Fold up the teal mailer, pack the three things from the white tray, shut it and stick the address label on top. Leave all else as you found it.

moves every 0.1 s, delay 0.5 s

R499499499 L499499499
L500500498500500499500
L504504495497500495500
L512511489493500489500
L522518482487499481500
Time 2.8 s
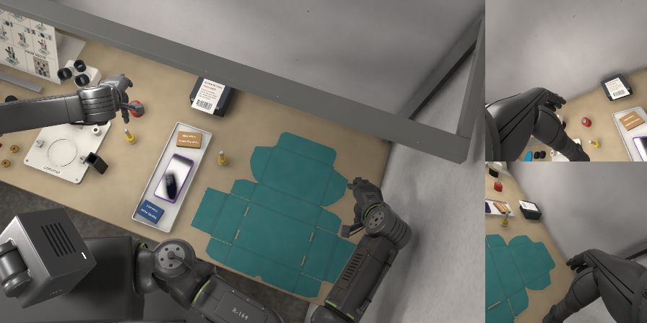C570 R574755315500600500496500600081t513490603i518589604m503590605r489590602l476588586e531716234 L432733375500600500504500400081t513510603i518411604m503410605r489410602l476412586e363675322

L532522473480497473500
L541522464472494464500
L547517456463491456500
L549505451455486450500
L547489450445482446500e471561534
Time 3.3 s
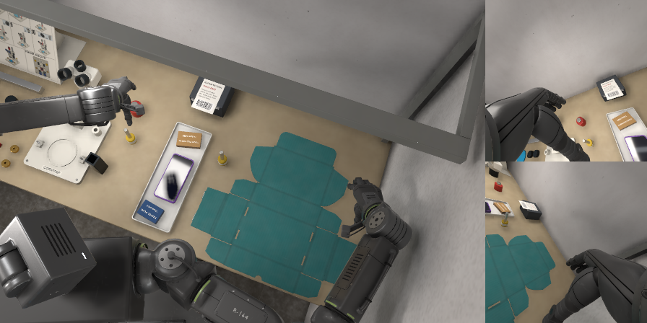C570 R574755315500600500496500600081t513490603i518589604m503590605r489590602l476588586e531716234 L436736372510599493504493400081t513510603i518411604m503410605r489410602l476412586e362677324

L539471456436477444500e468570531
L527454469426473443500e465581527
L508442490416470443500e463588519
L486438514408469444500e463594510
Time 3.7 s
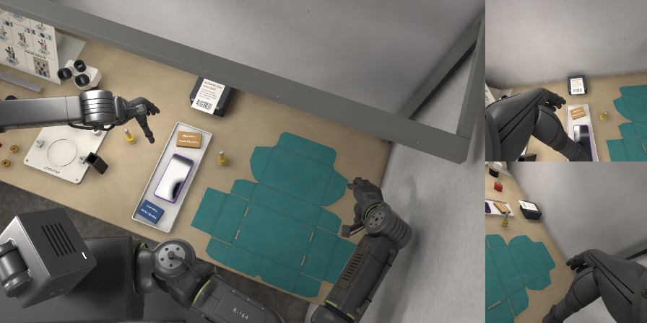C570 R574755315500600500496500600081t513490603i518589604m503590605r489590602l476588586e531716234 L452742359553577463501456410081t513510603i518411604m503410605r489410602l476412586e356689333

L462444539402470445500e462596499
L439461561399472446500
L420485576398475445500
L404513582399477445500e462595463
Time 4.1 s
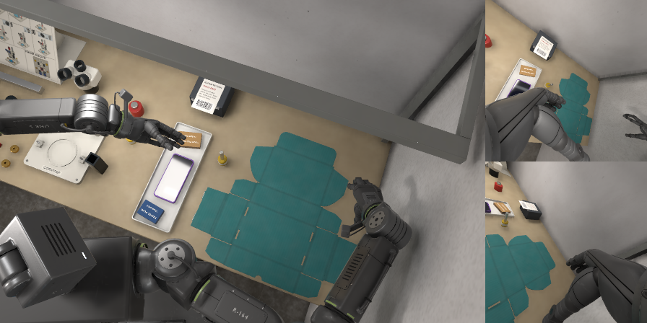C570 R574755315500600500496500600081t513490603i518589604m503590605r489590602l476588586e531716234 L465727347590493457475410463081t513510603i518411604m503410605r489410602l476412586e345712342

L394542578402477444500e465587453
L388566566407477444500e465575445
L389585549414476444500e468565439
L393596529422474446500e470554437
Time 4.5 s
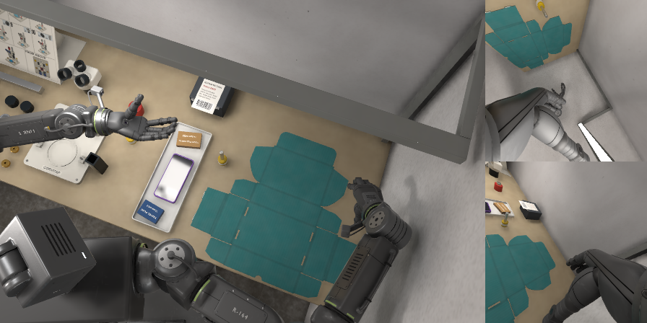C570 R574755315500600500496500600081t513490603i518589604m503590605r489590602l476588586e531716234 L449710366565433537424446537081t513510603i518411604m503410605r489410602l476412586e332741340

L401600510430472450500e473542437
L410598493438471455500e476532439
L421591480446470460500e479522443
L432580472454471466500e481514449
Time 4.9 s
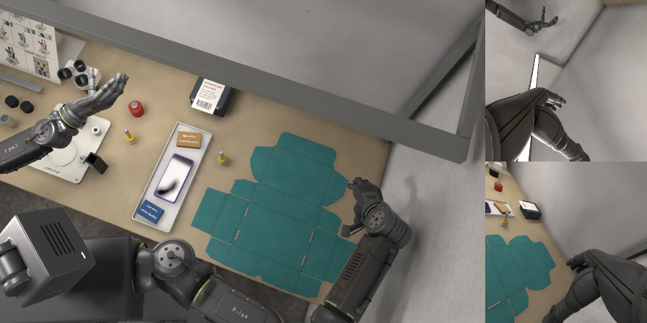C570 R574755315500600500496500600081t513490603i518589604m503590605r489590602l476588586e531716234 L412729391517488598412542521081t513510603i518411604m503410605r489410602l476412586e320767324

L444568468462473473500
L454555468469476479500
L464542471475480484500
L474530476482485489500
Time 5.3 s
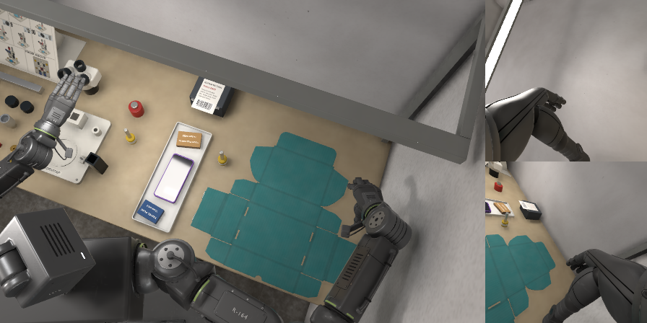C570 R574755315500600500496500600081t513490603i518589604m503590605r489590602l476588586e531716235 L381763392500556583450572452081t513510603i518411604m503410605r489410602l476412586e311779303

L484519484488490493500
L492510491
hold
hold
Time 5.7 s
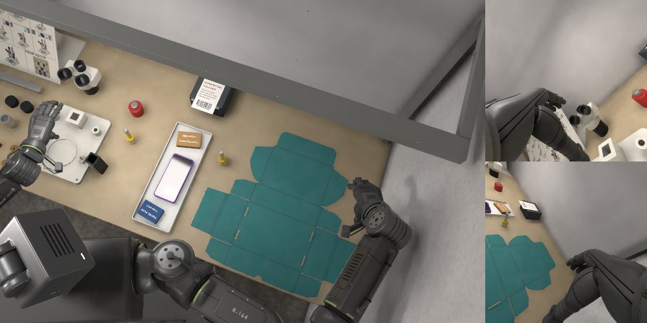C570 R574755315500600500496500600081t513490603i518589604m503590605r489590602l476588586e531716235 L365784381501583556487555418081t513510603i518411604m503410605r489410602l476412586e306781290

hold
hold
hold
L498499499
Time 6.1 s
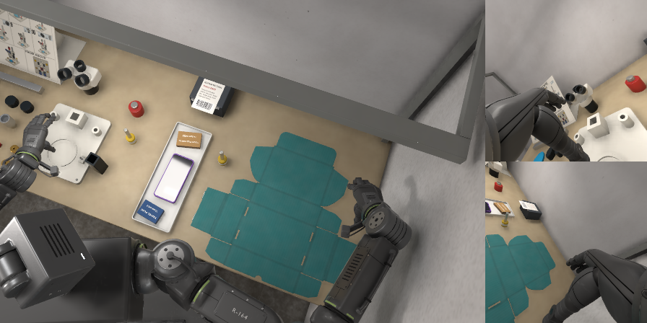C570 R574755315500600500496500600081t513490603i518589604m503590605r489590602l476588586e531716235 L361789377502588547497547412081t513510603i518411604m503410605r489410602l476412586e305781287

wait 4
R498501503499499499500
R494505511496498498500
R489511525491496496500e511499520
R482519541487494493500e517500533
R474527556484492490500e522502547
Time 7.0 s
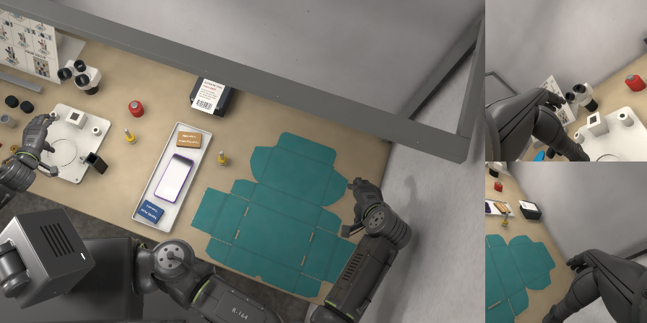C570 R574755315500600500496500600081t513490603i518589604m503590605r489590602l476588586e531716234 L361789377501588547497547412081t513510603i518411604m503410605r489410602l476412586e305781287

R464536569483490486500e524506559
R451543579485488483500e524514571
R437550586490487481500e521525579
R421555590497486481500e514535583
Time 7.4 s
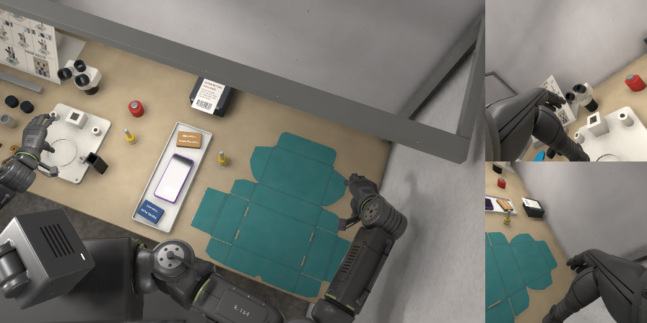C570 R571758321504600492492509599081t513490603i518589604m503590605r489590602l476588586e534715240 L361789376501588547497547412081t513510603i518411604m503410605r489410602l476412586e305781286

R404557589505486484500
R386555584514486489500
R372548574522488496500e487570572
R364537562528491505500e477576563
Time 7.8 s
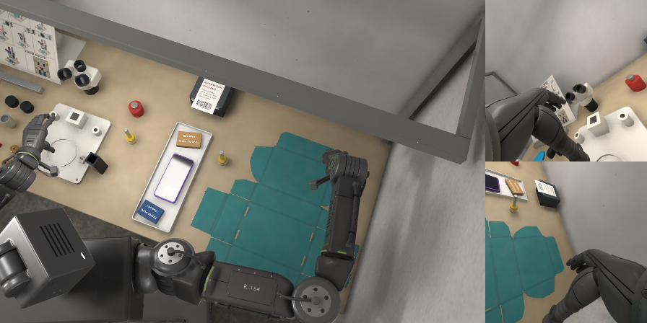C570 R558771345522594475484529594081t513490603i518589604m503590605r489590602l476588586e542719262 L361789377501588547497547412081t513510603i518411604m503410605r489410602l476412586e305781286

R363524547532496514500e469581549
R371509533533500521500e463579536
R384495520531503526500e460574524
R403485511528505528500e460567513
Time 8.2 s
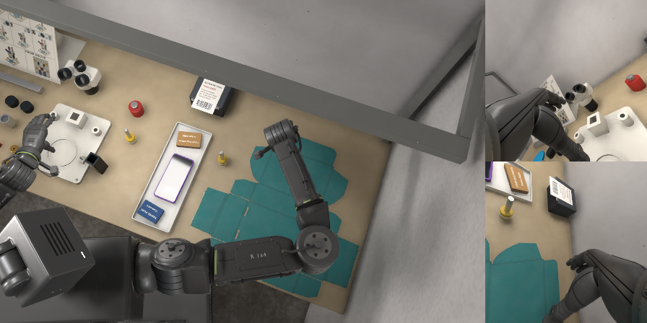C570 R525790374540591488474524593081t513490603i518589604m503590605r489590602l476588586e542736289 L361789377501588547497547412081t513510603i518411604m503410605r489410602l476412586e305781286

R424479505524507527500e462557505
R445478501519507524500e467545500
R463481499514506519500
R478487498509504512500
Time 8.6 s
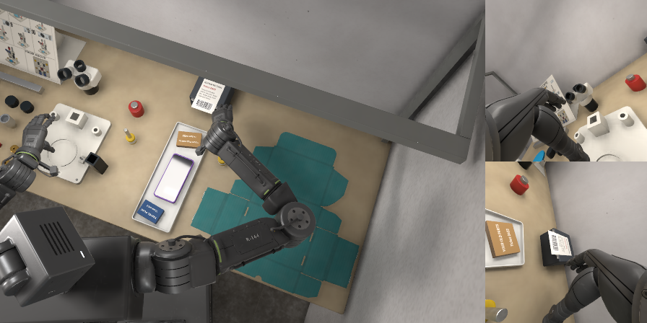C570 R482796389523595522471485595081t513490603i518589604m503590605r489590602l476588586e531762303 L361789377501588547497547412081t513510603i518411604m503410605r489410602l476412586e305781286

hold
hold
hold
hold
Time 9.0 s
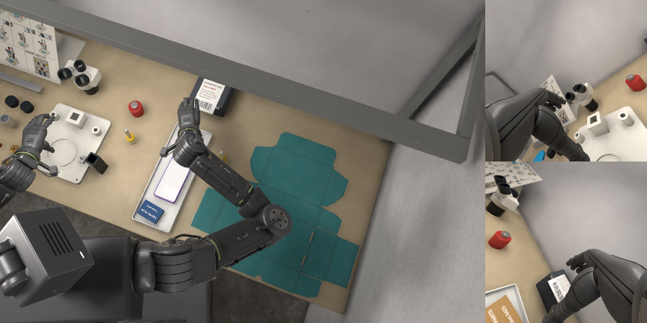C570 R459789391499590543486458589081t513490603i518589604m503590605r489590602l476588586e520778304 L361789377501588547497547412081t513510603i518411604m503410605r489410602l476412586e305781286

hold
hold
hold
R500499498
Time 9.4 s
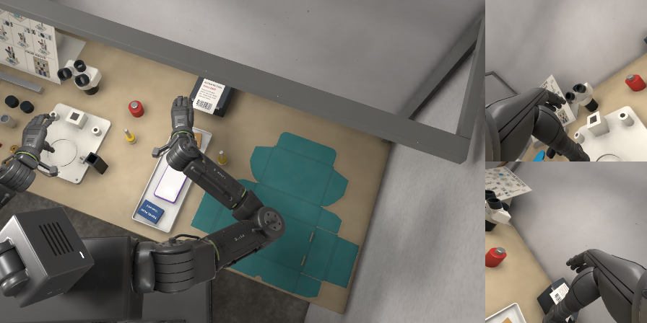C570 R457787391495588546490453588081t513490603i518589604m503590605r489590602l476588586e518781304 L361789377501588547497547412081t513510603i518411604m503410605r489410602l476412586e305781286

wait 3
R500499499 L500499499
R500495499e500496500 L500495499e499495501
R500488499e500489500 L500488499e499488501
R500479499e500481500 L500479499e499479501
R500471499e500474501 L500471498e500474501
R500466499e500471502 L500466498e500471502
R500466499e500470502 L500466499e500471502
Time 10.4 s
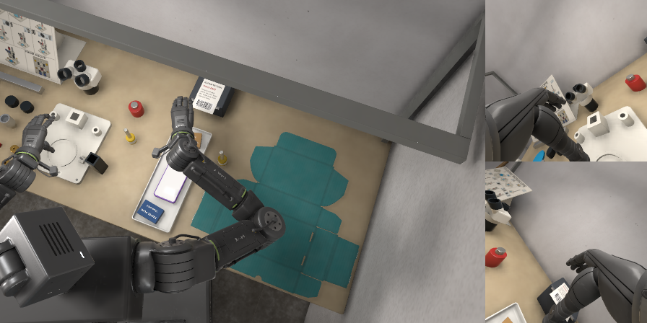C570 R457787390495588546490453588081t513490603i518589604m503590605r489590602l476588586e518780304 L361789377501588547497547412081t513510603i518411604m503410605r489410602l476412586e305780286

R500469499e500471501 L500469499e500471502
R500470499e500472500 L500471499e500472501
R500472499e500473500 L500472499e500472500
R500472499e500473500 L500472499e500473501
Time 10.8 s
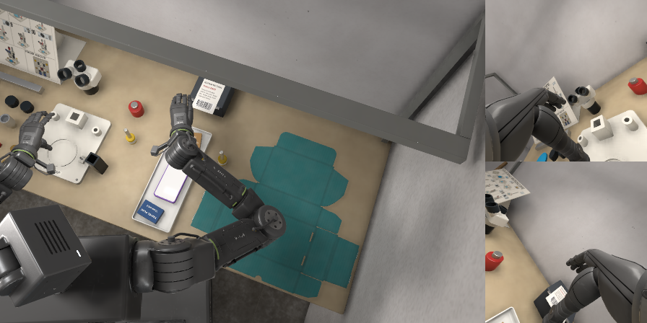C570 R457780390495588546490453588081t513490603i518589604m503590605r489590602l476588586e518773304 L361782377501588547497547412081t513510603i518411604m503410605r489410602l476412586e304773287

R500473499e500473500 L500473499e500473501
R500473499e500473500 L500473499e500474501
R500474499e500474499 L500474499e501474500
R500478499e499475497 L500478499e501475498
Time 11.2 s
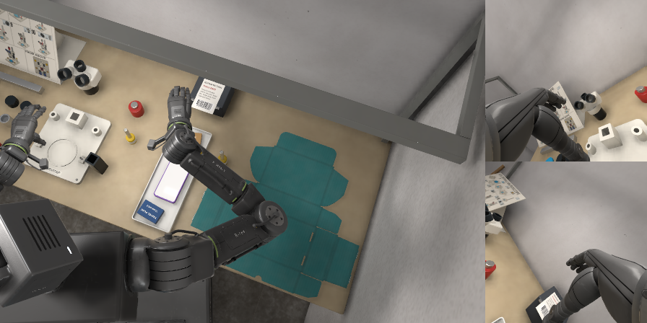C570 R457770390495588546490453588081t513490603i518589604m503590605r489590602l476588586e518763304 L361772377501588547497547412081t513510603i518411604m503410605r489410602l476412586e304763287

R500486499e499482497 L500486499e501482498
hold
hold
hold
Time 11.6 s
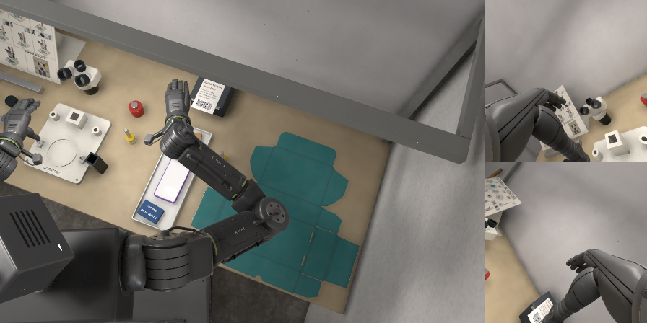C570 R457761390495588546490453588081t513490603i518589604m503590605r489590602l476588586e518754304 L361763377501588547497547412081t513510603i518411604m503410605r489410602l476412586e304754287

hold
Re492511496
Re479525491
Re465538486
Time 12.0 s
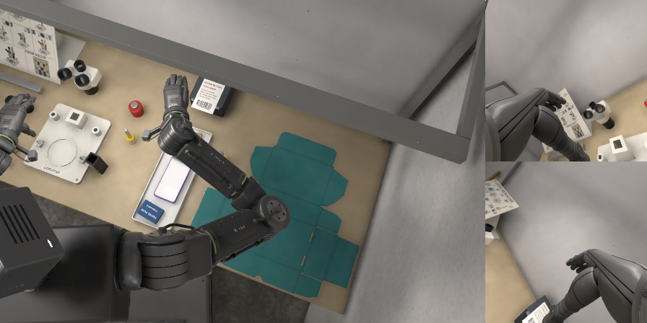C570 R457757390495588546490453588081t513490603i518589604m503590605r489590602l476588586e518750304 L361758377501588547497547412081t513510603i518411604m503410605r489410602l476412586e304749286

R500499499e455542483
Re447542483
Re442538484
Re437534485
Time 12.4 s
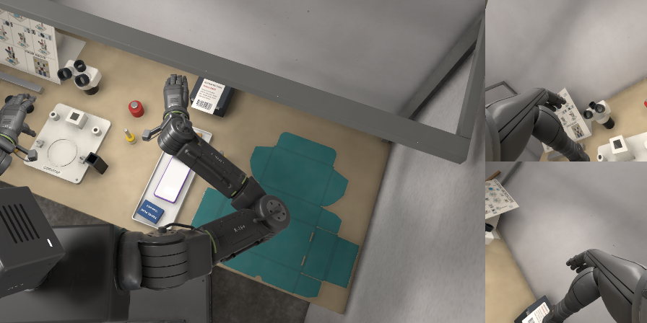C570 R457756391495588546490453588081t513490603i518589604m503590605r489590602l476588586e516753303 L361758377501588547497547412081t513510603i518411604m503410605r489410602l476412586e304750286

Re444525489
R501500499
hold
hold
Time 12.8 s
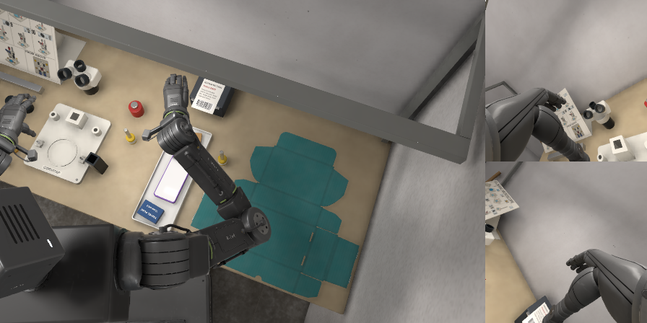C570 R456756391495588546490453588081t513490603i518589604m503590605r489590602l476588586e500766297 L360758377501588547497547412081t513510603i518411604m503410605r489410602l476412586e304749286

hold
hold
hold
B499499498
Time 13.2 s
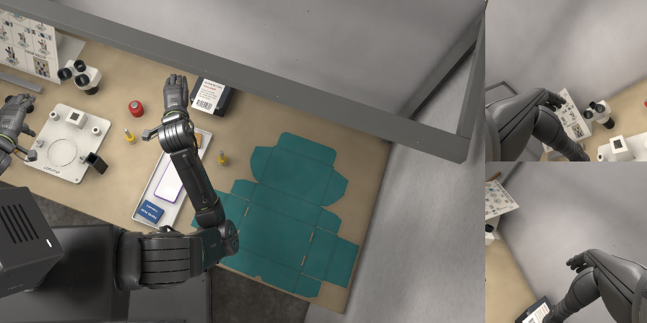C570 R456756391495589546490453588081t513490603i518589604m503590605r489590602l476588586e486772294 L360758377502588547497547412081t513510603i518411604m503410605r489410602l476412586e304749286

B497497491
B493493479
B489489465
B485485452
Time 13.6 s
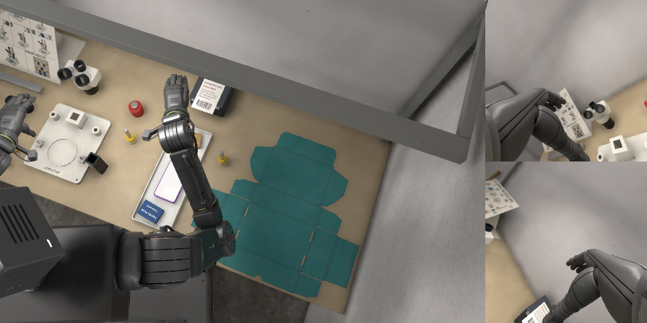C570 R457757391495588546490453588081t513490603i518589604m503590605r489590602l476588586e486772294 L360758377501588547497547412081t513510603i518411604m503410605r489410602l476412586e304749286

B481482442
B477480433
B475478427
B474476422
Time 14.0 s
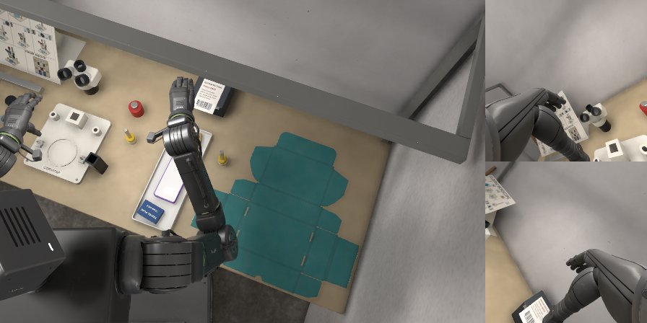C570 R466756386498589546495454588081t513490603i518589604m503590605r489590602l476588586e491772288 L369759377504588546493547412081t513510603i518411604m503410605r489410602l476412586e309749290

B473475420
B473476419
B473477421
B475478426
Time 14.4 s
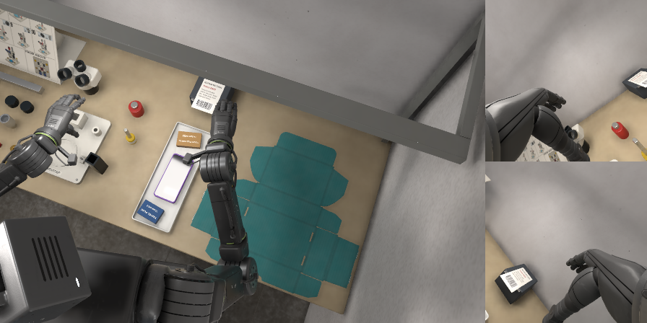C570 R498757365506588546511453588081t513490603i518589604m503590605r489590602l476588586e504772265 L401758375513588545476547415081t513510603i518411604m503410605r489410602l476412586e325749300

B477479433
B481482442
B485485452
B489489464
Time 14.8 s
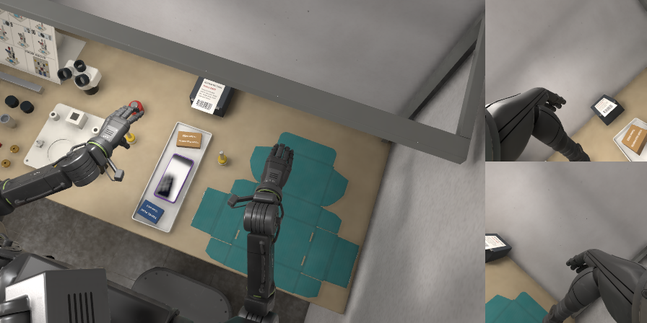C570 R531757332516588544531453583081t513490603i518589604m503590605r489590602l476588586e514772233 L439758363522588541458547422081t513510603i518411604m503410605r489410602l476412586e348749308

B493493477
B496497490
hold
hold
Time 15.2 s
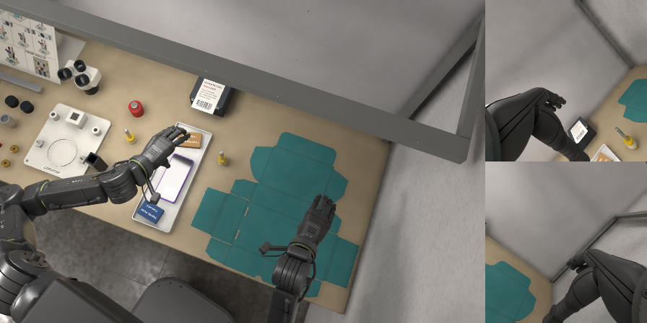C570 R551756303524588540545453576081t513490603i518589604m503590605r489590602l476588586e517772208 L465758349529588537445547431081t513510603i518411604m503410605r489410602l476412586e366749311

hold
hold
hold
L500499498
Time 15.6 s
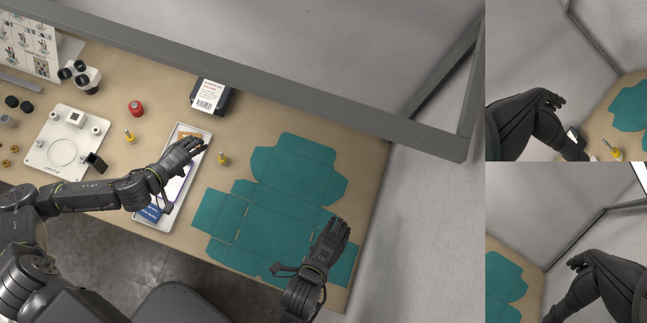C570 R554756295525588539548453574081t513490603i518589604m503590605r489590602l476588586e516772202 L471758345531588535442547433081t513510603i518411604m503410605r489410602l476412586e370749311

hold
hold
R507512504500501500500t500503501i500498501m500499500r500498500l500499501 L505511501t500497501i500502501m500501500r500502500l500501501
R516525508499502501500t500511503i500494502m500497501r500496500l500497502 L512524502499501501500t500489503i500506502m500503501r500504500l500503502
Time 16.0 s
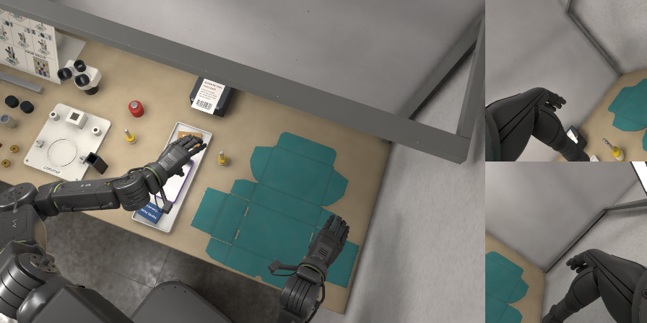C570 R554756296526588539548453574081t513490603i518589604m503590605r489590602l476588586e516772202 L471758346531588535442547433081t513510603i518411604m503410605r489410602l476412586e370749311

R526539514498504501500t500501500i500498500m500499500 L520539503498501502500t500499500i500502500m500501500
R532548517498505502500t500513502i500493502m500495500r500496500l500497502 L525547504498501502500t500487502i500507502m500505500r500504500l500503502
R535553519498505502500t500500499i500501500m500499500r500498500l500499501 L528553505498501502500t500500499i500499500m500501500r500502500l500501501
R536556519498505502500t500501500i500500499m500496500r500496500l500497502 L529555505498502502500t500499500i500500499m500504500r500505500l500503502
R536556519498505502500t500498499i500501499m500496500 L529556505498502502500t500501499i500499499m500504500
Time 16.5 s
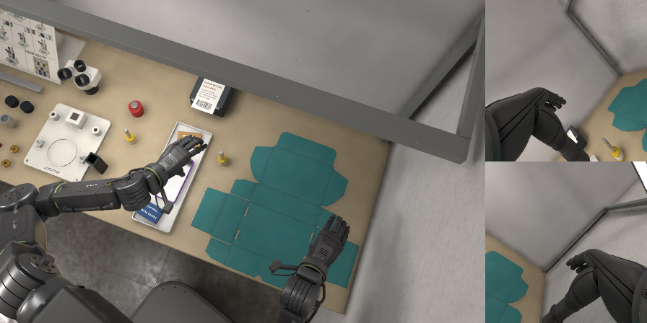C570 R556760297526589538548454574081t513493604i518587605m503589605r490588602l476587587e516773202 L472761346531589535442546433081t513507604i518413605m503412605r490412602l476413586e371751310

R536557520498506501500t500498500i500500499r500495500l500496502 L529557505498502502500t500502500i500500499r500505500l500504502e531517492
R536557520498506501500t500500499i500502499m500496500e511491527 L529557505498502502500t500500499i500498499m500504500e533515492
R536556520498506501500t500501499i500500498m500496500r500496500l501497501e517487529 L528556505498501502500t500499499i500500498m500504500r500504500l501503501e535513493
R534554519498505501500t500503500i500505499m500496500r500497500 L526554505498501502500i500495499m500505500
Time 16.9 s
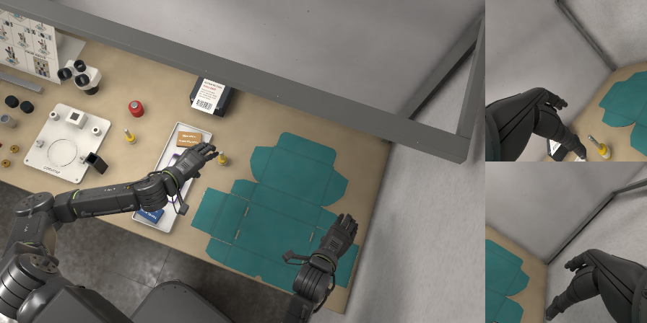C570 R567776303525590535554457573074t512498605i518583606m503585606r490584602l476583588e516772206 L481778348529590532440543433074t513502605i518417606m503415606r490417602l476417588e380759306

R531552517498505501500t500504500i500507498m500496500l500498501 L522550504498501501500t500497500i500493498m500504500l500502501
R523547514i500502500m500499500 L516544504t500497501i500499500m500501500
R514542511499502501500t501516500i500491501m500497499 L510539504t500484500i500510501m500503499
R506535507t500501500i500498500m500499500 L505532503t500498500i500501500m500501500
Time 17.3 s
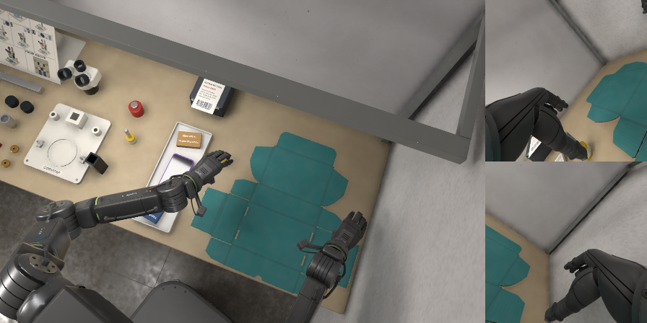C570 R579796310525592531559460570069t513498605i517580607m503580606r490578602l477579590e519770214 L490797350527592529437540433069t513502605i517420607m503420605r490422602l477421590e390764304

R502528504i500496499 L502525503500500501500t500502499i500501498
R500517502t500504499i500503499m500498500 L500515501t500496499i500495499m500502500
Rt501523497i500496500m500493499 L500507500t501477497i500505500m500507499
Rt500497500i500503499m500501500 Lt500503500i500497499m500499500
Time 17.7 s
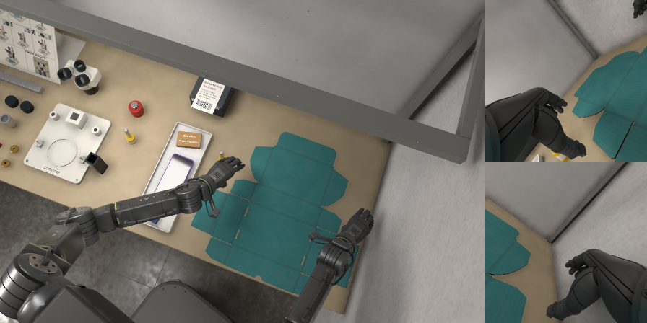C570 R588812315525593528562462568061t513505605i517581607m503576605r490577602l477577591e523764225 L497813352526593527436538433060t513495605i517422607m504424605r490424602l477423591e400767300

Ri500501498m500503500 Li500498498
Li500497498
Ri500498499m500501500 L499499500i500502499
Li500503500
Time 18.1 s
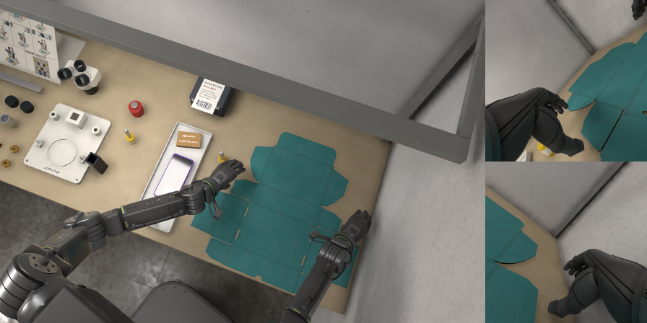C570 R589820317525593528563463568049t513514604i517578607m504573605r490577602l477577591e523762231 L498820352525593527436537433049t513486604i517422607m504428605r490424602l477423591e403768298

R499500498i500498500 L499500500
R495505496 L500503498
R491510492 L500506496
R488509485500502500500 L500508492
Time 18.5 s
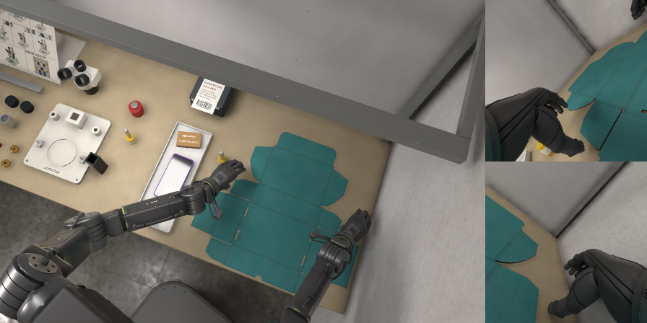C570 R589820317525593527563463568060t513503605i517577605m503576605r490577602l477577591e523762231 L498820352525593527436537433061t513496605i517423605m503424605r490424602l477423591e403768298

R488505479500504500500 L500507489500501500500
R488502473500507500500 L501504488500503499500
R490501471500508500500 L502502489500506499500
R491501472500508500500t499495499 L503501492500509500500
R493501476500507500500 L504501494500510500500t502504500
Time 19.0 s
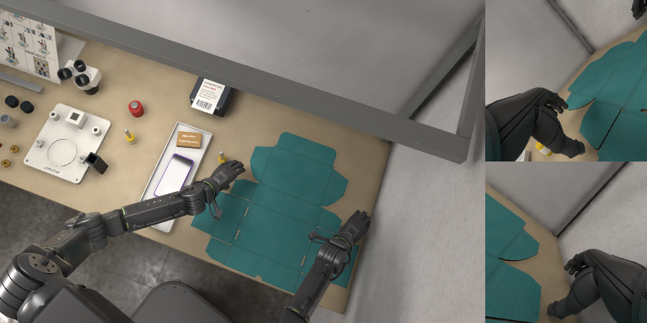C570 R587822315525593527563463568060t513503605i517576605m503576605r490577602l477577591e521763229 L498821352526593527436537433060t513497605i517424605m503424605r490424602l477423591e404769297

R496501483500505499500t499494499 L503501496500508500500t503505500
R498501490 Lt504505500
Rt499495499 L501501498t505505499
Rt498494499 Lt506506499
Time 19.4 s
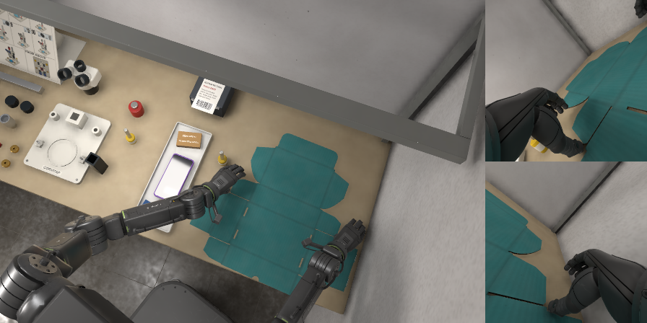C570 R584822307527593526567463564057t513506605i517576605m503576605r490577602l477577591e513770222 L498822349527593526434538435057t510494605i517424605m503424605r490424602l477423591e403769297

hold
Lt506506500
Rt498494500 B497500500
Rt498493500 Lt506506500 B485500500
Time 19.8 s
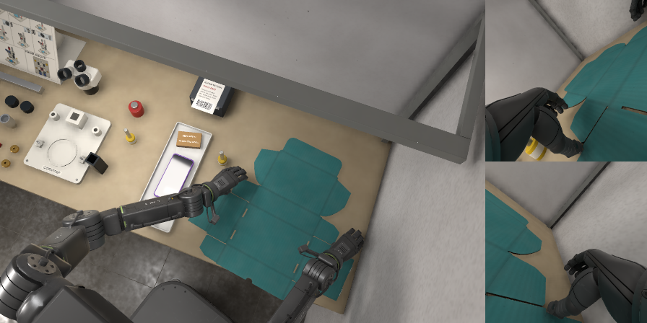C570 R582822303529593524571462560058t514505604i517576605m503576605r490577602l477577591e510772220 L499822348529593524428537441058t510494605i517424605m503424605r490424602l477423591e402768300

Lt506506500 B469500500
R497500495500500500500t497490499 B455501501
Rt497487499 Lt505512500 B448501501
Rt498487498 Lt503512499 B448501501
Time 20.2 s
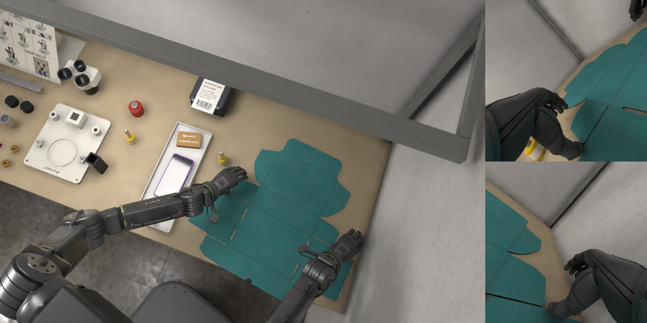C570 R582822302529593524571462560059t513504604i517576605m503576605r490577602l477577591e509772220 L499822348529593524428537441060t511496604i517424605m503424605r490424602l477423591e402768300

Rt500490498 Lt501509499 B456500501
R502503502t501494499 Lt500505499 B470500501
Rt502498500 Lt499503500
Rt502500500 Lt498502500
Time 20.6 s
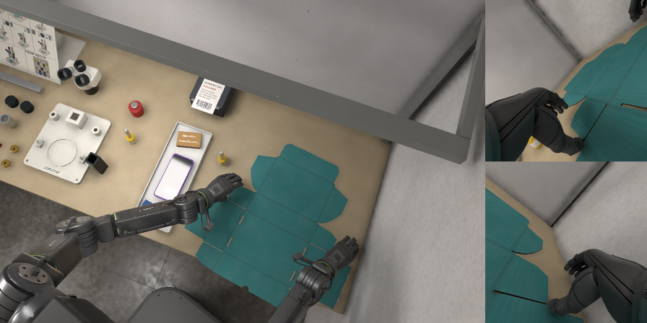C570 R574822292529593524571462560057t512506605i517576605m503576605r490577602l477577591e499772206 L491822337529593524428537441058t516494605i517424605m503424605r490424602l477423591e392768287

Rt502501500 Lt498501500
Rt503505501 Lt497498500
Rt504507501 Lt497494500
Rt504508501 Lt496493500
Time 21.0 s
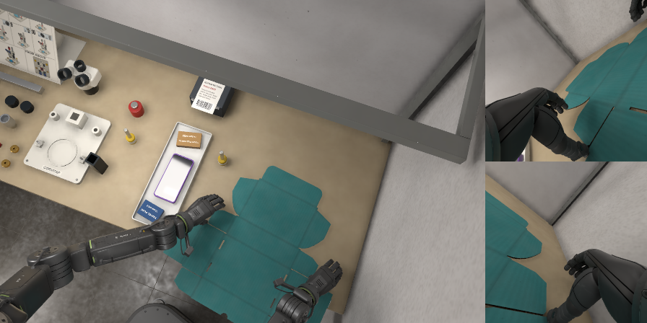C570 R563822278529593525570462560066t510497603i517576605m503576605r490577602l477577591e492772197 L480822323529593524429538441065t516501604i517424605m503424605r490424602l477423591e384768276

Rt504508500 Lt495492500
Lt496493500
Rt503505500 Lt496494500
hold
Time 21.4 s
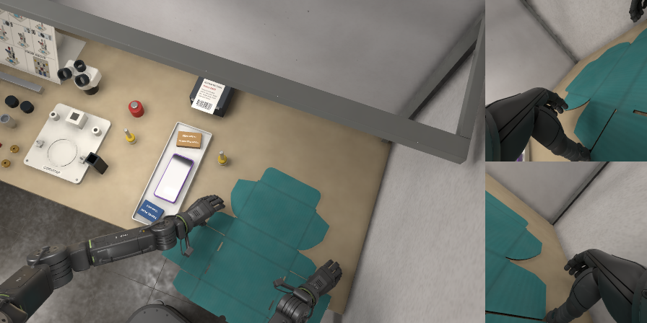C570 R564822279528593524571463561067t510497603i517576605m503576605r490577602l477577591e492772197 L481822324529593523428537440068t516505604i517424605m503424605r490424602l477423591e384767277

hold
R501499500502496501500t501502501 L501489496499499501500t497500501i500498500m500498500r500498500l500498499
R502498501505493503500 L502479490498497502500t498500501i500499500r500499500
R503497501507490504500 L507478474495494504500t500505501i500496500m500496500r500496500l500496498
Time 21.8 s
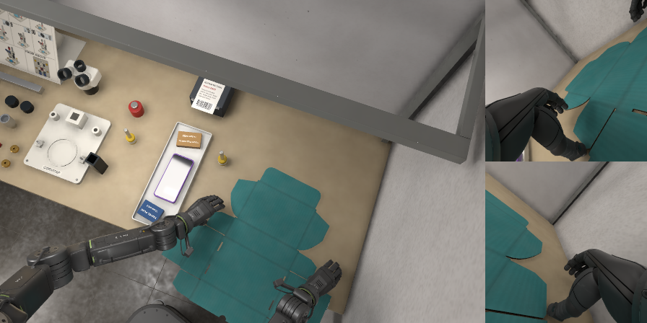C570 R564823279528593524571463561059t513504604i517576605m503576605r490577602l477577591e492772197 L481822324529593523429537440061t513498604i517424605m503424605r490424602l477423591e385767277

R503497501508489504500t500500501 L510485458492490507500t502504500i500498500m500498500r500498500l500496499
R503497500508489504500t499498500 L514494446489487509500t502507500i500495500m500495500r500495500l500494498
R503497500508489505500t498497500 L515497441488485510500l500495498
R502498501508489505500 L515500440488484510500t501506500i500495500m500495500r500495500l500495498e533512468
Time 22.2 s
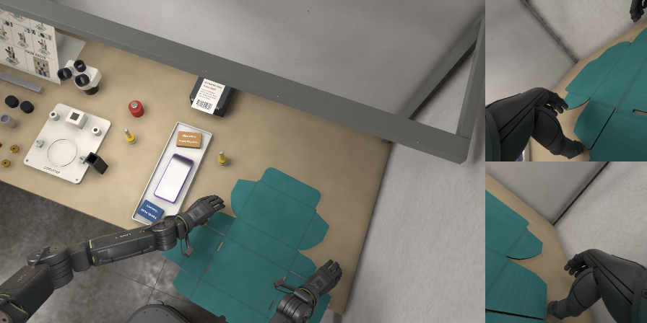C570 R564822280526593526569463562058t514506604i517576605m503576605r490577602l477577591e494772195 L482820323528593523429536439061t510496605i517423605m503423605r490422602l477423591e384767277

R502498502507489505500 L515501441488484510500e536509468
R502498502507489505500 L514503444489485510500t500503499i500497500m500496500r500496500l499496498
R503497501507489505500 L513505449490487509500t500502500m500497500r500497500
R503498500508489505500 L509512461492490507500i500499500
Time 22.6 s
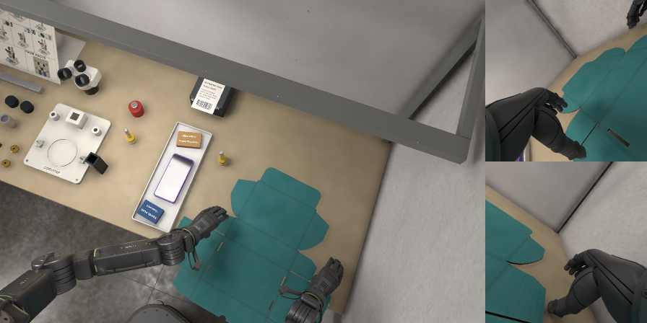C570 R565822281518591537563460567058t514505605i517576605m503576605r490577602l477577591e505769189 L485817308517597515435523427073t512503605i517418605m503418605r490418602l477418589e388771271

R504498498507489505500 L506520474494493505500t500501500
R505498498507490505500 L502524487
R505497499506490504500 L500522494
R502497499504492503500 L499515498501500499500
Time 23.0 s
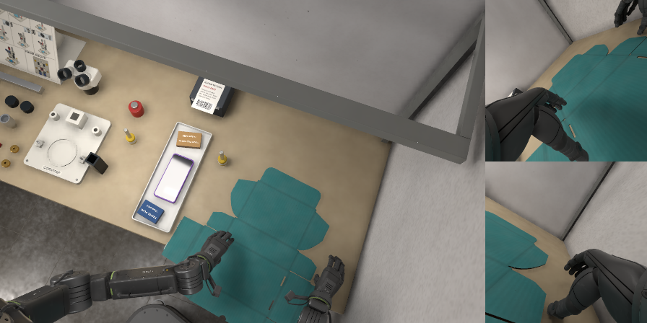C570 R566821283508588546556458571060t513504605i517576605m503576605r490577602l477577591e518761186 L490818289504600504448506415081t512508604i517414605m503413605r489413602l476414587e400774260

L498507499503500498500
L497506498506500496500
L498505499510500495500m501500501
R499500501500500500500 L497504498514500493500
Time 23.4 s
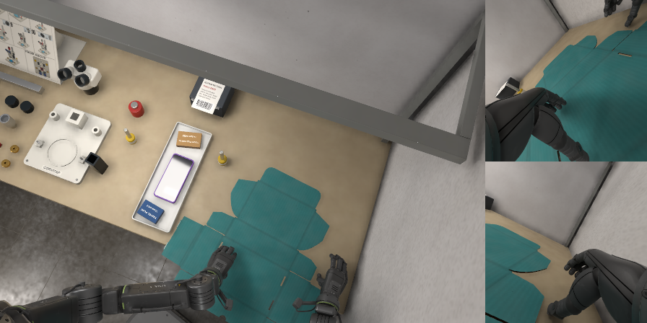C570 R567821283498584554551454573060t513504605i517576605m503576605r490577602l477577591e528750191 L492825282499600499453499412081t513508604i517413605m503413605r489412602l476413587e405774255

L497504497517500491500
L496504497518501490500
R498499500 L497504497518501490500
R495500502 L497504498513501493500t501499501
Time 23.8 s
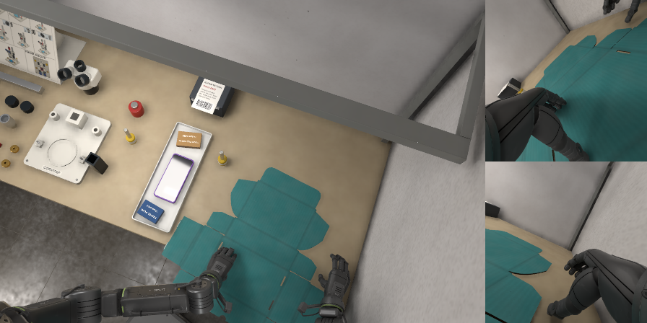C570 R567820283494583555548454575060t513504605i517576605m503576605r490577602l477577591e529748194 L492825282503600506453507412081t512509604i517413605m503413605r489412602l476413587e403774253

R492500503
R489500505
R489498506 L499503501499500500500t501499501
R489497506 L499503502495500502500m501499501e502499506
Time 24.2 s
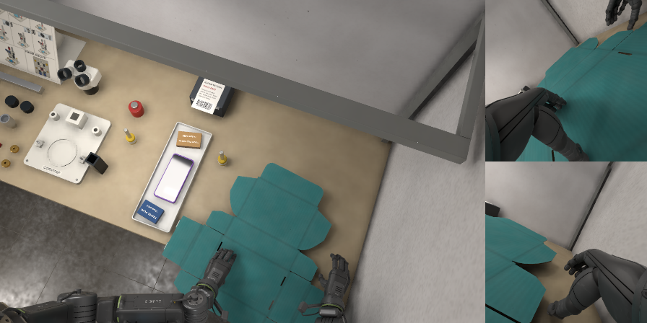C570 R567820283494583556548454574060t513504605i517576605m503576605r490577602l477577591e529748194 L491826281513596525455529415081t512510603i517413605m503413605r489412602l476413586e400776250

R489495506 L500503503490500505500
R489494505 L500503505485500508500t502499501
R489492505t502499500 L501503506481500510500m501500500
R489490506t505499500 L501504505479501511500
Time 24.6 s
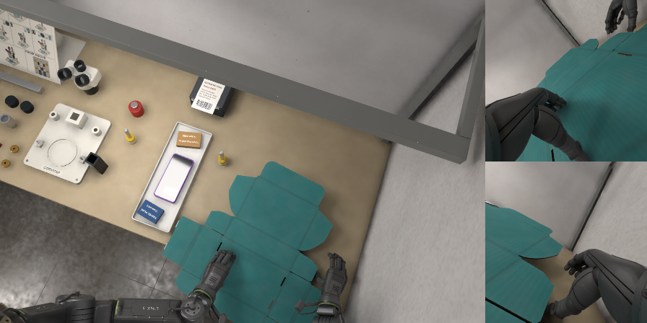C570 R565820284494583556548454575060t513504605i517576605m503576605r490577602l477577591e528749193 L491826281516594531456535417081t512509604i517413605m503412605r489412602l476413586e399776250

R487489508t507498500 L500504504480501510500
R480485511t508498500 L499504503486501507500
R472482515t509496500
R464482518499500498500t510496500 Lt502498501
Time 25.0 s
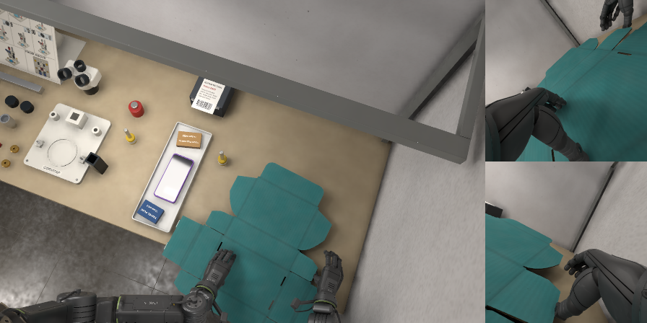C570 R562819285494583555548454575059t508504604i517576605m503576605r490577602l477577591e528750191 L492826282509598518454520413081t512509604i517413605m503412605r489412602l476413586e401775252

R464485519498500495500 Lt503499501
R465492519496500491500 Lt502499500m500501502
R467500518494501488500t501499500 Lt501499500
R469509516493501487500 Lt500499500
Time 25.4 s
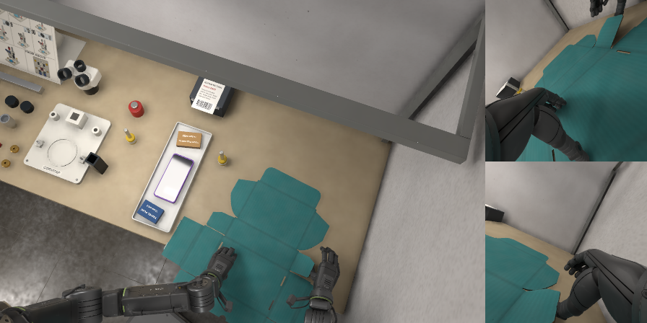C570 R557814289494583555548454575059t512504604i517576605m503576605r490577602l477577591e527752187 L492825282500600501453501412081t513508604i517413605m503411604r489412602l476413586e405774254

R472515515493501486500t501500500 Lm500502502
R476519512493500486500t499500500
R481519510494500487500 Lt499500500
R487514506495500491500t499501500
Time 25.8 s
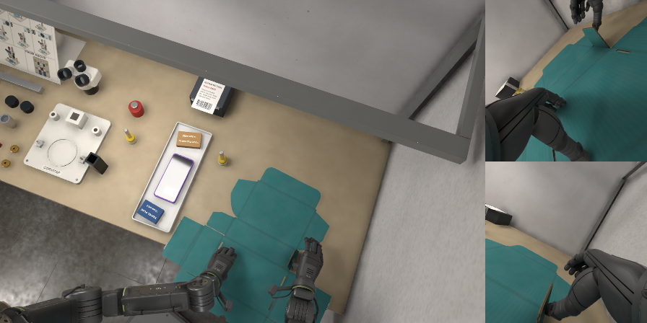C570 R545811295500585552544453577062t516502604i517576605m503576605r490577602l477577591e514764186 L492825282500600501453501412081t514508604i517413605m504411605r489412602l476413586e405774254

Rt499501500
hold
R499501501 Lm500502502
Rt499501500 Lt499500500
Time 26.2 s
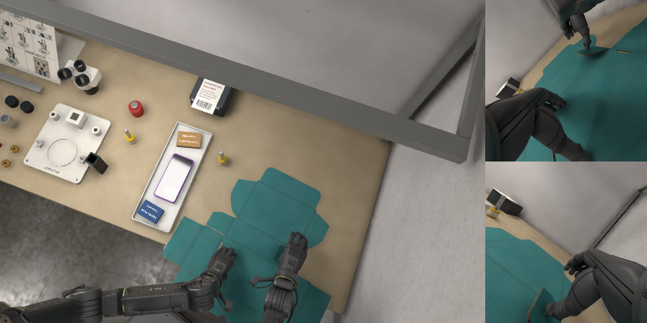C570 R537816299514588545537453581061t514502604i517576605m503576605r490577602l477577591e500770192 L492825282501600501453501412081t514508604i517413605m504412605r489412602l476413586e405774254

hold
hold
hold
Lm500502501
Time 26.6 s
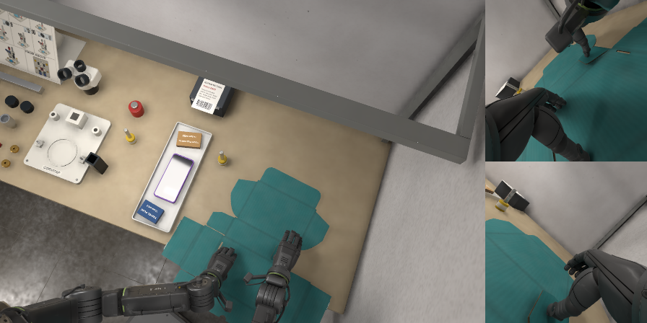C570 R536818299517589543535454582061t513502604i517576605m503576605r490577602l477577591e497771194 L492825282501600501453502412081t513509604i517413605m503412605r489412602l476413586e405774254

R500500501
hold
Rt500501501 Lm500503501
hold
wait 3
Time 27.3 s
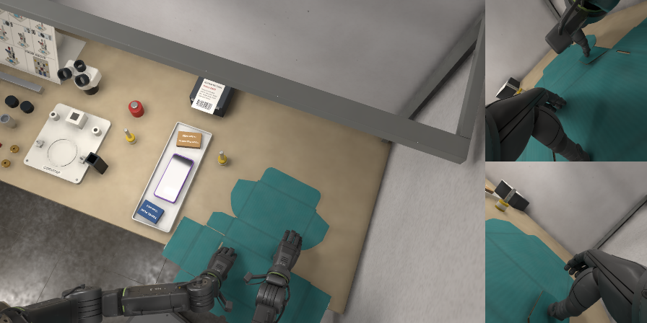C570 R536818300517589543535454582060t512503604i517576605m503576605r490577602l477577591e497771194 L492825282501600501453502412081t513509604i517413605m503412605r489412602l476413586e405774254

R490491503t500500499 L499497501498502501500i500499500m500502502r500499500
R483480505500499500500 L499490502498505501500t499499500i500501500m500504501r500501500l500501500
R481463500500497500500t500499499 L501488504498509501500m500504501r500501500
R484453488501495499500r500499500 L502488505499514500500t500498501i500502500m500502500r500502500l500501501
R483459469502494499500 L502492505499517500500r500502500
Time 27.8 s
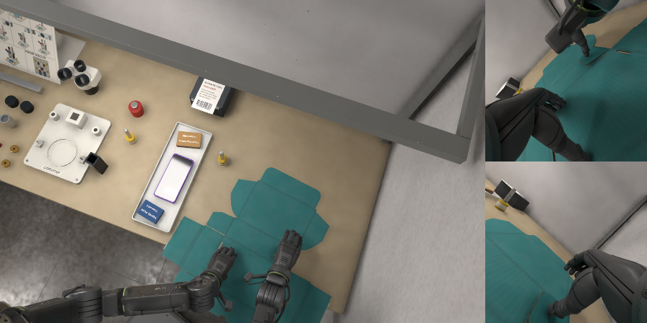C570 R536818300517589543535454582059t512504605i517576605m503576605r490577602l477577591e497771194 L492825282501600501453502412081t513509604i517413605m503412605r489412602l476413586e405774254

R479474452503494499500i500499500m500499500 L503495505500518500500t500496501m500501499r500502500
R475490441503495499500t500501500 L503497506500518500500t500495501i500496499m500499499r500503500l501502501
R473499436504495499500r500499500 L503498506500518500500t500484502i500502500m500502500r500504500l501503502e494494522
R472503434504495499500 L502499506500518499500t500498500i500499499m500504500l500502501
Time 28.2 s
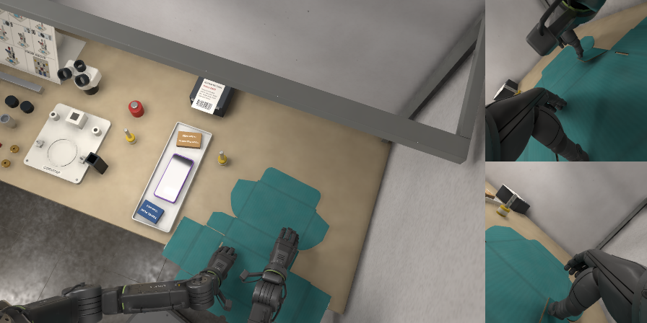C570 R532811301517589543534454582060t512504604i517576605m503576605r490577602l477577591e496772190 L492823283500600500447500415080t512508604i517417606m503415606r490413602l476415587e404774256

R472504434504495499500i500499500m500499500r500499500l500499500 L503499506499518499500t500500499i500500499m500505500r500504500l500503502
R472504434504496499500 L503500506499518499500i500501499m500504500l500502501
R472505435504496499500t500501500i500499500r500499500 L503500506500519500500t500499499i500503500m500504500r500504500l500503501
R470507436504496499500l500499500 L503500506500519500500i500504500
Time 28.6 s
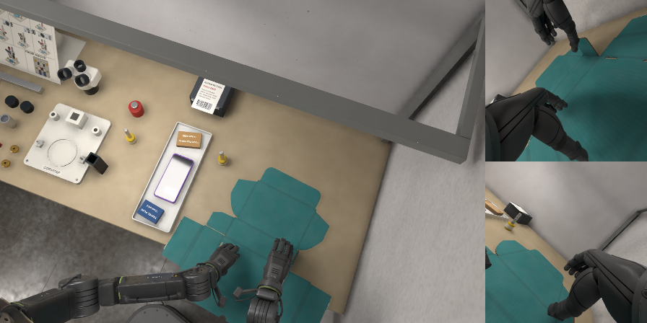C570 R525803286515587546528451583059t512503604i517575605m503575605r490576602l477577591e495774170 L493821285499600500431499427074t512503605i517417606m503416605r490416602l477416588e401772262

R468511440504496499500l500500501 L502500507500518500500t500495501r500504500l500503501
R463522454503497499500 L502500507500518500500t501481500i500510501m500505500l500502501
R458535470 L502501506500518499500t500496500i500503500r500504500l500504501
R461546486 L503501507500518499500i500502499l500503501
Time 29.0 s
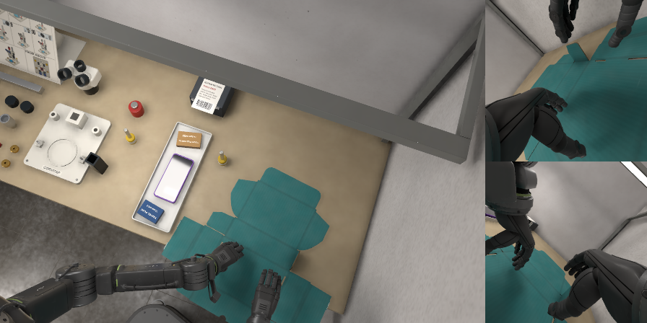C570 R516803264514585551523447582058t512504604i517574605m504574605r490575602l477576591e490770147 L495821287500600499418499443067t512500605i517420605m503421605r490421602l477420590e400770269

R470550497 L503503506499518499500t500505499i500500499m500503500r500504500l500503501
R483544508 L503506506499517500500t500499500i501500500m500501500l500502500
R495534515 L502511505500515500500t501488499i500505500m500504499
R504519520 L502513504500510500500t500501500i500502500m500501500
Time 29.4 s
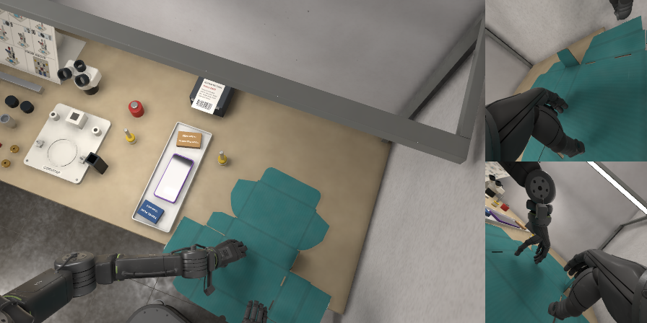C570 R506808246513582555519443580057t512505604i517574605m504574605r490574602l477576591e480764133 L496822289499600500407499462050t513488605i517427606m503426605r490425602l477423591e400767275

R507508519 L500514501t500503500
R506501513
R503500507 L497510499t499505500m500498500
Lt499506500
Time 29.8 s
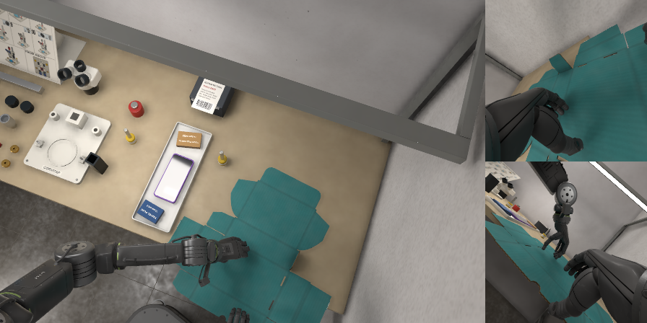C570 R497823246513582556519443580057t512505604i517574605m504574605r490574602l477576591e473769139 L497823291500600499402500482051t513491605i518427605m503429605r490429602l477427592e402763280

Rt500502501 Lm500497501
Rt500503501 Lt498507500
Rt500504501 Lt498508500i501498500
R501496501t500506500
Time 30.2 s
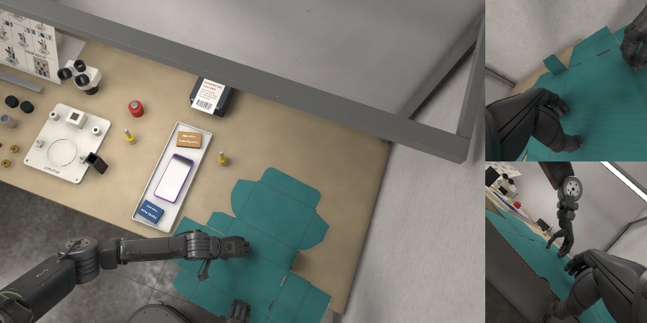C570 R499827251513582555519443580058t513503604i517574605m504574605r490574602l477576591e475771144 L498825292500600499401500488045t514488604i517430605m503431605r490429602l477427592e404762281

R501490501 Lt498509500m500496501
R501483501t500507500
R501477502t499506501 Lt498510501i501498501
R503472505t499506501 Lt498511501m500495502
R505468509
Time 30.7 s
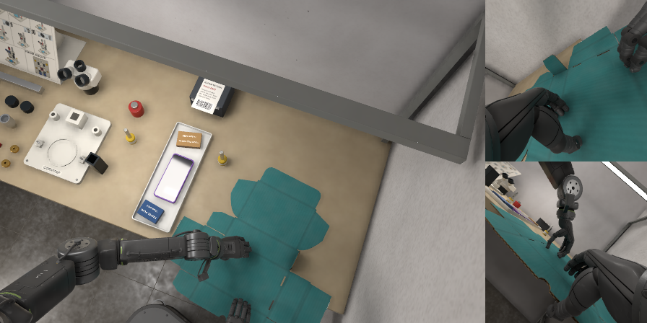C570 R499826251513582555519443580060t513502604i517574605m504574605r490574602l477576591e475771144 L498825292500600499401500488046t513489604i517430605m503431605r490429602l477427592e404763281

R508468514t499507500 Lt498512500i501497500
R510469520t499507500 Lm500495501
R513474525t499507500 L496510500t498513499
R515480529t498507500 Li499501500
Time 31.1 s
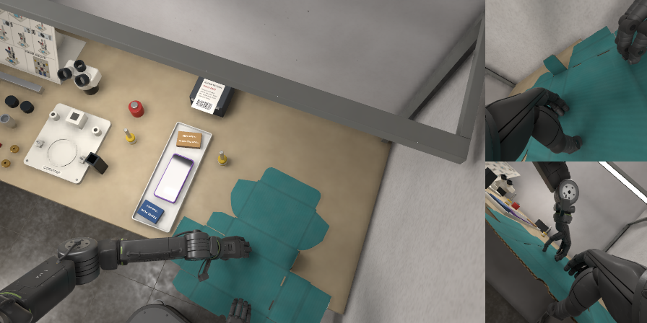C570 R499820251513582555519443580059t513503604i517574605m504574605r490574602l477576591e476770142 L498825292500600499401500488046t513489605i518430606m503430605r490429602l477427592e404763281

R516488532t498509500 Lt498514499m501494501
R517496533 Lt498512499i499502500
R516503531t498511500 Lt500495500i499503500m501500500
R514508527 Lt502475498i499510500m500505500
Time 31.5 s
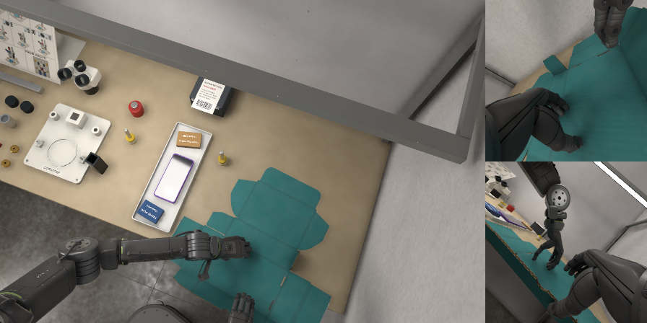C570 R502811257513582555519443580059t513503604i517574605m504574605r490574602l477576591e479770144 L498825292500600499401500488048t513489605i519427606m503431605r490429602l477427592e404762281

R510511520t499512500 Lt503459492i499518498m500510499
R506512512 Lt504454487i499522497m500512498
R503512506 Lt504464488i500519496m500506498
R501510503 Lt499520505i500501501m500497502r500505500l500504500
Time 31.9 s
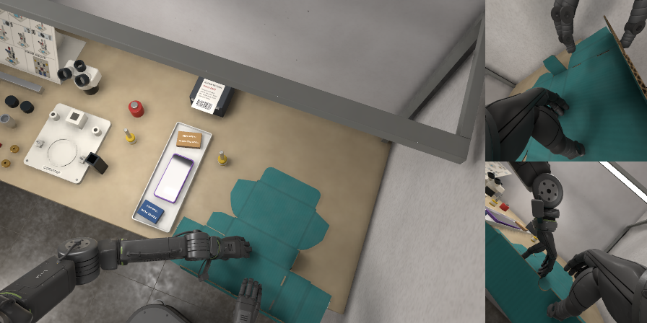C570 R507809267513582555519443580059t513502604i517574605m504574605r490574602l477576591e485773152 L498825292501600500401501488058t512499604i518427606m503430605r490429602l477427592e403763281

R500509502 Lt497536510i500492501m500489502r499500500l500500501
Rt499505500 Lt498532507i501489501r500498500l500499500
Lt499518502i501490501m500491501r500497500
Rt501502500 Lt499518501i501491500m500494500
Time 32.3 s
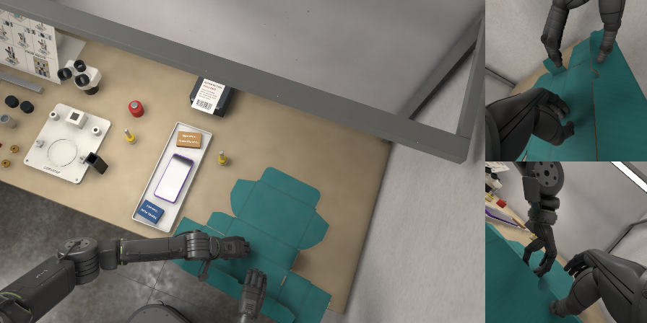C570 R510812271513582555519443580054t512507605i517574605m504574605r490574602l477576591e487774157 L498825292501600499401501488005t515456595i517437604m503440603r490429602l477427592e404763281

R502506503501499500500t501501500 Lt499519501i500492500m500495501l500499500
Rt501500501 Lt499519500m500496501
Rt501499501 L497509500500500501500t499518500i500499500
Rt501499501 Lt500517499i500504500
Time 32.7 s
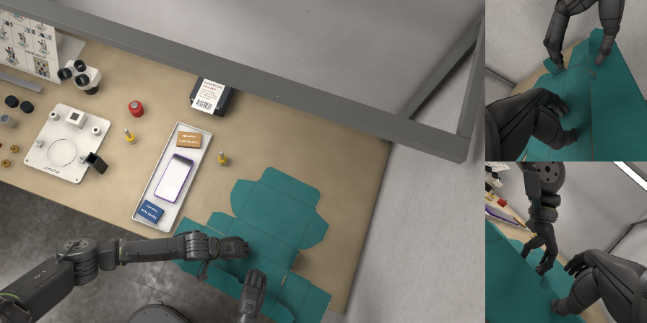C570 R509813271513583555519444580052t511510604i517574605m504574605r490574602l477576591e487774158 L498825291501600500401501488036t513480603i518432605m503431605r489429602l477428592e403763281

Rt501498500 Li500505500
Rt501497500
Rt501496500 Lt500504500i500505500
Rt501496501 Lt500493501i500506500
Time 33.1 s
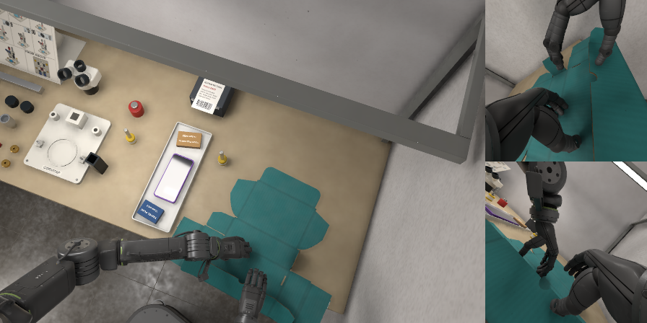C570 R510813271512583555519444580052t512509604i517574605m504574605r490574602l477576591e488774158 L498825291500600500401500488051t513490604i518424605m503429605r489429602l477427592e404762281

Rt502496501 Lt500490501
Rt502495500 Lt500489501i500506500
Rt502494500 Lt500488501m500499502
L499509501t500487500i499505500
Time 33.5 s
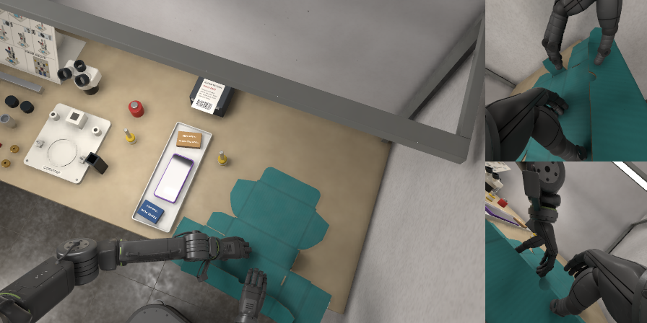C570 R510812271513582555519443580053t512508604i517574605m504574605r490574602l477576591e488774158 L498825291502600500401502488064t513503603i518426605m503428604r489429602l477427592e403763281

Rt502493500 Lt500487500
Lt500487500m501500502
Rt503492500 Lt500487500i500501501
Rt503491500 Li500499501m500501502
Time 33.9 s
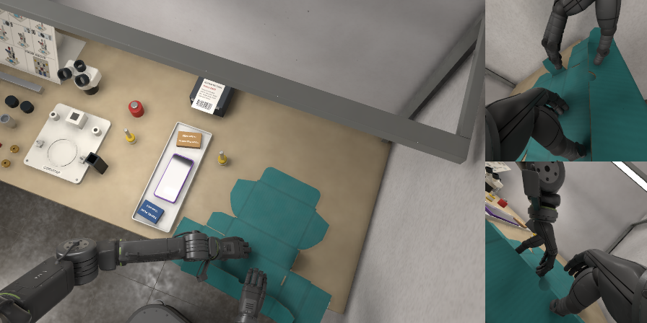C570 R510812271513582555518443580053t512508605i517574605m504574605r490574602l477576591e488774158 L497825291501600500401501488059t513499604i518430605m503427605r489429602l477427592e403763281

Lt499488499i501497500
Lm500501501
Li501496500
R499501498 Lt500494500i500498500m500501501
R495491491t500499500 Lt500496501m500501501
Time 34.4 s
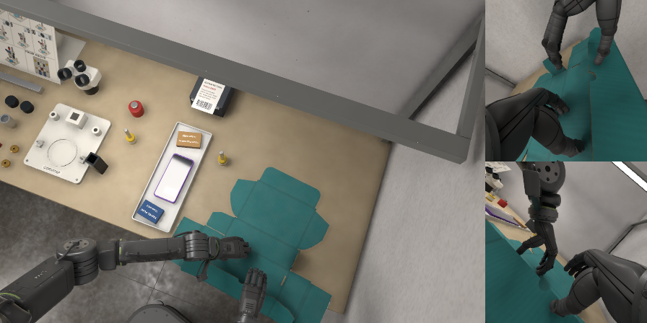C570 R510812271513582555518443580055t512507605i517574605m504574605r490574602l477576591e488774158 L497825291501600500401501489050t513493604i517433606m504428605r489429602l477427592e403763281

R490485479t499501500 Lt500497501
R484487464t499502500 Lt500498501m500501501
R490495454500502501500t499506501i500497501m500499500r500501500l500501500 Lt500498500
R511502453498504501500t499508501i500494501m500498500r500494500l500494500 Lt500499500
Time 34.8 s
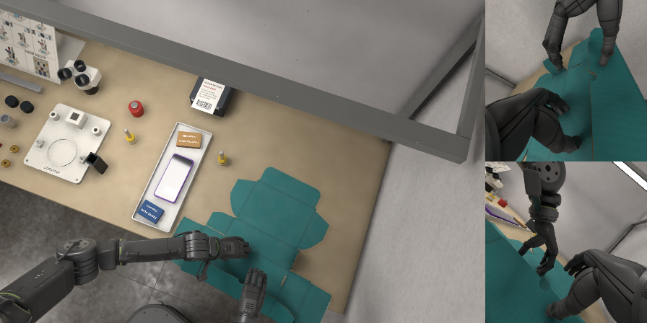C570 R510813271512582555519443580061t514500605i517574605m504574605r490574602l477576591e488774158 L498825291501600500401501489046t512487604i518430606m504428605r489429602l477427592e403763281

R533506458496506501500t499502500i500502500m500501500r500501500l500501500 Lm499500501
R547507464495506501500l500502500 Lt500501500
R548506470495506501500m500502500r500504500l500504499 Lm499501501
R544505475496505501500 Lt500502500
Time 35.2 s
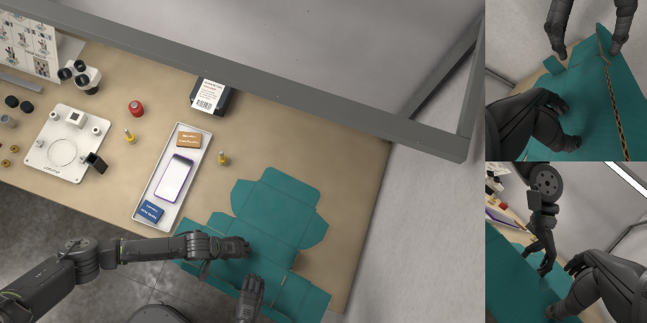C570 R506809264512582555519443580061t514501605i517574605m504574605r490574602l477576591e484771148 L498825292500600500401500489047t513488605i518429605m504430605r489429602l477427592e404763281

R537504480497505501500t500499500m500501500r500501500
R530503483497504500500 Lt500502501
R521502488498503500500 Lt500503501m500499501
R512501494
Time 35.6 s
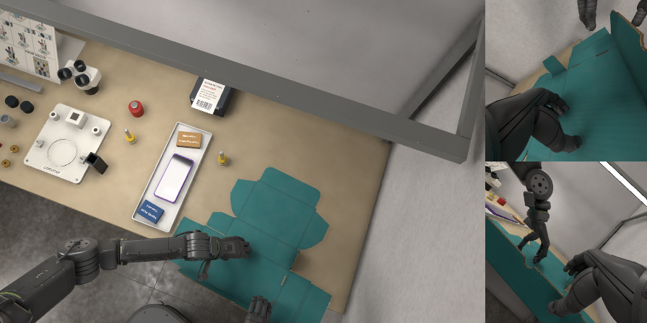C570 R516810250514585551524447581058t513504605i517574605m504574605r490575602l476576591e489766138 L498825292501600500401501489047t512489604i518429605m503430605r489429602l477427592e404763281

R505501498499501500500 Lt501504500
hold
Lt501505500m499498501
hold
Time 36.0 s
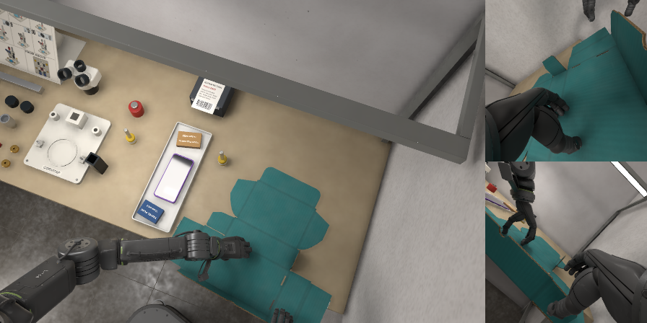C570 R529811243516586548529450581060t513503605i517575605m503575605r490576602l476577591e495762135 L498825291501600500401501489047t512489604i518429605m503430605r489429602l477427592e404763281

Lt501506500
Lm499497501
Lt501507500i500501500
hold
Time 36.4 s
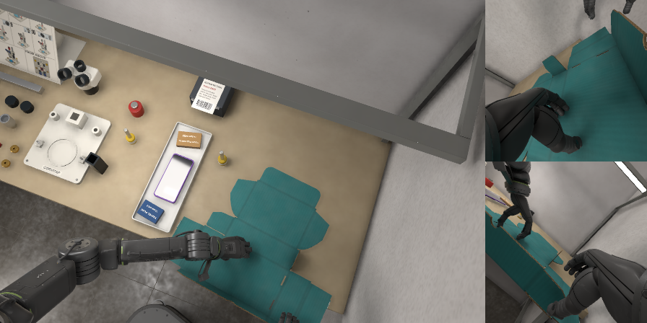C570 R531812241517587547530450582060t513503605i517575605m503575605r490576602l476577591e496762135 L498825292500600500401500489047t512490604i518429605m503430605r489429602l477427592e404763281

R499500502 Lt501507501
Lt501508501
Lm500496502
R499500501 Lt501509500m500496501
hold
R500500502 Lt501510500m500495501
R506497509503500499500 Li500499500
R513494519506499498500 Lt501511499
R515491529507497498500 Lm499495501
R512490536506495498500 Lt501512499m499494501
R502491540504492499500
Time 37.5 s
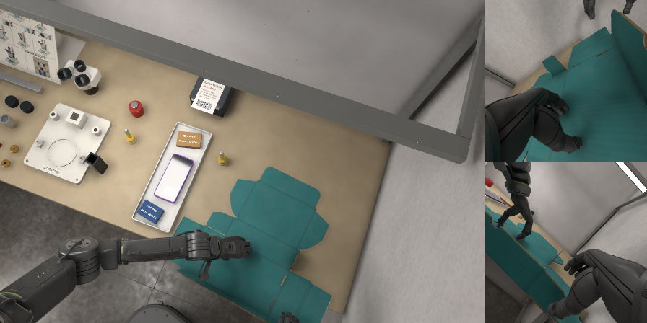C570 R531812242517587547530451582060t513503605i517575605m503575605r490576602l476577591e495762136 L498825292500600500401500489047t512490605i518430605m503431605r489429602l477427592e404762281

R492492540502489499500t500502500 Lt501506500
R481495538497488500500 Lt501503500
R473498533492487501500 Lt500501500
R469503527486489503500t501504500 Lt500499500
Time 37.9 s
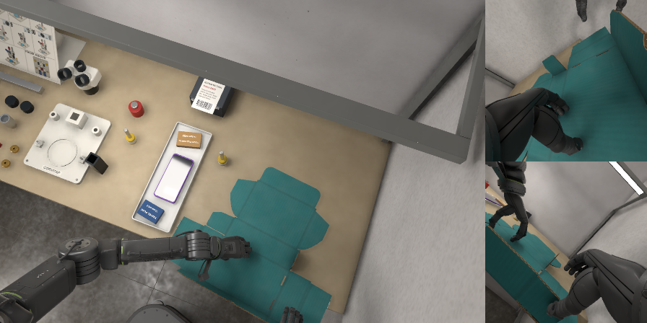C570 R534810248517584552528445579061t513502605i517575605m503575605r490576602l476577591e501763141 L498825292501600500401500489053t513495604i518429605m503430605r489429602l477427592e403763281

R469507519481490503500t501504500 Lt500498500i500501500
R470512512478493504500 Lt500497500
R472514507476495503500 Lt500495501
R475515503477498503500t502501500 Lt499494501
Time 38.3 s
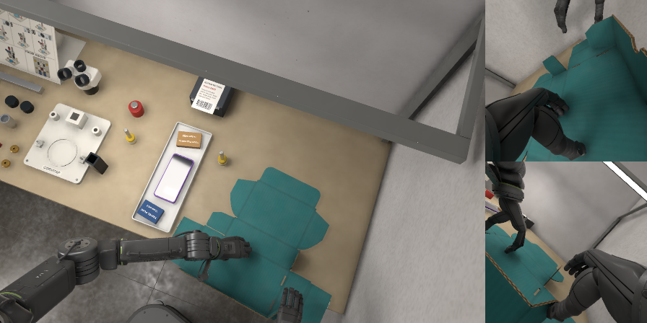C570 R532808261512583554518445581062t512501604i517575605m503575605r490576602l476577591e510762150 L498825292501600500401501489057t513499604i518429605m503430605r489429602l477427592e403763281

R479514500478499502500 Lt499493500m499495502
R486510499485500502500t502500500 Lt499492500
R493505499491500501500 Lt499491500i500502500
Rt502499500 Lt499491500
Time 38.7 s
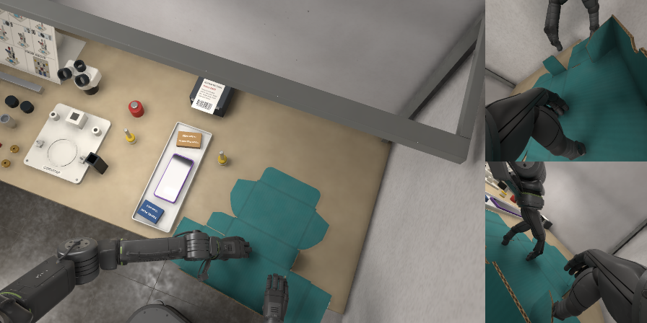C570 R521810266504593537510463592059t512504604i517575605m503575605r490576602l476577591e517760158 L498825292501600500401501489057t513498604i518429605m503429605r489429602l477427592e403763281

Lt499491500
Rt501498500 Lt499491500i500502500
Lt499491500
Rt501498500 Lt499491500
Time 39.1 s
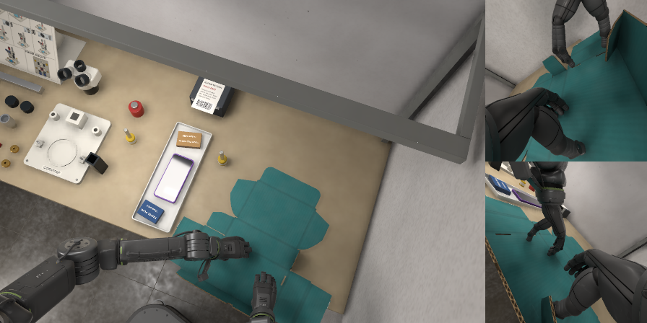C570 R515815266501599515510485598058t512505604i517575605m503575605r490576602l476577591e517761163 L498825292501600500401501489056t513497604i518428605m503429605r489429602l477427592e403763281

Rt501498500 Lm500496502
Rt500498500
R501501501t500497500
Li500499500
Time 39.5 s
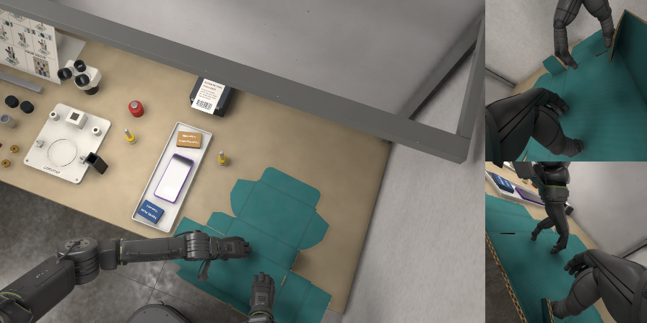C570 R514815265501599513510487599058t513505604i517575605m503575605r490576602l476577591e517761164 L498825291501600500401501489052t513493604i517430605m503429605r489429602l477427592e403763281

hold
Lt499496500m499496502
Lt499496501
Rt500499500 Lt499497501
R502497500502500500500 Lm499496502
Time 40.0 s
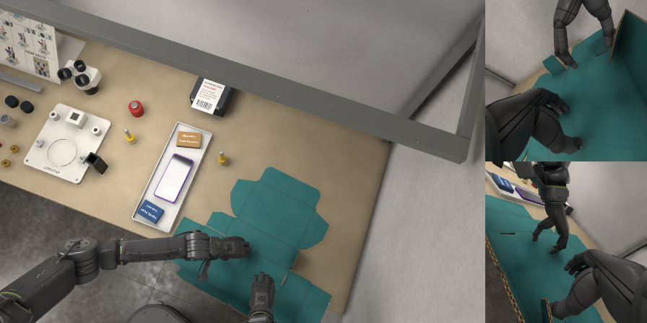C570 R515815265501599513510487599060t513503604i517575605m503575605r490576602l476577591e518761164 L498825292501600500401501489048t513490604i517431605m504429605r489429602l477427592e403763281

R507490499505502500500
R514482498508503499500 Lt500498500
R520476499509505499500
R524474500508506499500t499500500 Lt500499500
R526473502507507499500
R521476503504507499500t500501500 L497504500t500501500i500498500m500495501r500499500l500499500
R509482503502506499500 L497491501m500494501
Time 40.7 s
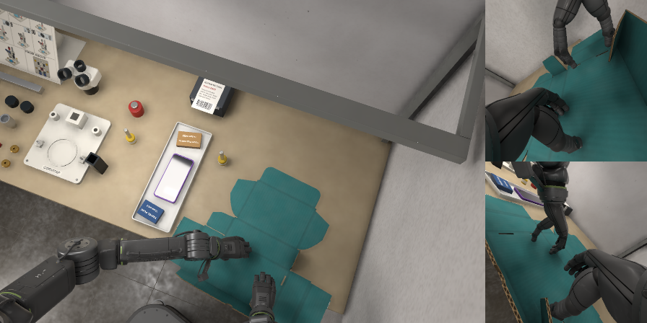C570 R516813265501599516511484598061t513502605i517575605m503575605r490576602l476577591e518760162 L498825292500600500401500489048t512490605i518430605m503429606r489429602l477427592e403763281

R496489502499506500500i500501500m500501500r500501500 L495477504500497499500t500503500i500498500m500493501r500498500l500498500
R486493501497506501500 L493465510500491495500t500504500
R482496500496507501500t500498500i500503500m500503500r500503500l500502499 L488463514501485491500t500504500i500498500m500501499r500498500
R484502500495507501500m500502500r500502500 L485471518501481488500i500499500m500503499
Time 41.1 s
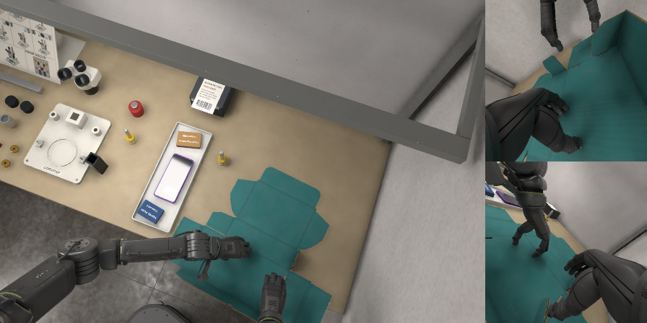C570 R524805265504597525517475595061t512502604i517575605m503575605r490576602l476577591e520758159 L498825291501600500401501489048t512490605i518430605m503429606r489429602l477427592e403763281

R488510501494507502500t500496500i500504500m500504500r500504500l500504499 L485478520501480487500i500499500l500499500
R493516503492507503500 L486484522501480487500
R496519503492507503500t500496500i500504500m500504500r500504500l500504499 L486485522501479487500t500501500i500499500r500499500
R497521503492507503500 L486486522502479487500
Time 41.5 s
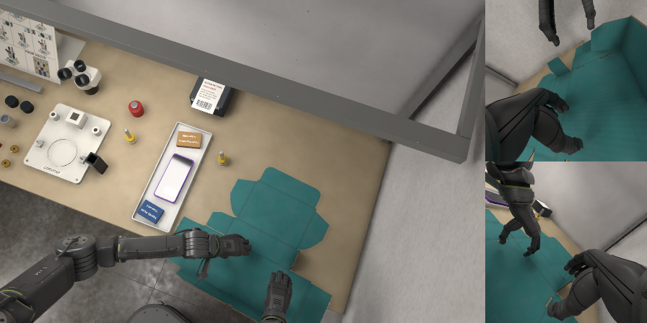C570 R524801266505597524524476594061t512503604i517576605m503576605r490577602l476577591e517760159 L497818294503600500401503484056t512493605i518428605m503423607r489427602l476425592e398763283

R497521503492507502500t500496500i500504500m500504500r500504500l500503498 L486485521502479486500t500501500i500499500m500499500r500499500l500499499
R498521503492507502500 L486486521502479487500e487512477
R498521503493507502500t501496500i500503500m500504500r500504500l500504498 L485487521502479487500t500501500i500499500r500499500l500498499
R499522502493507503500 L485488523502479487500
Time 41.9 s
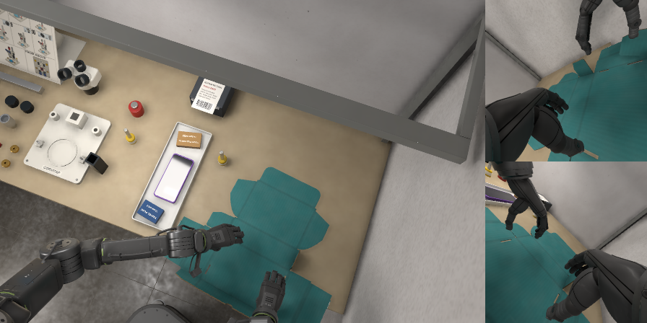C570 R520804267504599516532483593069t512499604i517580605m503580605r490581602l476581589e513764163 L493810300517599503409516463057t512495605i518426605m503426606r489426602l476424592e389766279

R499522502494506502500i500501500m500502500r500502500l500504498 L483494526501480486500t500501500i500499500
R499521501496504502500t500499500 L480501531500480486500
R498519501497502501500m500501500 L477512536500481486500
R499517500 L474520540499482486500
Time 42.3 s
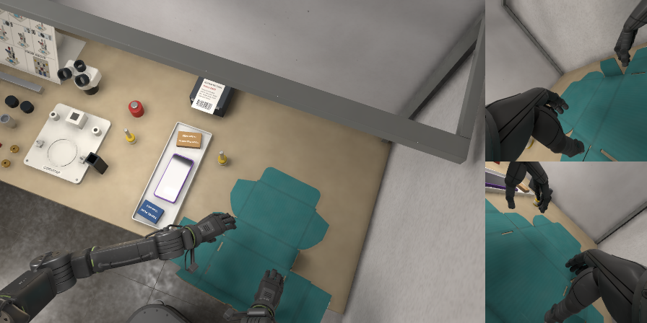C570 R519812268502600507540493591078t512494604i517585605m503585605r490585602l477582589e509767168 L489805308530595510424530443058t512496605i518425605m503425606r489425602l477426592e384771271

R499515499499501500500 L476528537499485488500
R499513499 L482533528499488491500
R499512499 L490534517
R500510499 L496532506500496497500
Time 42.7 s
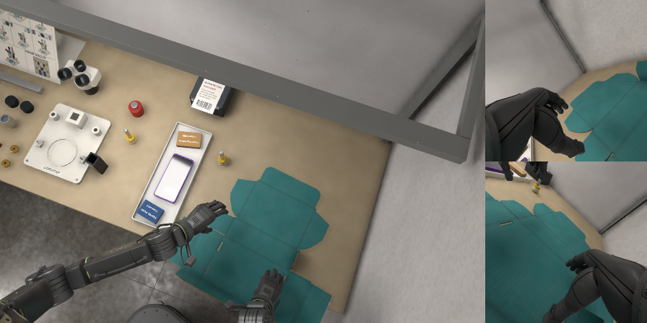C570 R519819268499600501545500589081t513492604i518587605m503587605r490588602l477586587e507769172 L484804317541589519444541427059t512496605i518425605m503425606r489424602l477426592e383774262

R500508499 L499524501
R499506499501500499500 L500514499
R499506499502500499500 L501506499
R499506499505500498500
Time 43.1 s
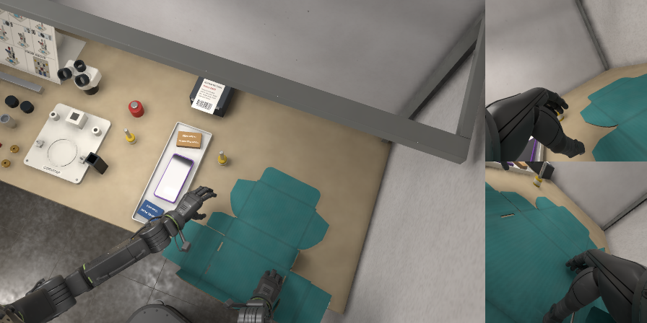C570 R519824268499600499546501589081t513492604i518587605m503587605r490588602l477587586e505770173 L477812329549584525463546419060t512496605i518425605m503425606r489424602l477426592e387776256

R499506498508500496500
R498506496510500495500m500502501
R498507496512500494500
R498507497513500494500
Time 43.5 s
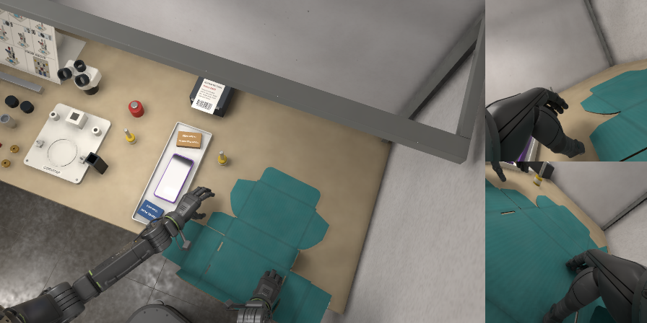C570 R519825268501600501546499589081t513492604i518587605m503587604r490588602l477587586e504770172 L476820330550583526465547419060t512496605i518425605m503425606r489424602l477426592e391776254

R499507498511500494500 L501500499
Rm500503501 L504500498
Rt500502501 L508501496
R500505500 L510500495
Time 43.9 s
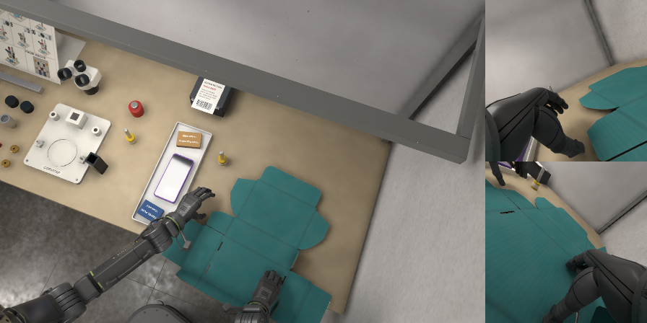C570 R519826268505599511546488588081t513490604i518587605m503586605r490588602l477587586e501771168 L476820330550583526465546418060t512496605i518425605m503425606r489424602l477426592e391776254

R501505500498500501500 L511499495
R501504501495500503500m500504500 L511497495
R501504502491500505500 L510495496
R501503503487500507500 L510493496
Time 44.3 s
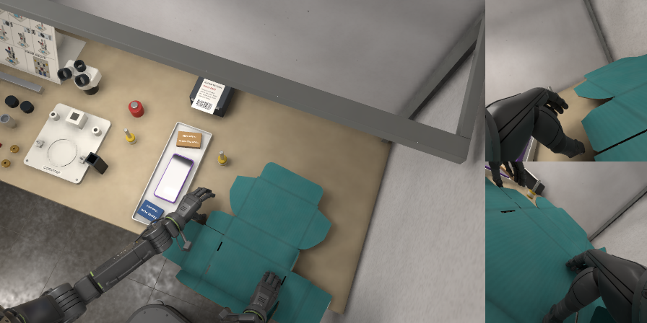C570 R519826268511597523545475586081t513491604i518587605m503586605r490588602l477587586e496773165 L477820329550583526465546418060t512496605i518425605m503425606r489424602l477426592e392776253

R502503502485499508500e523492518 L511491495t504501500
R502503502484499508500 L512490494500500500500t506501500
R501503501487499507500m501503500 L515488492t507502500
Rt501503501 L522484488t508503500e512499495
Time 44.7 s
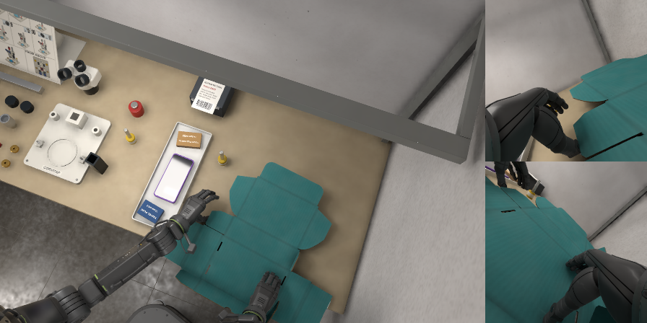C570 R519826268510597520546477586081t513491604i518587605m503587606r490588602l477587586e498772166 L480820328549583526465546418060t510496605i518425605m503425606r489424602l477426592e395776252

R500505499496500503500 L529482484501500501500t508504500e518498494
Rm502502501 L535483482502499503500t507503500e522497497
R500505499 L536488481504500507500e523495501
Rt501501500 L536496481505500510500e525493506
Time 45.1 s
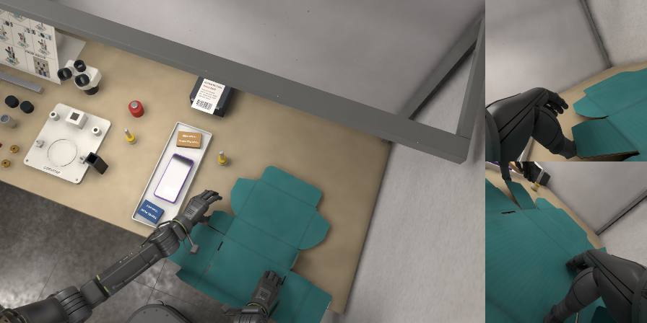C570 R519825268503600505546494588081t512491604i518587605m503588605r490588602l477587586e505770172 L483817326549583526465546419058t508495604i518425605m503425606r489424602l477426592e396776251

Rm501501501 L534504482506500512500t501500500e526491509
Rt501500500m501500501 L531511484507500513500e528490510
L526516486507500513500t500499500e527489511
L521519489507500513500e525488512
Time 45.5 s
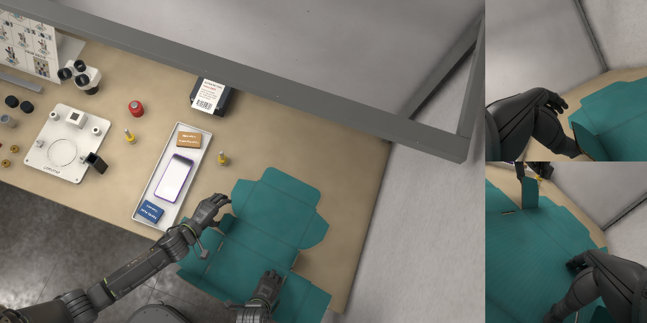C570 R519825268500600501547499588081t513492604i518587605m504589605r490588602l477587586e505770173 L492811321548584527464547419061t515498605i518425605m503425606r489424602l477425592e402775250

L515517492506500511500t499499500e521489511
Rm500499501
hold
L500502500500500501500t499499500
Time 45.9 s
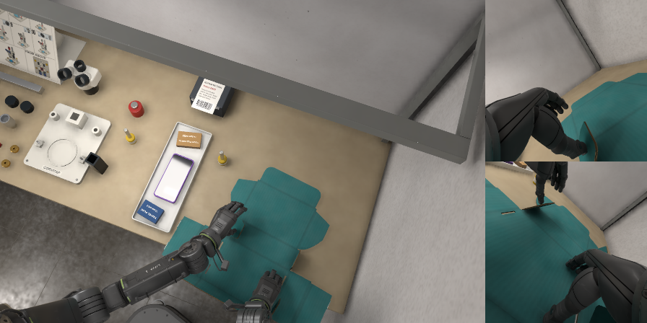C570 R519825268500600501547499588081t513492604i518587605m504589605r490588602l477587586e505770173 L503813316536587533458547422061t515498604i518425605m503425606r489424602l477425592e411772253

hold
Rm500498502
L500499499
Rt500500499 L507491496500501500500t499500500e501498505
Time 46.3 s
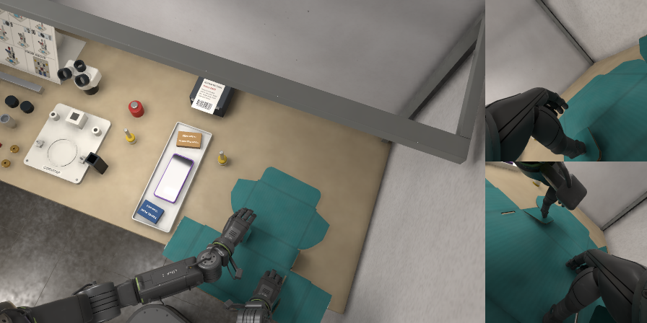C570 R519825268500600501547499588081t513492604i518587605m504589605r490588602l477587586e505770173 L508818314526588539452547426060t514497604i518425605m503425606r489424602l477425592e416769256

Rm500497502 L513480491e502497510
L509464488500503500500e489499519
L495453484500504500500t500501500e473504522
Rt500499501 L473457480500505500500e455511515
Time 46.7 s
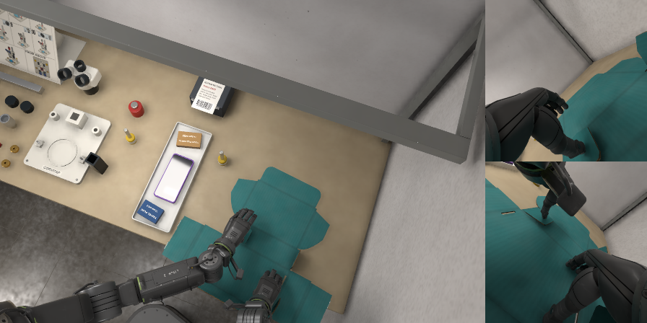C570 R519825268500600501546499589081t513492604i518587605m504589605r490588602l477587586e505770173 L508818313525589539452546425060t513497604i518425605m503425606r489424602l477425592e417769256

Rm500496502 L454469475e443515504
L441482473e436516494
Rm500496501 L435489471
L434492472e434511480
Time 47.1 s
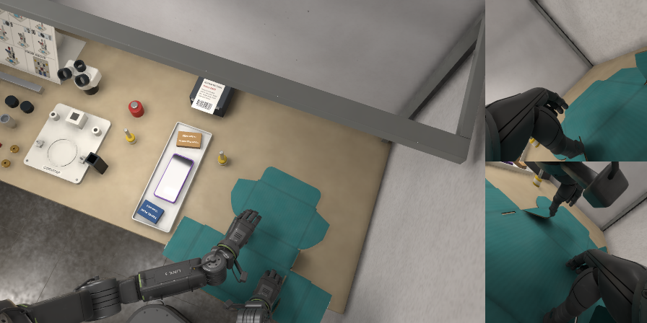C570 R519825268500600502546498589081t513492603i518587605m504589605r490588602l477587586e505770173 L510809310526588539451547427060t512497604i518425605m503425606r489424602l477425592e414769261

Rm500495501 L434494471e434506478
Rt499500500 L437498467501500500500
Rm500495502 L441503461502500499500
L449511457
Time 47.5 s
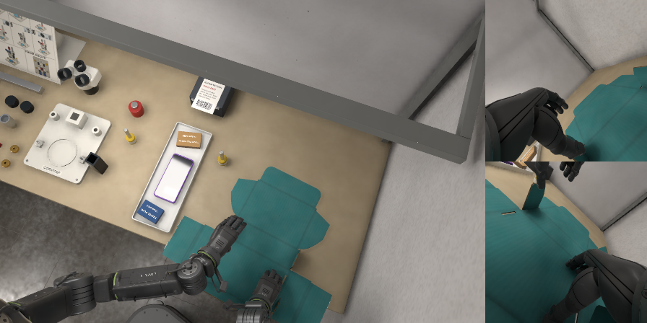C570 R519825268500600502546498589081t513491604i518587605m503589605r490588602l477587586e505770173 L494800302528588538448547428060t512497604i518425605m503425606r489424602l477425592e394774261

Rt500501500m500494502 L458519457502500499500e457493470
L472528465e472495475
L485534474e487498482
Rm500493502 L495534483e498500487
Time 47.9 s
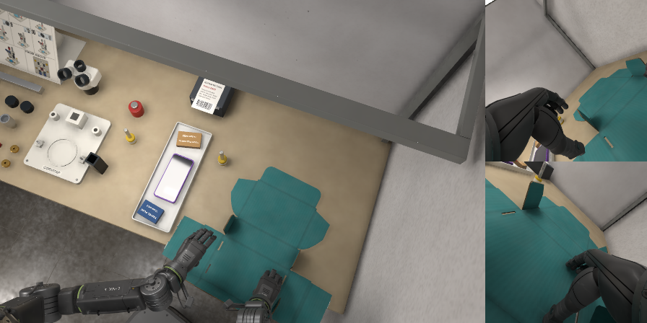C570 R519825268500600502546498589081t513491604i518587605m503589605r490588602l477587586e505770173 L473799291528588538448547429060t512497604i518425605m503425606r489424602l477425592e373775253

L499529489e502501491
Rm501492502 L500519494500500500500e502501495
hold
hold
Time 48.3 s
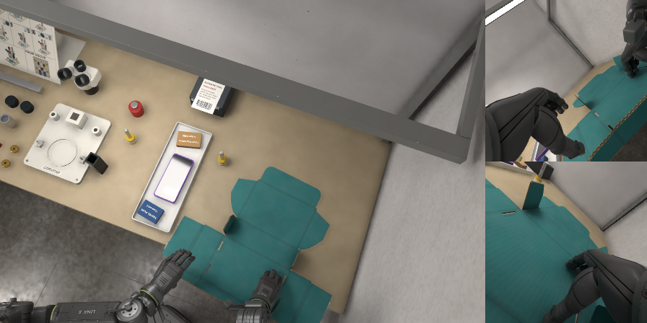C570 R519825268500600502546498589081t513492604i518587605m503589605r490588602l477587586e505770173 L462806279529587540449549430060t512497604i518425605m503425606r489424602l477425592e362774244

hold
Rt500500499m500492502 L500500500
Rt500501499m500491501
Rt500501500
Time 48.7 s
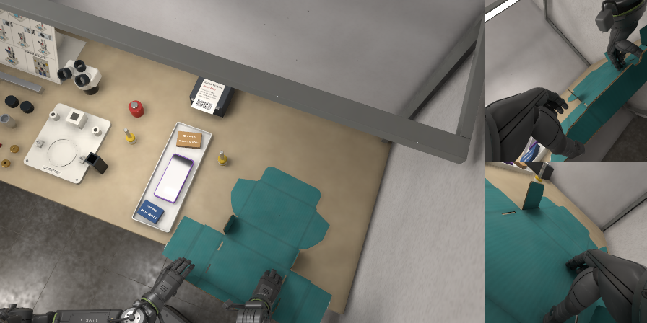C570 R519825268500600502546498589081t513491604i518587605m503589605r490588602l477587586e505770173 L462814276529587540449549430060t512497604i518425605m503425606r489424602l477425592e363774242

Rt500500501
L501500500
Rt500499500
hold
Rm501491502
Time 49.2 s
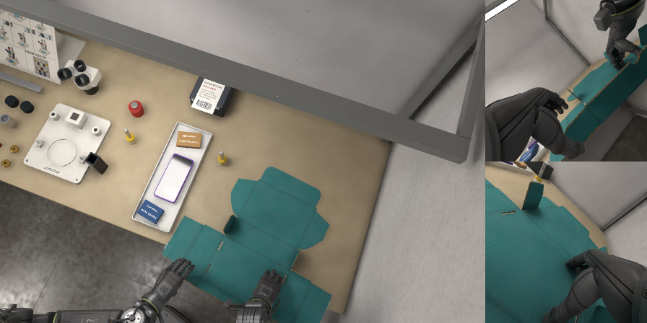C570 R519825268501600502546498589081t513492603i518587605m503589605r490588602l477587586e505770173 L462814276529587540449549430060t512497604i518425605m503425606r489424602l477425592e363774242

hold
hold
L502495509503500498500
Rm500490503 L506490519505500496500
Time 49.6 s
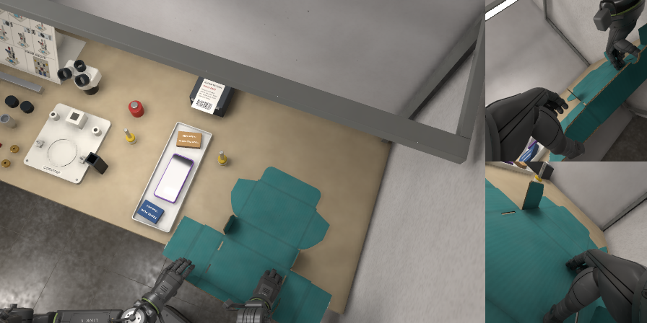C570 R519825269500600501546499589081t513492604i518587605m503588605r490588602l477587586e505770173 L462814276529587540449549430060t512497604i518425605m503425606r489424602l477425592e363774242

L511485526506501495500
L516484527505503496500
L523484523503506497500
L529486517502508499500
Rm500490501 L534488509500510500500t501497500e521501523
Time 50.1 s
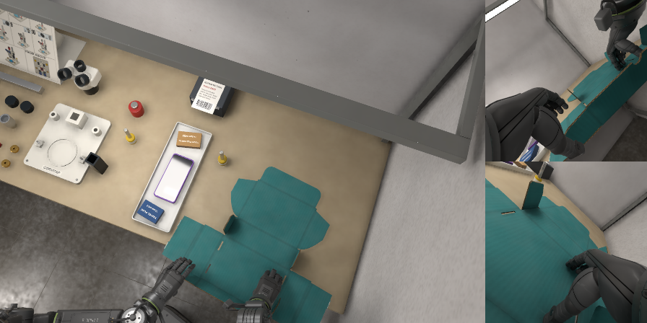C570 R519825268500600502546498589081t513491604i518587605m504588605r490588602l477587586e505770173 L463813278531586542450552431060t512497604i518425605m503425606r489424602l477425592e363774243

L537492501498511502500
L537497494495511505500t502495501
L536502490491511508500
Rm501490502 L531506487488509512500t503495501
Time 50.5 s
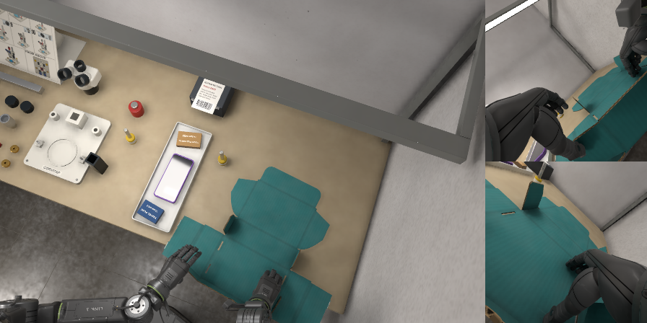C570 R519825269501600502546498589081t513491603i518587605m503588606r490588602l477587586e505770173 L470808286536582544448557436063t512500604i518425605m503425606r489424602l477425592e367775249

L526510485486507514500
Rt500501501 L521513483486504516500t503497500
L517515483486503516500t503499500
L512515484487502516500
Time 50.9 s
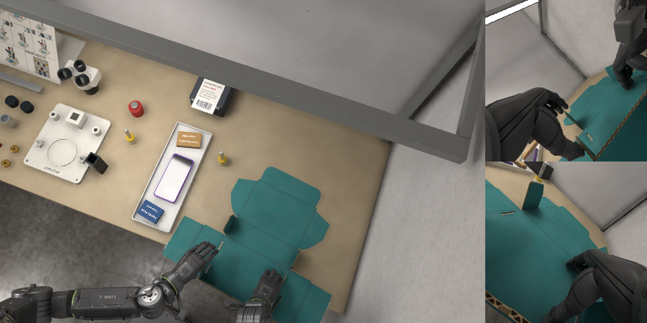C570 R519825269501600502546498589081t513491603i518587605m503588605r490588602l477587586e505770173 L482807286537586536438551440061t511498604i518425605m503425606r489424602l477424591e376775255

L508514486488501514500t502501500
L505509490492500510500t501502500
hold
Rm500489501 Lt500503500
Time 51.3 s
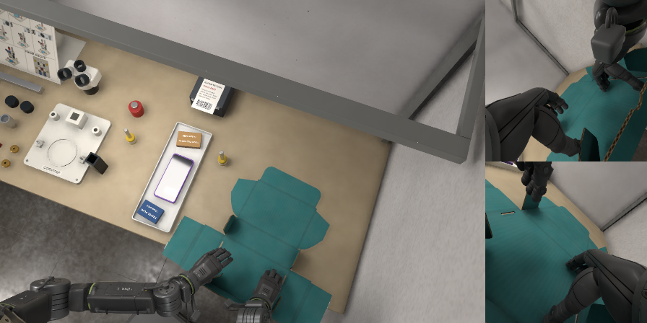C570 R519825269501600502546498589081t513491604i518587605m503588605r490588602l477587586e505770173 L489811280523595519427530438057t513494605i518425605m503425606r489424602l477424591e386775259

L499500499499500500500
Lt500503499
Rt500499500
hold
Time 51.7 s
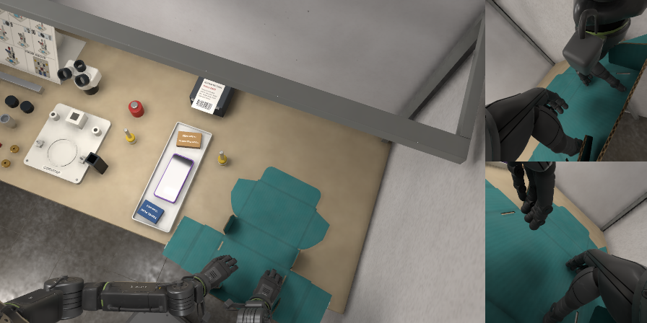C570 R519825269500600502546498589081t513492604i518587605m504588605r490588602l477587586e505770173 L491815276511599509424514436058t514495605i518425605m503425606r489424602l477424591e393775259

Lt500502500
Rt500501500m501489502
L498496503501499499500
L496490508504498496500t499501500e493499506
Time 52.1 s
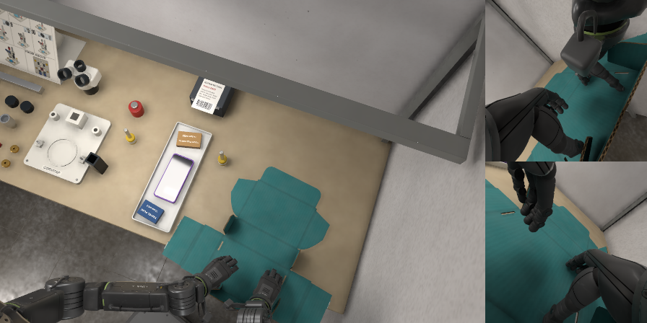C570 R519825269500600502546498589081t513491604i518587605m503588605r490588602l477587586e505770173 L491815276510599508424513436060t513496604i518425605m503425606r489424602l477424591e393775259

Rm500489502 L492483515506497494500e488499507
L490477520507495493500e485499507
L488474523506494493500
L488473524505493495500
L485474519505492495500t500499500i500501500l500499500
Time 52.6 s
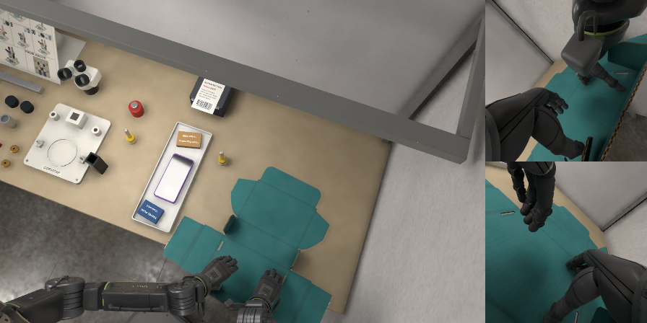C570 R519825269500600502546498589081t513491604i518587605m504588605r490588602l477587586e505770173 L491814277511599509424514436061t513497604i518425605m503425606r489424602l477424591e392775260

L479477506506492494500
L470482493509491492500t500496500i500502500m500501499r500502500l500501500
Rt500500499 L458489485512491490500t501488500i500506500m500503499
L449498482515491488500t500498500i500501500m500501500r500503500l500502500e445499473
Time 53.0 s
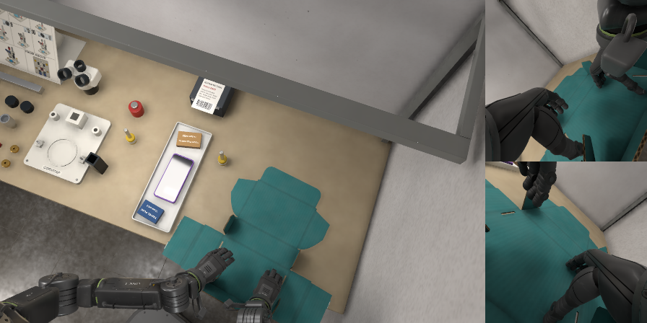C570 R519825269500600502546498589081t513492604i518587605m503588605r490588602l477587586e505770173 L488807283518597516429524433061t512498604i518425605m503425606r489424602l477424591e387774262

Rt499498499m500489503 L442505483516492487500t501489500i500506500m500504500
Rt500499501 L441514487517494487500t500502500i500501500m500502500r500502500l500502500
Rt500500501 L445526496516497488500i500499500
L451537504515499489500i500499500m500501500r500501500e460485495
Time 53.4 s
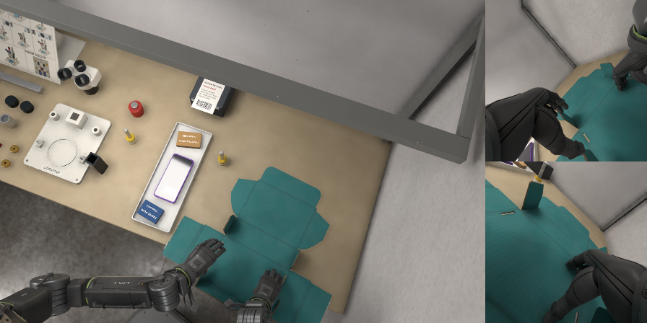C570 R519825269500600502546498589081t513492604i518587605m503588605r490588602l477587586e505770173 L481800286523594525438534429057t512495604i518426605m503426605r489425602l477424591e379775258

Rm501488501 L457546511513500491500r500501500e474488503
L467551513511500493500e490494506
L479554512
L493549514503500498500
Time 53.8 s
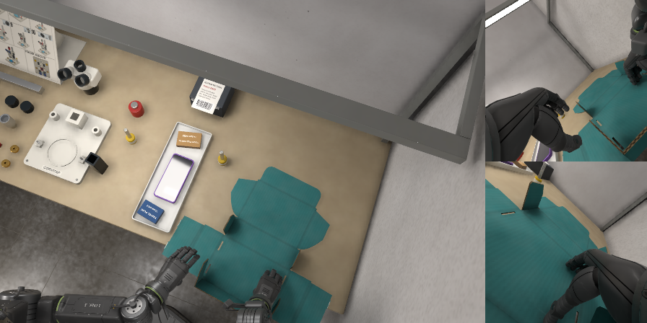C570 R519825269501600502546498589081t512491603i518587605m503588606r490588602l477587586e505770173 L463801282533584544451555432047t513489605i518431605m503429605r489428602l477427591e359772250

L505535521
L512519528
L514507530
L512497525
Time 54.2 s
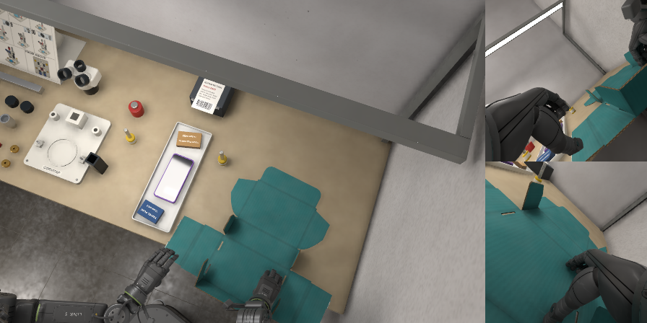C570 R519825269501600502546498589081t513491604i518587605m503588606r490588602l477587586e505770173 L449815286541572556457569441050t513492604i518430605m503429605r489429602l477427591e353769251

L507485515
Rt500501500 L505472506499500499500
L507460502498500496500
L512454499497501493500
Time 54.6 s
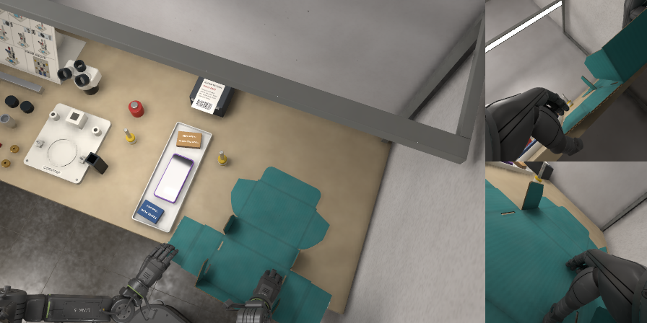C570 R519825269501600502546498589081t513491604i518587605m503588605r490588602l477587586e505770173 L451827293542571557458571443050t513492604i518430605m503430605r489429602l477427591e360771254

Rm500489501 L518452497496502491500t500498500
L524454493496504490500
L530458489496505490500
L534463486496505491500t500497500e514505504
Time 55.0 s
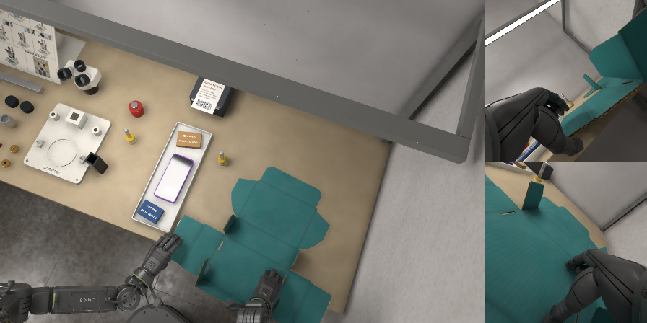C570 R519825269501600502546498589081t513491604i518587605m503587605r490588602l477587586e505770173 L453822298542571556459570442051t513493604i518430605m503430605r489429602l477427591e359770256

L538468485497506492500
L538475484497506492500
L537483484498505493500t503496501
Rm501487502 L533490486498504494500t505495501
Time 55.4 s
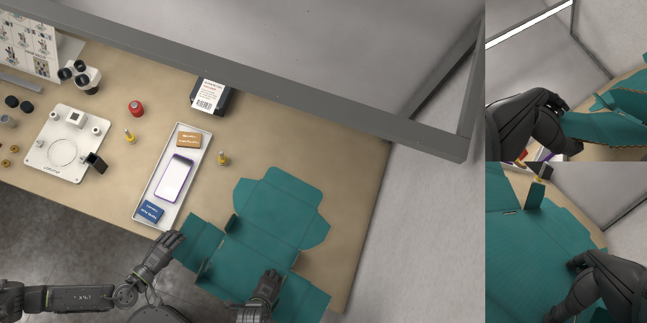C570 R519825269501600502546498589081t513492604i518587605m503588605r490588602l477587586e505770173 L459806297550569552464571440052t513493604i518430605m503430605r489429602l477427591e358770256

L528494488499503496500t508493502m498500501
Rt498500499 L521497491499502497500t508491501i500503500m498501500r500504500l500504500
Rt497500499m500487502 L513498495499501498500t508489501i500504500r500506500l500506500
Rt497501499
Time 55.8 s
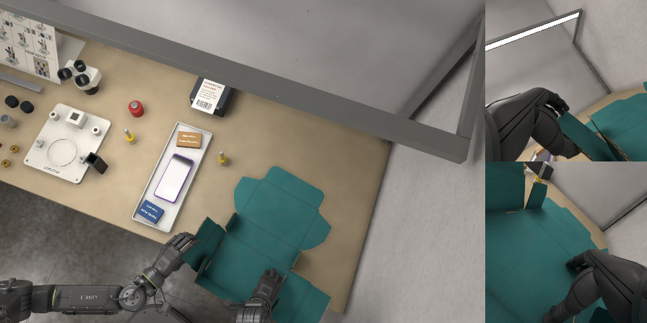C570 R519825269500600502546498589081t514492604i518587605m503588605r490588602l477587586e505770173 L472796291559566546466572440053t508495604i518430605m505429605r489429602l477427591e364772257

Rt497503501 L504500500
Rt497504501m500486502 Li500501500m499501500
Lr500501500
Rt496504501
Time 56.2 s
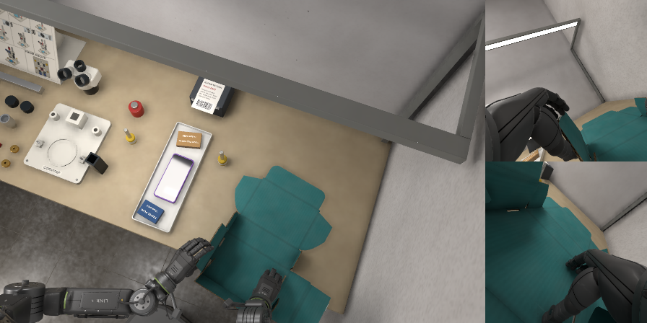C570 R519825269500600501547499588081t514492603i518587605m504589605r490588602l477587586e505770173 L480794287564564543467573441053t503497603i518431605m505431605r489431602l477430591e370774256

Rm501485502 Li500501500l500501500
Rt496504500 Lt511489501
hold
Rt496503500 L498497504
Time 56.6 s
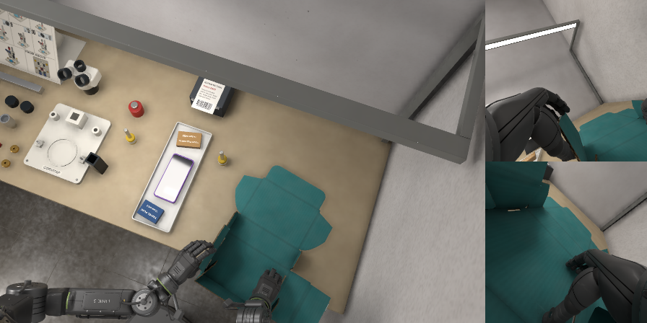C570 R519825269500600501547499588081t514492603i518587605m503589605r490588602l477587586e505770173 L481794287565564542466573441052t502496603i518434605m505431605r489435602l477433591e370774256

Rm501484502 L491494509500500500500i500501500m498502500r500501500l500501500
Rt497504501 L484494517500501501500t510490502i500500499
Rm500483501 L478498523501502502500t510492501i500499500r500501500
L475503527501503503500t509493501r500501500l500501500e475485522
Rt497502500 L473505528502504503500t508494501m499499500
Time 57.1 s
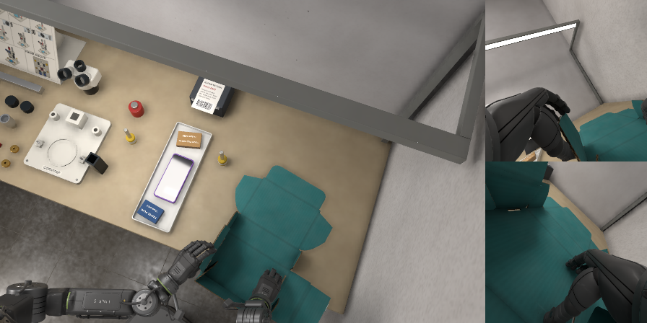C570 R519825269500600501547499588081t513493603i518587605m503589605r490588602l477587586e505770173 L481794287565564542466573441051t502496603i518435605m505431605r489435602l477434591e370774256

Rt500498500 L472510525502505504500t504498500i500498500r500495500l500494500
Rt502496500m500490502 L470513520503505504500t502502500i500496500m500497500r500492500l501495501
Rm500491502 L472514515503505504500i500496500
Rt502497499m500492502 Ll500497500
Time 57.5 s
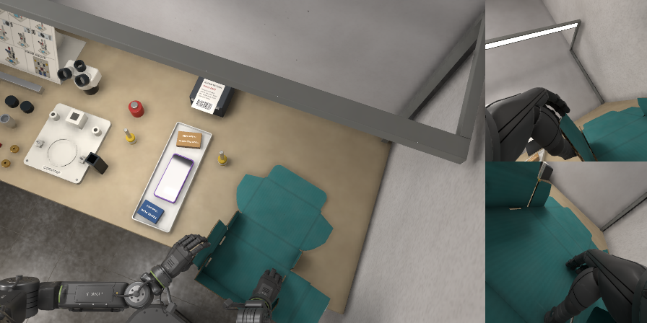C570 R519825269500600501547499588078t511495604i518587605m504584605r490588602l477587586e505770173 L475793293565565541463573443046t509492604i518434605m504433605r490436602l477435591e363771261

Rt501499500m500492502 L491505504502502502500t500501500
Rm500493502
Rm500494502
L500500499
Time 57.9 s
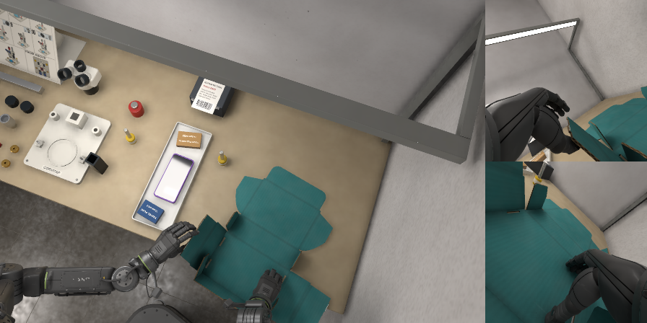C570 R519825269501600502546498589080t512492604i518587605m504583605r490588602l477587586e505770173 L465796301564566539457573447048t513491604i518430605m504430605r489430602l477430592e355765267

R500500500500500500500m499495501
Rm499496501
hold
Rm500499501
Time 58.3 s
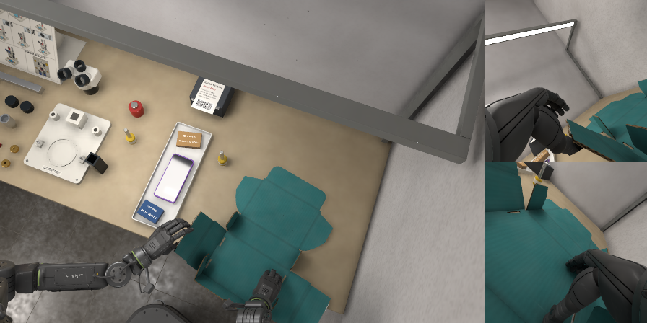C570 R519825269501600502546498589081t513491604i518587605m504584606r490588602l477587586e505770173 L463798302564567539455573449050t513492604i518430605m504430605r489429602l477427592e353764268

R500500498 L500499499
Rm500501500 L497501500
Rm500502500 L492505502501502501500
Rm500503499 L489507503502502501500
Rm500504499
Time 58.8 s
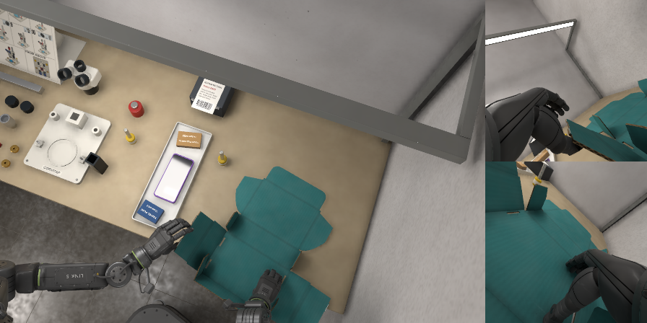C570 R519825269501600502546497589081t513491604i518587605m503582606r490588602l477587586e505770173 L463798302564567539455573449050t513492604i518430605m504430605r489429602l477427592e353764267

hold
Rm500503500 L499500500
Rm500503500
hold
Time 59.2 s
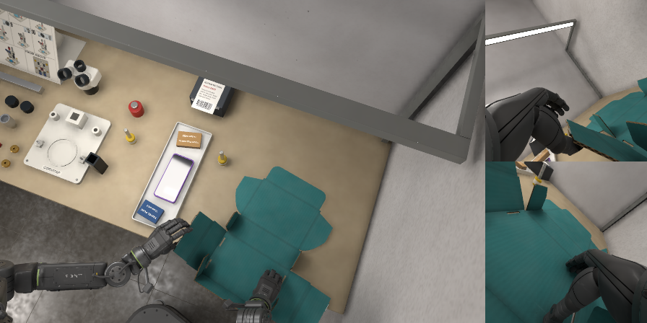C570 R519825269501600502546498589081t513491604i518587605m503583606r490588602l477587586e505770173 L461799303564567538453573450050t513492604i518430605m504430605r489429602l477427592e351763268

hold
Rm500499500
hold
L499499498
hold
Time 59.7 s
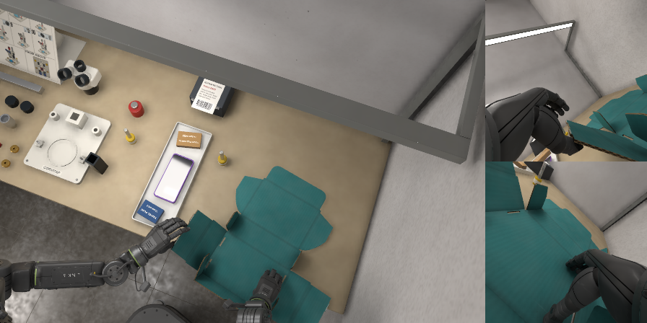C570 R519825269501600502546498589081t513491604i518587605m503588606r490588602l477587586e505770173 L460800303564567539453573451050t513492604i518430605m504430605r489429602l477427592e351763268

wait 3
Re491504501
Re481509501
Re473512502
hold
Re485506502
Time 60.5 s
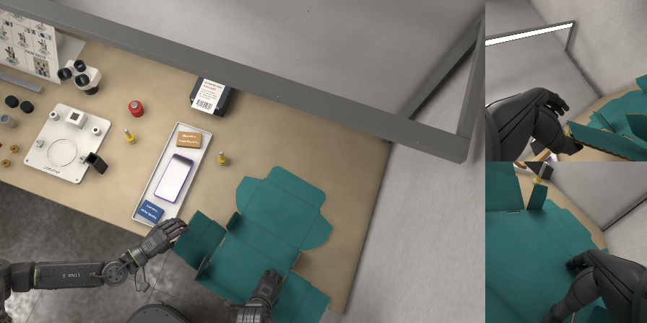C570 R519825269501600502546498589081t513491604i518587605m503588606r490588602l477587586e505770173 L460800303564567539453573451050t513492604i518430605m504430605r489429602l477427592e351762268

hold
hold
hold
R499498499 L499498500500499501500
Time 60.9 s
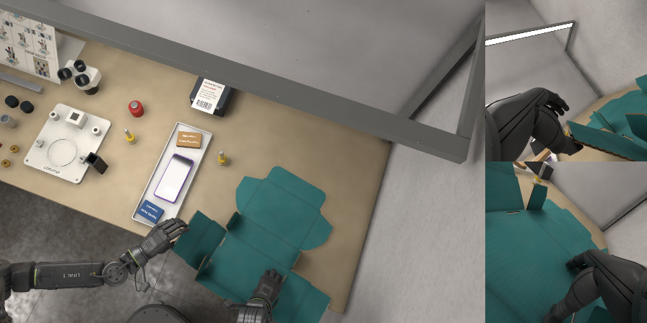C570 R519825269500600502546498589081t513491604i518587605m503588606r490588602l477587586e499773173 L460800303564567539453573451050t513492604i518430605m504430605r489429602l477427592e351763268

R499487499t500499500i500502500m500501500r500502500l500501500 L491494505498493505500t500501500i500498500m500498500r500499500l500498500
R500474499500498500500t500501500i500499500m500499500r500499500l500499500 L484488509495487511500t500502500m500497500r500498500
R504462500501492499500r500499500 L485477507493485517500t500504500i500497500m500496500r500497500l500497500e495491512
R508459500502484497500t500503501i500499500r500498500l500498501 L495469500491488522500t500502500m500498500l500499500e506491522
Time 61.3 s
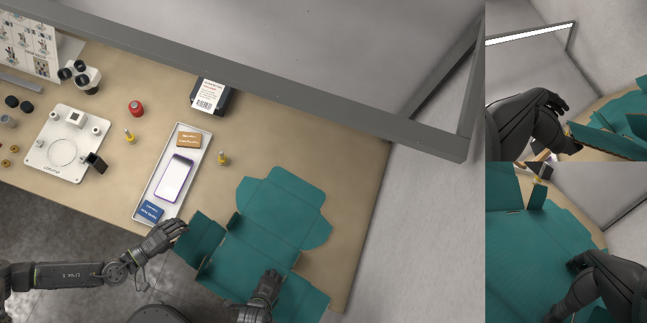C570 R519825269501600502546498589081t513491604i518587605m503588606r490588602l477587586e497773173 L460800303564567539453573451050t513492604i518430605m504430605r489429602l477427592e351763268

R512463501503478496500t500504502r500497500 L515464489489494523500t500505500i500495500m500495500r500495500l500496499e525497529
R515470502503475496500t500514503i500497501m500497500r500495500l499499500 L535464479487501523500t500502500i500498500m500498500r500498500l500498499
R516475503503473496500t500502500i500501499m500496500 L550470472485504520500t500507500i500493500m500493500r500493500l500494498
R516478503503473496500t500501499i500499499m500496500r500496500l499498501 L558478469485505518500t500503500i500498500m500498500r500498500l500497499
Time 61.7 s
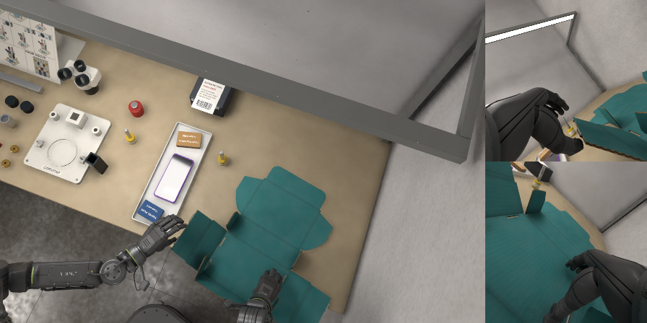C570 R519819269501600502544498590081t513491604i517584606m503587606r490587602l477584588e499773172 L456796305553574542453567443054t513494604i518428605m504427605r489427602l477425592e349761269

R515480503503474496500i500497498m500496499r500496500 L558490470485503515500t500507500i500494500m500494500r500493500l500494497
R513483502503476496500t500501499m500496500r500496500 L558498473487501513500t500506500i500494500m500494500r500494500l500494497e581519486
R513485504503476496500t500503500i500497498m500495500r500496500l500498501 L556507476488499511500i500495500m500495500e580528448
R513486506502475496500t500504500i500500499m500495500r500496500 L556516477488498511500t500504499i500496499m500495499r500496499l499494497e581527425
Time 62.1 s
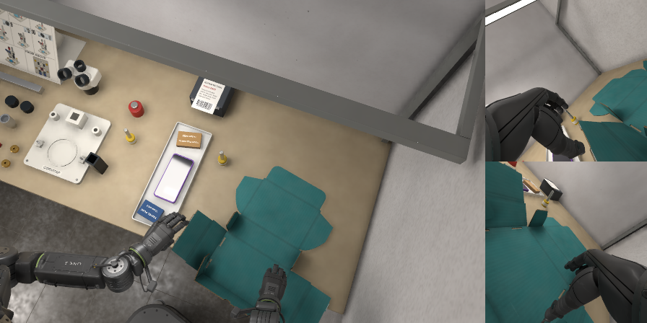C570 R524808270505600506519494598069t513501606i517580607m503584606r490583602l477580590e511766170 L464786301531589533441545433063t513498604i518423605m503423605r489422603l477423591e361762277

R514489509502474496500t500505500i500495500m500495500r500496500l500495501 L553528474488498510500m500497500e572517429
R516492512501473496500m500495500r500495500 L549539473489499509500r500498500e557500463
R516496515500472495500t500504500i500495500m500495500r500495500l500495500 L544547474491500508500e543489496
R515498518499472495500t500504500i500495500m500495500r500495500l500496500 L540552477493500506500e536483515
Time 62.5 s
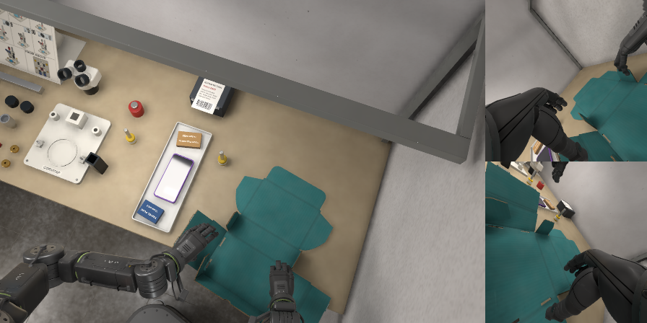C570 R528802271507599510490490599065t513500605i517576605m503579605r490578602l477578591e521758170 L483784292516597518434524429079t512506604i518415605m503416605r489415603l477418589e388769274

R514499520499472495500t500509500i500495500m500495500r500495500l500495500 L532555481495500505500e530482521
R515499520499472495500t500504500i500495500m500495500r500495500l500496500 L524557485e525483521
R515501519499472495500t500507500i500495500m500495500r500495500l500495500 L514556491e519485519
R515504519499473495500t500504500i500495500m500495500r500495500l500495500 L506552496499499499500e514487515
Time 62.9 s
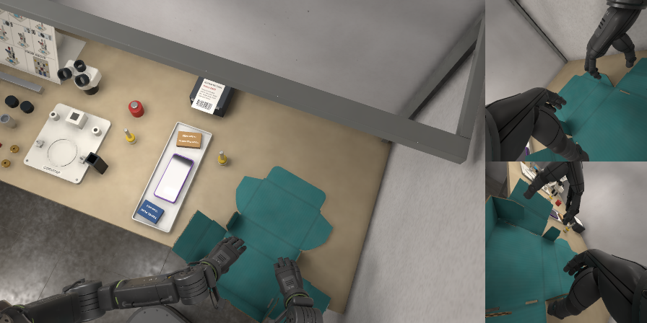C570 R534799275508599514460490591054t513505605i517571605m504573605r490572602l477572592e528753176 L500795282505600505433507426081t512508604i518413605m503412605r489412602l477415587e409772258

R512508517499477495500t500504500i500495500m500495500r500495500l500496500 L501544500e511489512
R508513513500485497500t500504500m500495500r500496500 L498535501e509491509
R503513507500492498500t500502500m500499500 L497524501e507493506
R501509502t501513497i500493499m500497499 L497513501
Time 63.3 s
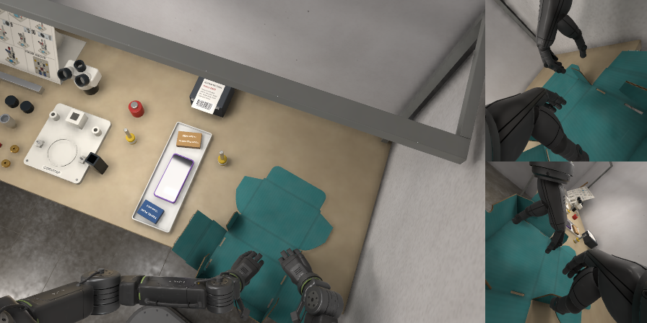C570 R540800281509598515433494574041t513512605i517565605m504566605r490566602l477566592e529749190 L510813276499600501433500426081t512508604i518413605m503413605r489412602l477415587e418766264

Rt500502500i501500500m500499500
Rt500508498i500497499m500497499
Rt499496501i500503500m500500501
hold
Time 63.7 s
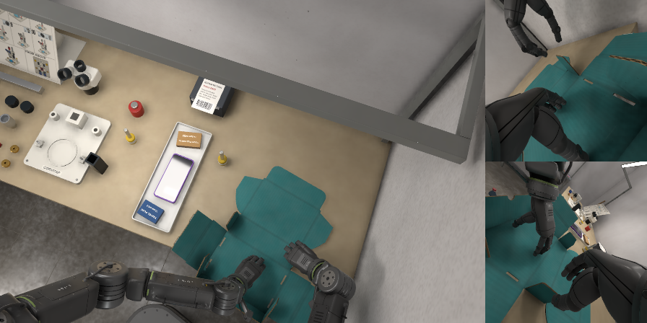C570 R543803286509598517419497558031t513517605i517560605m504561605r490561602l477562592e527746203 L511825276501600500433501425081t512508604i518413605m503413605r489412602l477415587e421763267

hold
Lm501500502
hold
hold
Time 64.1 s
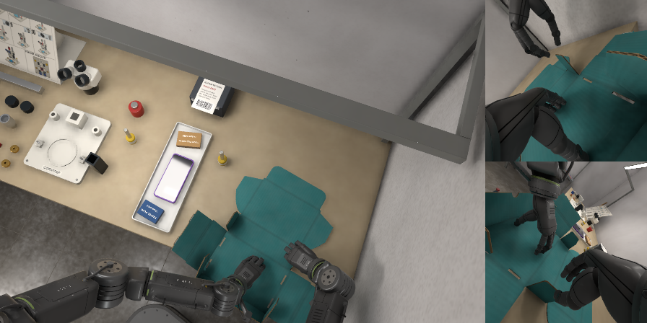C570 R543805286509598517418498557022t513524603i517557605m504559605r490560602l477562592e526745205 L511826276502600501433502425081t512509603i518413605m503412604r489412602l477415587e422762268

Lm501500502
Lt500499500m501500503
L497507501498500502500
Lt501498500
Rt500502500m500498499r500498500l500498500 Lt501496500
R500506502t501503499l500497500 L498508501
R501514503t501511498i500496500m500497499r500496500l500496500
R502520504t500502500i500498500m500497500
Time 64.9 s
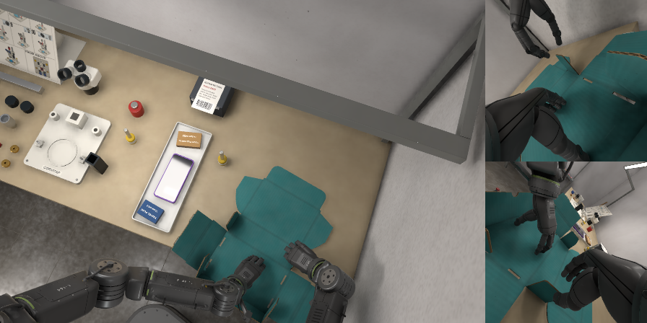C570 R543804286509598517418498558028t512519604i517559605m504560606r490560602l477562592e526745205 L511825276502600502434503425081t513509603i518413605m503413605r489412602l477415587e422762268

R502520505i501500500m499500500 Lt500498501m501499501
R502515504t501509498i500495499m500497500
Rt500498500i500500501m500501500
Rt501508497i500496499m500497499
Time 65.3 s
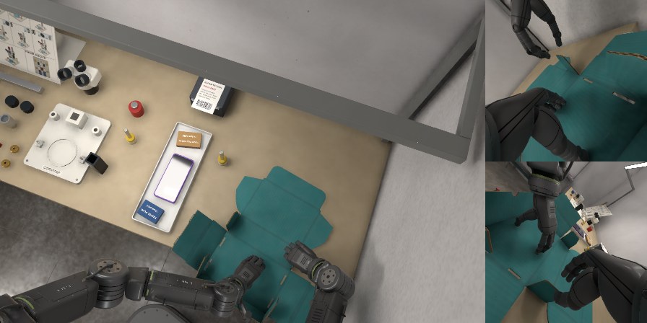C570 R543806286509598517418498558022t513524604i517559605m504558605r490558602l477559592e526745206 L511825276502600502434503425081t513506603i518413605m503413606r489412602l477415587e422762268

Rt499496501i500501500m500499500r500498500l500498500
Rt499500502i500496501m500496501r500495500l500495500
Ri500498501r500495500l500495500
Rt500502501i500495500m500496500r500495500l500495500 Lm501498500
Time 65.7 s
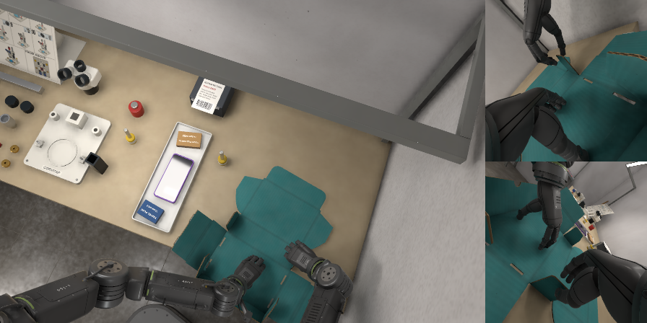C570 R544812288509598517418498558014t513529603i518555605m503555605r490556602l477558592e523745211 L511825276502600502434502425081t513506604i518413605m503413606r489412602l477415587e422762268

Rt500505500i500493500m500494500r500495500l500495500
Rt500506500r500495500l501495500
Rt500506500i500494500m500495500r500494500l501495500
Rt500506500i500494500m500494500r500495500l500495500
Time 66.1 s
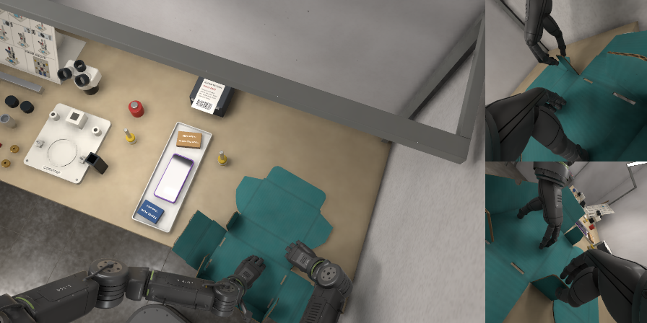C570 R544812288509598517418498558013t512527605i518553606m503553606r490552602l476554592e523745211 L511825276502600502434502425081t513506604i518413605m503413606r489412602l477415587e422762268

Rt501508497i500495498m500498499r500498499l500494500 Lt499498500
Rt502518492i499491496m500497498r500496498
Rt503527486i499489494m501495496r501495498
R499499499t503522490i499492496m500496498r501497499
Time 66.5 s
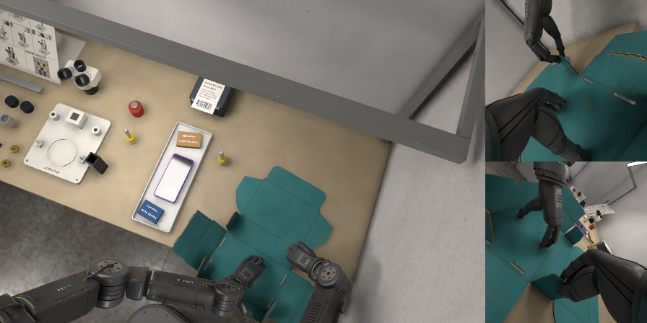C570 R544812288509598517418498558002t513532605i518546606m503547606r490546603l477548592e523745211 L511825276501600501434502425081t513506604i518413605m503413605r489412602l477415587e422762268

R498498497500500499500i499491495m500496498 Lm502498502
R496497494501500499500t503522489i498489494m500494497r500496498
R494496490502500499500t503524487i498487493
R492495486503500498500t504527485i499486493m501493496r501495498
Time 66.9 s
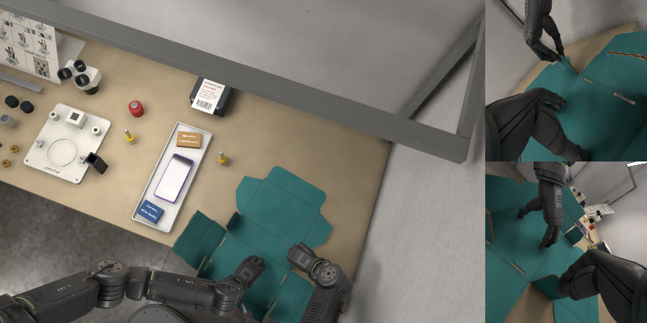C570 R544812288509598517418498558000t512533605i518543606m503545605r489544602l477542592e523745211 L511825276501600501434502425081t513506603i518413605m503413605r489412602l477415587e422762268

R489496483503501498500
R487497481504501498500 Lm502497501
R486500479504501498500m500494497
R485503477504500498500
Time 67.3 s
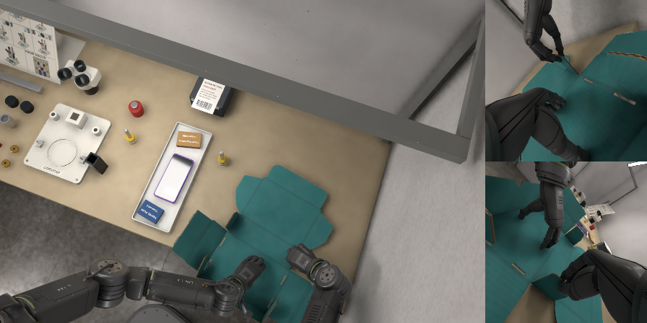C570 R543811286511598518418498557000t512534604i516544605m503545605r489545602l477542592e524747207 L511825276502600501434502425081t513506603i518413605m503413605r489412602l477415587e422762268

R485506477504500498500 Lm501496501
R486510478504500499500
R488513481504500499500 Lm501495501
R490516484503500499500
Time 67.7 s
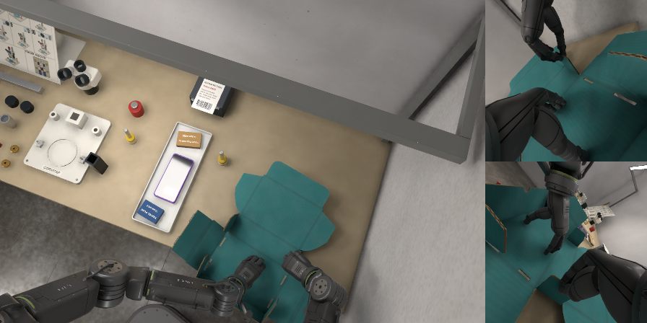C570 R540810281514596522418498558000t510534604i514544605m503545604r490545603l477542592e526751195 L511825276502600502434502425081t513507603i518413605m504414605r489412602l477415587e422762268

R492517486502500498500t509526486i502485493r500494497
R494517489502500499500
R496518491
Rt506527485i498486493r501496499l502499499 Lm500496500
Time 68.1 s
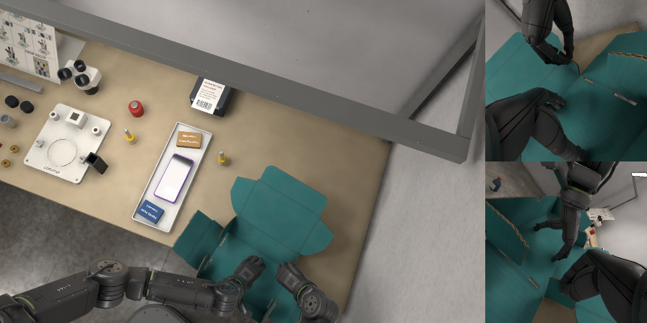C570 R536812275516595528418497557000t509535604i514544605m503545604r490545603l477542592e526754184 L511825276502600502434502425081t513506603i518413605m504413605r489412602l477415587e422762268

R500513497498501501500
hold
hold
Rt508527487i502485493r501495498l501497499
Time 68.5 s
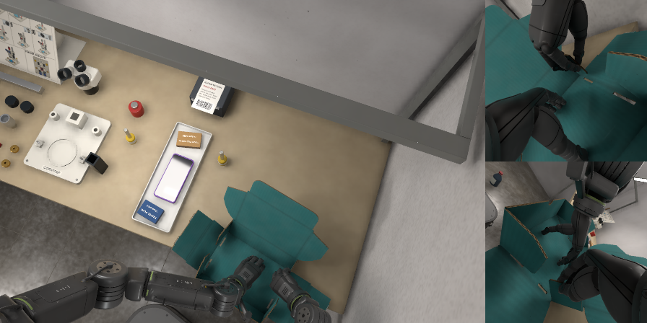C570 R533814271519593533418497557000t510533604i520543605m503544604r489544602l475543592e524756179 L511825276502600501434502425080t513505604i518413605m504412606r489412602l477415587e422762268

Lm500497500
hold
hold
Ri500486493l500498499 Lt501500500m500498501
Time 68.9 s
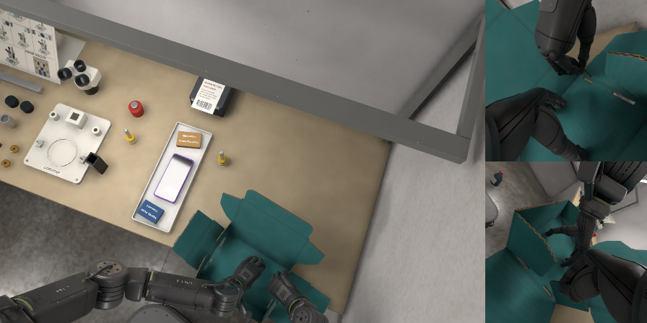C570 R533816270519593532418497557000t509534603i514543604m503544604r489545602l476544592e524756178 L511825276501600501434502425080t513505604i518413605m504412605r489412602l477415587e422762268

hold
hold
Lm499498501
Ri499487493l499498500
hold
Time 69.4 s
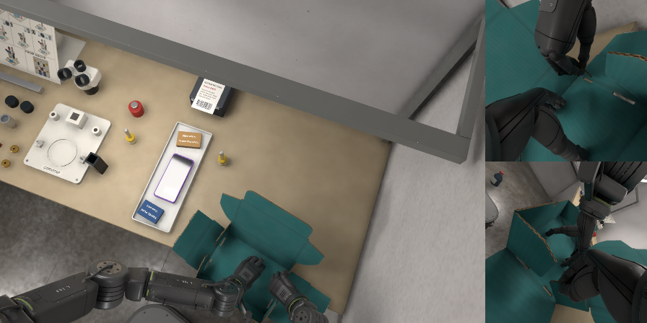C570 R533816270519593532418497557000t510534604i518543605m503544604r490544602l476544592e524756178 L511825276501600501433502425080t513505603i518413605m504412605r489412602l477415587e422762268

hold
Ri501485493l500497499
hold
hold
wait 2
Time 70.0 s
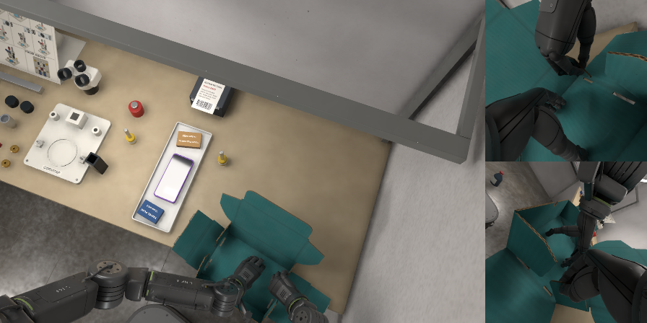C570 R533816270519593532418497557000t509534604i516543605m503544604r490544602l475544592e524756178 L511825276501600501433502426080t513505603i518413605m503412605r489412602l477415587e422762268

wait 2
Lm499499500
hold
Rt506526487i500486494l499498500 Lm499499501
L498508502
hold
Ri500485492
hold
Ri500487493
Ri498489495l499498499
Ri499488494
Ri501484492
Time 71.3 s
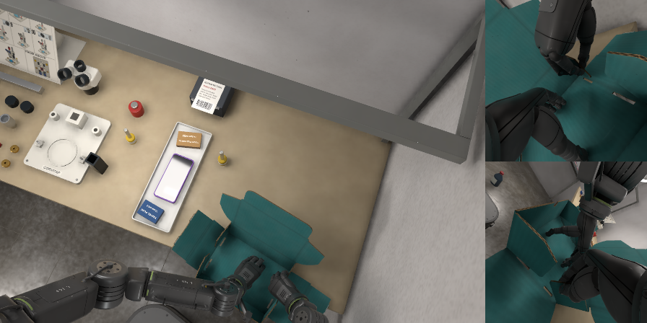C570 R533816270519593532418497557000t509534604i516543605m503544604r489544602l475544593e524756178 L511825276501600501433502426080t513505603i518413605m503412605r489412602l477415587e422762268

hold
hold
Ri500487494r500495497 Lm499500501
hold
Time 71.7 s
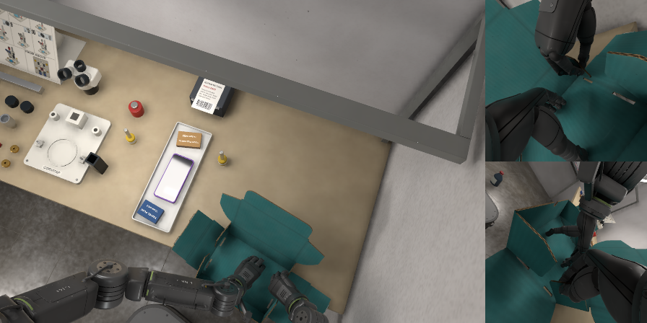C570 R533816270519593532418497557000t509534604i515544605m503544604r489544602l474544593e524756178 L511825276501600501433502426080t513505603i518413605m503412605r489412602l477415587e422762268

Ri500486493m501495498
Ri502483491r501496498l500497499
Ri501485492
Ri499489495
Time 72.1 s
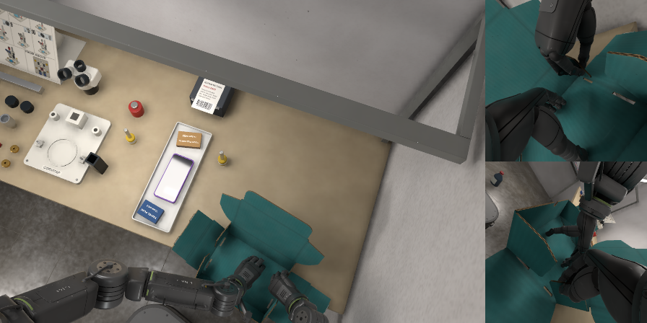C570 R533816270519593532418497557000t509534604i516543605m503544604r489544602l475544592e524756178 L511825276501600501433502426080t513505603i518413605m503412605r489412602l477415587e422762268

hold
hold
hold
Ri498490496
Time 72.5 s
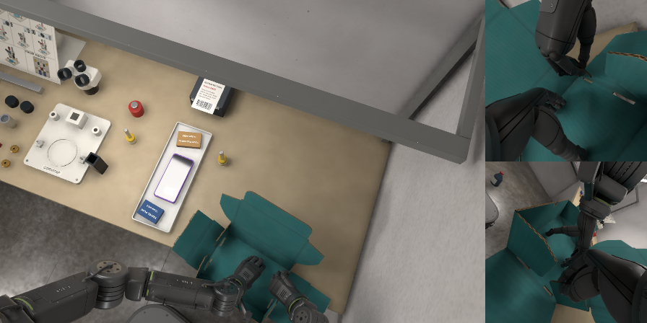C570 R533816270519593532418497557000t509534604i518543605m504544604r489544602l475544592e524756178 L511825276501600501433502426080t513505603i518413605m503412605r489412602l477415587e422762268

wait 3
R503502501497501502500
R504498502496502503500
R506494505495502504500 Lt502500500
R507492509496502503500
R508490512496501503500
R509490515496501502500
R510491516497501502500t505525488i497491496m500494497l502496499 Lm499499502
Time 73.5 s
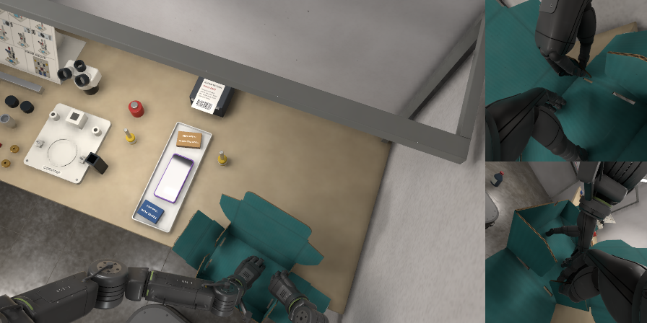C570 R533816270518593531418497557000t510534604i520544605m504544604r489545602l475544592e524756178 L511825276501600501433502426081t513505603i518413605m503412605r489412602l477415587e422762268

R509493515497500502500
R508495513498500502500i498489495m500493496l503499500
R506496510t504519492i499491496m500494497r501495498l501500500 Lm500498501
Rt501506498i500497499m500498499r500498499l499500500
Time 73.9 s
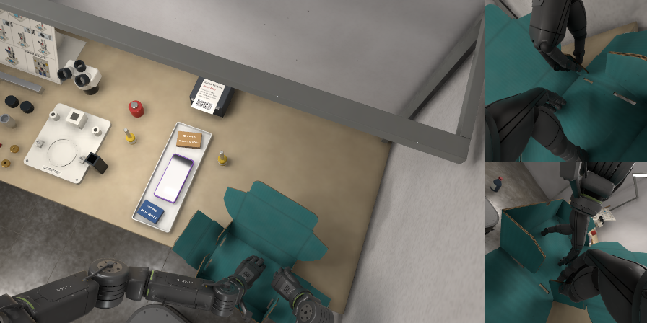C570 R535813273516595526419498558000t510534604i520543605m504545605r489545602l473545593e526754184 L511825276502600501433502426081t513506603i518413605m503413605r489412602l477415587e422762268

Rt499500500i499501500m500501500r500501500l498501500
Rt500499500i500502500r500502500l499502500
R500500501t500499500i500502500m500502500r500502500l500503500 Lt500498500
Rt500498499i500502500m501503500r500503500l500503500 Lm500497501
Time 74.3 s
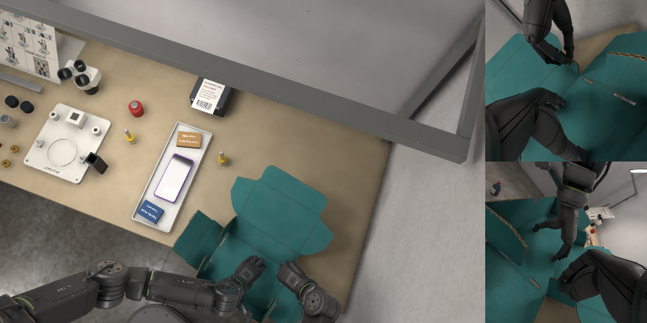C570 R538811277513597522419498558000t510534604i519544605m503545605r488546603l477542592e526752190 L511825276502600502433502426081t514506603i518413605m503413605r489412602l477415587e422762268

Rt501495500i500506500m501506500r500506500l500505500
Rt502492500i500509500m500507500r501508500l500513500
Rm500506500l500510500 Lt500499501
Rt502496500l500507500
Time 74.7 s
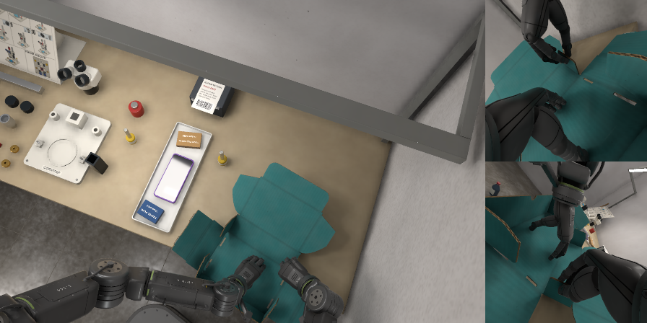C570 R538810278513597522419497558002t510532604i518546605m503547605r488548603l476543592e526752191 L511825276502600502433502426081t514506603i518413605m503413605r489412602l477415587e422762268

Ri499502500r500500499l501503500
Rl501502500
R500501501 Lm500496501
R502504504
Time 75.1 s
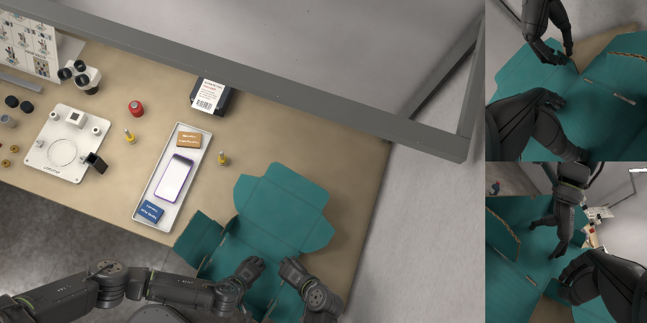C570 R538810278513597522419497558015t511526604i518553605m504553605r489555603l476553592e526752191 L511825276502600501433502425081t514506603i518413605m503413605r489412602l477415587e422762268

R504506507
R503506507
Lt499499500
hold
hold
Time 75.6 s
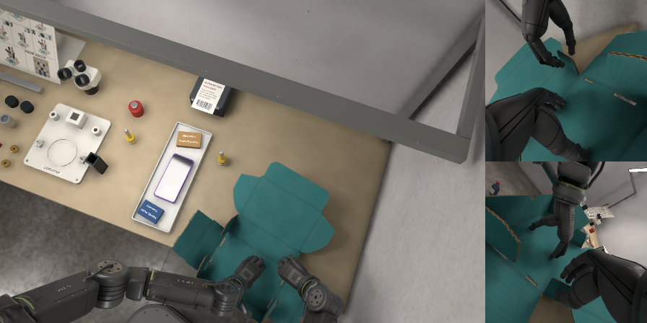C570 R538811278513597522419497558020t512523604i517556605m504556605r489556602l477558592e526752191 L511825276502600501433502425080t514506604i518413605m503413605r489412602l477415587e422762268

Lm500495501
hold
hold
hold
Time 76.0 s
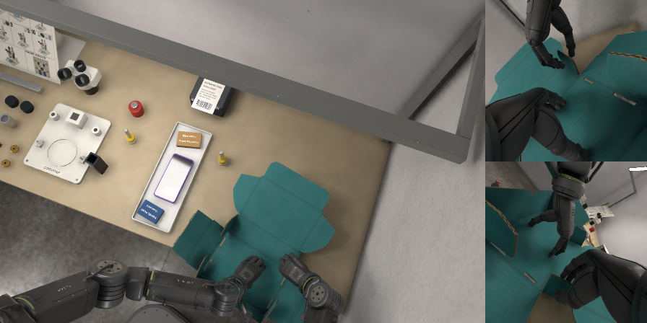C570 R540812280513597522419497558020t512523604i517556605m504556605r489556602l477558592e525752194 L511825276502600501433502425080t513505604i518413605m503413605r489412602l477415587e422762268

R500500500
Lm500495500
hold
hold
hold
hold
Lm501495500
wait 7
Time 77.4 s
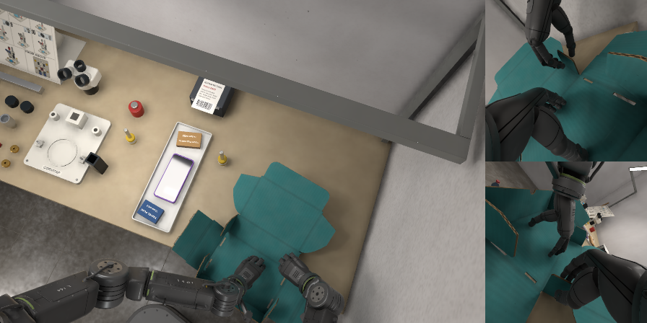C570 R539812280513597522419497558020t512523604i517556605m504556605r489556602l477558592e525752194 L511825276501600501434502425080t513505604i518413605m503413605r489412602l477415587e422762268

hold
hold
Lm500494501
hold
Lt498499500
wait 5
Lm501494500
R499500501499500500500t500502500i500497500m500497500r501498500l500497500
R500501501498501500500t500503500i500498500m500499500r501497500
R500501502497501501500t501512497i500494498m500497499
R501501502497501501500t500501500i500499500m500499500
Rt501509498i500494499m500497499
Rt500495502i500501501m500500501
Rt500503500i500499500m500499500r500495500l500495500
Rt501511496i500495498m500496499r500494500l500494500
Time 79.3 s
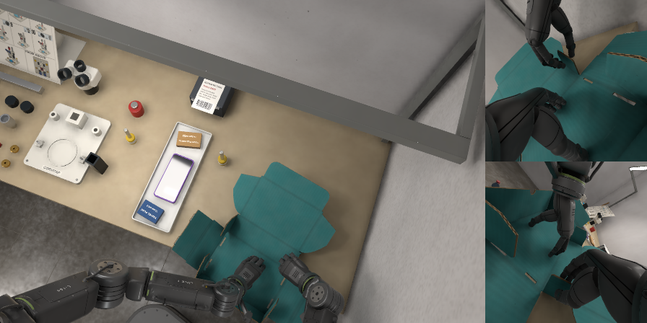C570 R539812280513597521419498559016t513526604i517554605m504554605r490554602l477555592e525752195 L511825276502600501434502425080t513505604i518413605m503412605r489412602l477415587e422762268

Rt502523489i500488495m500492497l500495500
Rt499496502i500498501m500496501r500501500l500496500 Lm501494499
Rt500495502i500503501m500502501r500499500l500498500
Rt501506498i499498499m500500499r500498499
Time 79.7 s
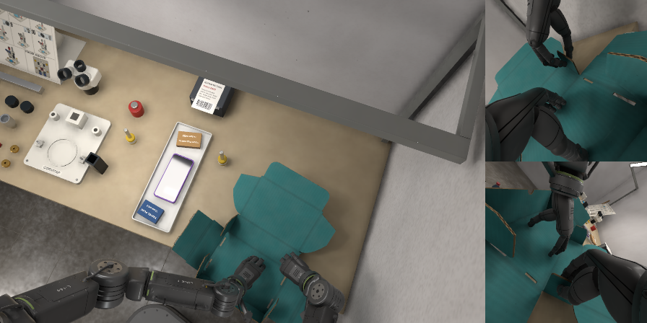C570 R540812280512597519419499559009t513530604i517550605m504552605r490553602l477554592e525751196 L511825276502600501434502425080t513505604i518413605m503412605r489412602l477415587e422762268

Rt503522490i499489496m500494497r500497499l500499500
Rt503525487i499487495m500492497r500497499l500498500 Lm500496501
R499499500t503522489r500496498
R498500498i500487494 Lm500497501
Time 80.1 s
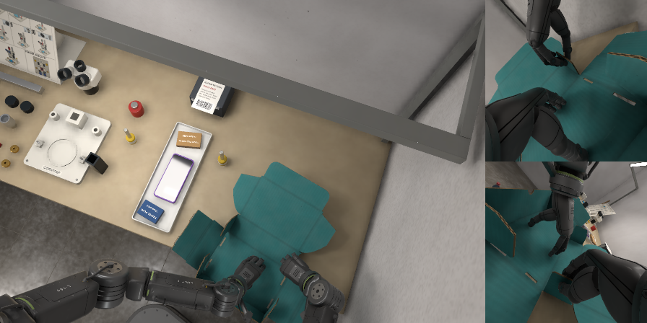C570 R540812280512597519419499559002t513534603i518547605m504548605r490549602l477548592e525751196 L511825276501600501434502425080t513505604i518413605m503412605r489412602l477415587e422762268

R497500496501500499500m500493497
R495501493502500499500t503522488m500492497l500499500
R493502490502500498500 Lm500498501
R491504486503500498500
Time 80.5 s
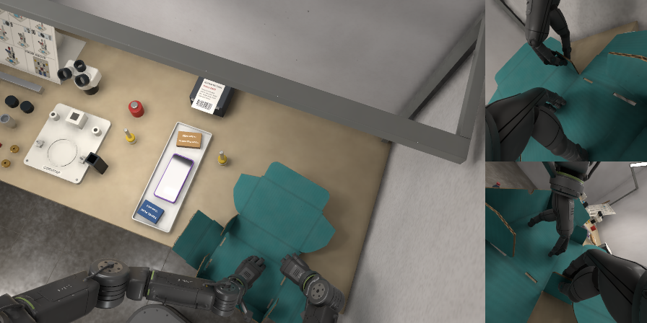C570 R540813280512597519419499559000t513537602i516547604m503548604r489549602l477546592e525751196 L511825276501600501434501425081t513505604i518413605m504410604r489412602l477415587e422762268

R489507483503500498500
R488510482503500498500r501498500 Lt499499500m500499501
R488514482503500498500t505523487i500486494l502499500
R490515484503500499500
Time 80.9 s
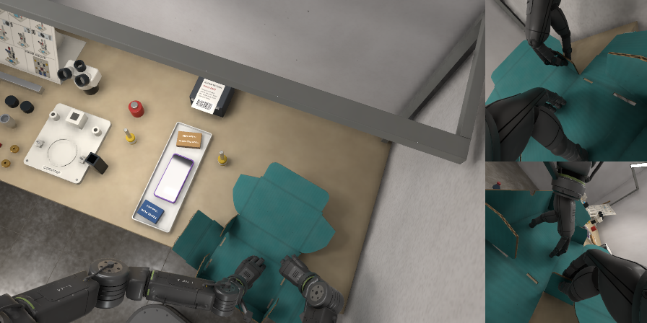C570 R539813279513597520419499559000t513537603i517547604m503547605r489548601l477545592e525753192 L511825276501600501434501425081t513505604i518413605m504411605r489412602l477415587e422762268

R491517485502500499500l507499499
R493517488r500498499l510498499 Lm500500502
R495517489499500500500t504524487i500487494l507499500
R497510494l501499499
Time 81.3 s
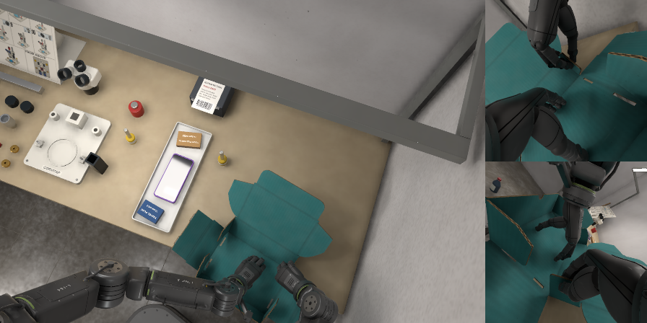C570 R536814274516595525419498559000t512536603i517546604m502547605r490548601l473544592e525755184 L511825276501600501433502425081t513506604i518413605m504411605r489412602l477415587e422762268

Rt505524487l497499499 Lt498499500m499501501
Rl496498499
R500504499
Lm499501501
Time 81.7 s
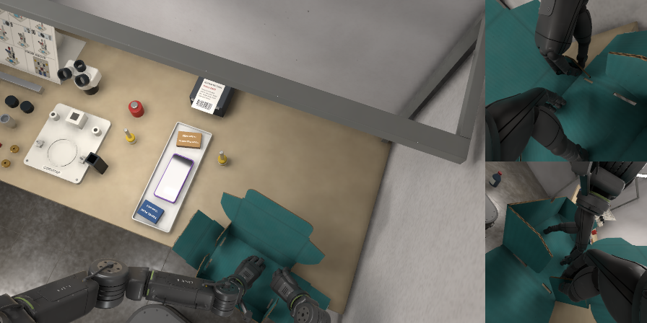C570 R533818270518594529419498558000t512536603i517546604m503546604r490547601l476546592e523757179 L511825276501600501433502425081t513506604i518413605m504411605r489412602l477415587e422762268

Rt506524487r500499500l497498500 Lt499498500
Lm500502501
Rl496499500
R500503499
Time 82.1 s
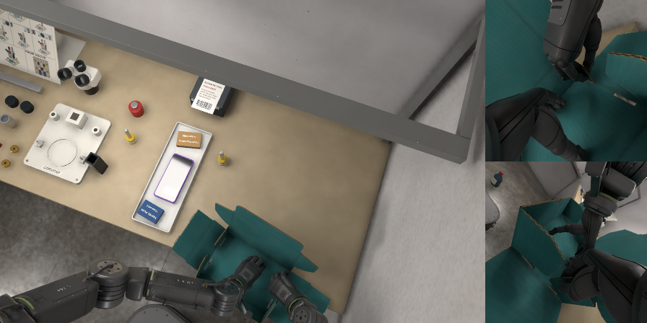C570 R533819269519594529419498558000t511536603i517546605m503546604r490547601l474546592e523757178 L511825276502600501433502425081t513506603i518413605m503411605r489412602l477415587e422762268

Lm499503502
hold
Lm499503502
Rt506524487l496499500
Lm499504502
hold
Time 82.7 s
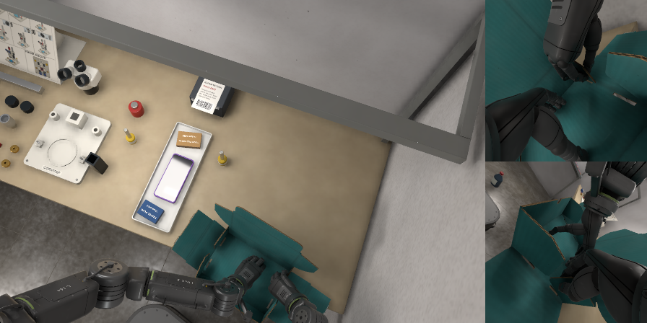C570 R533819269518594529419498558000t512536603i517546605m503546604r490547601l472547592e523757179 L511825276502600501433502426081t513506603i518413605m503411605r489412602l477415587e422762268

hold
Lm500504502
hold
hold
Lm500505502
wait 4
Lm499506502
Lt498497501
Rl499497499
L496507501t498495502i500503501m499509502r500503500l500501500
L496497501t498498500i500499500m500506502r500499500l500498499e499497508
L496484501t498496500i500501500m500508501r500501500l500499500e498494516
R500503499498501501500 L497466501t499500499i500498499m499505501r500497500l499496498e496491521
L498449501t501502501i500502501m500502500r500502500l500501500e495490522
L493445500502505499500m500497499l500501500e488492524
L486448501506512497500t501498501i500504501m500499499r500501500l500499500e478493528
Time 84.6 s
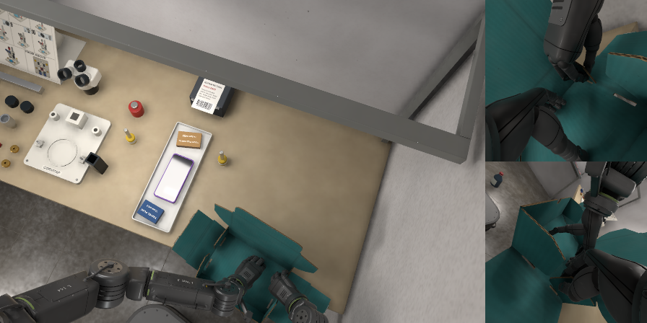C570 R533819269518594529419498558000t512536603i518546605m503546604r490547601l471547592e523757179 L511825276502600501433502426081t513506604i518414605m503412605r489414602l477416588e422762268

R499503499498500501500 L479460502510519495500t501496500i500504500m500502499r500504500l500501501e468495531
L474472503513523493500t500496500i500504500m500504500r500506500l500505503e461495531
R499504499 L471481503514525492500t500497500i500503500m500505500r500510500l500507503
R499503499498501501500 L470485503514526492500t500495500i500505500m500506500r500505500l500508504
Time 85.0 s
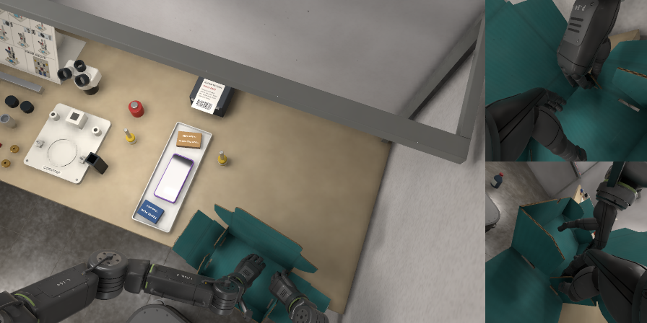C570 R533819269518594528419498559000t512536603i518546605m503546604r490547601l471547592e523757178 L511814276501600500433500425078t512506604i518413605m503418606r489413602l477415587e420759275

L470486502514527493500t500490500i500510500r500504500l500508502
R499503499498501501500 L470488502514527494500t500490500i500510500m500506500r500506500l500508502
R500503499498500501500 L470491501515526496500t500491500i500509500m500505500r500510500l500507501
R500503499498500501500 L470494499516526498500t500497500i500504500m500505500r500505500l500505500
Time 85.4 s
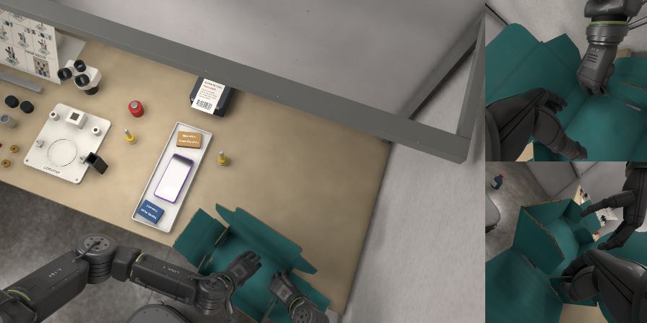C570 R533820269517595527419498559000t512536603i518546605m503546604r490547601l471547592e523757179 L505801277508599511420512441070t513502605i518419606m503419605r489419602l476418589e409758285

R500503499498500501500 L469500496517524502500t500498500i500504500m500505500r500505500l501504500
L470504493518523506500t500497500i500505500m500505500r500505500l500504500e479481517
R499503498498500501500 L470507491519522509500m500505500r500505500
R499504498 L471508490520521510500t500496500i500504500m500505500r500505500l500503500
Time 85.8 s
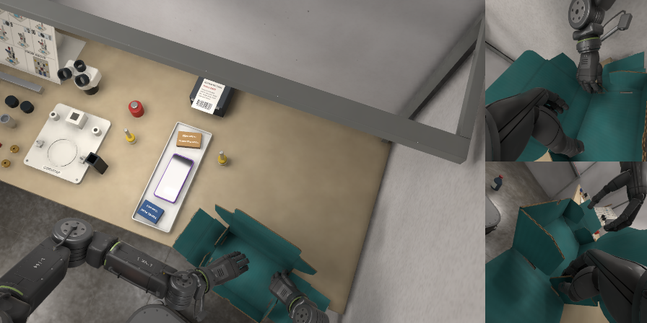C570 R533820269517595526419498559000t512536603i518546605m503546604r490547601l471547592e523757179 L496797278520595522408527471052t512492605i518429606m503426605r489427602l476428592e394754293

R499504498498500501500 L470509490520521510500t500496500m500505500
R499503499498501501500 L470510491520521510500t500498500i500503500m500501500r500504500l500503500
R499503499 L471512492519520510500t501486497i500510498m500504499
R499503499498501501500 L474514495518519510500t500496500i500503500m500504500r500503500l500503500
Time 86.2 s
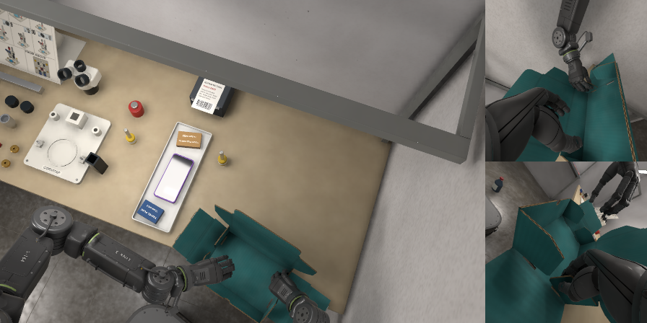C570 R533820269516596525419498559000t513536603i518546605m503546604r490547601l471547592e523757180 L486796278526590534404527503042t512488605i518435606m503432605r489434602l477434592e386749299

R500503498498500501500 L482516500514514508500t500495499i500503499m500503499
L492516505509509505500t500503501i500497501m500502501
L499513506i500498500m500501500
R499503499499500501500t505523488i499486493m501494498
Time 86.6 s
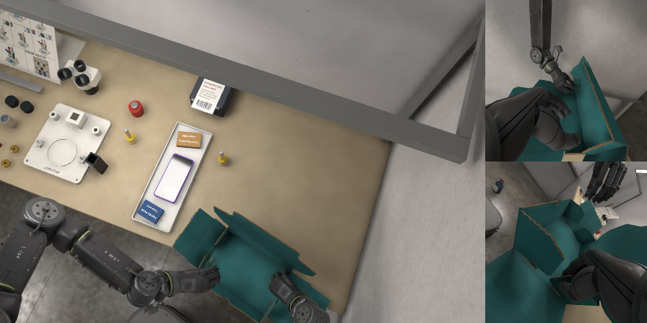C570 R533820269515596524419498559000t513536603i518546605m503546604r490547601l471547592e523757181 L476799275526583548406512531033t513484605i518440606m503437605r489439602l477437592e382745302

hold
hold
hold
L502505505t500499500i500501500m500501500r500501500l500501500
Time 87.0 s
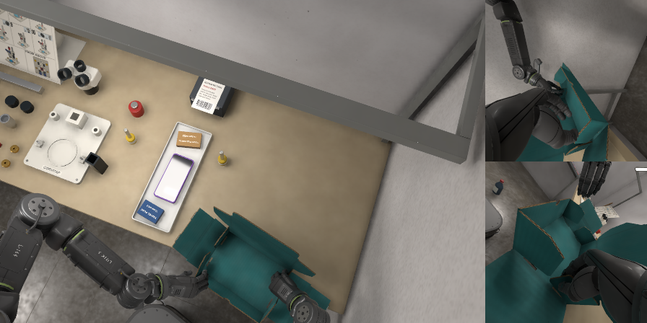C570 R533820269515596522419499559000t513536603i518546605m503546604r490547601l471547592e523757181 L471804275528578557411498546025t513479604i518443605m503441605r489441602l477439592e381743302

Rt504522489i500486494 L504511510500501500500t500495499i500502500r500502500l500502500
L506516514t500498500i500501500m500502500
Rt504521490m501494498 L507517514t500494499i500502500m500501500r500502500l500502500e505500500
L507516513500501499500t501487496i500506498m500503499e506501500
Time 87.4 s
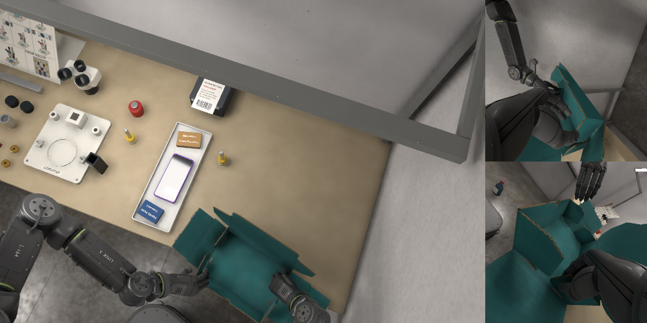C570 R533820269514596522419498559000t513537603i516547605m503547605r490547601l471547592e523757181 L471805276528577557412498547026t513480605i518442605m503441605r489441602l477439592e381743302

L506514512t500498500i500501500m500501500
L503509508t500492498i500504499m500503499
Lt499507502i500498501m500500501
Rt504519490i501486494l499497499 L500501501
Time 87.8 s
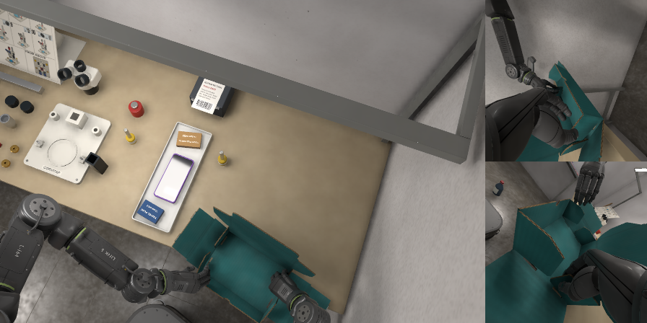C570 R532820269514596522419498559000t512537603i516547605m503547605r490547601l471547592e523757181 L472809279528577557412498547022t513477604i518443605m503443605r489443602l477441592e382744302

Lt500503502i500499501m500501501r500503500l500504500
Lt500498501i500503501m500505500r500506500l500506500
Lt500496500i500504500m500505500l500506500
Lt500495500i500506500m500506500r500506500l501506500
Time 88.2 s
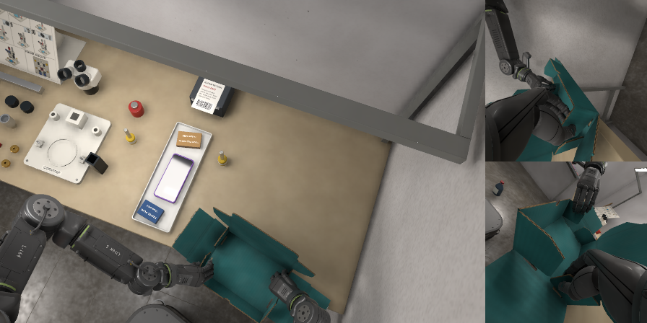C570 R532820269514596522419498559000t512537603i516547605m504547605r490547601l471547592e523757181 L474813283529577556412499548010t513469603i518447604m503445604r490444602l476442592e383744302

Lt500495500i500506500m500505500r500506500l501506500
Lt500495500i500506500m500506500r500506500l500506500
Lt500495500i500506500m500506500r500505500l500505500
Lt500497499i500503499m500501499r500505500l500505500
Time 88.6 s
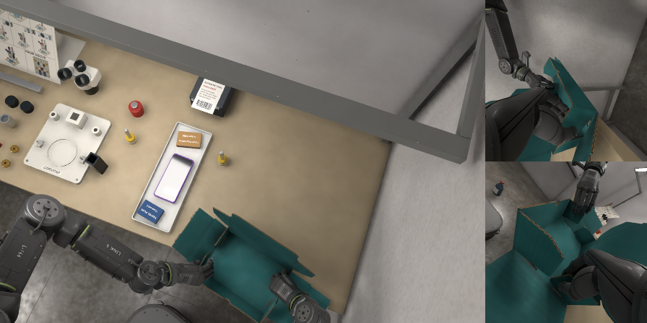C570 R533820269514596522419498559000t513537603i518547605m504547605r490547601l471546592e523757181 L474814283529577556412499548013t513473605i518447606m503448605r489448602l476447592e383744302

Lt501488495i499506497m500502498
Lt502479490i499510494m500504497r501504498
L500500500500501501500t504472486i499512493m501506497r501505498
R499502498503502498500e501499495 L502500501496501503500t503474487m501505497
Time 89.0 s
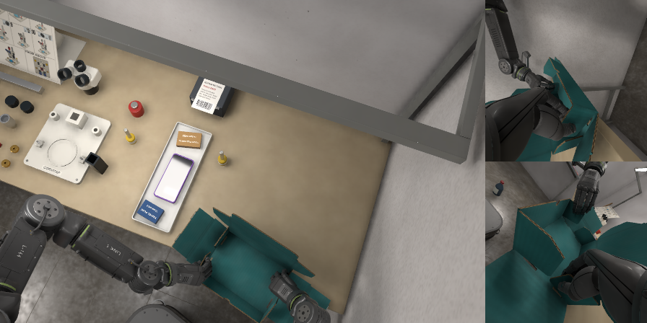C570 R533820269514596522419498559000t513537603i518547605m504547605r490547601l471546592e523757181 L474814283529577556412499548002t513468605i518454606m503454606r489455603l477454592e383744302

R499503497506502496500 L504500503492500505500t503474487i500514493m501506497l500501500
R499503497509502494500 L506500505489500507500
R499503497510501493500 L506501506488500509500r501505497
R499502497511501492500 L507501506487500509500
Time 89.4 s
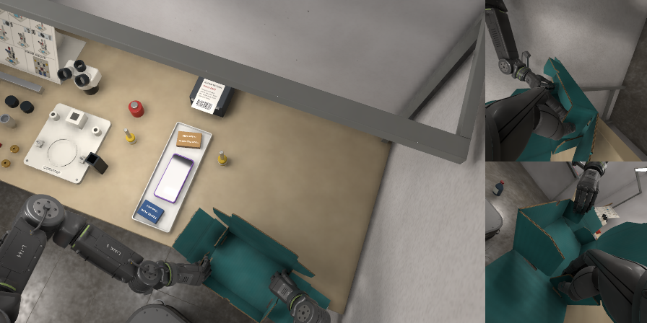C570 R533820269514596522419498559000t513537603i518547605m504547605r490547601l471546592e523757181 L474814283529577556412499548000t513467604i517456606m503456604r489458603l477458592e383744302

R498502497511500492500t502519490i499485493r501499500l499498500 L506501506487500509500
R498502497511500492500 L506501506487500508500
R498502498511500492500 L506502505487500509500
R498502498511501492500 L506503506487500509500
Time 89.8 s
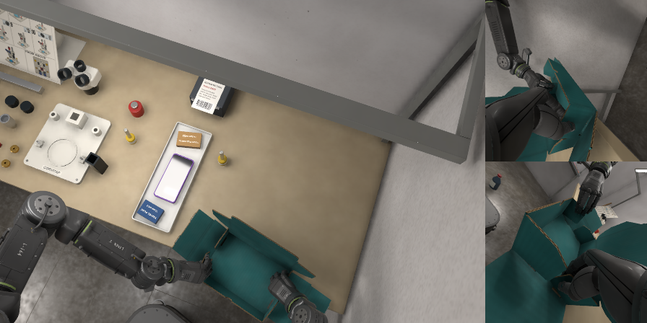C570 R533821269519594529420498560000t513537603i518547605m504547605r490547601l471546592e523757177 L475814284525583549413497549000t513466604i514456605m504456604r489458603l477459592e387740305

R497503498510501491500 L506503505487499508500t502474487r501503498
R498503498510502491500 L504502505491499506500
R498502498511502490500
R498502498511502490500
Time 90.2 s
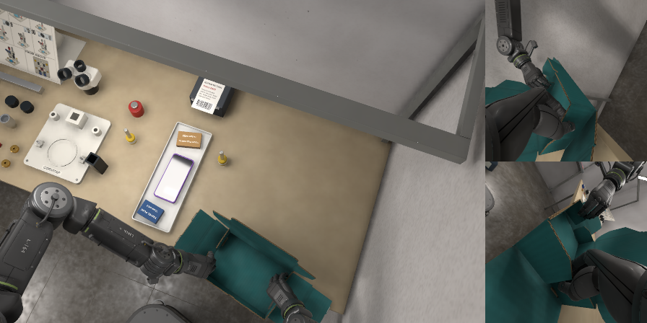C570 R533821269527588540420497560000t513537603i519547605m504547605r491547602l471546592e521759171 L477815286516592537413496549000t513466604i514456605m504456604r489459602l477459592e394732308

R497502498512501489500 L500500500
R497503499512501490500m500493496l500498499
R498503499511501490500
R498502499508501493500
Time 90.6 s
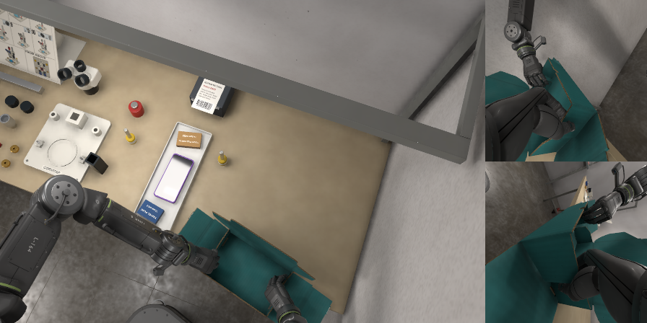C570 R533821269536579549421498561000t513537603i519547605m504547605r491547602l471546592e518761167 L478816287508597524413495550000t513466604i514456605m504456604r490458602l477459592e402725310

R499502498t503520490i498488495m500494497r499498499l503497500
hold
Rl502498500
Rl501499500
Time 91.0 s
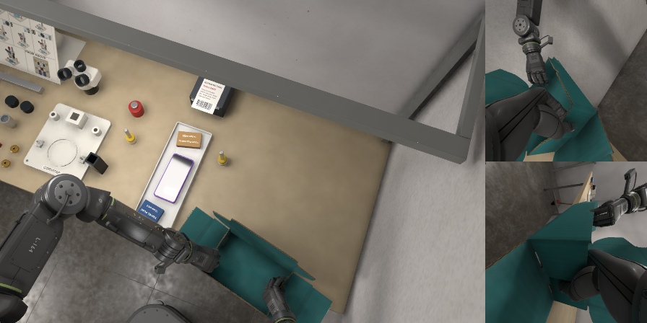C570 R532821269545568558422498562000t513536603i519546604m504546605r491547602l471546592e515763163 L479816288507597524413494550000t512466604i514456605m504456604r490458602l477459592e403724310

hold
Le497502500
Le491511498
Le484520496
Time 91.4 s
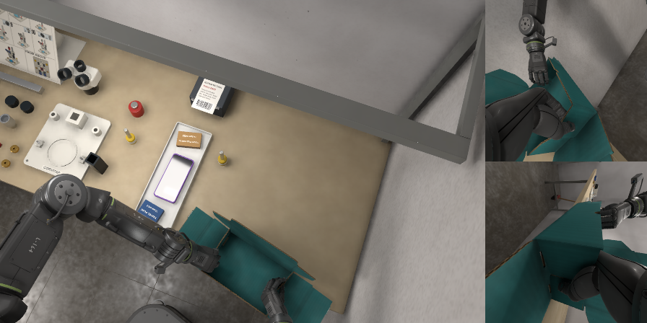C570 R532821268548562561422499563000t513536603i517546604m503546605r490547601l472545592e513764162 L479816288507597524413494550000t512466604i514456605m504456604r490458602l477459592e403724310

Le479527493
Li502515493m500507497r500503499e476531491
Le478530489
Li501514494
Li499511495
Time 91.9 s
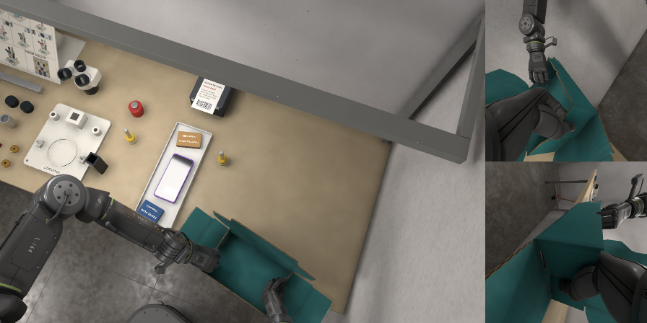C570 R532821268548562562422499563000t513536603i517546604m503546605r490547601l471545592e513764162 L479816287507597524413494550000t512466604i514456605m504456604r490458602l477459592e400727309

Li499510496
hold
R499501500 Li499512495r501504498
Li498510496
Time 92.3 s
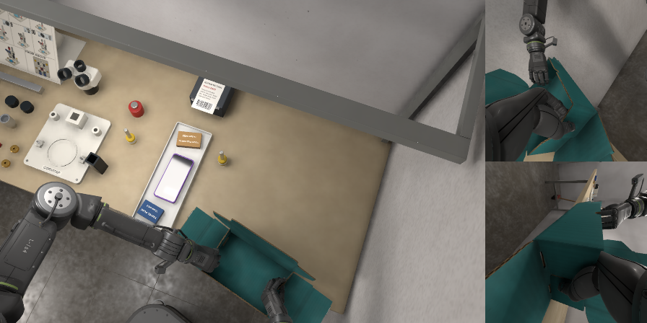C570 R532821268548562562422499563000t513536603i517546604m503546605r490547601l471545592e513764162 L479816287507597524413494550000t513466604i518456605m504456605r489458602l477459592e393736306

Lt501480491i499508497m500506497r501503499
Rt503520490m500493496l500499499 Lt500493498i501503499m500502499r500501500
Lt500501500i501500500m500499500r500499500l500499500
Lt500501500i501499500m500499500r500499500l500498500
Lt500501500i501498500m500498500r500498500l500497500
Lt500502500i500497500m500497500r500497500l500497500
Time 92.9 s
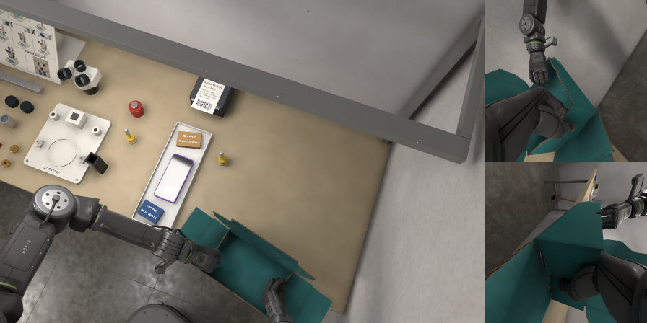C570 R532821268548562562422499563000t512536603i517546604m503546605r490547601l471545592e513764162 L479816288507597524413494550000t513466604i518455606m505456605r489457603l477459592e393737306

Lt500505499i500494499m500494500r500493500l500494500
Lt500510500i499489500m500489501r500486500l500484500
Li499491500m499491500r500489500
Lm499494500
hold
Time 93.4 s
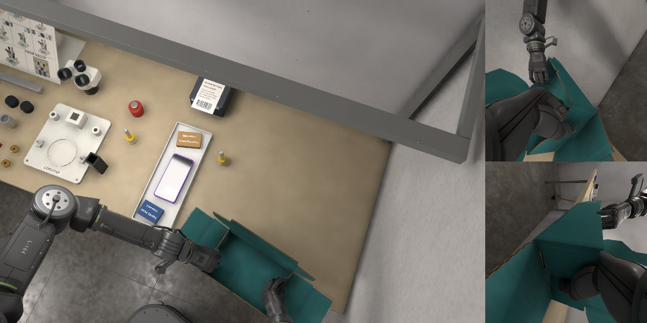C570 R532821268548562562422499563000t512536603i517546604m502546605r490547601l471545592e513764162 L479816288507597524413494550003t513469605i519453606m505454605r489455603l477456592e393737306

hold
L500497499t500501500r500499500l500499500
L500487496
L500473493499500499500t500502500i500498500m500498500r500498500l500498500
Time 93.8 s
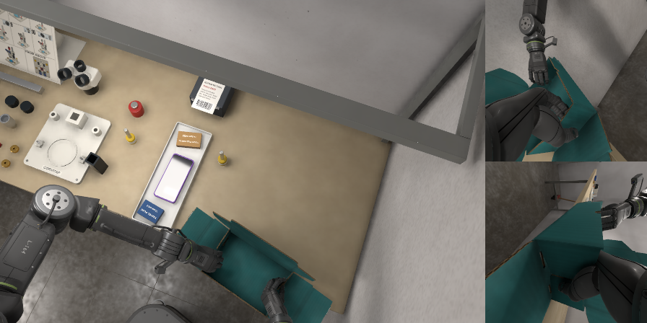C570 R532821268548562562422499563000t512536603i517546604m502546605r490547601l471545592e513764162 L479816287507597524413494550023t513478605i518443605m504443605r489442603l477441592e393737306

Rt502520491r501499500l499499500 L499457492497499497500t500503500
L497445495495499495500i500498500m500498500r500498500l500498500
L494438502491498491500t500505500i500496500m500496500r500496500l500496500
L489439510488497488500t500502500i500498500m500498500r500498500l500498500
L478453522486495486500t500504500i500496500m500496500r500496500l500496500
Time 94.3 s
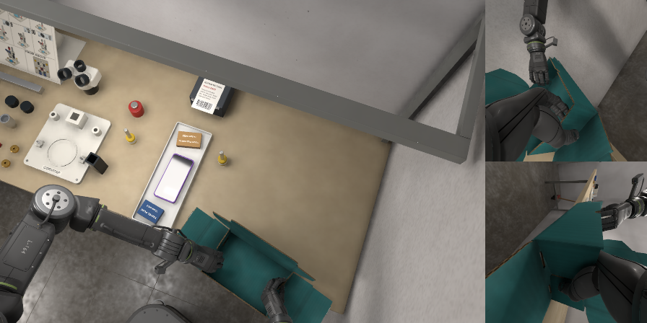C570 R532821268548562562422499563000t512536603i517546604m502546605r490547601l471545592e513764162 L479814287507597524413494550025t513479605i518442605m504442605r489441603l477440592e392736307

L466471532486494485500t500502500i500498500m500498500r500498500l500498500
L456490541487493485500t500503500i500498500m500497500r500498500l500497500
L453504545489492485500i500498500r500499500
L454511546491491486500
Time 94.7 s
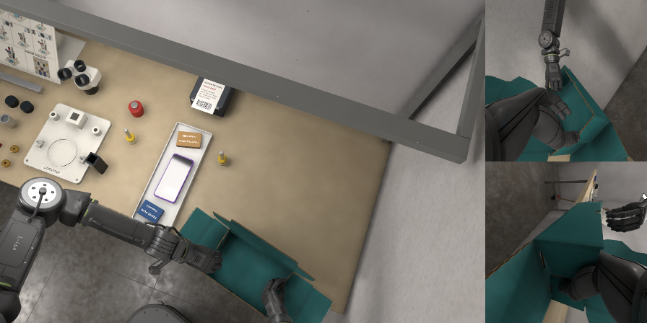C570 R532821268548562562422498563000t512536603i517546605m502546605r490547602l471545592e513764162 L478797286514597518413503548032t513483605i518438605m504438605r489438603l477436592e384728310

L456513542493492488500
L459511537494493489500
Rt501520489m501492495l506498500 L464509532495494491500r501499500
L471508526496495492500
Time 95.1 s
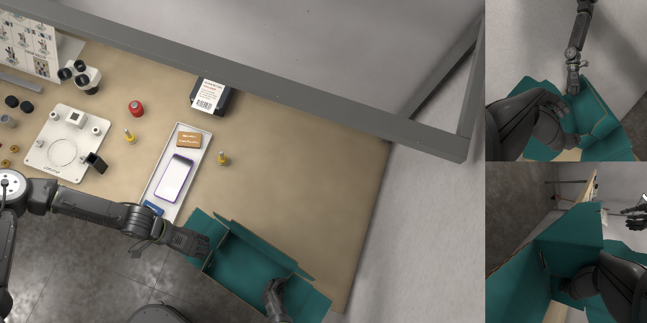C570 R532821268548562562422498563000t512536603i517546605m502546605r490547602l471545592e513764162 L468787295529596504412525541038t513486605i518436605m504435605r489435603l476433592e366721310

L478507519497496494500
Rt502520490l501499499 L486505512
Rl499499499 L493502505499499498500
hold
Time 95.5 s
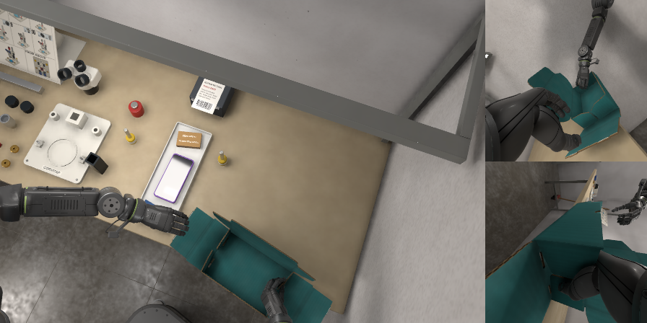C570 R532821268548562561422499563000t512536603i517546605m502546605r490547602l471545592e513764162 L454791309542591499414540530040t513487605i518434605m504435605r489435603l476432592e351730300

Rl499499500 L500500499
hold
Rl498500500
hold
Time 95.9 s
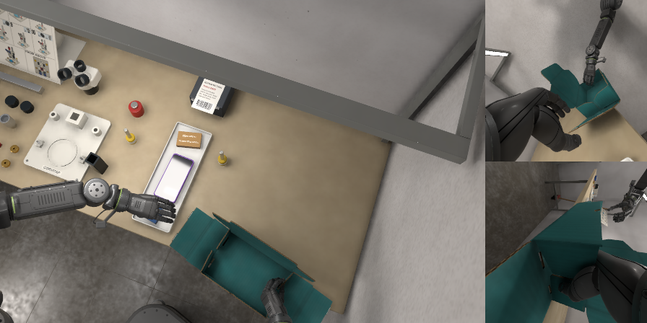C570 R532821268548562561422499563000t512536603i517546604m502546605r490546602l475545592e513764162 L447793315548588497415547525040t513487605i518434605m504435605r490434603l476432592e347733296

Rt503523488i499487494 L500502499500500499500t500497500i500503500m500503500r500503500l500501500
R500500500501500499500t503525486i499485493m502492495l499500500 L501513499500502495500t500496500i500502500m500501500r500504500l500504500e505521491
R500500500502500498500t504526486m502491495r500498500 L502526499499504489500t501487498i499507499m500503499r500506500l500506500e511541480
R500500500503500498500 L503537498498506484500t500496500i500505500m500504500l501502500e520556471
R500500500503500498500i499484493l505498499 L503542497498506482500t500497500i500505500m500504500r500504500l501504500e530560467
R500500500504500498500 L506543495497506482500m500504501e540556469
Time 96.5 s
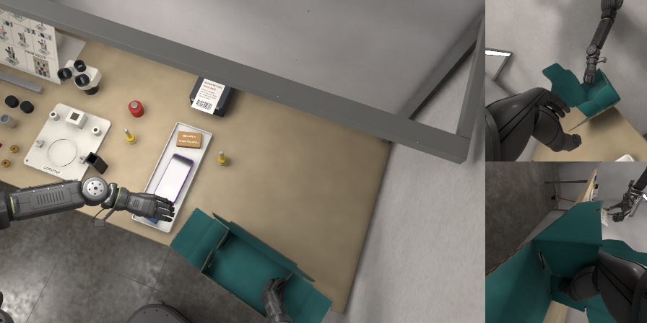C570 R532821268548562561422499563000t512536603i516546604m502546605r490546602l472545592e513764162 L447793315548588497416547525039t513486605i518435605m504435605r490435603l476433592e347733296

Ri500485493m499490494r500497499 L511541492497506484500t500497500m500501500e548548473
R501499500504500498500i503487494l500499500 L518533487497505489500t501486496i500507498m500503499e546536480
R501499500503500498500 L523521483499504495500t499504500i500497500m500498500r500497500l500497500e535522487
R500499499i502485493m502492495l498500500 L524502482500502501500
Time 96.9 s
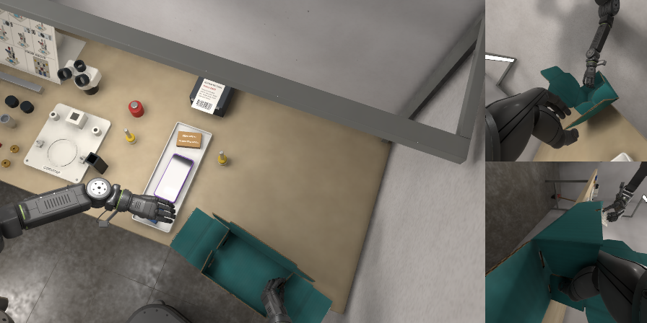C570 R532821269549560563422498563000t513536603i517546605m505546605r490546602l473545592e512764162 L448803315560579492425560529026t513479604i518441605m504440605r490441603l477437592e353748289

Ri499484492r501497499l498499500 L523484483502501505500t499510502
Ri496483492m502492496l498500500 L523473483504500510500t500509500i500493500m500495500r500495500l500495499
Ri495483491r500498499l503499500 L524469482506500514500t500503500i500497500m500498500r500498500l500498499
Ri498484493 L527471480507501517500t500507500i500493500m500493500r500493499l500494500
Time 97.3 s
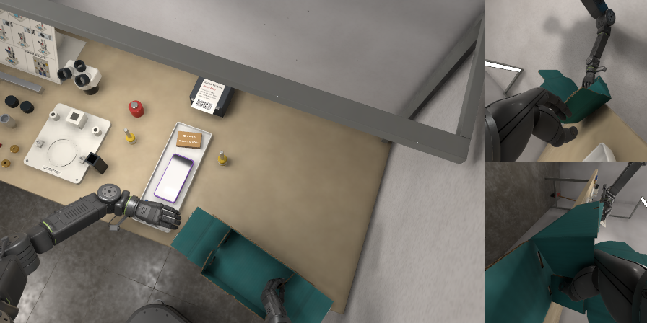C570 R532821269550557565422498562000t512536603i518547605m502545604r490545602l475544592e510766162 L454814312571569486437571531016t513472603i518445604m504442605r490441603l477439592e367762281

L530474479507501518500t500502500i500498500m500498500r500498499l500498500
Rt501526485i496483491 L532480477506501516500t500507500i500493500m500492500r500493500l500493500
Ri494482490 L533485477505501512500t500502500i500499500m500497500r500498500l500498500e518480528
L533493477504501508500t500507500i500494500m500491500r500494500l500494500
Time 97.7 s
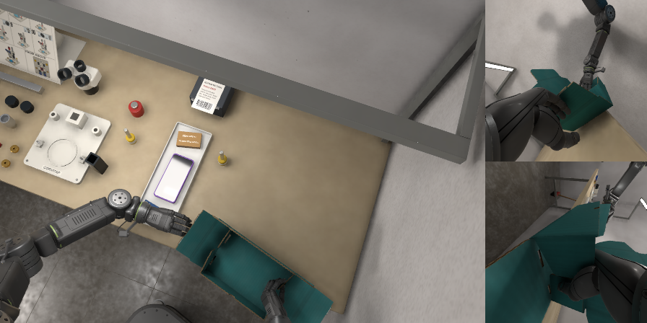C570 R533821269551556566422498562000t513536603i518546605m504545604r491545602l474544592e509766162 L461809306564576488431564534035t512484604i518437605m504437605r490436603l477435592e364760283

Ri497483492 L533500477502502504500t500502500i500499500m500495500r500499500l500499500
Ri499484492 L530509479501502502500t500507500i500493500m500489499r500494500l500495499
L526515482500503501500t501502500i500496500m500497500r500498500l500499500
L519517486i500494500m499500500
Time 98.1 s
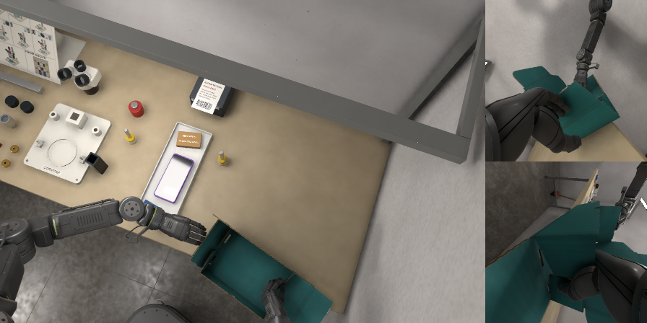C570 R532821269551556566422498562000t514536603i519546605m504545604r490544602l476544592e509766162 L471802299548587493421547539046t512490604i518431605m504432605r490431602l477428592e366752292

Rt503525486i502485493l501499500 L514516490500503500500t500496500i500501500m500503500r500503500l500504500
L509515493501502501500t500495500m500505500r500505500l500505500
L506514496502501502500t500495500i500503500m500505500r500505500l500504500
L504513497503500505500t500496500m500505500r500504500l500503500
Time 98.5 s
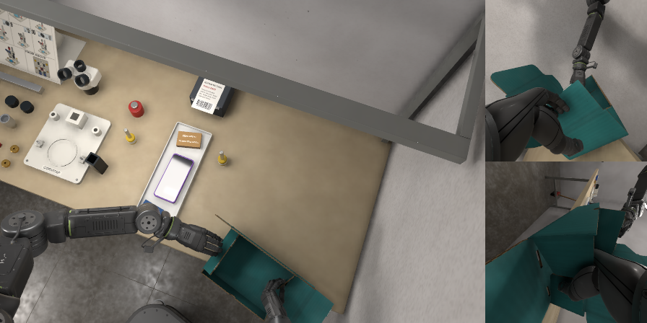C570 R532821269551556566422498562000t512537603i514547605m504545604r490544601l477543592e510766162 L481804293544589494420543542056t512495604i518430605m504423605r490426602l477424591e375753294

L502512499504501509500t500496500i500503500m500505500r500503500l500503500
L501512499506501513500m500505500
L501512499507501515500t500498500r500502500l500502500e519482517
L501511498508502517500t500497500m501501500r500503500l500503500e522482516
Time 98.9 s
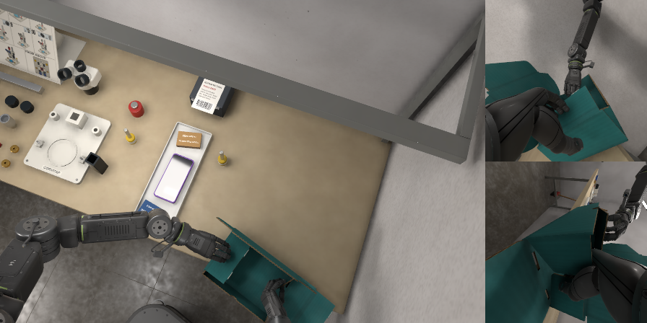C570 R532821269551556566422498562000t512537603i514547605m504545604r490543601l477542592e510766161 L485809290543590493421542544048t513491604i517432605m503428605r490431602l477429592e380756292

Rt502525486i503483492 L501511499508503518500t500494499i501503500m501501500
L501511499508503519500t500493499i500504500m501502500r500501500
L501511500507503519500t500494499i500505500l500502500
L501512500507502519500t500496500m500503500l500503500
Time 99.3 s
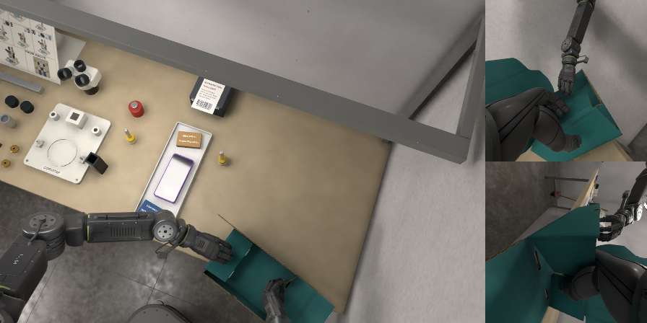C570 R533821269551556565422498562000t512537603i514547605m504545604r490544601l477543592e510766162 L486812290533594498417530547042t513487604i517434605m503431605r490434602l477433592e385753295

L500512500507500518500r500501500
L499512501507499518500
R499499500501500499500 L498513501507499517500
L498512502505499514500
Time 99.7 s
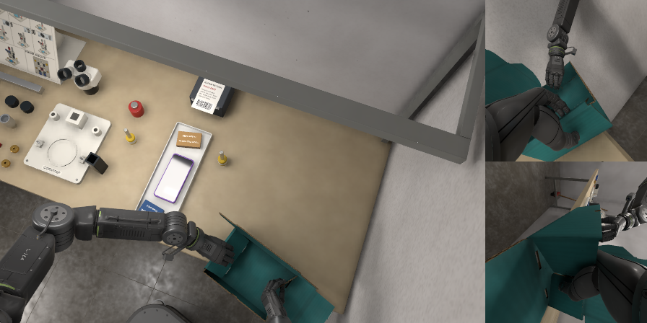C570 R533821269551556565422498562000t512537603i514547605m504545604r490544601l477543592e510766162 L487816290514599505415509551034t513481604i517436605m504433605r490434602l477435592e393748299

L496513502503499511500t501496499
L493513504500499506500
Rt501524486 L491513506497500502500t501496499
L488513507495500497500r500501500
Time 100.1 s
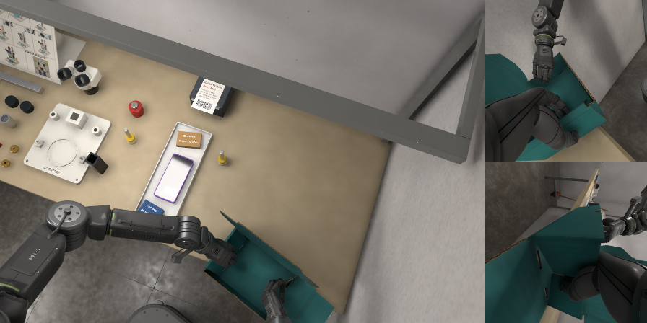C570 R533821269551556565422498562000t512537603i514547605m504545604r490544602l477543592e510766162 L487818290495599512415490551034t512481604i517436605m504433605r490435602l477438592e401746299

L487512508493500493500
L486512508491500490500r500501500
L486511509490500487500i500505500r500501500
L488508507489500485500
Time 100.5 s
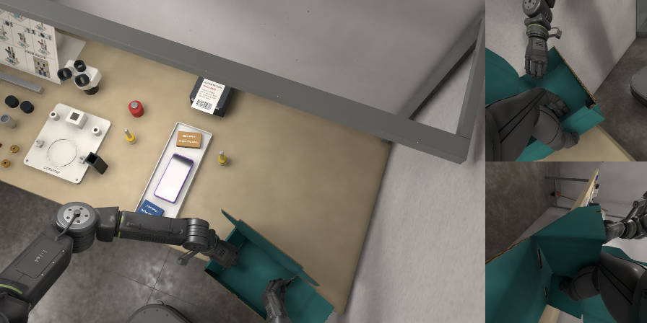C570 R533821269551556565422498562000t512537603i514547605m504545605r490544602l477544592e510766162 L487819290489598513416484551035t512482604i517436605m504432605r490434602l477438592e405746298

L490506506490500485500r500501500
L492505505493500488500l500501500
L494504504496499493500l500501500
L496502502498499497500t500498500
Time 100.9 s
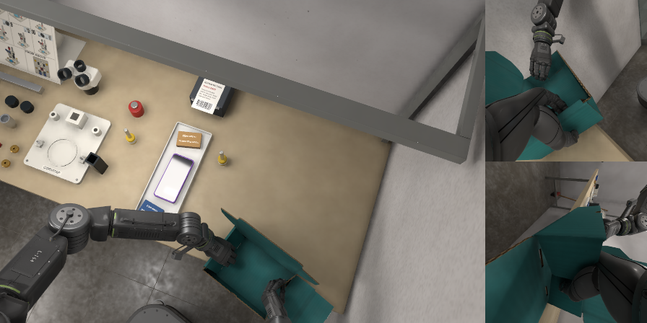C570 R533821269551556565422498562000t512537603i514547605m504546605r490545602l477544592e510766162 L486820291501600504415499553034t513479603i517434605m503431605r490432602l477437592e398749298

Lt500497500i500507500l500501500
Lt500496499i500508499m500504499
Lt500495499
Lt501494499i500509499r500502500l500502500
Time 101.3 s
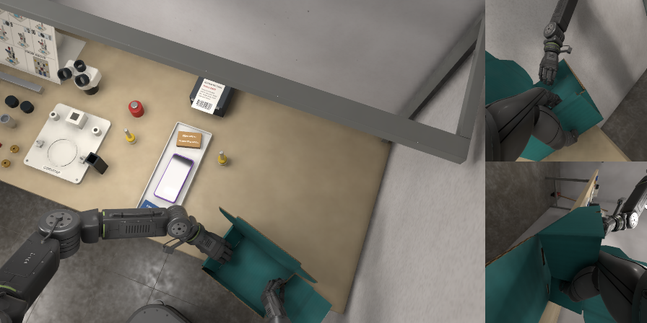C570 R532821269551556565422498562000t511536603i514546604m504546605r490545602l476544592e510766162 L484821292516599495417517552033t513479603i517434605m503432605r490432602l477435592e393753295

Lt501493499m500505500
Rt502524487l502497498 Lt501492498m500505499
Lt501490497i500512498m500507499r500503500
Lt501488497i500513498m500507499l500502500
Lt501487497i500513498m500508499l500503500
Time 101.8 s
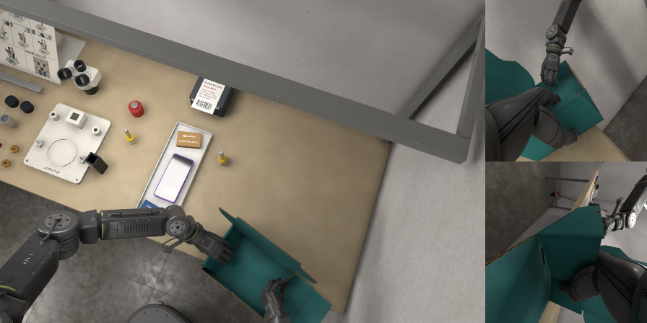C570 R532821269551556566422498562000t511536603i514546604m504546605r490545602l476544592e510766161 L484821292517598494416518552032t513478603i517435605m503432605r490432602l477435592e392753295

Lt501486496i500513498r500503500
R499500501 L497501502t502485495
R497500505 L494501506500501500500t502484495i499514497r500503500
R494500509 L491501510
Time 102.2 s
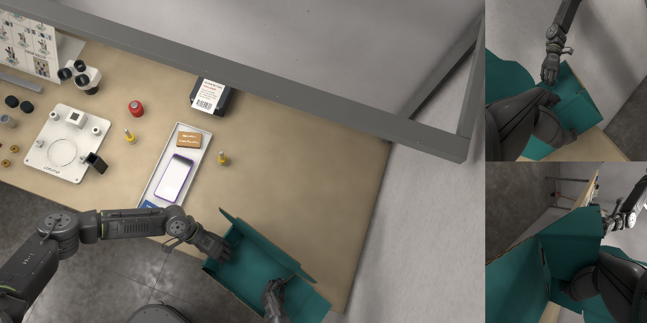C570 R532821269551556566422498562000t511536603i514546604m504546604r490545602l477544592e510766161 L484821292517598494416518552030t513476603i518436605m503433605r490433602l477435591e392753295

R491500515 L487502516500502500500t502481494i500516497m500509498r500504500l499503500
R488500518 L485502520500502500500t502480493i500517497m500510498
R486500520i502483492m500492496l502498499 L483502522500503500500t502479492i500518496r500504499
R486500521 L482502523500503500500i499519495m500511497r500505499l500504500e497495505
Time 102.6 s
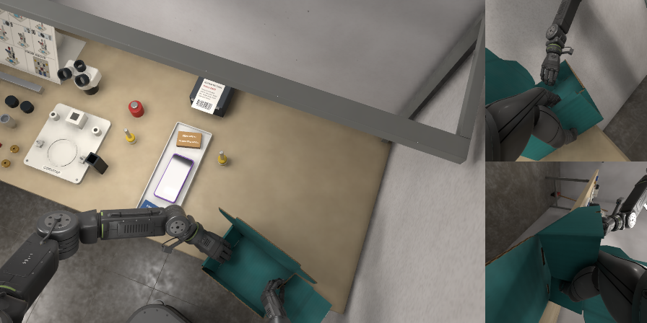C570 R532821269551556566422498562000t511536603i514546604m504546604r490545602l477544592e510766162 L484821292517598494416518552028t513476603i518436605m503434606r490433602l477436591e392753295

R486500520 L483502522t501479491i499520495
R488500517t500525487i498486494m500493497l500499499 L485502520500502500500
R491501512 L490502514t501477490i500521494m501511497
hold
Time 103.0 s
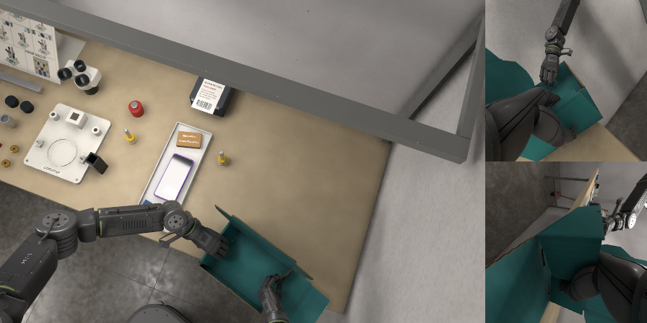C570 R530821273551556566422498562000t511536603i514546604m504545604r490545602l477544592e510767166 L481821296517598493418518554027t514474603i518436606m503435606r489434602l477436591e391753295

Rt502524487i501483492m501493496r501497499 L496502504500500501500
hold
hold
Ri499485493l501499500 Lt499478491i500522494r501505499l501503500
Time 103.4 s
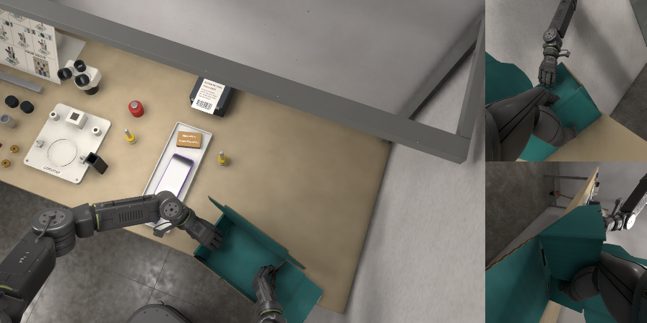C570 R526821279551557565422498562000t512536603i516546605m503546605r490545602l478545591e509768170 L477821302517598493420518557025t514473603i517436606m503435605r489435602l477438592e390751296

hold
hold
R499500500500500500500i497486493r500498499
hold
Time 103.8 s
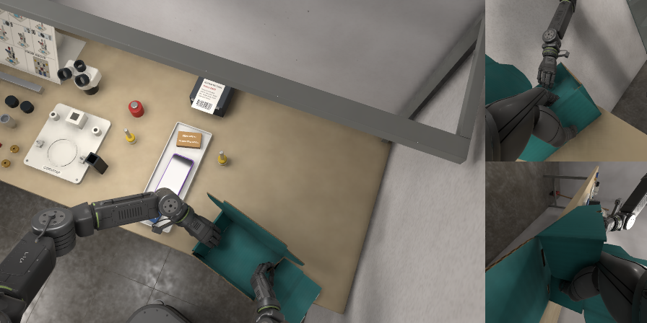C570 R525821280550557565422498562000t512536603i518546605m504546605r491545602l477545591e509768171 L476821303516598492420518557025t515473603i517436605m503435605r489435602l476438592e391751296

hold
hold
hold
L497500502
R499499500500500500500
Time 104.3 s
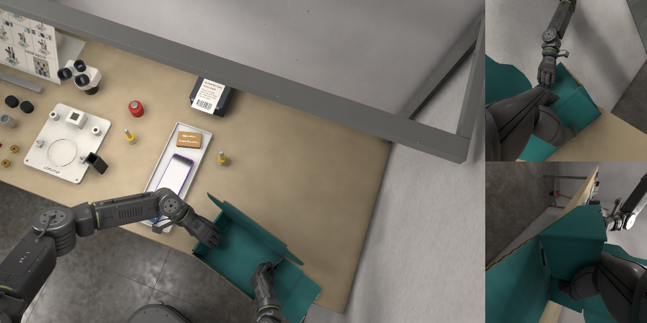C570 R525821280550558564422498563000t513536603i519546605m504546605r491545602l478545592e509768171 L476821303516598492420518557025t514473603i517436605m503435606r490436602l477438592e391751296

Lt498478490
hold
hold
hold
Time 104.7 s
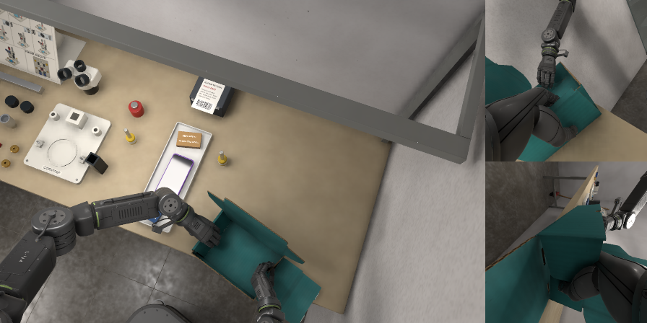C570 R525821280550558564422498563000t512536603i519546605m504546605r491546602l478546592e509768171 L476821304516598492420518557025t514473603i517437605m503436605r490436602l477439592e390751297

hold
R499499499500500500500
hold
hold
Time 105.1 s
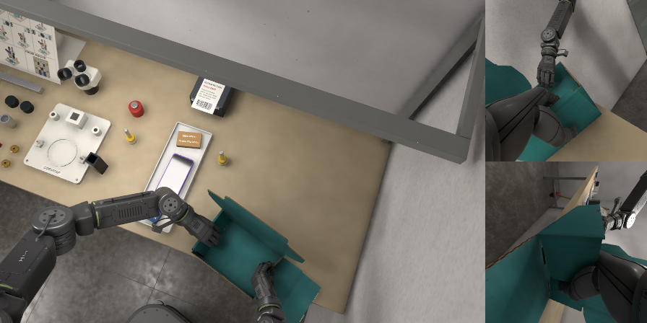C570 R525821280550559563422498563000t512536603i519546605m504546605r491546602l478546592e509768171 L476821304516598492420518557025t514474603i517437605m503436605r490437602l477439592e390751297

hold
Rt500517492i498490496m500495497 L504498494501499501500t498484494i501514497m500506498r500502500
Rt500504498i500498499m500499499r500499500l500499500 L509497489502498503500t499496499i500503500m500502500r500501500l500501500
Rt500499500i500501500m500501500r500501500l500501500 L511497488503498504500t500500499i500499500m500499500r500499500l500499500
R499500500t500499500i501501500m500502500r500502500l500502500 L509497491504499504500t500499500i500498500m500498500r500498500l500497500
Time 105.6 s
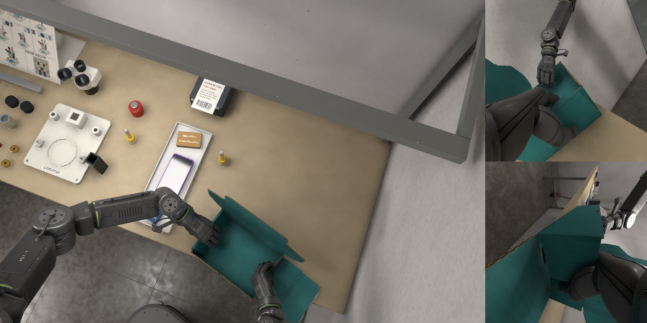C570 R525821280549560563422499563000t512536603i519546605m504546605r491546602l478546592e509768171 L476821304516598492420518557025t514474603i517437605m503437605r490437602l477439592e390751297

R499501500503500499500t500499500i500502500m500502500r500503500l500503500 L505498494t500499499i500497500m500497500r500497500l500496500
R499503501504500497500t501499500i500502500m500503500r500503500l500503500 Lt500499499i500497500m500497500r500497500l500497500
R500503502504500497500t501498500i500503500r500503500l500503500 Lt500504500i500495500m500495500r500495500l500494500
R501503503i500502500 Lt499506500i500495500m500495500r500497500
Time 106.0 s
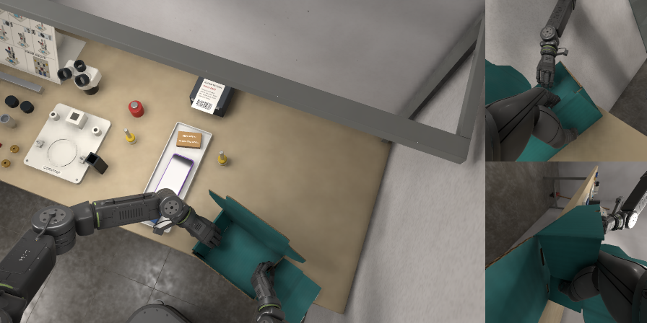C570 R525820280550560563422499563000t512535603i519548605m504547605r491546602l478546592e509768171 L478821302514599494418514556029t514478604i517437606m503436606r490437602l477440592e391750297

R502502503t500498499i500499500 Lt499507501i501496500l500497500
R501502503 Lt499504501i501499500m501498500
Li501502500m500501500
Lt500499500i500504500
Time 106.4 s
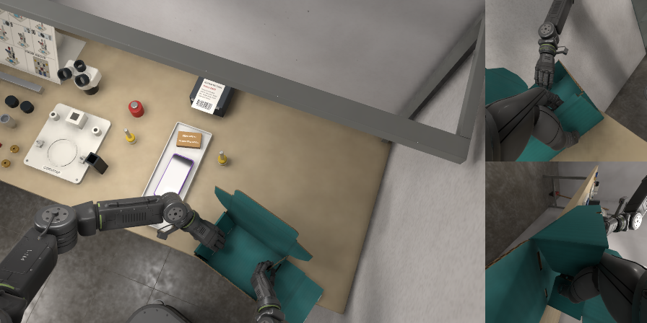C570 R525821281551557565422498562005t512532604i519550605m504550605r491550602l478550592e509768171 L479821301511599497418511556038t514482604i517433605m503432605r490433602l477435592e392750298

R499500500 Lr500501501
Li500504500m500501500
Lr499501501
Rt500501501
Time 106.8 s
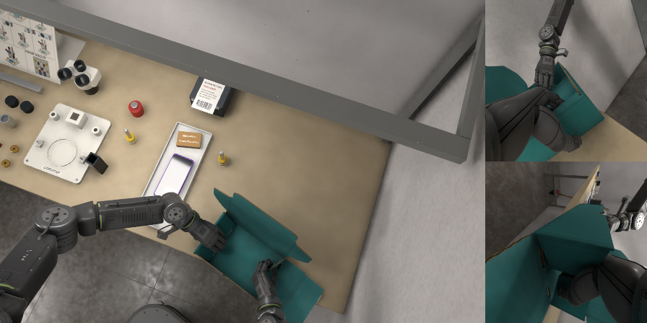C570 R526822282551556565422498563007t512531603i519549605m504550605r491551602l478551592e509768173 L479821301511599497418511556047t513488605i518430605m503429605r490431602l477432592e392750298

Li500503500m500502500
Lm500503500r500500499
Li500504499m500504500
hold
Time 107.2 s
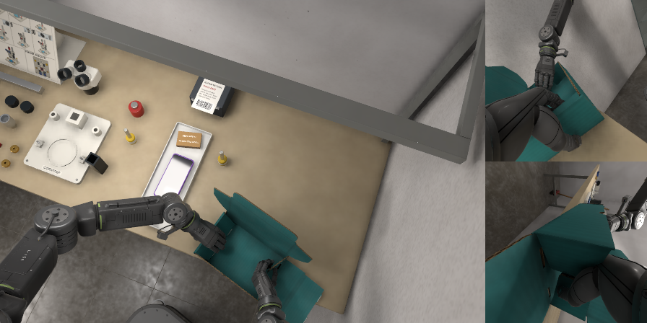C570 R526822282551557565422498562007t512530603i519549605m504550605r491551602l478551592e509768173 L479821301511599497418511556044t513487605i518432606m503430605r490431603l477432592e392750297

R499499500502500499500 Lr500501500
R500498499503500498500t500501499 Lr500502500
R501497497504500497500 Lm500502499
R501496496504500496500
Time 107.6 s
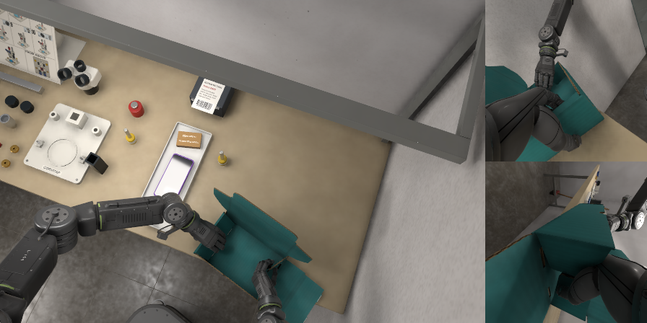C570 R526822282551557565422498562006t512531604i519549605m504550605r491551602l478551592e509768173 L479821300511599497418511556042t513487605i518433605m503432606r489432602l477432592e392750297

R501496497504500497500 Lm500502499
Li500501501
Rt499501500 Lm501502500
R499498499 Li499500500
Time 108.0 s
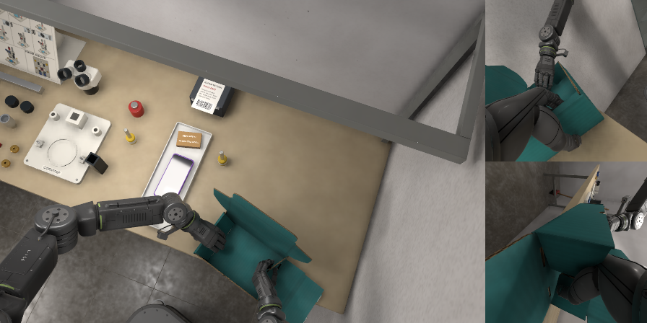C570 R527822281551555566422498562006t513532603i519549605m504550605r491551602l478551592e509768172 L479821301511599497418511556041t513487605i518434605m503433605r489433602l477432592e392750297

Rt500495502i499496501m500496501r499495500l499495500
R500498499501500499500 Lm500502500
Ri499494500m500495500r499495500l499495500
Ri500495499m500494500r500495500l500497500
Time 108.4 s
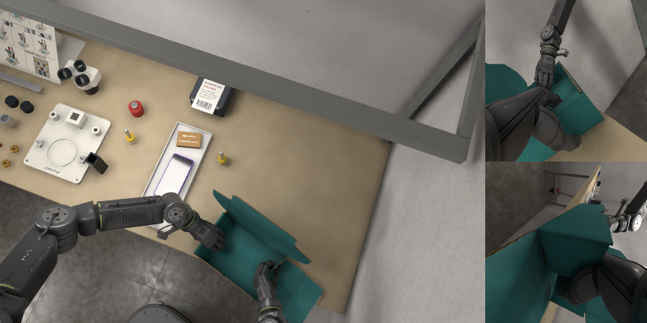C570 R527821281552552567422498562006t512532603i519549605m504550605r491551602l478551592e508768171 L479821301511599497418511556041t513487605i518434606m503434605r489433602l477432592e392750298

R499499500t501507498i500496498m500499499r500494500l500495500
Rt502516495i499493497m500498498 Li501500500m499502500
R499500500500500500500t503524490i499490495m500497497
R499501500498500501500t503524489i499486493m500496497r501495498 Li500499500
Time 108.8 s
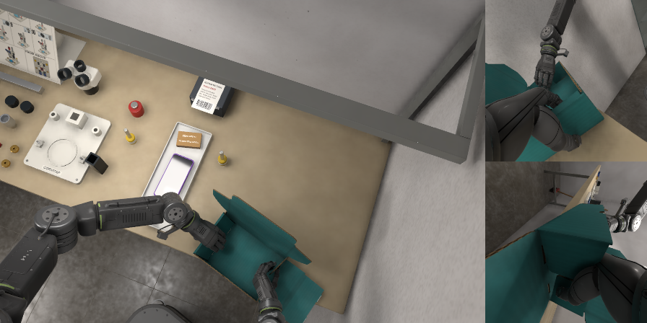C570 R527821281552552568422498562006t512527605i518545606m504546605r490546602l477546592e507768171 L479821301511599497418511556041t513487605i517434605m504434605r489433602l477432592e392750298

R499502500496500503500i498485493m500495498r501494497l501498499
R499504499494500504500e513493505
R499505499494500505500e512493506 Li500501500
R499506498494500505500m501497498
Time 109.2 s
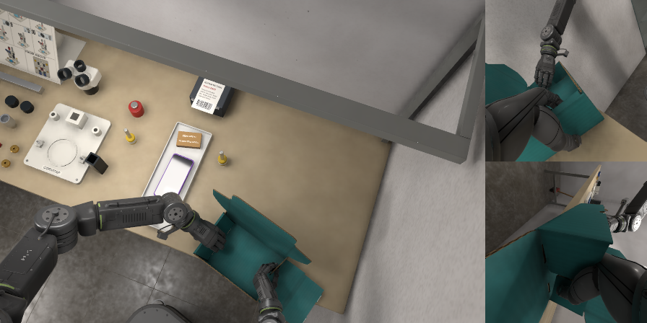C570 R527821281552552568422498562000t513532604i518543605m503543604r489542603l477542592e507768171 L479821301511599497418511556041t513487605i518434605m503434605r489433602l477432592e392750298

R499505498495500504500 Lm501503499
hold
hold
hold
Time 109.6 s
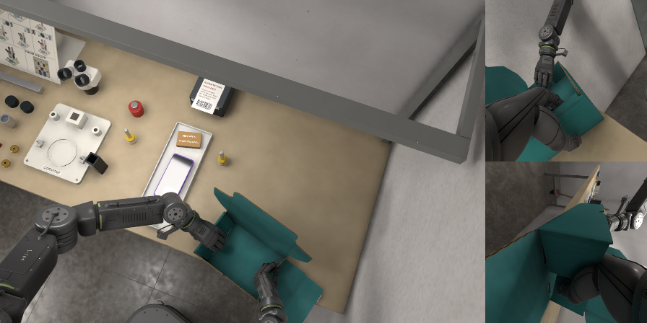C570 R527822281550558564422498563000t512531604i518542605m503542604r489541603l477541592e511766172 L479821301511599497418511556041t513487605i517433605m503434606r489433602l477432592e392750297

hold
R498504497499500502500 Lm500501499
R497504496497500503500t504526488i498486493m500497499
R497505495497500503500t504526487 Lm500501500
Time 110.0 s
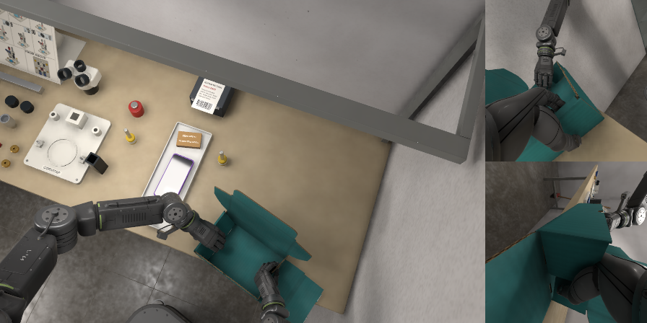C570 R528822281548563561422499563000t512531604i518541605m504542603r489541602l477541592e513765174 L479821301511599497418511556041t513487605i517434605m504434605r489433602l477432592e392750297

R497504495497500503500i498485492
Rr502494497l500499500
hold
hold
Rr501495498l500498499
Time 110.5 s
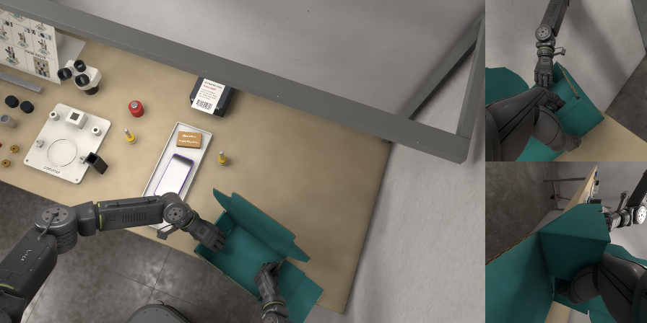C570 R528823280547565559422499563000t511531604i517541605m504542603r489541602l477541592e513765174 L479821301511599497418511556041t513487605i517434605m504434605r489433602l477432592e392750297

hold
Lm500501500
L501499498502500503500t500497500i500501500r500505500l500504500
L504498496507500506500t500492499i500504500m500502500r500506500l500506500
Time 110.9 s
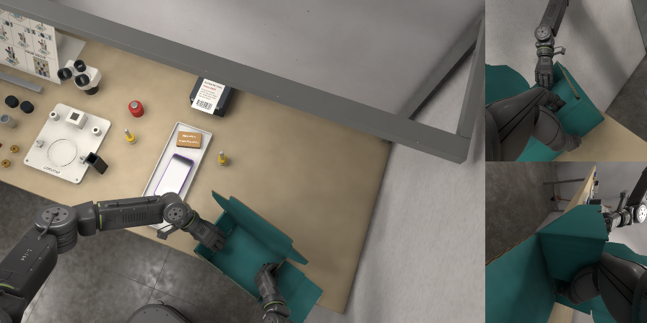C570 R527823280546567558422499563000t511531604i518541605m504542603r490541602l477541592e513765174 L479821301511599497418511556041t513487605i517434605m504434605r489433602l477432592e392750297

L505498496511500510500
Rt506526487l500499500 L504500496512500512500t500492499i500504500m500503500r500504500l500504500
L503501498511499513500t500490499i500504500m500503500
L501502499508499513500t500489498i500504499l500502500
L500502500505499511500t501487497i500505499m500503499r500503500l500502500
L499502501502500507500t501486497i500505499m500504499r500503500l500503500
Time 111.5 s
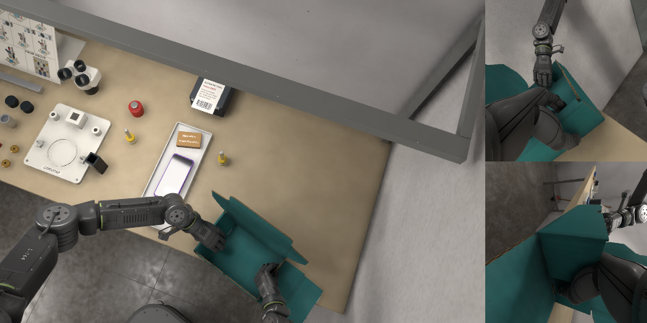C570 R527823280546567558422499563000t511531604i518541605m504542603r490541602l477541592e513765174 L479821300506600502418503557036t513484604i517436605m504436605r489438602l477437592e394748299

L497502503498500502500t501486497i500505500
L496502504495500496500t500486497i500505499m500503500r501502500l500502500
L495501504492500490500t500486497i500506499m500503500r501503499l500502500
L495501503490501486500t500487497i500507499m500504500r500504499l500502500
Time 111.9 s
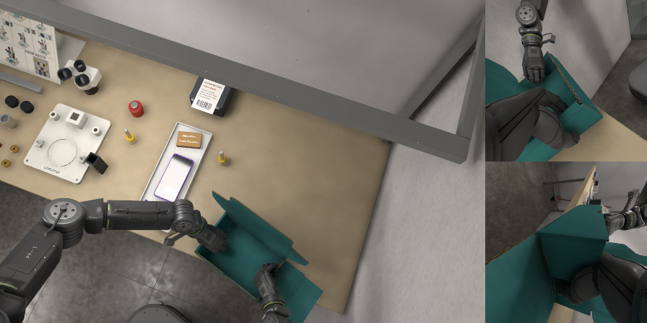C570 R527823280546567558422499563000t512531604i518542605m504542603r490540602l477540592e513765174 L479821300491599513418486556029t513481604i517440605m504439605r489441602l477440592e399745300

L495500503489501483500t500487496i500507498m500504499l500502500
L496499502488501483500t501487496i500508498m500504499r500503499l500503500
L497499502490500485500t501486495i500508498m500504499r500501500l500503500
L499499501493500489500t501486495r500501500
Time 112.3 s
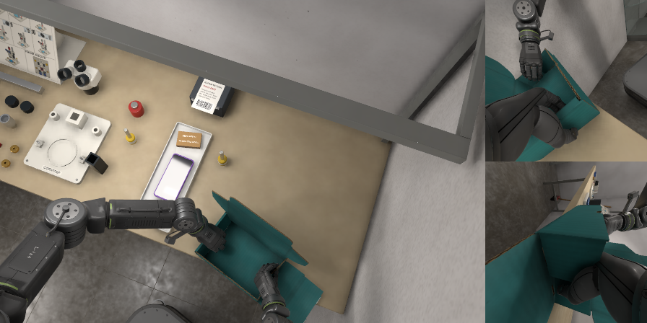C570 R527823280546567558422499563000t512531604i518542605m504542603r490540602l477541592e513765174 L478822302493599509418489556019t513474603i517444604m504443604r490443602l477443592e398746300

L500499500496500493500t501486495i499507498m500503500l500502500
L501498499t501486494i499508497m500504499r500501500
Lt501485494i499509497m500505499l501503499
Lt501483493i500510496r500502500
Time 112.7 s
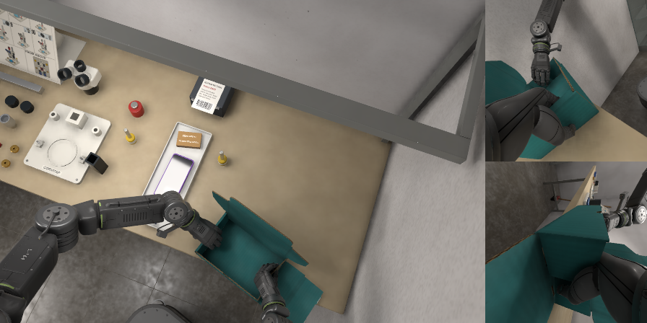C570 R527823280546567558422499563000t512532604i518542605m504542603r490540602l477540592e513765174 L477822302511599496419511557008t514468602i518449604m504447603r490447601l477446592e392750297

Lt501482492i500511496m500505498
Lt502480491i500511496m500506498
Lt502479490i499512495r500502499
Rt506525488i498484491l499499500 Lt502478489m500507497r500503499
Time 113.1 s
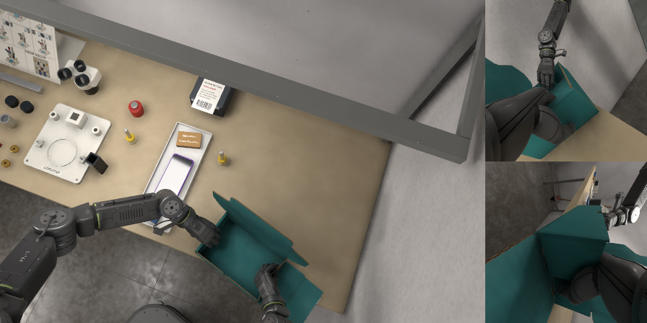C570 R527823280546567558422499563000t512532604i518542605m504542603r490540602l477540592e513765173 L477822303516598493420517557005t513467602i518451604m503450604r489448602l477447592e391752296

Lt502477489i499513495
hold
Lt502479490i500512495
L502502499498499501500t502481492i500511496m501506497
L502504499496499502500t501483493i500510496r501502500l501501500
L502506500492499505500t501484494i500509497m501505498
L502507501489500508500t501485494i500508497l500501500
L503508501487500510500i500507497
L503509502486500511500t501486495m500504498
L502510502486499511500t502484493m500503499
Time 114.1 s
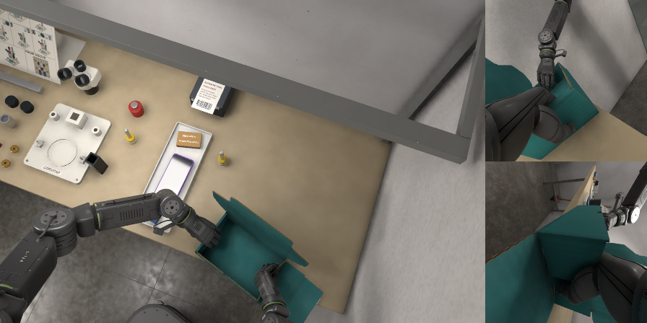C570 R527823280546567558422499563000t513531604i518542605m504542603r490540602l477540592e513765174 L477822302515598491419517557004t513468603i517452604m503450604r489449601l477447591e392752296

Ri498484492l501499499 L502511501486499510500
L501511501t501483494
L500512500493498504500t501483494r500501500l499501500
L498512499
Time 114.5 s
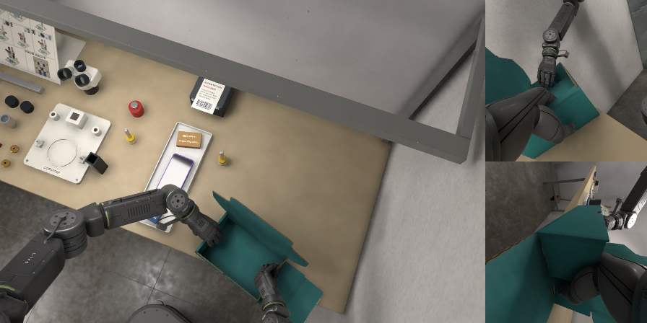C570 R527823280546567558422499563000t513531604i518542605m504542603r490540602l477540592e513765174 L477822303506598479418516555005t513468603i517452604m504451603r490449602l478447592e401751295

L498512499
Lr500501500
hold
hold
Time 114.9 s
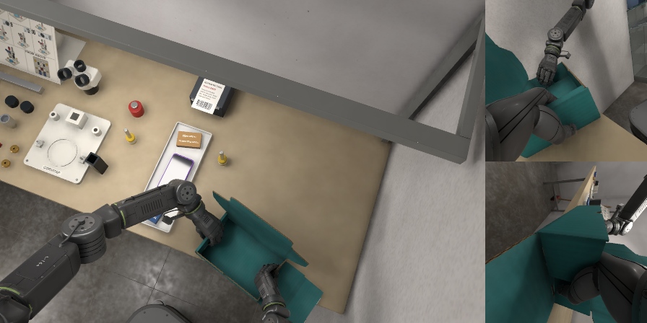C570 R527823279546567558422499563000t513531604i518542605m504542604r490540602l477541592e513765174 L478823303498596471418515555005t515470603i517453603m504452603r490451601l478447592e411749293

Rt505524489 L498505499t500481493r500502500
Rt505523490i498485492m500498499 L497500499t500480492i500506498
Rt505522490r500496498 L498499498498497499500r500502499
Rt505521491i498486493 L498499498503498495500r500503499e475503507
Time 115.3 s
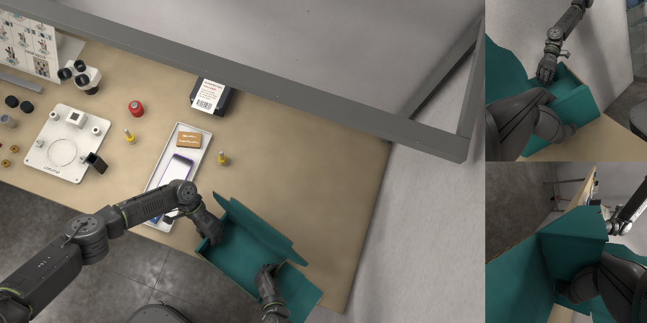C570 R527823279546567558422499563000t513531604i518542605m504542604r490540602l477541592e513765174 L478824303498596472418515555005t516470603i517453603m504452603r490451602l477447592e412749292

Rl500499500 L498499497507498491500
R499502497 L499499496509500490500i500507497
R500502489500503500500 L503498492506502492500m500503499
R501502480500507500500 L509499489503506495500l501501500
R502502472500509500500 L514499486501508497500m500504498r500504498
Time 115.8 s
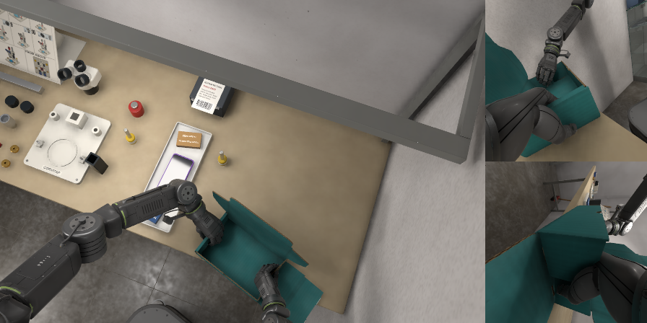C570 R527823280546567558422499563000t513531604i519541605m504542603r490540602l477540592e513765174 L478823303498596472418514555005t515470603i517453604m504452604r490451602l477447592e407750294

R502502470501510500500 L515499486500509499500i500509496
R501502477 L511499489
Rt504520492i498487494m500499500l499499499
L503499496500501499500i499508497
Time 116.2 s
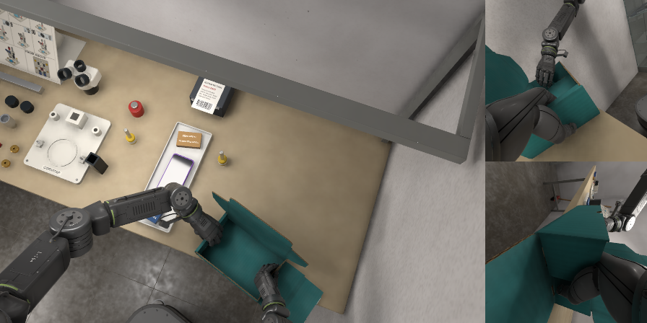C570 R527823278547567557423499564000t513531604i518541605m503542603r489540602l477540592e513765171 L478823302506598481420516558005t515469603i517452604m504451604r490451602l477447592e401751295

R498501498500501501500
Rt505520492i500486493l500499500
L500500499
R499501499 Lt500481492
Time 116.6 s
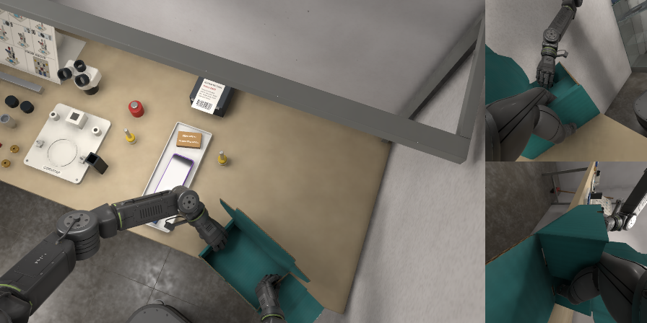C570 R529824270552567553430499571000t513531604i518542605m503542603r489540602l477540592e509767164 L482823299505598481426516565005t515469603i518452604m504451604r489451602l477448592e407750294

B501502499
B503509496
B507521490
B511534483
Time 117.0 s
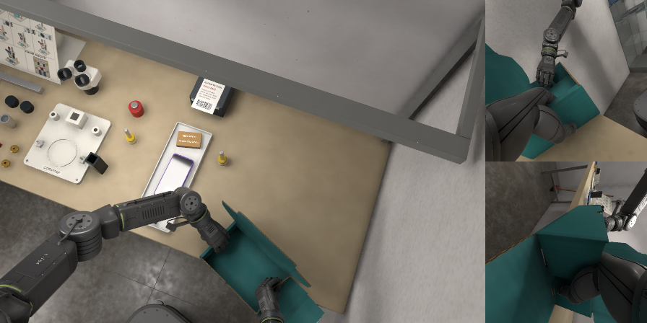C570 R529824270553567552430499572000t512531604i516542605m503542604r489540602l477540591e508767163 L483823298505598481427516566005t515469603i517452604m504451604r489451602l478448592e407750294

B516545477
B519554473
B521560471
B522563469
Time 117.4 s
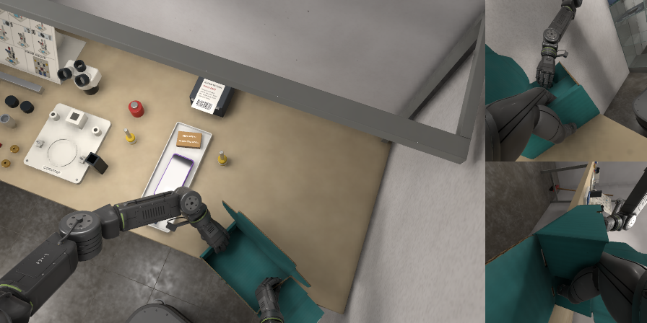C570 R528824270553567552431498572000t512531604i517542605m503542604r489540602l477540592e506767165 L483823299505598481427516567005t515469603i517452604m504451604r489451602l478448592e406751297

B522563468
B521560469
Rt504520492m500498499r501498499l499500500 B519554472
B517546477
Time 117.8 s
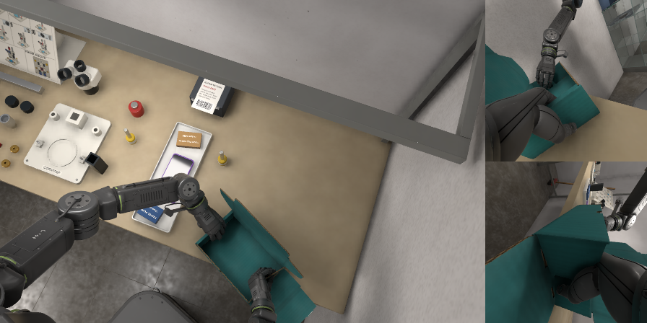C570 R522824280556567548436499577000t512531604i517542605m503542604r489540602l477540592e491767178 L478823312503598481432517571005t515469603i517452604m504451604r489451602l477447592e402750316

B513537482
B508525487
B504512493
hold
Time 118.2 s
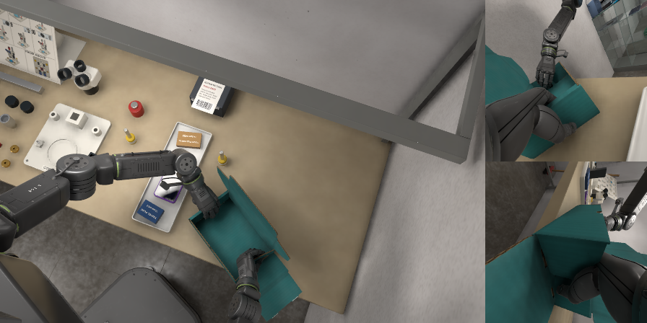C570 R514824293560567543443499582000t513531604i517542605m503542604r489540602l477540592e475767193 L473823329502598480438517577005t515469603i517452604m504451604r489451602l477447592e398750339

hold
hold
hold
hold
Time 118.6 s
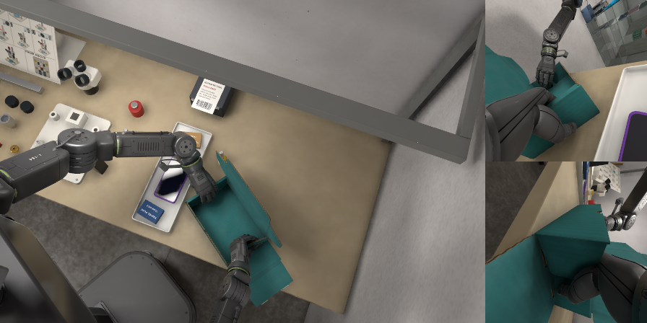C570 R511824301562567539447499585000t512531604i517542605m503542604r490540602l476540592e469767200 L472823338501598480442517580005t515469603i517452604m504451604r489451602l477447592e397750349

R499499500500500500500 L499499500500500500500
L499499500t500483493i500510496m500505498l499500500
hold
hold
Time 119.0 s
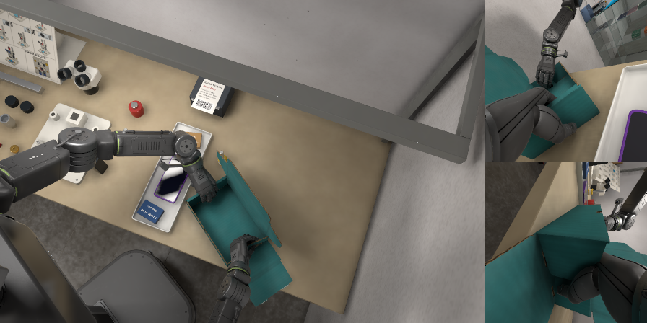C570 R511824300562567540447499585000t512531604i517542605m503542604r490540602l476540592e469767201 L472823338501598480442516580005t515469603i517452604m504451604r489451602l477447592e397751349

Rt503519492r500498499l501499500
Rt501510497i500492497m500499499r500499499l500499500 Lt500491497i499505498m500503499r501502499
R499500500t501500500i500499500m500499500r501500500l500500499 Lt500499500i499500500m501500500r500501500
Rt500499500i500501500m500501500r500501500l500501500 Lt500501500i500499500m500499500r500499500l500499500
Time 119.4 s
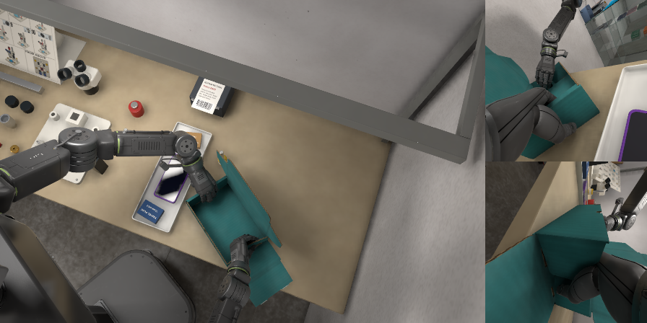C570 R511823300562568539447499585000t513531604i517542605m503542604r490540602l476540592e469767200 L472823338500598481443516580005t515469603i518452604m504451604r489451602l477447592e398750349

Rt500499500i500502500m500502500r500502500l500502500 Lt500501500i501498500m500498500r500498500l500498500
Rt500499500m500503500r500503500l500503500 Lt500502500i501498500m500498500r500497500l500497500
Rt500498499i500503499m500503500r500503500l500504500 Lt500502500i500497500m500497500r500497500l500497500
Rt500492500i500511500m500510501r500512500l499511500 Lt499508500i500493500m500494500r500493500l500495500
Rt501487500i500514500m500513501r500516500l499514500 Lt498507500m500494500l500494500
Rt501487500r500512500l500513500 Lt498506501i500496501l501495500
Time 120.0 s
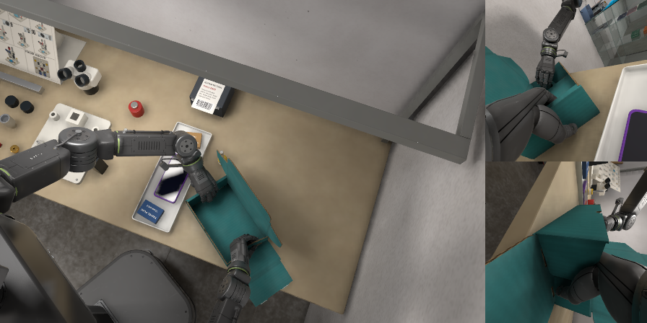C570 R511824300562568539447499585002t512529604i517544605m503543604r490542602l476541592e469767200 L472823338500598481442516580009t515471604i518450604m504449605r489449602l476446592e398750349

Rt501491499r500506500 Li500498501l501498500
Rt500495499i501502500m500502500l501505500 Ll501500500
Rt500498500 Ll500501500
R498492499t500500501i500501500m500502500r500502500l500503500 L498493500t500502500i500498500m500497501r500498500l500499500
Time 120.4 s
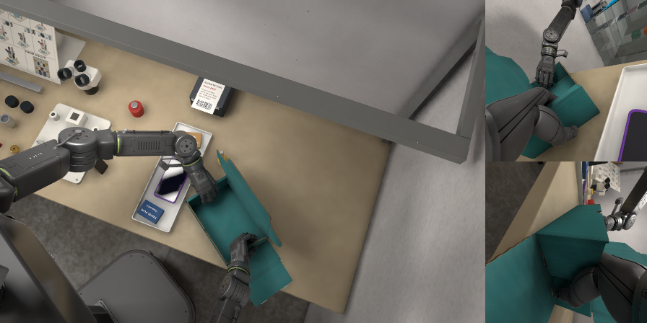C570 R511824300562568539447499585019t512522604i517553605m503553605r490553602l476552592e469767201 L472823338501598480442516580021t514477604i518444605m504444605r489443603l476440592e397750349

R495479498t500503501i500501500 L496482500500499500500
R493466494501501501500t500502500i500503500m500504500r500503500l500503500 L495467500502499498500t500504500i500496500m500496500r500496500l500497500
R492456491501503504500 L493455499506499497500
R494458487502505509500i500503500m500503500r500503500l500503500 L494452498510497496500t500504500i500496500m500496500r500496500l500496500
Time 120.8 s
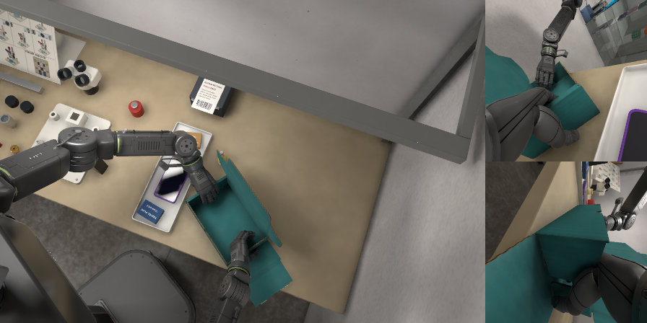C570 R511824300562568539447499585033t513513604i518559605m503558605r490559602l477561592e469767201 L472823338501598480442516580026t513480605i518442605m504442605r489441603l477439592e397750349

R498468485504508514500 L496456497512494498500
R501480484505510517500i500502500m500502500r500503500l500502500e495497488 L501467495511490500500t500504500i500496500m500496500r500496500l500496500e487478520
R503488484506511519500i500502500e494498490 L506479494509486503500
R504492484506512520500t499498500i500502500m500502500r500502500l500502500 L508488493507482506500t500504500i500496500m500496500r500496500l500496500
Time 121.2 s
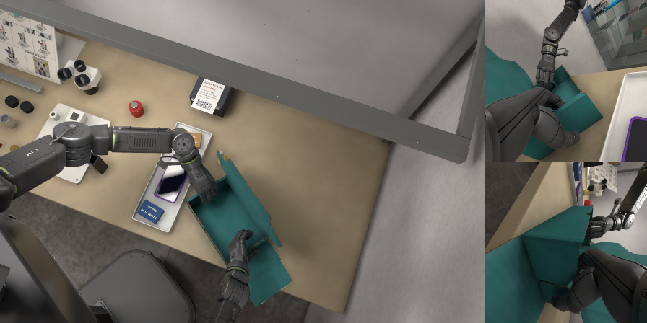C570 R509815299561569539448497586034t513515604i518561605m503562605r490562602l477564592e466767197 L471815338502598483442515580033t513483605i518438606m504438605r489437603l477436592e391748355

R504492483506512520500i500502500 L509494493505480507500
R503492483505512520500t500497500i500502500m500502500r500502500l500502500 L510495493505480508500t500504500i500497500m500497500r500496500l500497500
R503492483505512520500i500502500 L510497494504480508500l500498500
R503493483505512520500t500498500i500502500m500502500r500502500l500502500 L511497493504480508500t500504500i500496500m500496500r500497500l501499500
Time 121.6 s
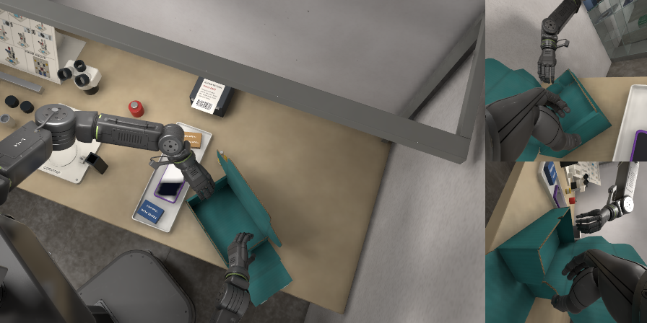C570 R509807294552577537459485590037t513515604i518564605m503564605r490565602l477566592e465766192 L471803338504600497434505575041t513487605i518434606m504434605r489433603l477432592e385741362

R504493483506512520500 L511498494504480507500l501499500
R504493483506511520500t500498500i500502500m500503500r500502500l500502500 L510497494504480507500t500504500i500496500m500496500r500496500l500498500
R504492483506511520500i500502500r500502500l500502500 L509498493504479506500l500498500
R503493482506512520500t500497500i500503500m500503500r500503500l500503500 L509498493503479504500t500504500i500496500m500496500r500496499l500496499
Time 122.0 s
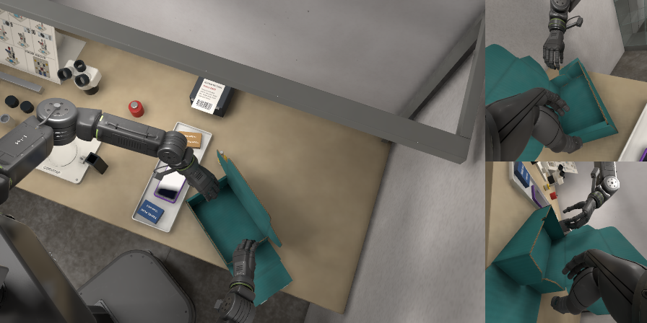C570 R510804288538585536476472593042t513512604i518566605m503566605r490567602l477568592e463764188 L474801336495600502419494559049t513491605i518430606m504430605r489429603l477428592e388738363

R502495481506513518500 L509499493503478502500l500496499
R500499481508515514500t500497500i500502500m500502500r500502500l500502500 L507499493502478500500t500505500i500496500m500496500r500496500l500495498
R497504480509517508500 L506500493502478498500
R495509480511519503500i500502500m501502500r500502500l500501500 L505500493501479496500t500504500i500496500m500496500r500496500l499496498
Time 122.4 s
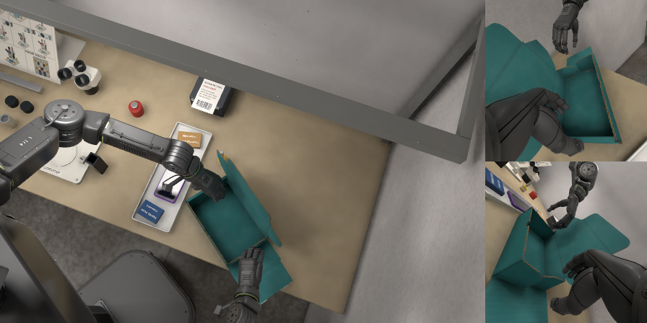C570 R511802283523590537497462593046t513510604i518568605m503569605r490569602l477571592e462763184 L478801334485599504409485538057t513495605i518426606m504426605r489425603l477425592e393738361

R493512480511521498500 L505501493501479494500t500503500
R492514480510521495500t500498500i500502500m500502500r500502500l500501500 L505501493500479493500t500504500i499496500m500496500r500496500l499496498e500511493
R491514480510521494500e456506498 L504501494501479493500
R491515480510521494500t500498500i500502500m500502500r500502500l500501500e453507505 L504502494501479493500t500504500i500496500m500496500r501496500l500494497
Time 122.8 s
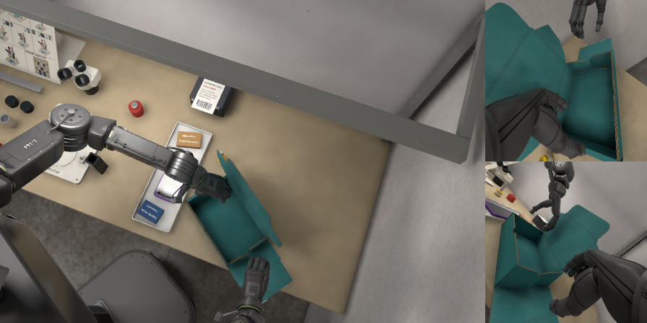C570 R512802276513590542519456588051t513507604i518571605m503571605r490571602l477574592e457763181 L481800332483598503402483514066t513500605i518421606m504422605r489421602l477421590e396740359

R493516480510521494500l500501500e439514525 L504503493501479492500
R493517480509522494500t500498500i500502500m500502500r500502500l500502499e424521551 L504508492500480492500t500503499i500497499m500496500r500496500l500495497
R492519481509521493500e422520570 L504516492500482493500l499496498
R493527484508519494500e441516572 L503528494500486495500
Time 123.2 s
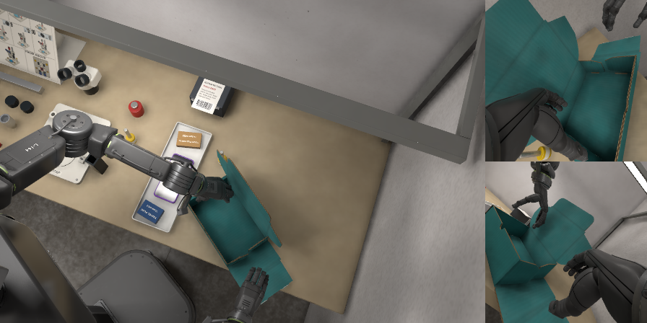C570 R510806270526583549536445575055t512506604i518573605m503573605r490573602l477575592e442765178 L483801329489599501401489490076t512505605i517416606m504417605r489417602l477420590e396743356

R496540489506514495500e471512560 L502540496501491497500
R506544497504508497500e502511541 L501547497
R519535508502504498500e525511523 L501548497
R528520515e534510514 L500543497
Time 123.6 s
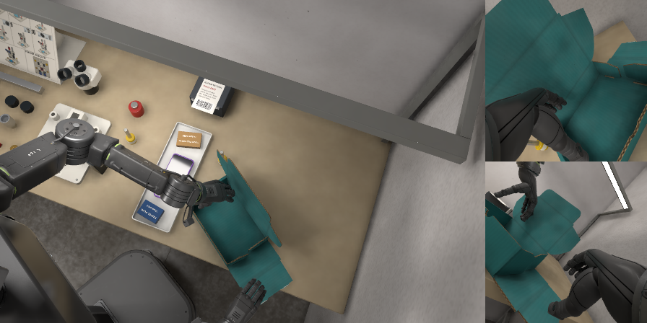C570 R508811263543576549549434558059t512504604i518575605m503575605r489576602l477575592e420770190 L485803327497600499406497467081t512508604i518413605m504413605r489412602l477416588e396749352

R530509517 L500536498
R524497514 L499526498
R514484509 L498515500
R506470507501500501500 L497511500
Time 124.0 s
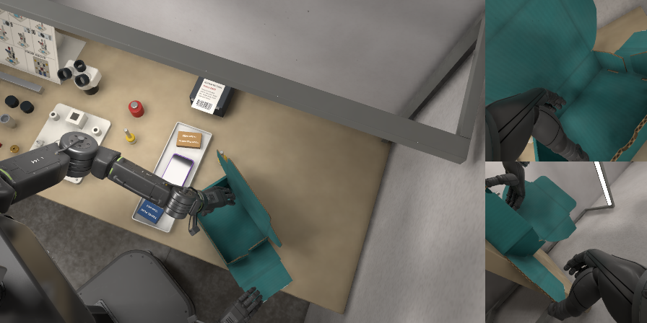C570 R510824262552570548552429547059t512504604i518575605m503576605r489576602l478574592e415774207 L486817326500600500409500460081t512509604i518412605m504412605r489412602l476413586e397755345

R502459508503500502500t500501501
R499454513506498504500
R495452519509497505500 Lt500501500
R490454525510496506500t500504501 Lm501501502
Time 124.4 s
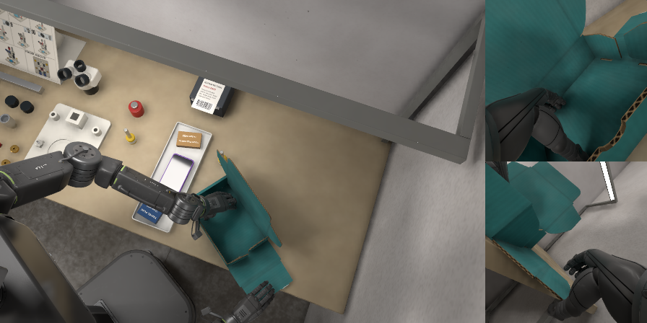C570 R518824266553570548552429547061t512502604i518575605m503576605r489576602l478574592e424776209 L486826325501600501409502460081t512508604i518412605m503412604r489412602l476413586e397757341

R486458530510495506500t500505501
R483463535509494505500t500505500
R481469538508494504500t500504500 Lm502501503
R481476538507494503500 Lt500501499
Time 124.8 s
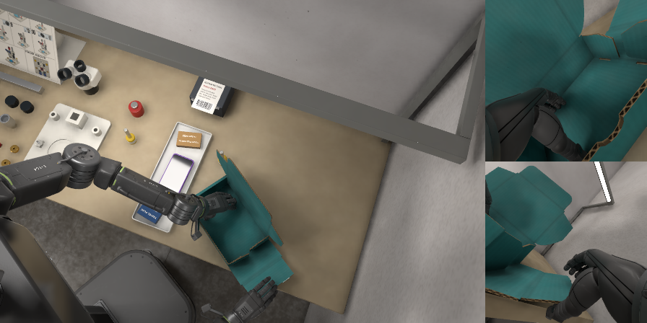C570 R518811269550570552554428544063t513499604i518575605m503576605r489576602l478574592e425774199 L486826325501600501409502459081t513508604i517412605m503412604r489412602l476413586e398757341

R481484536506495503500
R484491531505495502500 Lt499501499
R486496526504496502500t502501500
R491498519503497501500
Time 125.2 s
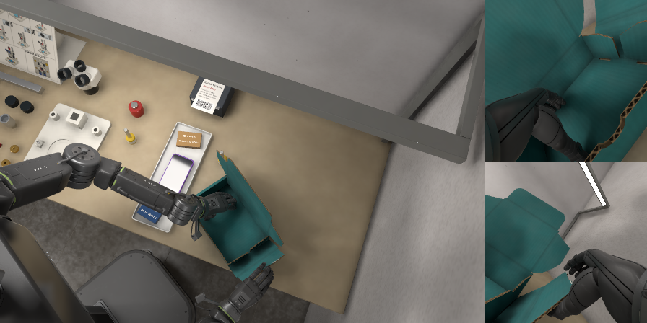C570 R512798280542566561556427540059t512504605i518575605m503576605r489576602l478575592e431772192 L486825325502600501409502459081t513508604i517412605m503412604r489412602l476413586e398757341

hold
R498500505t504501500 Lt499499500
Rt505501500 Lt499498500m502501502
Rt506500500 Lt500497500
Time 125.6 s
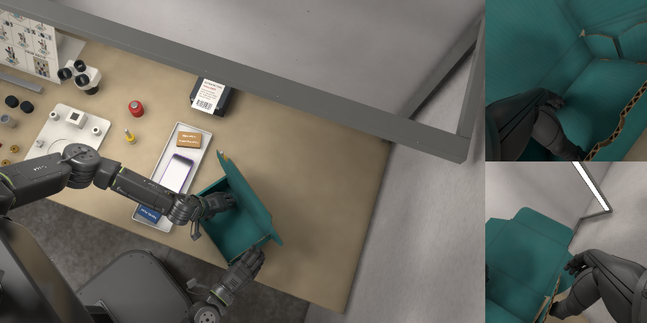C570 R506793291537564568556426538059t511504605i518575605m503576605r489576602l478575592e433773194 L486825325502600502409503459081t513509603i517412605m503412605r489412602l476413586e397757341

Lt500496500
Rt507499501 Lt500496501
hold
Rt507499501 Lm503502502
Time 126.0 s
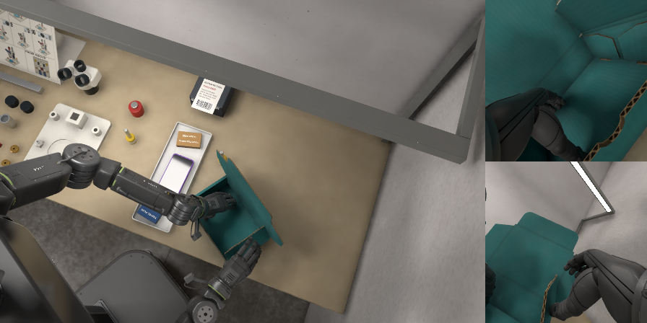C570 R505793293536563569556426538059t510504604i518575605m503576605r489576602l477575592e433774196 L486825325502600502409503459081t513509603i517412605m503412605r489412602l476413586e397757341

Rt507499500
Lt499496501
hold
Rt506498500 Lm502502502
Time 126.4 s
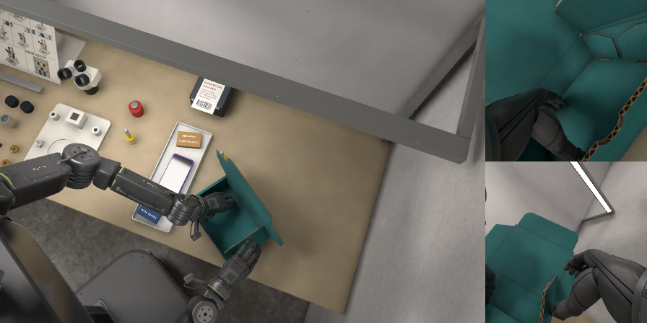C570 R505793293536563569556426538059t511504605i518575605m503576605r489576602l477575592e433774196 L486825325502600502409503459081t513509603i517412605m503411605r489412602l476413586e397758341

Rt506498500 Lm502503502
hold
hold
R500501502
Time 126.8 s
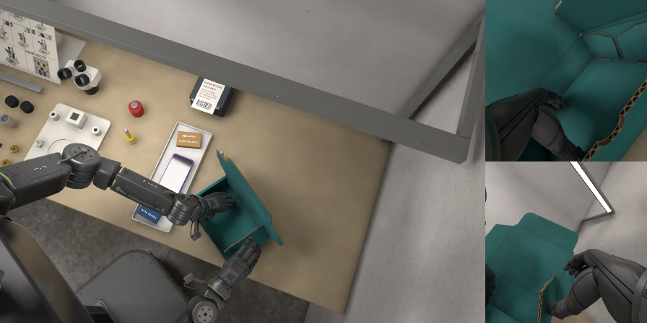C570 R505793293536563569556426538059t512504605i518575605m503576605r489576602l477575592e433774196 L486825325502600502409503459081t513508603i517412605m503411605r489412602l476413586e397757341

Rt506498500
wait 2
Rt505498500
Lm503504502
hold
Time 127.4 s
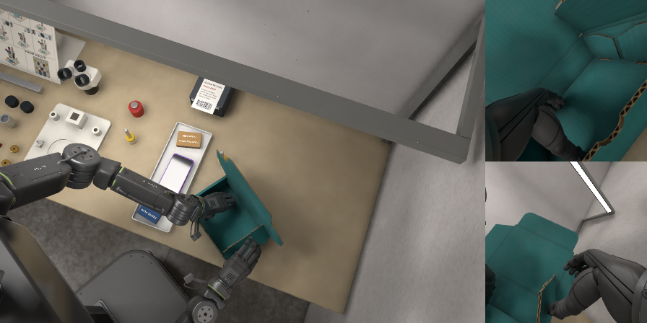C570 R505793293536563569556426538059t513504605i518575605m503576605r489576602l477576591e433774196 L486825325502600502409503459081t513509603i517412605m503412605r489412602l476413586e397758341

Rt505497499
Lt498496501
Rt504497500
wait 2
R509502490499500500500 Lm502504502
R518504478497499499500t503498500
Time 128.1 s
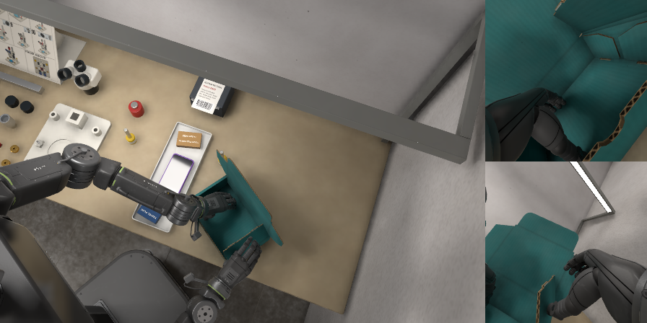C570 R505793293536563569556426538060t514503604i518575605m503576605r489576602l477576591e433774196 L486825325502600502409503459081t513509603i517412605m503412605r489412602l476413586e397758341

R526507466496498497500
R529510461495496496500e515490477 Lm502505502
R528515459494495495500t500499500
R526518460493492494500t499500500
R522513467492487495500t497501500
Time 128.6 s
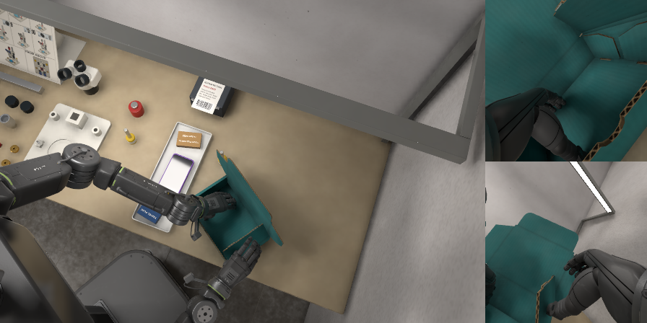C570 R506793292536563569556426538060t515503605i518575605m503576605r489576602l477576591e434773193 L486825325502600501409503459081t513508603i517412605m503412605r489412602l476413586e397758341

R517505476490481495500t497502500
R515497482489477495500
R513495485488475495500 Lt497496500
R513494487488475496500e552468479
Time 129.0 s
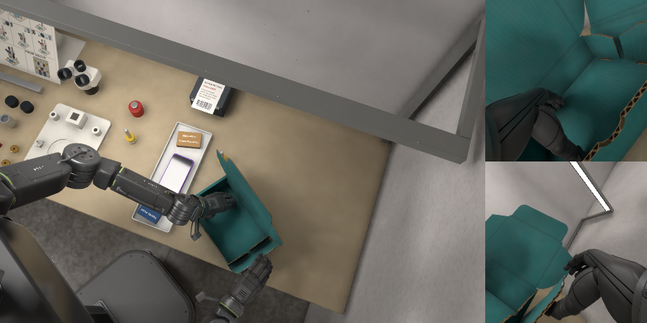C570 R515797279536565567550426545062t516501605i518575605m503576605r489576602l477576591e439770187 L486825325502600502409503459081t513509603i517412605m503412605r489412602l476413586e397758341

R512494487488475496500e550468485
R513494487488475496500
R513494487488475496500 Lt498495501m503506502
R512494487488475496500
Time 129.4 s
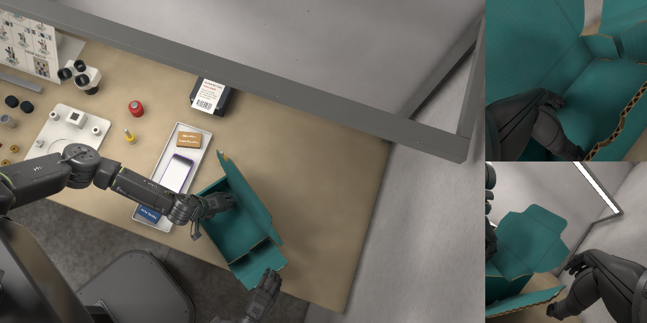C570 R520798270526570566534429562060t513503605i518575605m503576605r489576602l477576591e453762178 L486825325502600502409503459081t513509603i517412605m503412605r489412602l476413586e397758341

R512493487488475495500
R512493488488475495500
R511494489488477496500
R508496492491484498500
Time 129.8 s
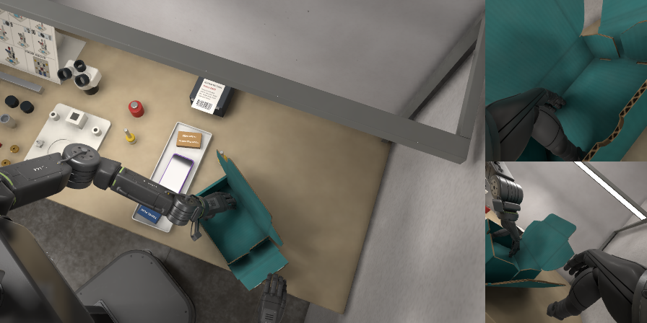C570 R523797265511578562510437577060t513503605i518575605m503576605r489576602l477576591e468753175 L486825325502600502409502459081t513508603i517412605m503412605r489412602l476413586e397758341

R504498496495491499500
hold
Lm503505503
hold
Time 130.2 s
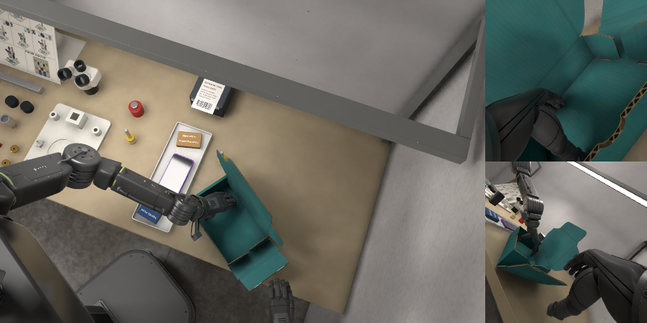C570 R527795261500585552483448584060t513503605i518575605m503576605r489576602l477576591e480746177 L486825325502600502409503459081t513509603i517412605m503412605r489412602l476413586e397758341

hold
hold
hold
R501500502 Lm503506502
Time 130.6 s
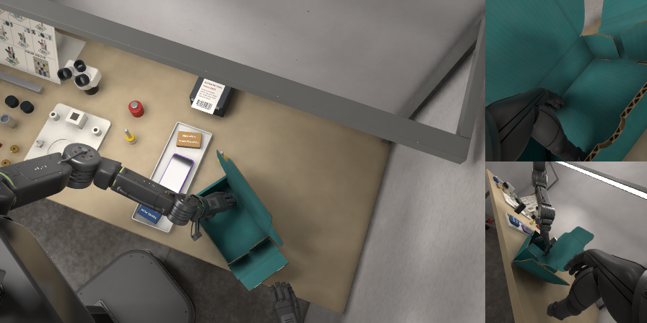C570 R528794259495588547473454584060t513503605i518575605m503576605r489576602l477576591e482744179 L486825325502600502409503459081t513509603i517412605m503412605r489412602l476413586e397758341

hold
hold
R501501502
hold
hold
hold
R500500501
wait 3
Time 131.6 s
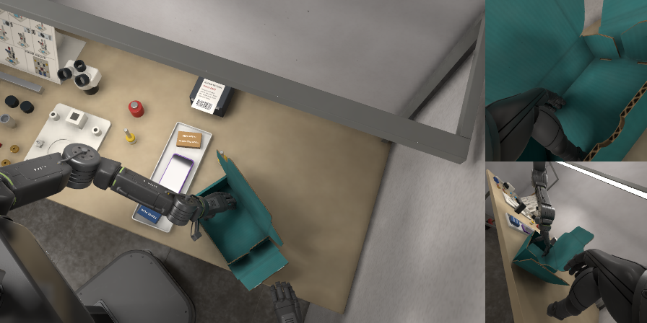C570 R528794259495588547473453584060t513503605i518575605m503576605r489576602l477576591e482745179 L486825325502600502409503459081t513509603i517412605m503412605r489412602l476413586e397758341

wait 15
R502515501504498500500
R503529501507495500500r500499500l500501500
R502543503511493500500t500505500i500497500m500498500
R499547507511492501500t500501500i500499500m500499500
R494545514510493501500
R489537521507494501500e506514541
R484515526504495501500e504504517
R482491530500496500500 Lm503506502
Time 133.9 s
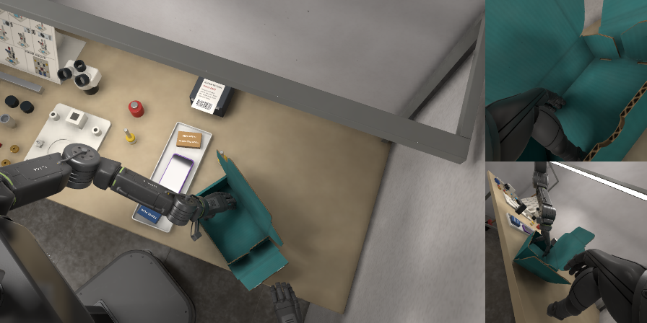C570 R529799259494586551471449581060t513503605i518575605m503576605r489575602l477577591e482750185 L486825325502600502409503459081t513509603i517412605m503412605r489412602l476413586e397758341

R479475533494497498500
R475469536489498495500
R472471539486499494500
R471475542486499494500i500501500m500501500r500501500
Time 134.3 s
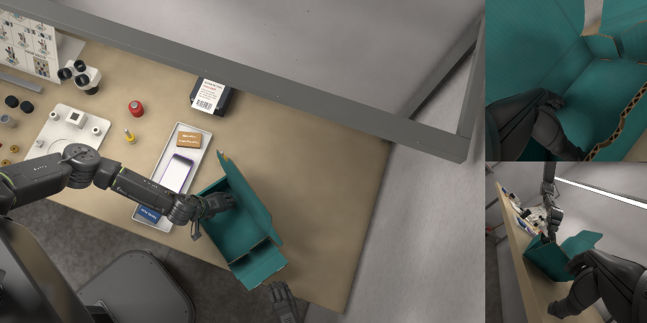C570 R526813264488579560465440572058t513504605i518574605m503575605r490575602l477577591e483756199 L486825325502600502409503459081t513509603i517412605m503412605r489412602l476413586e397758341

R471485543490499496500 Lt497495501
R472495542494498497500t500497500i500503500m500504500r500503500l500502499
R476507537m500505500
R480515530499497499500t500502500i500499500m500498500r500497500l500498501
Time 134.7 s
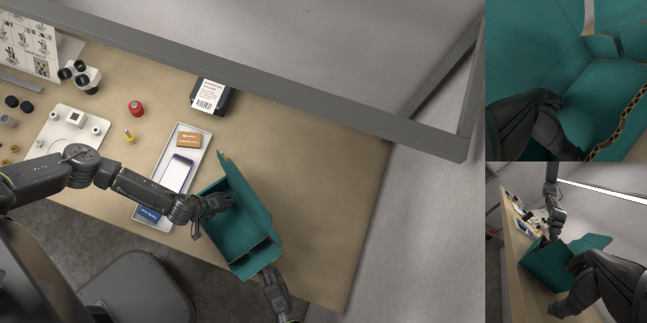C570 R520806274489584554461446575058t513504605i518574605m503574605r490575602l477577591e483753192 L486825325502600502409503459081t513509603i517412605m503412605r489412602l476413586e397758341

R486517523500497500500t500509500i500497500
R490517516500497500500t501519499i500493500m500493500r500493500l500493501
R494516511499498499500t502528496i500488499m500491499r500495500
R496515507497499499500t502527494i500486498m500489499r500494500l500495500
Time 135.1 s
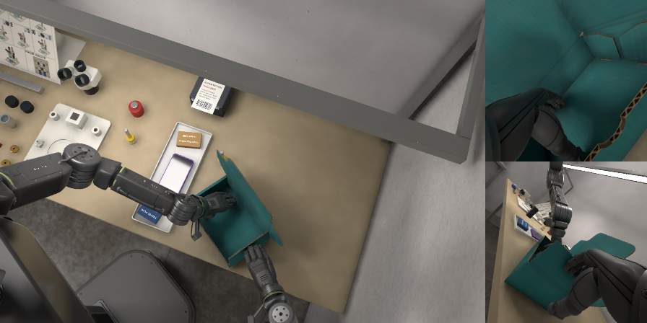C570 R510802287492590544457458580060t513503605i518574605m503577605r489577602l477578591e485753194 L486825326502600502409503459081t513509603i517412605m503412605r489412602l476413586e397758341

R498514505495500497500t499492501i500501500m500497501
R498515505492499496500i501504501m500499501r500497500l499497500
R497517507488499494500t501486502i501506501
R499513506485499493500t501492501m500499500r500498500l500498500
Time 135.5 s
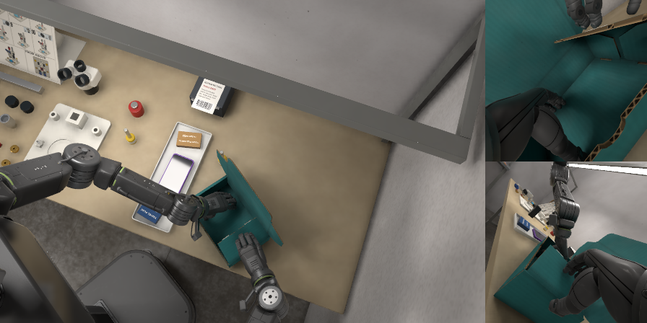C570 R505807294491590543455458578041t513516604i517567605m503572605r490572602l477572592e484757200 L486825326502600502409503459081t513509603i517412605m503412605r489412602l476413586e397758341

R499510503484498492500t501498500 Lt498496500
R500509502483497492500t501508499i500496499m500498499r500495500l500495500
R500510503482497493500t501511498i500495499r500494500l500494500
R500511504482497493500t500509499m500498500 Lt498496501
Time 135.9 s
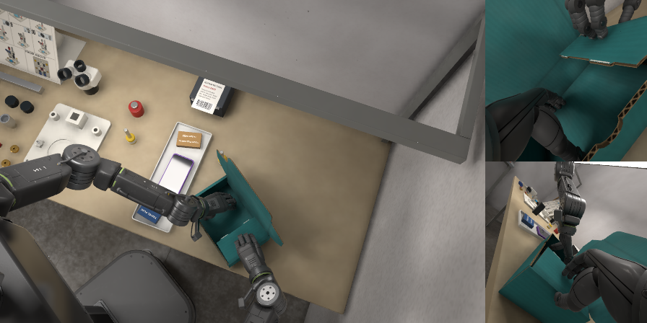C570 R505811295494593537453464580039t512514605i518565605m503566605r490567602l477568592e485756203 L486825325502600502409502459081t512508603i517412605m503412605r489412602l476413586e397758341

R500512504482498493500i500496500
R500513503483499493500m500498500
R500512502483500493500t500508499i500497500m500498500r500498500l500498500 Lm502507503
R500511502485501494500t501510499i500497500m500497500
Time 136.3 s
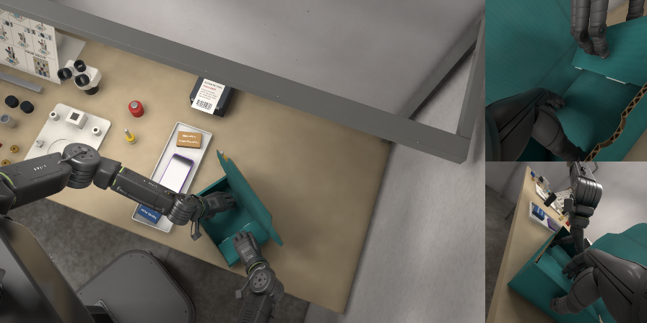C570 R505814296502598520448484584039t513513604i518565605m503565605r490563602l477564592e489754206 L486825326502600502409502459081t513509603i517412605m504412605r489412602l476413586e397758341

R500509502487501495500t501511499i500496500r500498500l500498500 Lt498495501
R501509501491501498500t501512498i500496500m500497500l500498500
R502508499495500501500t501513497i500495499m500497499r500498500l500497500
R503508497500500504500t501515496i500495499m500496499
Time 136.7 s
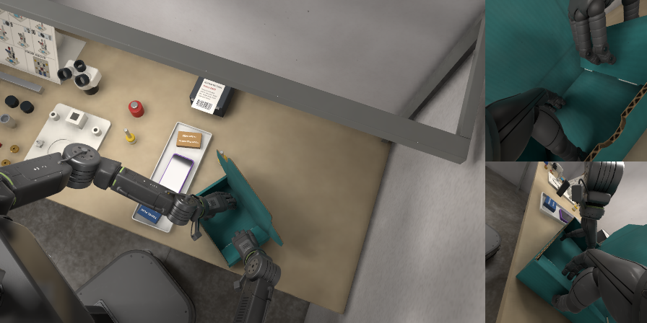C570 R505818296509600500446505584033t513516604i518561605m503563605r490560602l477561592e491752213 L486825326502600502409503459081t513509603i517412605m504412605r489412602l476413586e397758341

R504506496505500506500t502515496i500495499r500498500l500498500
R504505495509500507500t502515496m500497500
R505505493513499509500t502515497i499494499r500497499l500499500
R506505493515499511500t501515496i499492498m500495499l500499500 Lm502507502
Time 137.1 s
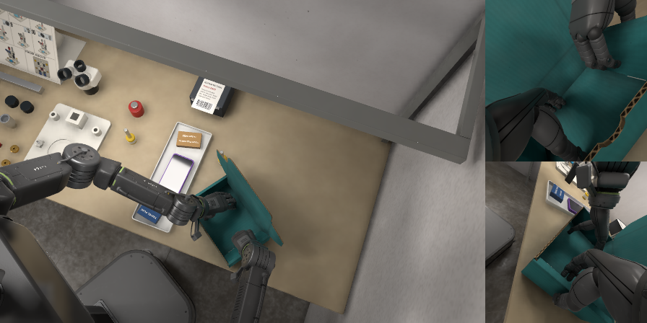C570 R505820295514598486448519583027t513519604i518557605m503559605r490557602l477559592e492752217 L486825326502600502409503459081t513509603i517412605m503412605r489412602l476413586e397758341

R505504494517500512500t502515496i499490498m501494498r500496499l500499500
R504503495517500511500t502515496i500488497m501493498l500498500
R504503496514500508500
R503502497509500505500t502516495i500486496m500491497r501493498
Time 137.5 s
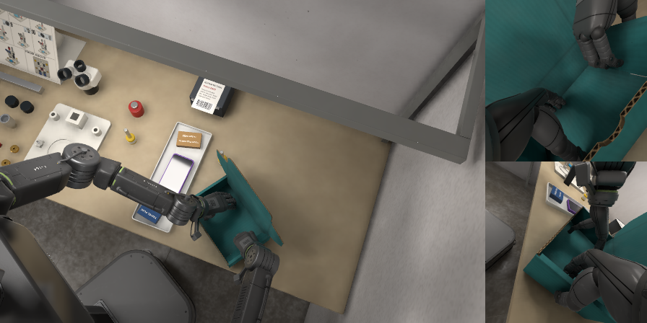C570 R506821295508599492446511584022t513523603i518557605m503558605r490557602l477556592e491753215 L486825326502600502409503459081t513508603i517412605m504412605r489412602l476413586e397758341

Rt502516495i499485496m500490497
R502501499t502517494i499484495l500497499 Lm501507502
R502501499501501501500
Rt502519493i499485495m500491497r500494498
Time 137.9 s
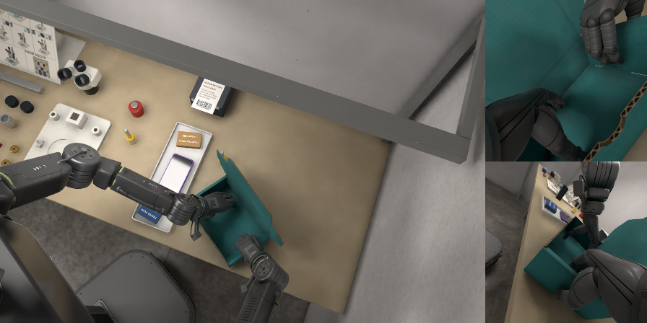C570 R507821294496599510445489583019t513527603i518557605m504558605r489558603l477556592e489755212 L486825326502600501409503459081t513509603i517412605m504412605r489412602l476413586e397758341

Rt502520493i499486495m500491497l500498500
Rt502520492i500486495
Rt502520491i500486495m500492497r500496499l500497500
Rt502520491m500493497r500497499l500497500
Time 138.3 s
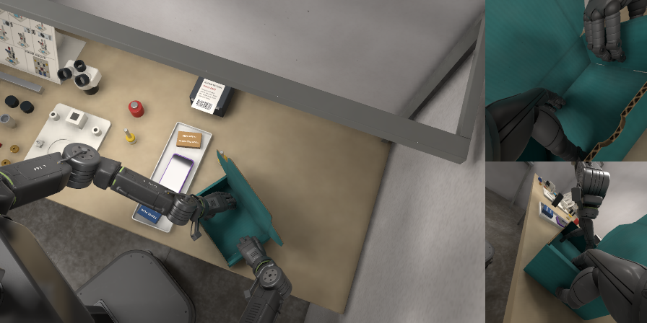C570 R507821293493599515445483582013t513529602i518554605m504555605r490555602l477555592e488756212 L486825326502600502409503459081t513509603i517412605m503412605r489412602l476413586e397758341

Lm503506502
Rr500497499l501497499
R499501502499500500500t503522490i499487495m501493497l501496499
R499501503497500498500t503523489i499487494
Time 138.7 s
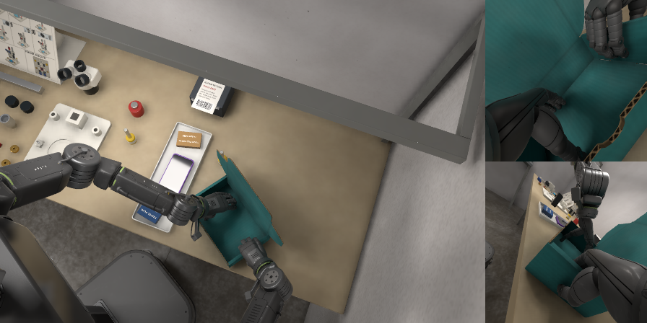C570 R507821293493598516446483582004t513533602i518549604m503550604r490551601l477553591e488756212 L486825325502600502409503459081t512509603i517412605m503412605r489412602l476413586e397758341

R499501503495501497500r501497499l500497500
R499501503497501498500
R500501502500501500500
R500501501504500502500l501496499
R500501501505500503500
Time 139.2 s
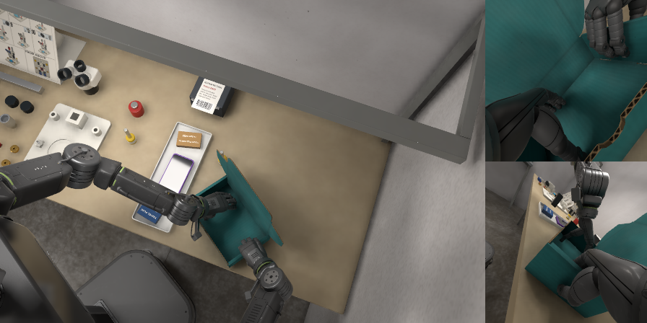C570 R507821293493599514446484582004t513532602i517548604m504549604r489550601l477551591e488755212 L486825325502600502409503459081t512509603i517412605m503412605r489412602l476413586e397758341

hold
hold
hold
hold
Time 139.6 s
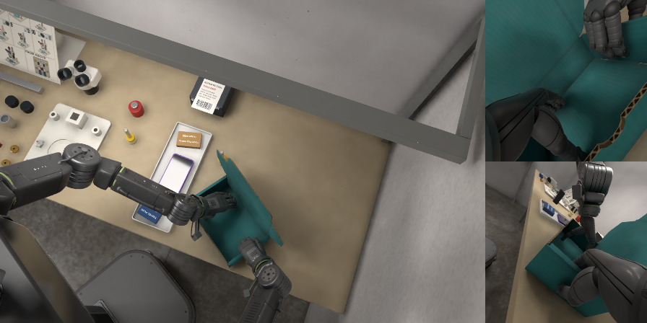C570 R507821293494599513446486583004t513532603i517548604m504549604r490550601l477551592e488755212 L486825325502600502409503459081t512509603i517412605m503412605r489412602l476413586e397758341

R500504502499501502500t502520491i500490496m500494497r500498500
R500506502498501504500t502518493i500491497r500499500 Lt499496500
R501508503495501508500t501516494i501492497m500495498
R502510503493500512500t501514495i500493497m500496498r500498500 Lt499496501
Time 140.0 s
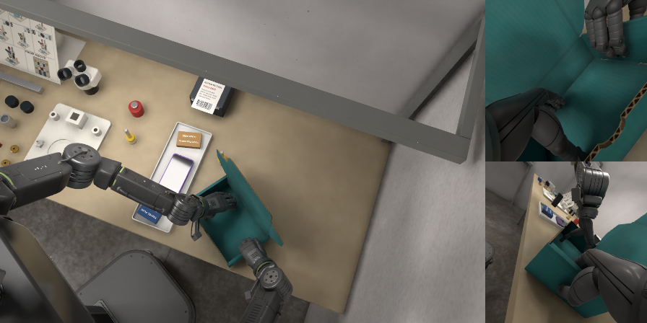C570 R507821293493599515446483582004t513532603i517548604m504549604r490550601l477551592e488756212 L486825325502600502409503459081t512509603i517412605m503412605r489412602l476413586e397758341

R502511503490500515500t501513495i500493497
R502512503490500515500t502516493m500498499r500499500l499499500
R502511503489501515500t502516494m500498500
R501512503491501513500t501515494 Lm502508502
R501512502493501510500
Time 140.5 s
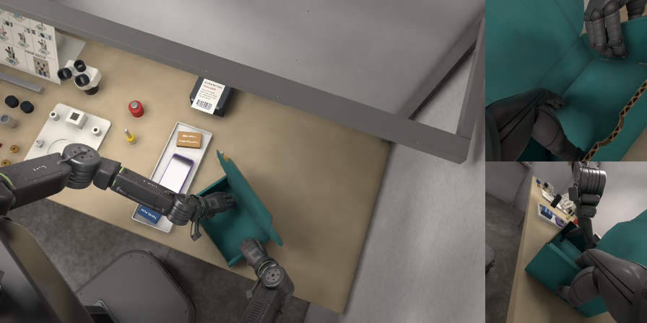C570 R507822293486598511447483583004t513531603i518548604m503549603r490550601l478551592e489755216 L486825325502600502409502459081t513508603i517412605m503411605r489412602l476413586e397758341

R500513501i499494498
R500513501
R500514500 Lm502509502
hold
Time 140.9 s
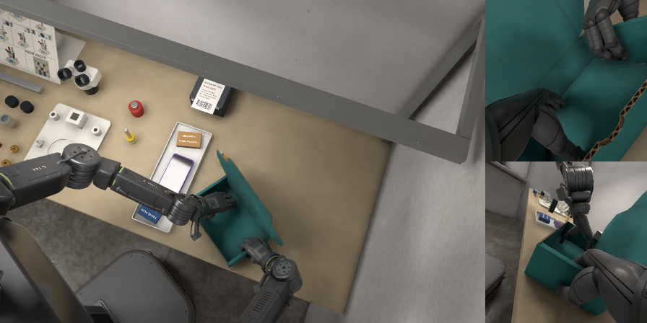C570 R507822293472596501449484585005t514531602i518548604m503549604r490550601l478552592e490754227 L486825325502600501409502459081t513507603i517412605m504411605r489412602l476413586e398758341

Lm502510502
Rt500515495
Lm502511502
hold
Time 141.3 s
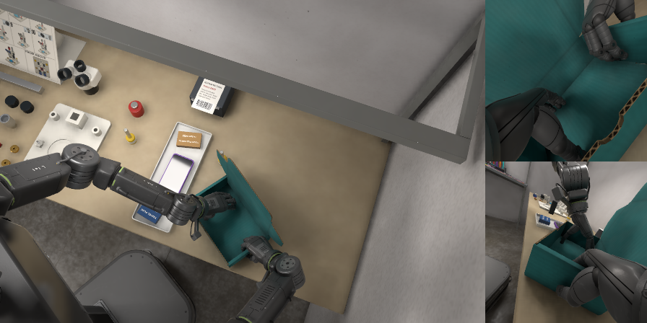C570 R508823293469595498448485584005t514531602i517547604m503548604r490550601l477551592e490753230 L486825325502600501409502459081t513507603i517412605m504411605r489412602l476413586e398757341

Lm502511502
Lm502512502
Lt499497500
hold
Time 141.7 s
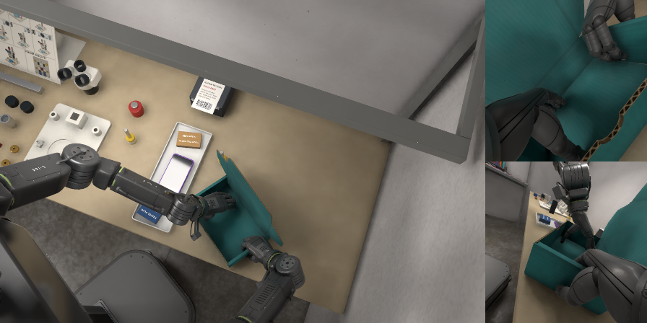C570 R508823293470595498448486584005t515530603i517547604m503548604r490550601l477551592e490753230 L486825325502600501409502459081t513507603i517412605m504411605r489412602l476413586e398758341

hold
Lt499497501m502513502
hold
Lt499496501
Lm501513502
Lt499497500
Lm501514502
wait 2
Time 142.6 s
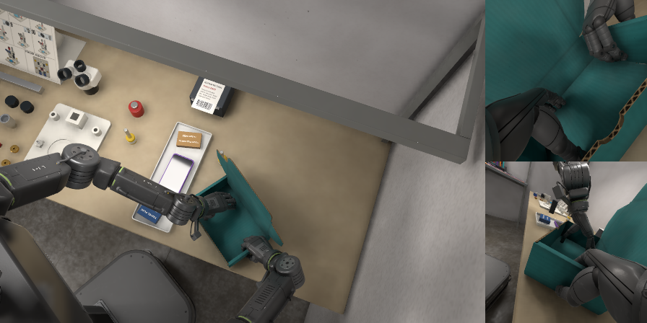C570 R508823294470595498448485584005t515530603i517547604m503548604r490550601l477551592e490753230 L486825325502600501409502459081t513508603i517412605m503411605r489412602l476413586e398758341

Lm501515502
hold
hold
hold
Lt499497501m501516502
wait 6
Lm501517501
Lt499496501
R500506500
R499501500t500513495i500496498 Lm501515502
R499500500t500506498i500498499m500500499
Rt500499500i500501500m500501500l500501500 Lt499496500
R500501500r500501500 Lm501511502
Rt501499500i500502500m500502500r500503500l500502500 Lm501510503
Rt501499500i500502500m500503500r500504500l500503500 Lm501510503
Rt501496500i500505500m500505500r500506500l499505500 Lm501509503
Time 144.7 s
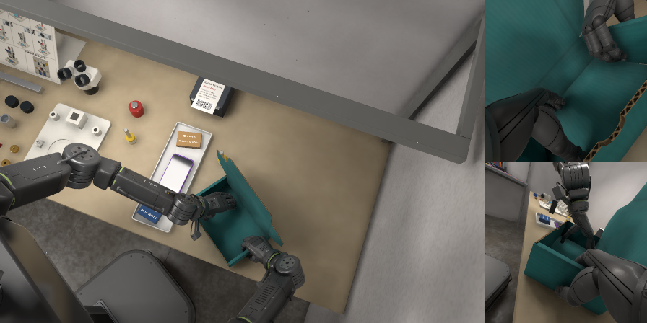C570 R508823293469595497448486585006t514529603i517547604m503549604r490550601l477551592e490754229 L486825326502600501409502460081t513509603i517412605m503416605r489412602l476413586e397758341

Rt500493501i500508501m500507501r500507501l500507500 Lm501508503
Rt499493501i500507501m500507501l499507500 Lm501507503
Rt498496501i501505501m500505501r500504501l500508499
R500501500l500506499 L497510500t499494503i500503501m501510502r500504500l500503501
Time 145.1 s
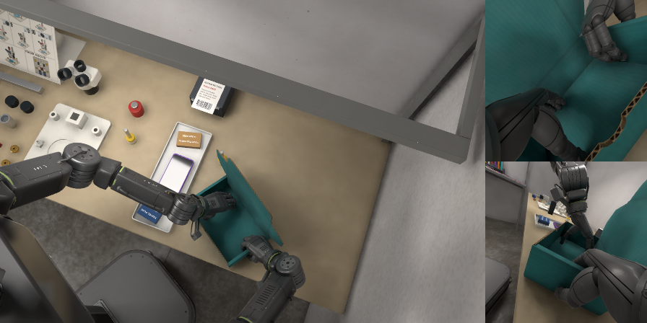C570 R507823294468595497449485585011t514527603i517549604m503551604r490552601l477553592e490754229 L486825326502600502409503460081t513507603i517412605m504416605r489412602l476413586e397758341

R500492499501501499500t499498500i500503500m500502500r500502500l500505499e504497485 L497505500t500496502i500501501m501507502r500501500l500501500
R499479498503500494500i500502500m500501500l500503500 L497497500t500495502i500502501m501508502r500502500l500501501
R497460498507500489500t500498500i500503500m500502500r500502500l500502500 L497487500t499497500i500501500m501506502r500499500l500499500
R495444497509500485500t500498500l500499501 L496476500m500506501r501500500
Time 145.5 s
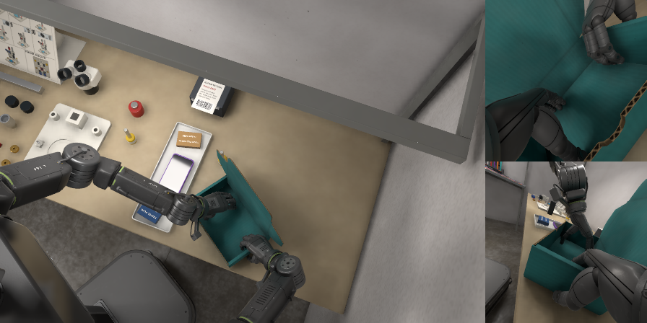C570 R507823294467594497450485585026t514520604i517557605m503558605r490559602l477562592e490753229 L486825326503600502409503460081t512507603i517412605m504416606r489412602l476413586e397758341

R495437494508504483500t500497500i500503500m500503500r500502500 L496464500499500501500t500503500m499500500r501500500
R497437490506509483500t500498500r500502500 L495459501t501504500m499494498r500501500e498486517
R501449486501517486500t500498500i500502500m500503500r500503500 L494457503m499493498e497484519
R506463483497522491500t500498500i500502500l500501500 L492458505499501500500t500502500i500496499m500495498r499499500
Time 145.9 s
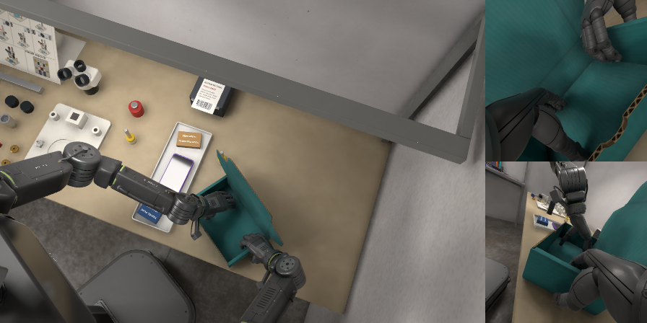C570 R508818293473596500449486585030t513518604i518560605m503560605r490561602l477567591e492752221 L486824326501600501409501460073t512503605i517415606m505420607r489414602l476415587e397757342

R509476482494527496500t500498500m500502500r500502500l500502500 L486464510500505500500t500501500m500497499r500499500
R510484481493528498500t500498500i500502500 L480472515500510500500i500496499r500499500l500499500
R510487481493529499500t500498500m500502500r500502500l500502500 L474484519500515500500m500499500
R509488481494529500500t500498500i500502500 L470493521500517500500t500501500i500498500m500499500r500499500
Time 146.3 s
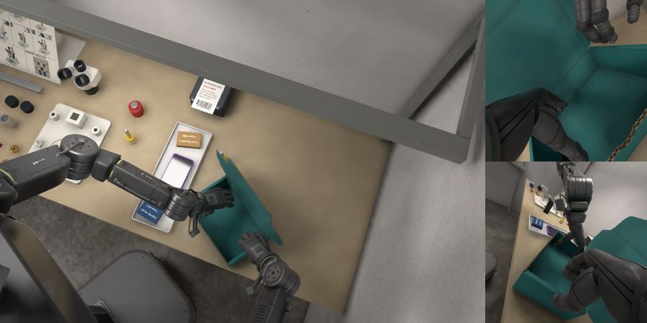C570 R508798291492599508454490588035t513516604i518563605m503564605r490564602l477566592e495745202 L485812326500600500409500459077t513507604i517418606m504417606r490414602l476415587e395754347

R508488482497529501500 L469500521500518500500
R508488484501529502500t500498500m500501500r500501500l500501500 L470503521500518500500t500501500m500499500r500499500l500498499
R508488486505529502500 L470505521500518501500
R507489487508529501500 L470505522499519501500t500501500i500497499m500499500r500499500
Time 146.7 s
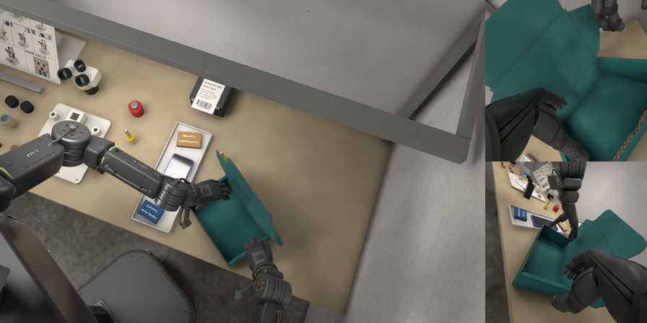C570 R512791285498600502483498599040t512513604i518566605m503566605r490566602l477568592e495738192 L480802330500600500405500468081t513507604i517414605m504414605r489413602l476415587e389749355

R505489489511528501500 L470505522499519501500m500499500e475476518
R504489490513527501500i500501500r500501500 L470505522499519500500i500498499e477475517
R503489492515526501500 L470505521500518500500t500501500m500499500l500499500
R503489493516525501500 L471504520500517500500
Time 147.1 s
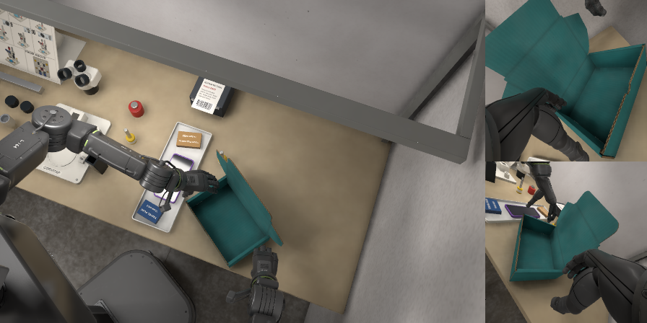C570 R515787279497600502516499599043t512511604i518567605m503567605r490567602l477569592e494734184 L470802337500600501401500488081t512508604i517415605m504413605r489412602l476414587e378743363

R502489494517524501500 L473503519500516500500i500497499m500499500r500499500
R502490494518524500500 L476503518500515500500i501496499m500499500
R501491495518524500500 L479503516500513500500l500498499
R501491495518524500500 L481503514500511500500t500501500i500497499
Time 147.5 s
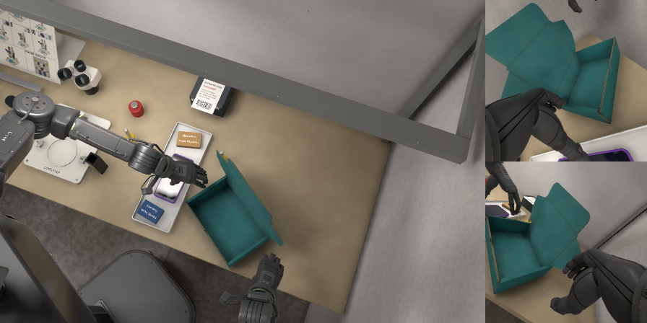C570 R517784276499599516546487588044t512511604i518567605m503567605r490568602l477570592e490731177 L460804344500600500401500510081t512509604i517415605m504412605r489411602l476413586e370736368

R502490495518524500500 L484502512500510500500
R502491494518524500500e454545502 L486502509500509500500
R501493495514519500500 L490501507
L494501503
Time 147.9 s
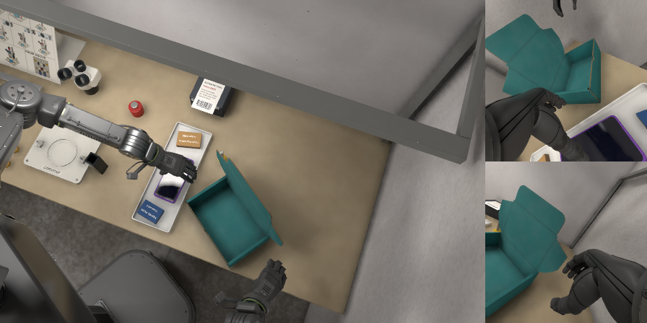C570 R518780275505594535568472568044t512511604i518568605m503567605r490568602l477570592e483735171 L452805350500600500404500527081t512510603i518412605m504411605r489410602l477414587e365729371

hold
R500500499
hold
hold
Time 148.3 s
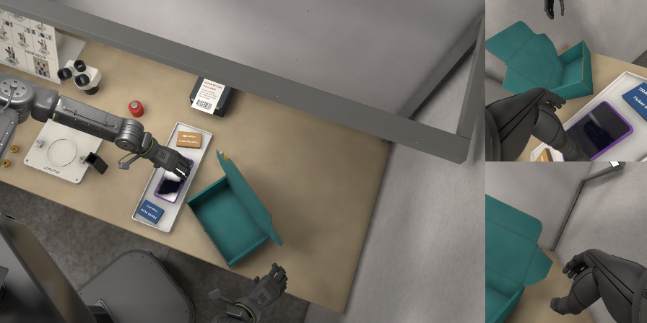C570 R519777274515585550583461541044t512511604i518568605m503567605r490568602l477570592e469748171 L448806354500600500407500537081t512511603i517411604m504411605r489410602l477412586e362727372

hold
hold
R498499499
R497498498
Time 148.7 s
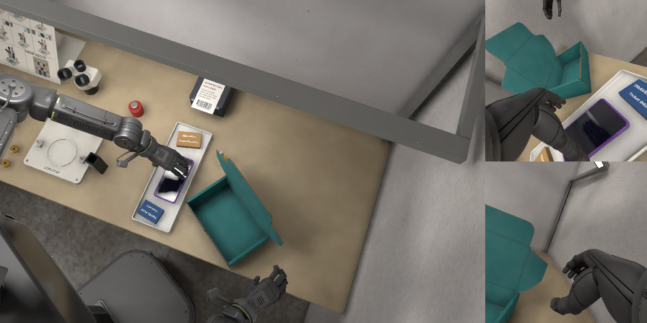C570 R520776274517584551584460537044t512511604i518568605m503567605r490568602l477570592e467750171 L447806354500600500407500538081t512511603i517411604m504411605r489410602l477412586e362727372

hold
hold
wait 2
L499510499t500499500
L500521499i500501500m500501500r500501500
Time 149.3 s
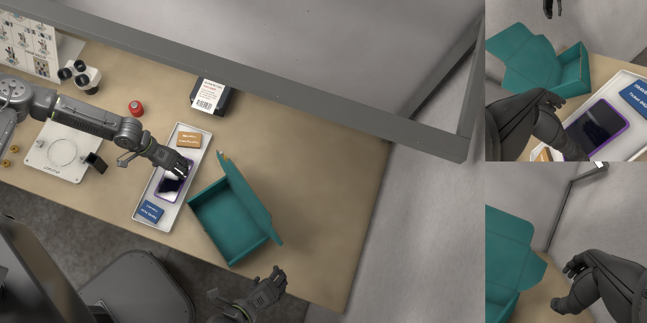C570 R519776273517584551584460537044t512511604i518568605m503567605r490568602l477570592e467750171 L447806354500600500407500538081t512511603i517411604m504411605r489410602l477412586e362727372

L500531499500499500500e512513495
L500534500
L499533500
L499530500
L499524499
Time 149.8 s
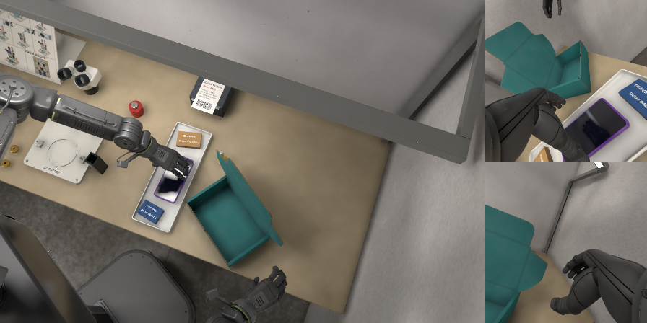C570 R519776273517584551584460537044t512511604i518568605m503567605r490568602l477570592e467750171 L447809354500600500407500538081t512510603i517411604m504411605r489410602l477412586e363728372

L499518500
L499511499
hold
hold
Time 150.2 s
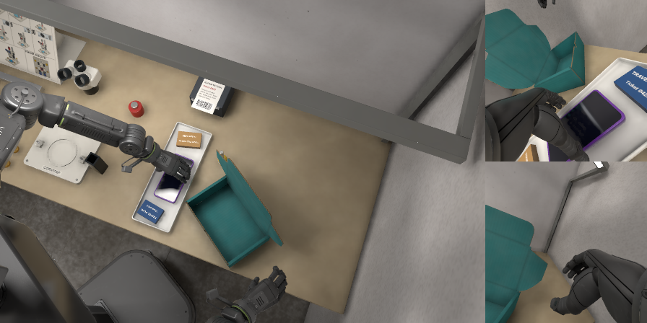C570 R519776273517584551584460537044t512511604i518568605m503567605r490568602l477570592e466750171 L447820354500600500407500537081t512510603i517412604m504412605r489411602l477412586e367733370

Lt500496501i500506501m500503500r500502500l500502501
L499500500t500491501i500509501m500508500r500508500l500506503
Lt500492502i500503501m500501500l500506503
Li500503501m500500501
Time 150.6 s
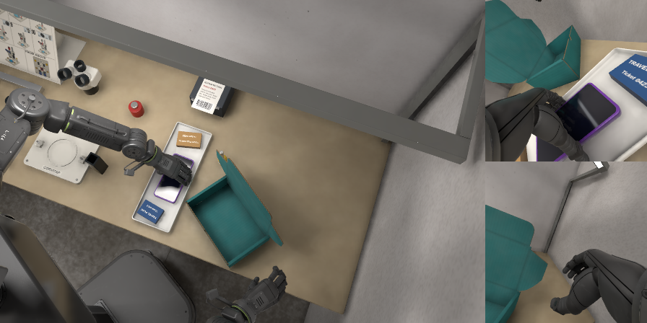C570 R519776273517584551584460537044t512511604i518568605m503567605r490568602l477570592e466750171 L447825354500600500407500537081t512510603i517412604m504412605r489411602l477412586e368736368

Lt501484504i500509502m500501501r500502500
Lt501474503i500516502m500506501r500504501
Lt500475502i500516502m500507501r500505501
Lt500475501i499518501m500508500l500501501
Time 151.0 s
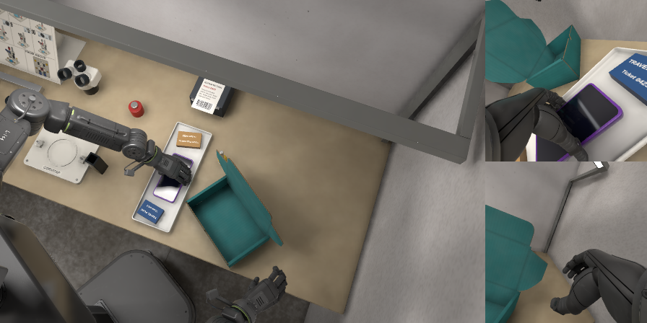C570 R519776273517584551584460537044t512511604i518568605m503567605r490568602l477570592e466750171 L447825354500600500407500537078t512506603i517417605m504416605r489417602l477417588e368736368

hold
Lt499476501
Li500517501
hold
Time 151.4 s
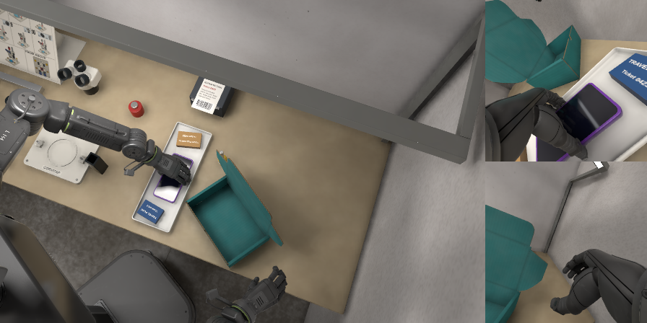C570 R519776273517584551584460537044t512511604i518568605m503567605r490568602l477570592e466750171 L447825354500600500407500537073t513502606i518417606m504416606r489417602l477419589e368736368

hold
L499493500
L500485499500499500500
L504472496501496499500
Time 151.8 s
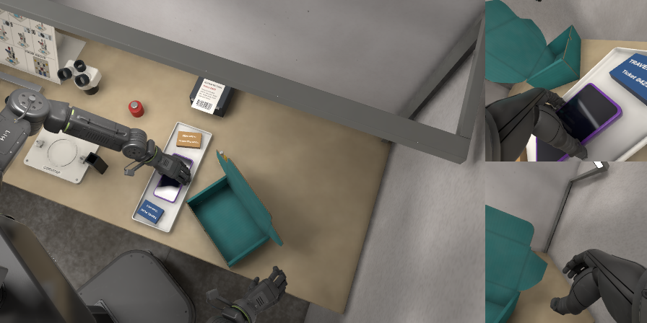C570 R519776273517584551584460537044t512511604i518568605m503567605r490568602l477570592e466750171 L448825354500600500407500537072t513502606i517418605m504417605r489417602l477420590e368736368

L509462491502493497500
L516456483503488495500
L523456478504483493500
L529461474504478493500
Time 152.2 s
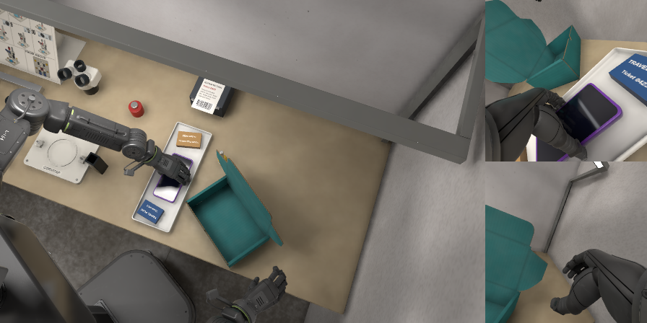C570 R519776273517584551584460537044t512511604i518568605m503567605r490568602l477570592e466750171 L447823354500600500407500537072t512502606i517418605m504417605r489417602l477420590e367735369

L534468473504475493500
L537478470502474495500
L540486468500474498500
L542493466497475500500
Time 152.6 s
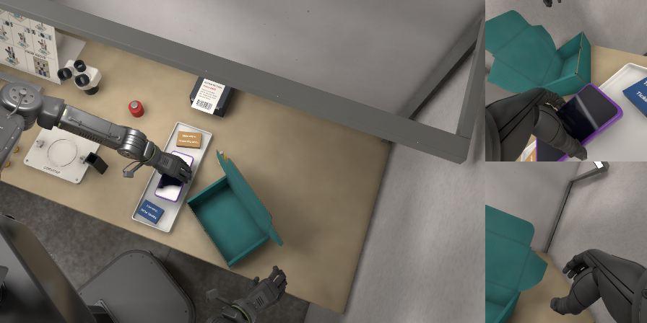C570 R519776273517584551584460537044t512511604i518568605m503567605r490568602l477570592e466750171 L452811350504600503404503526072t512502606i517418605m504417605r489417602l477420590e364733370

L542497465496475501500e551529469
L542500464496476502500
L542500464496476502500
L541501464496476502500
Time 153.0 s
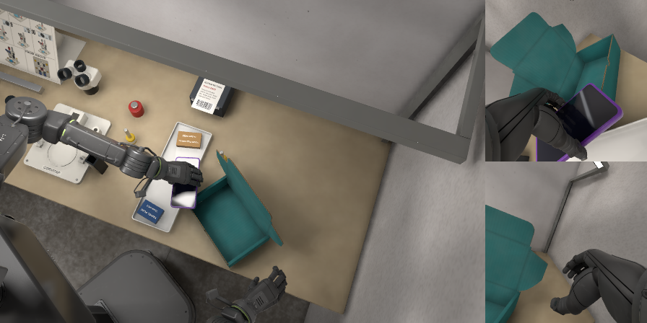C570 R519776273517584551584460537044t512511604i518568605m503567605r490568602l477570592e467750171 L464802341507599508400508498072t512502605i517418605m504417605r489417602l477420590e369744363

L539500465496477502500
L534501469496479502500
L529500474497483502500
L518500483498489501500
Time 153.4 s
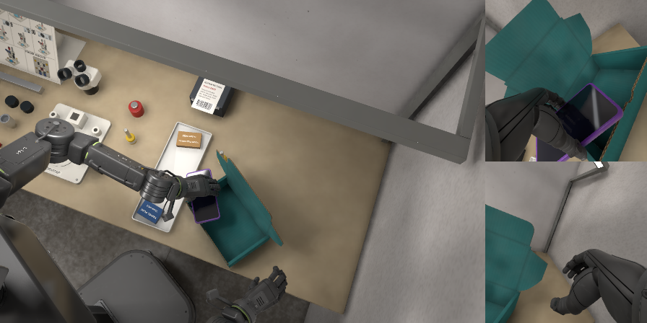C570 R519776273517584551584460537044t512511604i518568605m503567605r490568602l477570592e467750171 L478802330504600505405505470072t512502605i517418605m504417605r489417602l477420590e385753353

L509499491
Lt499477501r501505501
hold
hold
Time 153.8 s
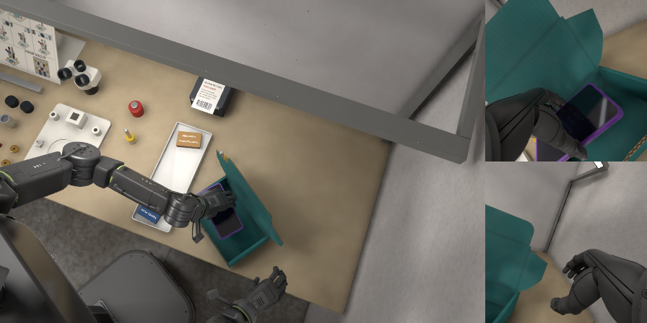C570 R519776273517584551584460537044t512511604i518568605m503567605r490568602l477570592e466750171 L490802319501600500415501447072t512502605i517418605m504417605r489417602l477420590e400757339

hold
hold
hold
L498499500
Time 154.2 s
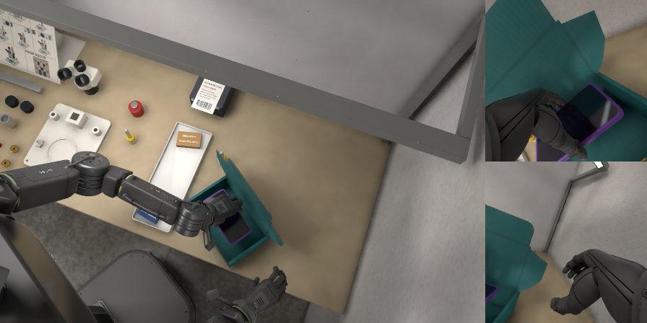C570 R519776273517584551584460537044t512511604i518568605m503567605r490568602l477570592e466750171 L493803317500600500418500443072t512503605i518419605m504418606r490417603l477420590e404757336

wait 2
L497511500e501500499
L497524500e500503496
L497537500
L498542500
L498541500
L498536499t501477501m500505500r501504500
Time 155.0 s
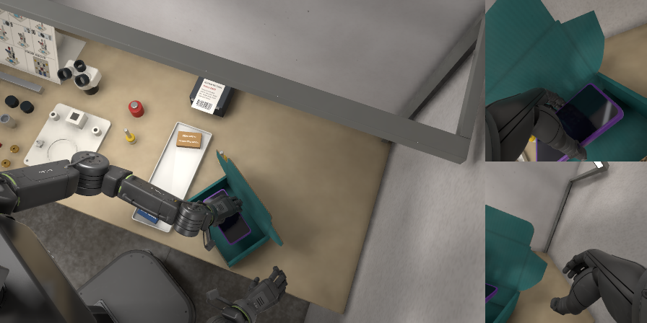C570 R519776273517584551584460537044t512511604i518568605m503567605r490568602l477570592e466750171 L493803317500600500418500443072t512503605i518419605m504418606r490417603l477420590e403757336

L498528500
L498521500t501483502i499512501m500504500r500503500
L499512500t500494501i500504501m500501500r500501500
Lt499500500i500499500m500499500r500499500
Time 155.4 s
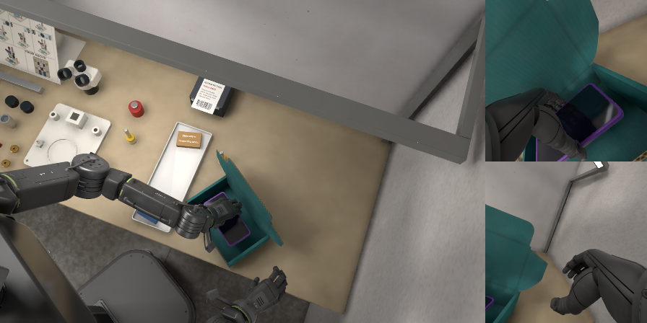C570 R519776273517584551584460537044t512511604i518568605m503567605r490568602l477570592e466750171 L492815317500600500418500443072t511503605i518419605m504418606r490417603l477420590e403760332

Lt499501500i500499500m500498500r500498500l500499499
Lt500501500i500498500m500498500r500498501l500498499
Lt500501499i500498500m500497500r500497501l500497499
Lt500502500i500497500m500495501r500497500l499495498
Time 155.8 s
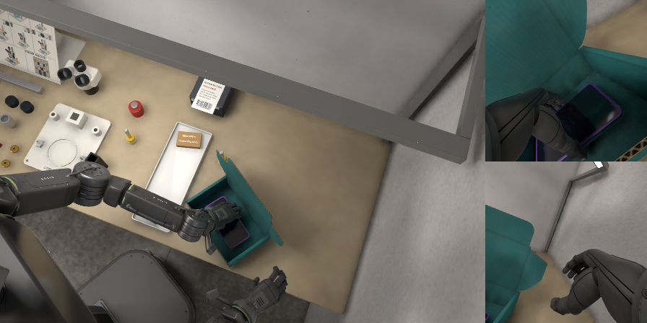C570 R519776273517584551584460537044t512511604i518568605m503567605r490568602l477570592e467750171 L492824317500600500418500443073t512503605i517419605m504418605r490418602l477420590e403761329

hold
Lt500501500m500495500l500498499
hold
hold
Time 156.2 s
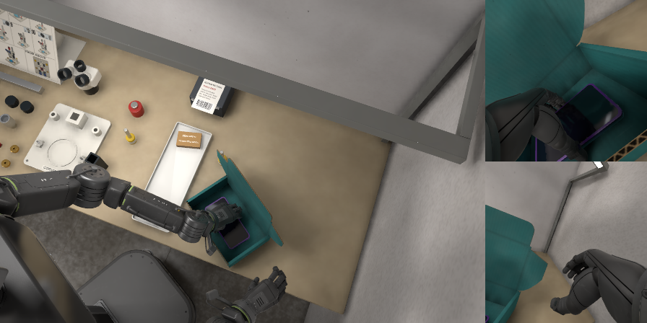C570 R519776273517584551584460537044t512511604i518568605m503567605r490568602l477570592e467750171 L492825317500600500418500443077t512505605i518416605m504416605r490415603l477421590e403761329

Li500502501
hold
hold
hold
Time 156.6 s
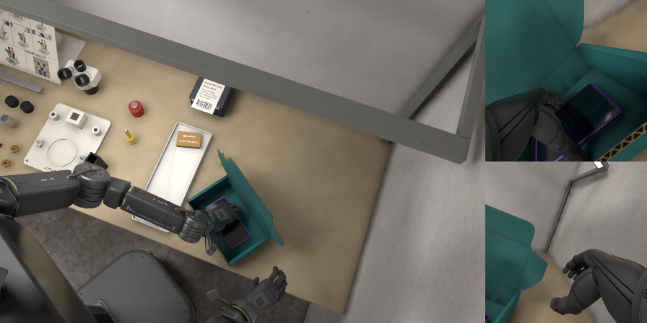C570 R519776273517584551584460537044t512511604i518568605m503567605r490568602l477570592e467750171 L492825317501600500418500443081t512507604i518412605m504412606r490412603l476416588e403761329

hold
hold
Lm501500500
hold
hold
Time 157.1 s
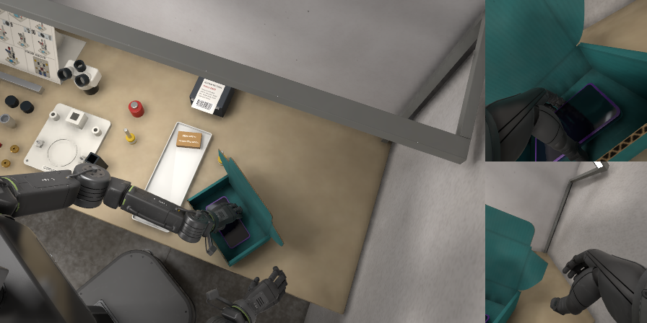C570 R519776273517584551584460537044t512511604i518568605m503567605r490568602l477570592e467750171 L492825317500600500418500443081t512507604i518413605m504411605r490412603l477416588e403761329

hold
Lm500501500
hold
Lm499501501
hold
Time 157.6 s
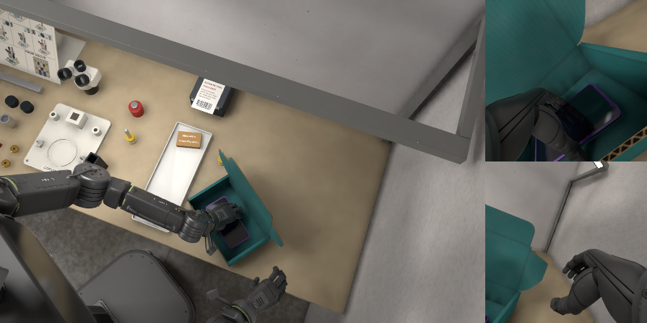C570 R519776273517584551584460537044t512511604i518568605m503567605r490568602l477570592e467750171 L492825317500600500418500443081t512507604i518414605m504411605r490412603l477416588e403761329

hold
Li500499500
hold
Lm500501500
hold
hold
Lm500501500
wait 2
L499487500
L499473500e501494511
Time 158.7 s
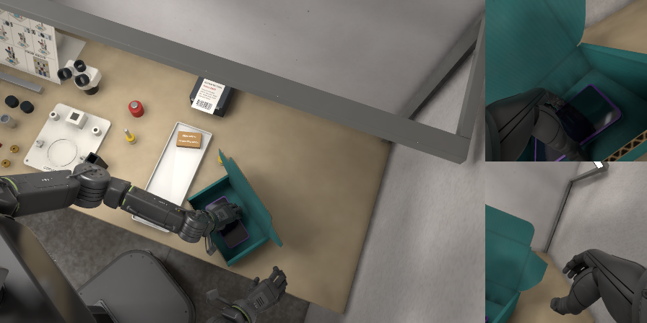C570 R519776273517584551584460537044t512511604i518568605m503567605r490568602l477570592e467750171 L492825317500600500418500443081t512507604i518414605m503412605r490412603l477416588e403761329

L499455500t500501500i500498499m500499500l500498499e501490517
L498444502500499500500t501501500i500499500m500499500l500497498e501488520
L493441508500497500500t501501500e498488522
L487444518500494500500t501499500i500501500m500502500r500501499l499500500
L478461532500490501500t500496501m500501500r500502499l500499500e488483534
L470478544500487501500t500488502i500505501m500502500r500504500l500501501e485473546
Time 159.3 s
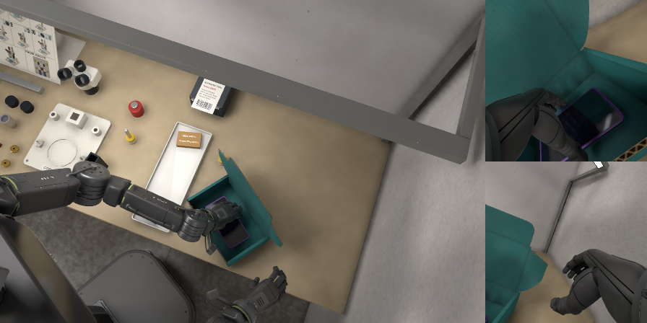C570 R519776273517584551584460537044t512511604i518568605m503567605r490568602l477570592e467750171 L492818317500600500418500443081t512507604i518414605m503413606r490412603l477416588e403760332

L464493553500484501500t500498500i500502500m500504500e481466551
L461500557500482500500t500499500i500503500m500502500r500505500l500503502e477467547
L460502558500482500500t500492501i500507501m500504500e473473539
L460502557500482501500t500499500i500503500m500504500r500503500l500503501e470480531
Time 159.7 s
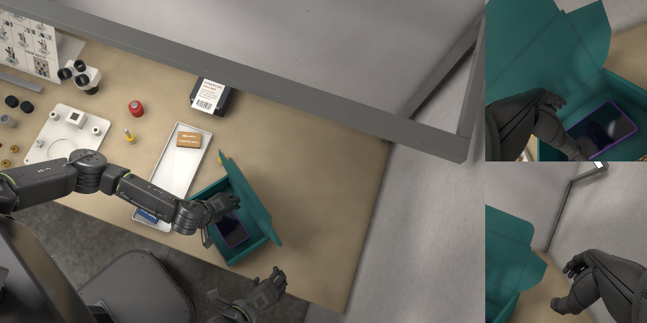C570 R519776273517584552584460537044t512511604i518568605m503567605r490568602l477570592e466750171 L489800322501600500421500439080t512506604i518415605m503413606r490414602l476416588e401756340

L461502556500482501500t500501499i500502500m500504500r500503500l500502501e468485525
L462502557500481500500i500500499m500505500r500504500l500502501e468489519
L466504558500480500500t500500499i500502499m500504500l500502501e471492514
L471506560500479500500t500498500m500503500e478494510
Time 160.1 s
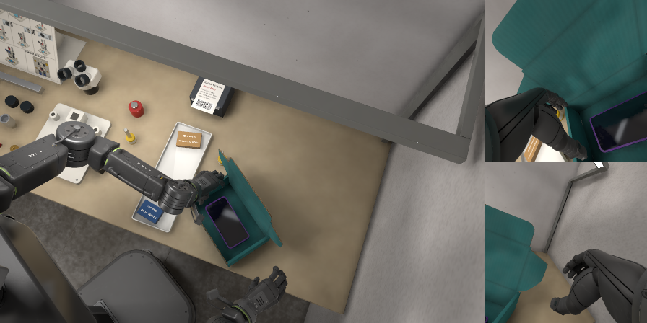C570 R519776273517584551584460537044t512511604i518568605m503567605r490568602l477570592e466750171 L478799339501600500434501425069t512500606i518420606m503416606r490419602l477419589e393746355

L479508558500478500500t500494500i500502500
L486510556500478500500t500499500i500499500
L491510549500479500500t500495500i500503500m500502499
L494509542501481500500t500501500i500499500m500501500
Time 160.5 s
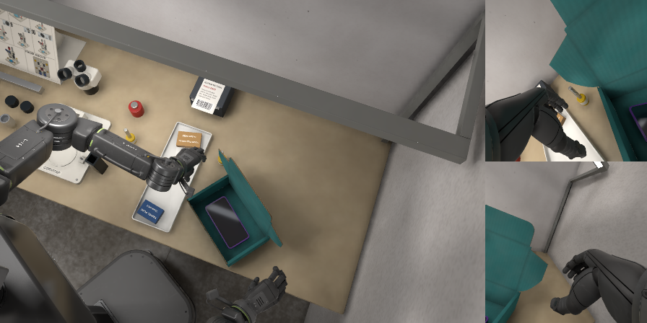C570 R519776273517584551584460537044t512511604i518568605m503567605r490568602l477570592e466750171 L465800358500600500451500413065t512500605i518423605m504422605r490423602l477421590e383742363

L495507534501485500500i500499500
L496505526501488500500m500499500
L497503516
hold
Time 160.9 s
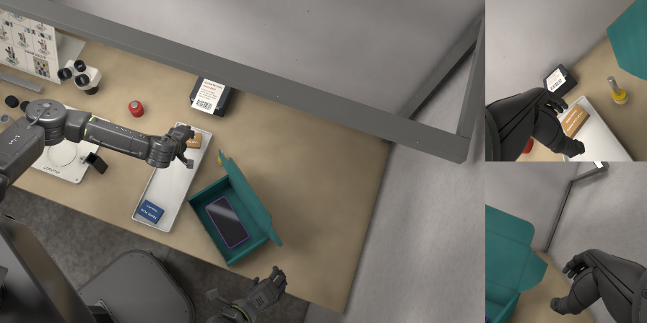C570 R519776273517584551584460537044t512511604i518568605m503567605r490568602l477570592e467750171 L460803377500600499474499403059t512496605i518425605m504424605r490423602l477422591e380741364

L499500502500499500500
hold
hold
hold
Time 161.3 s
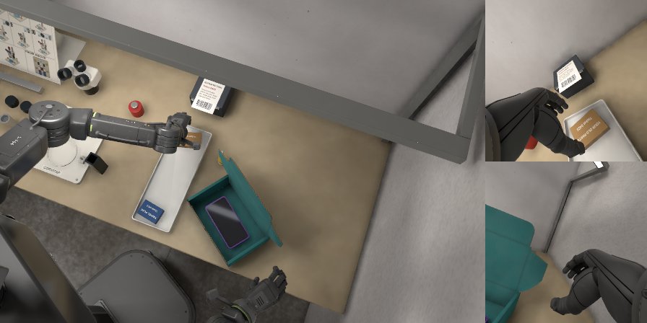C570 R519776273517584551584460537044t512511604i518568605m503567605r490568602l477570592e466750171 L459805387500600500489500401061t512497605i518424605m504424605r490423602l477422591e382742363

L498510501i500501500m500501500r500501500l500501500
L496521502t500496500i500504500m500502500r500502500l500502501
L494531502500501500500t500501500i500501500m500501500
L494534502t500497500i500503500m500502500e505510492
L495533501t500500499i501500500e506509492
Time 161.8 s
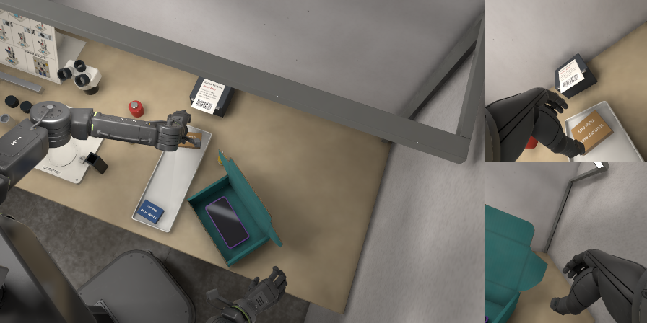C570 R519776273517584551584460537044t512511604i518568605m503567605r490568602l477570592e466750171 L459806387500600500490500401061t512497605i518424605m504424605r490423602l477422591e382742363

L496530501t500498500i500502500m500501500
L498524500t500501500i500499500
L499518500
L499511500
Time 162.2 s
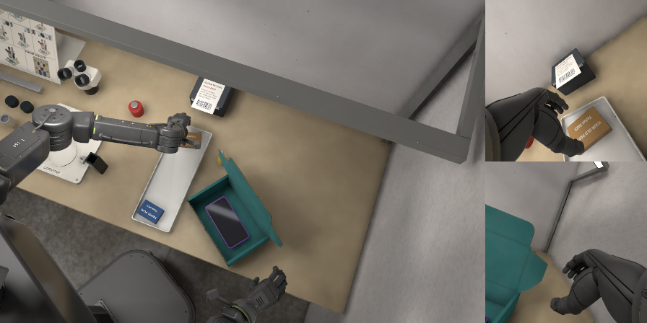C570 R519776273517584551584460537044t512511604i518568605m503567605r490568602l477570592e466750171 L457814388500600499489499401058t512496605i518426605m504425605r490425602l477424591e383745361

hold
hold
Lt500498500i500503500m500503500r500503500l500503500
Lt500493500i500505500m500505500r500505500l500505500
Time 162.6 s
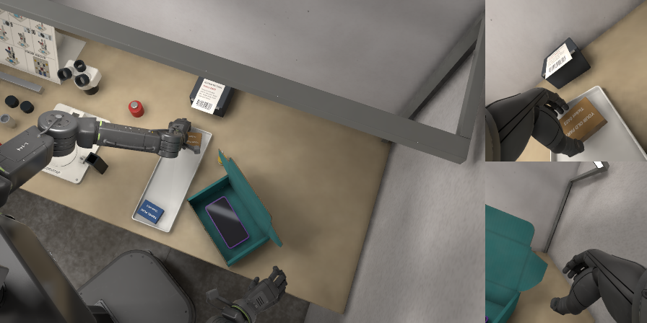C570 R519776273517584551584460537044t512511604i518568605m503567605r490568602l477570592e467750171 L457823388500600499489499401056t512495605i518427605m504426605r490425602l477424592e385747358

Lt500491500i500505500m500505500r500505500l500504500
Lt500497500i500505500m500505500r500505500l500505500
Lt500499500i500502500m500501500r500505500
Lt500494500i500504500m500501500r500501500
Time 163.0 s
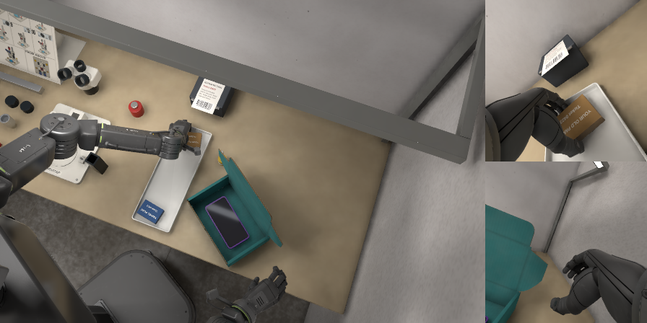C570 R519776273517584551584460537044t512511604i518568605m503567605r490568602l477570592e467750171 L457824388500600500489500401056t512495605i518427605m504427605r490426602l477426592e385748357

Lt501487499i500505500m500501500
hold
Lt500487498i500507499m500504499r500501500l500502500
Lm500505499
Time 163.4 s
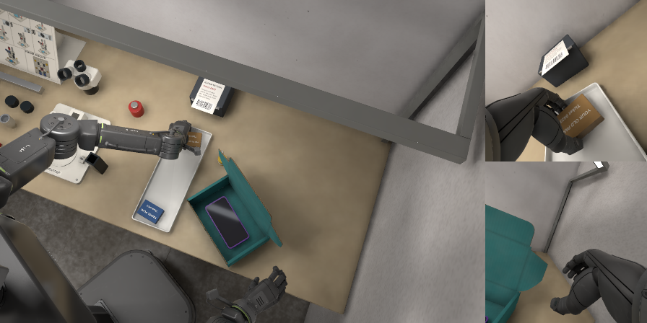C570 R519776273517584551584460537044t512511604i518568605m503567605r490568602l477570592e467750171 L457824388500600500489500401050t513493605i518431605m504431605r490432602l477432592e385748357

hold
Lt500488499
hold
hold
L499493500
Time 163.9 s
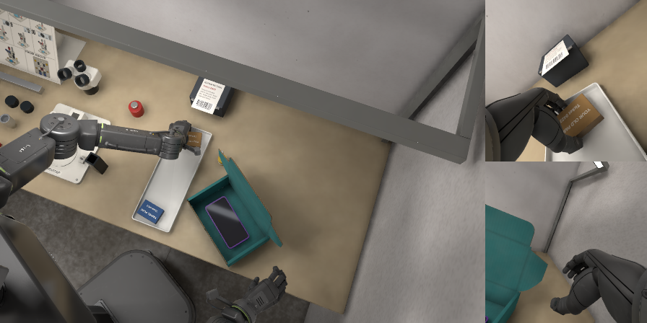C570 R519776273517584551584460537044t512511604i518568605m503567605r490568602l477570592e467750171 L457824388500600500489500401047t513491605i518431605m504431605r490430602l477434592e385748357

L499485499500501500500
L500474494501504499500
L501468487502508499500
L502467479503514498500
L503470472504518498500
L504474467504522497500e484490510
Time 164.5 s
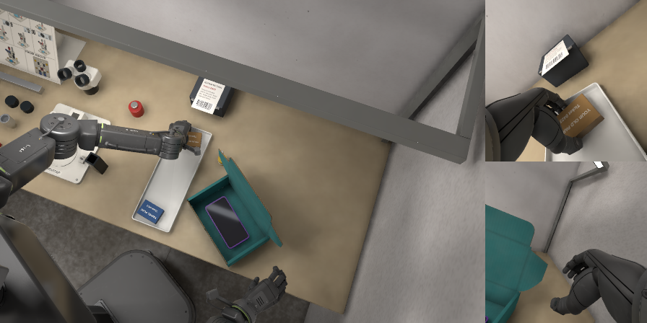C570 R519776273517584551584460537044t512511604i518568605m503567605r490568602l477570592e467750171 L457824388500600500489500401047t513491604i518431605m504431605r490431602l477435592e385747358

L505477464504523497500e486491509
L505479463504523497500e488492507
L506481462504523497500e491494505
L511482457504523497500e499496502
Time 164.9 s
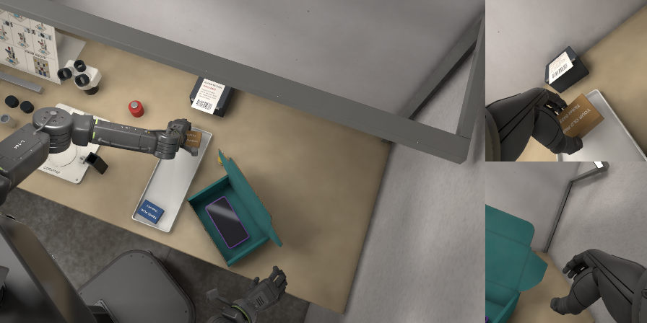C570 R519776273517584551584460537044t512511604i518568605m503567605r490568602l477570592e467750171 L458814384501600502479502402047t513491604i518431605m504431605r490431602l477435592e379745362

L517484452503522498500
L525489447501519500500
L531494445499515502500
L535498443498512503500e542509483
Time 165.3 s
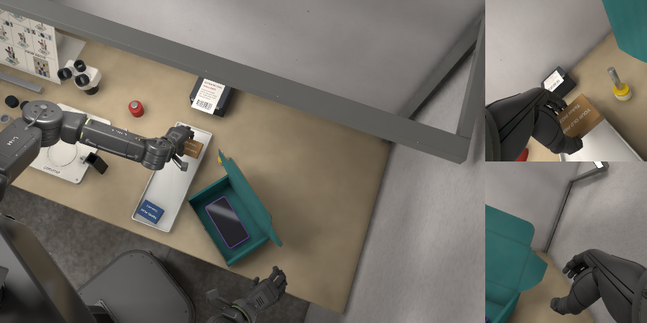C570 R519776273517584551584460537044t512511604i518568605m503567605r490568602l477570592e467750171 L460806372506600507455508411047t513491604i518431605m504431605r490431602l477435592e375742364

L537499443497510503500e546508480
L538500443497510503500e547506477
L538500444497510503500e547506473
L537500444498510503500e546504470
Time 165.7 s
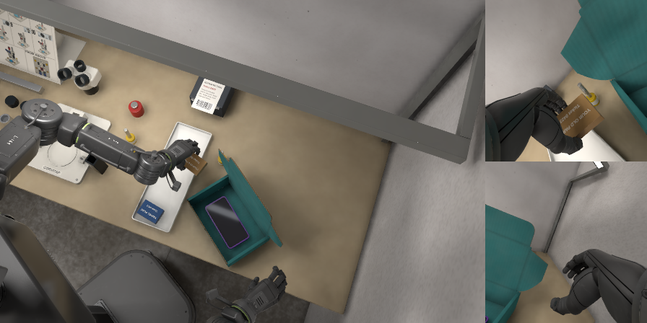C570 R519776273517584551584460537044t512511604i518568605m503567605r490568602l477570592e466750171 L466802357509599508435512425047t513491604i518431605m504431605r490431602l477435592e379743363

L535499446498509503500
L532499450498508503500
L529499456498507503500
L524499463498506502500
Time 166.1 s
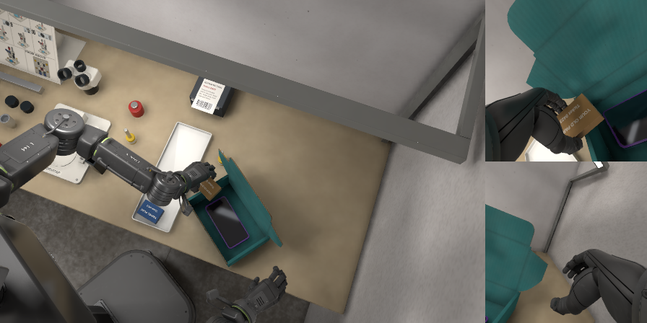C570 R519776273517584551584460537044t512511604i518568605m503567605r490568602l477570592e467750171 L479802338506600504426507433047t513491604i518431605m504431605r490431602l477435592e395745356

L520499469499505501500
L512499480499504501500
hold
hold
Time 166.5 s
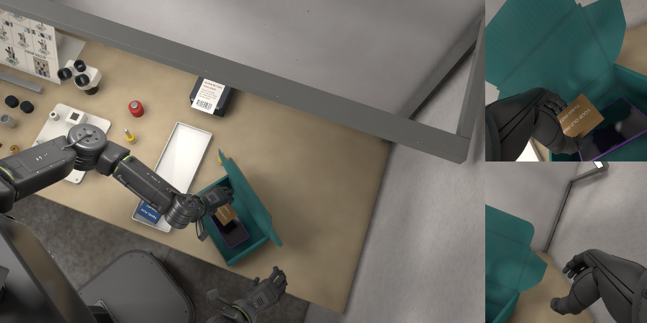C570 R519776273517584551584460537044t512511604i518568605m503567605r490568602l477570592e466750171 L490802320502600502419502441047t513491604i518431605m504431605r490431602l477435592e408746345

hold
hold
L499511499
L499522499e501505492
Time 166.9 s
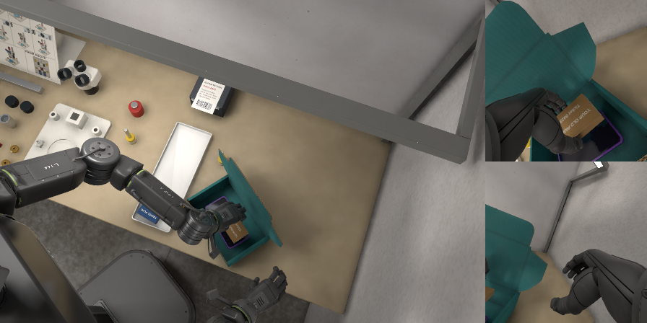C570 R519776273517584551584460537044t512511604i518568605m503567605r490568602l477570592e467750171 L497802311499600500416500445047t513491604i518431605m504431605r490431602l477435592e414746339

L499533499e501509488
L499536500500500499500e500510487
L499535500t499488499r500502500e500511486
R499499500 L498531500
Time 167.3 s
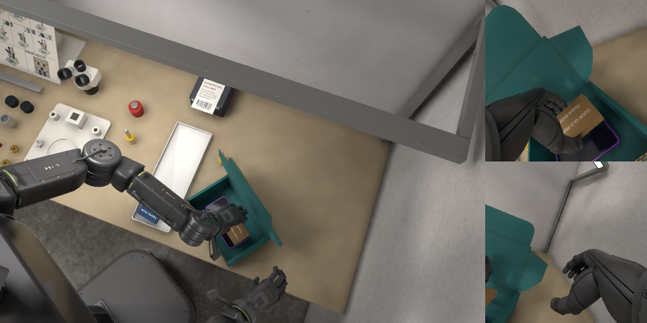C570 R519776273517584551584460537044t512511604i518568605m503567605r490568602l477570592e467750171 L497803311499600500416500446047t513491604i518431605m504431605r490431602l477435592e414747339

L498525500
L498518500t500491500i499505500m500503500r500501500
L499511500t500497500i500502500m500501500
Lt501500500i500499500m500499500r500499500l500499500
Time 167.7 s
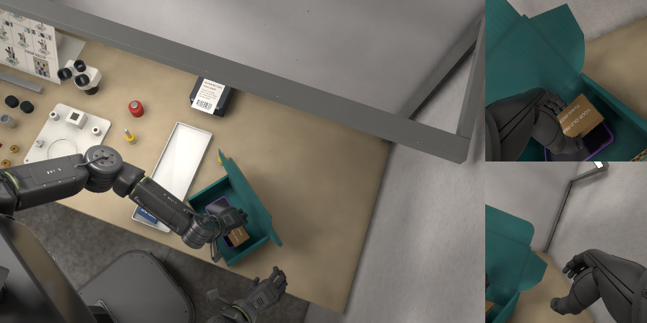C570 R519776273517584551584460537044t512511604i518568605m503567605r490568602l477570592e467750171 L497814310500600500416500446047t512491604i518431605m504431605r490431602l477435592e414750335

L499501500t500501500i500499500m500498500r500498500l500498500
Lt500501500i500498500m500498500r500497500l500497500
Lt500502500i500497500m500497500r500497500l500497500
Lt500505500i500494500m500495500r500495500l500493500
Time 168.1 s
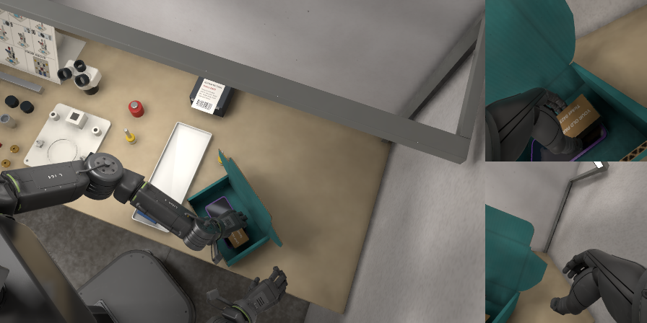C570 R519776273517584551584460537044t512511604i518568605m503567605r490568602l477570592e467750171 L497821310500600500416500446048t512492605i518431605m504431605r490431602l477435592e414752331

Ll500492500
Li500497500r500497500l501495499
Lt500501500l500497499
Ll500497499
hold
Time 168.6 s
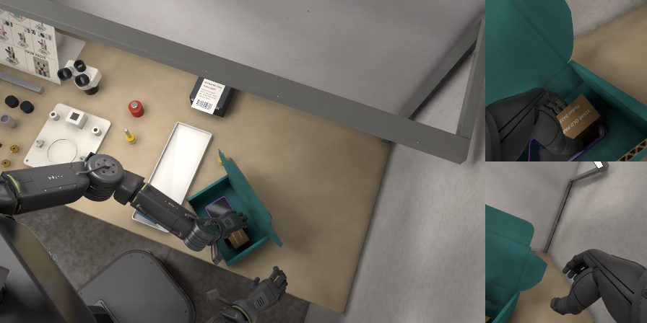C570 R519776273517584551584460537044t512511604i518568605m503567605r490568602l477570592e467750171 L497822310500600500416500446056t512495605i518427605m503427605r490426602l477429592e414752331

hold
Le498503497
Le493511491
Le488519485
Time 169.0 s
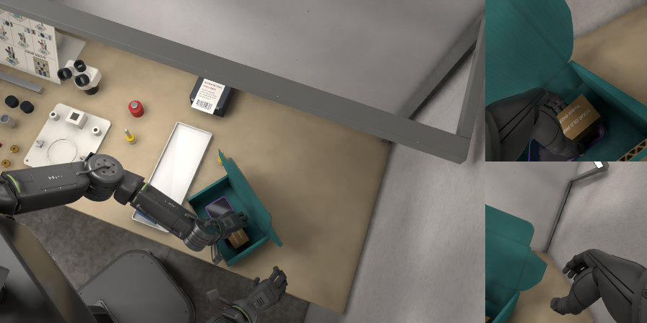C570 R519776273517584551584460537044t512511604i518568605m503567605r490568602l477570592e467750171 L497822310500600500416500446062t512498605i518424605m503424605r490424602l477424591e414752331

Le485523480
L498499500e485523477
L498490501e490513488
L498477500e496501503
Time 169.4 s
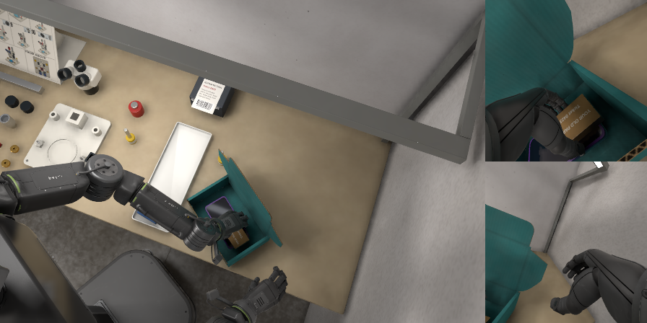C570 R520776273517584551584460537044t512511604i518568605m503567605r490568602l477570592e467750171 L497822310500600500416500446062t512498605i518424605m503424605r490424602l477422591e413753330

L499460501e501493515
L498447501e503489520
L491445510501500499500
L482451521502500498500
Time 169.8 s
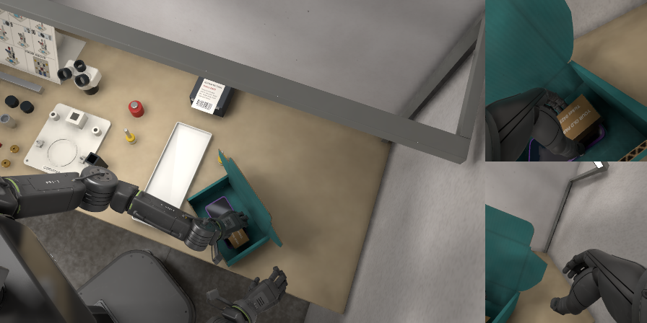C570 R519776273517584551584460537044t512511604i518568605m503567605r490568602l477570592e467750171 L497821310500600500416500446062t512498605i518424605m503424605r490424602l477422591e408760324

L471467535503500497500
L463483545503500497500
L455495547504498496500e452501537
L449500542504495495500e447502532
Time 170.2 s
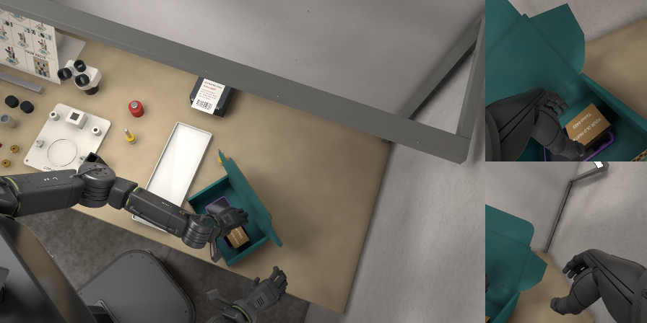C570 R520776273517584551584460537044t512511604i518568605m503567605r490568602l477570592e467750171 L497806311501600500416501446062t512498605i518424605m503424605r490424602l477422591e407758330

L451501525503493495500e451508517
L458500505502491496500e456527484
L468498488501491496500e457553429
L468500486501489498500e458556406
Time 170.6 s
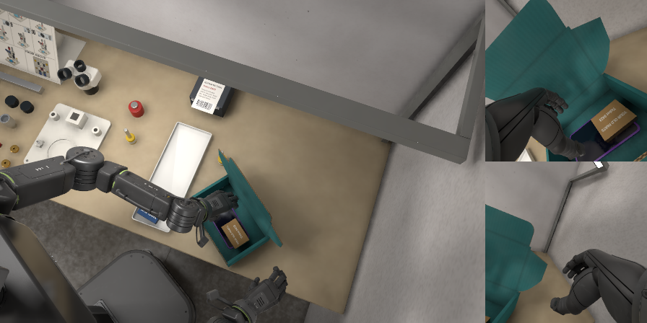C570 R519776273517584551584460537044t512511604i518568605m503567605r490568602l477570592e467750171 L487798324504600503416506446062t512498605i518424605m503424605r490424602l477422591e396758342

L459503487501486499500e455545401
L446504489501483499500e451527413
L437503492500482499500e446515426
L432502499499482499500e443505446
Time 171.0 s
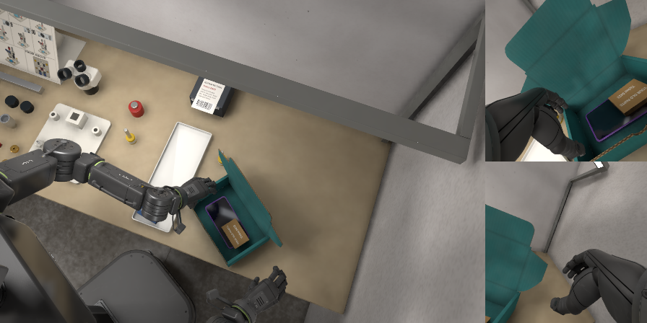C570 R519776273517584551584460537044t512511604i518568605m503567605r490568602l477570592e467750171 L473798328510599507421512439062t512498605i518424605m503424605r490424602l477422591e380765340

L433502505499484500500e445497463
L437503508498485501500e450493473
L446505507497487503500e459491475
L454510506495489505500e470492475
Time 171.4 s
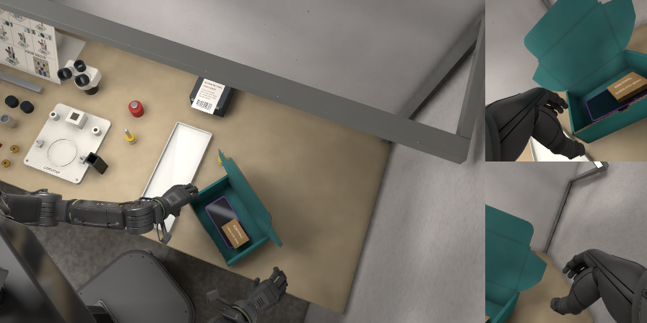C570 R520776273517584551584460537044t512511604i518568605m503567605r490568602l477570592e467750171 L458798324511599508433513427062t512498605i518424605m503424605r490424602l477422591e364777310

L468515504494493507500e484494477
L482519503493496508500e498498481
L492517502495498507500e505500487
hold
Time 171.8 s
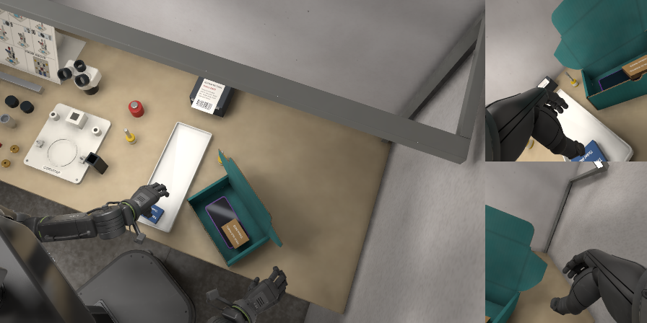C570 R519776273517584551584460537044t512511604i518568605m503567605r490568602l477570592e467750171 L438799326509599508446511417062t512498605i518424605m503424605r490424602l477422591e347776300

hold
hold
hold
L500513501500501500500
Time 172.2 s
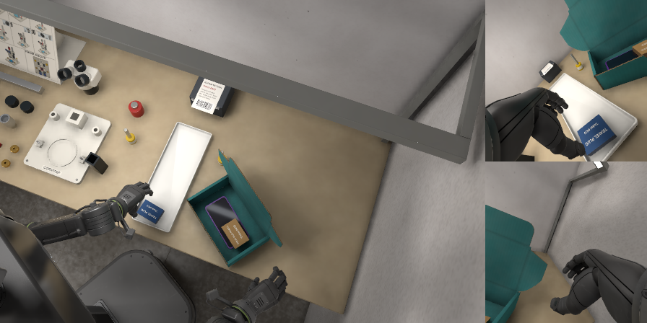C570 R519776273517584551584460537044t512511604i518568605m503567605r490568602l477570592e467750171 L429804327501600501451501413062t512498605i518424605m503424605r490424602l477422591e343774293

L500526502500502500500
L500536502
L499537502
L499532501500501499500
L499525501
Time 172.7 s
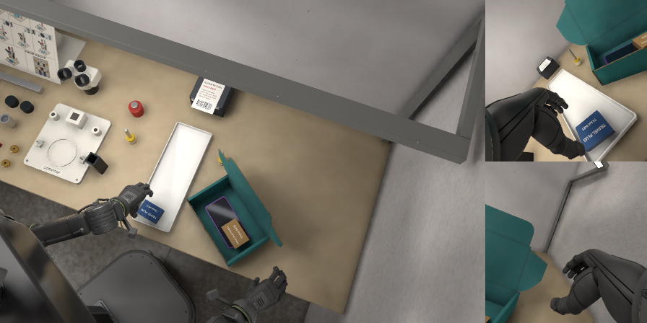C570 R519776273517584551584460537044t512511604i518568605m503567605r490568602l477570592e467750171 L429805327500600500451500413062t512498605i518424605m503424605r490424602l477422591e344774293

L500515502
L501507504
L502502506
L503500506
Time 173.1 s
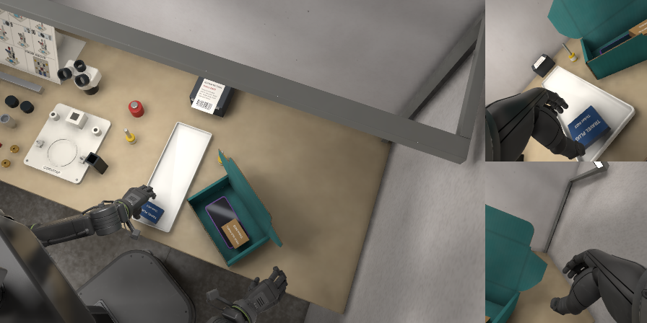C570 R519776273517584551584460537044t512511604i518568605m503567605r490568602l477570592e467750171 L430817328499600500450500413062t512498605i518424605m503424605r490424602l477422591e343774293

L502502505
L501504503
L500506501
L499506500
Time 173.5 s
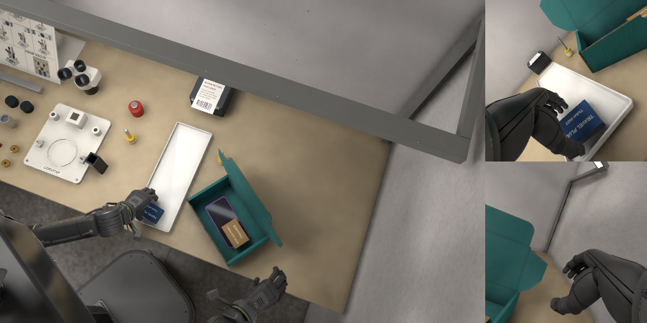C570 R519776273517584551584460537044t512511604i518568605m503567605r490568602l477570592e467750171 L430822328500600500449500414062t512498605i518424605m503424605r490424602l477422591e343774294

hold
L499502500
L499501500
Lt501498500i500503500m500503500r500503500l500503501
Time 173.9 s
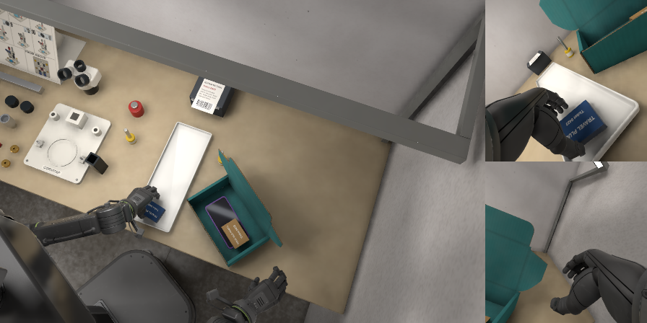C570 R519776273517584551584460537044t512511604i518568605m503567605r490568602l477570592e467750171 L431823330500600500449500414062t512498605i518424605m503424605r490424602l477422591e344775295

Lt501492500i500509500m500508500r500508500l500508501
Lt500488500i500511500m500510500r500511500l500510501
Lt500496500i500502500m500501500r500506500l500505500
Lt500492500i500503500m500501500l500503500
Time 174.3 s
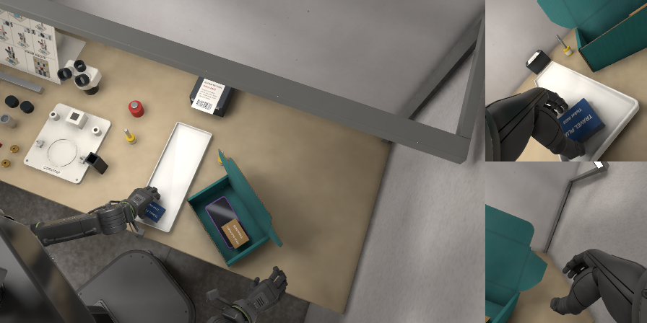C570 R519776273517584551584460537044t512511604i518568605m503567605r490568602l477570592e467750171 L431824330500600500449500414062t512498605i518424605m503424605r490424602l477422591e344775294

Lt500488499i500504500m500502500
hold
Lt500488498i500507499m500504499l500503500
Li500508499m500505499
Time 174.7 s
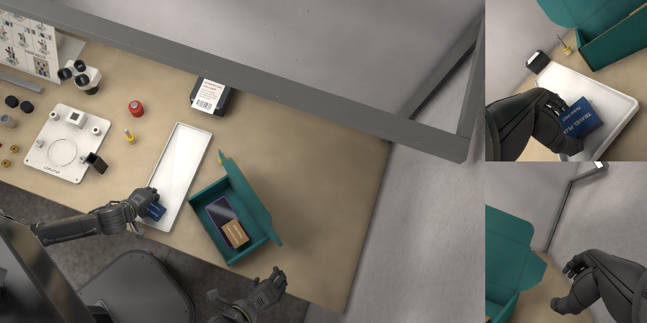C570 R519776273517584551584460537044t512511604i518568605m503567605r490568602l477570592e467750171 L431824330500600500449500414048t513492605i518432605m503432605r489432602l477431592e344775294

Lt500488499
Lr500503500l500501500
hold
hold
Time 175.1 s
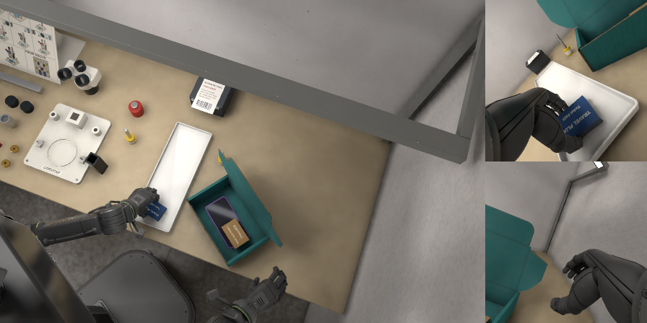C570 R519776273517584551584460537044t512511604i518568605m503567605r490568602l477570592e467750171 L431824330500600500449500414046t513490605i518432605m503431605r489431602l477434592e344775294

L499493500
L499486500
L503475499500501499500e501501503
L509466498502503498500e505502504
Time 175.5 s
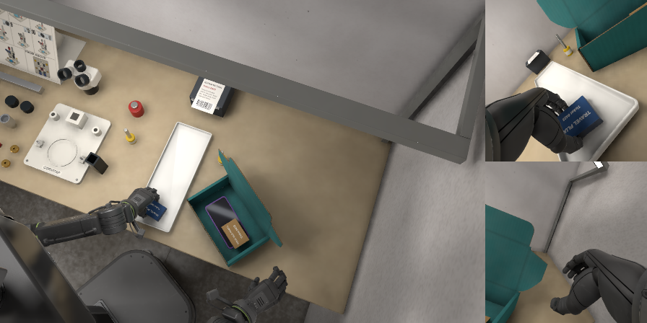C570 R519776273517584551584460537044t512511604i518568605m503567605r490568602l477570592e467750171 L431824330500600500449500414046t513490605i518433605m503432605r489432602l477436592e344775294

L521458495504506496500e512504506
L533455493506509494500
L545459493506512494500
L553466494505514495500
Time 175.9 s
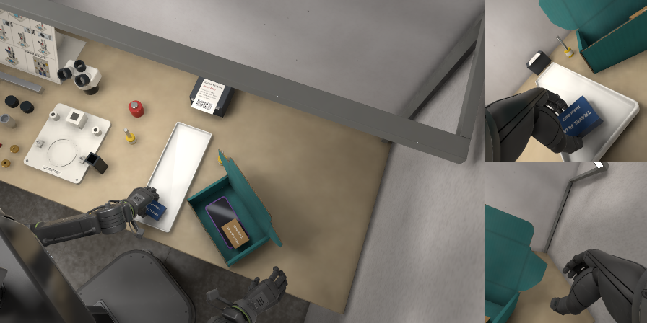C570 R519776273517584551584460537044t512511604i518568605m503567605r490568602l477570592e467750171 L431821330500600500449500414046t513490605i518433605m503432605r489432602l477436592e344775294

L560478497502515498500
L564488499499516501500
L565496502497516504500
L564499503497515505500
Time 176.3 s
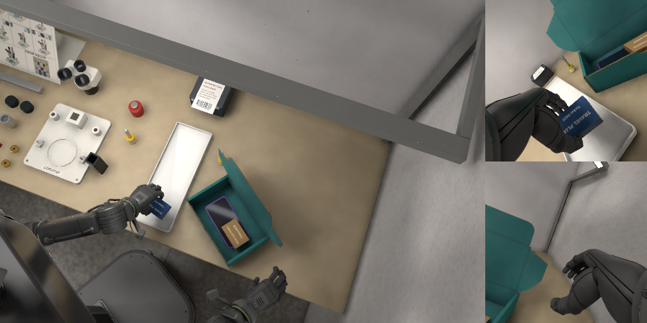C570 R519776273517584551584460537044t512511604i518568605m503567605r490568602l477570592e467750171 L441807328506600505442508419046t513490605i518433605m503432605r489432602l477436592e350776297

L558499503497514504500
L552499502497513504500t499487498e550488526
L543500502497511503500e541486529
L535500502497509502500e534486526
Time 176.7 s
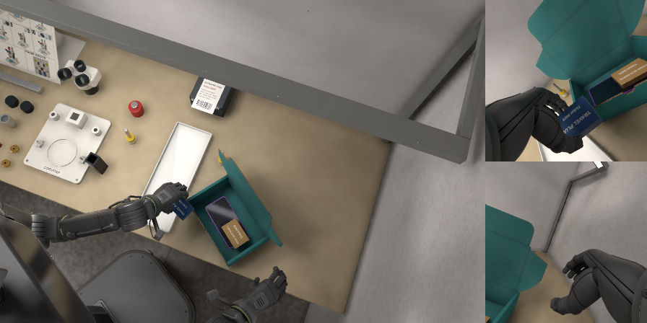C570 R519776273517584551584460537044t512511604i518568605m503567605r490568602l477570592e467750171 L461802327506600505429508430046t513490605i518433605m503432605r489432602l477436592e368778302

L522500502498505501500
hold
hold
hold
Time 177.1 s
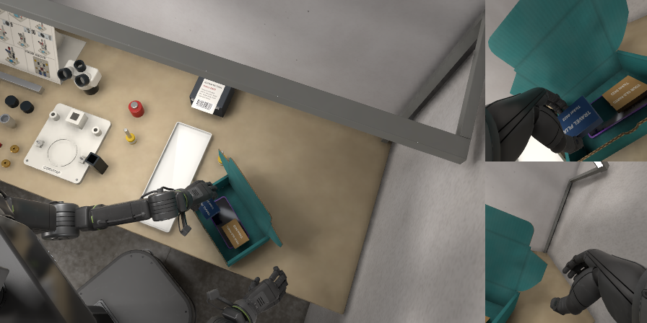C570 R520776273517584551584460537044t512511604i518568605m503567605r490568602l477570592e467750171 L480802328501600502419502442046t513490604i518433605m503432605r489432603l477436592e386774310

hold
hold
hold
L498511501
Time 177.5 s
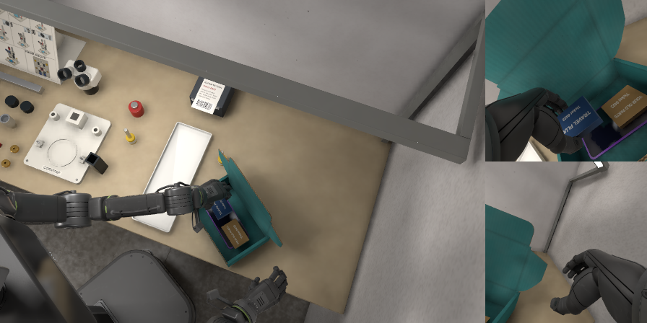C570 R520776273517584551584460537044t512511604i518568605m503567605r490568602l477570592e467750171 L486802328500600500416500445046t513490604i518433605m503432605r489432603l477436592e391772314

L498522501
L498533501
L498536500
L498535500e498500504
L498531499e499499510
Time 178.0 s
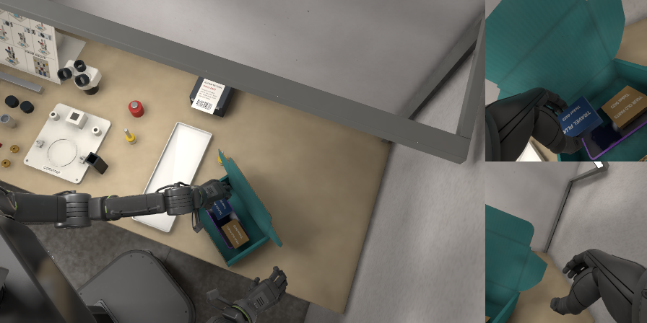C570 R520776273517584551584460537044t512511604i518568605m503567605r490568602l477570592e467750171 L486802328500600500416500445046t513490604i518433605m503432605r489432603l477436592e391772314

L499525500e500498510
L498519501t500490500i499505500m500503500
L499511501t500497500i500502500m500501500r500501500
Lt500501500i500499500m500499500r500499500l500499500
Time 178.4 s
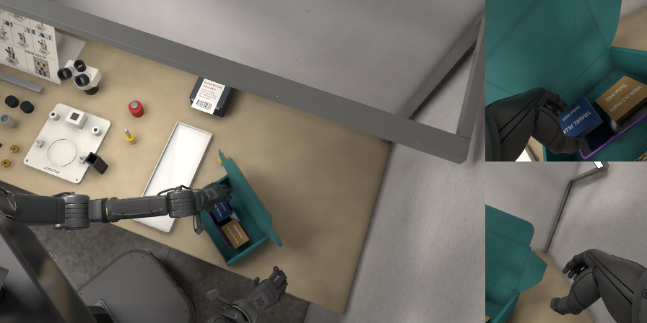C570 R519776273517584551584460537044t512511604i518568605m503567605r490568602l477570592e467750171 L485814328500600500416500445046t513490604i518433605m503432605r489432603l477436592e390773313

Lt500501500r500498500l500498500
Lt500501500i500498500m500498500r500497500l500497500
Lt500502500i500497500m500497500r500497500l500497500
Lt500505500i500494500m500494500r500494500l500493500
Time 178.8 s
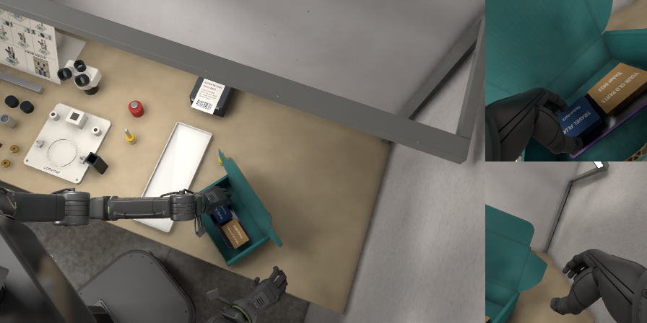C570 R519776273517584551584460537044t512511604i518568605m503567605r490568602l477570592e467750171 L485821329500600500416500445047t513491605i518433605m503432605r489432603l477436592e390772316

Li500494500m500494500r500494500l500492500
Ll501494499
Ll501497499
Ll500497499
hold
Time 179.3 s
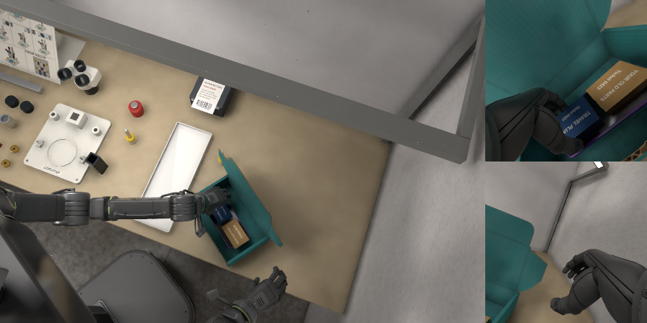C570 R519776273517584551584460537044t512511604i518568605m503567605r490568602l477570592e467750171 L485822329500600500416500445052t513494605i518429605m503429605r489428603l477432592e390772316

hold
R502499503502500502500t500501500i500499500r500499500 L499486500
R506498507503499504500l500499500 L499472500
R510497510505499506500t501506500i500497500m500499500 L499455500
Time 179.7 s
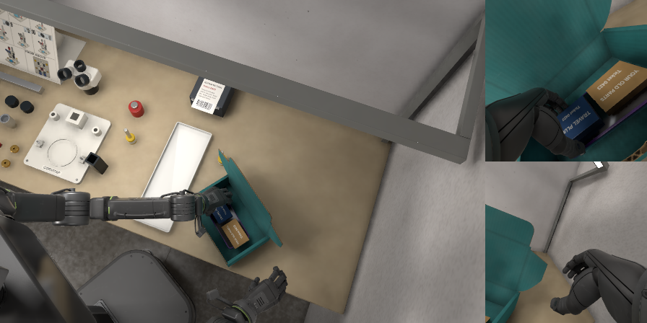C570 R519776273517584551584460537044t512511604i518568605m503567605r490568602l477570592e467750171 L485822329500600500416500445061t513498605i518424605m503424605r489423603l478427592e390772316

R512496512506498507500t500502500i500498500m500498500r500498500l500499500 L497446501500500499500t500498500i500501500m500502500r500502500l500502501
R514496514507498509500t500506499i500497500l500499500 L490442506500500494500t500495500i500503500m500501500
R515496515508498510500t500499500i500499500r500498500l500498500 L480444513500499488500t500498500i500502500m500502500e475504514
R515495516508498510500t500499500m500499500 L470455521500498481500t500498500m500501500r500504500l500503501e454506521
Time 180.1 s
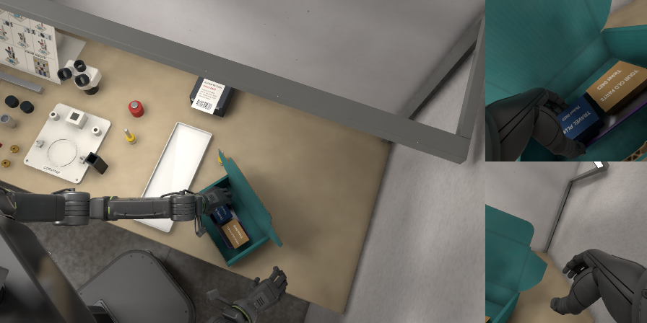C570 R520776273516584552584461536043t512511604i518567605m503567605r490568602l477570592e468750171 L485820329500600500416500445061t513498605i518424605m503424605r489423603l477422591e390772316

R515495516508498510500m500498500r500498500l499498500 L464464528498498476500t500494500i500503500m500503500r500506500l500505500
R515495515508499509500t500505500i500498500m500499500r500499500 L470470537493498474500t500495500i500505500m500505500r500503500
R514496514508499509500t500501500i500499500m500499500r500499500l500499500 L482471544487498475500t500496500i500505500m500505500r500505500l500503500
R513497513507499508500t500504500i500498500r500499500l500499500 L497471551481498477500t500497500i500504500m500505500l500502500
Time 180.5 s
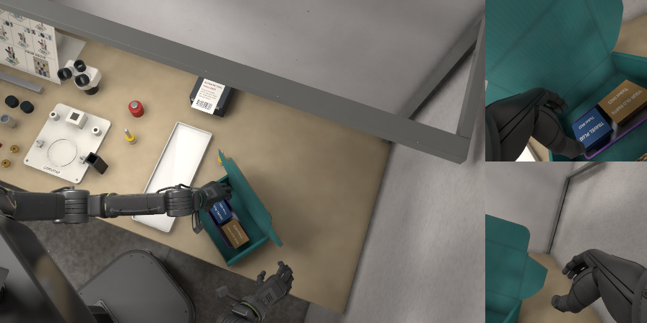C570 R524776278508581558587466536036t513516604i518564605m503566605r490566602l477568592e473748174 L484803329504600500416503445057t513495605i518426605m503425605r489425603l477424591e387773318

R512498513506499508500t501509499i500495500m500497500r500498500l500498500 L508471553478498480500t500497500i500501500m500501500r500505500l500504500
R510499513505499507500t500501500i500500501m500500501 L512472553477498482500t500492500i500504500m500501500
R507501512505499506500t500506499i500497500m500498500r500498500l500498500 L513473550478498484500t499497500i500505500m500505500r500504500l500503500
R502503510504499504500t499496501i500501500l500499500 L512477544480498485500t499498500l500502500
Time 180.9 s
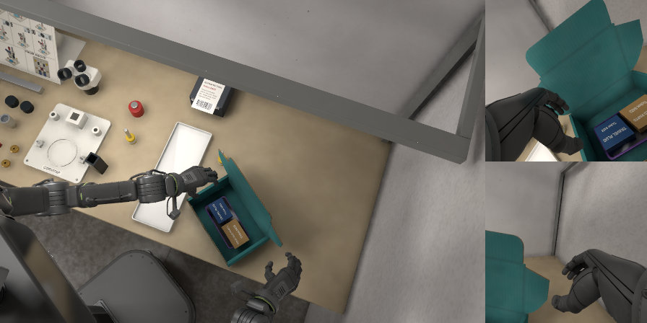C570 R529774283498576565590473535034t513517604i518563605m503564605r490564602l477566592e479747178 L475790339529596497421522443048t513490605i518430605m503429605r489429603l477429592e370773326

R499504508i500499500m500498500l500499500 L511481536482499487500t500498500i500504500m500505500r500504500l500504500
R497505507 L510491521487499490500i500501500m500501500
R496505505t500498500 L509500508492499494500t501492499i500504500m500501500
L506505500t500499500i500501500
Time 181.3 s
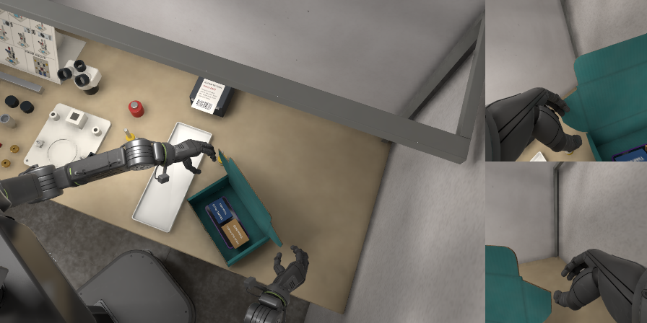C570 R533774288490570570592479534028t513521604i518561606m503563605r490563602l477564592e484746182 L479781355549583475427524436040t513485605i518434605m503432605r489435603l477433592e369769336

R497501501 Lt500496499i500503499m500503499
Lt499502500i500499500m500502500
Li500499500
hold
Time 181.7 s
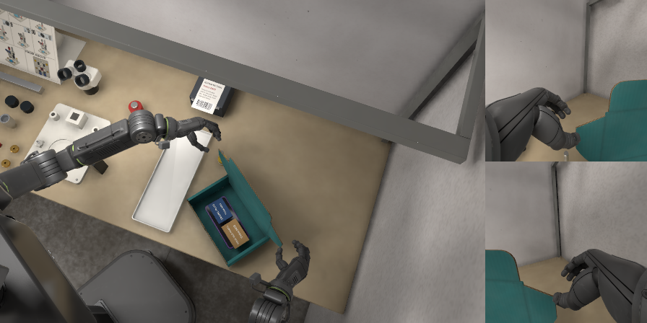C570 R533775291488568572592480534030t512518605i518560605m503561605r490562602l477563592e484747184 L483775365560570461431521430033t513483605i518438605m503437605r489439603l477437592e371766341

hold
R496505504t501502500i500498500m500499500r500497500l500497500 L502505495t500499500m500501500r500502500l500502500
R492511509t501508498i500495499m500498499r500494500l500495500 L505510490500501499500t501493499i500503499m500502499r500505500l500505500
R489515513500501501500t500505500i500496500m500495500r500495500 L508515486t500496500i500504500m500505500
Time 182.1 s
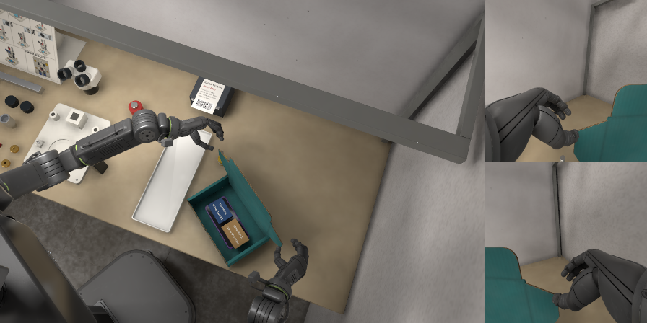C570 R533776292488568572592480534030t512518605i518560606m503561605r490562602l477563592e483748184 L484776365562568460432521430029t512481604i518440605m503439605r489439603l477437592e372766340

R489517514t500504500i500498500m500499500r500495500l500495500 L508517485t500497500m500505500r500505500l500505500
R490516514t500498500i500499500m500499500r500498500l500498500 L508516486t500498501i500503501m500504501
R491514512t500499500l500498500 L507514488t500500501m500501500
R493508508t500507498i500495499m500497499 L504509492t500495499i500503499m500502499
Rt500501500i500498500m500498500 Lt500499500i500502500m500501500
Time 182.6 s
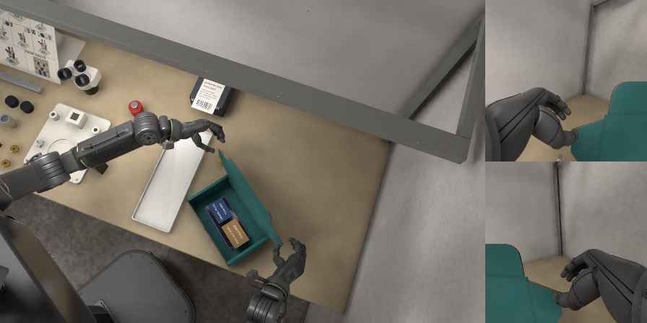C570 R531779294488568572592480534022t513523604i518556605m503559605r490557602l477559592e482751187 L486779363562568460432521430023t513477604i518442605m503442605r489443603l477441592e373767339

Rt500501500m500500501 Lm500501500
Rt501506499i500497499m500499500r500496500l500496500 Lt500499500i500501500m500502500r500504500l500503500
Rt500502501i500496500m500496500r500495500l500495500 Lt500496500i500505500m500505500r500506500l500505500
Rt500501501m500495500r500494500l500495500 Lt500495500i500505500m500505500r500506499l500505500
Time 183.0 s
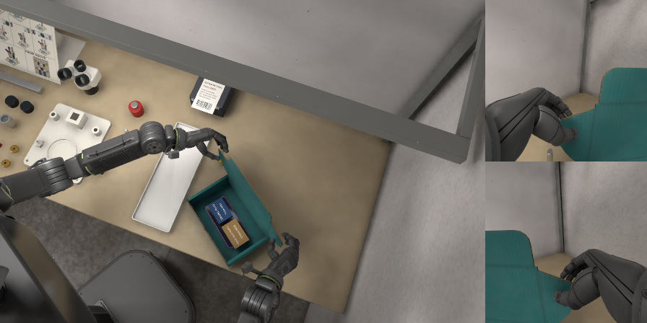C570 R529784298488568572592481533019t513524604i518554605m503557605r490555602l477556592e479756191 L489784359562567460432521430018t513475605i518445605m503445605r489446603l477444592e375769335

Rt499501501i500498501m500496500r500494500l500495500 Lt500496500i500505500m500505500r500506499l500505500
Rt500503500i500496500m500495500r500494500l500495500 Lt500496500i500506500m500505500r500506500l500505500
Rt500504500i500495500m500495500r500494500l500495500 Lt500496500i500505500m500505500l501506500
Rt500504500i500495500m500495500l500496500 Lt500499500i500506500m500505500r501500500
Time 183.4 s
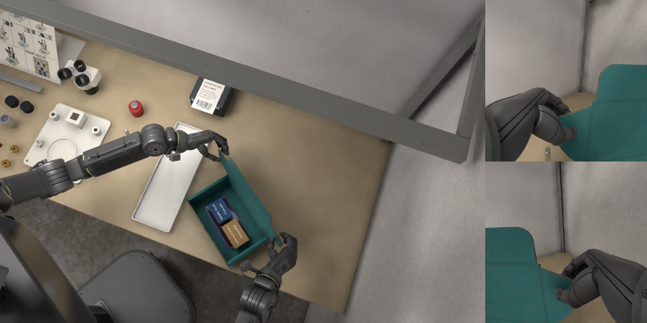C570 R528784298488568572592481533011t513529603i518551604m503555605r490551602l477553592e479757191 L489784358562567460432521430013t513473604i518448605m503448605r489450603l476447592e375769335

Rt500501500i500495500m500495500r500499499 Lt500493497i500503498m500501499r501503499l500504500
Rt500499500m500495500 Lt501485494i499506497m500502498
Rt500505499i500497499m500500499r500498499l500497500 Lt502479491i499509495m500503497r500503499
Rt501514495i499494497m500499498r500498499 Lt502481492r500504498
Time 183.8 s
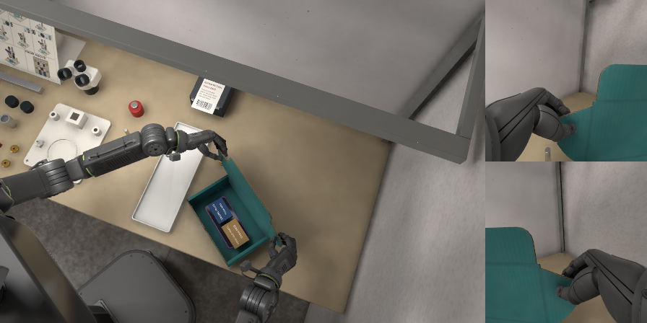C570 R528784298488568572592481533005t513530604i518547605m503549605r490545603l477547592e479757191 L489784358562567460432521430002t513469605i518454606m503455605r489455603l476454592e375769335

Rt502521491i499491495m500497497r500497499 L499499500t502481492i499510496m500505498l501501500
Rt502521491i499489495r501496498 Lr501504498
Rt502519492
Le499496507
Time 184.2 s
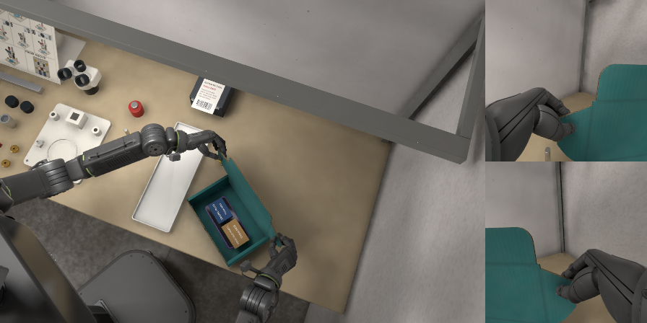C570 R528784298488568572592481533001t513530605i518543606m503544605r490544602l477544592e479757191 L489785358562568460431521430000t513467604i517456605m503456605r489456603l476457592e375769335

Le494489521
L499499500e490479536
Le489471544
L498499500e492467545
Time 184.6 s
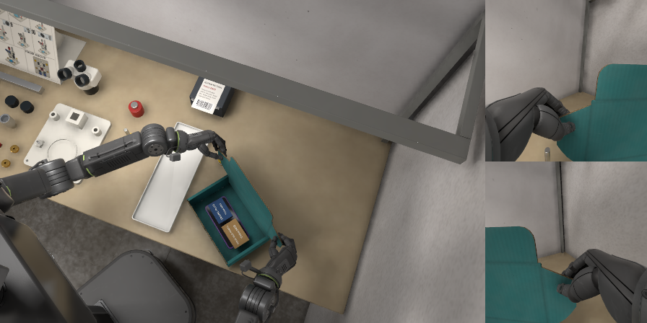C570 R528784298488568572592481534000t513533604i518544605m503544604r490544602l477542592e479757191 L489784358562568460431521430000t513467604i516456605m503456605r489456602l477458592e375769335

Le495465542
Le499466537
Le502466532
R498499500500501500500 Le504469527
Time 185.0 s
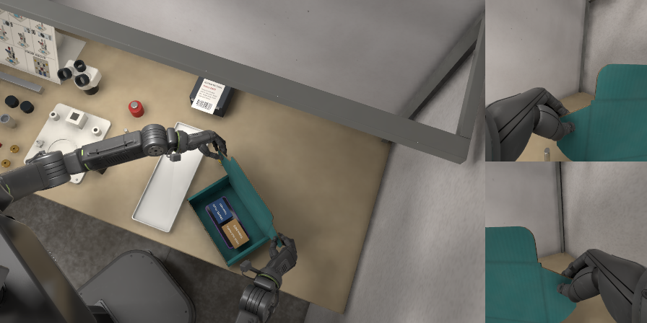C570 R528784298488568572592481534000t513533604i518544605m503544604r490544602l477542592e479756191 L489784358562568460432521430000t513467604i516456605m503456605r489456602l477458592e373764344

R494499499500505501500 L495500496498496501500
R489500497499512503500e474522508 L491500492496489502500e494509493
R484500495499518504500e461531512 L488500488495482503500e490526478
R482500494500522505500 L486500487495478503500e491532470
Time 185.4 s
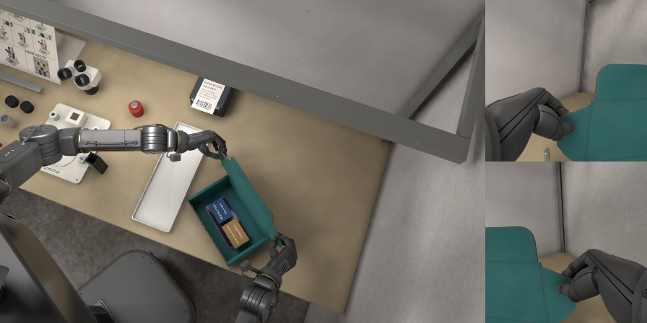C570 R528784298488568572592481534000t513533604i518544605m503544604r490544602l477542592e479756191 L489784358562568460432521430000t513466604i516456605m503456605r490456602l477458592e371753357

R481500495501523506500 L487500486494477502500e495533466
R482501497502523506500 L489501485493476500500e498532464
R481501499503523507500 L491501484492476499500e502530462
R481502500504523507500 L492502482492477499500t502483493i501511495m501505497
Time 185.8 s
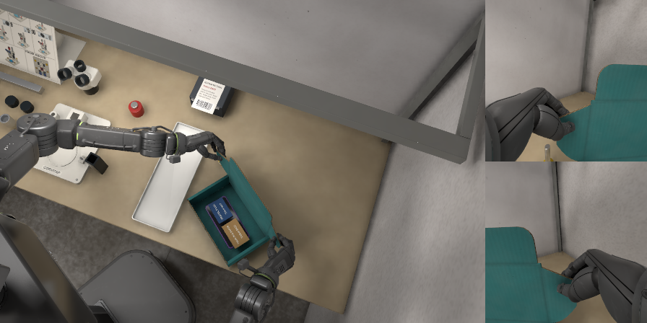C570 R526784297493568573596484524000t513533604i518544605m503545604r490544602l477542592e472762192 L487784357564568464438518424000t512466604i516456605m503456605r489456602l477458592e369752357

R481502502505523507500e455518533 L494502482491477498500
R482502503506522507500t502517493i498487494m501496499e462513529 L495503482491478497500
R482503505507522506500e470509525 L497502482491478496500
R482503506508522506500e475506523 L498503481491478496500t501482492i497510495r500501500
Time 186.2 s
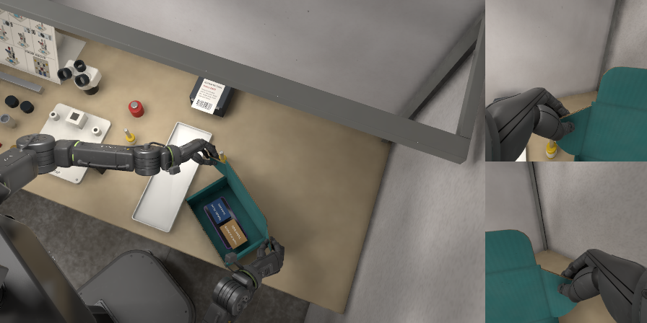C570 R521784296508567574599490499000t512534604i518544605m503545604r490545602l477542592e457772199 L484785353571567477460512409000t512466604i516456605m503456605r489456602l477458592e367762347

R483503507509521506500e479504522 L500502481490478495500
R485504508510521506500t502518492r500499500e482503522 L501503482490479493500e515512464
R485504509510520505500e485502521 L502504483490479492500i500512495m501503499e515509467
R484505509510519504500e487502519 L502505483491480492500e515507467
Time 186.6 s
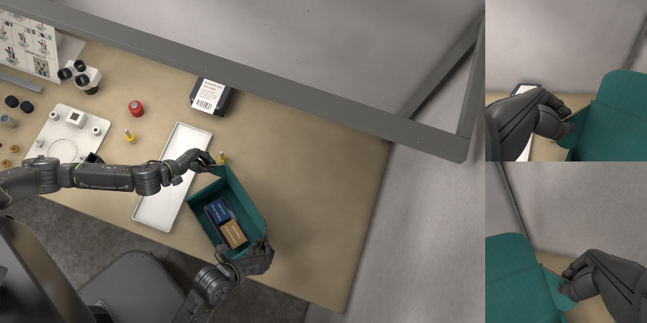C570 R516785296521564574596498474000t513533604i516544605m503544604r490542601l477542592e443776208 L482785349577563490484503401000t513467604i520455605m503457604r490458601l477458592e370770334

R483508506509515502500e492501507 L499508482493484492500e508507470
R482512501507509500500e497500492 L494511482497491493500i499512496m500506498
R481517496506503498500e502498479 L489515483500496494500
R482520493504500496500t501517493i501485494m500493497e505497473 L486518485502499495500t500484493i498513495m500508497
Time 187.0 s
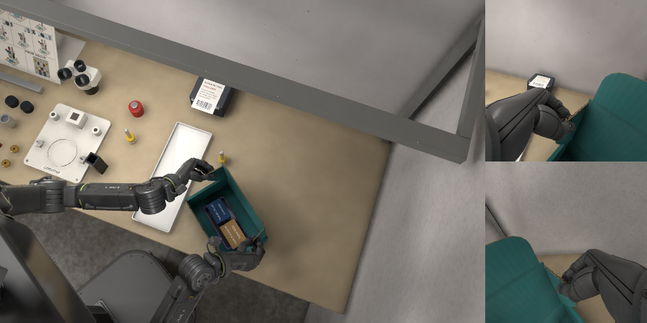C570 R512785298536558573587508451000t513533604i515545606m504544604r490541601l477542592e437778215 L482786344582557503509493401000t513466604i517454605m503455604r490458602l477458592e374774322

R484522492503499494500e502497474 L486521488504500495500
R486523491502500493500e497497479 L486523490506500495500
R488524491502500491500 L487524492508500495500
R491523491501500490500 L489524495509500496500
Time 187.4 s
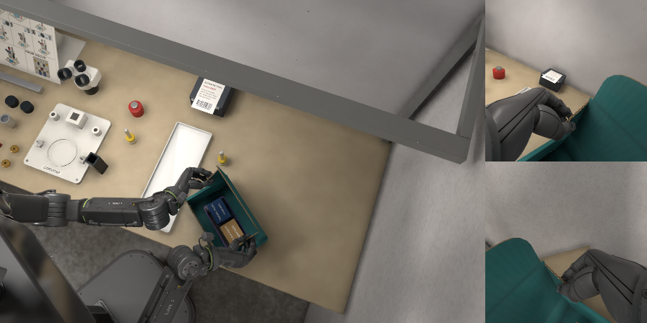C570 R508787297547551572579512440000t513534604i515546606m504546605r490542602l477542592e435778215 L480788340585550514523488403001t514466604i520452606m504453606r490457602l477458592e374776314

R494519494500500491500 L493519496508500497500
Rt500517493i501485493m501495497 L497512498i497514494r500502499
hold
Rt499517493i499488495m501496498
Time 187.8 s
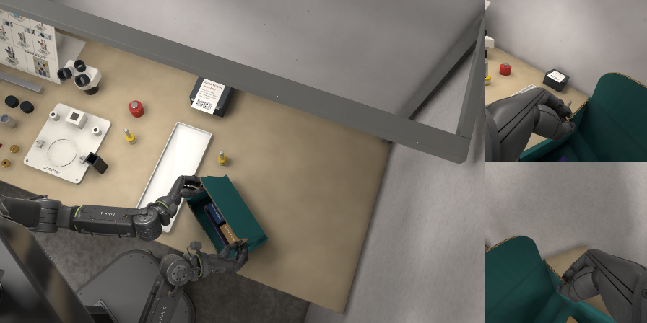C570 R503793294552544573579507439000t513534604i515546606m503545605r490542602l477542592e434777207 L474794337588543519524494403000t513466604i519454606m504455606r490458602l477458592e368777312

hold
Rt496518492m500498499
Ri496487494
hold
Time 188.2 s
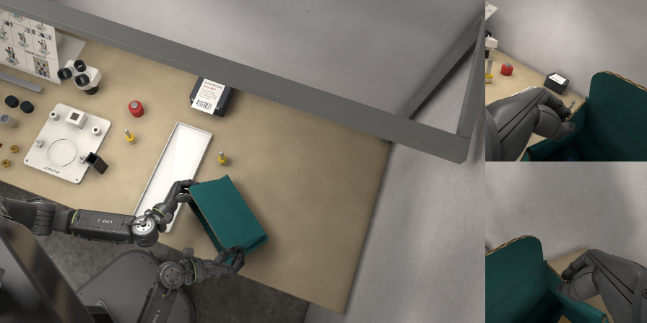C570 R502798292556540573579500439000t516533604i523544605m504543604r490542602l477542592e433776205 L473798336590538523524500403000t513466604i517454606m504455605r489459602l477458592e366777311

Rt498513495i499489496
Rt500504499i502495499m500499500r500499500
Rt501499500i502500500m500501500r500501500l500501500
Rt501499500i501501500l500502500
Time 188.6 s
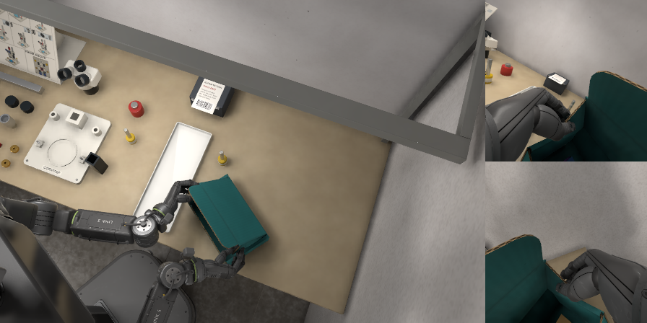C570 R502798292556540573579500439000t515534604i518545606m504544604r490542602l477542592e433776205 L473798336590538523524500403000t513466604i517454605m504455605r489459601l477458592e366777311

Rt500499500i501502500m500502500r500502500l500503500
Rt500498500i501502500m500503500r500503500l500503500
Rt500494500i500508499m500506500r500508500l500505500
Rt499491500i500512499m500511500r500509500l499512500
Rt498493500i499510498m500509501r500509500l500512500
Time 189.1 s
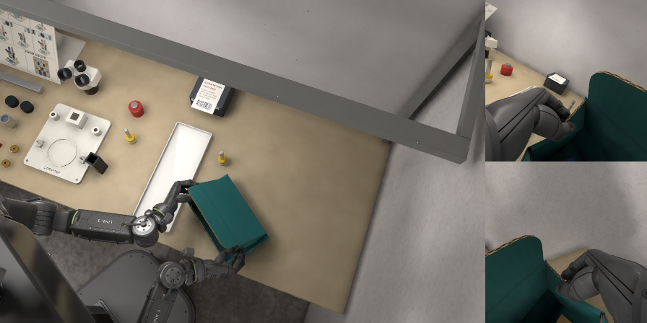C570 R502798292556540573579500439001t515532604i518546606m504545604r490543602l477542592e433776205 L473798336590538523524500403000t513466604i517454605m504455605r489459601l477458592e366777311

Ri499503500m500505501r500507500 Li500514494m500506496r501500500
R499500499t499498500l500505500
R495499496
R489499492t499498500m500501500r500502500l500502500
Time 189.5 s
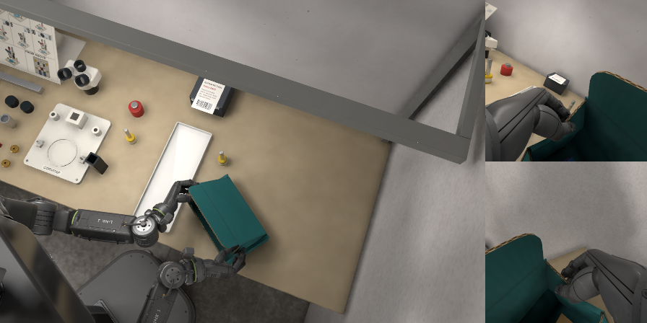C570 R501798292555540573580500439010t515528604i519552606m504550604r490548602l477547592e433776205 L473798336590538523524500403000t513466604i517454605m504455605r489459601l477458592e366777311

R481498486 L499502499
R475497483t500498500i499501500m500501500r500502500l500501500
R471497480t500499500m500501500l500501500
R472496478500498501500t500498500i500502500m500502500r500502500l500503500
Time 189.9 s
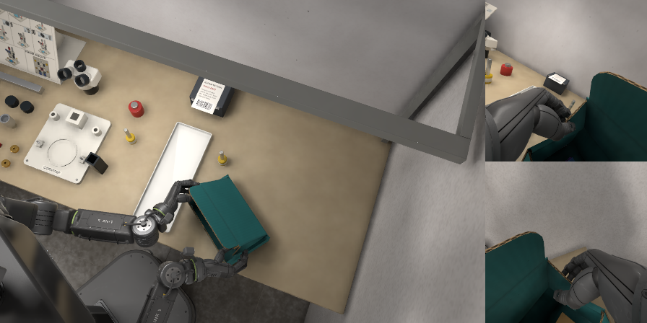C570 R501798293555540573580500439023t513522604i518558605m503557605r490557602l477558592e432776205 L473798336590538522524500403000t513467604i519455605m503456605r490458602l477458592e366777311

R489494469501492504500t500498500i500502500l500502500e504484455
R510491462500483507500t500497500i500502500m500502500r500502500l500502500e530475438
R529491467499476510500t500496500i500503500m500503500r500503500l500503500e558469435
R540492480496472511500t500498500e578464447
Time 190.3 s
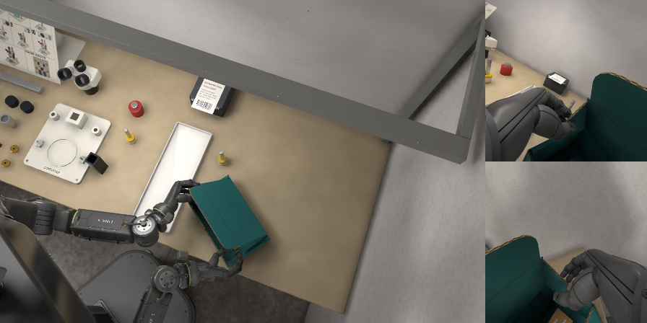C570 R495797288555540573580500440025t513521604i518558606m503558605r490559602l477560592e427775200 L473798336590538522524500403000t513467604i519455605m503456604r490458602l477458592e366777311

R545495498493471512500t500495500i500505500m500505500r500505500l500505500e592463467
R548498512491470511500t500498500i500502500m500502500r500502500l500502500e598459485
R549500519490470511500t500493500i500506500m500506500r500506500l500506500e598454499
R550501520489470511500t500498500i500502500m500502500r500502500l500502500
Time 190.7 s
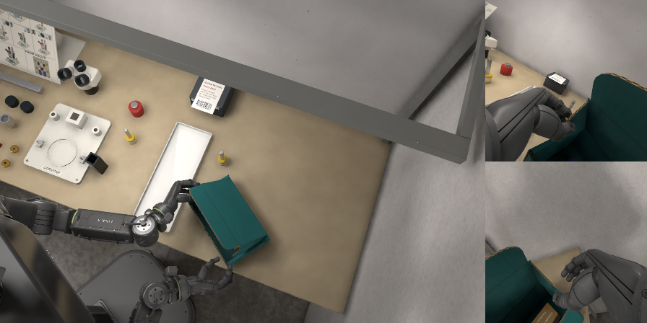C570 R492796278545543578586505448030t513518604i517560606m503560605r490561602l477563592e433768183 L473798337590538522524500403000t513467604i519455605m503456604r490458602l477458592e366777311

R548502521489471512500t500494500i500506500m500506500r500506500l500504500
R544503522490471513500t500498500i500502500m500502500r500502500l500501500
R535503524493473514500t500496500i500504500m500504500r500504500l500503500
R526503525495476514500l500503500
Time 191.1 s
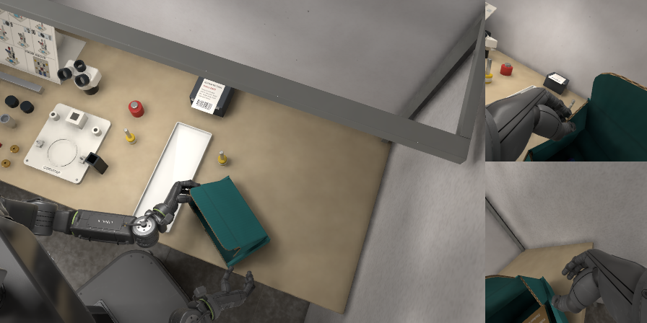C570 R506795278511553584597514479038t512514604i518564606m503565605r490565602l477567592e464755175 L473798336590538522524500403000t513467604i519456605m503456604r490458602l477458592e366777311

R521504527496478515500
R517506531497478515500e525497552
R511506537499477517500e513516558 Lm500504498r499501500
R502506543504477518500l500501500
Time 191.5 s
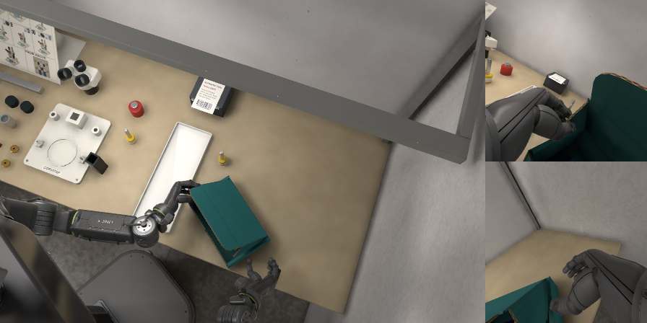C570 R519797286475561575596527510048t512509604i518570606m503570605r490570602l477571592e490739183 L473798336590538522524500403000t513467604i519456605m503456604r490458602l477458592e366777311

R492505545509480518500
R483504543513488515500
R478504536514495512500 Lr501502499
R478504528513499509500
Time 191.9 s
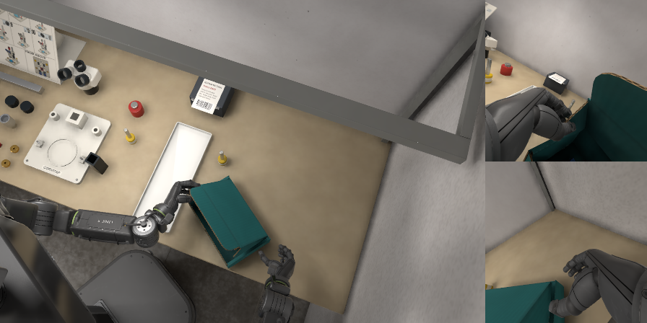C570 R526799294447558562584544531052t512507604i518572606m503572605r490572602l477574592e500736199 L473798336590538522524500403000t513467604i519456605m503456604r490458602l477458592e366777311

R483503519510500506500
R490502511
hold
hold
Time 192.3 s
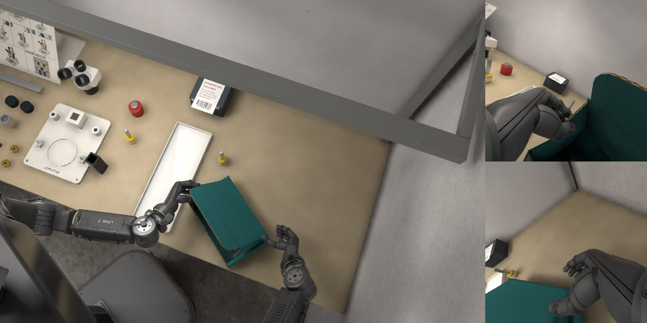C570 R524801308425539554566555552052t512507604i518572606m503572605r490572602l477575592e497745217 L473798336590538522524500403000t513467604i519456605m503456604r489458602l477458592e365777311

hold
R497502496
R494504493
R493506491500501500500
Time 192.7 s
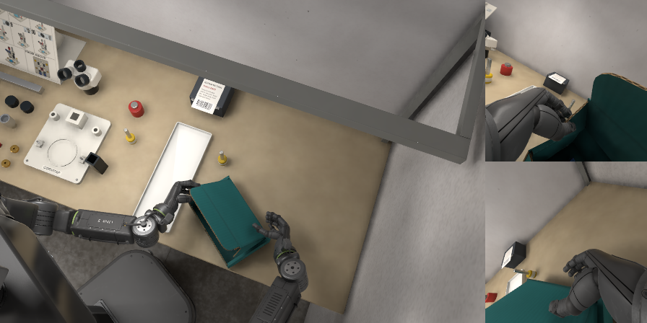C570 R518801314423528557562553558052t512507604i518572606m503572605r490572602l477575592e494749221 L473798336590538522524500403000t513467604i519456605m503456604r490458602l477458592e365777311

R493505491 Lt500487495i498510495m501503498r500501500
R494504494 Lt500495499i499503499m500501500
R496502496 Lt500501500i500499500m500499500r500499500
Lt500501500i500499500l500498500
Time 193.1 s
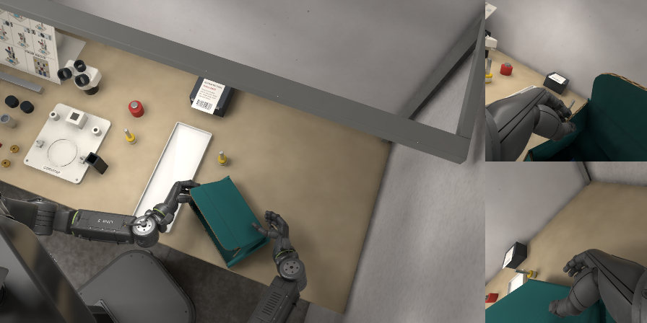C570 R518802314423528557562553558052t512507604i518572606m503572605r490572602l477575592e494750220 L473798336590538522524500403000t513467604i519456605m503456604r490458602l477458592e365777311

Rt496497500 Lt500501500i500498500m500498500r500498500l500497500
Lt500502500i500498500m500497500r500497500l500497500
Rt495497500 Lt500506500i501493500m500493500r500492500l499493500
Rt494497500 Lt500509500i500490500m500490501r500491500l500488500
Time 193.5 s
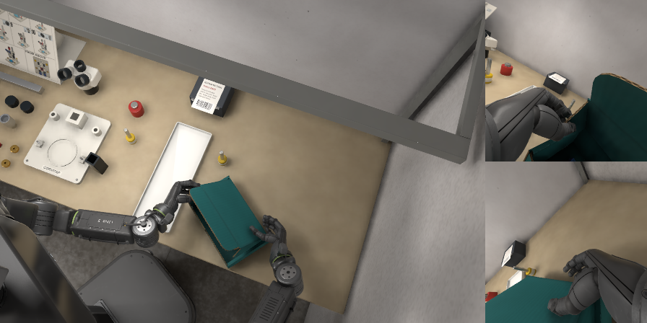C570 R517803311423528558562553557051t515509604i518572606m503572605r490572602l477575592e493750217 L473798336590539522524500403001t513469605i519455605m503456605r490458602l477458592e365777311

Lt500506500i499492500r500492500
Rt494497500 Lr500493500l500493500
Rt494498499 Ll500495500
Rt494498499 Lt499501500
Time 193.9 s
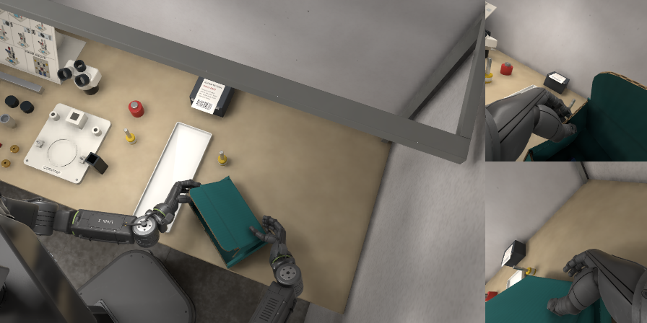C570 R516803311423528558562553557052t515508605i518572606m503572605r490572602l477575592e493751217 L473799336589539522524500403008t513472605i519451605m503452604r490454602l477454592e365777311

Rt494499499 L498499499m500499500
Rt493499499 L493499497
L487499493t500501500i499499500m500499500r500499500l500499500
L479498488m500499500
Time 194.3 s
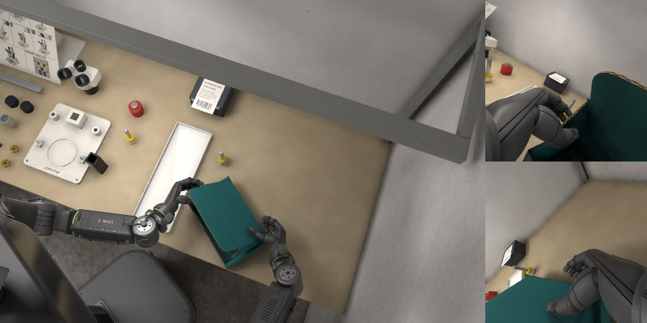C570 R516804311423528558562553557053t514506605i518572606m503572605r490572602l477575592e493751217 L473799336589539522524500403021t513477604i518444605m503444605r490444602l477443592e365777311

Rt493500500 L473497483t500502500i500498500m500498500r500498500l500498500
L469497480
L469496479501501501500e473497495
L479489479509503504500t500501500i500499500r500499500e482498494
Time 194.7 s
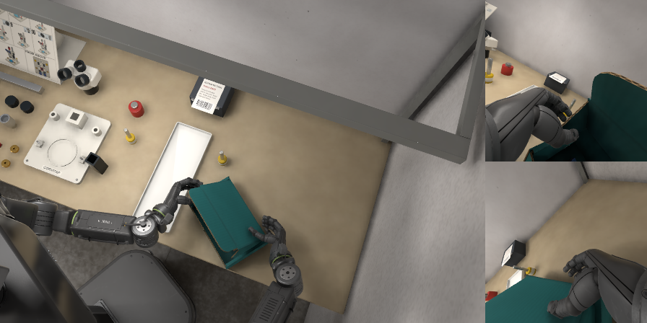C570 R516803311423528558562553557054t514505604i518572606m503572605r490572602l477575592e493751217 L471799335589539522524500403023t512478604i518443605m503443605r490443602l477441592e364777310

Rt492500499 L491480478518506509500t500501500m500499500r500499500l500499500e491499489
L501474478526508512500e499500489
L505471478529509514500t500501500i500499500r500499500l500499500
L506470478530510514500
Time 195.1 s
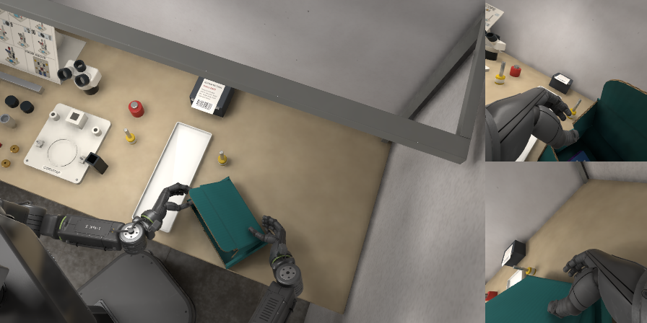C570 R516803311423528558562553557053t514506605i518572606m503572605r490572602l477575592e493750217 L462798329589539522524500403026t512480604i518441605m503441606r490441602l477439592e355777307

L506470477529510514500t500502500i500499500m500499500r500499500l500499500
Rt492501499 L508472476529510514500i500499500
L510474475529510514500i500499500m500499500r500499500l500499500
L513477473529510514500
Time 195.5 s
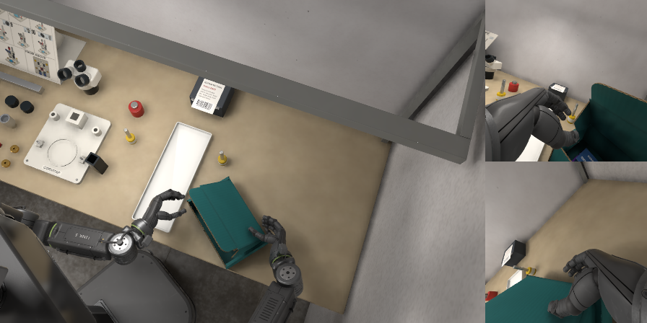C570 R516803311423527558562554557053t513506604i518572606m503572605r490572602l477575592e493750217 L461791322586545525515526404028t512481604i518441605m503440606r490440602l477438592e353777304

L516479471529510514500i500499500m500499500r500499500l500499500
L519482469529510514500
L520483468529510513500t500501500i500499500m500499500r500499500l500499500
Rt492501500 L521484468528510513500l500499500
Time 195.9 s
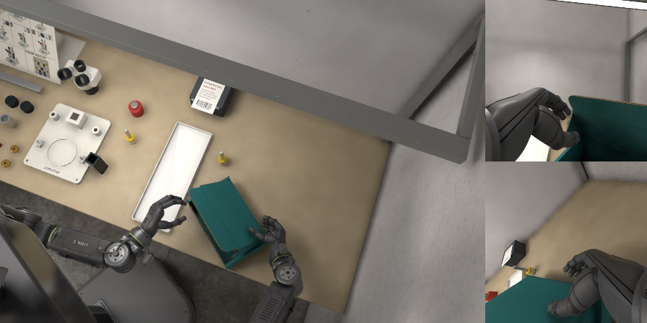C570 R516803311423528558562554557053t513506604i518572606m503572605r490572602l477575592e493750217 L463782315581549531497557418031t512482604i518439605m503439606r490439602l477437592e355777305

L520486469527510513500t501501500i500499500m500499500r500499500l500499500e521501501
L517487474523508511500e519501501
L513490479519507509500e516500501
L508493487512504506500t500501500e510500500
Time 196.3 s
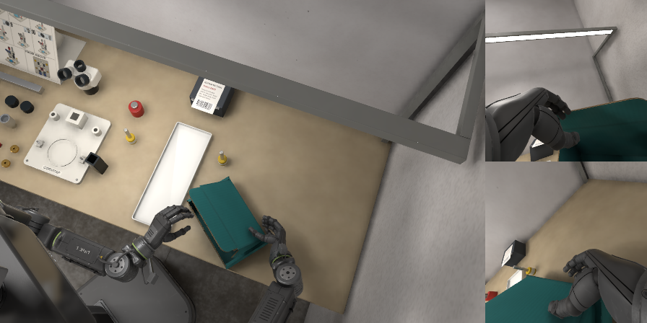C570 R516803311423528558562554557053t513506604i518572606m503572605r490572602l477575592e493750217 L469775305577551540478578442032t512483604i518438605m503438606r490438602l477437592e361778305

Rt491501499 L503496493
hold
hold
hold
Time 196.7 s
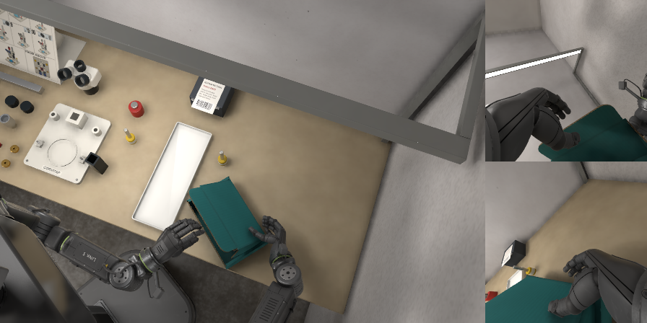C570 R516803311423527558562554557053t513506605i518572606m503572605r490572602l477575592e493750217 L476771296574549546462587468034t513483604i518437605m503437606r490437602l477436592e367778304

L504501504499501501500t500497500i500503500m500503500r500503500l500502500
L510503508498502502500t500493499m500503499r500505500l500505500
L515505511498502502500t500498500i500502500m500503500r500502500l500501500
L516507511t500496500i500505500m500505500r500504500l500504500
L514508510499501501500t500498500i500502500m500501500
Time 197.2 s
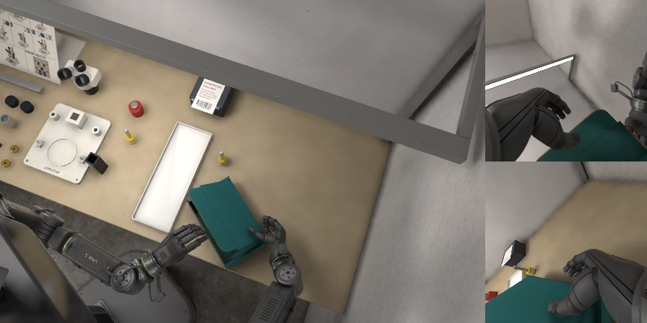C570 R516803311423527558562554557053t513507605i518572606m503572605r490572602l477575592e493750217 L477770295573549548459587474034t513484604i518437605m503437606r490437602l477436592e368778304

Rt492501498 L512508508t501487497i499507498m500503499
Lt499500500i500501500m500501500
L503502503t501491498i500506499m500504499
Lt499504501i500499501m500501500
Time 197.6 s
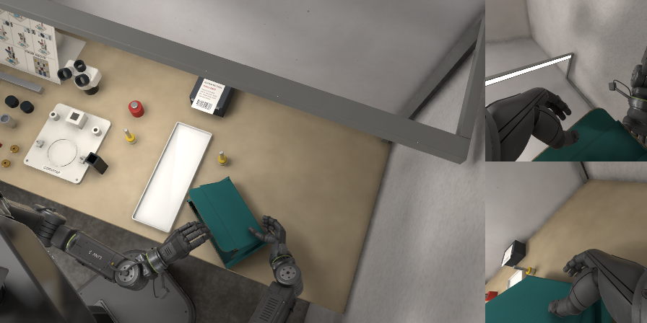C570 R516803311423527558562554557053t513506605i518572606m503572605r490572602l477575592e493750217 L481772297573551546457586473026t513480604i518441605m503442605r490441602l477439592e371778306

Lt500496499i500502499m500502499r500505500l500506500
Rt493501500 Lt499503502i500500501m500501501r500502500l500503500
Lt500499502i500503501m500504501r500505500l500506500
Lt500499501r500505500l500506500
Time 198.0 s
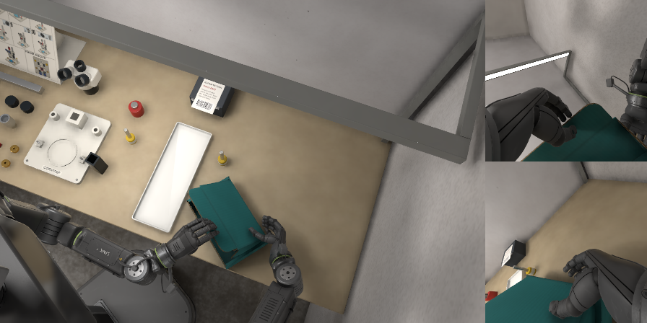C570 R516803311423528558562554557052t512507604i518572606m503572605r490572602l477575592e493750217 L485774299573551545456586473016t513473603i518446605m503444605r490444602l477442592e373777306

Rt493500500 Lt500495500i500506500m500505500r500505500l500506500
Lt500494500i500507500m500506500r500505500l501506500
Lt500495500i500507500m500506500r500505500l501505500
Lt500500499i500506500m500506500r500505500
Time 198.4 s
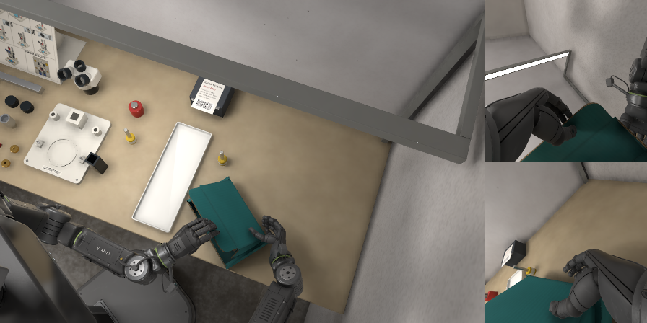C570 R516803311423528558562554557052t512507604i518572606m503572605r490572602l477575592e493750217 L485774299573552545456586473014t513473605i518447606m503447605r490447602l476446592e374777306

L498500500501500499500t501492497i500505498m500502499r500507500l500505499
L495505498503500495500t502479491i499510495m501504497r500503499
Rt493499499 L492510496506499491500t504468484i499514493m501506496r501505498l500502499
R497500499 L490514495508500487500t504468483i499515493m501506496r501506497l501501500
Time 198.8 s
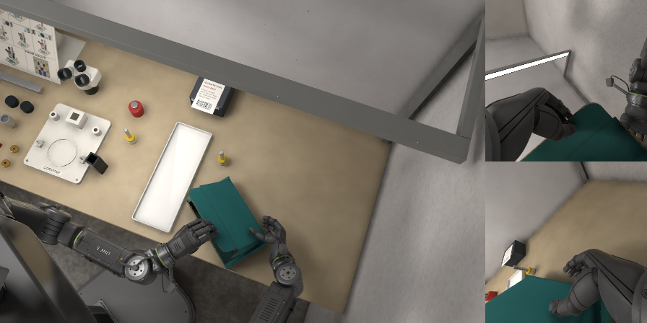C570 R516803311423527558562554557052t512507605i518572606m503572605r490572602l477575592e493750217 L485774299573552545456586473003t513469605i518454606m503454606r490454602l477454592e374777306

Rt494499499 L490516495508500485500i500515492m500507496
R498500498 L491518496508500485500i501516492
R498500498500501500500t496498500 L494519498508500485500r502507497l501503499
Rt498498500 L498521500507500487500r502508496
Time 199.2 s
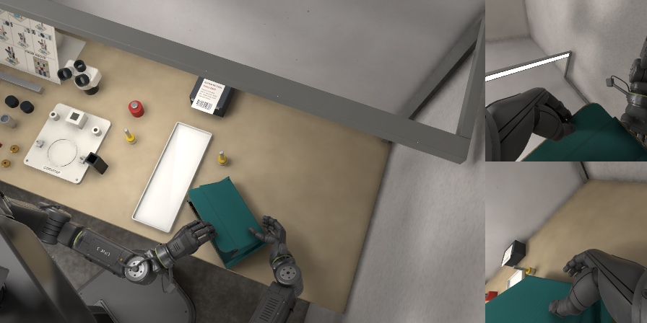C570 R516803311423528558562554557052t512507605i518572606m503572605r490572602l477575592e493750217 L484775299575547547460588476000t513467604i516457605m504456605r489456603l476457592e373777307

R498500499t499498500 L502521502506501488500e516498497
Rt500497500 L504520503505501490500e516498492
R496500499l499500500 L505521503504501491500e517498490
Rt501498500l498499500 L508522505503501493500r501506497e519497488
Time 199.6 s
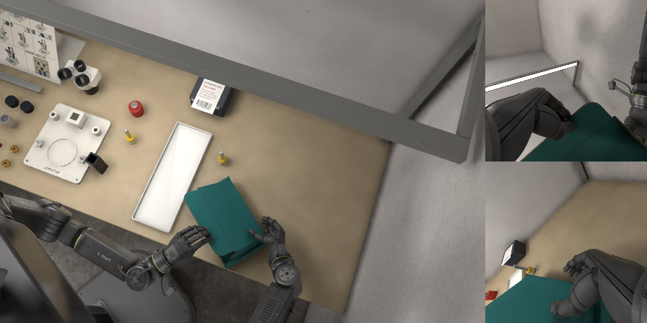C570 R516803311423528558562553557052t509508604i518572606m503572605r490572602l477575592e493750217 L480780297581529551475596485000t513466604i518457605m503456605r489456603l476457592e374777309

R495501499500501501500t501497500i500501500m500501500r499496501l498496501 L510522505502501494500t503477489i499513494m501505497r501505498l501502499e520497488
R494502499500501500500r499495501l498495502 L508520503500501498500t501492497i500504498m500502499r500501500l500499500e514498488
Rt497497500i500502500m500502500l498496501 L504518500498501502500t500500499i500499500m500499501r500498501l499497501e505500489
R492502499501500499500m500501500l498497501 L501517498496501507500t500499499i500498500m500498501r500497501l499496501
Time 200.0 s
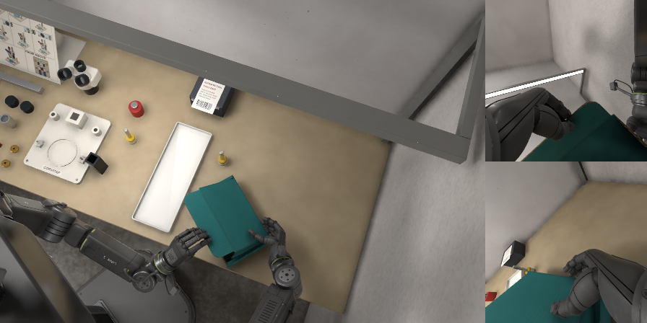C570 R516803310424528559563553557052t510507604i518572606m503572605r490576602l478578590e493750216 L480785297584515553487599493000t512466604i518457605m502456605r489456603l476457592e378776307

R492502499501500499500t494497499m500502500 L501517499494500509500i499499500
R493502499501501499500t494497499m500501500 L500517500493500510500t500497499i500499500r500498500l500498500
R493502499501501499500t494496499i500502500m500502500r499499500l497500500 L500517500493500511500t500499499i500497500m500499499r500496500l501496500
R493503499501501499500r499500500 L499517500492500512500t501504499i500490499m500493499r500492499l501488500
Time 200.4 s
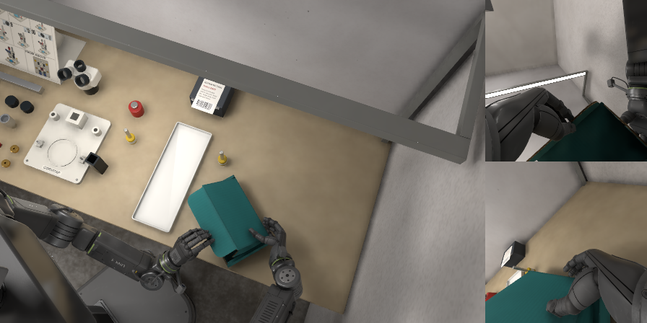C570 R516803310424528559564552557055t516505605i518573606m503573605r490575602l478577591e493750215 L482791298585510552491599495002t512470605i518456605m502455604r489456603l476457592e382776304

R492503499501500499500t494496499i500503500m500502500r499501500l497501499 L498516499492500514500t501498498i499495499m501498499r500495499l501494500
R493504499501500498500r499502500 L497516498491500515500t501504499i499491499m501493499r500492499l501494499
R493504498502500498500t495496499m500502500r499503500 L496515498491500515500t500504500i499493500l500495499
R494504499502501497500i500501500r500503500l498502499 L496515498490500516500t500510501i500487500m501490500r500491500l500491500
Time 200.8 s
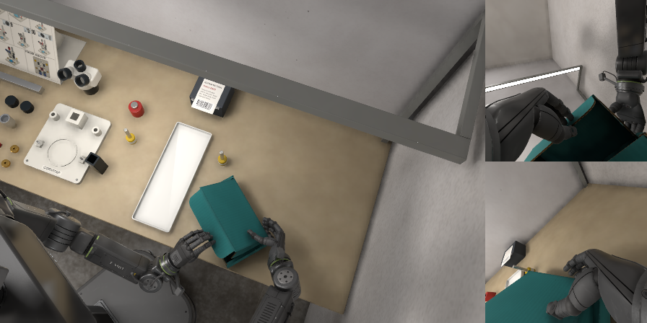C570 R516804310425529559565550558059t514503604i518574606m503575605r490574602l478576591e493751214 L481797297583522551481598488012t512475605i518452606m502450606r489453603l476454592e380776302

R493505498502501498500t495497500 L496514498490500516500t500511501i500485500m501490501r500489500l500489500
R494505499502501498500r501501500l497502499 L497510499i500486500m500493501l501491500
Rl497503498 L498505500496500506500i501489500l500494500
R495502500l497503498 Ll500497500
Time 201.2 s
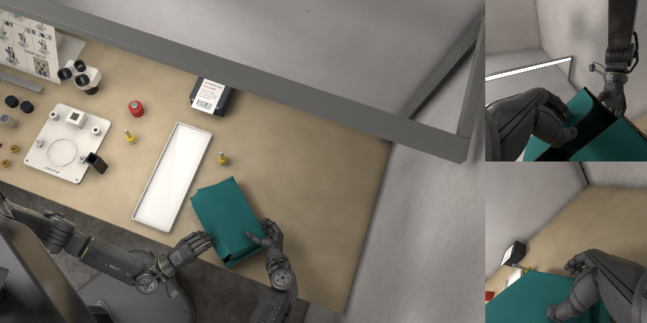C570 R515805309426531560566547558063t513501604i518577606m503577605r489577602l477576591e492752213 L480803297578539548467592479023t513477604i517442604m503443604r489444602l477444592e375777300

R495502500500500500500l497503498 Li501494501
Rt492499499l497504498 Li501495501
Rl497505497
Rl497505497 Li502496501
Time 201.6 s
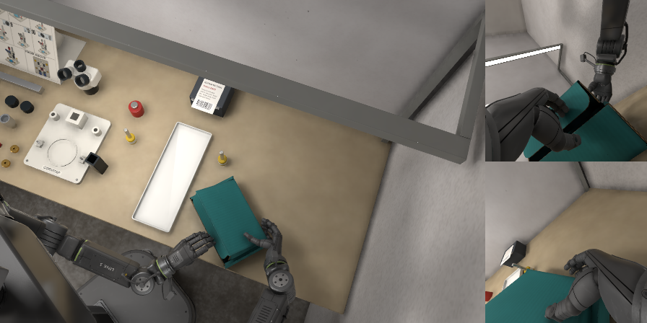C570 R514805309427531561568544559065t514500605i518577606m503577605r489578602l478576591e491753212 L479807296572553544455585472043t513487605i517431604m503433605r489433602l477433592e372778299

R496502500501502499500t491499499i500501500m500501500l498505497 L501502501499501502500l500499500
R496503499502503497500l498504497 L500506503498503504500i501496501
R496504497503505496500t491498499m500501500r500501500l499504497 L500510504496504507500t500501500m500499500r500499500
R496505496503505494500m500501500l499504497 L499513505495505508500i501497500
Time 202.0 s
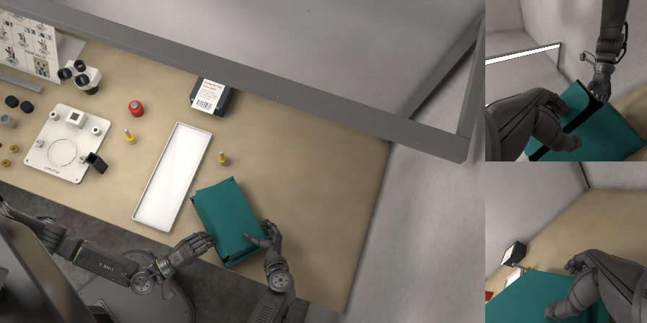C570 R514806309426531560567545559065t515500604i518577606m503577605r489578602l477579590e491753212 L479807296572554544454584472044t513488605i517430605m503433605r489433602l477431592e371778299

R495506496503505491500t492498499i500501500m500501500r500501500 L499512504496504507500
R494508496502503486500t492498499r500501500l498502498e494503488 L499509502497502506500i499498500
R493507497500502483500e498499488 L496505500498501504500
R492507499496501481500l498501499e505492490 L492500497i499496500
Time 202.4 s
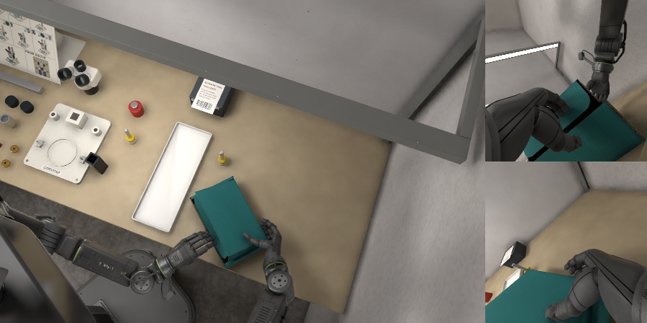C570 R514806308429532562569542558066t513500604i518578606m503578605r489579602l476582589e490753211 L479809296571557541451582471044t513488605i518430606m503433605r489433602l477431592e370778299

R491506501494501482500l498501499e511486493 L487496495
R492505502494501483500l498501499e516481497 L485494493
R494505502494501485500l498501498e517480500 L484494492
R495504501494501487500l499502498e516481503 L483494492i500501500
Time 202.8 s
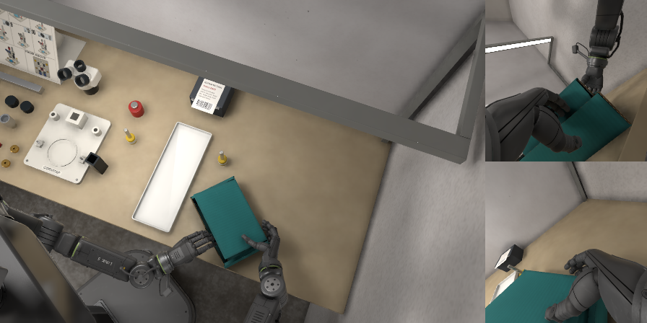C570 R514808307435539566576532556068t515498604i518579606m503579605r489580602l477583588e489754207 L478813296568563537444577470043t513489605i518433605m503433605r489432602l477431592e369778300

R493503502495500488500t495501500l499502498e508490502 L483494491i500503500
R493502502496500489500l500502498e497503499 L483493491i500503500
R494503502497500490500t495502500l500502498e491511497 L486495493i500502500
R498503501t494504500l500502498 L490497496
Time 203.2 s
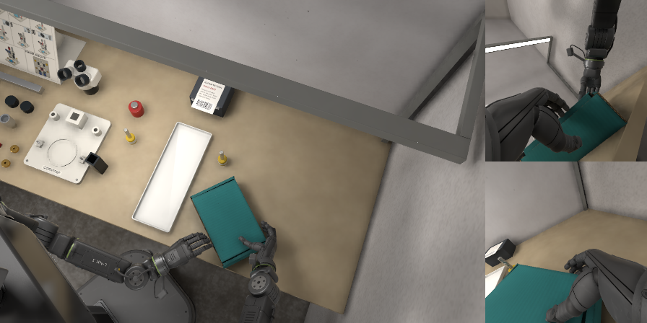C570 R512810307445555563582521554069t511497604i518579606m503579605r489580602l475582589e493748205 L474812294568564536443577470046t513489605i518429605m503432605r489432602l477431592e365778299

Rt497508501i500499500m500499500l501500500
Rt499515501i500495500m500497500l501499501
Rt499523501i500491501m500495500l501498501
Rt498521501l500499500
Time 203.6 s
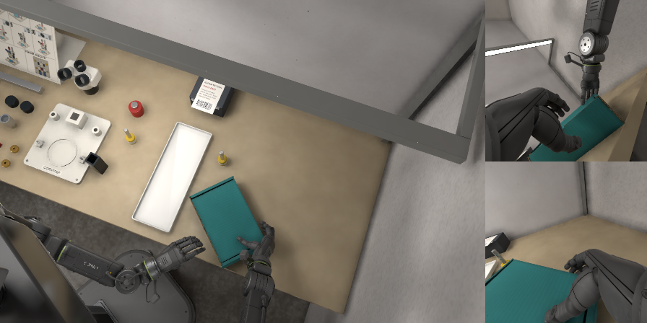C570 R511811307452564560584514553071t513495604i518579606m503579605r489580602l475582589e494747205 L469810291567564536443577470045t513489605i518432605m503432605r489432602l477431592e360778299

Rt496514500i500498500m500499500
Rt494507500m500498500r500491500
Rt494504500i500502499m500499500l500498501 L500500501
Rt494501500i500504499m500504500r500502500l500501500
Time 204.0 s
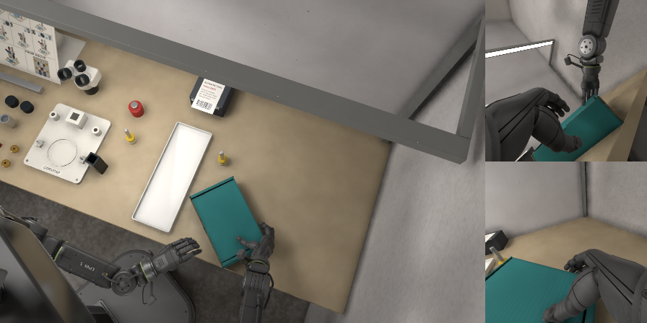C570 R511811307453566559584513553063t517499605i518574606m503576605r489580602l476581589e494747205 L468810291568564536443577470044t513489605i518432605m503432605r489432602l477431592e359778299

Rt494500500i500505500
Rt493499500
Ri500502500
Rt493498500m500501500
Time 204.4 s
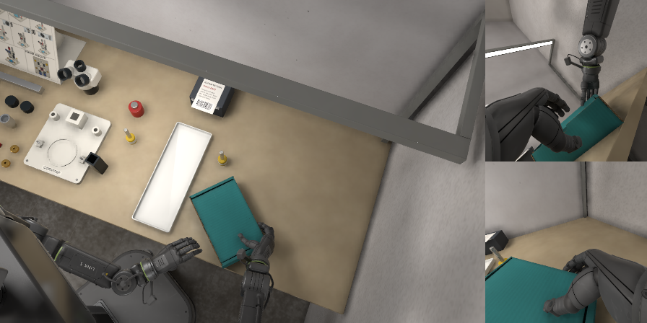C570 R511811308453566559584512553057t519504605i518572606m503574605r489573602l477579590e494747205 L468810291567564536443577470044t513489605i518432605m503432605r489432602l477431592e359778298

Ri500501500
R498501501 L499499502t500498500i500503500m500502500r500502500l500502500
R500495502t493497500i500501500m500501500r500501500l500501499 L498494509t500492499i500504500
R503487502t493496500i500502500m500502500l500502499 L496488518500501499500t500498500i500502500
R506476501500500498500t494496499r500502500 L493480530t500499500i500502500m500502500r500505500l500504500
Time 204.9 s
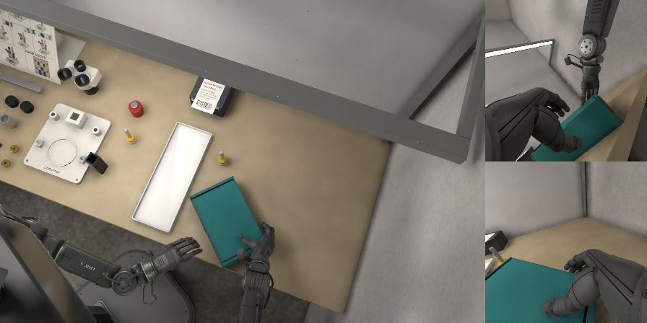C570 R511811308454566559584512552063t519503605i518578606m503579605r489579602l477580590e494747205 L468810291568564536443577470044t513489605i518432605m503432605r489432602l477431592e359778299

R507468499500499497500t498500499i500499499m500498500r500498500l500499500 L491475540501501498500t501492499i500506499m500503500r500507500l500507500
R504469496499496493500t500504500i500498500r500497500 L490473550501500498500t500499500i500503500m500502500r500502500l500501500
R501475494499493489500t500517501i499491501m500494500r500494500l500498501 L491476556502498497500t500496500i500505500m500505500r500504500l500504500
R498482493498490486500t500504500i500496500m500496500r500497500l499499500 L494484561501493498500m500505500
R497487493498489486500t500502500m500499500r500495500l499498500 L497494563501489499500t500497500m500505500
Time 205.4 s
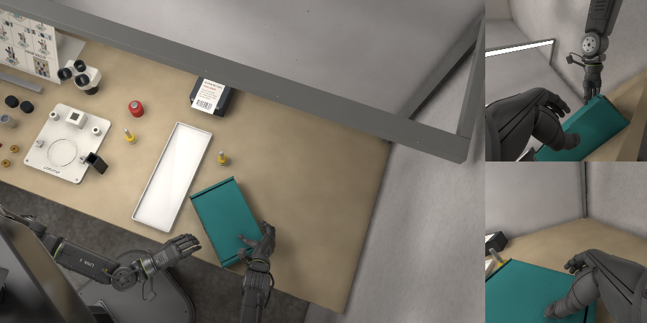C570 R512808308454566559584512552069t513499605i518580606m503580605r489581602l477579590e494747204 L467807296568564536443577470038t513485604i518435606m503435605r489435602l477433592e356777302

R496489493498489485500t500511499i500494500m500496500r500495500l500496500 L500501565500485500500t500492498i500504499m500501499
R495491494498489485500t500502499i500498500m500495500r500496500l500495500 L500505565500483500500t500499500i500501500m500501500
R495492493498490485500t500501499i500496500m500495500r500495500l500495500 L500507564500482500500t500493499i500504500m500502500
R494493494498489485500t500502500i500497500m500495500r500495500l500494500 L500507564500482500500t500503501i500499501m500501501
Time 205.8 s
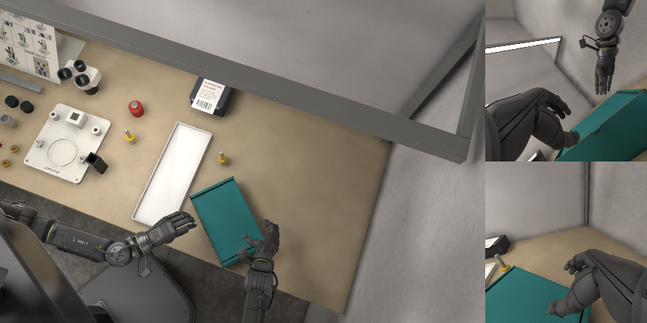C570 R514800306458572555582504557052t513509605i517573606m503575605r489576602l477576591e496743200 L465799313569562538445578470028t513481604i518441605m503440605r489441602l476439592e350776311

R494494493498489485500i500496500m500495500r500495500l500495500 L501508564500483500500i500498500
R494494494498489485500i500494500m500493500r500495500l500494500 L501507565500483500500
R495495493498489485500t500504500i500494500r500495500l500495500 L501507565500483500500
R494495494498490485500t500504500i500494500m500493500r500495500l500495500 L501507565500482500500
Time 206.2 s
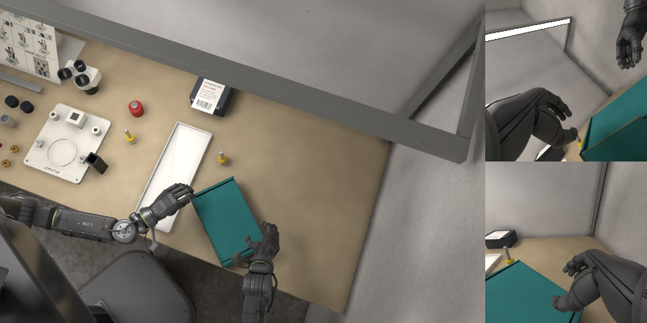C570 R513797304464580549574492567046t513512604i518570606m503570605r489570602l477569592e497740198 L465800335561562549452578461020t513476604i518444605m503442605r489442602l476440592e353775315

R495495493497490485500t500504500i500494500r500494500l500495500 L501507564499482501500
R494494494497490485500t500506500i500493500m500493500r500494500l500495500 L501507562499483501500
R494494493497489485500i500493500r500494500l500495500 L501506559499484501500
R494494493498489485500t500505500i500493500m500495500r500494500l500495500 L501506554500485500500
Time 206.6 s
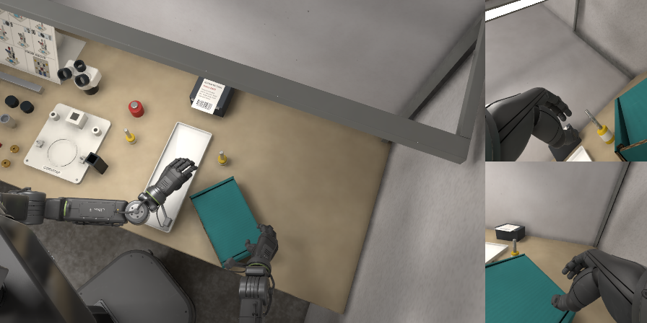C570 R512795302473586543563482576035t513516605i518564606m503563605r489564602l477562592e498737195 L465803357551562560460578452024t513479604i518442605m503442606r489442602l476440592e360776318

R494495493498489486500t499505500i500493500m500495500r500494500l500495500 L501505548500487500500
R494496494498490486500t499505500i500494500m500495500r500494500l500495500 L501504539500489500500
R495497495498493490500t500506500m500495500 L500502526
Rt500505499i500496499m500498500
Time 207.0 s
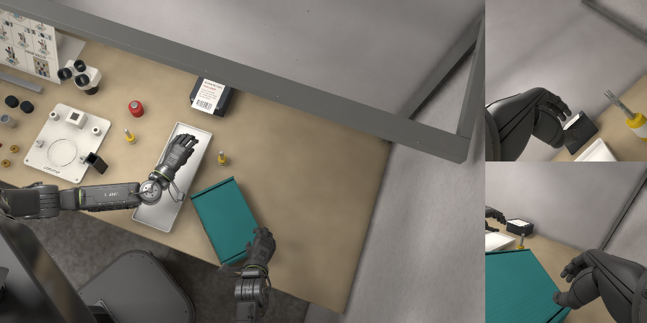C570 R511794299484591537549475583021t513522605i518555606m503556605r489556602l477556592e498735193 L465805379538563568469578445024t513479604i518442605m503443606r489442602l476440592e370775322

Rt501514495i500493497m500496498
Rt500501500i500501500m500499500
Rt500498501
R499499500i500503501
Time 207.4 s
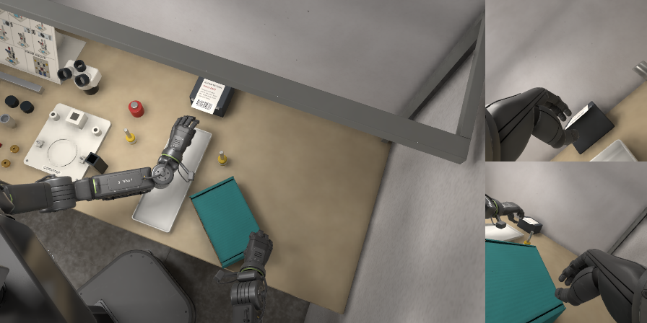C570 R510793297494594534535470589009t512528605i518548606m503550605r489549603l477550592e498733191 L466807393529563572477578442024t513479604i518442605m503443606r489442602l476440592e379772326

L501501506i500501500r500501500
L506502517
L510503527t500499500l500501500
L512503533
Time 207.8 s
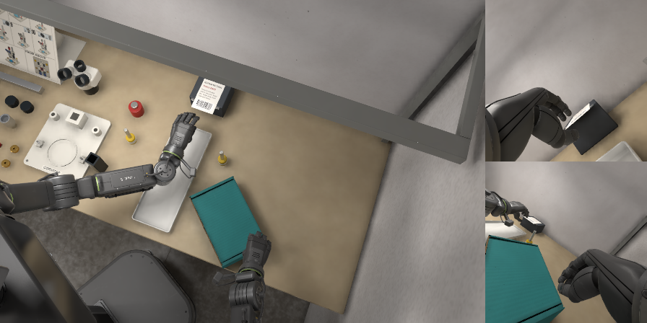C570 R510793297495594534534470589002t513533604i518547605m503548605r489549602l477549592e498733191 L466807394528563572477578441024t513479604i518442605m503443606r489442602l476440592e380772326

L511502531m500501500
L509501527
L506500519
hold
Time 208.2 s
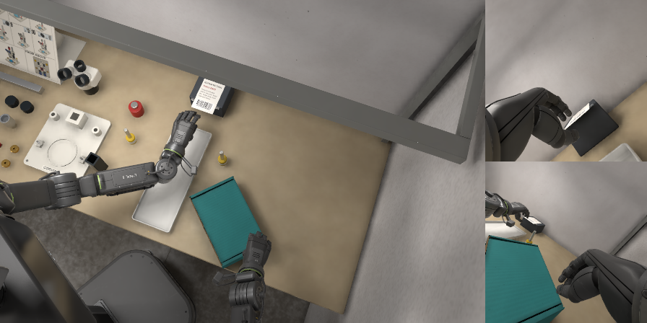C570 R510792297495594534534470589004t513531604i518548606m503548605r489549602l477549592e498733191 L467808398528563573477578441024t513479604i518443605m503443606r489443602l476440592e384770329

hold
hold
Lt500496500i500504500m500506500r500505500l501505500
hold
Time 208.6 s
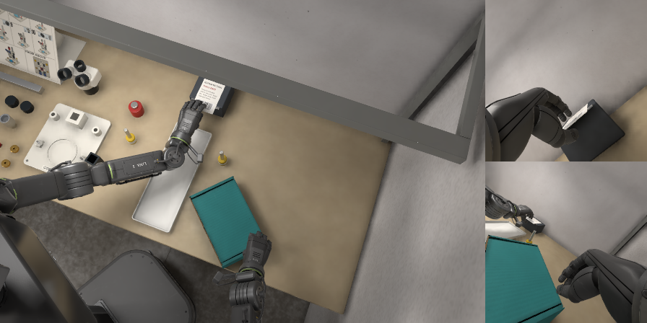C570 R510793297495594534534470589004t513531604i518548606m503548605r489549602l477549592e498733191 L471808408528563573477578441022t513478604i518443605m503443606r489443602l476441592e392765334

Lt500496500i500504500m500506499r500505500l500506500
Lt500496500i500505500m500506499r500505500l500505500
Lt500496500m500505500r500505500l500506500
L498499500t500496500i500505500m500504500r500505500l500506500
Lt500496500i500505500m500505500r500505500l500506500
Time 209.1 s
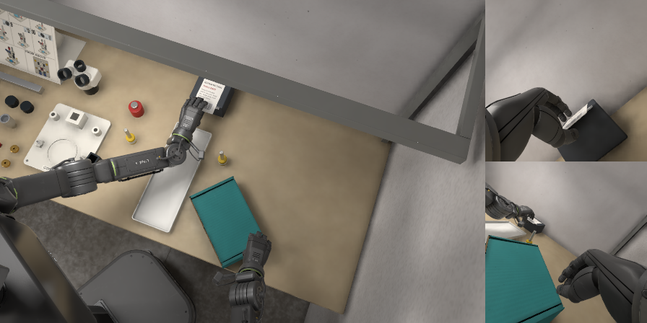C570 R510792297495594534534470589004t513531604i518548606m503548605r489549602l477549592e498733191 L471809409528563572477578441018t513476604i518445605m503446606r489445602l477443592e393764334

Lt499495500i500505500m500501500r500505500l500505500
Lt500496500i500505500r500504500
Lt500495498i500502499m500503499r500505500l500503500
Lt501490496i499504498m500504498
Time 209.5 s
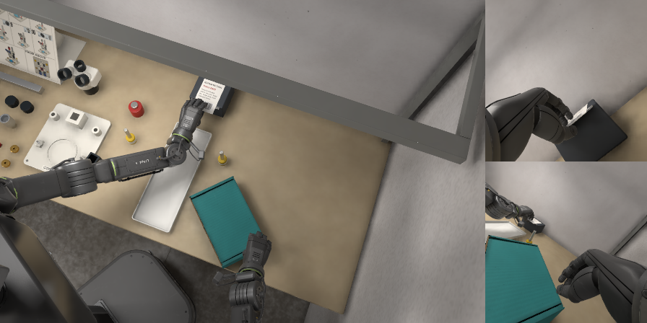C570 R510792297495594534534470589004t513531604i518548606m503548605r489549602l477549592e498733191 L471809409528563572477578441007t513471604i518450605m503453605r489451602l477451592e393764334

Lr500502499
Lm501504499r501503499l501502500
Li500504498m501505498
Lt500490497i500505498
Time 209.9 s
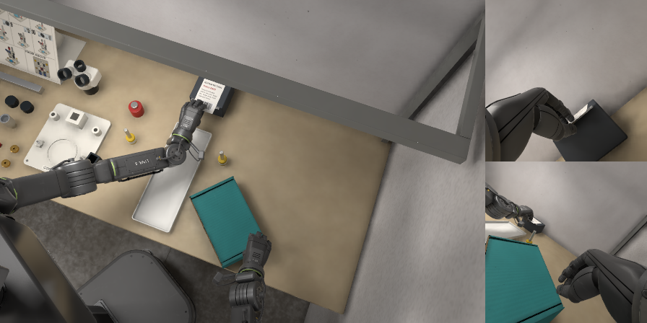C570 R510792297495594534534470589004t513531604i518548606m503548605r489549602l477549592e498733191 L471808408528563573477578441004t513470605i518455606m503454606r489457602l476456592e393764334

Lt500489497
Lt500487496i500505498m500506497
hold
L499500500t501486495i499506498m500507497r501504498
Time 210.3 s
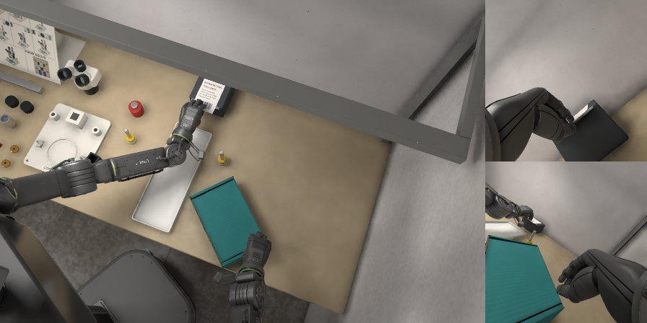C570 R510792297495594534534470589004t513531604i518548606m503548605r489549602l477549592e498733191 L471808409528563573477578442001t513469604i517456605m503455606r489457603l477459592e393764334

L499494500
L498485499
L497473496t501487495i500507497
L496461491
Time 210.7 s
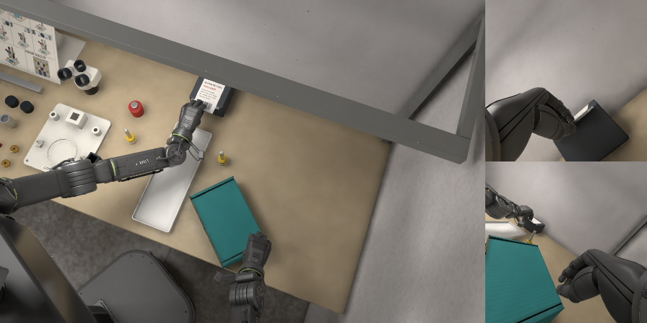C570 R510792297495594534534470589004t513531604i518548606m503548605r489549602l477549592e498733191 L471808409528562573477578442000t513468604i518456605m503455606r489457603l477459592e393764334

L496451481500501500500
L497449472501504499500
L502461459501508499500
L507476448501512499500i499508497r499500500
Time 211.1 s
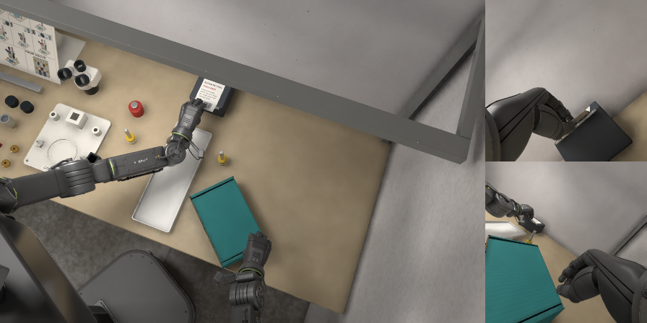C570 R510793297495594533534470589004t513531604i518548606m503548605r489549602l477549592e498733191 L471805409528563573477578441000t513465604i517457605m503457605r490459602l477459592e390765334

L511488440502514499500
L512494436502515498500e483509484
L513495435502516498500
L513497435501516498500
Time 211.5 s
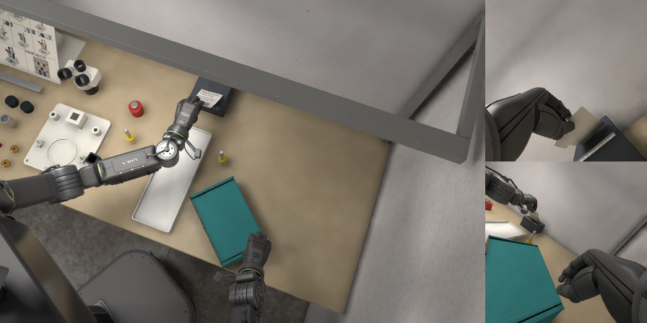C570 R510792297495594534534470589004t513531604i518548606m503548605r489549602l477549592e498733191 L471789401531563571475578442000t513465604i517456605m503457605r490461601l477459592e381770330

L513497436501516498500
L513498436501516498500e492503493
L513500436501516498500t500490496i500509496e494500499
L513502436501516499500e496500499
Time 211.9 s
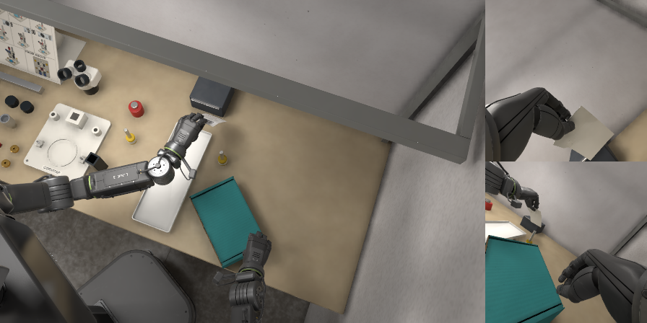C570 R510793297495594534534470589004t513531604i518548606m503548605r489549602l477549592e498733191 L476786380543561567467579448000t513465604i517456605m503457605r489461601l477459592e375773324

L512504436501516499500e499501494
L512505436501516499500e501503490
L512505438501516498500
L512505441501515498500
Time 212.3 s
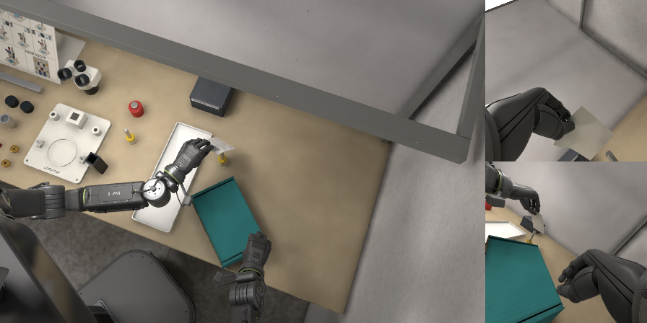C570 R510792297495594534534470589004t513531604i518548606m503548605r489549602l477549592e498733191 L481785359555559559460580456000t513465604i517456605m503457605r489461601l477459592e371775321

L511504448501513498500
L509503454501512499500
L507503462501510499500
L506502469501508499500
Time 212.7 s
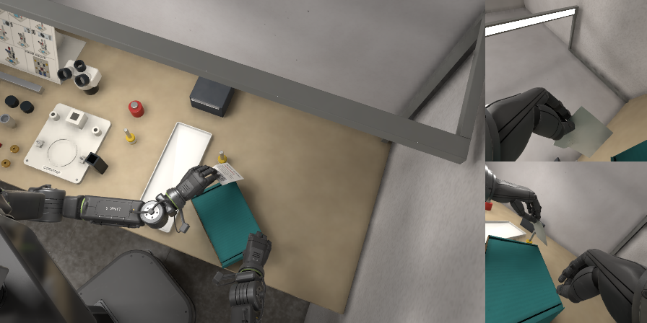C570 R510793297495594534534470589004t513531604i518548606m503548605r489549602l477549592e498733191 L486787337565558549454581465000t513465604i517457605m503457605r489461601l477459592e371776318

L503501480500505499500
L501500490500503500500
hold
hold
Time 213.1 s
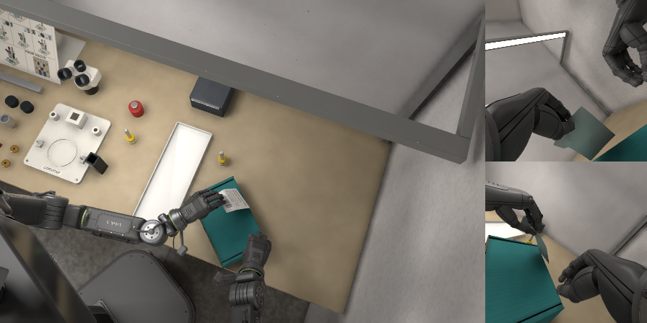C570 R510793297495594534534470589004t513531604i518548606m503548605r489549602l477549592e498733191 L490788321572557540451583472000t513465604i517457605m503457605r489461601l477459592e373776314

L499499500
hold
R498501505 L499502500
R498505513498500499500 L499508500
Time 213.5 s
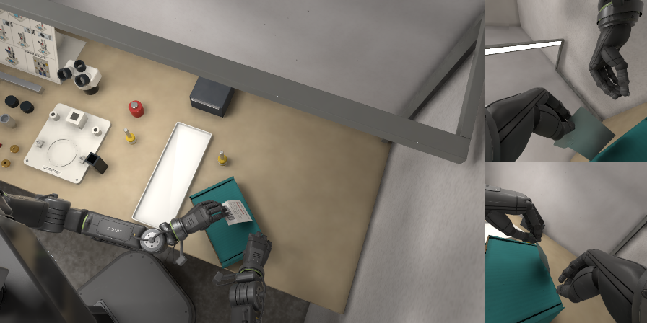C570 R510793297495594534534470589004t513531604i518548606m503548605r489549602l477549592e498733191 L491789316574556537450583475000t513465604i517457605m503457605r489461601l477459592e374776313

R497508521496500498500 L497514500
R497510526495500497500 L494518498
R497511529495500497500 L491518497499500501500
R496511529495500497500 L489518495
R495511528495500497500 L488517494499500502500
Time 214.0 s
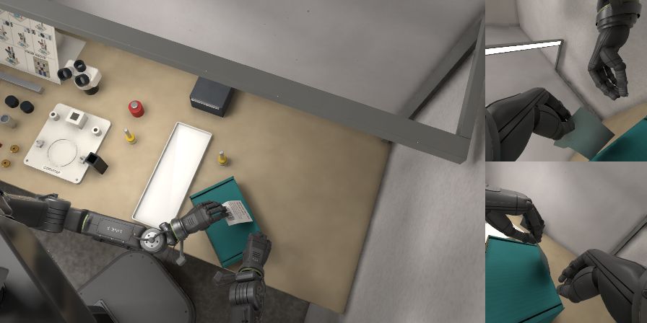C570 R510793298495594533534470589004t513531604i518548606m503548605r489549602l477549592e498734193 L491789316574556537450583475000t513465604i517457605m503457605r489461601l477459592e374776313

R492511527495500497500 L488518494499500502500
R489511527494500496500 L489518495499500503500
R487511526494500496500e498510533 L490518496498500504500
R486510525494500496500e498509532 L491517497498500505500t499491497i500509496
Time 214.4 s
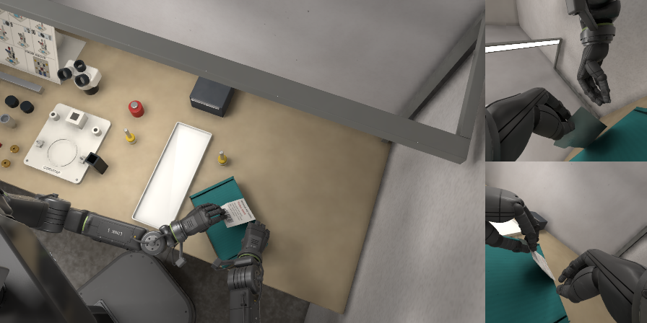C570 R509797307498596528533474591004t513531604i518548606m503548605r489549602l477549592e499739202 L489795315574557537449582475000t513465604i517457605m503457605r489461601l477459592e373776313

R487510522494500497500e497507529 L492515497497500505500
R489510517 L494511497498500504500
R493510509497500499500
R495511504 Lt500489496m500503499r501502499
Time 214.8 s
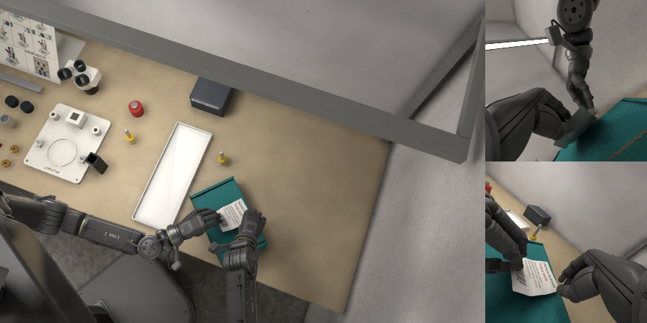C570 R507801316501598521532479592004t513531604i518548606m503548605r489549602l477549592e498743212 L486802313572560536447580474000t513465604i517457605m503457605r489461601l477459592e371777312

R498511500 L499500500
R498509500
hold
hold
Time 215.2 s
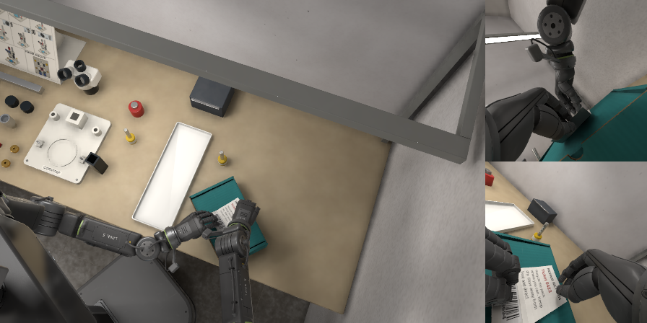C570 R503805322504599516531484594004t513531604i518548606m503548605r489549602l477549592e497746220 L484806312569564534443577472000t513466604i517457605m503458605r489460602l477459592e370777311

hold
Lt499488495i500506497m501502498
Rt500498501 L498499501499500500500
hold
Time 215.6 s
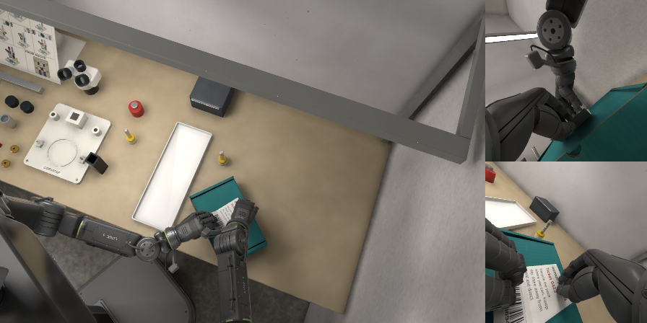C570 R503808322504599516531484594003t513532604i518548606m503548605r489549602l477549592e496747221 L484806312569564534443577472000t513467604i517458604m503458605r490460602l477459592e370777311

hold
Lt499491497i500505498m500502499r500502499
Lt500497499i500502499m500501500r500501500
Lt500501500i500499500m500499500r500499500
Rt499497500 Lt500501500i500498500m500498500l500498500
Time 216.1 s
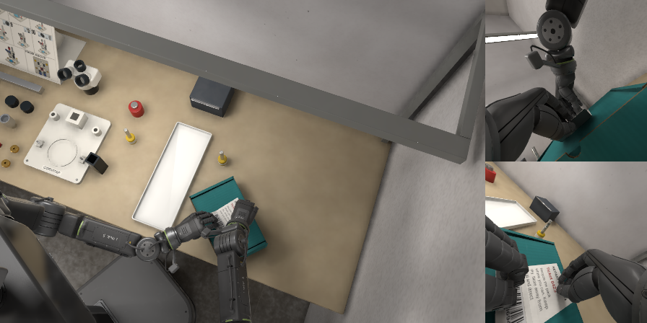C570 R503808322504599516531484594003t513532604i518548606m503548605r489549602l477549592e496747221 L484806312569564534443577471000t513467604i517458604m503458605r490460602l477459592e370777311

L499499500t500502500i500498500m500497500r500498500l500497500
Lt499502500i500497500m500497500r500497500l500496500
R499502499 Lt499506499i500494500m500493500r500493500l500494500
Lt499508500i500493501m500492501r500492500l500487500
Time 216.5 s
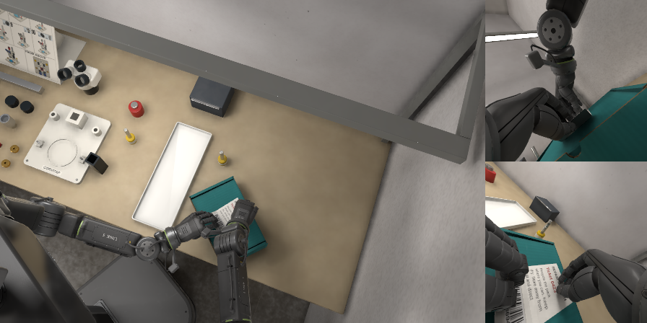C570 R503808322504599516531484594003t513532605i518548606m503548605r489549602l477549592e496747221 L484806312569564534442577471000t513467604i518457604m503458605r489459602l477459592e370777311

Lt498507500i500494501r500492500
Rt500497501 Lt498505500i500496501r500494500
L497499499t498504500i500497501m500498500r500495500
R498502499 L490499496i500498500
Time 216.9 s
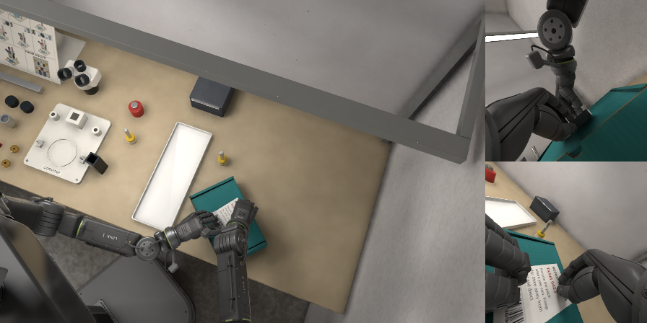C570 R503808322504599516531484594004t512531604i518548606m503548605r489549602l477549592e496747221 L484806312569564534443577471003t514470605i518455604m503454605r489457602l477456592e370777311

R496502498 L481497492t498505500i500497500m500497500r500497500l500498500
R494502497 L470493487499500502500t498506500i500496500m500496500r500497500l500497500
R493502496t498498501 L463489487499500503500r500497500
R492502495t498497502 L463486501498501504500t500505500i500494500m500494500r500493500l500493500e463497509
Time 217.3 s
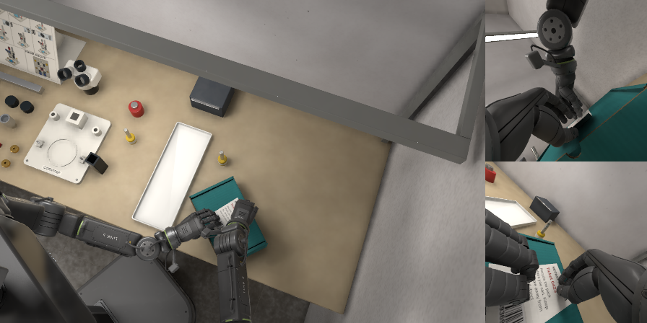C570 R503808322504599516531484594004t513531604i518548606m503548605r489549602l477549592e496747221 L484806312569564534443577471018t513477604i518447605m503447606r489447602l477444592e370777311

R491501495 L467484518498502505500t501500500i500497500m500497500r500496500l500496500
R489501495 L472484533498504505500t501504500i500493500m500492500r500493500l500492500
R488501494t500494501 L475484540498504504500t501500500i500497500m500497500r500498500l500498500
R487501494t501493501 L476485543498504504500t501506500i500493500m500493500r500493500l500494499
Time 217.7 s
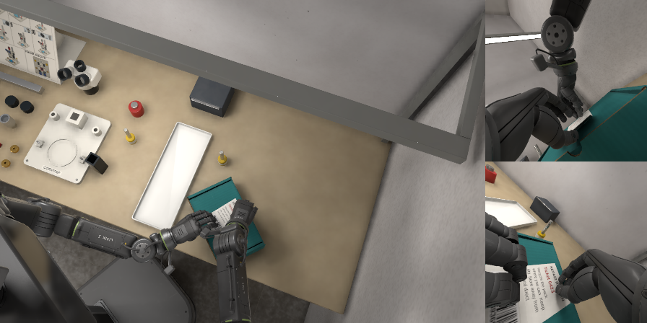C570 R502808321504599516531484594003t513532604i518548606m503548605r489549602l477549592e496747220 L478805309568565534442576471026t511482604i518443605m503443605r489443602l477442592e362777310

R487501493 L476485543498504504500t500501500i500498500m500499500r500498500l500498499
R488501493t502493501 L478486542499504504500t500506500i500494500m500494500r500494500l500493500e477478542
R488501493 L480487538499503503500t500509500i500491500m500491500r500491500l500493500e481477539
R486501493t502495501 L486491526499502502500e488483527
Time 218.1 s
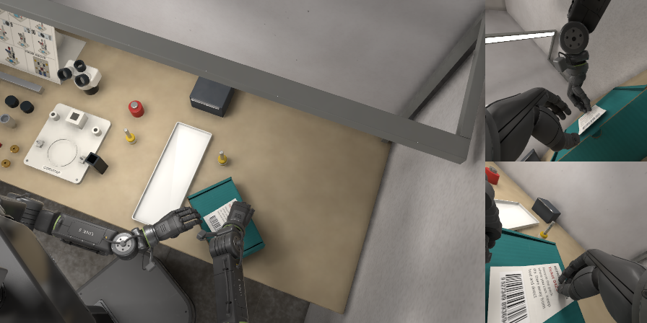C570 R499808320504599516531484594002t511533605i518548606m503548605r489549602l477549592e495748219 L467800315565570530437572471036t512485604i518437606m503437605r489436602l477434592e351774318

R484501492t502496501 L492495514l500498499
R483501490 Ll500498499
R482501489t502498501 Lt500501500
R482501490 Ll501500500
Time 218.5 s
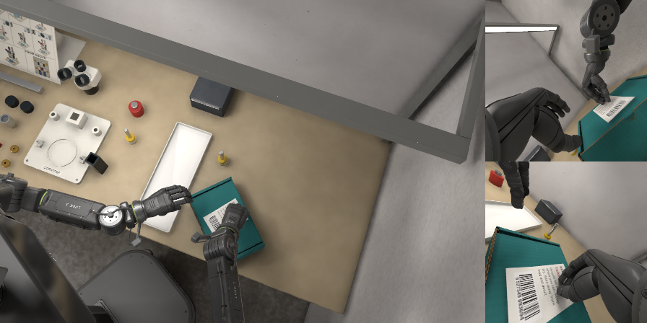C570 R496808318504599516531484594005t512530605i518548606m503548605r489549602l477549592e494750217 L459796329563573526432568472046t512490604i518431606m503431606r489431602l477428592e343768331

R481501490t501499500
R482501491
R483501491t500499500
R488500494
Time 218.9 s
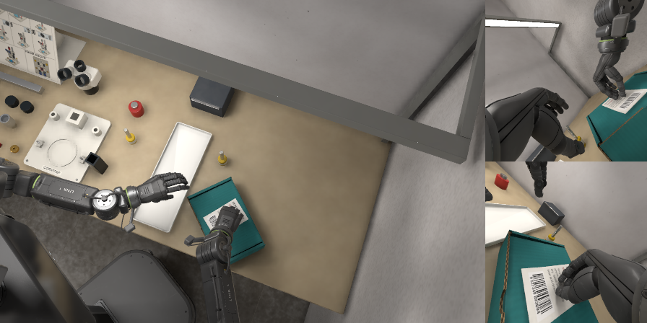C570 R491808316504599516531484594007t513529605i518548606m503548605r489549602l477549592e492751214 L457794334562574524431567473059t512496604i518425606m503425606r489424602l477424591e341765335

hold
Rt499499500
Rt499500500
hold
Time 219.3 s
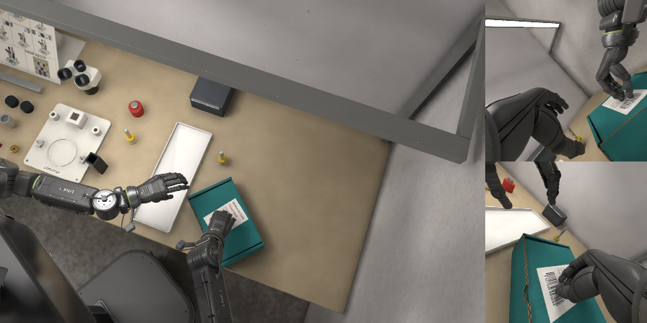C570 R485808313504599516531484594006t514530605i518548606m503548605r489549602l477549592e490753211 L457794334562574524431567473060t512497604i518425606m503425606r489424602l478424591e341765334

hold
R500500499t499501500
hold
L499499499
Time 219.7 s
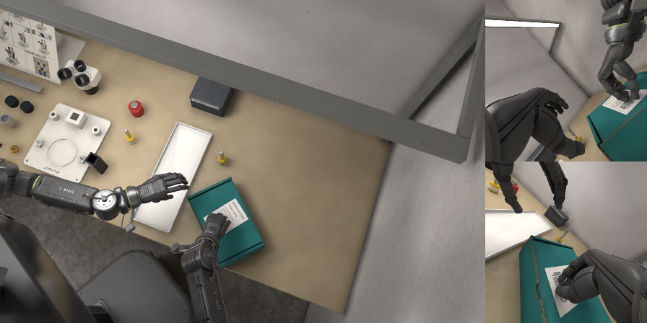C570 R483808312504599516531484594005t513530605i518548606m503548605r489549602l477549592e490753211 L457794334562574524431567473060t512497604i518425606m503425606r489424602l478424591e341765334

hold
hold
L500500499
Rt499501500
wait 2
R499492499
R500484498t500497500i500502500m500502500r500502500l500502500
R504476489501503499500t500494500i500505500m500505500r500505500l500506500
R509473479502506498500t501498500i500502500m500501500r500501500l500502500e507486478
R514473466503509498500t501494500i500506500m500505500r500505500l500506500
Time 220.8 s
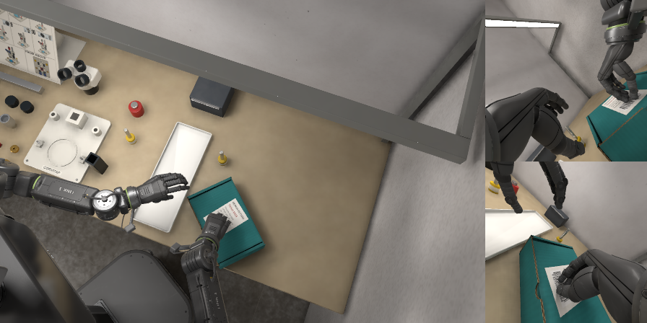C570 R483808312504599515531484594004t512532605i518548606m503548605r489549602l477549592e490753211 L457794334562574524431567473060t512497604i518425606m503425606r489424602l478424591e341765334

R518473458504511498500t500498500i500502500m500502500r500501500l500502500
R520474456504512498500t500493500i500507500m500507500r500507500l500507500
R519477458504511498500t500498500i500501500m500502500r500502500l500501500
R517480463504510498500t500494500i500506500m500506500r500506500l501506500
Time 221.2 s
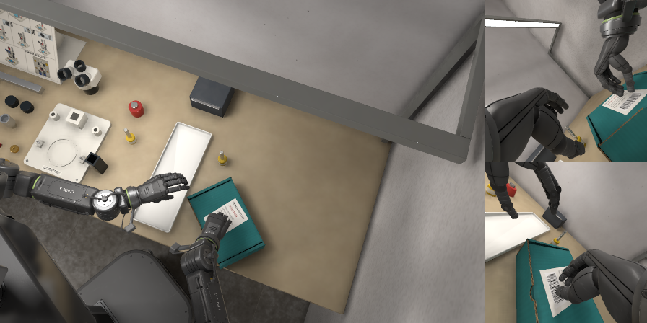C570 R484802309505599516534483593011t512528605i518551606m503551605r489552602l476553592e491751207 L457794334562574524431567473060t512497604i518425606m503425606r489424602l478424591e341765334

R514483468503509498500t500499500i500501500m500501500r500501500l501501500
R511485474502507498500t500494500i500506500m500506500r500506500l500506500
R509488480502506499500t500489500i500510500m500510500r500510500l500510500
R506493487t500484500i500515500m500515500r500512500l500513500
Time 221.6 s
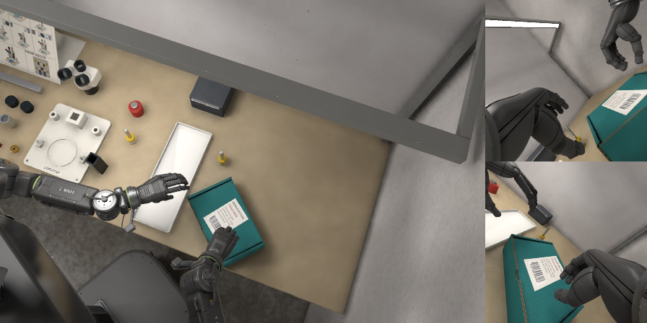C570 R491793296510598520545478587021t513523605i518556606m503556605r489557603l476558592e492744193 L457794334562574524431567473060t512497604i518425606m503425606r489424602l478424591e341765334

Rt500487500i500513500m500513500r500513500l501510499
hold
Rl500502500
hold
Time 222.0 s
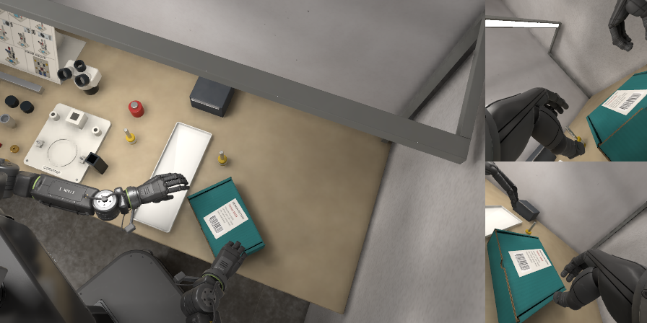C570 R495788286513597522552474582034t512516605i518563606m503563606r489563603l477565592e491738184 L457794334562574524431567473060t512497604i518425606m503425606r489424602l478424591e341765334

Rl500501500
Rl500501500
hold
hold
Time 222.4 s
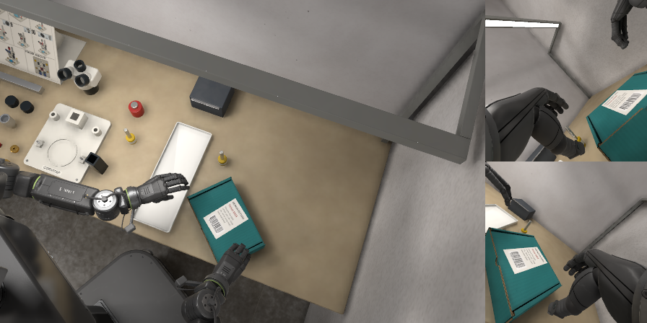C570 R496787285514596522553474581059t512504605i518576606m503575606r489576603l477576591e491736183 L457794334562574524431567473060t512497604i518425606m503425606r489424602l478424591e341765334

Rl500501500
hold
hold
hold
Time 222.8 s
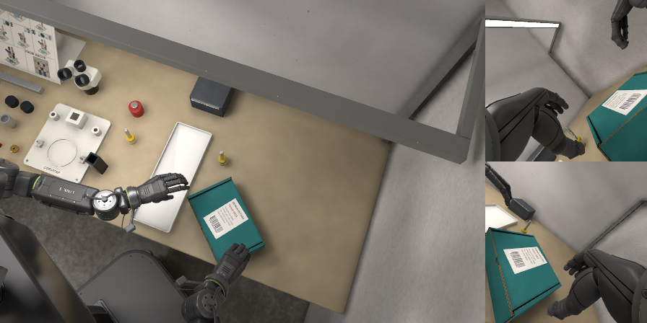C570 R496787285514597522553474581060t512503605i518576606m503576606r489576603l477577591e491736183 L457794334562574524431567473060t512497604i518425606m503425606r489424602l478424591e341765334

hold
hold
hold
hold
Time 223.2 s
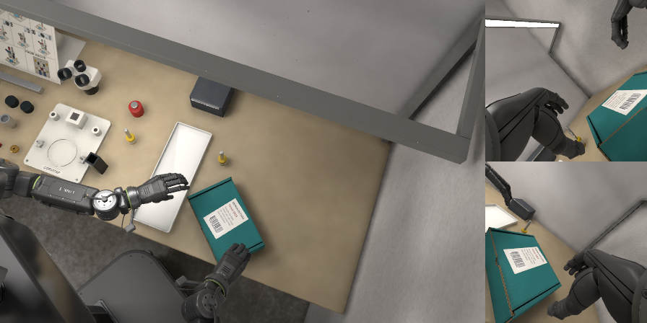C570 R496787285514597522553474581060t512503605i518576606m503576606r489576603l477577591e491736183 L457794334562574524431567473060t512497604i518425606m503425606r489424602l478424591e341765334

done
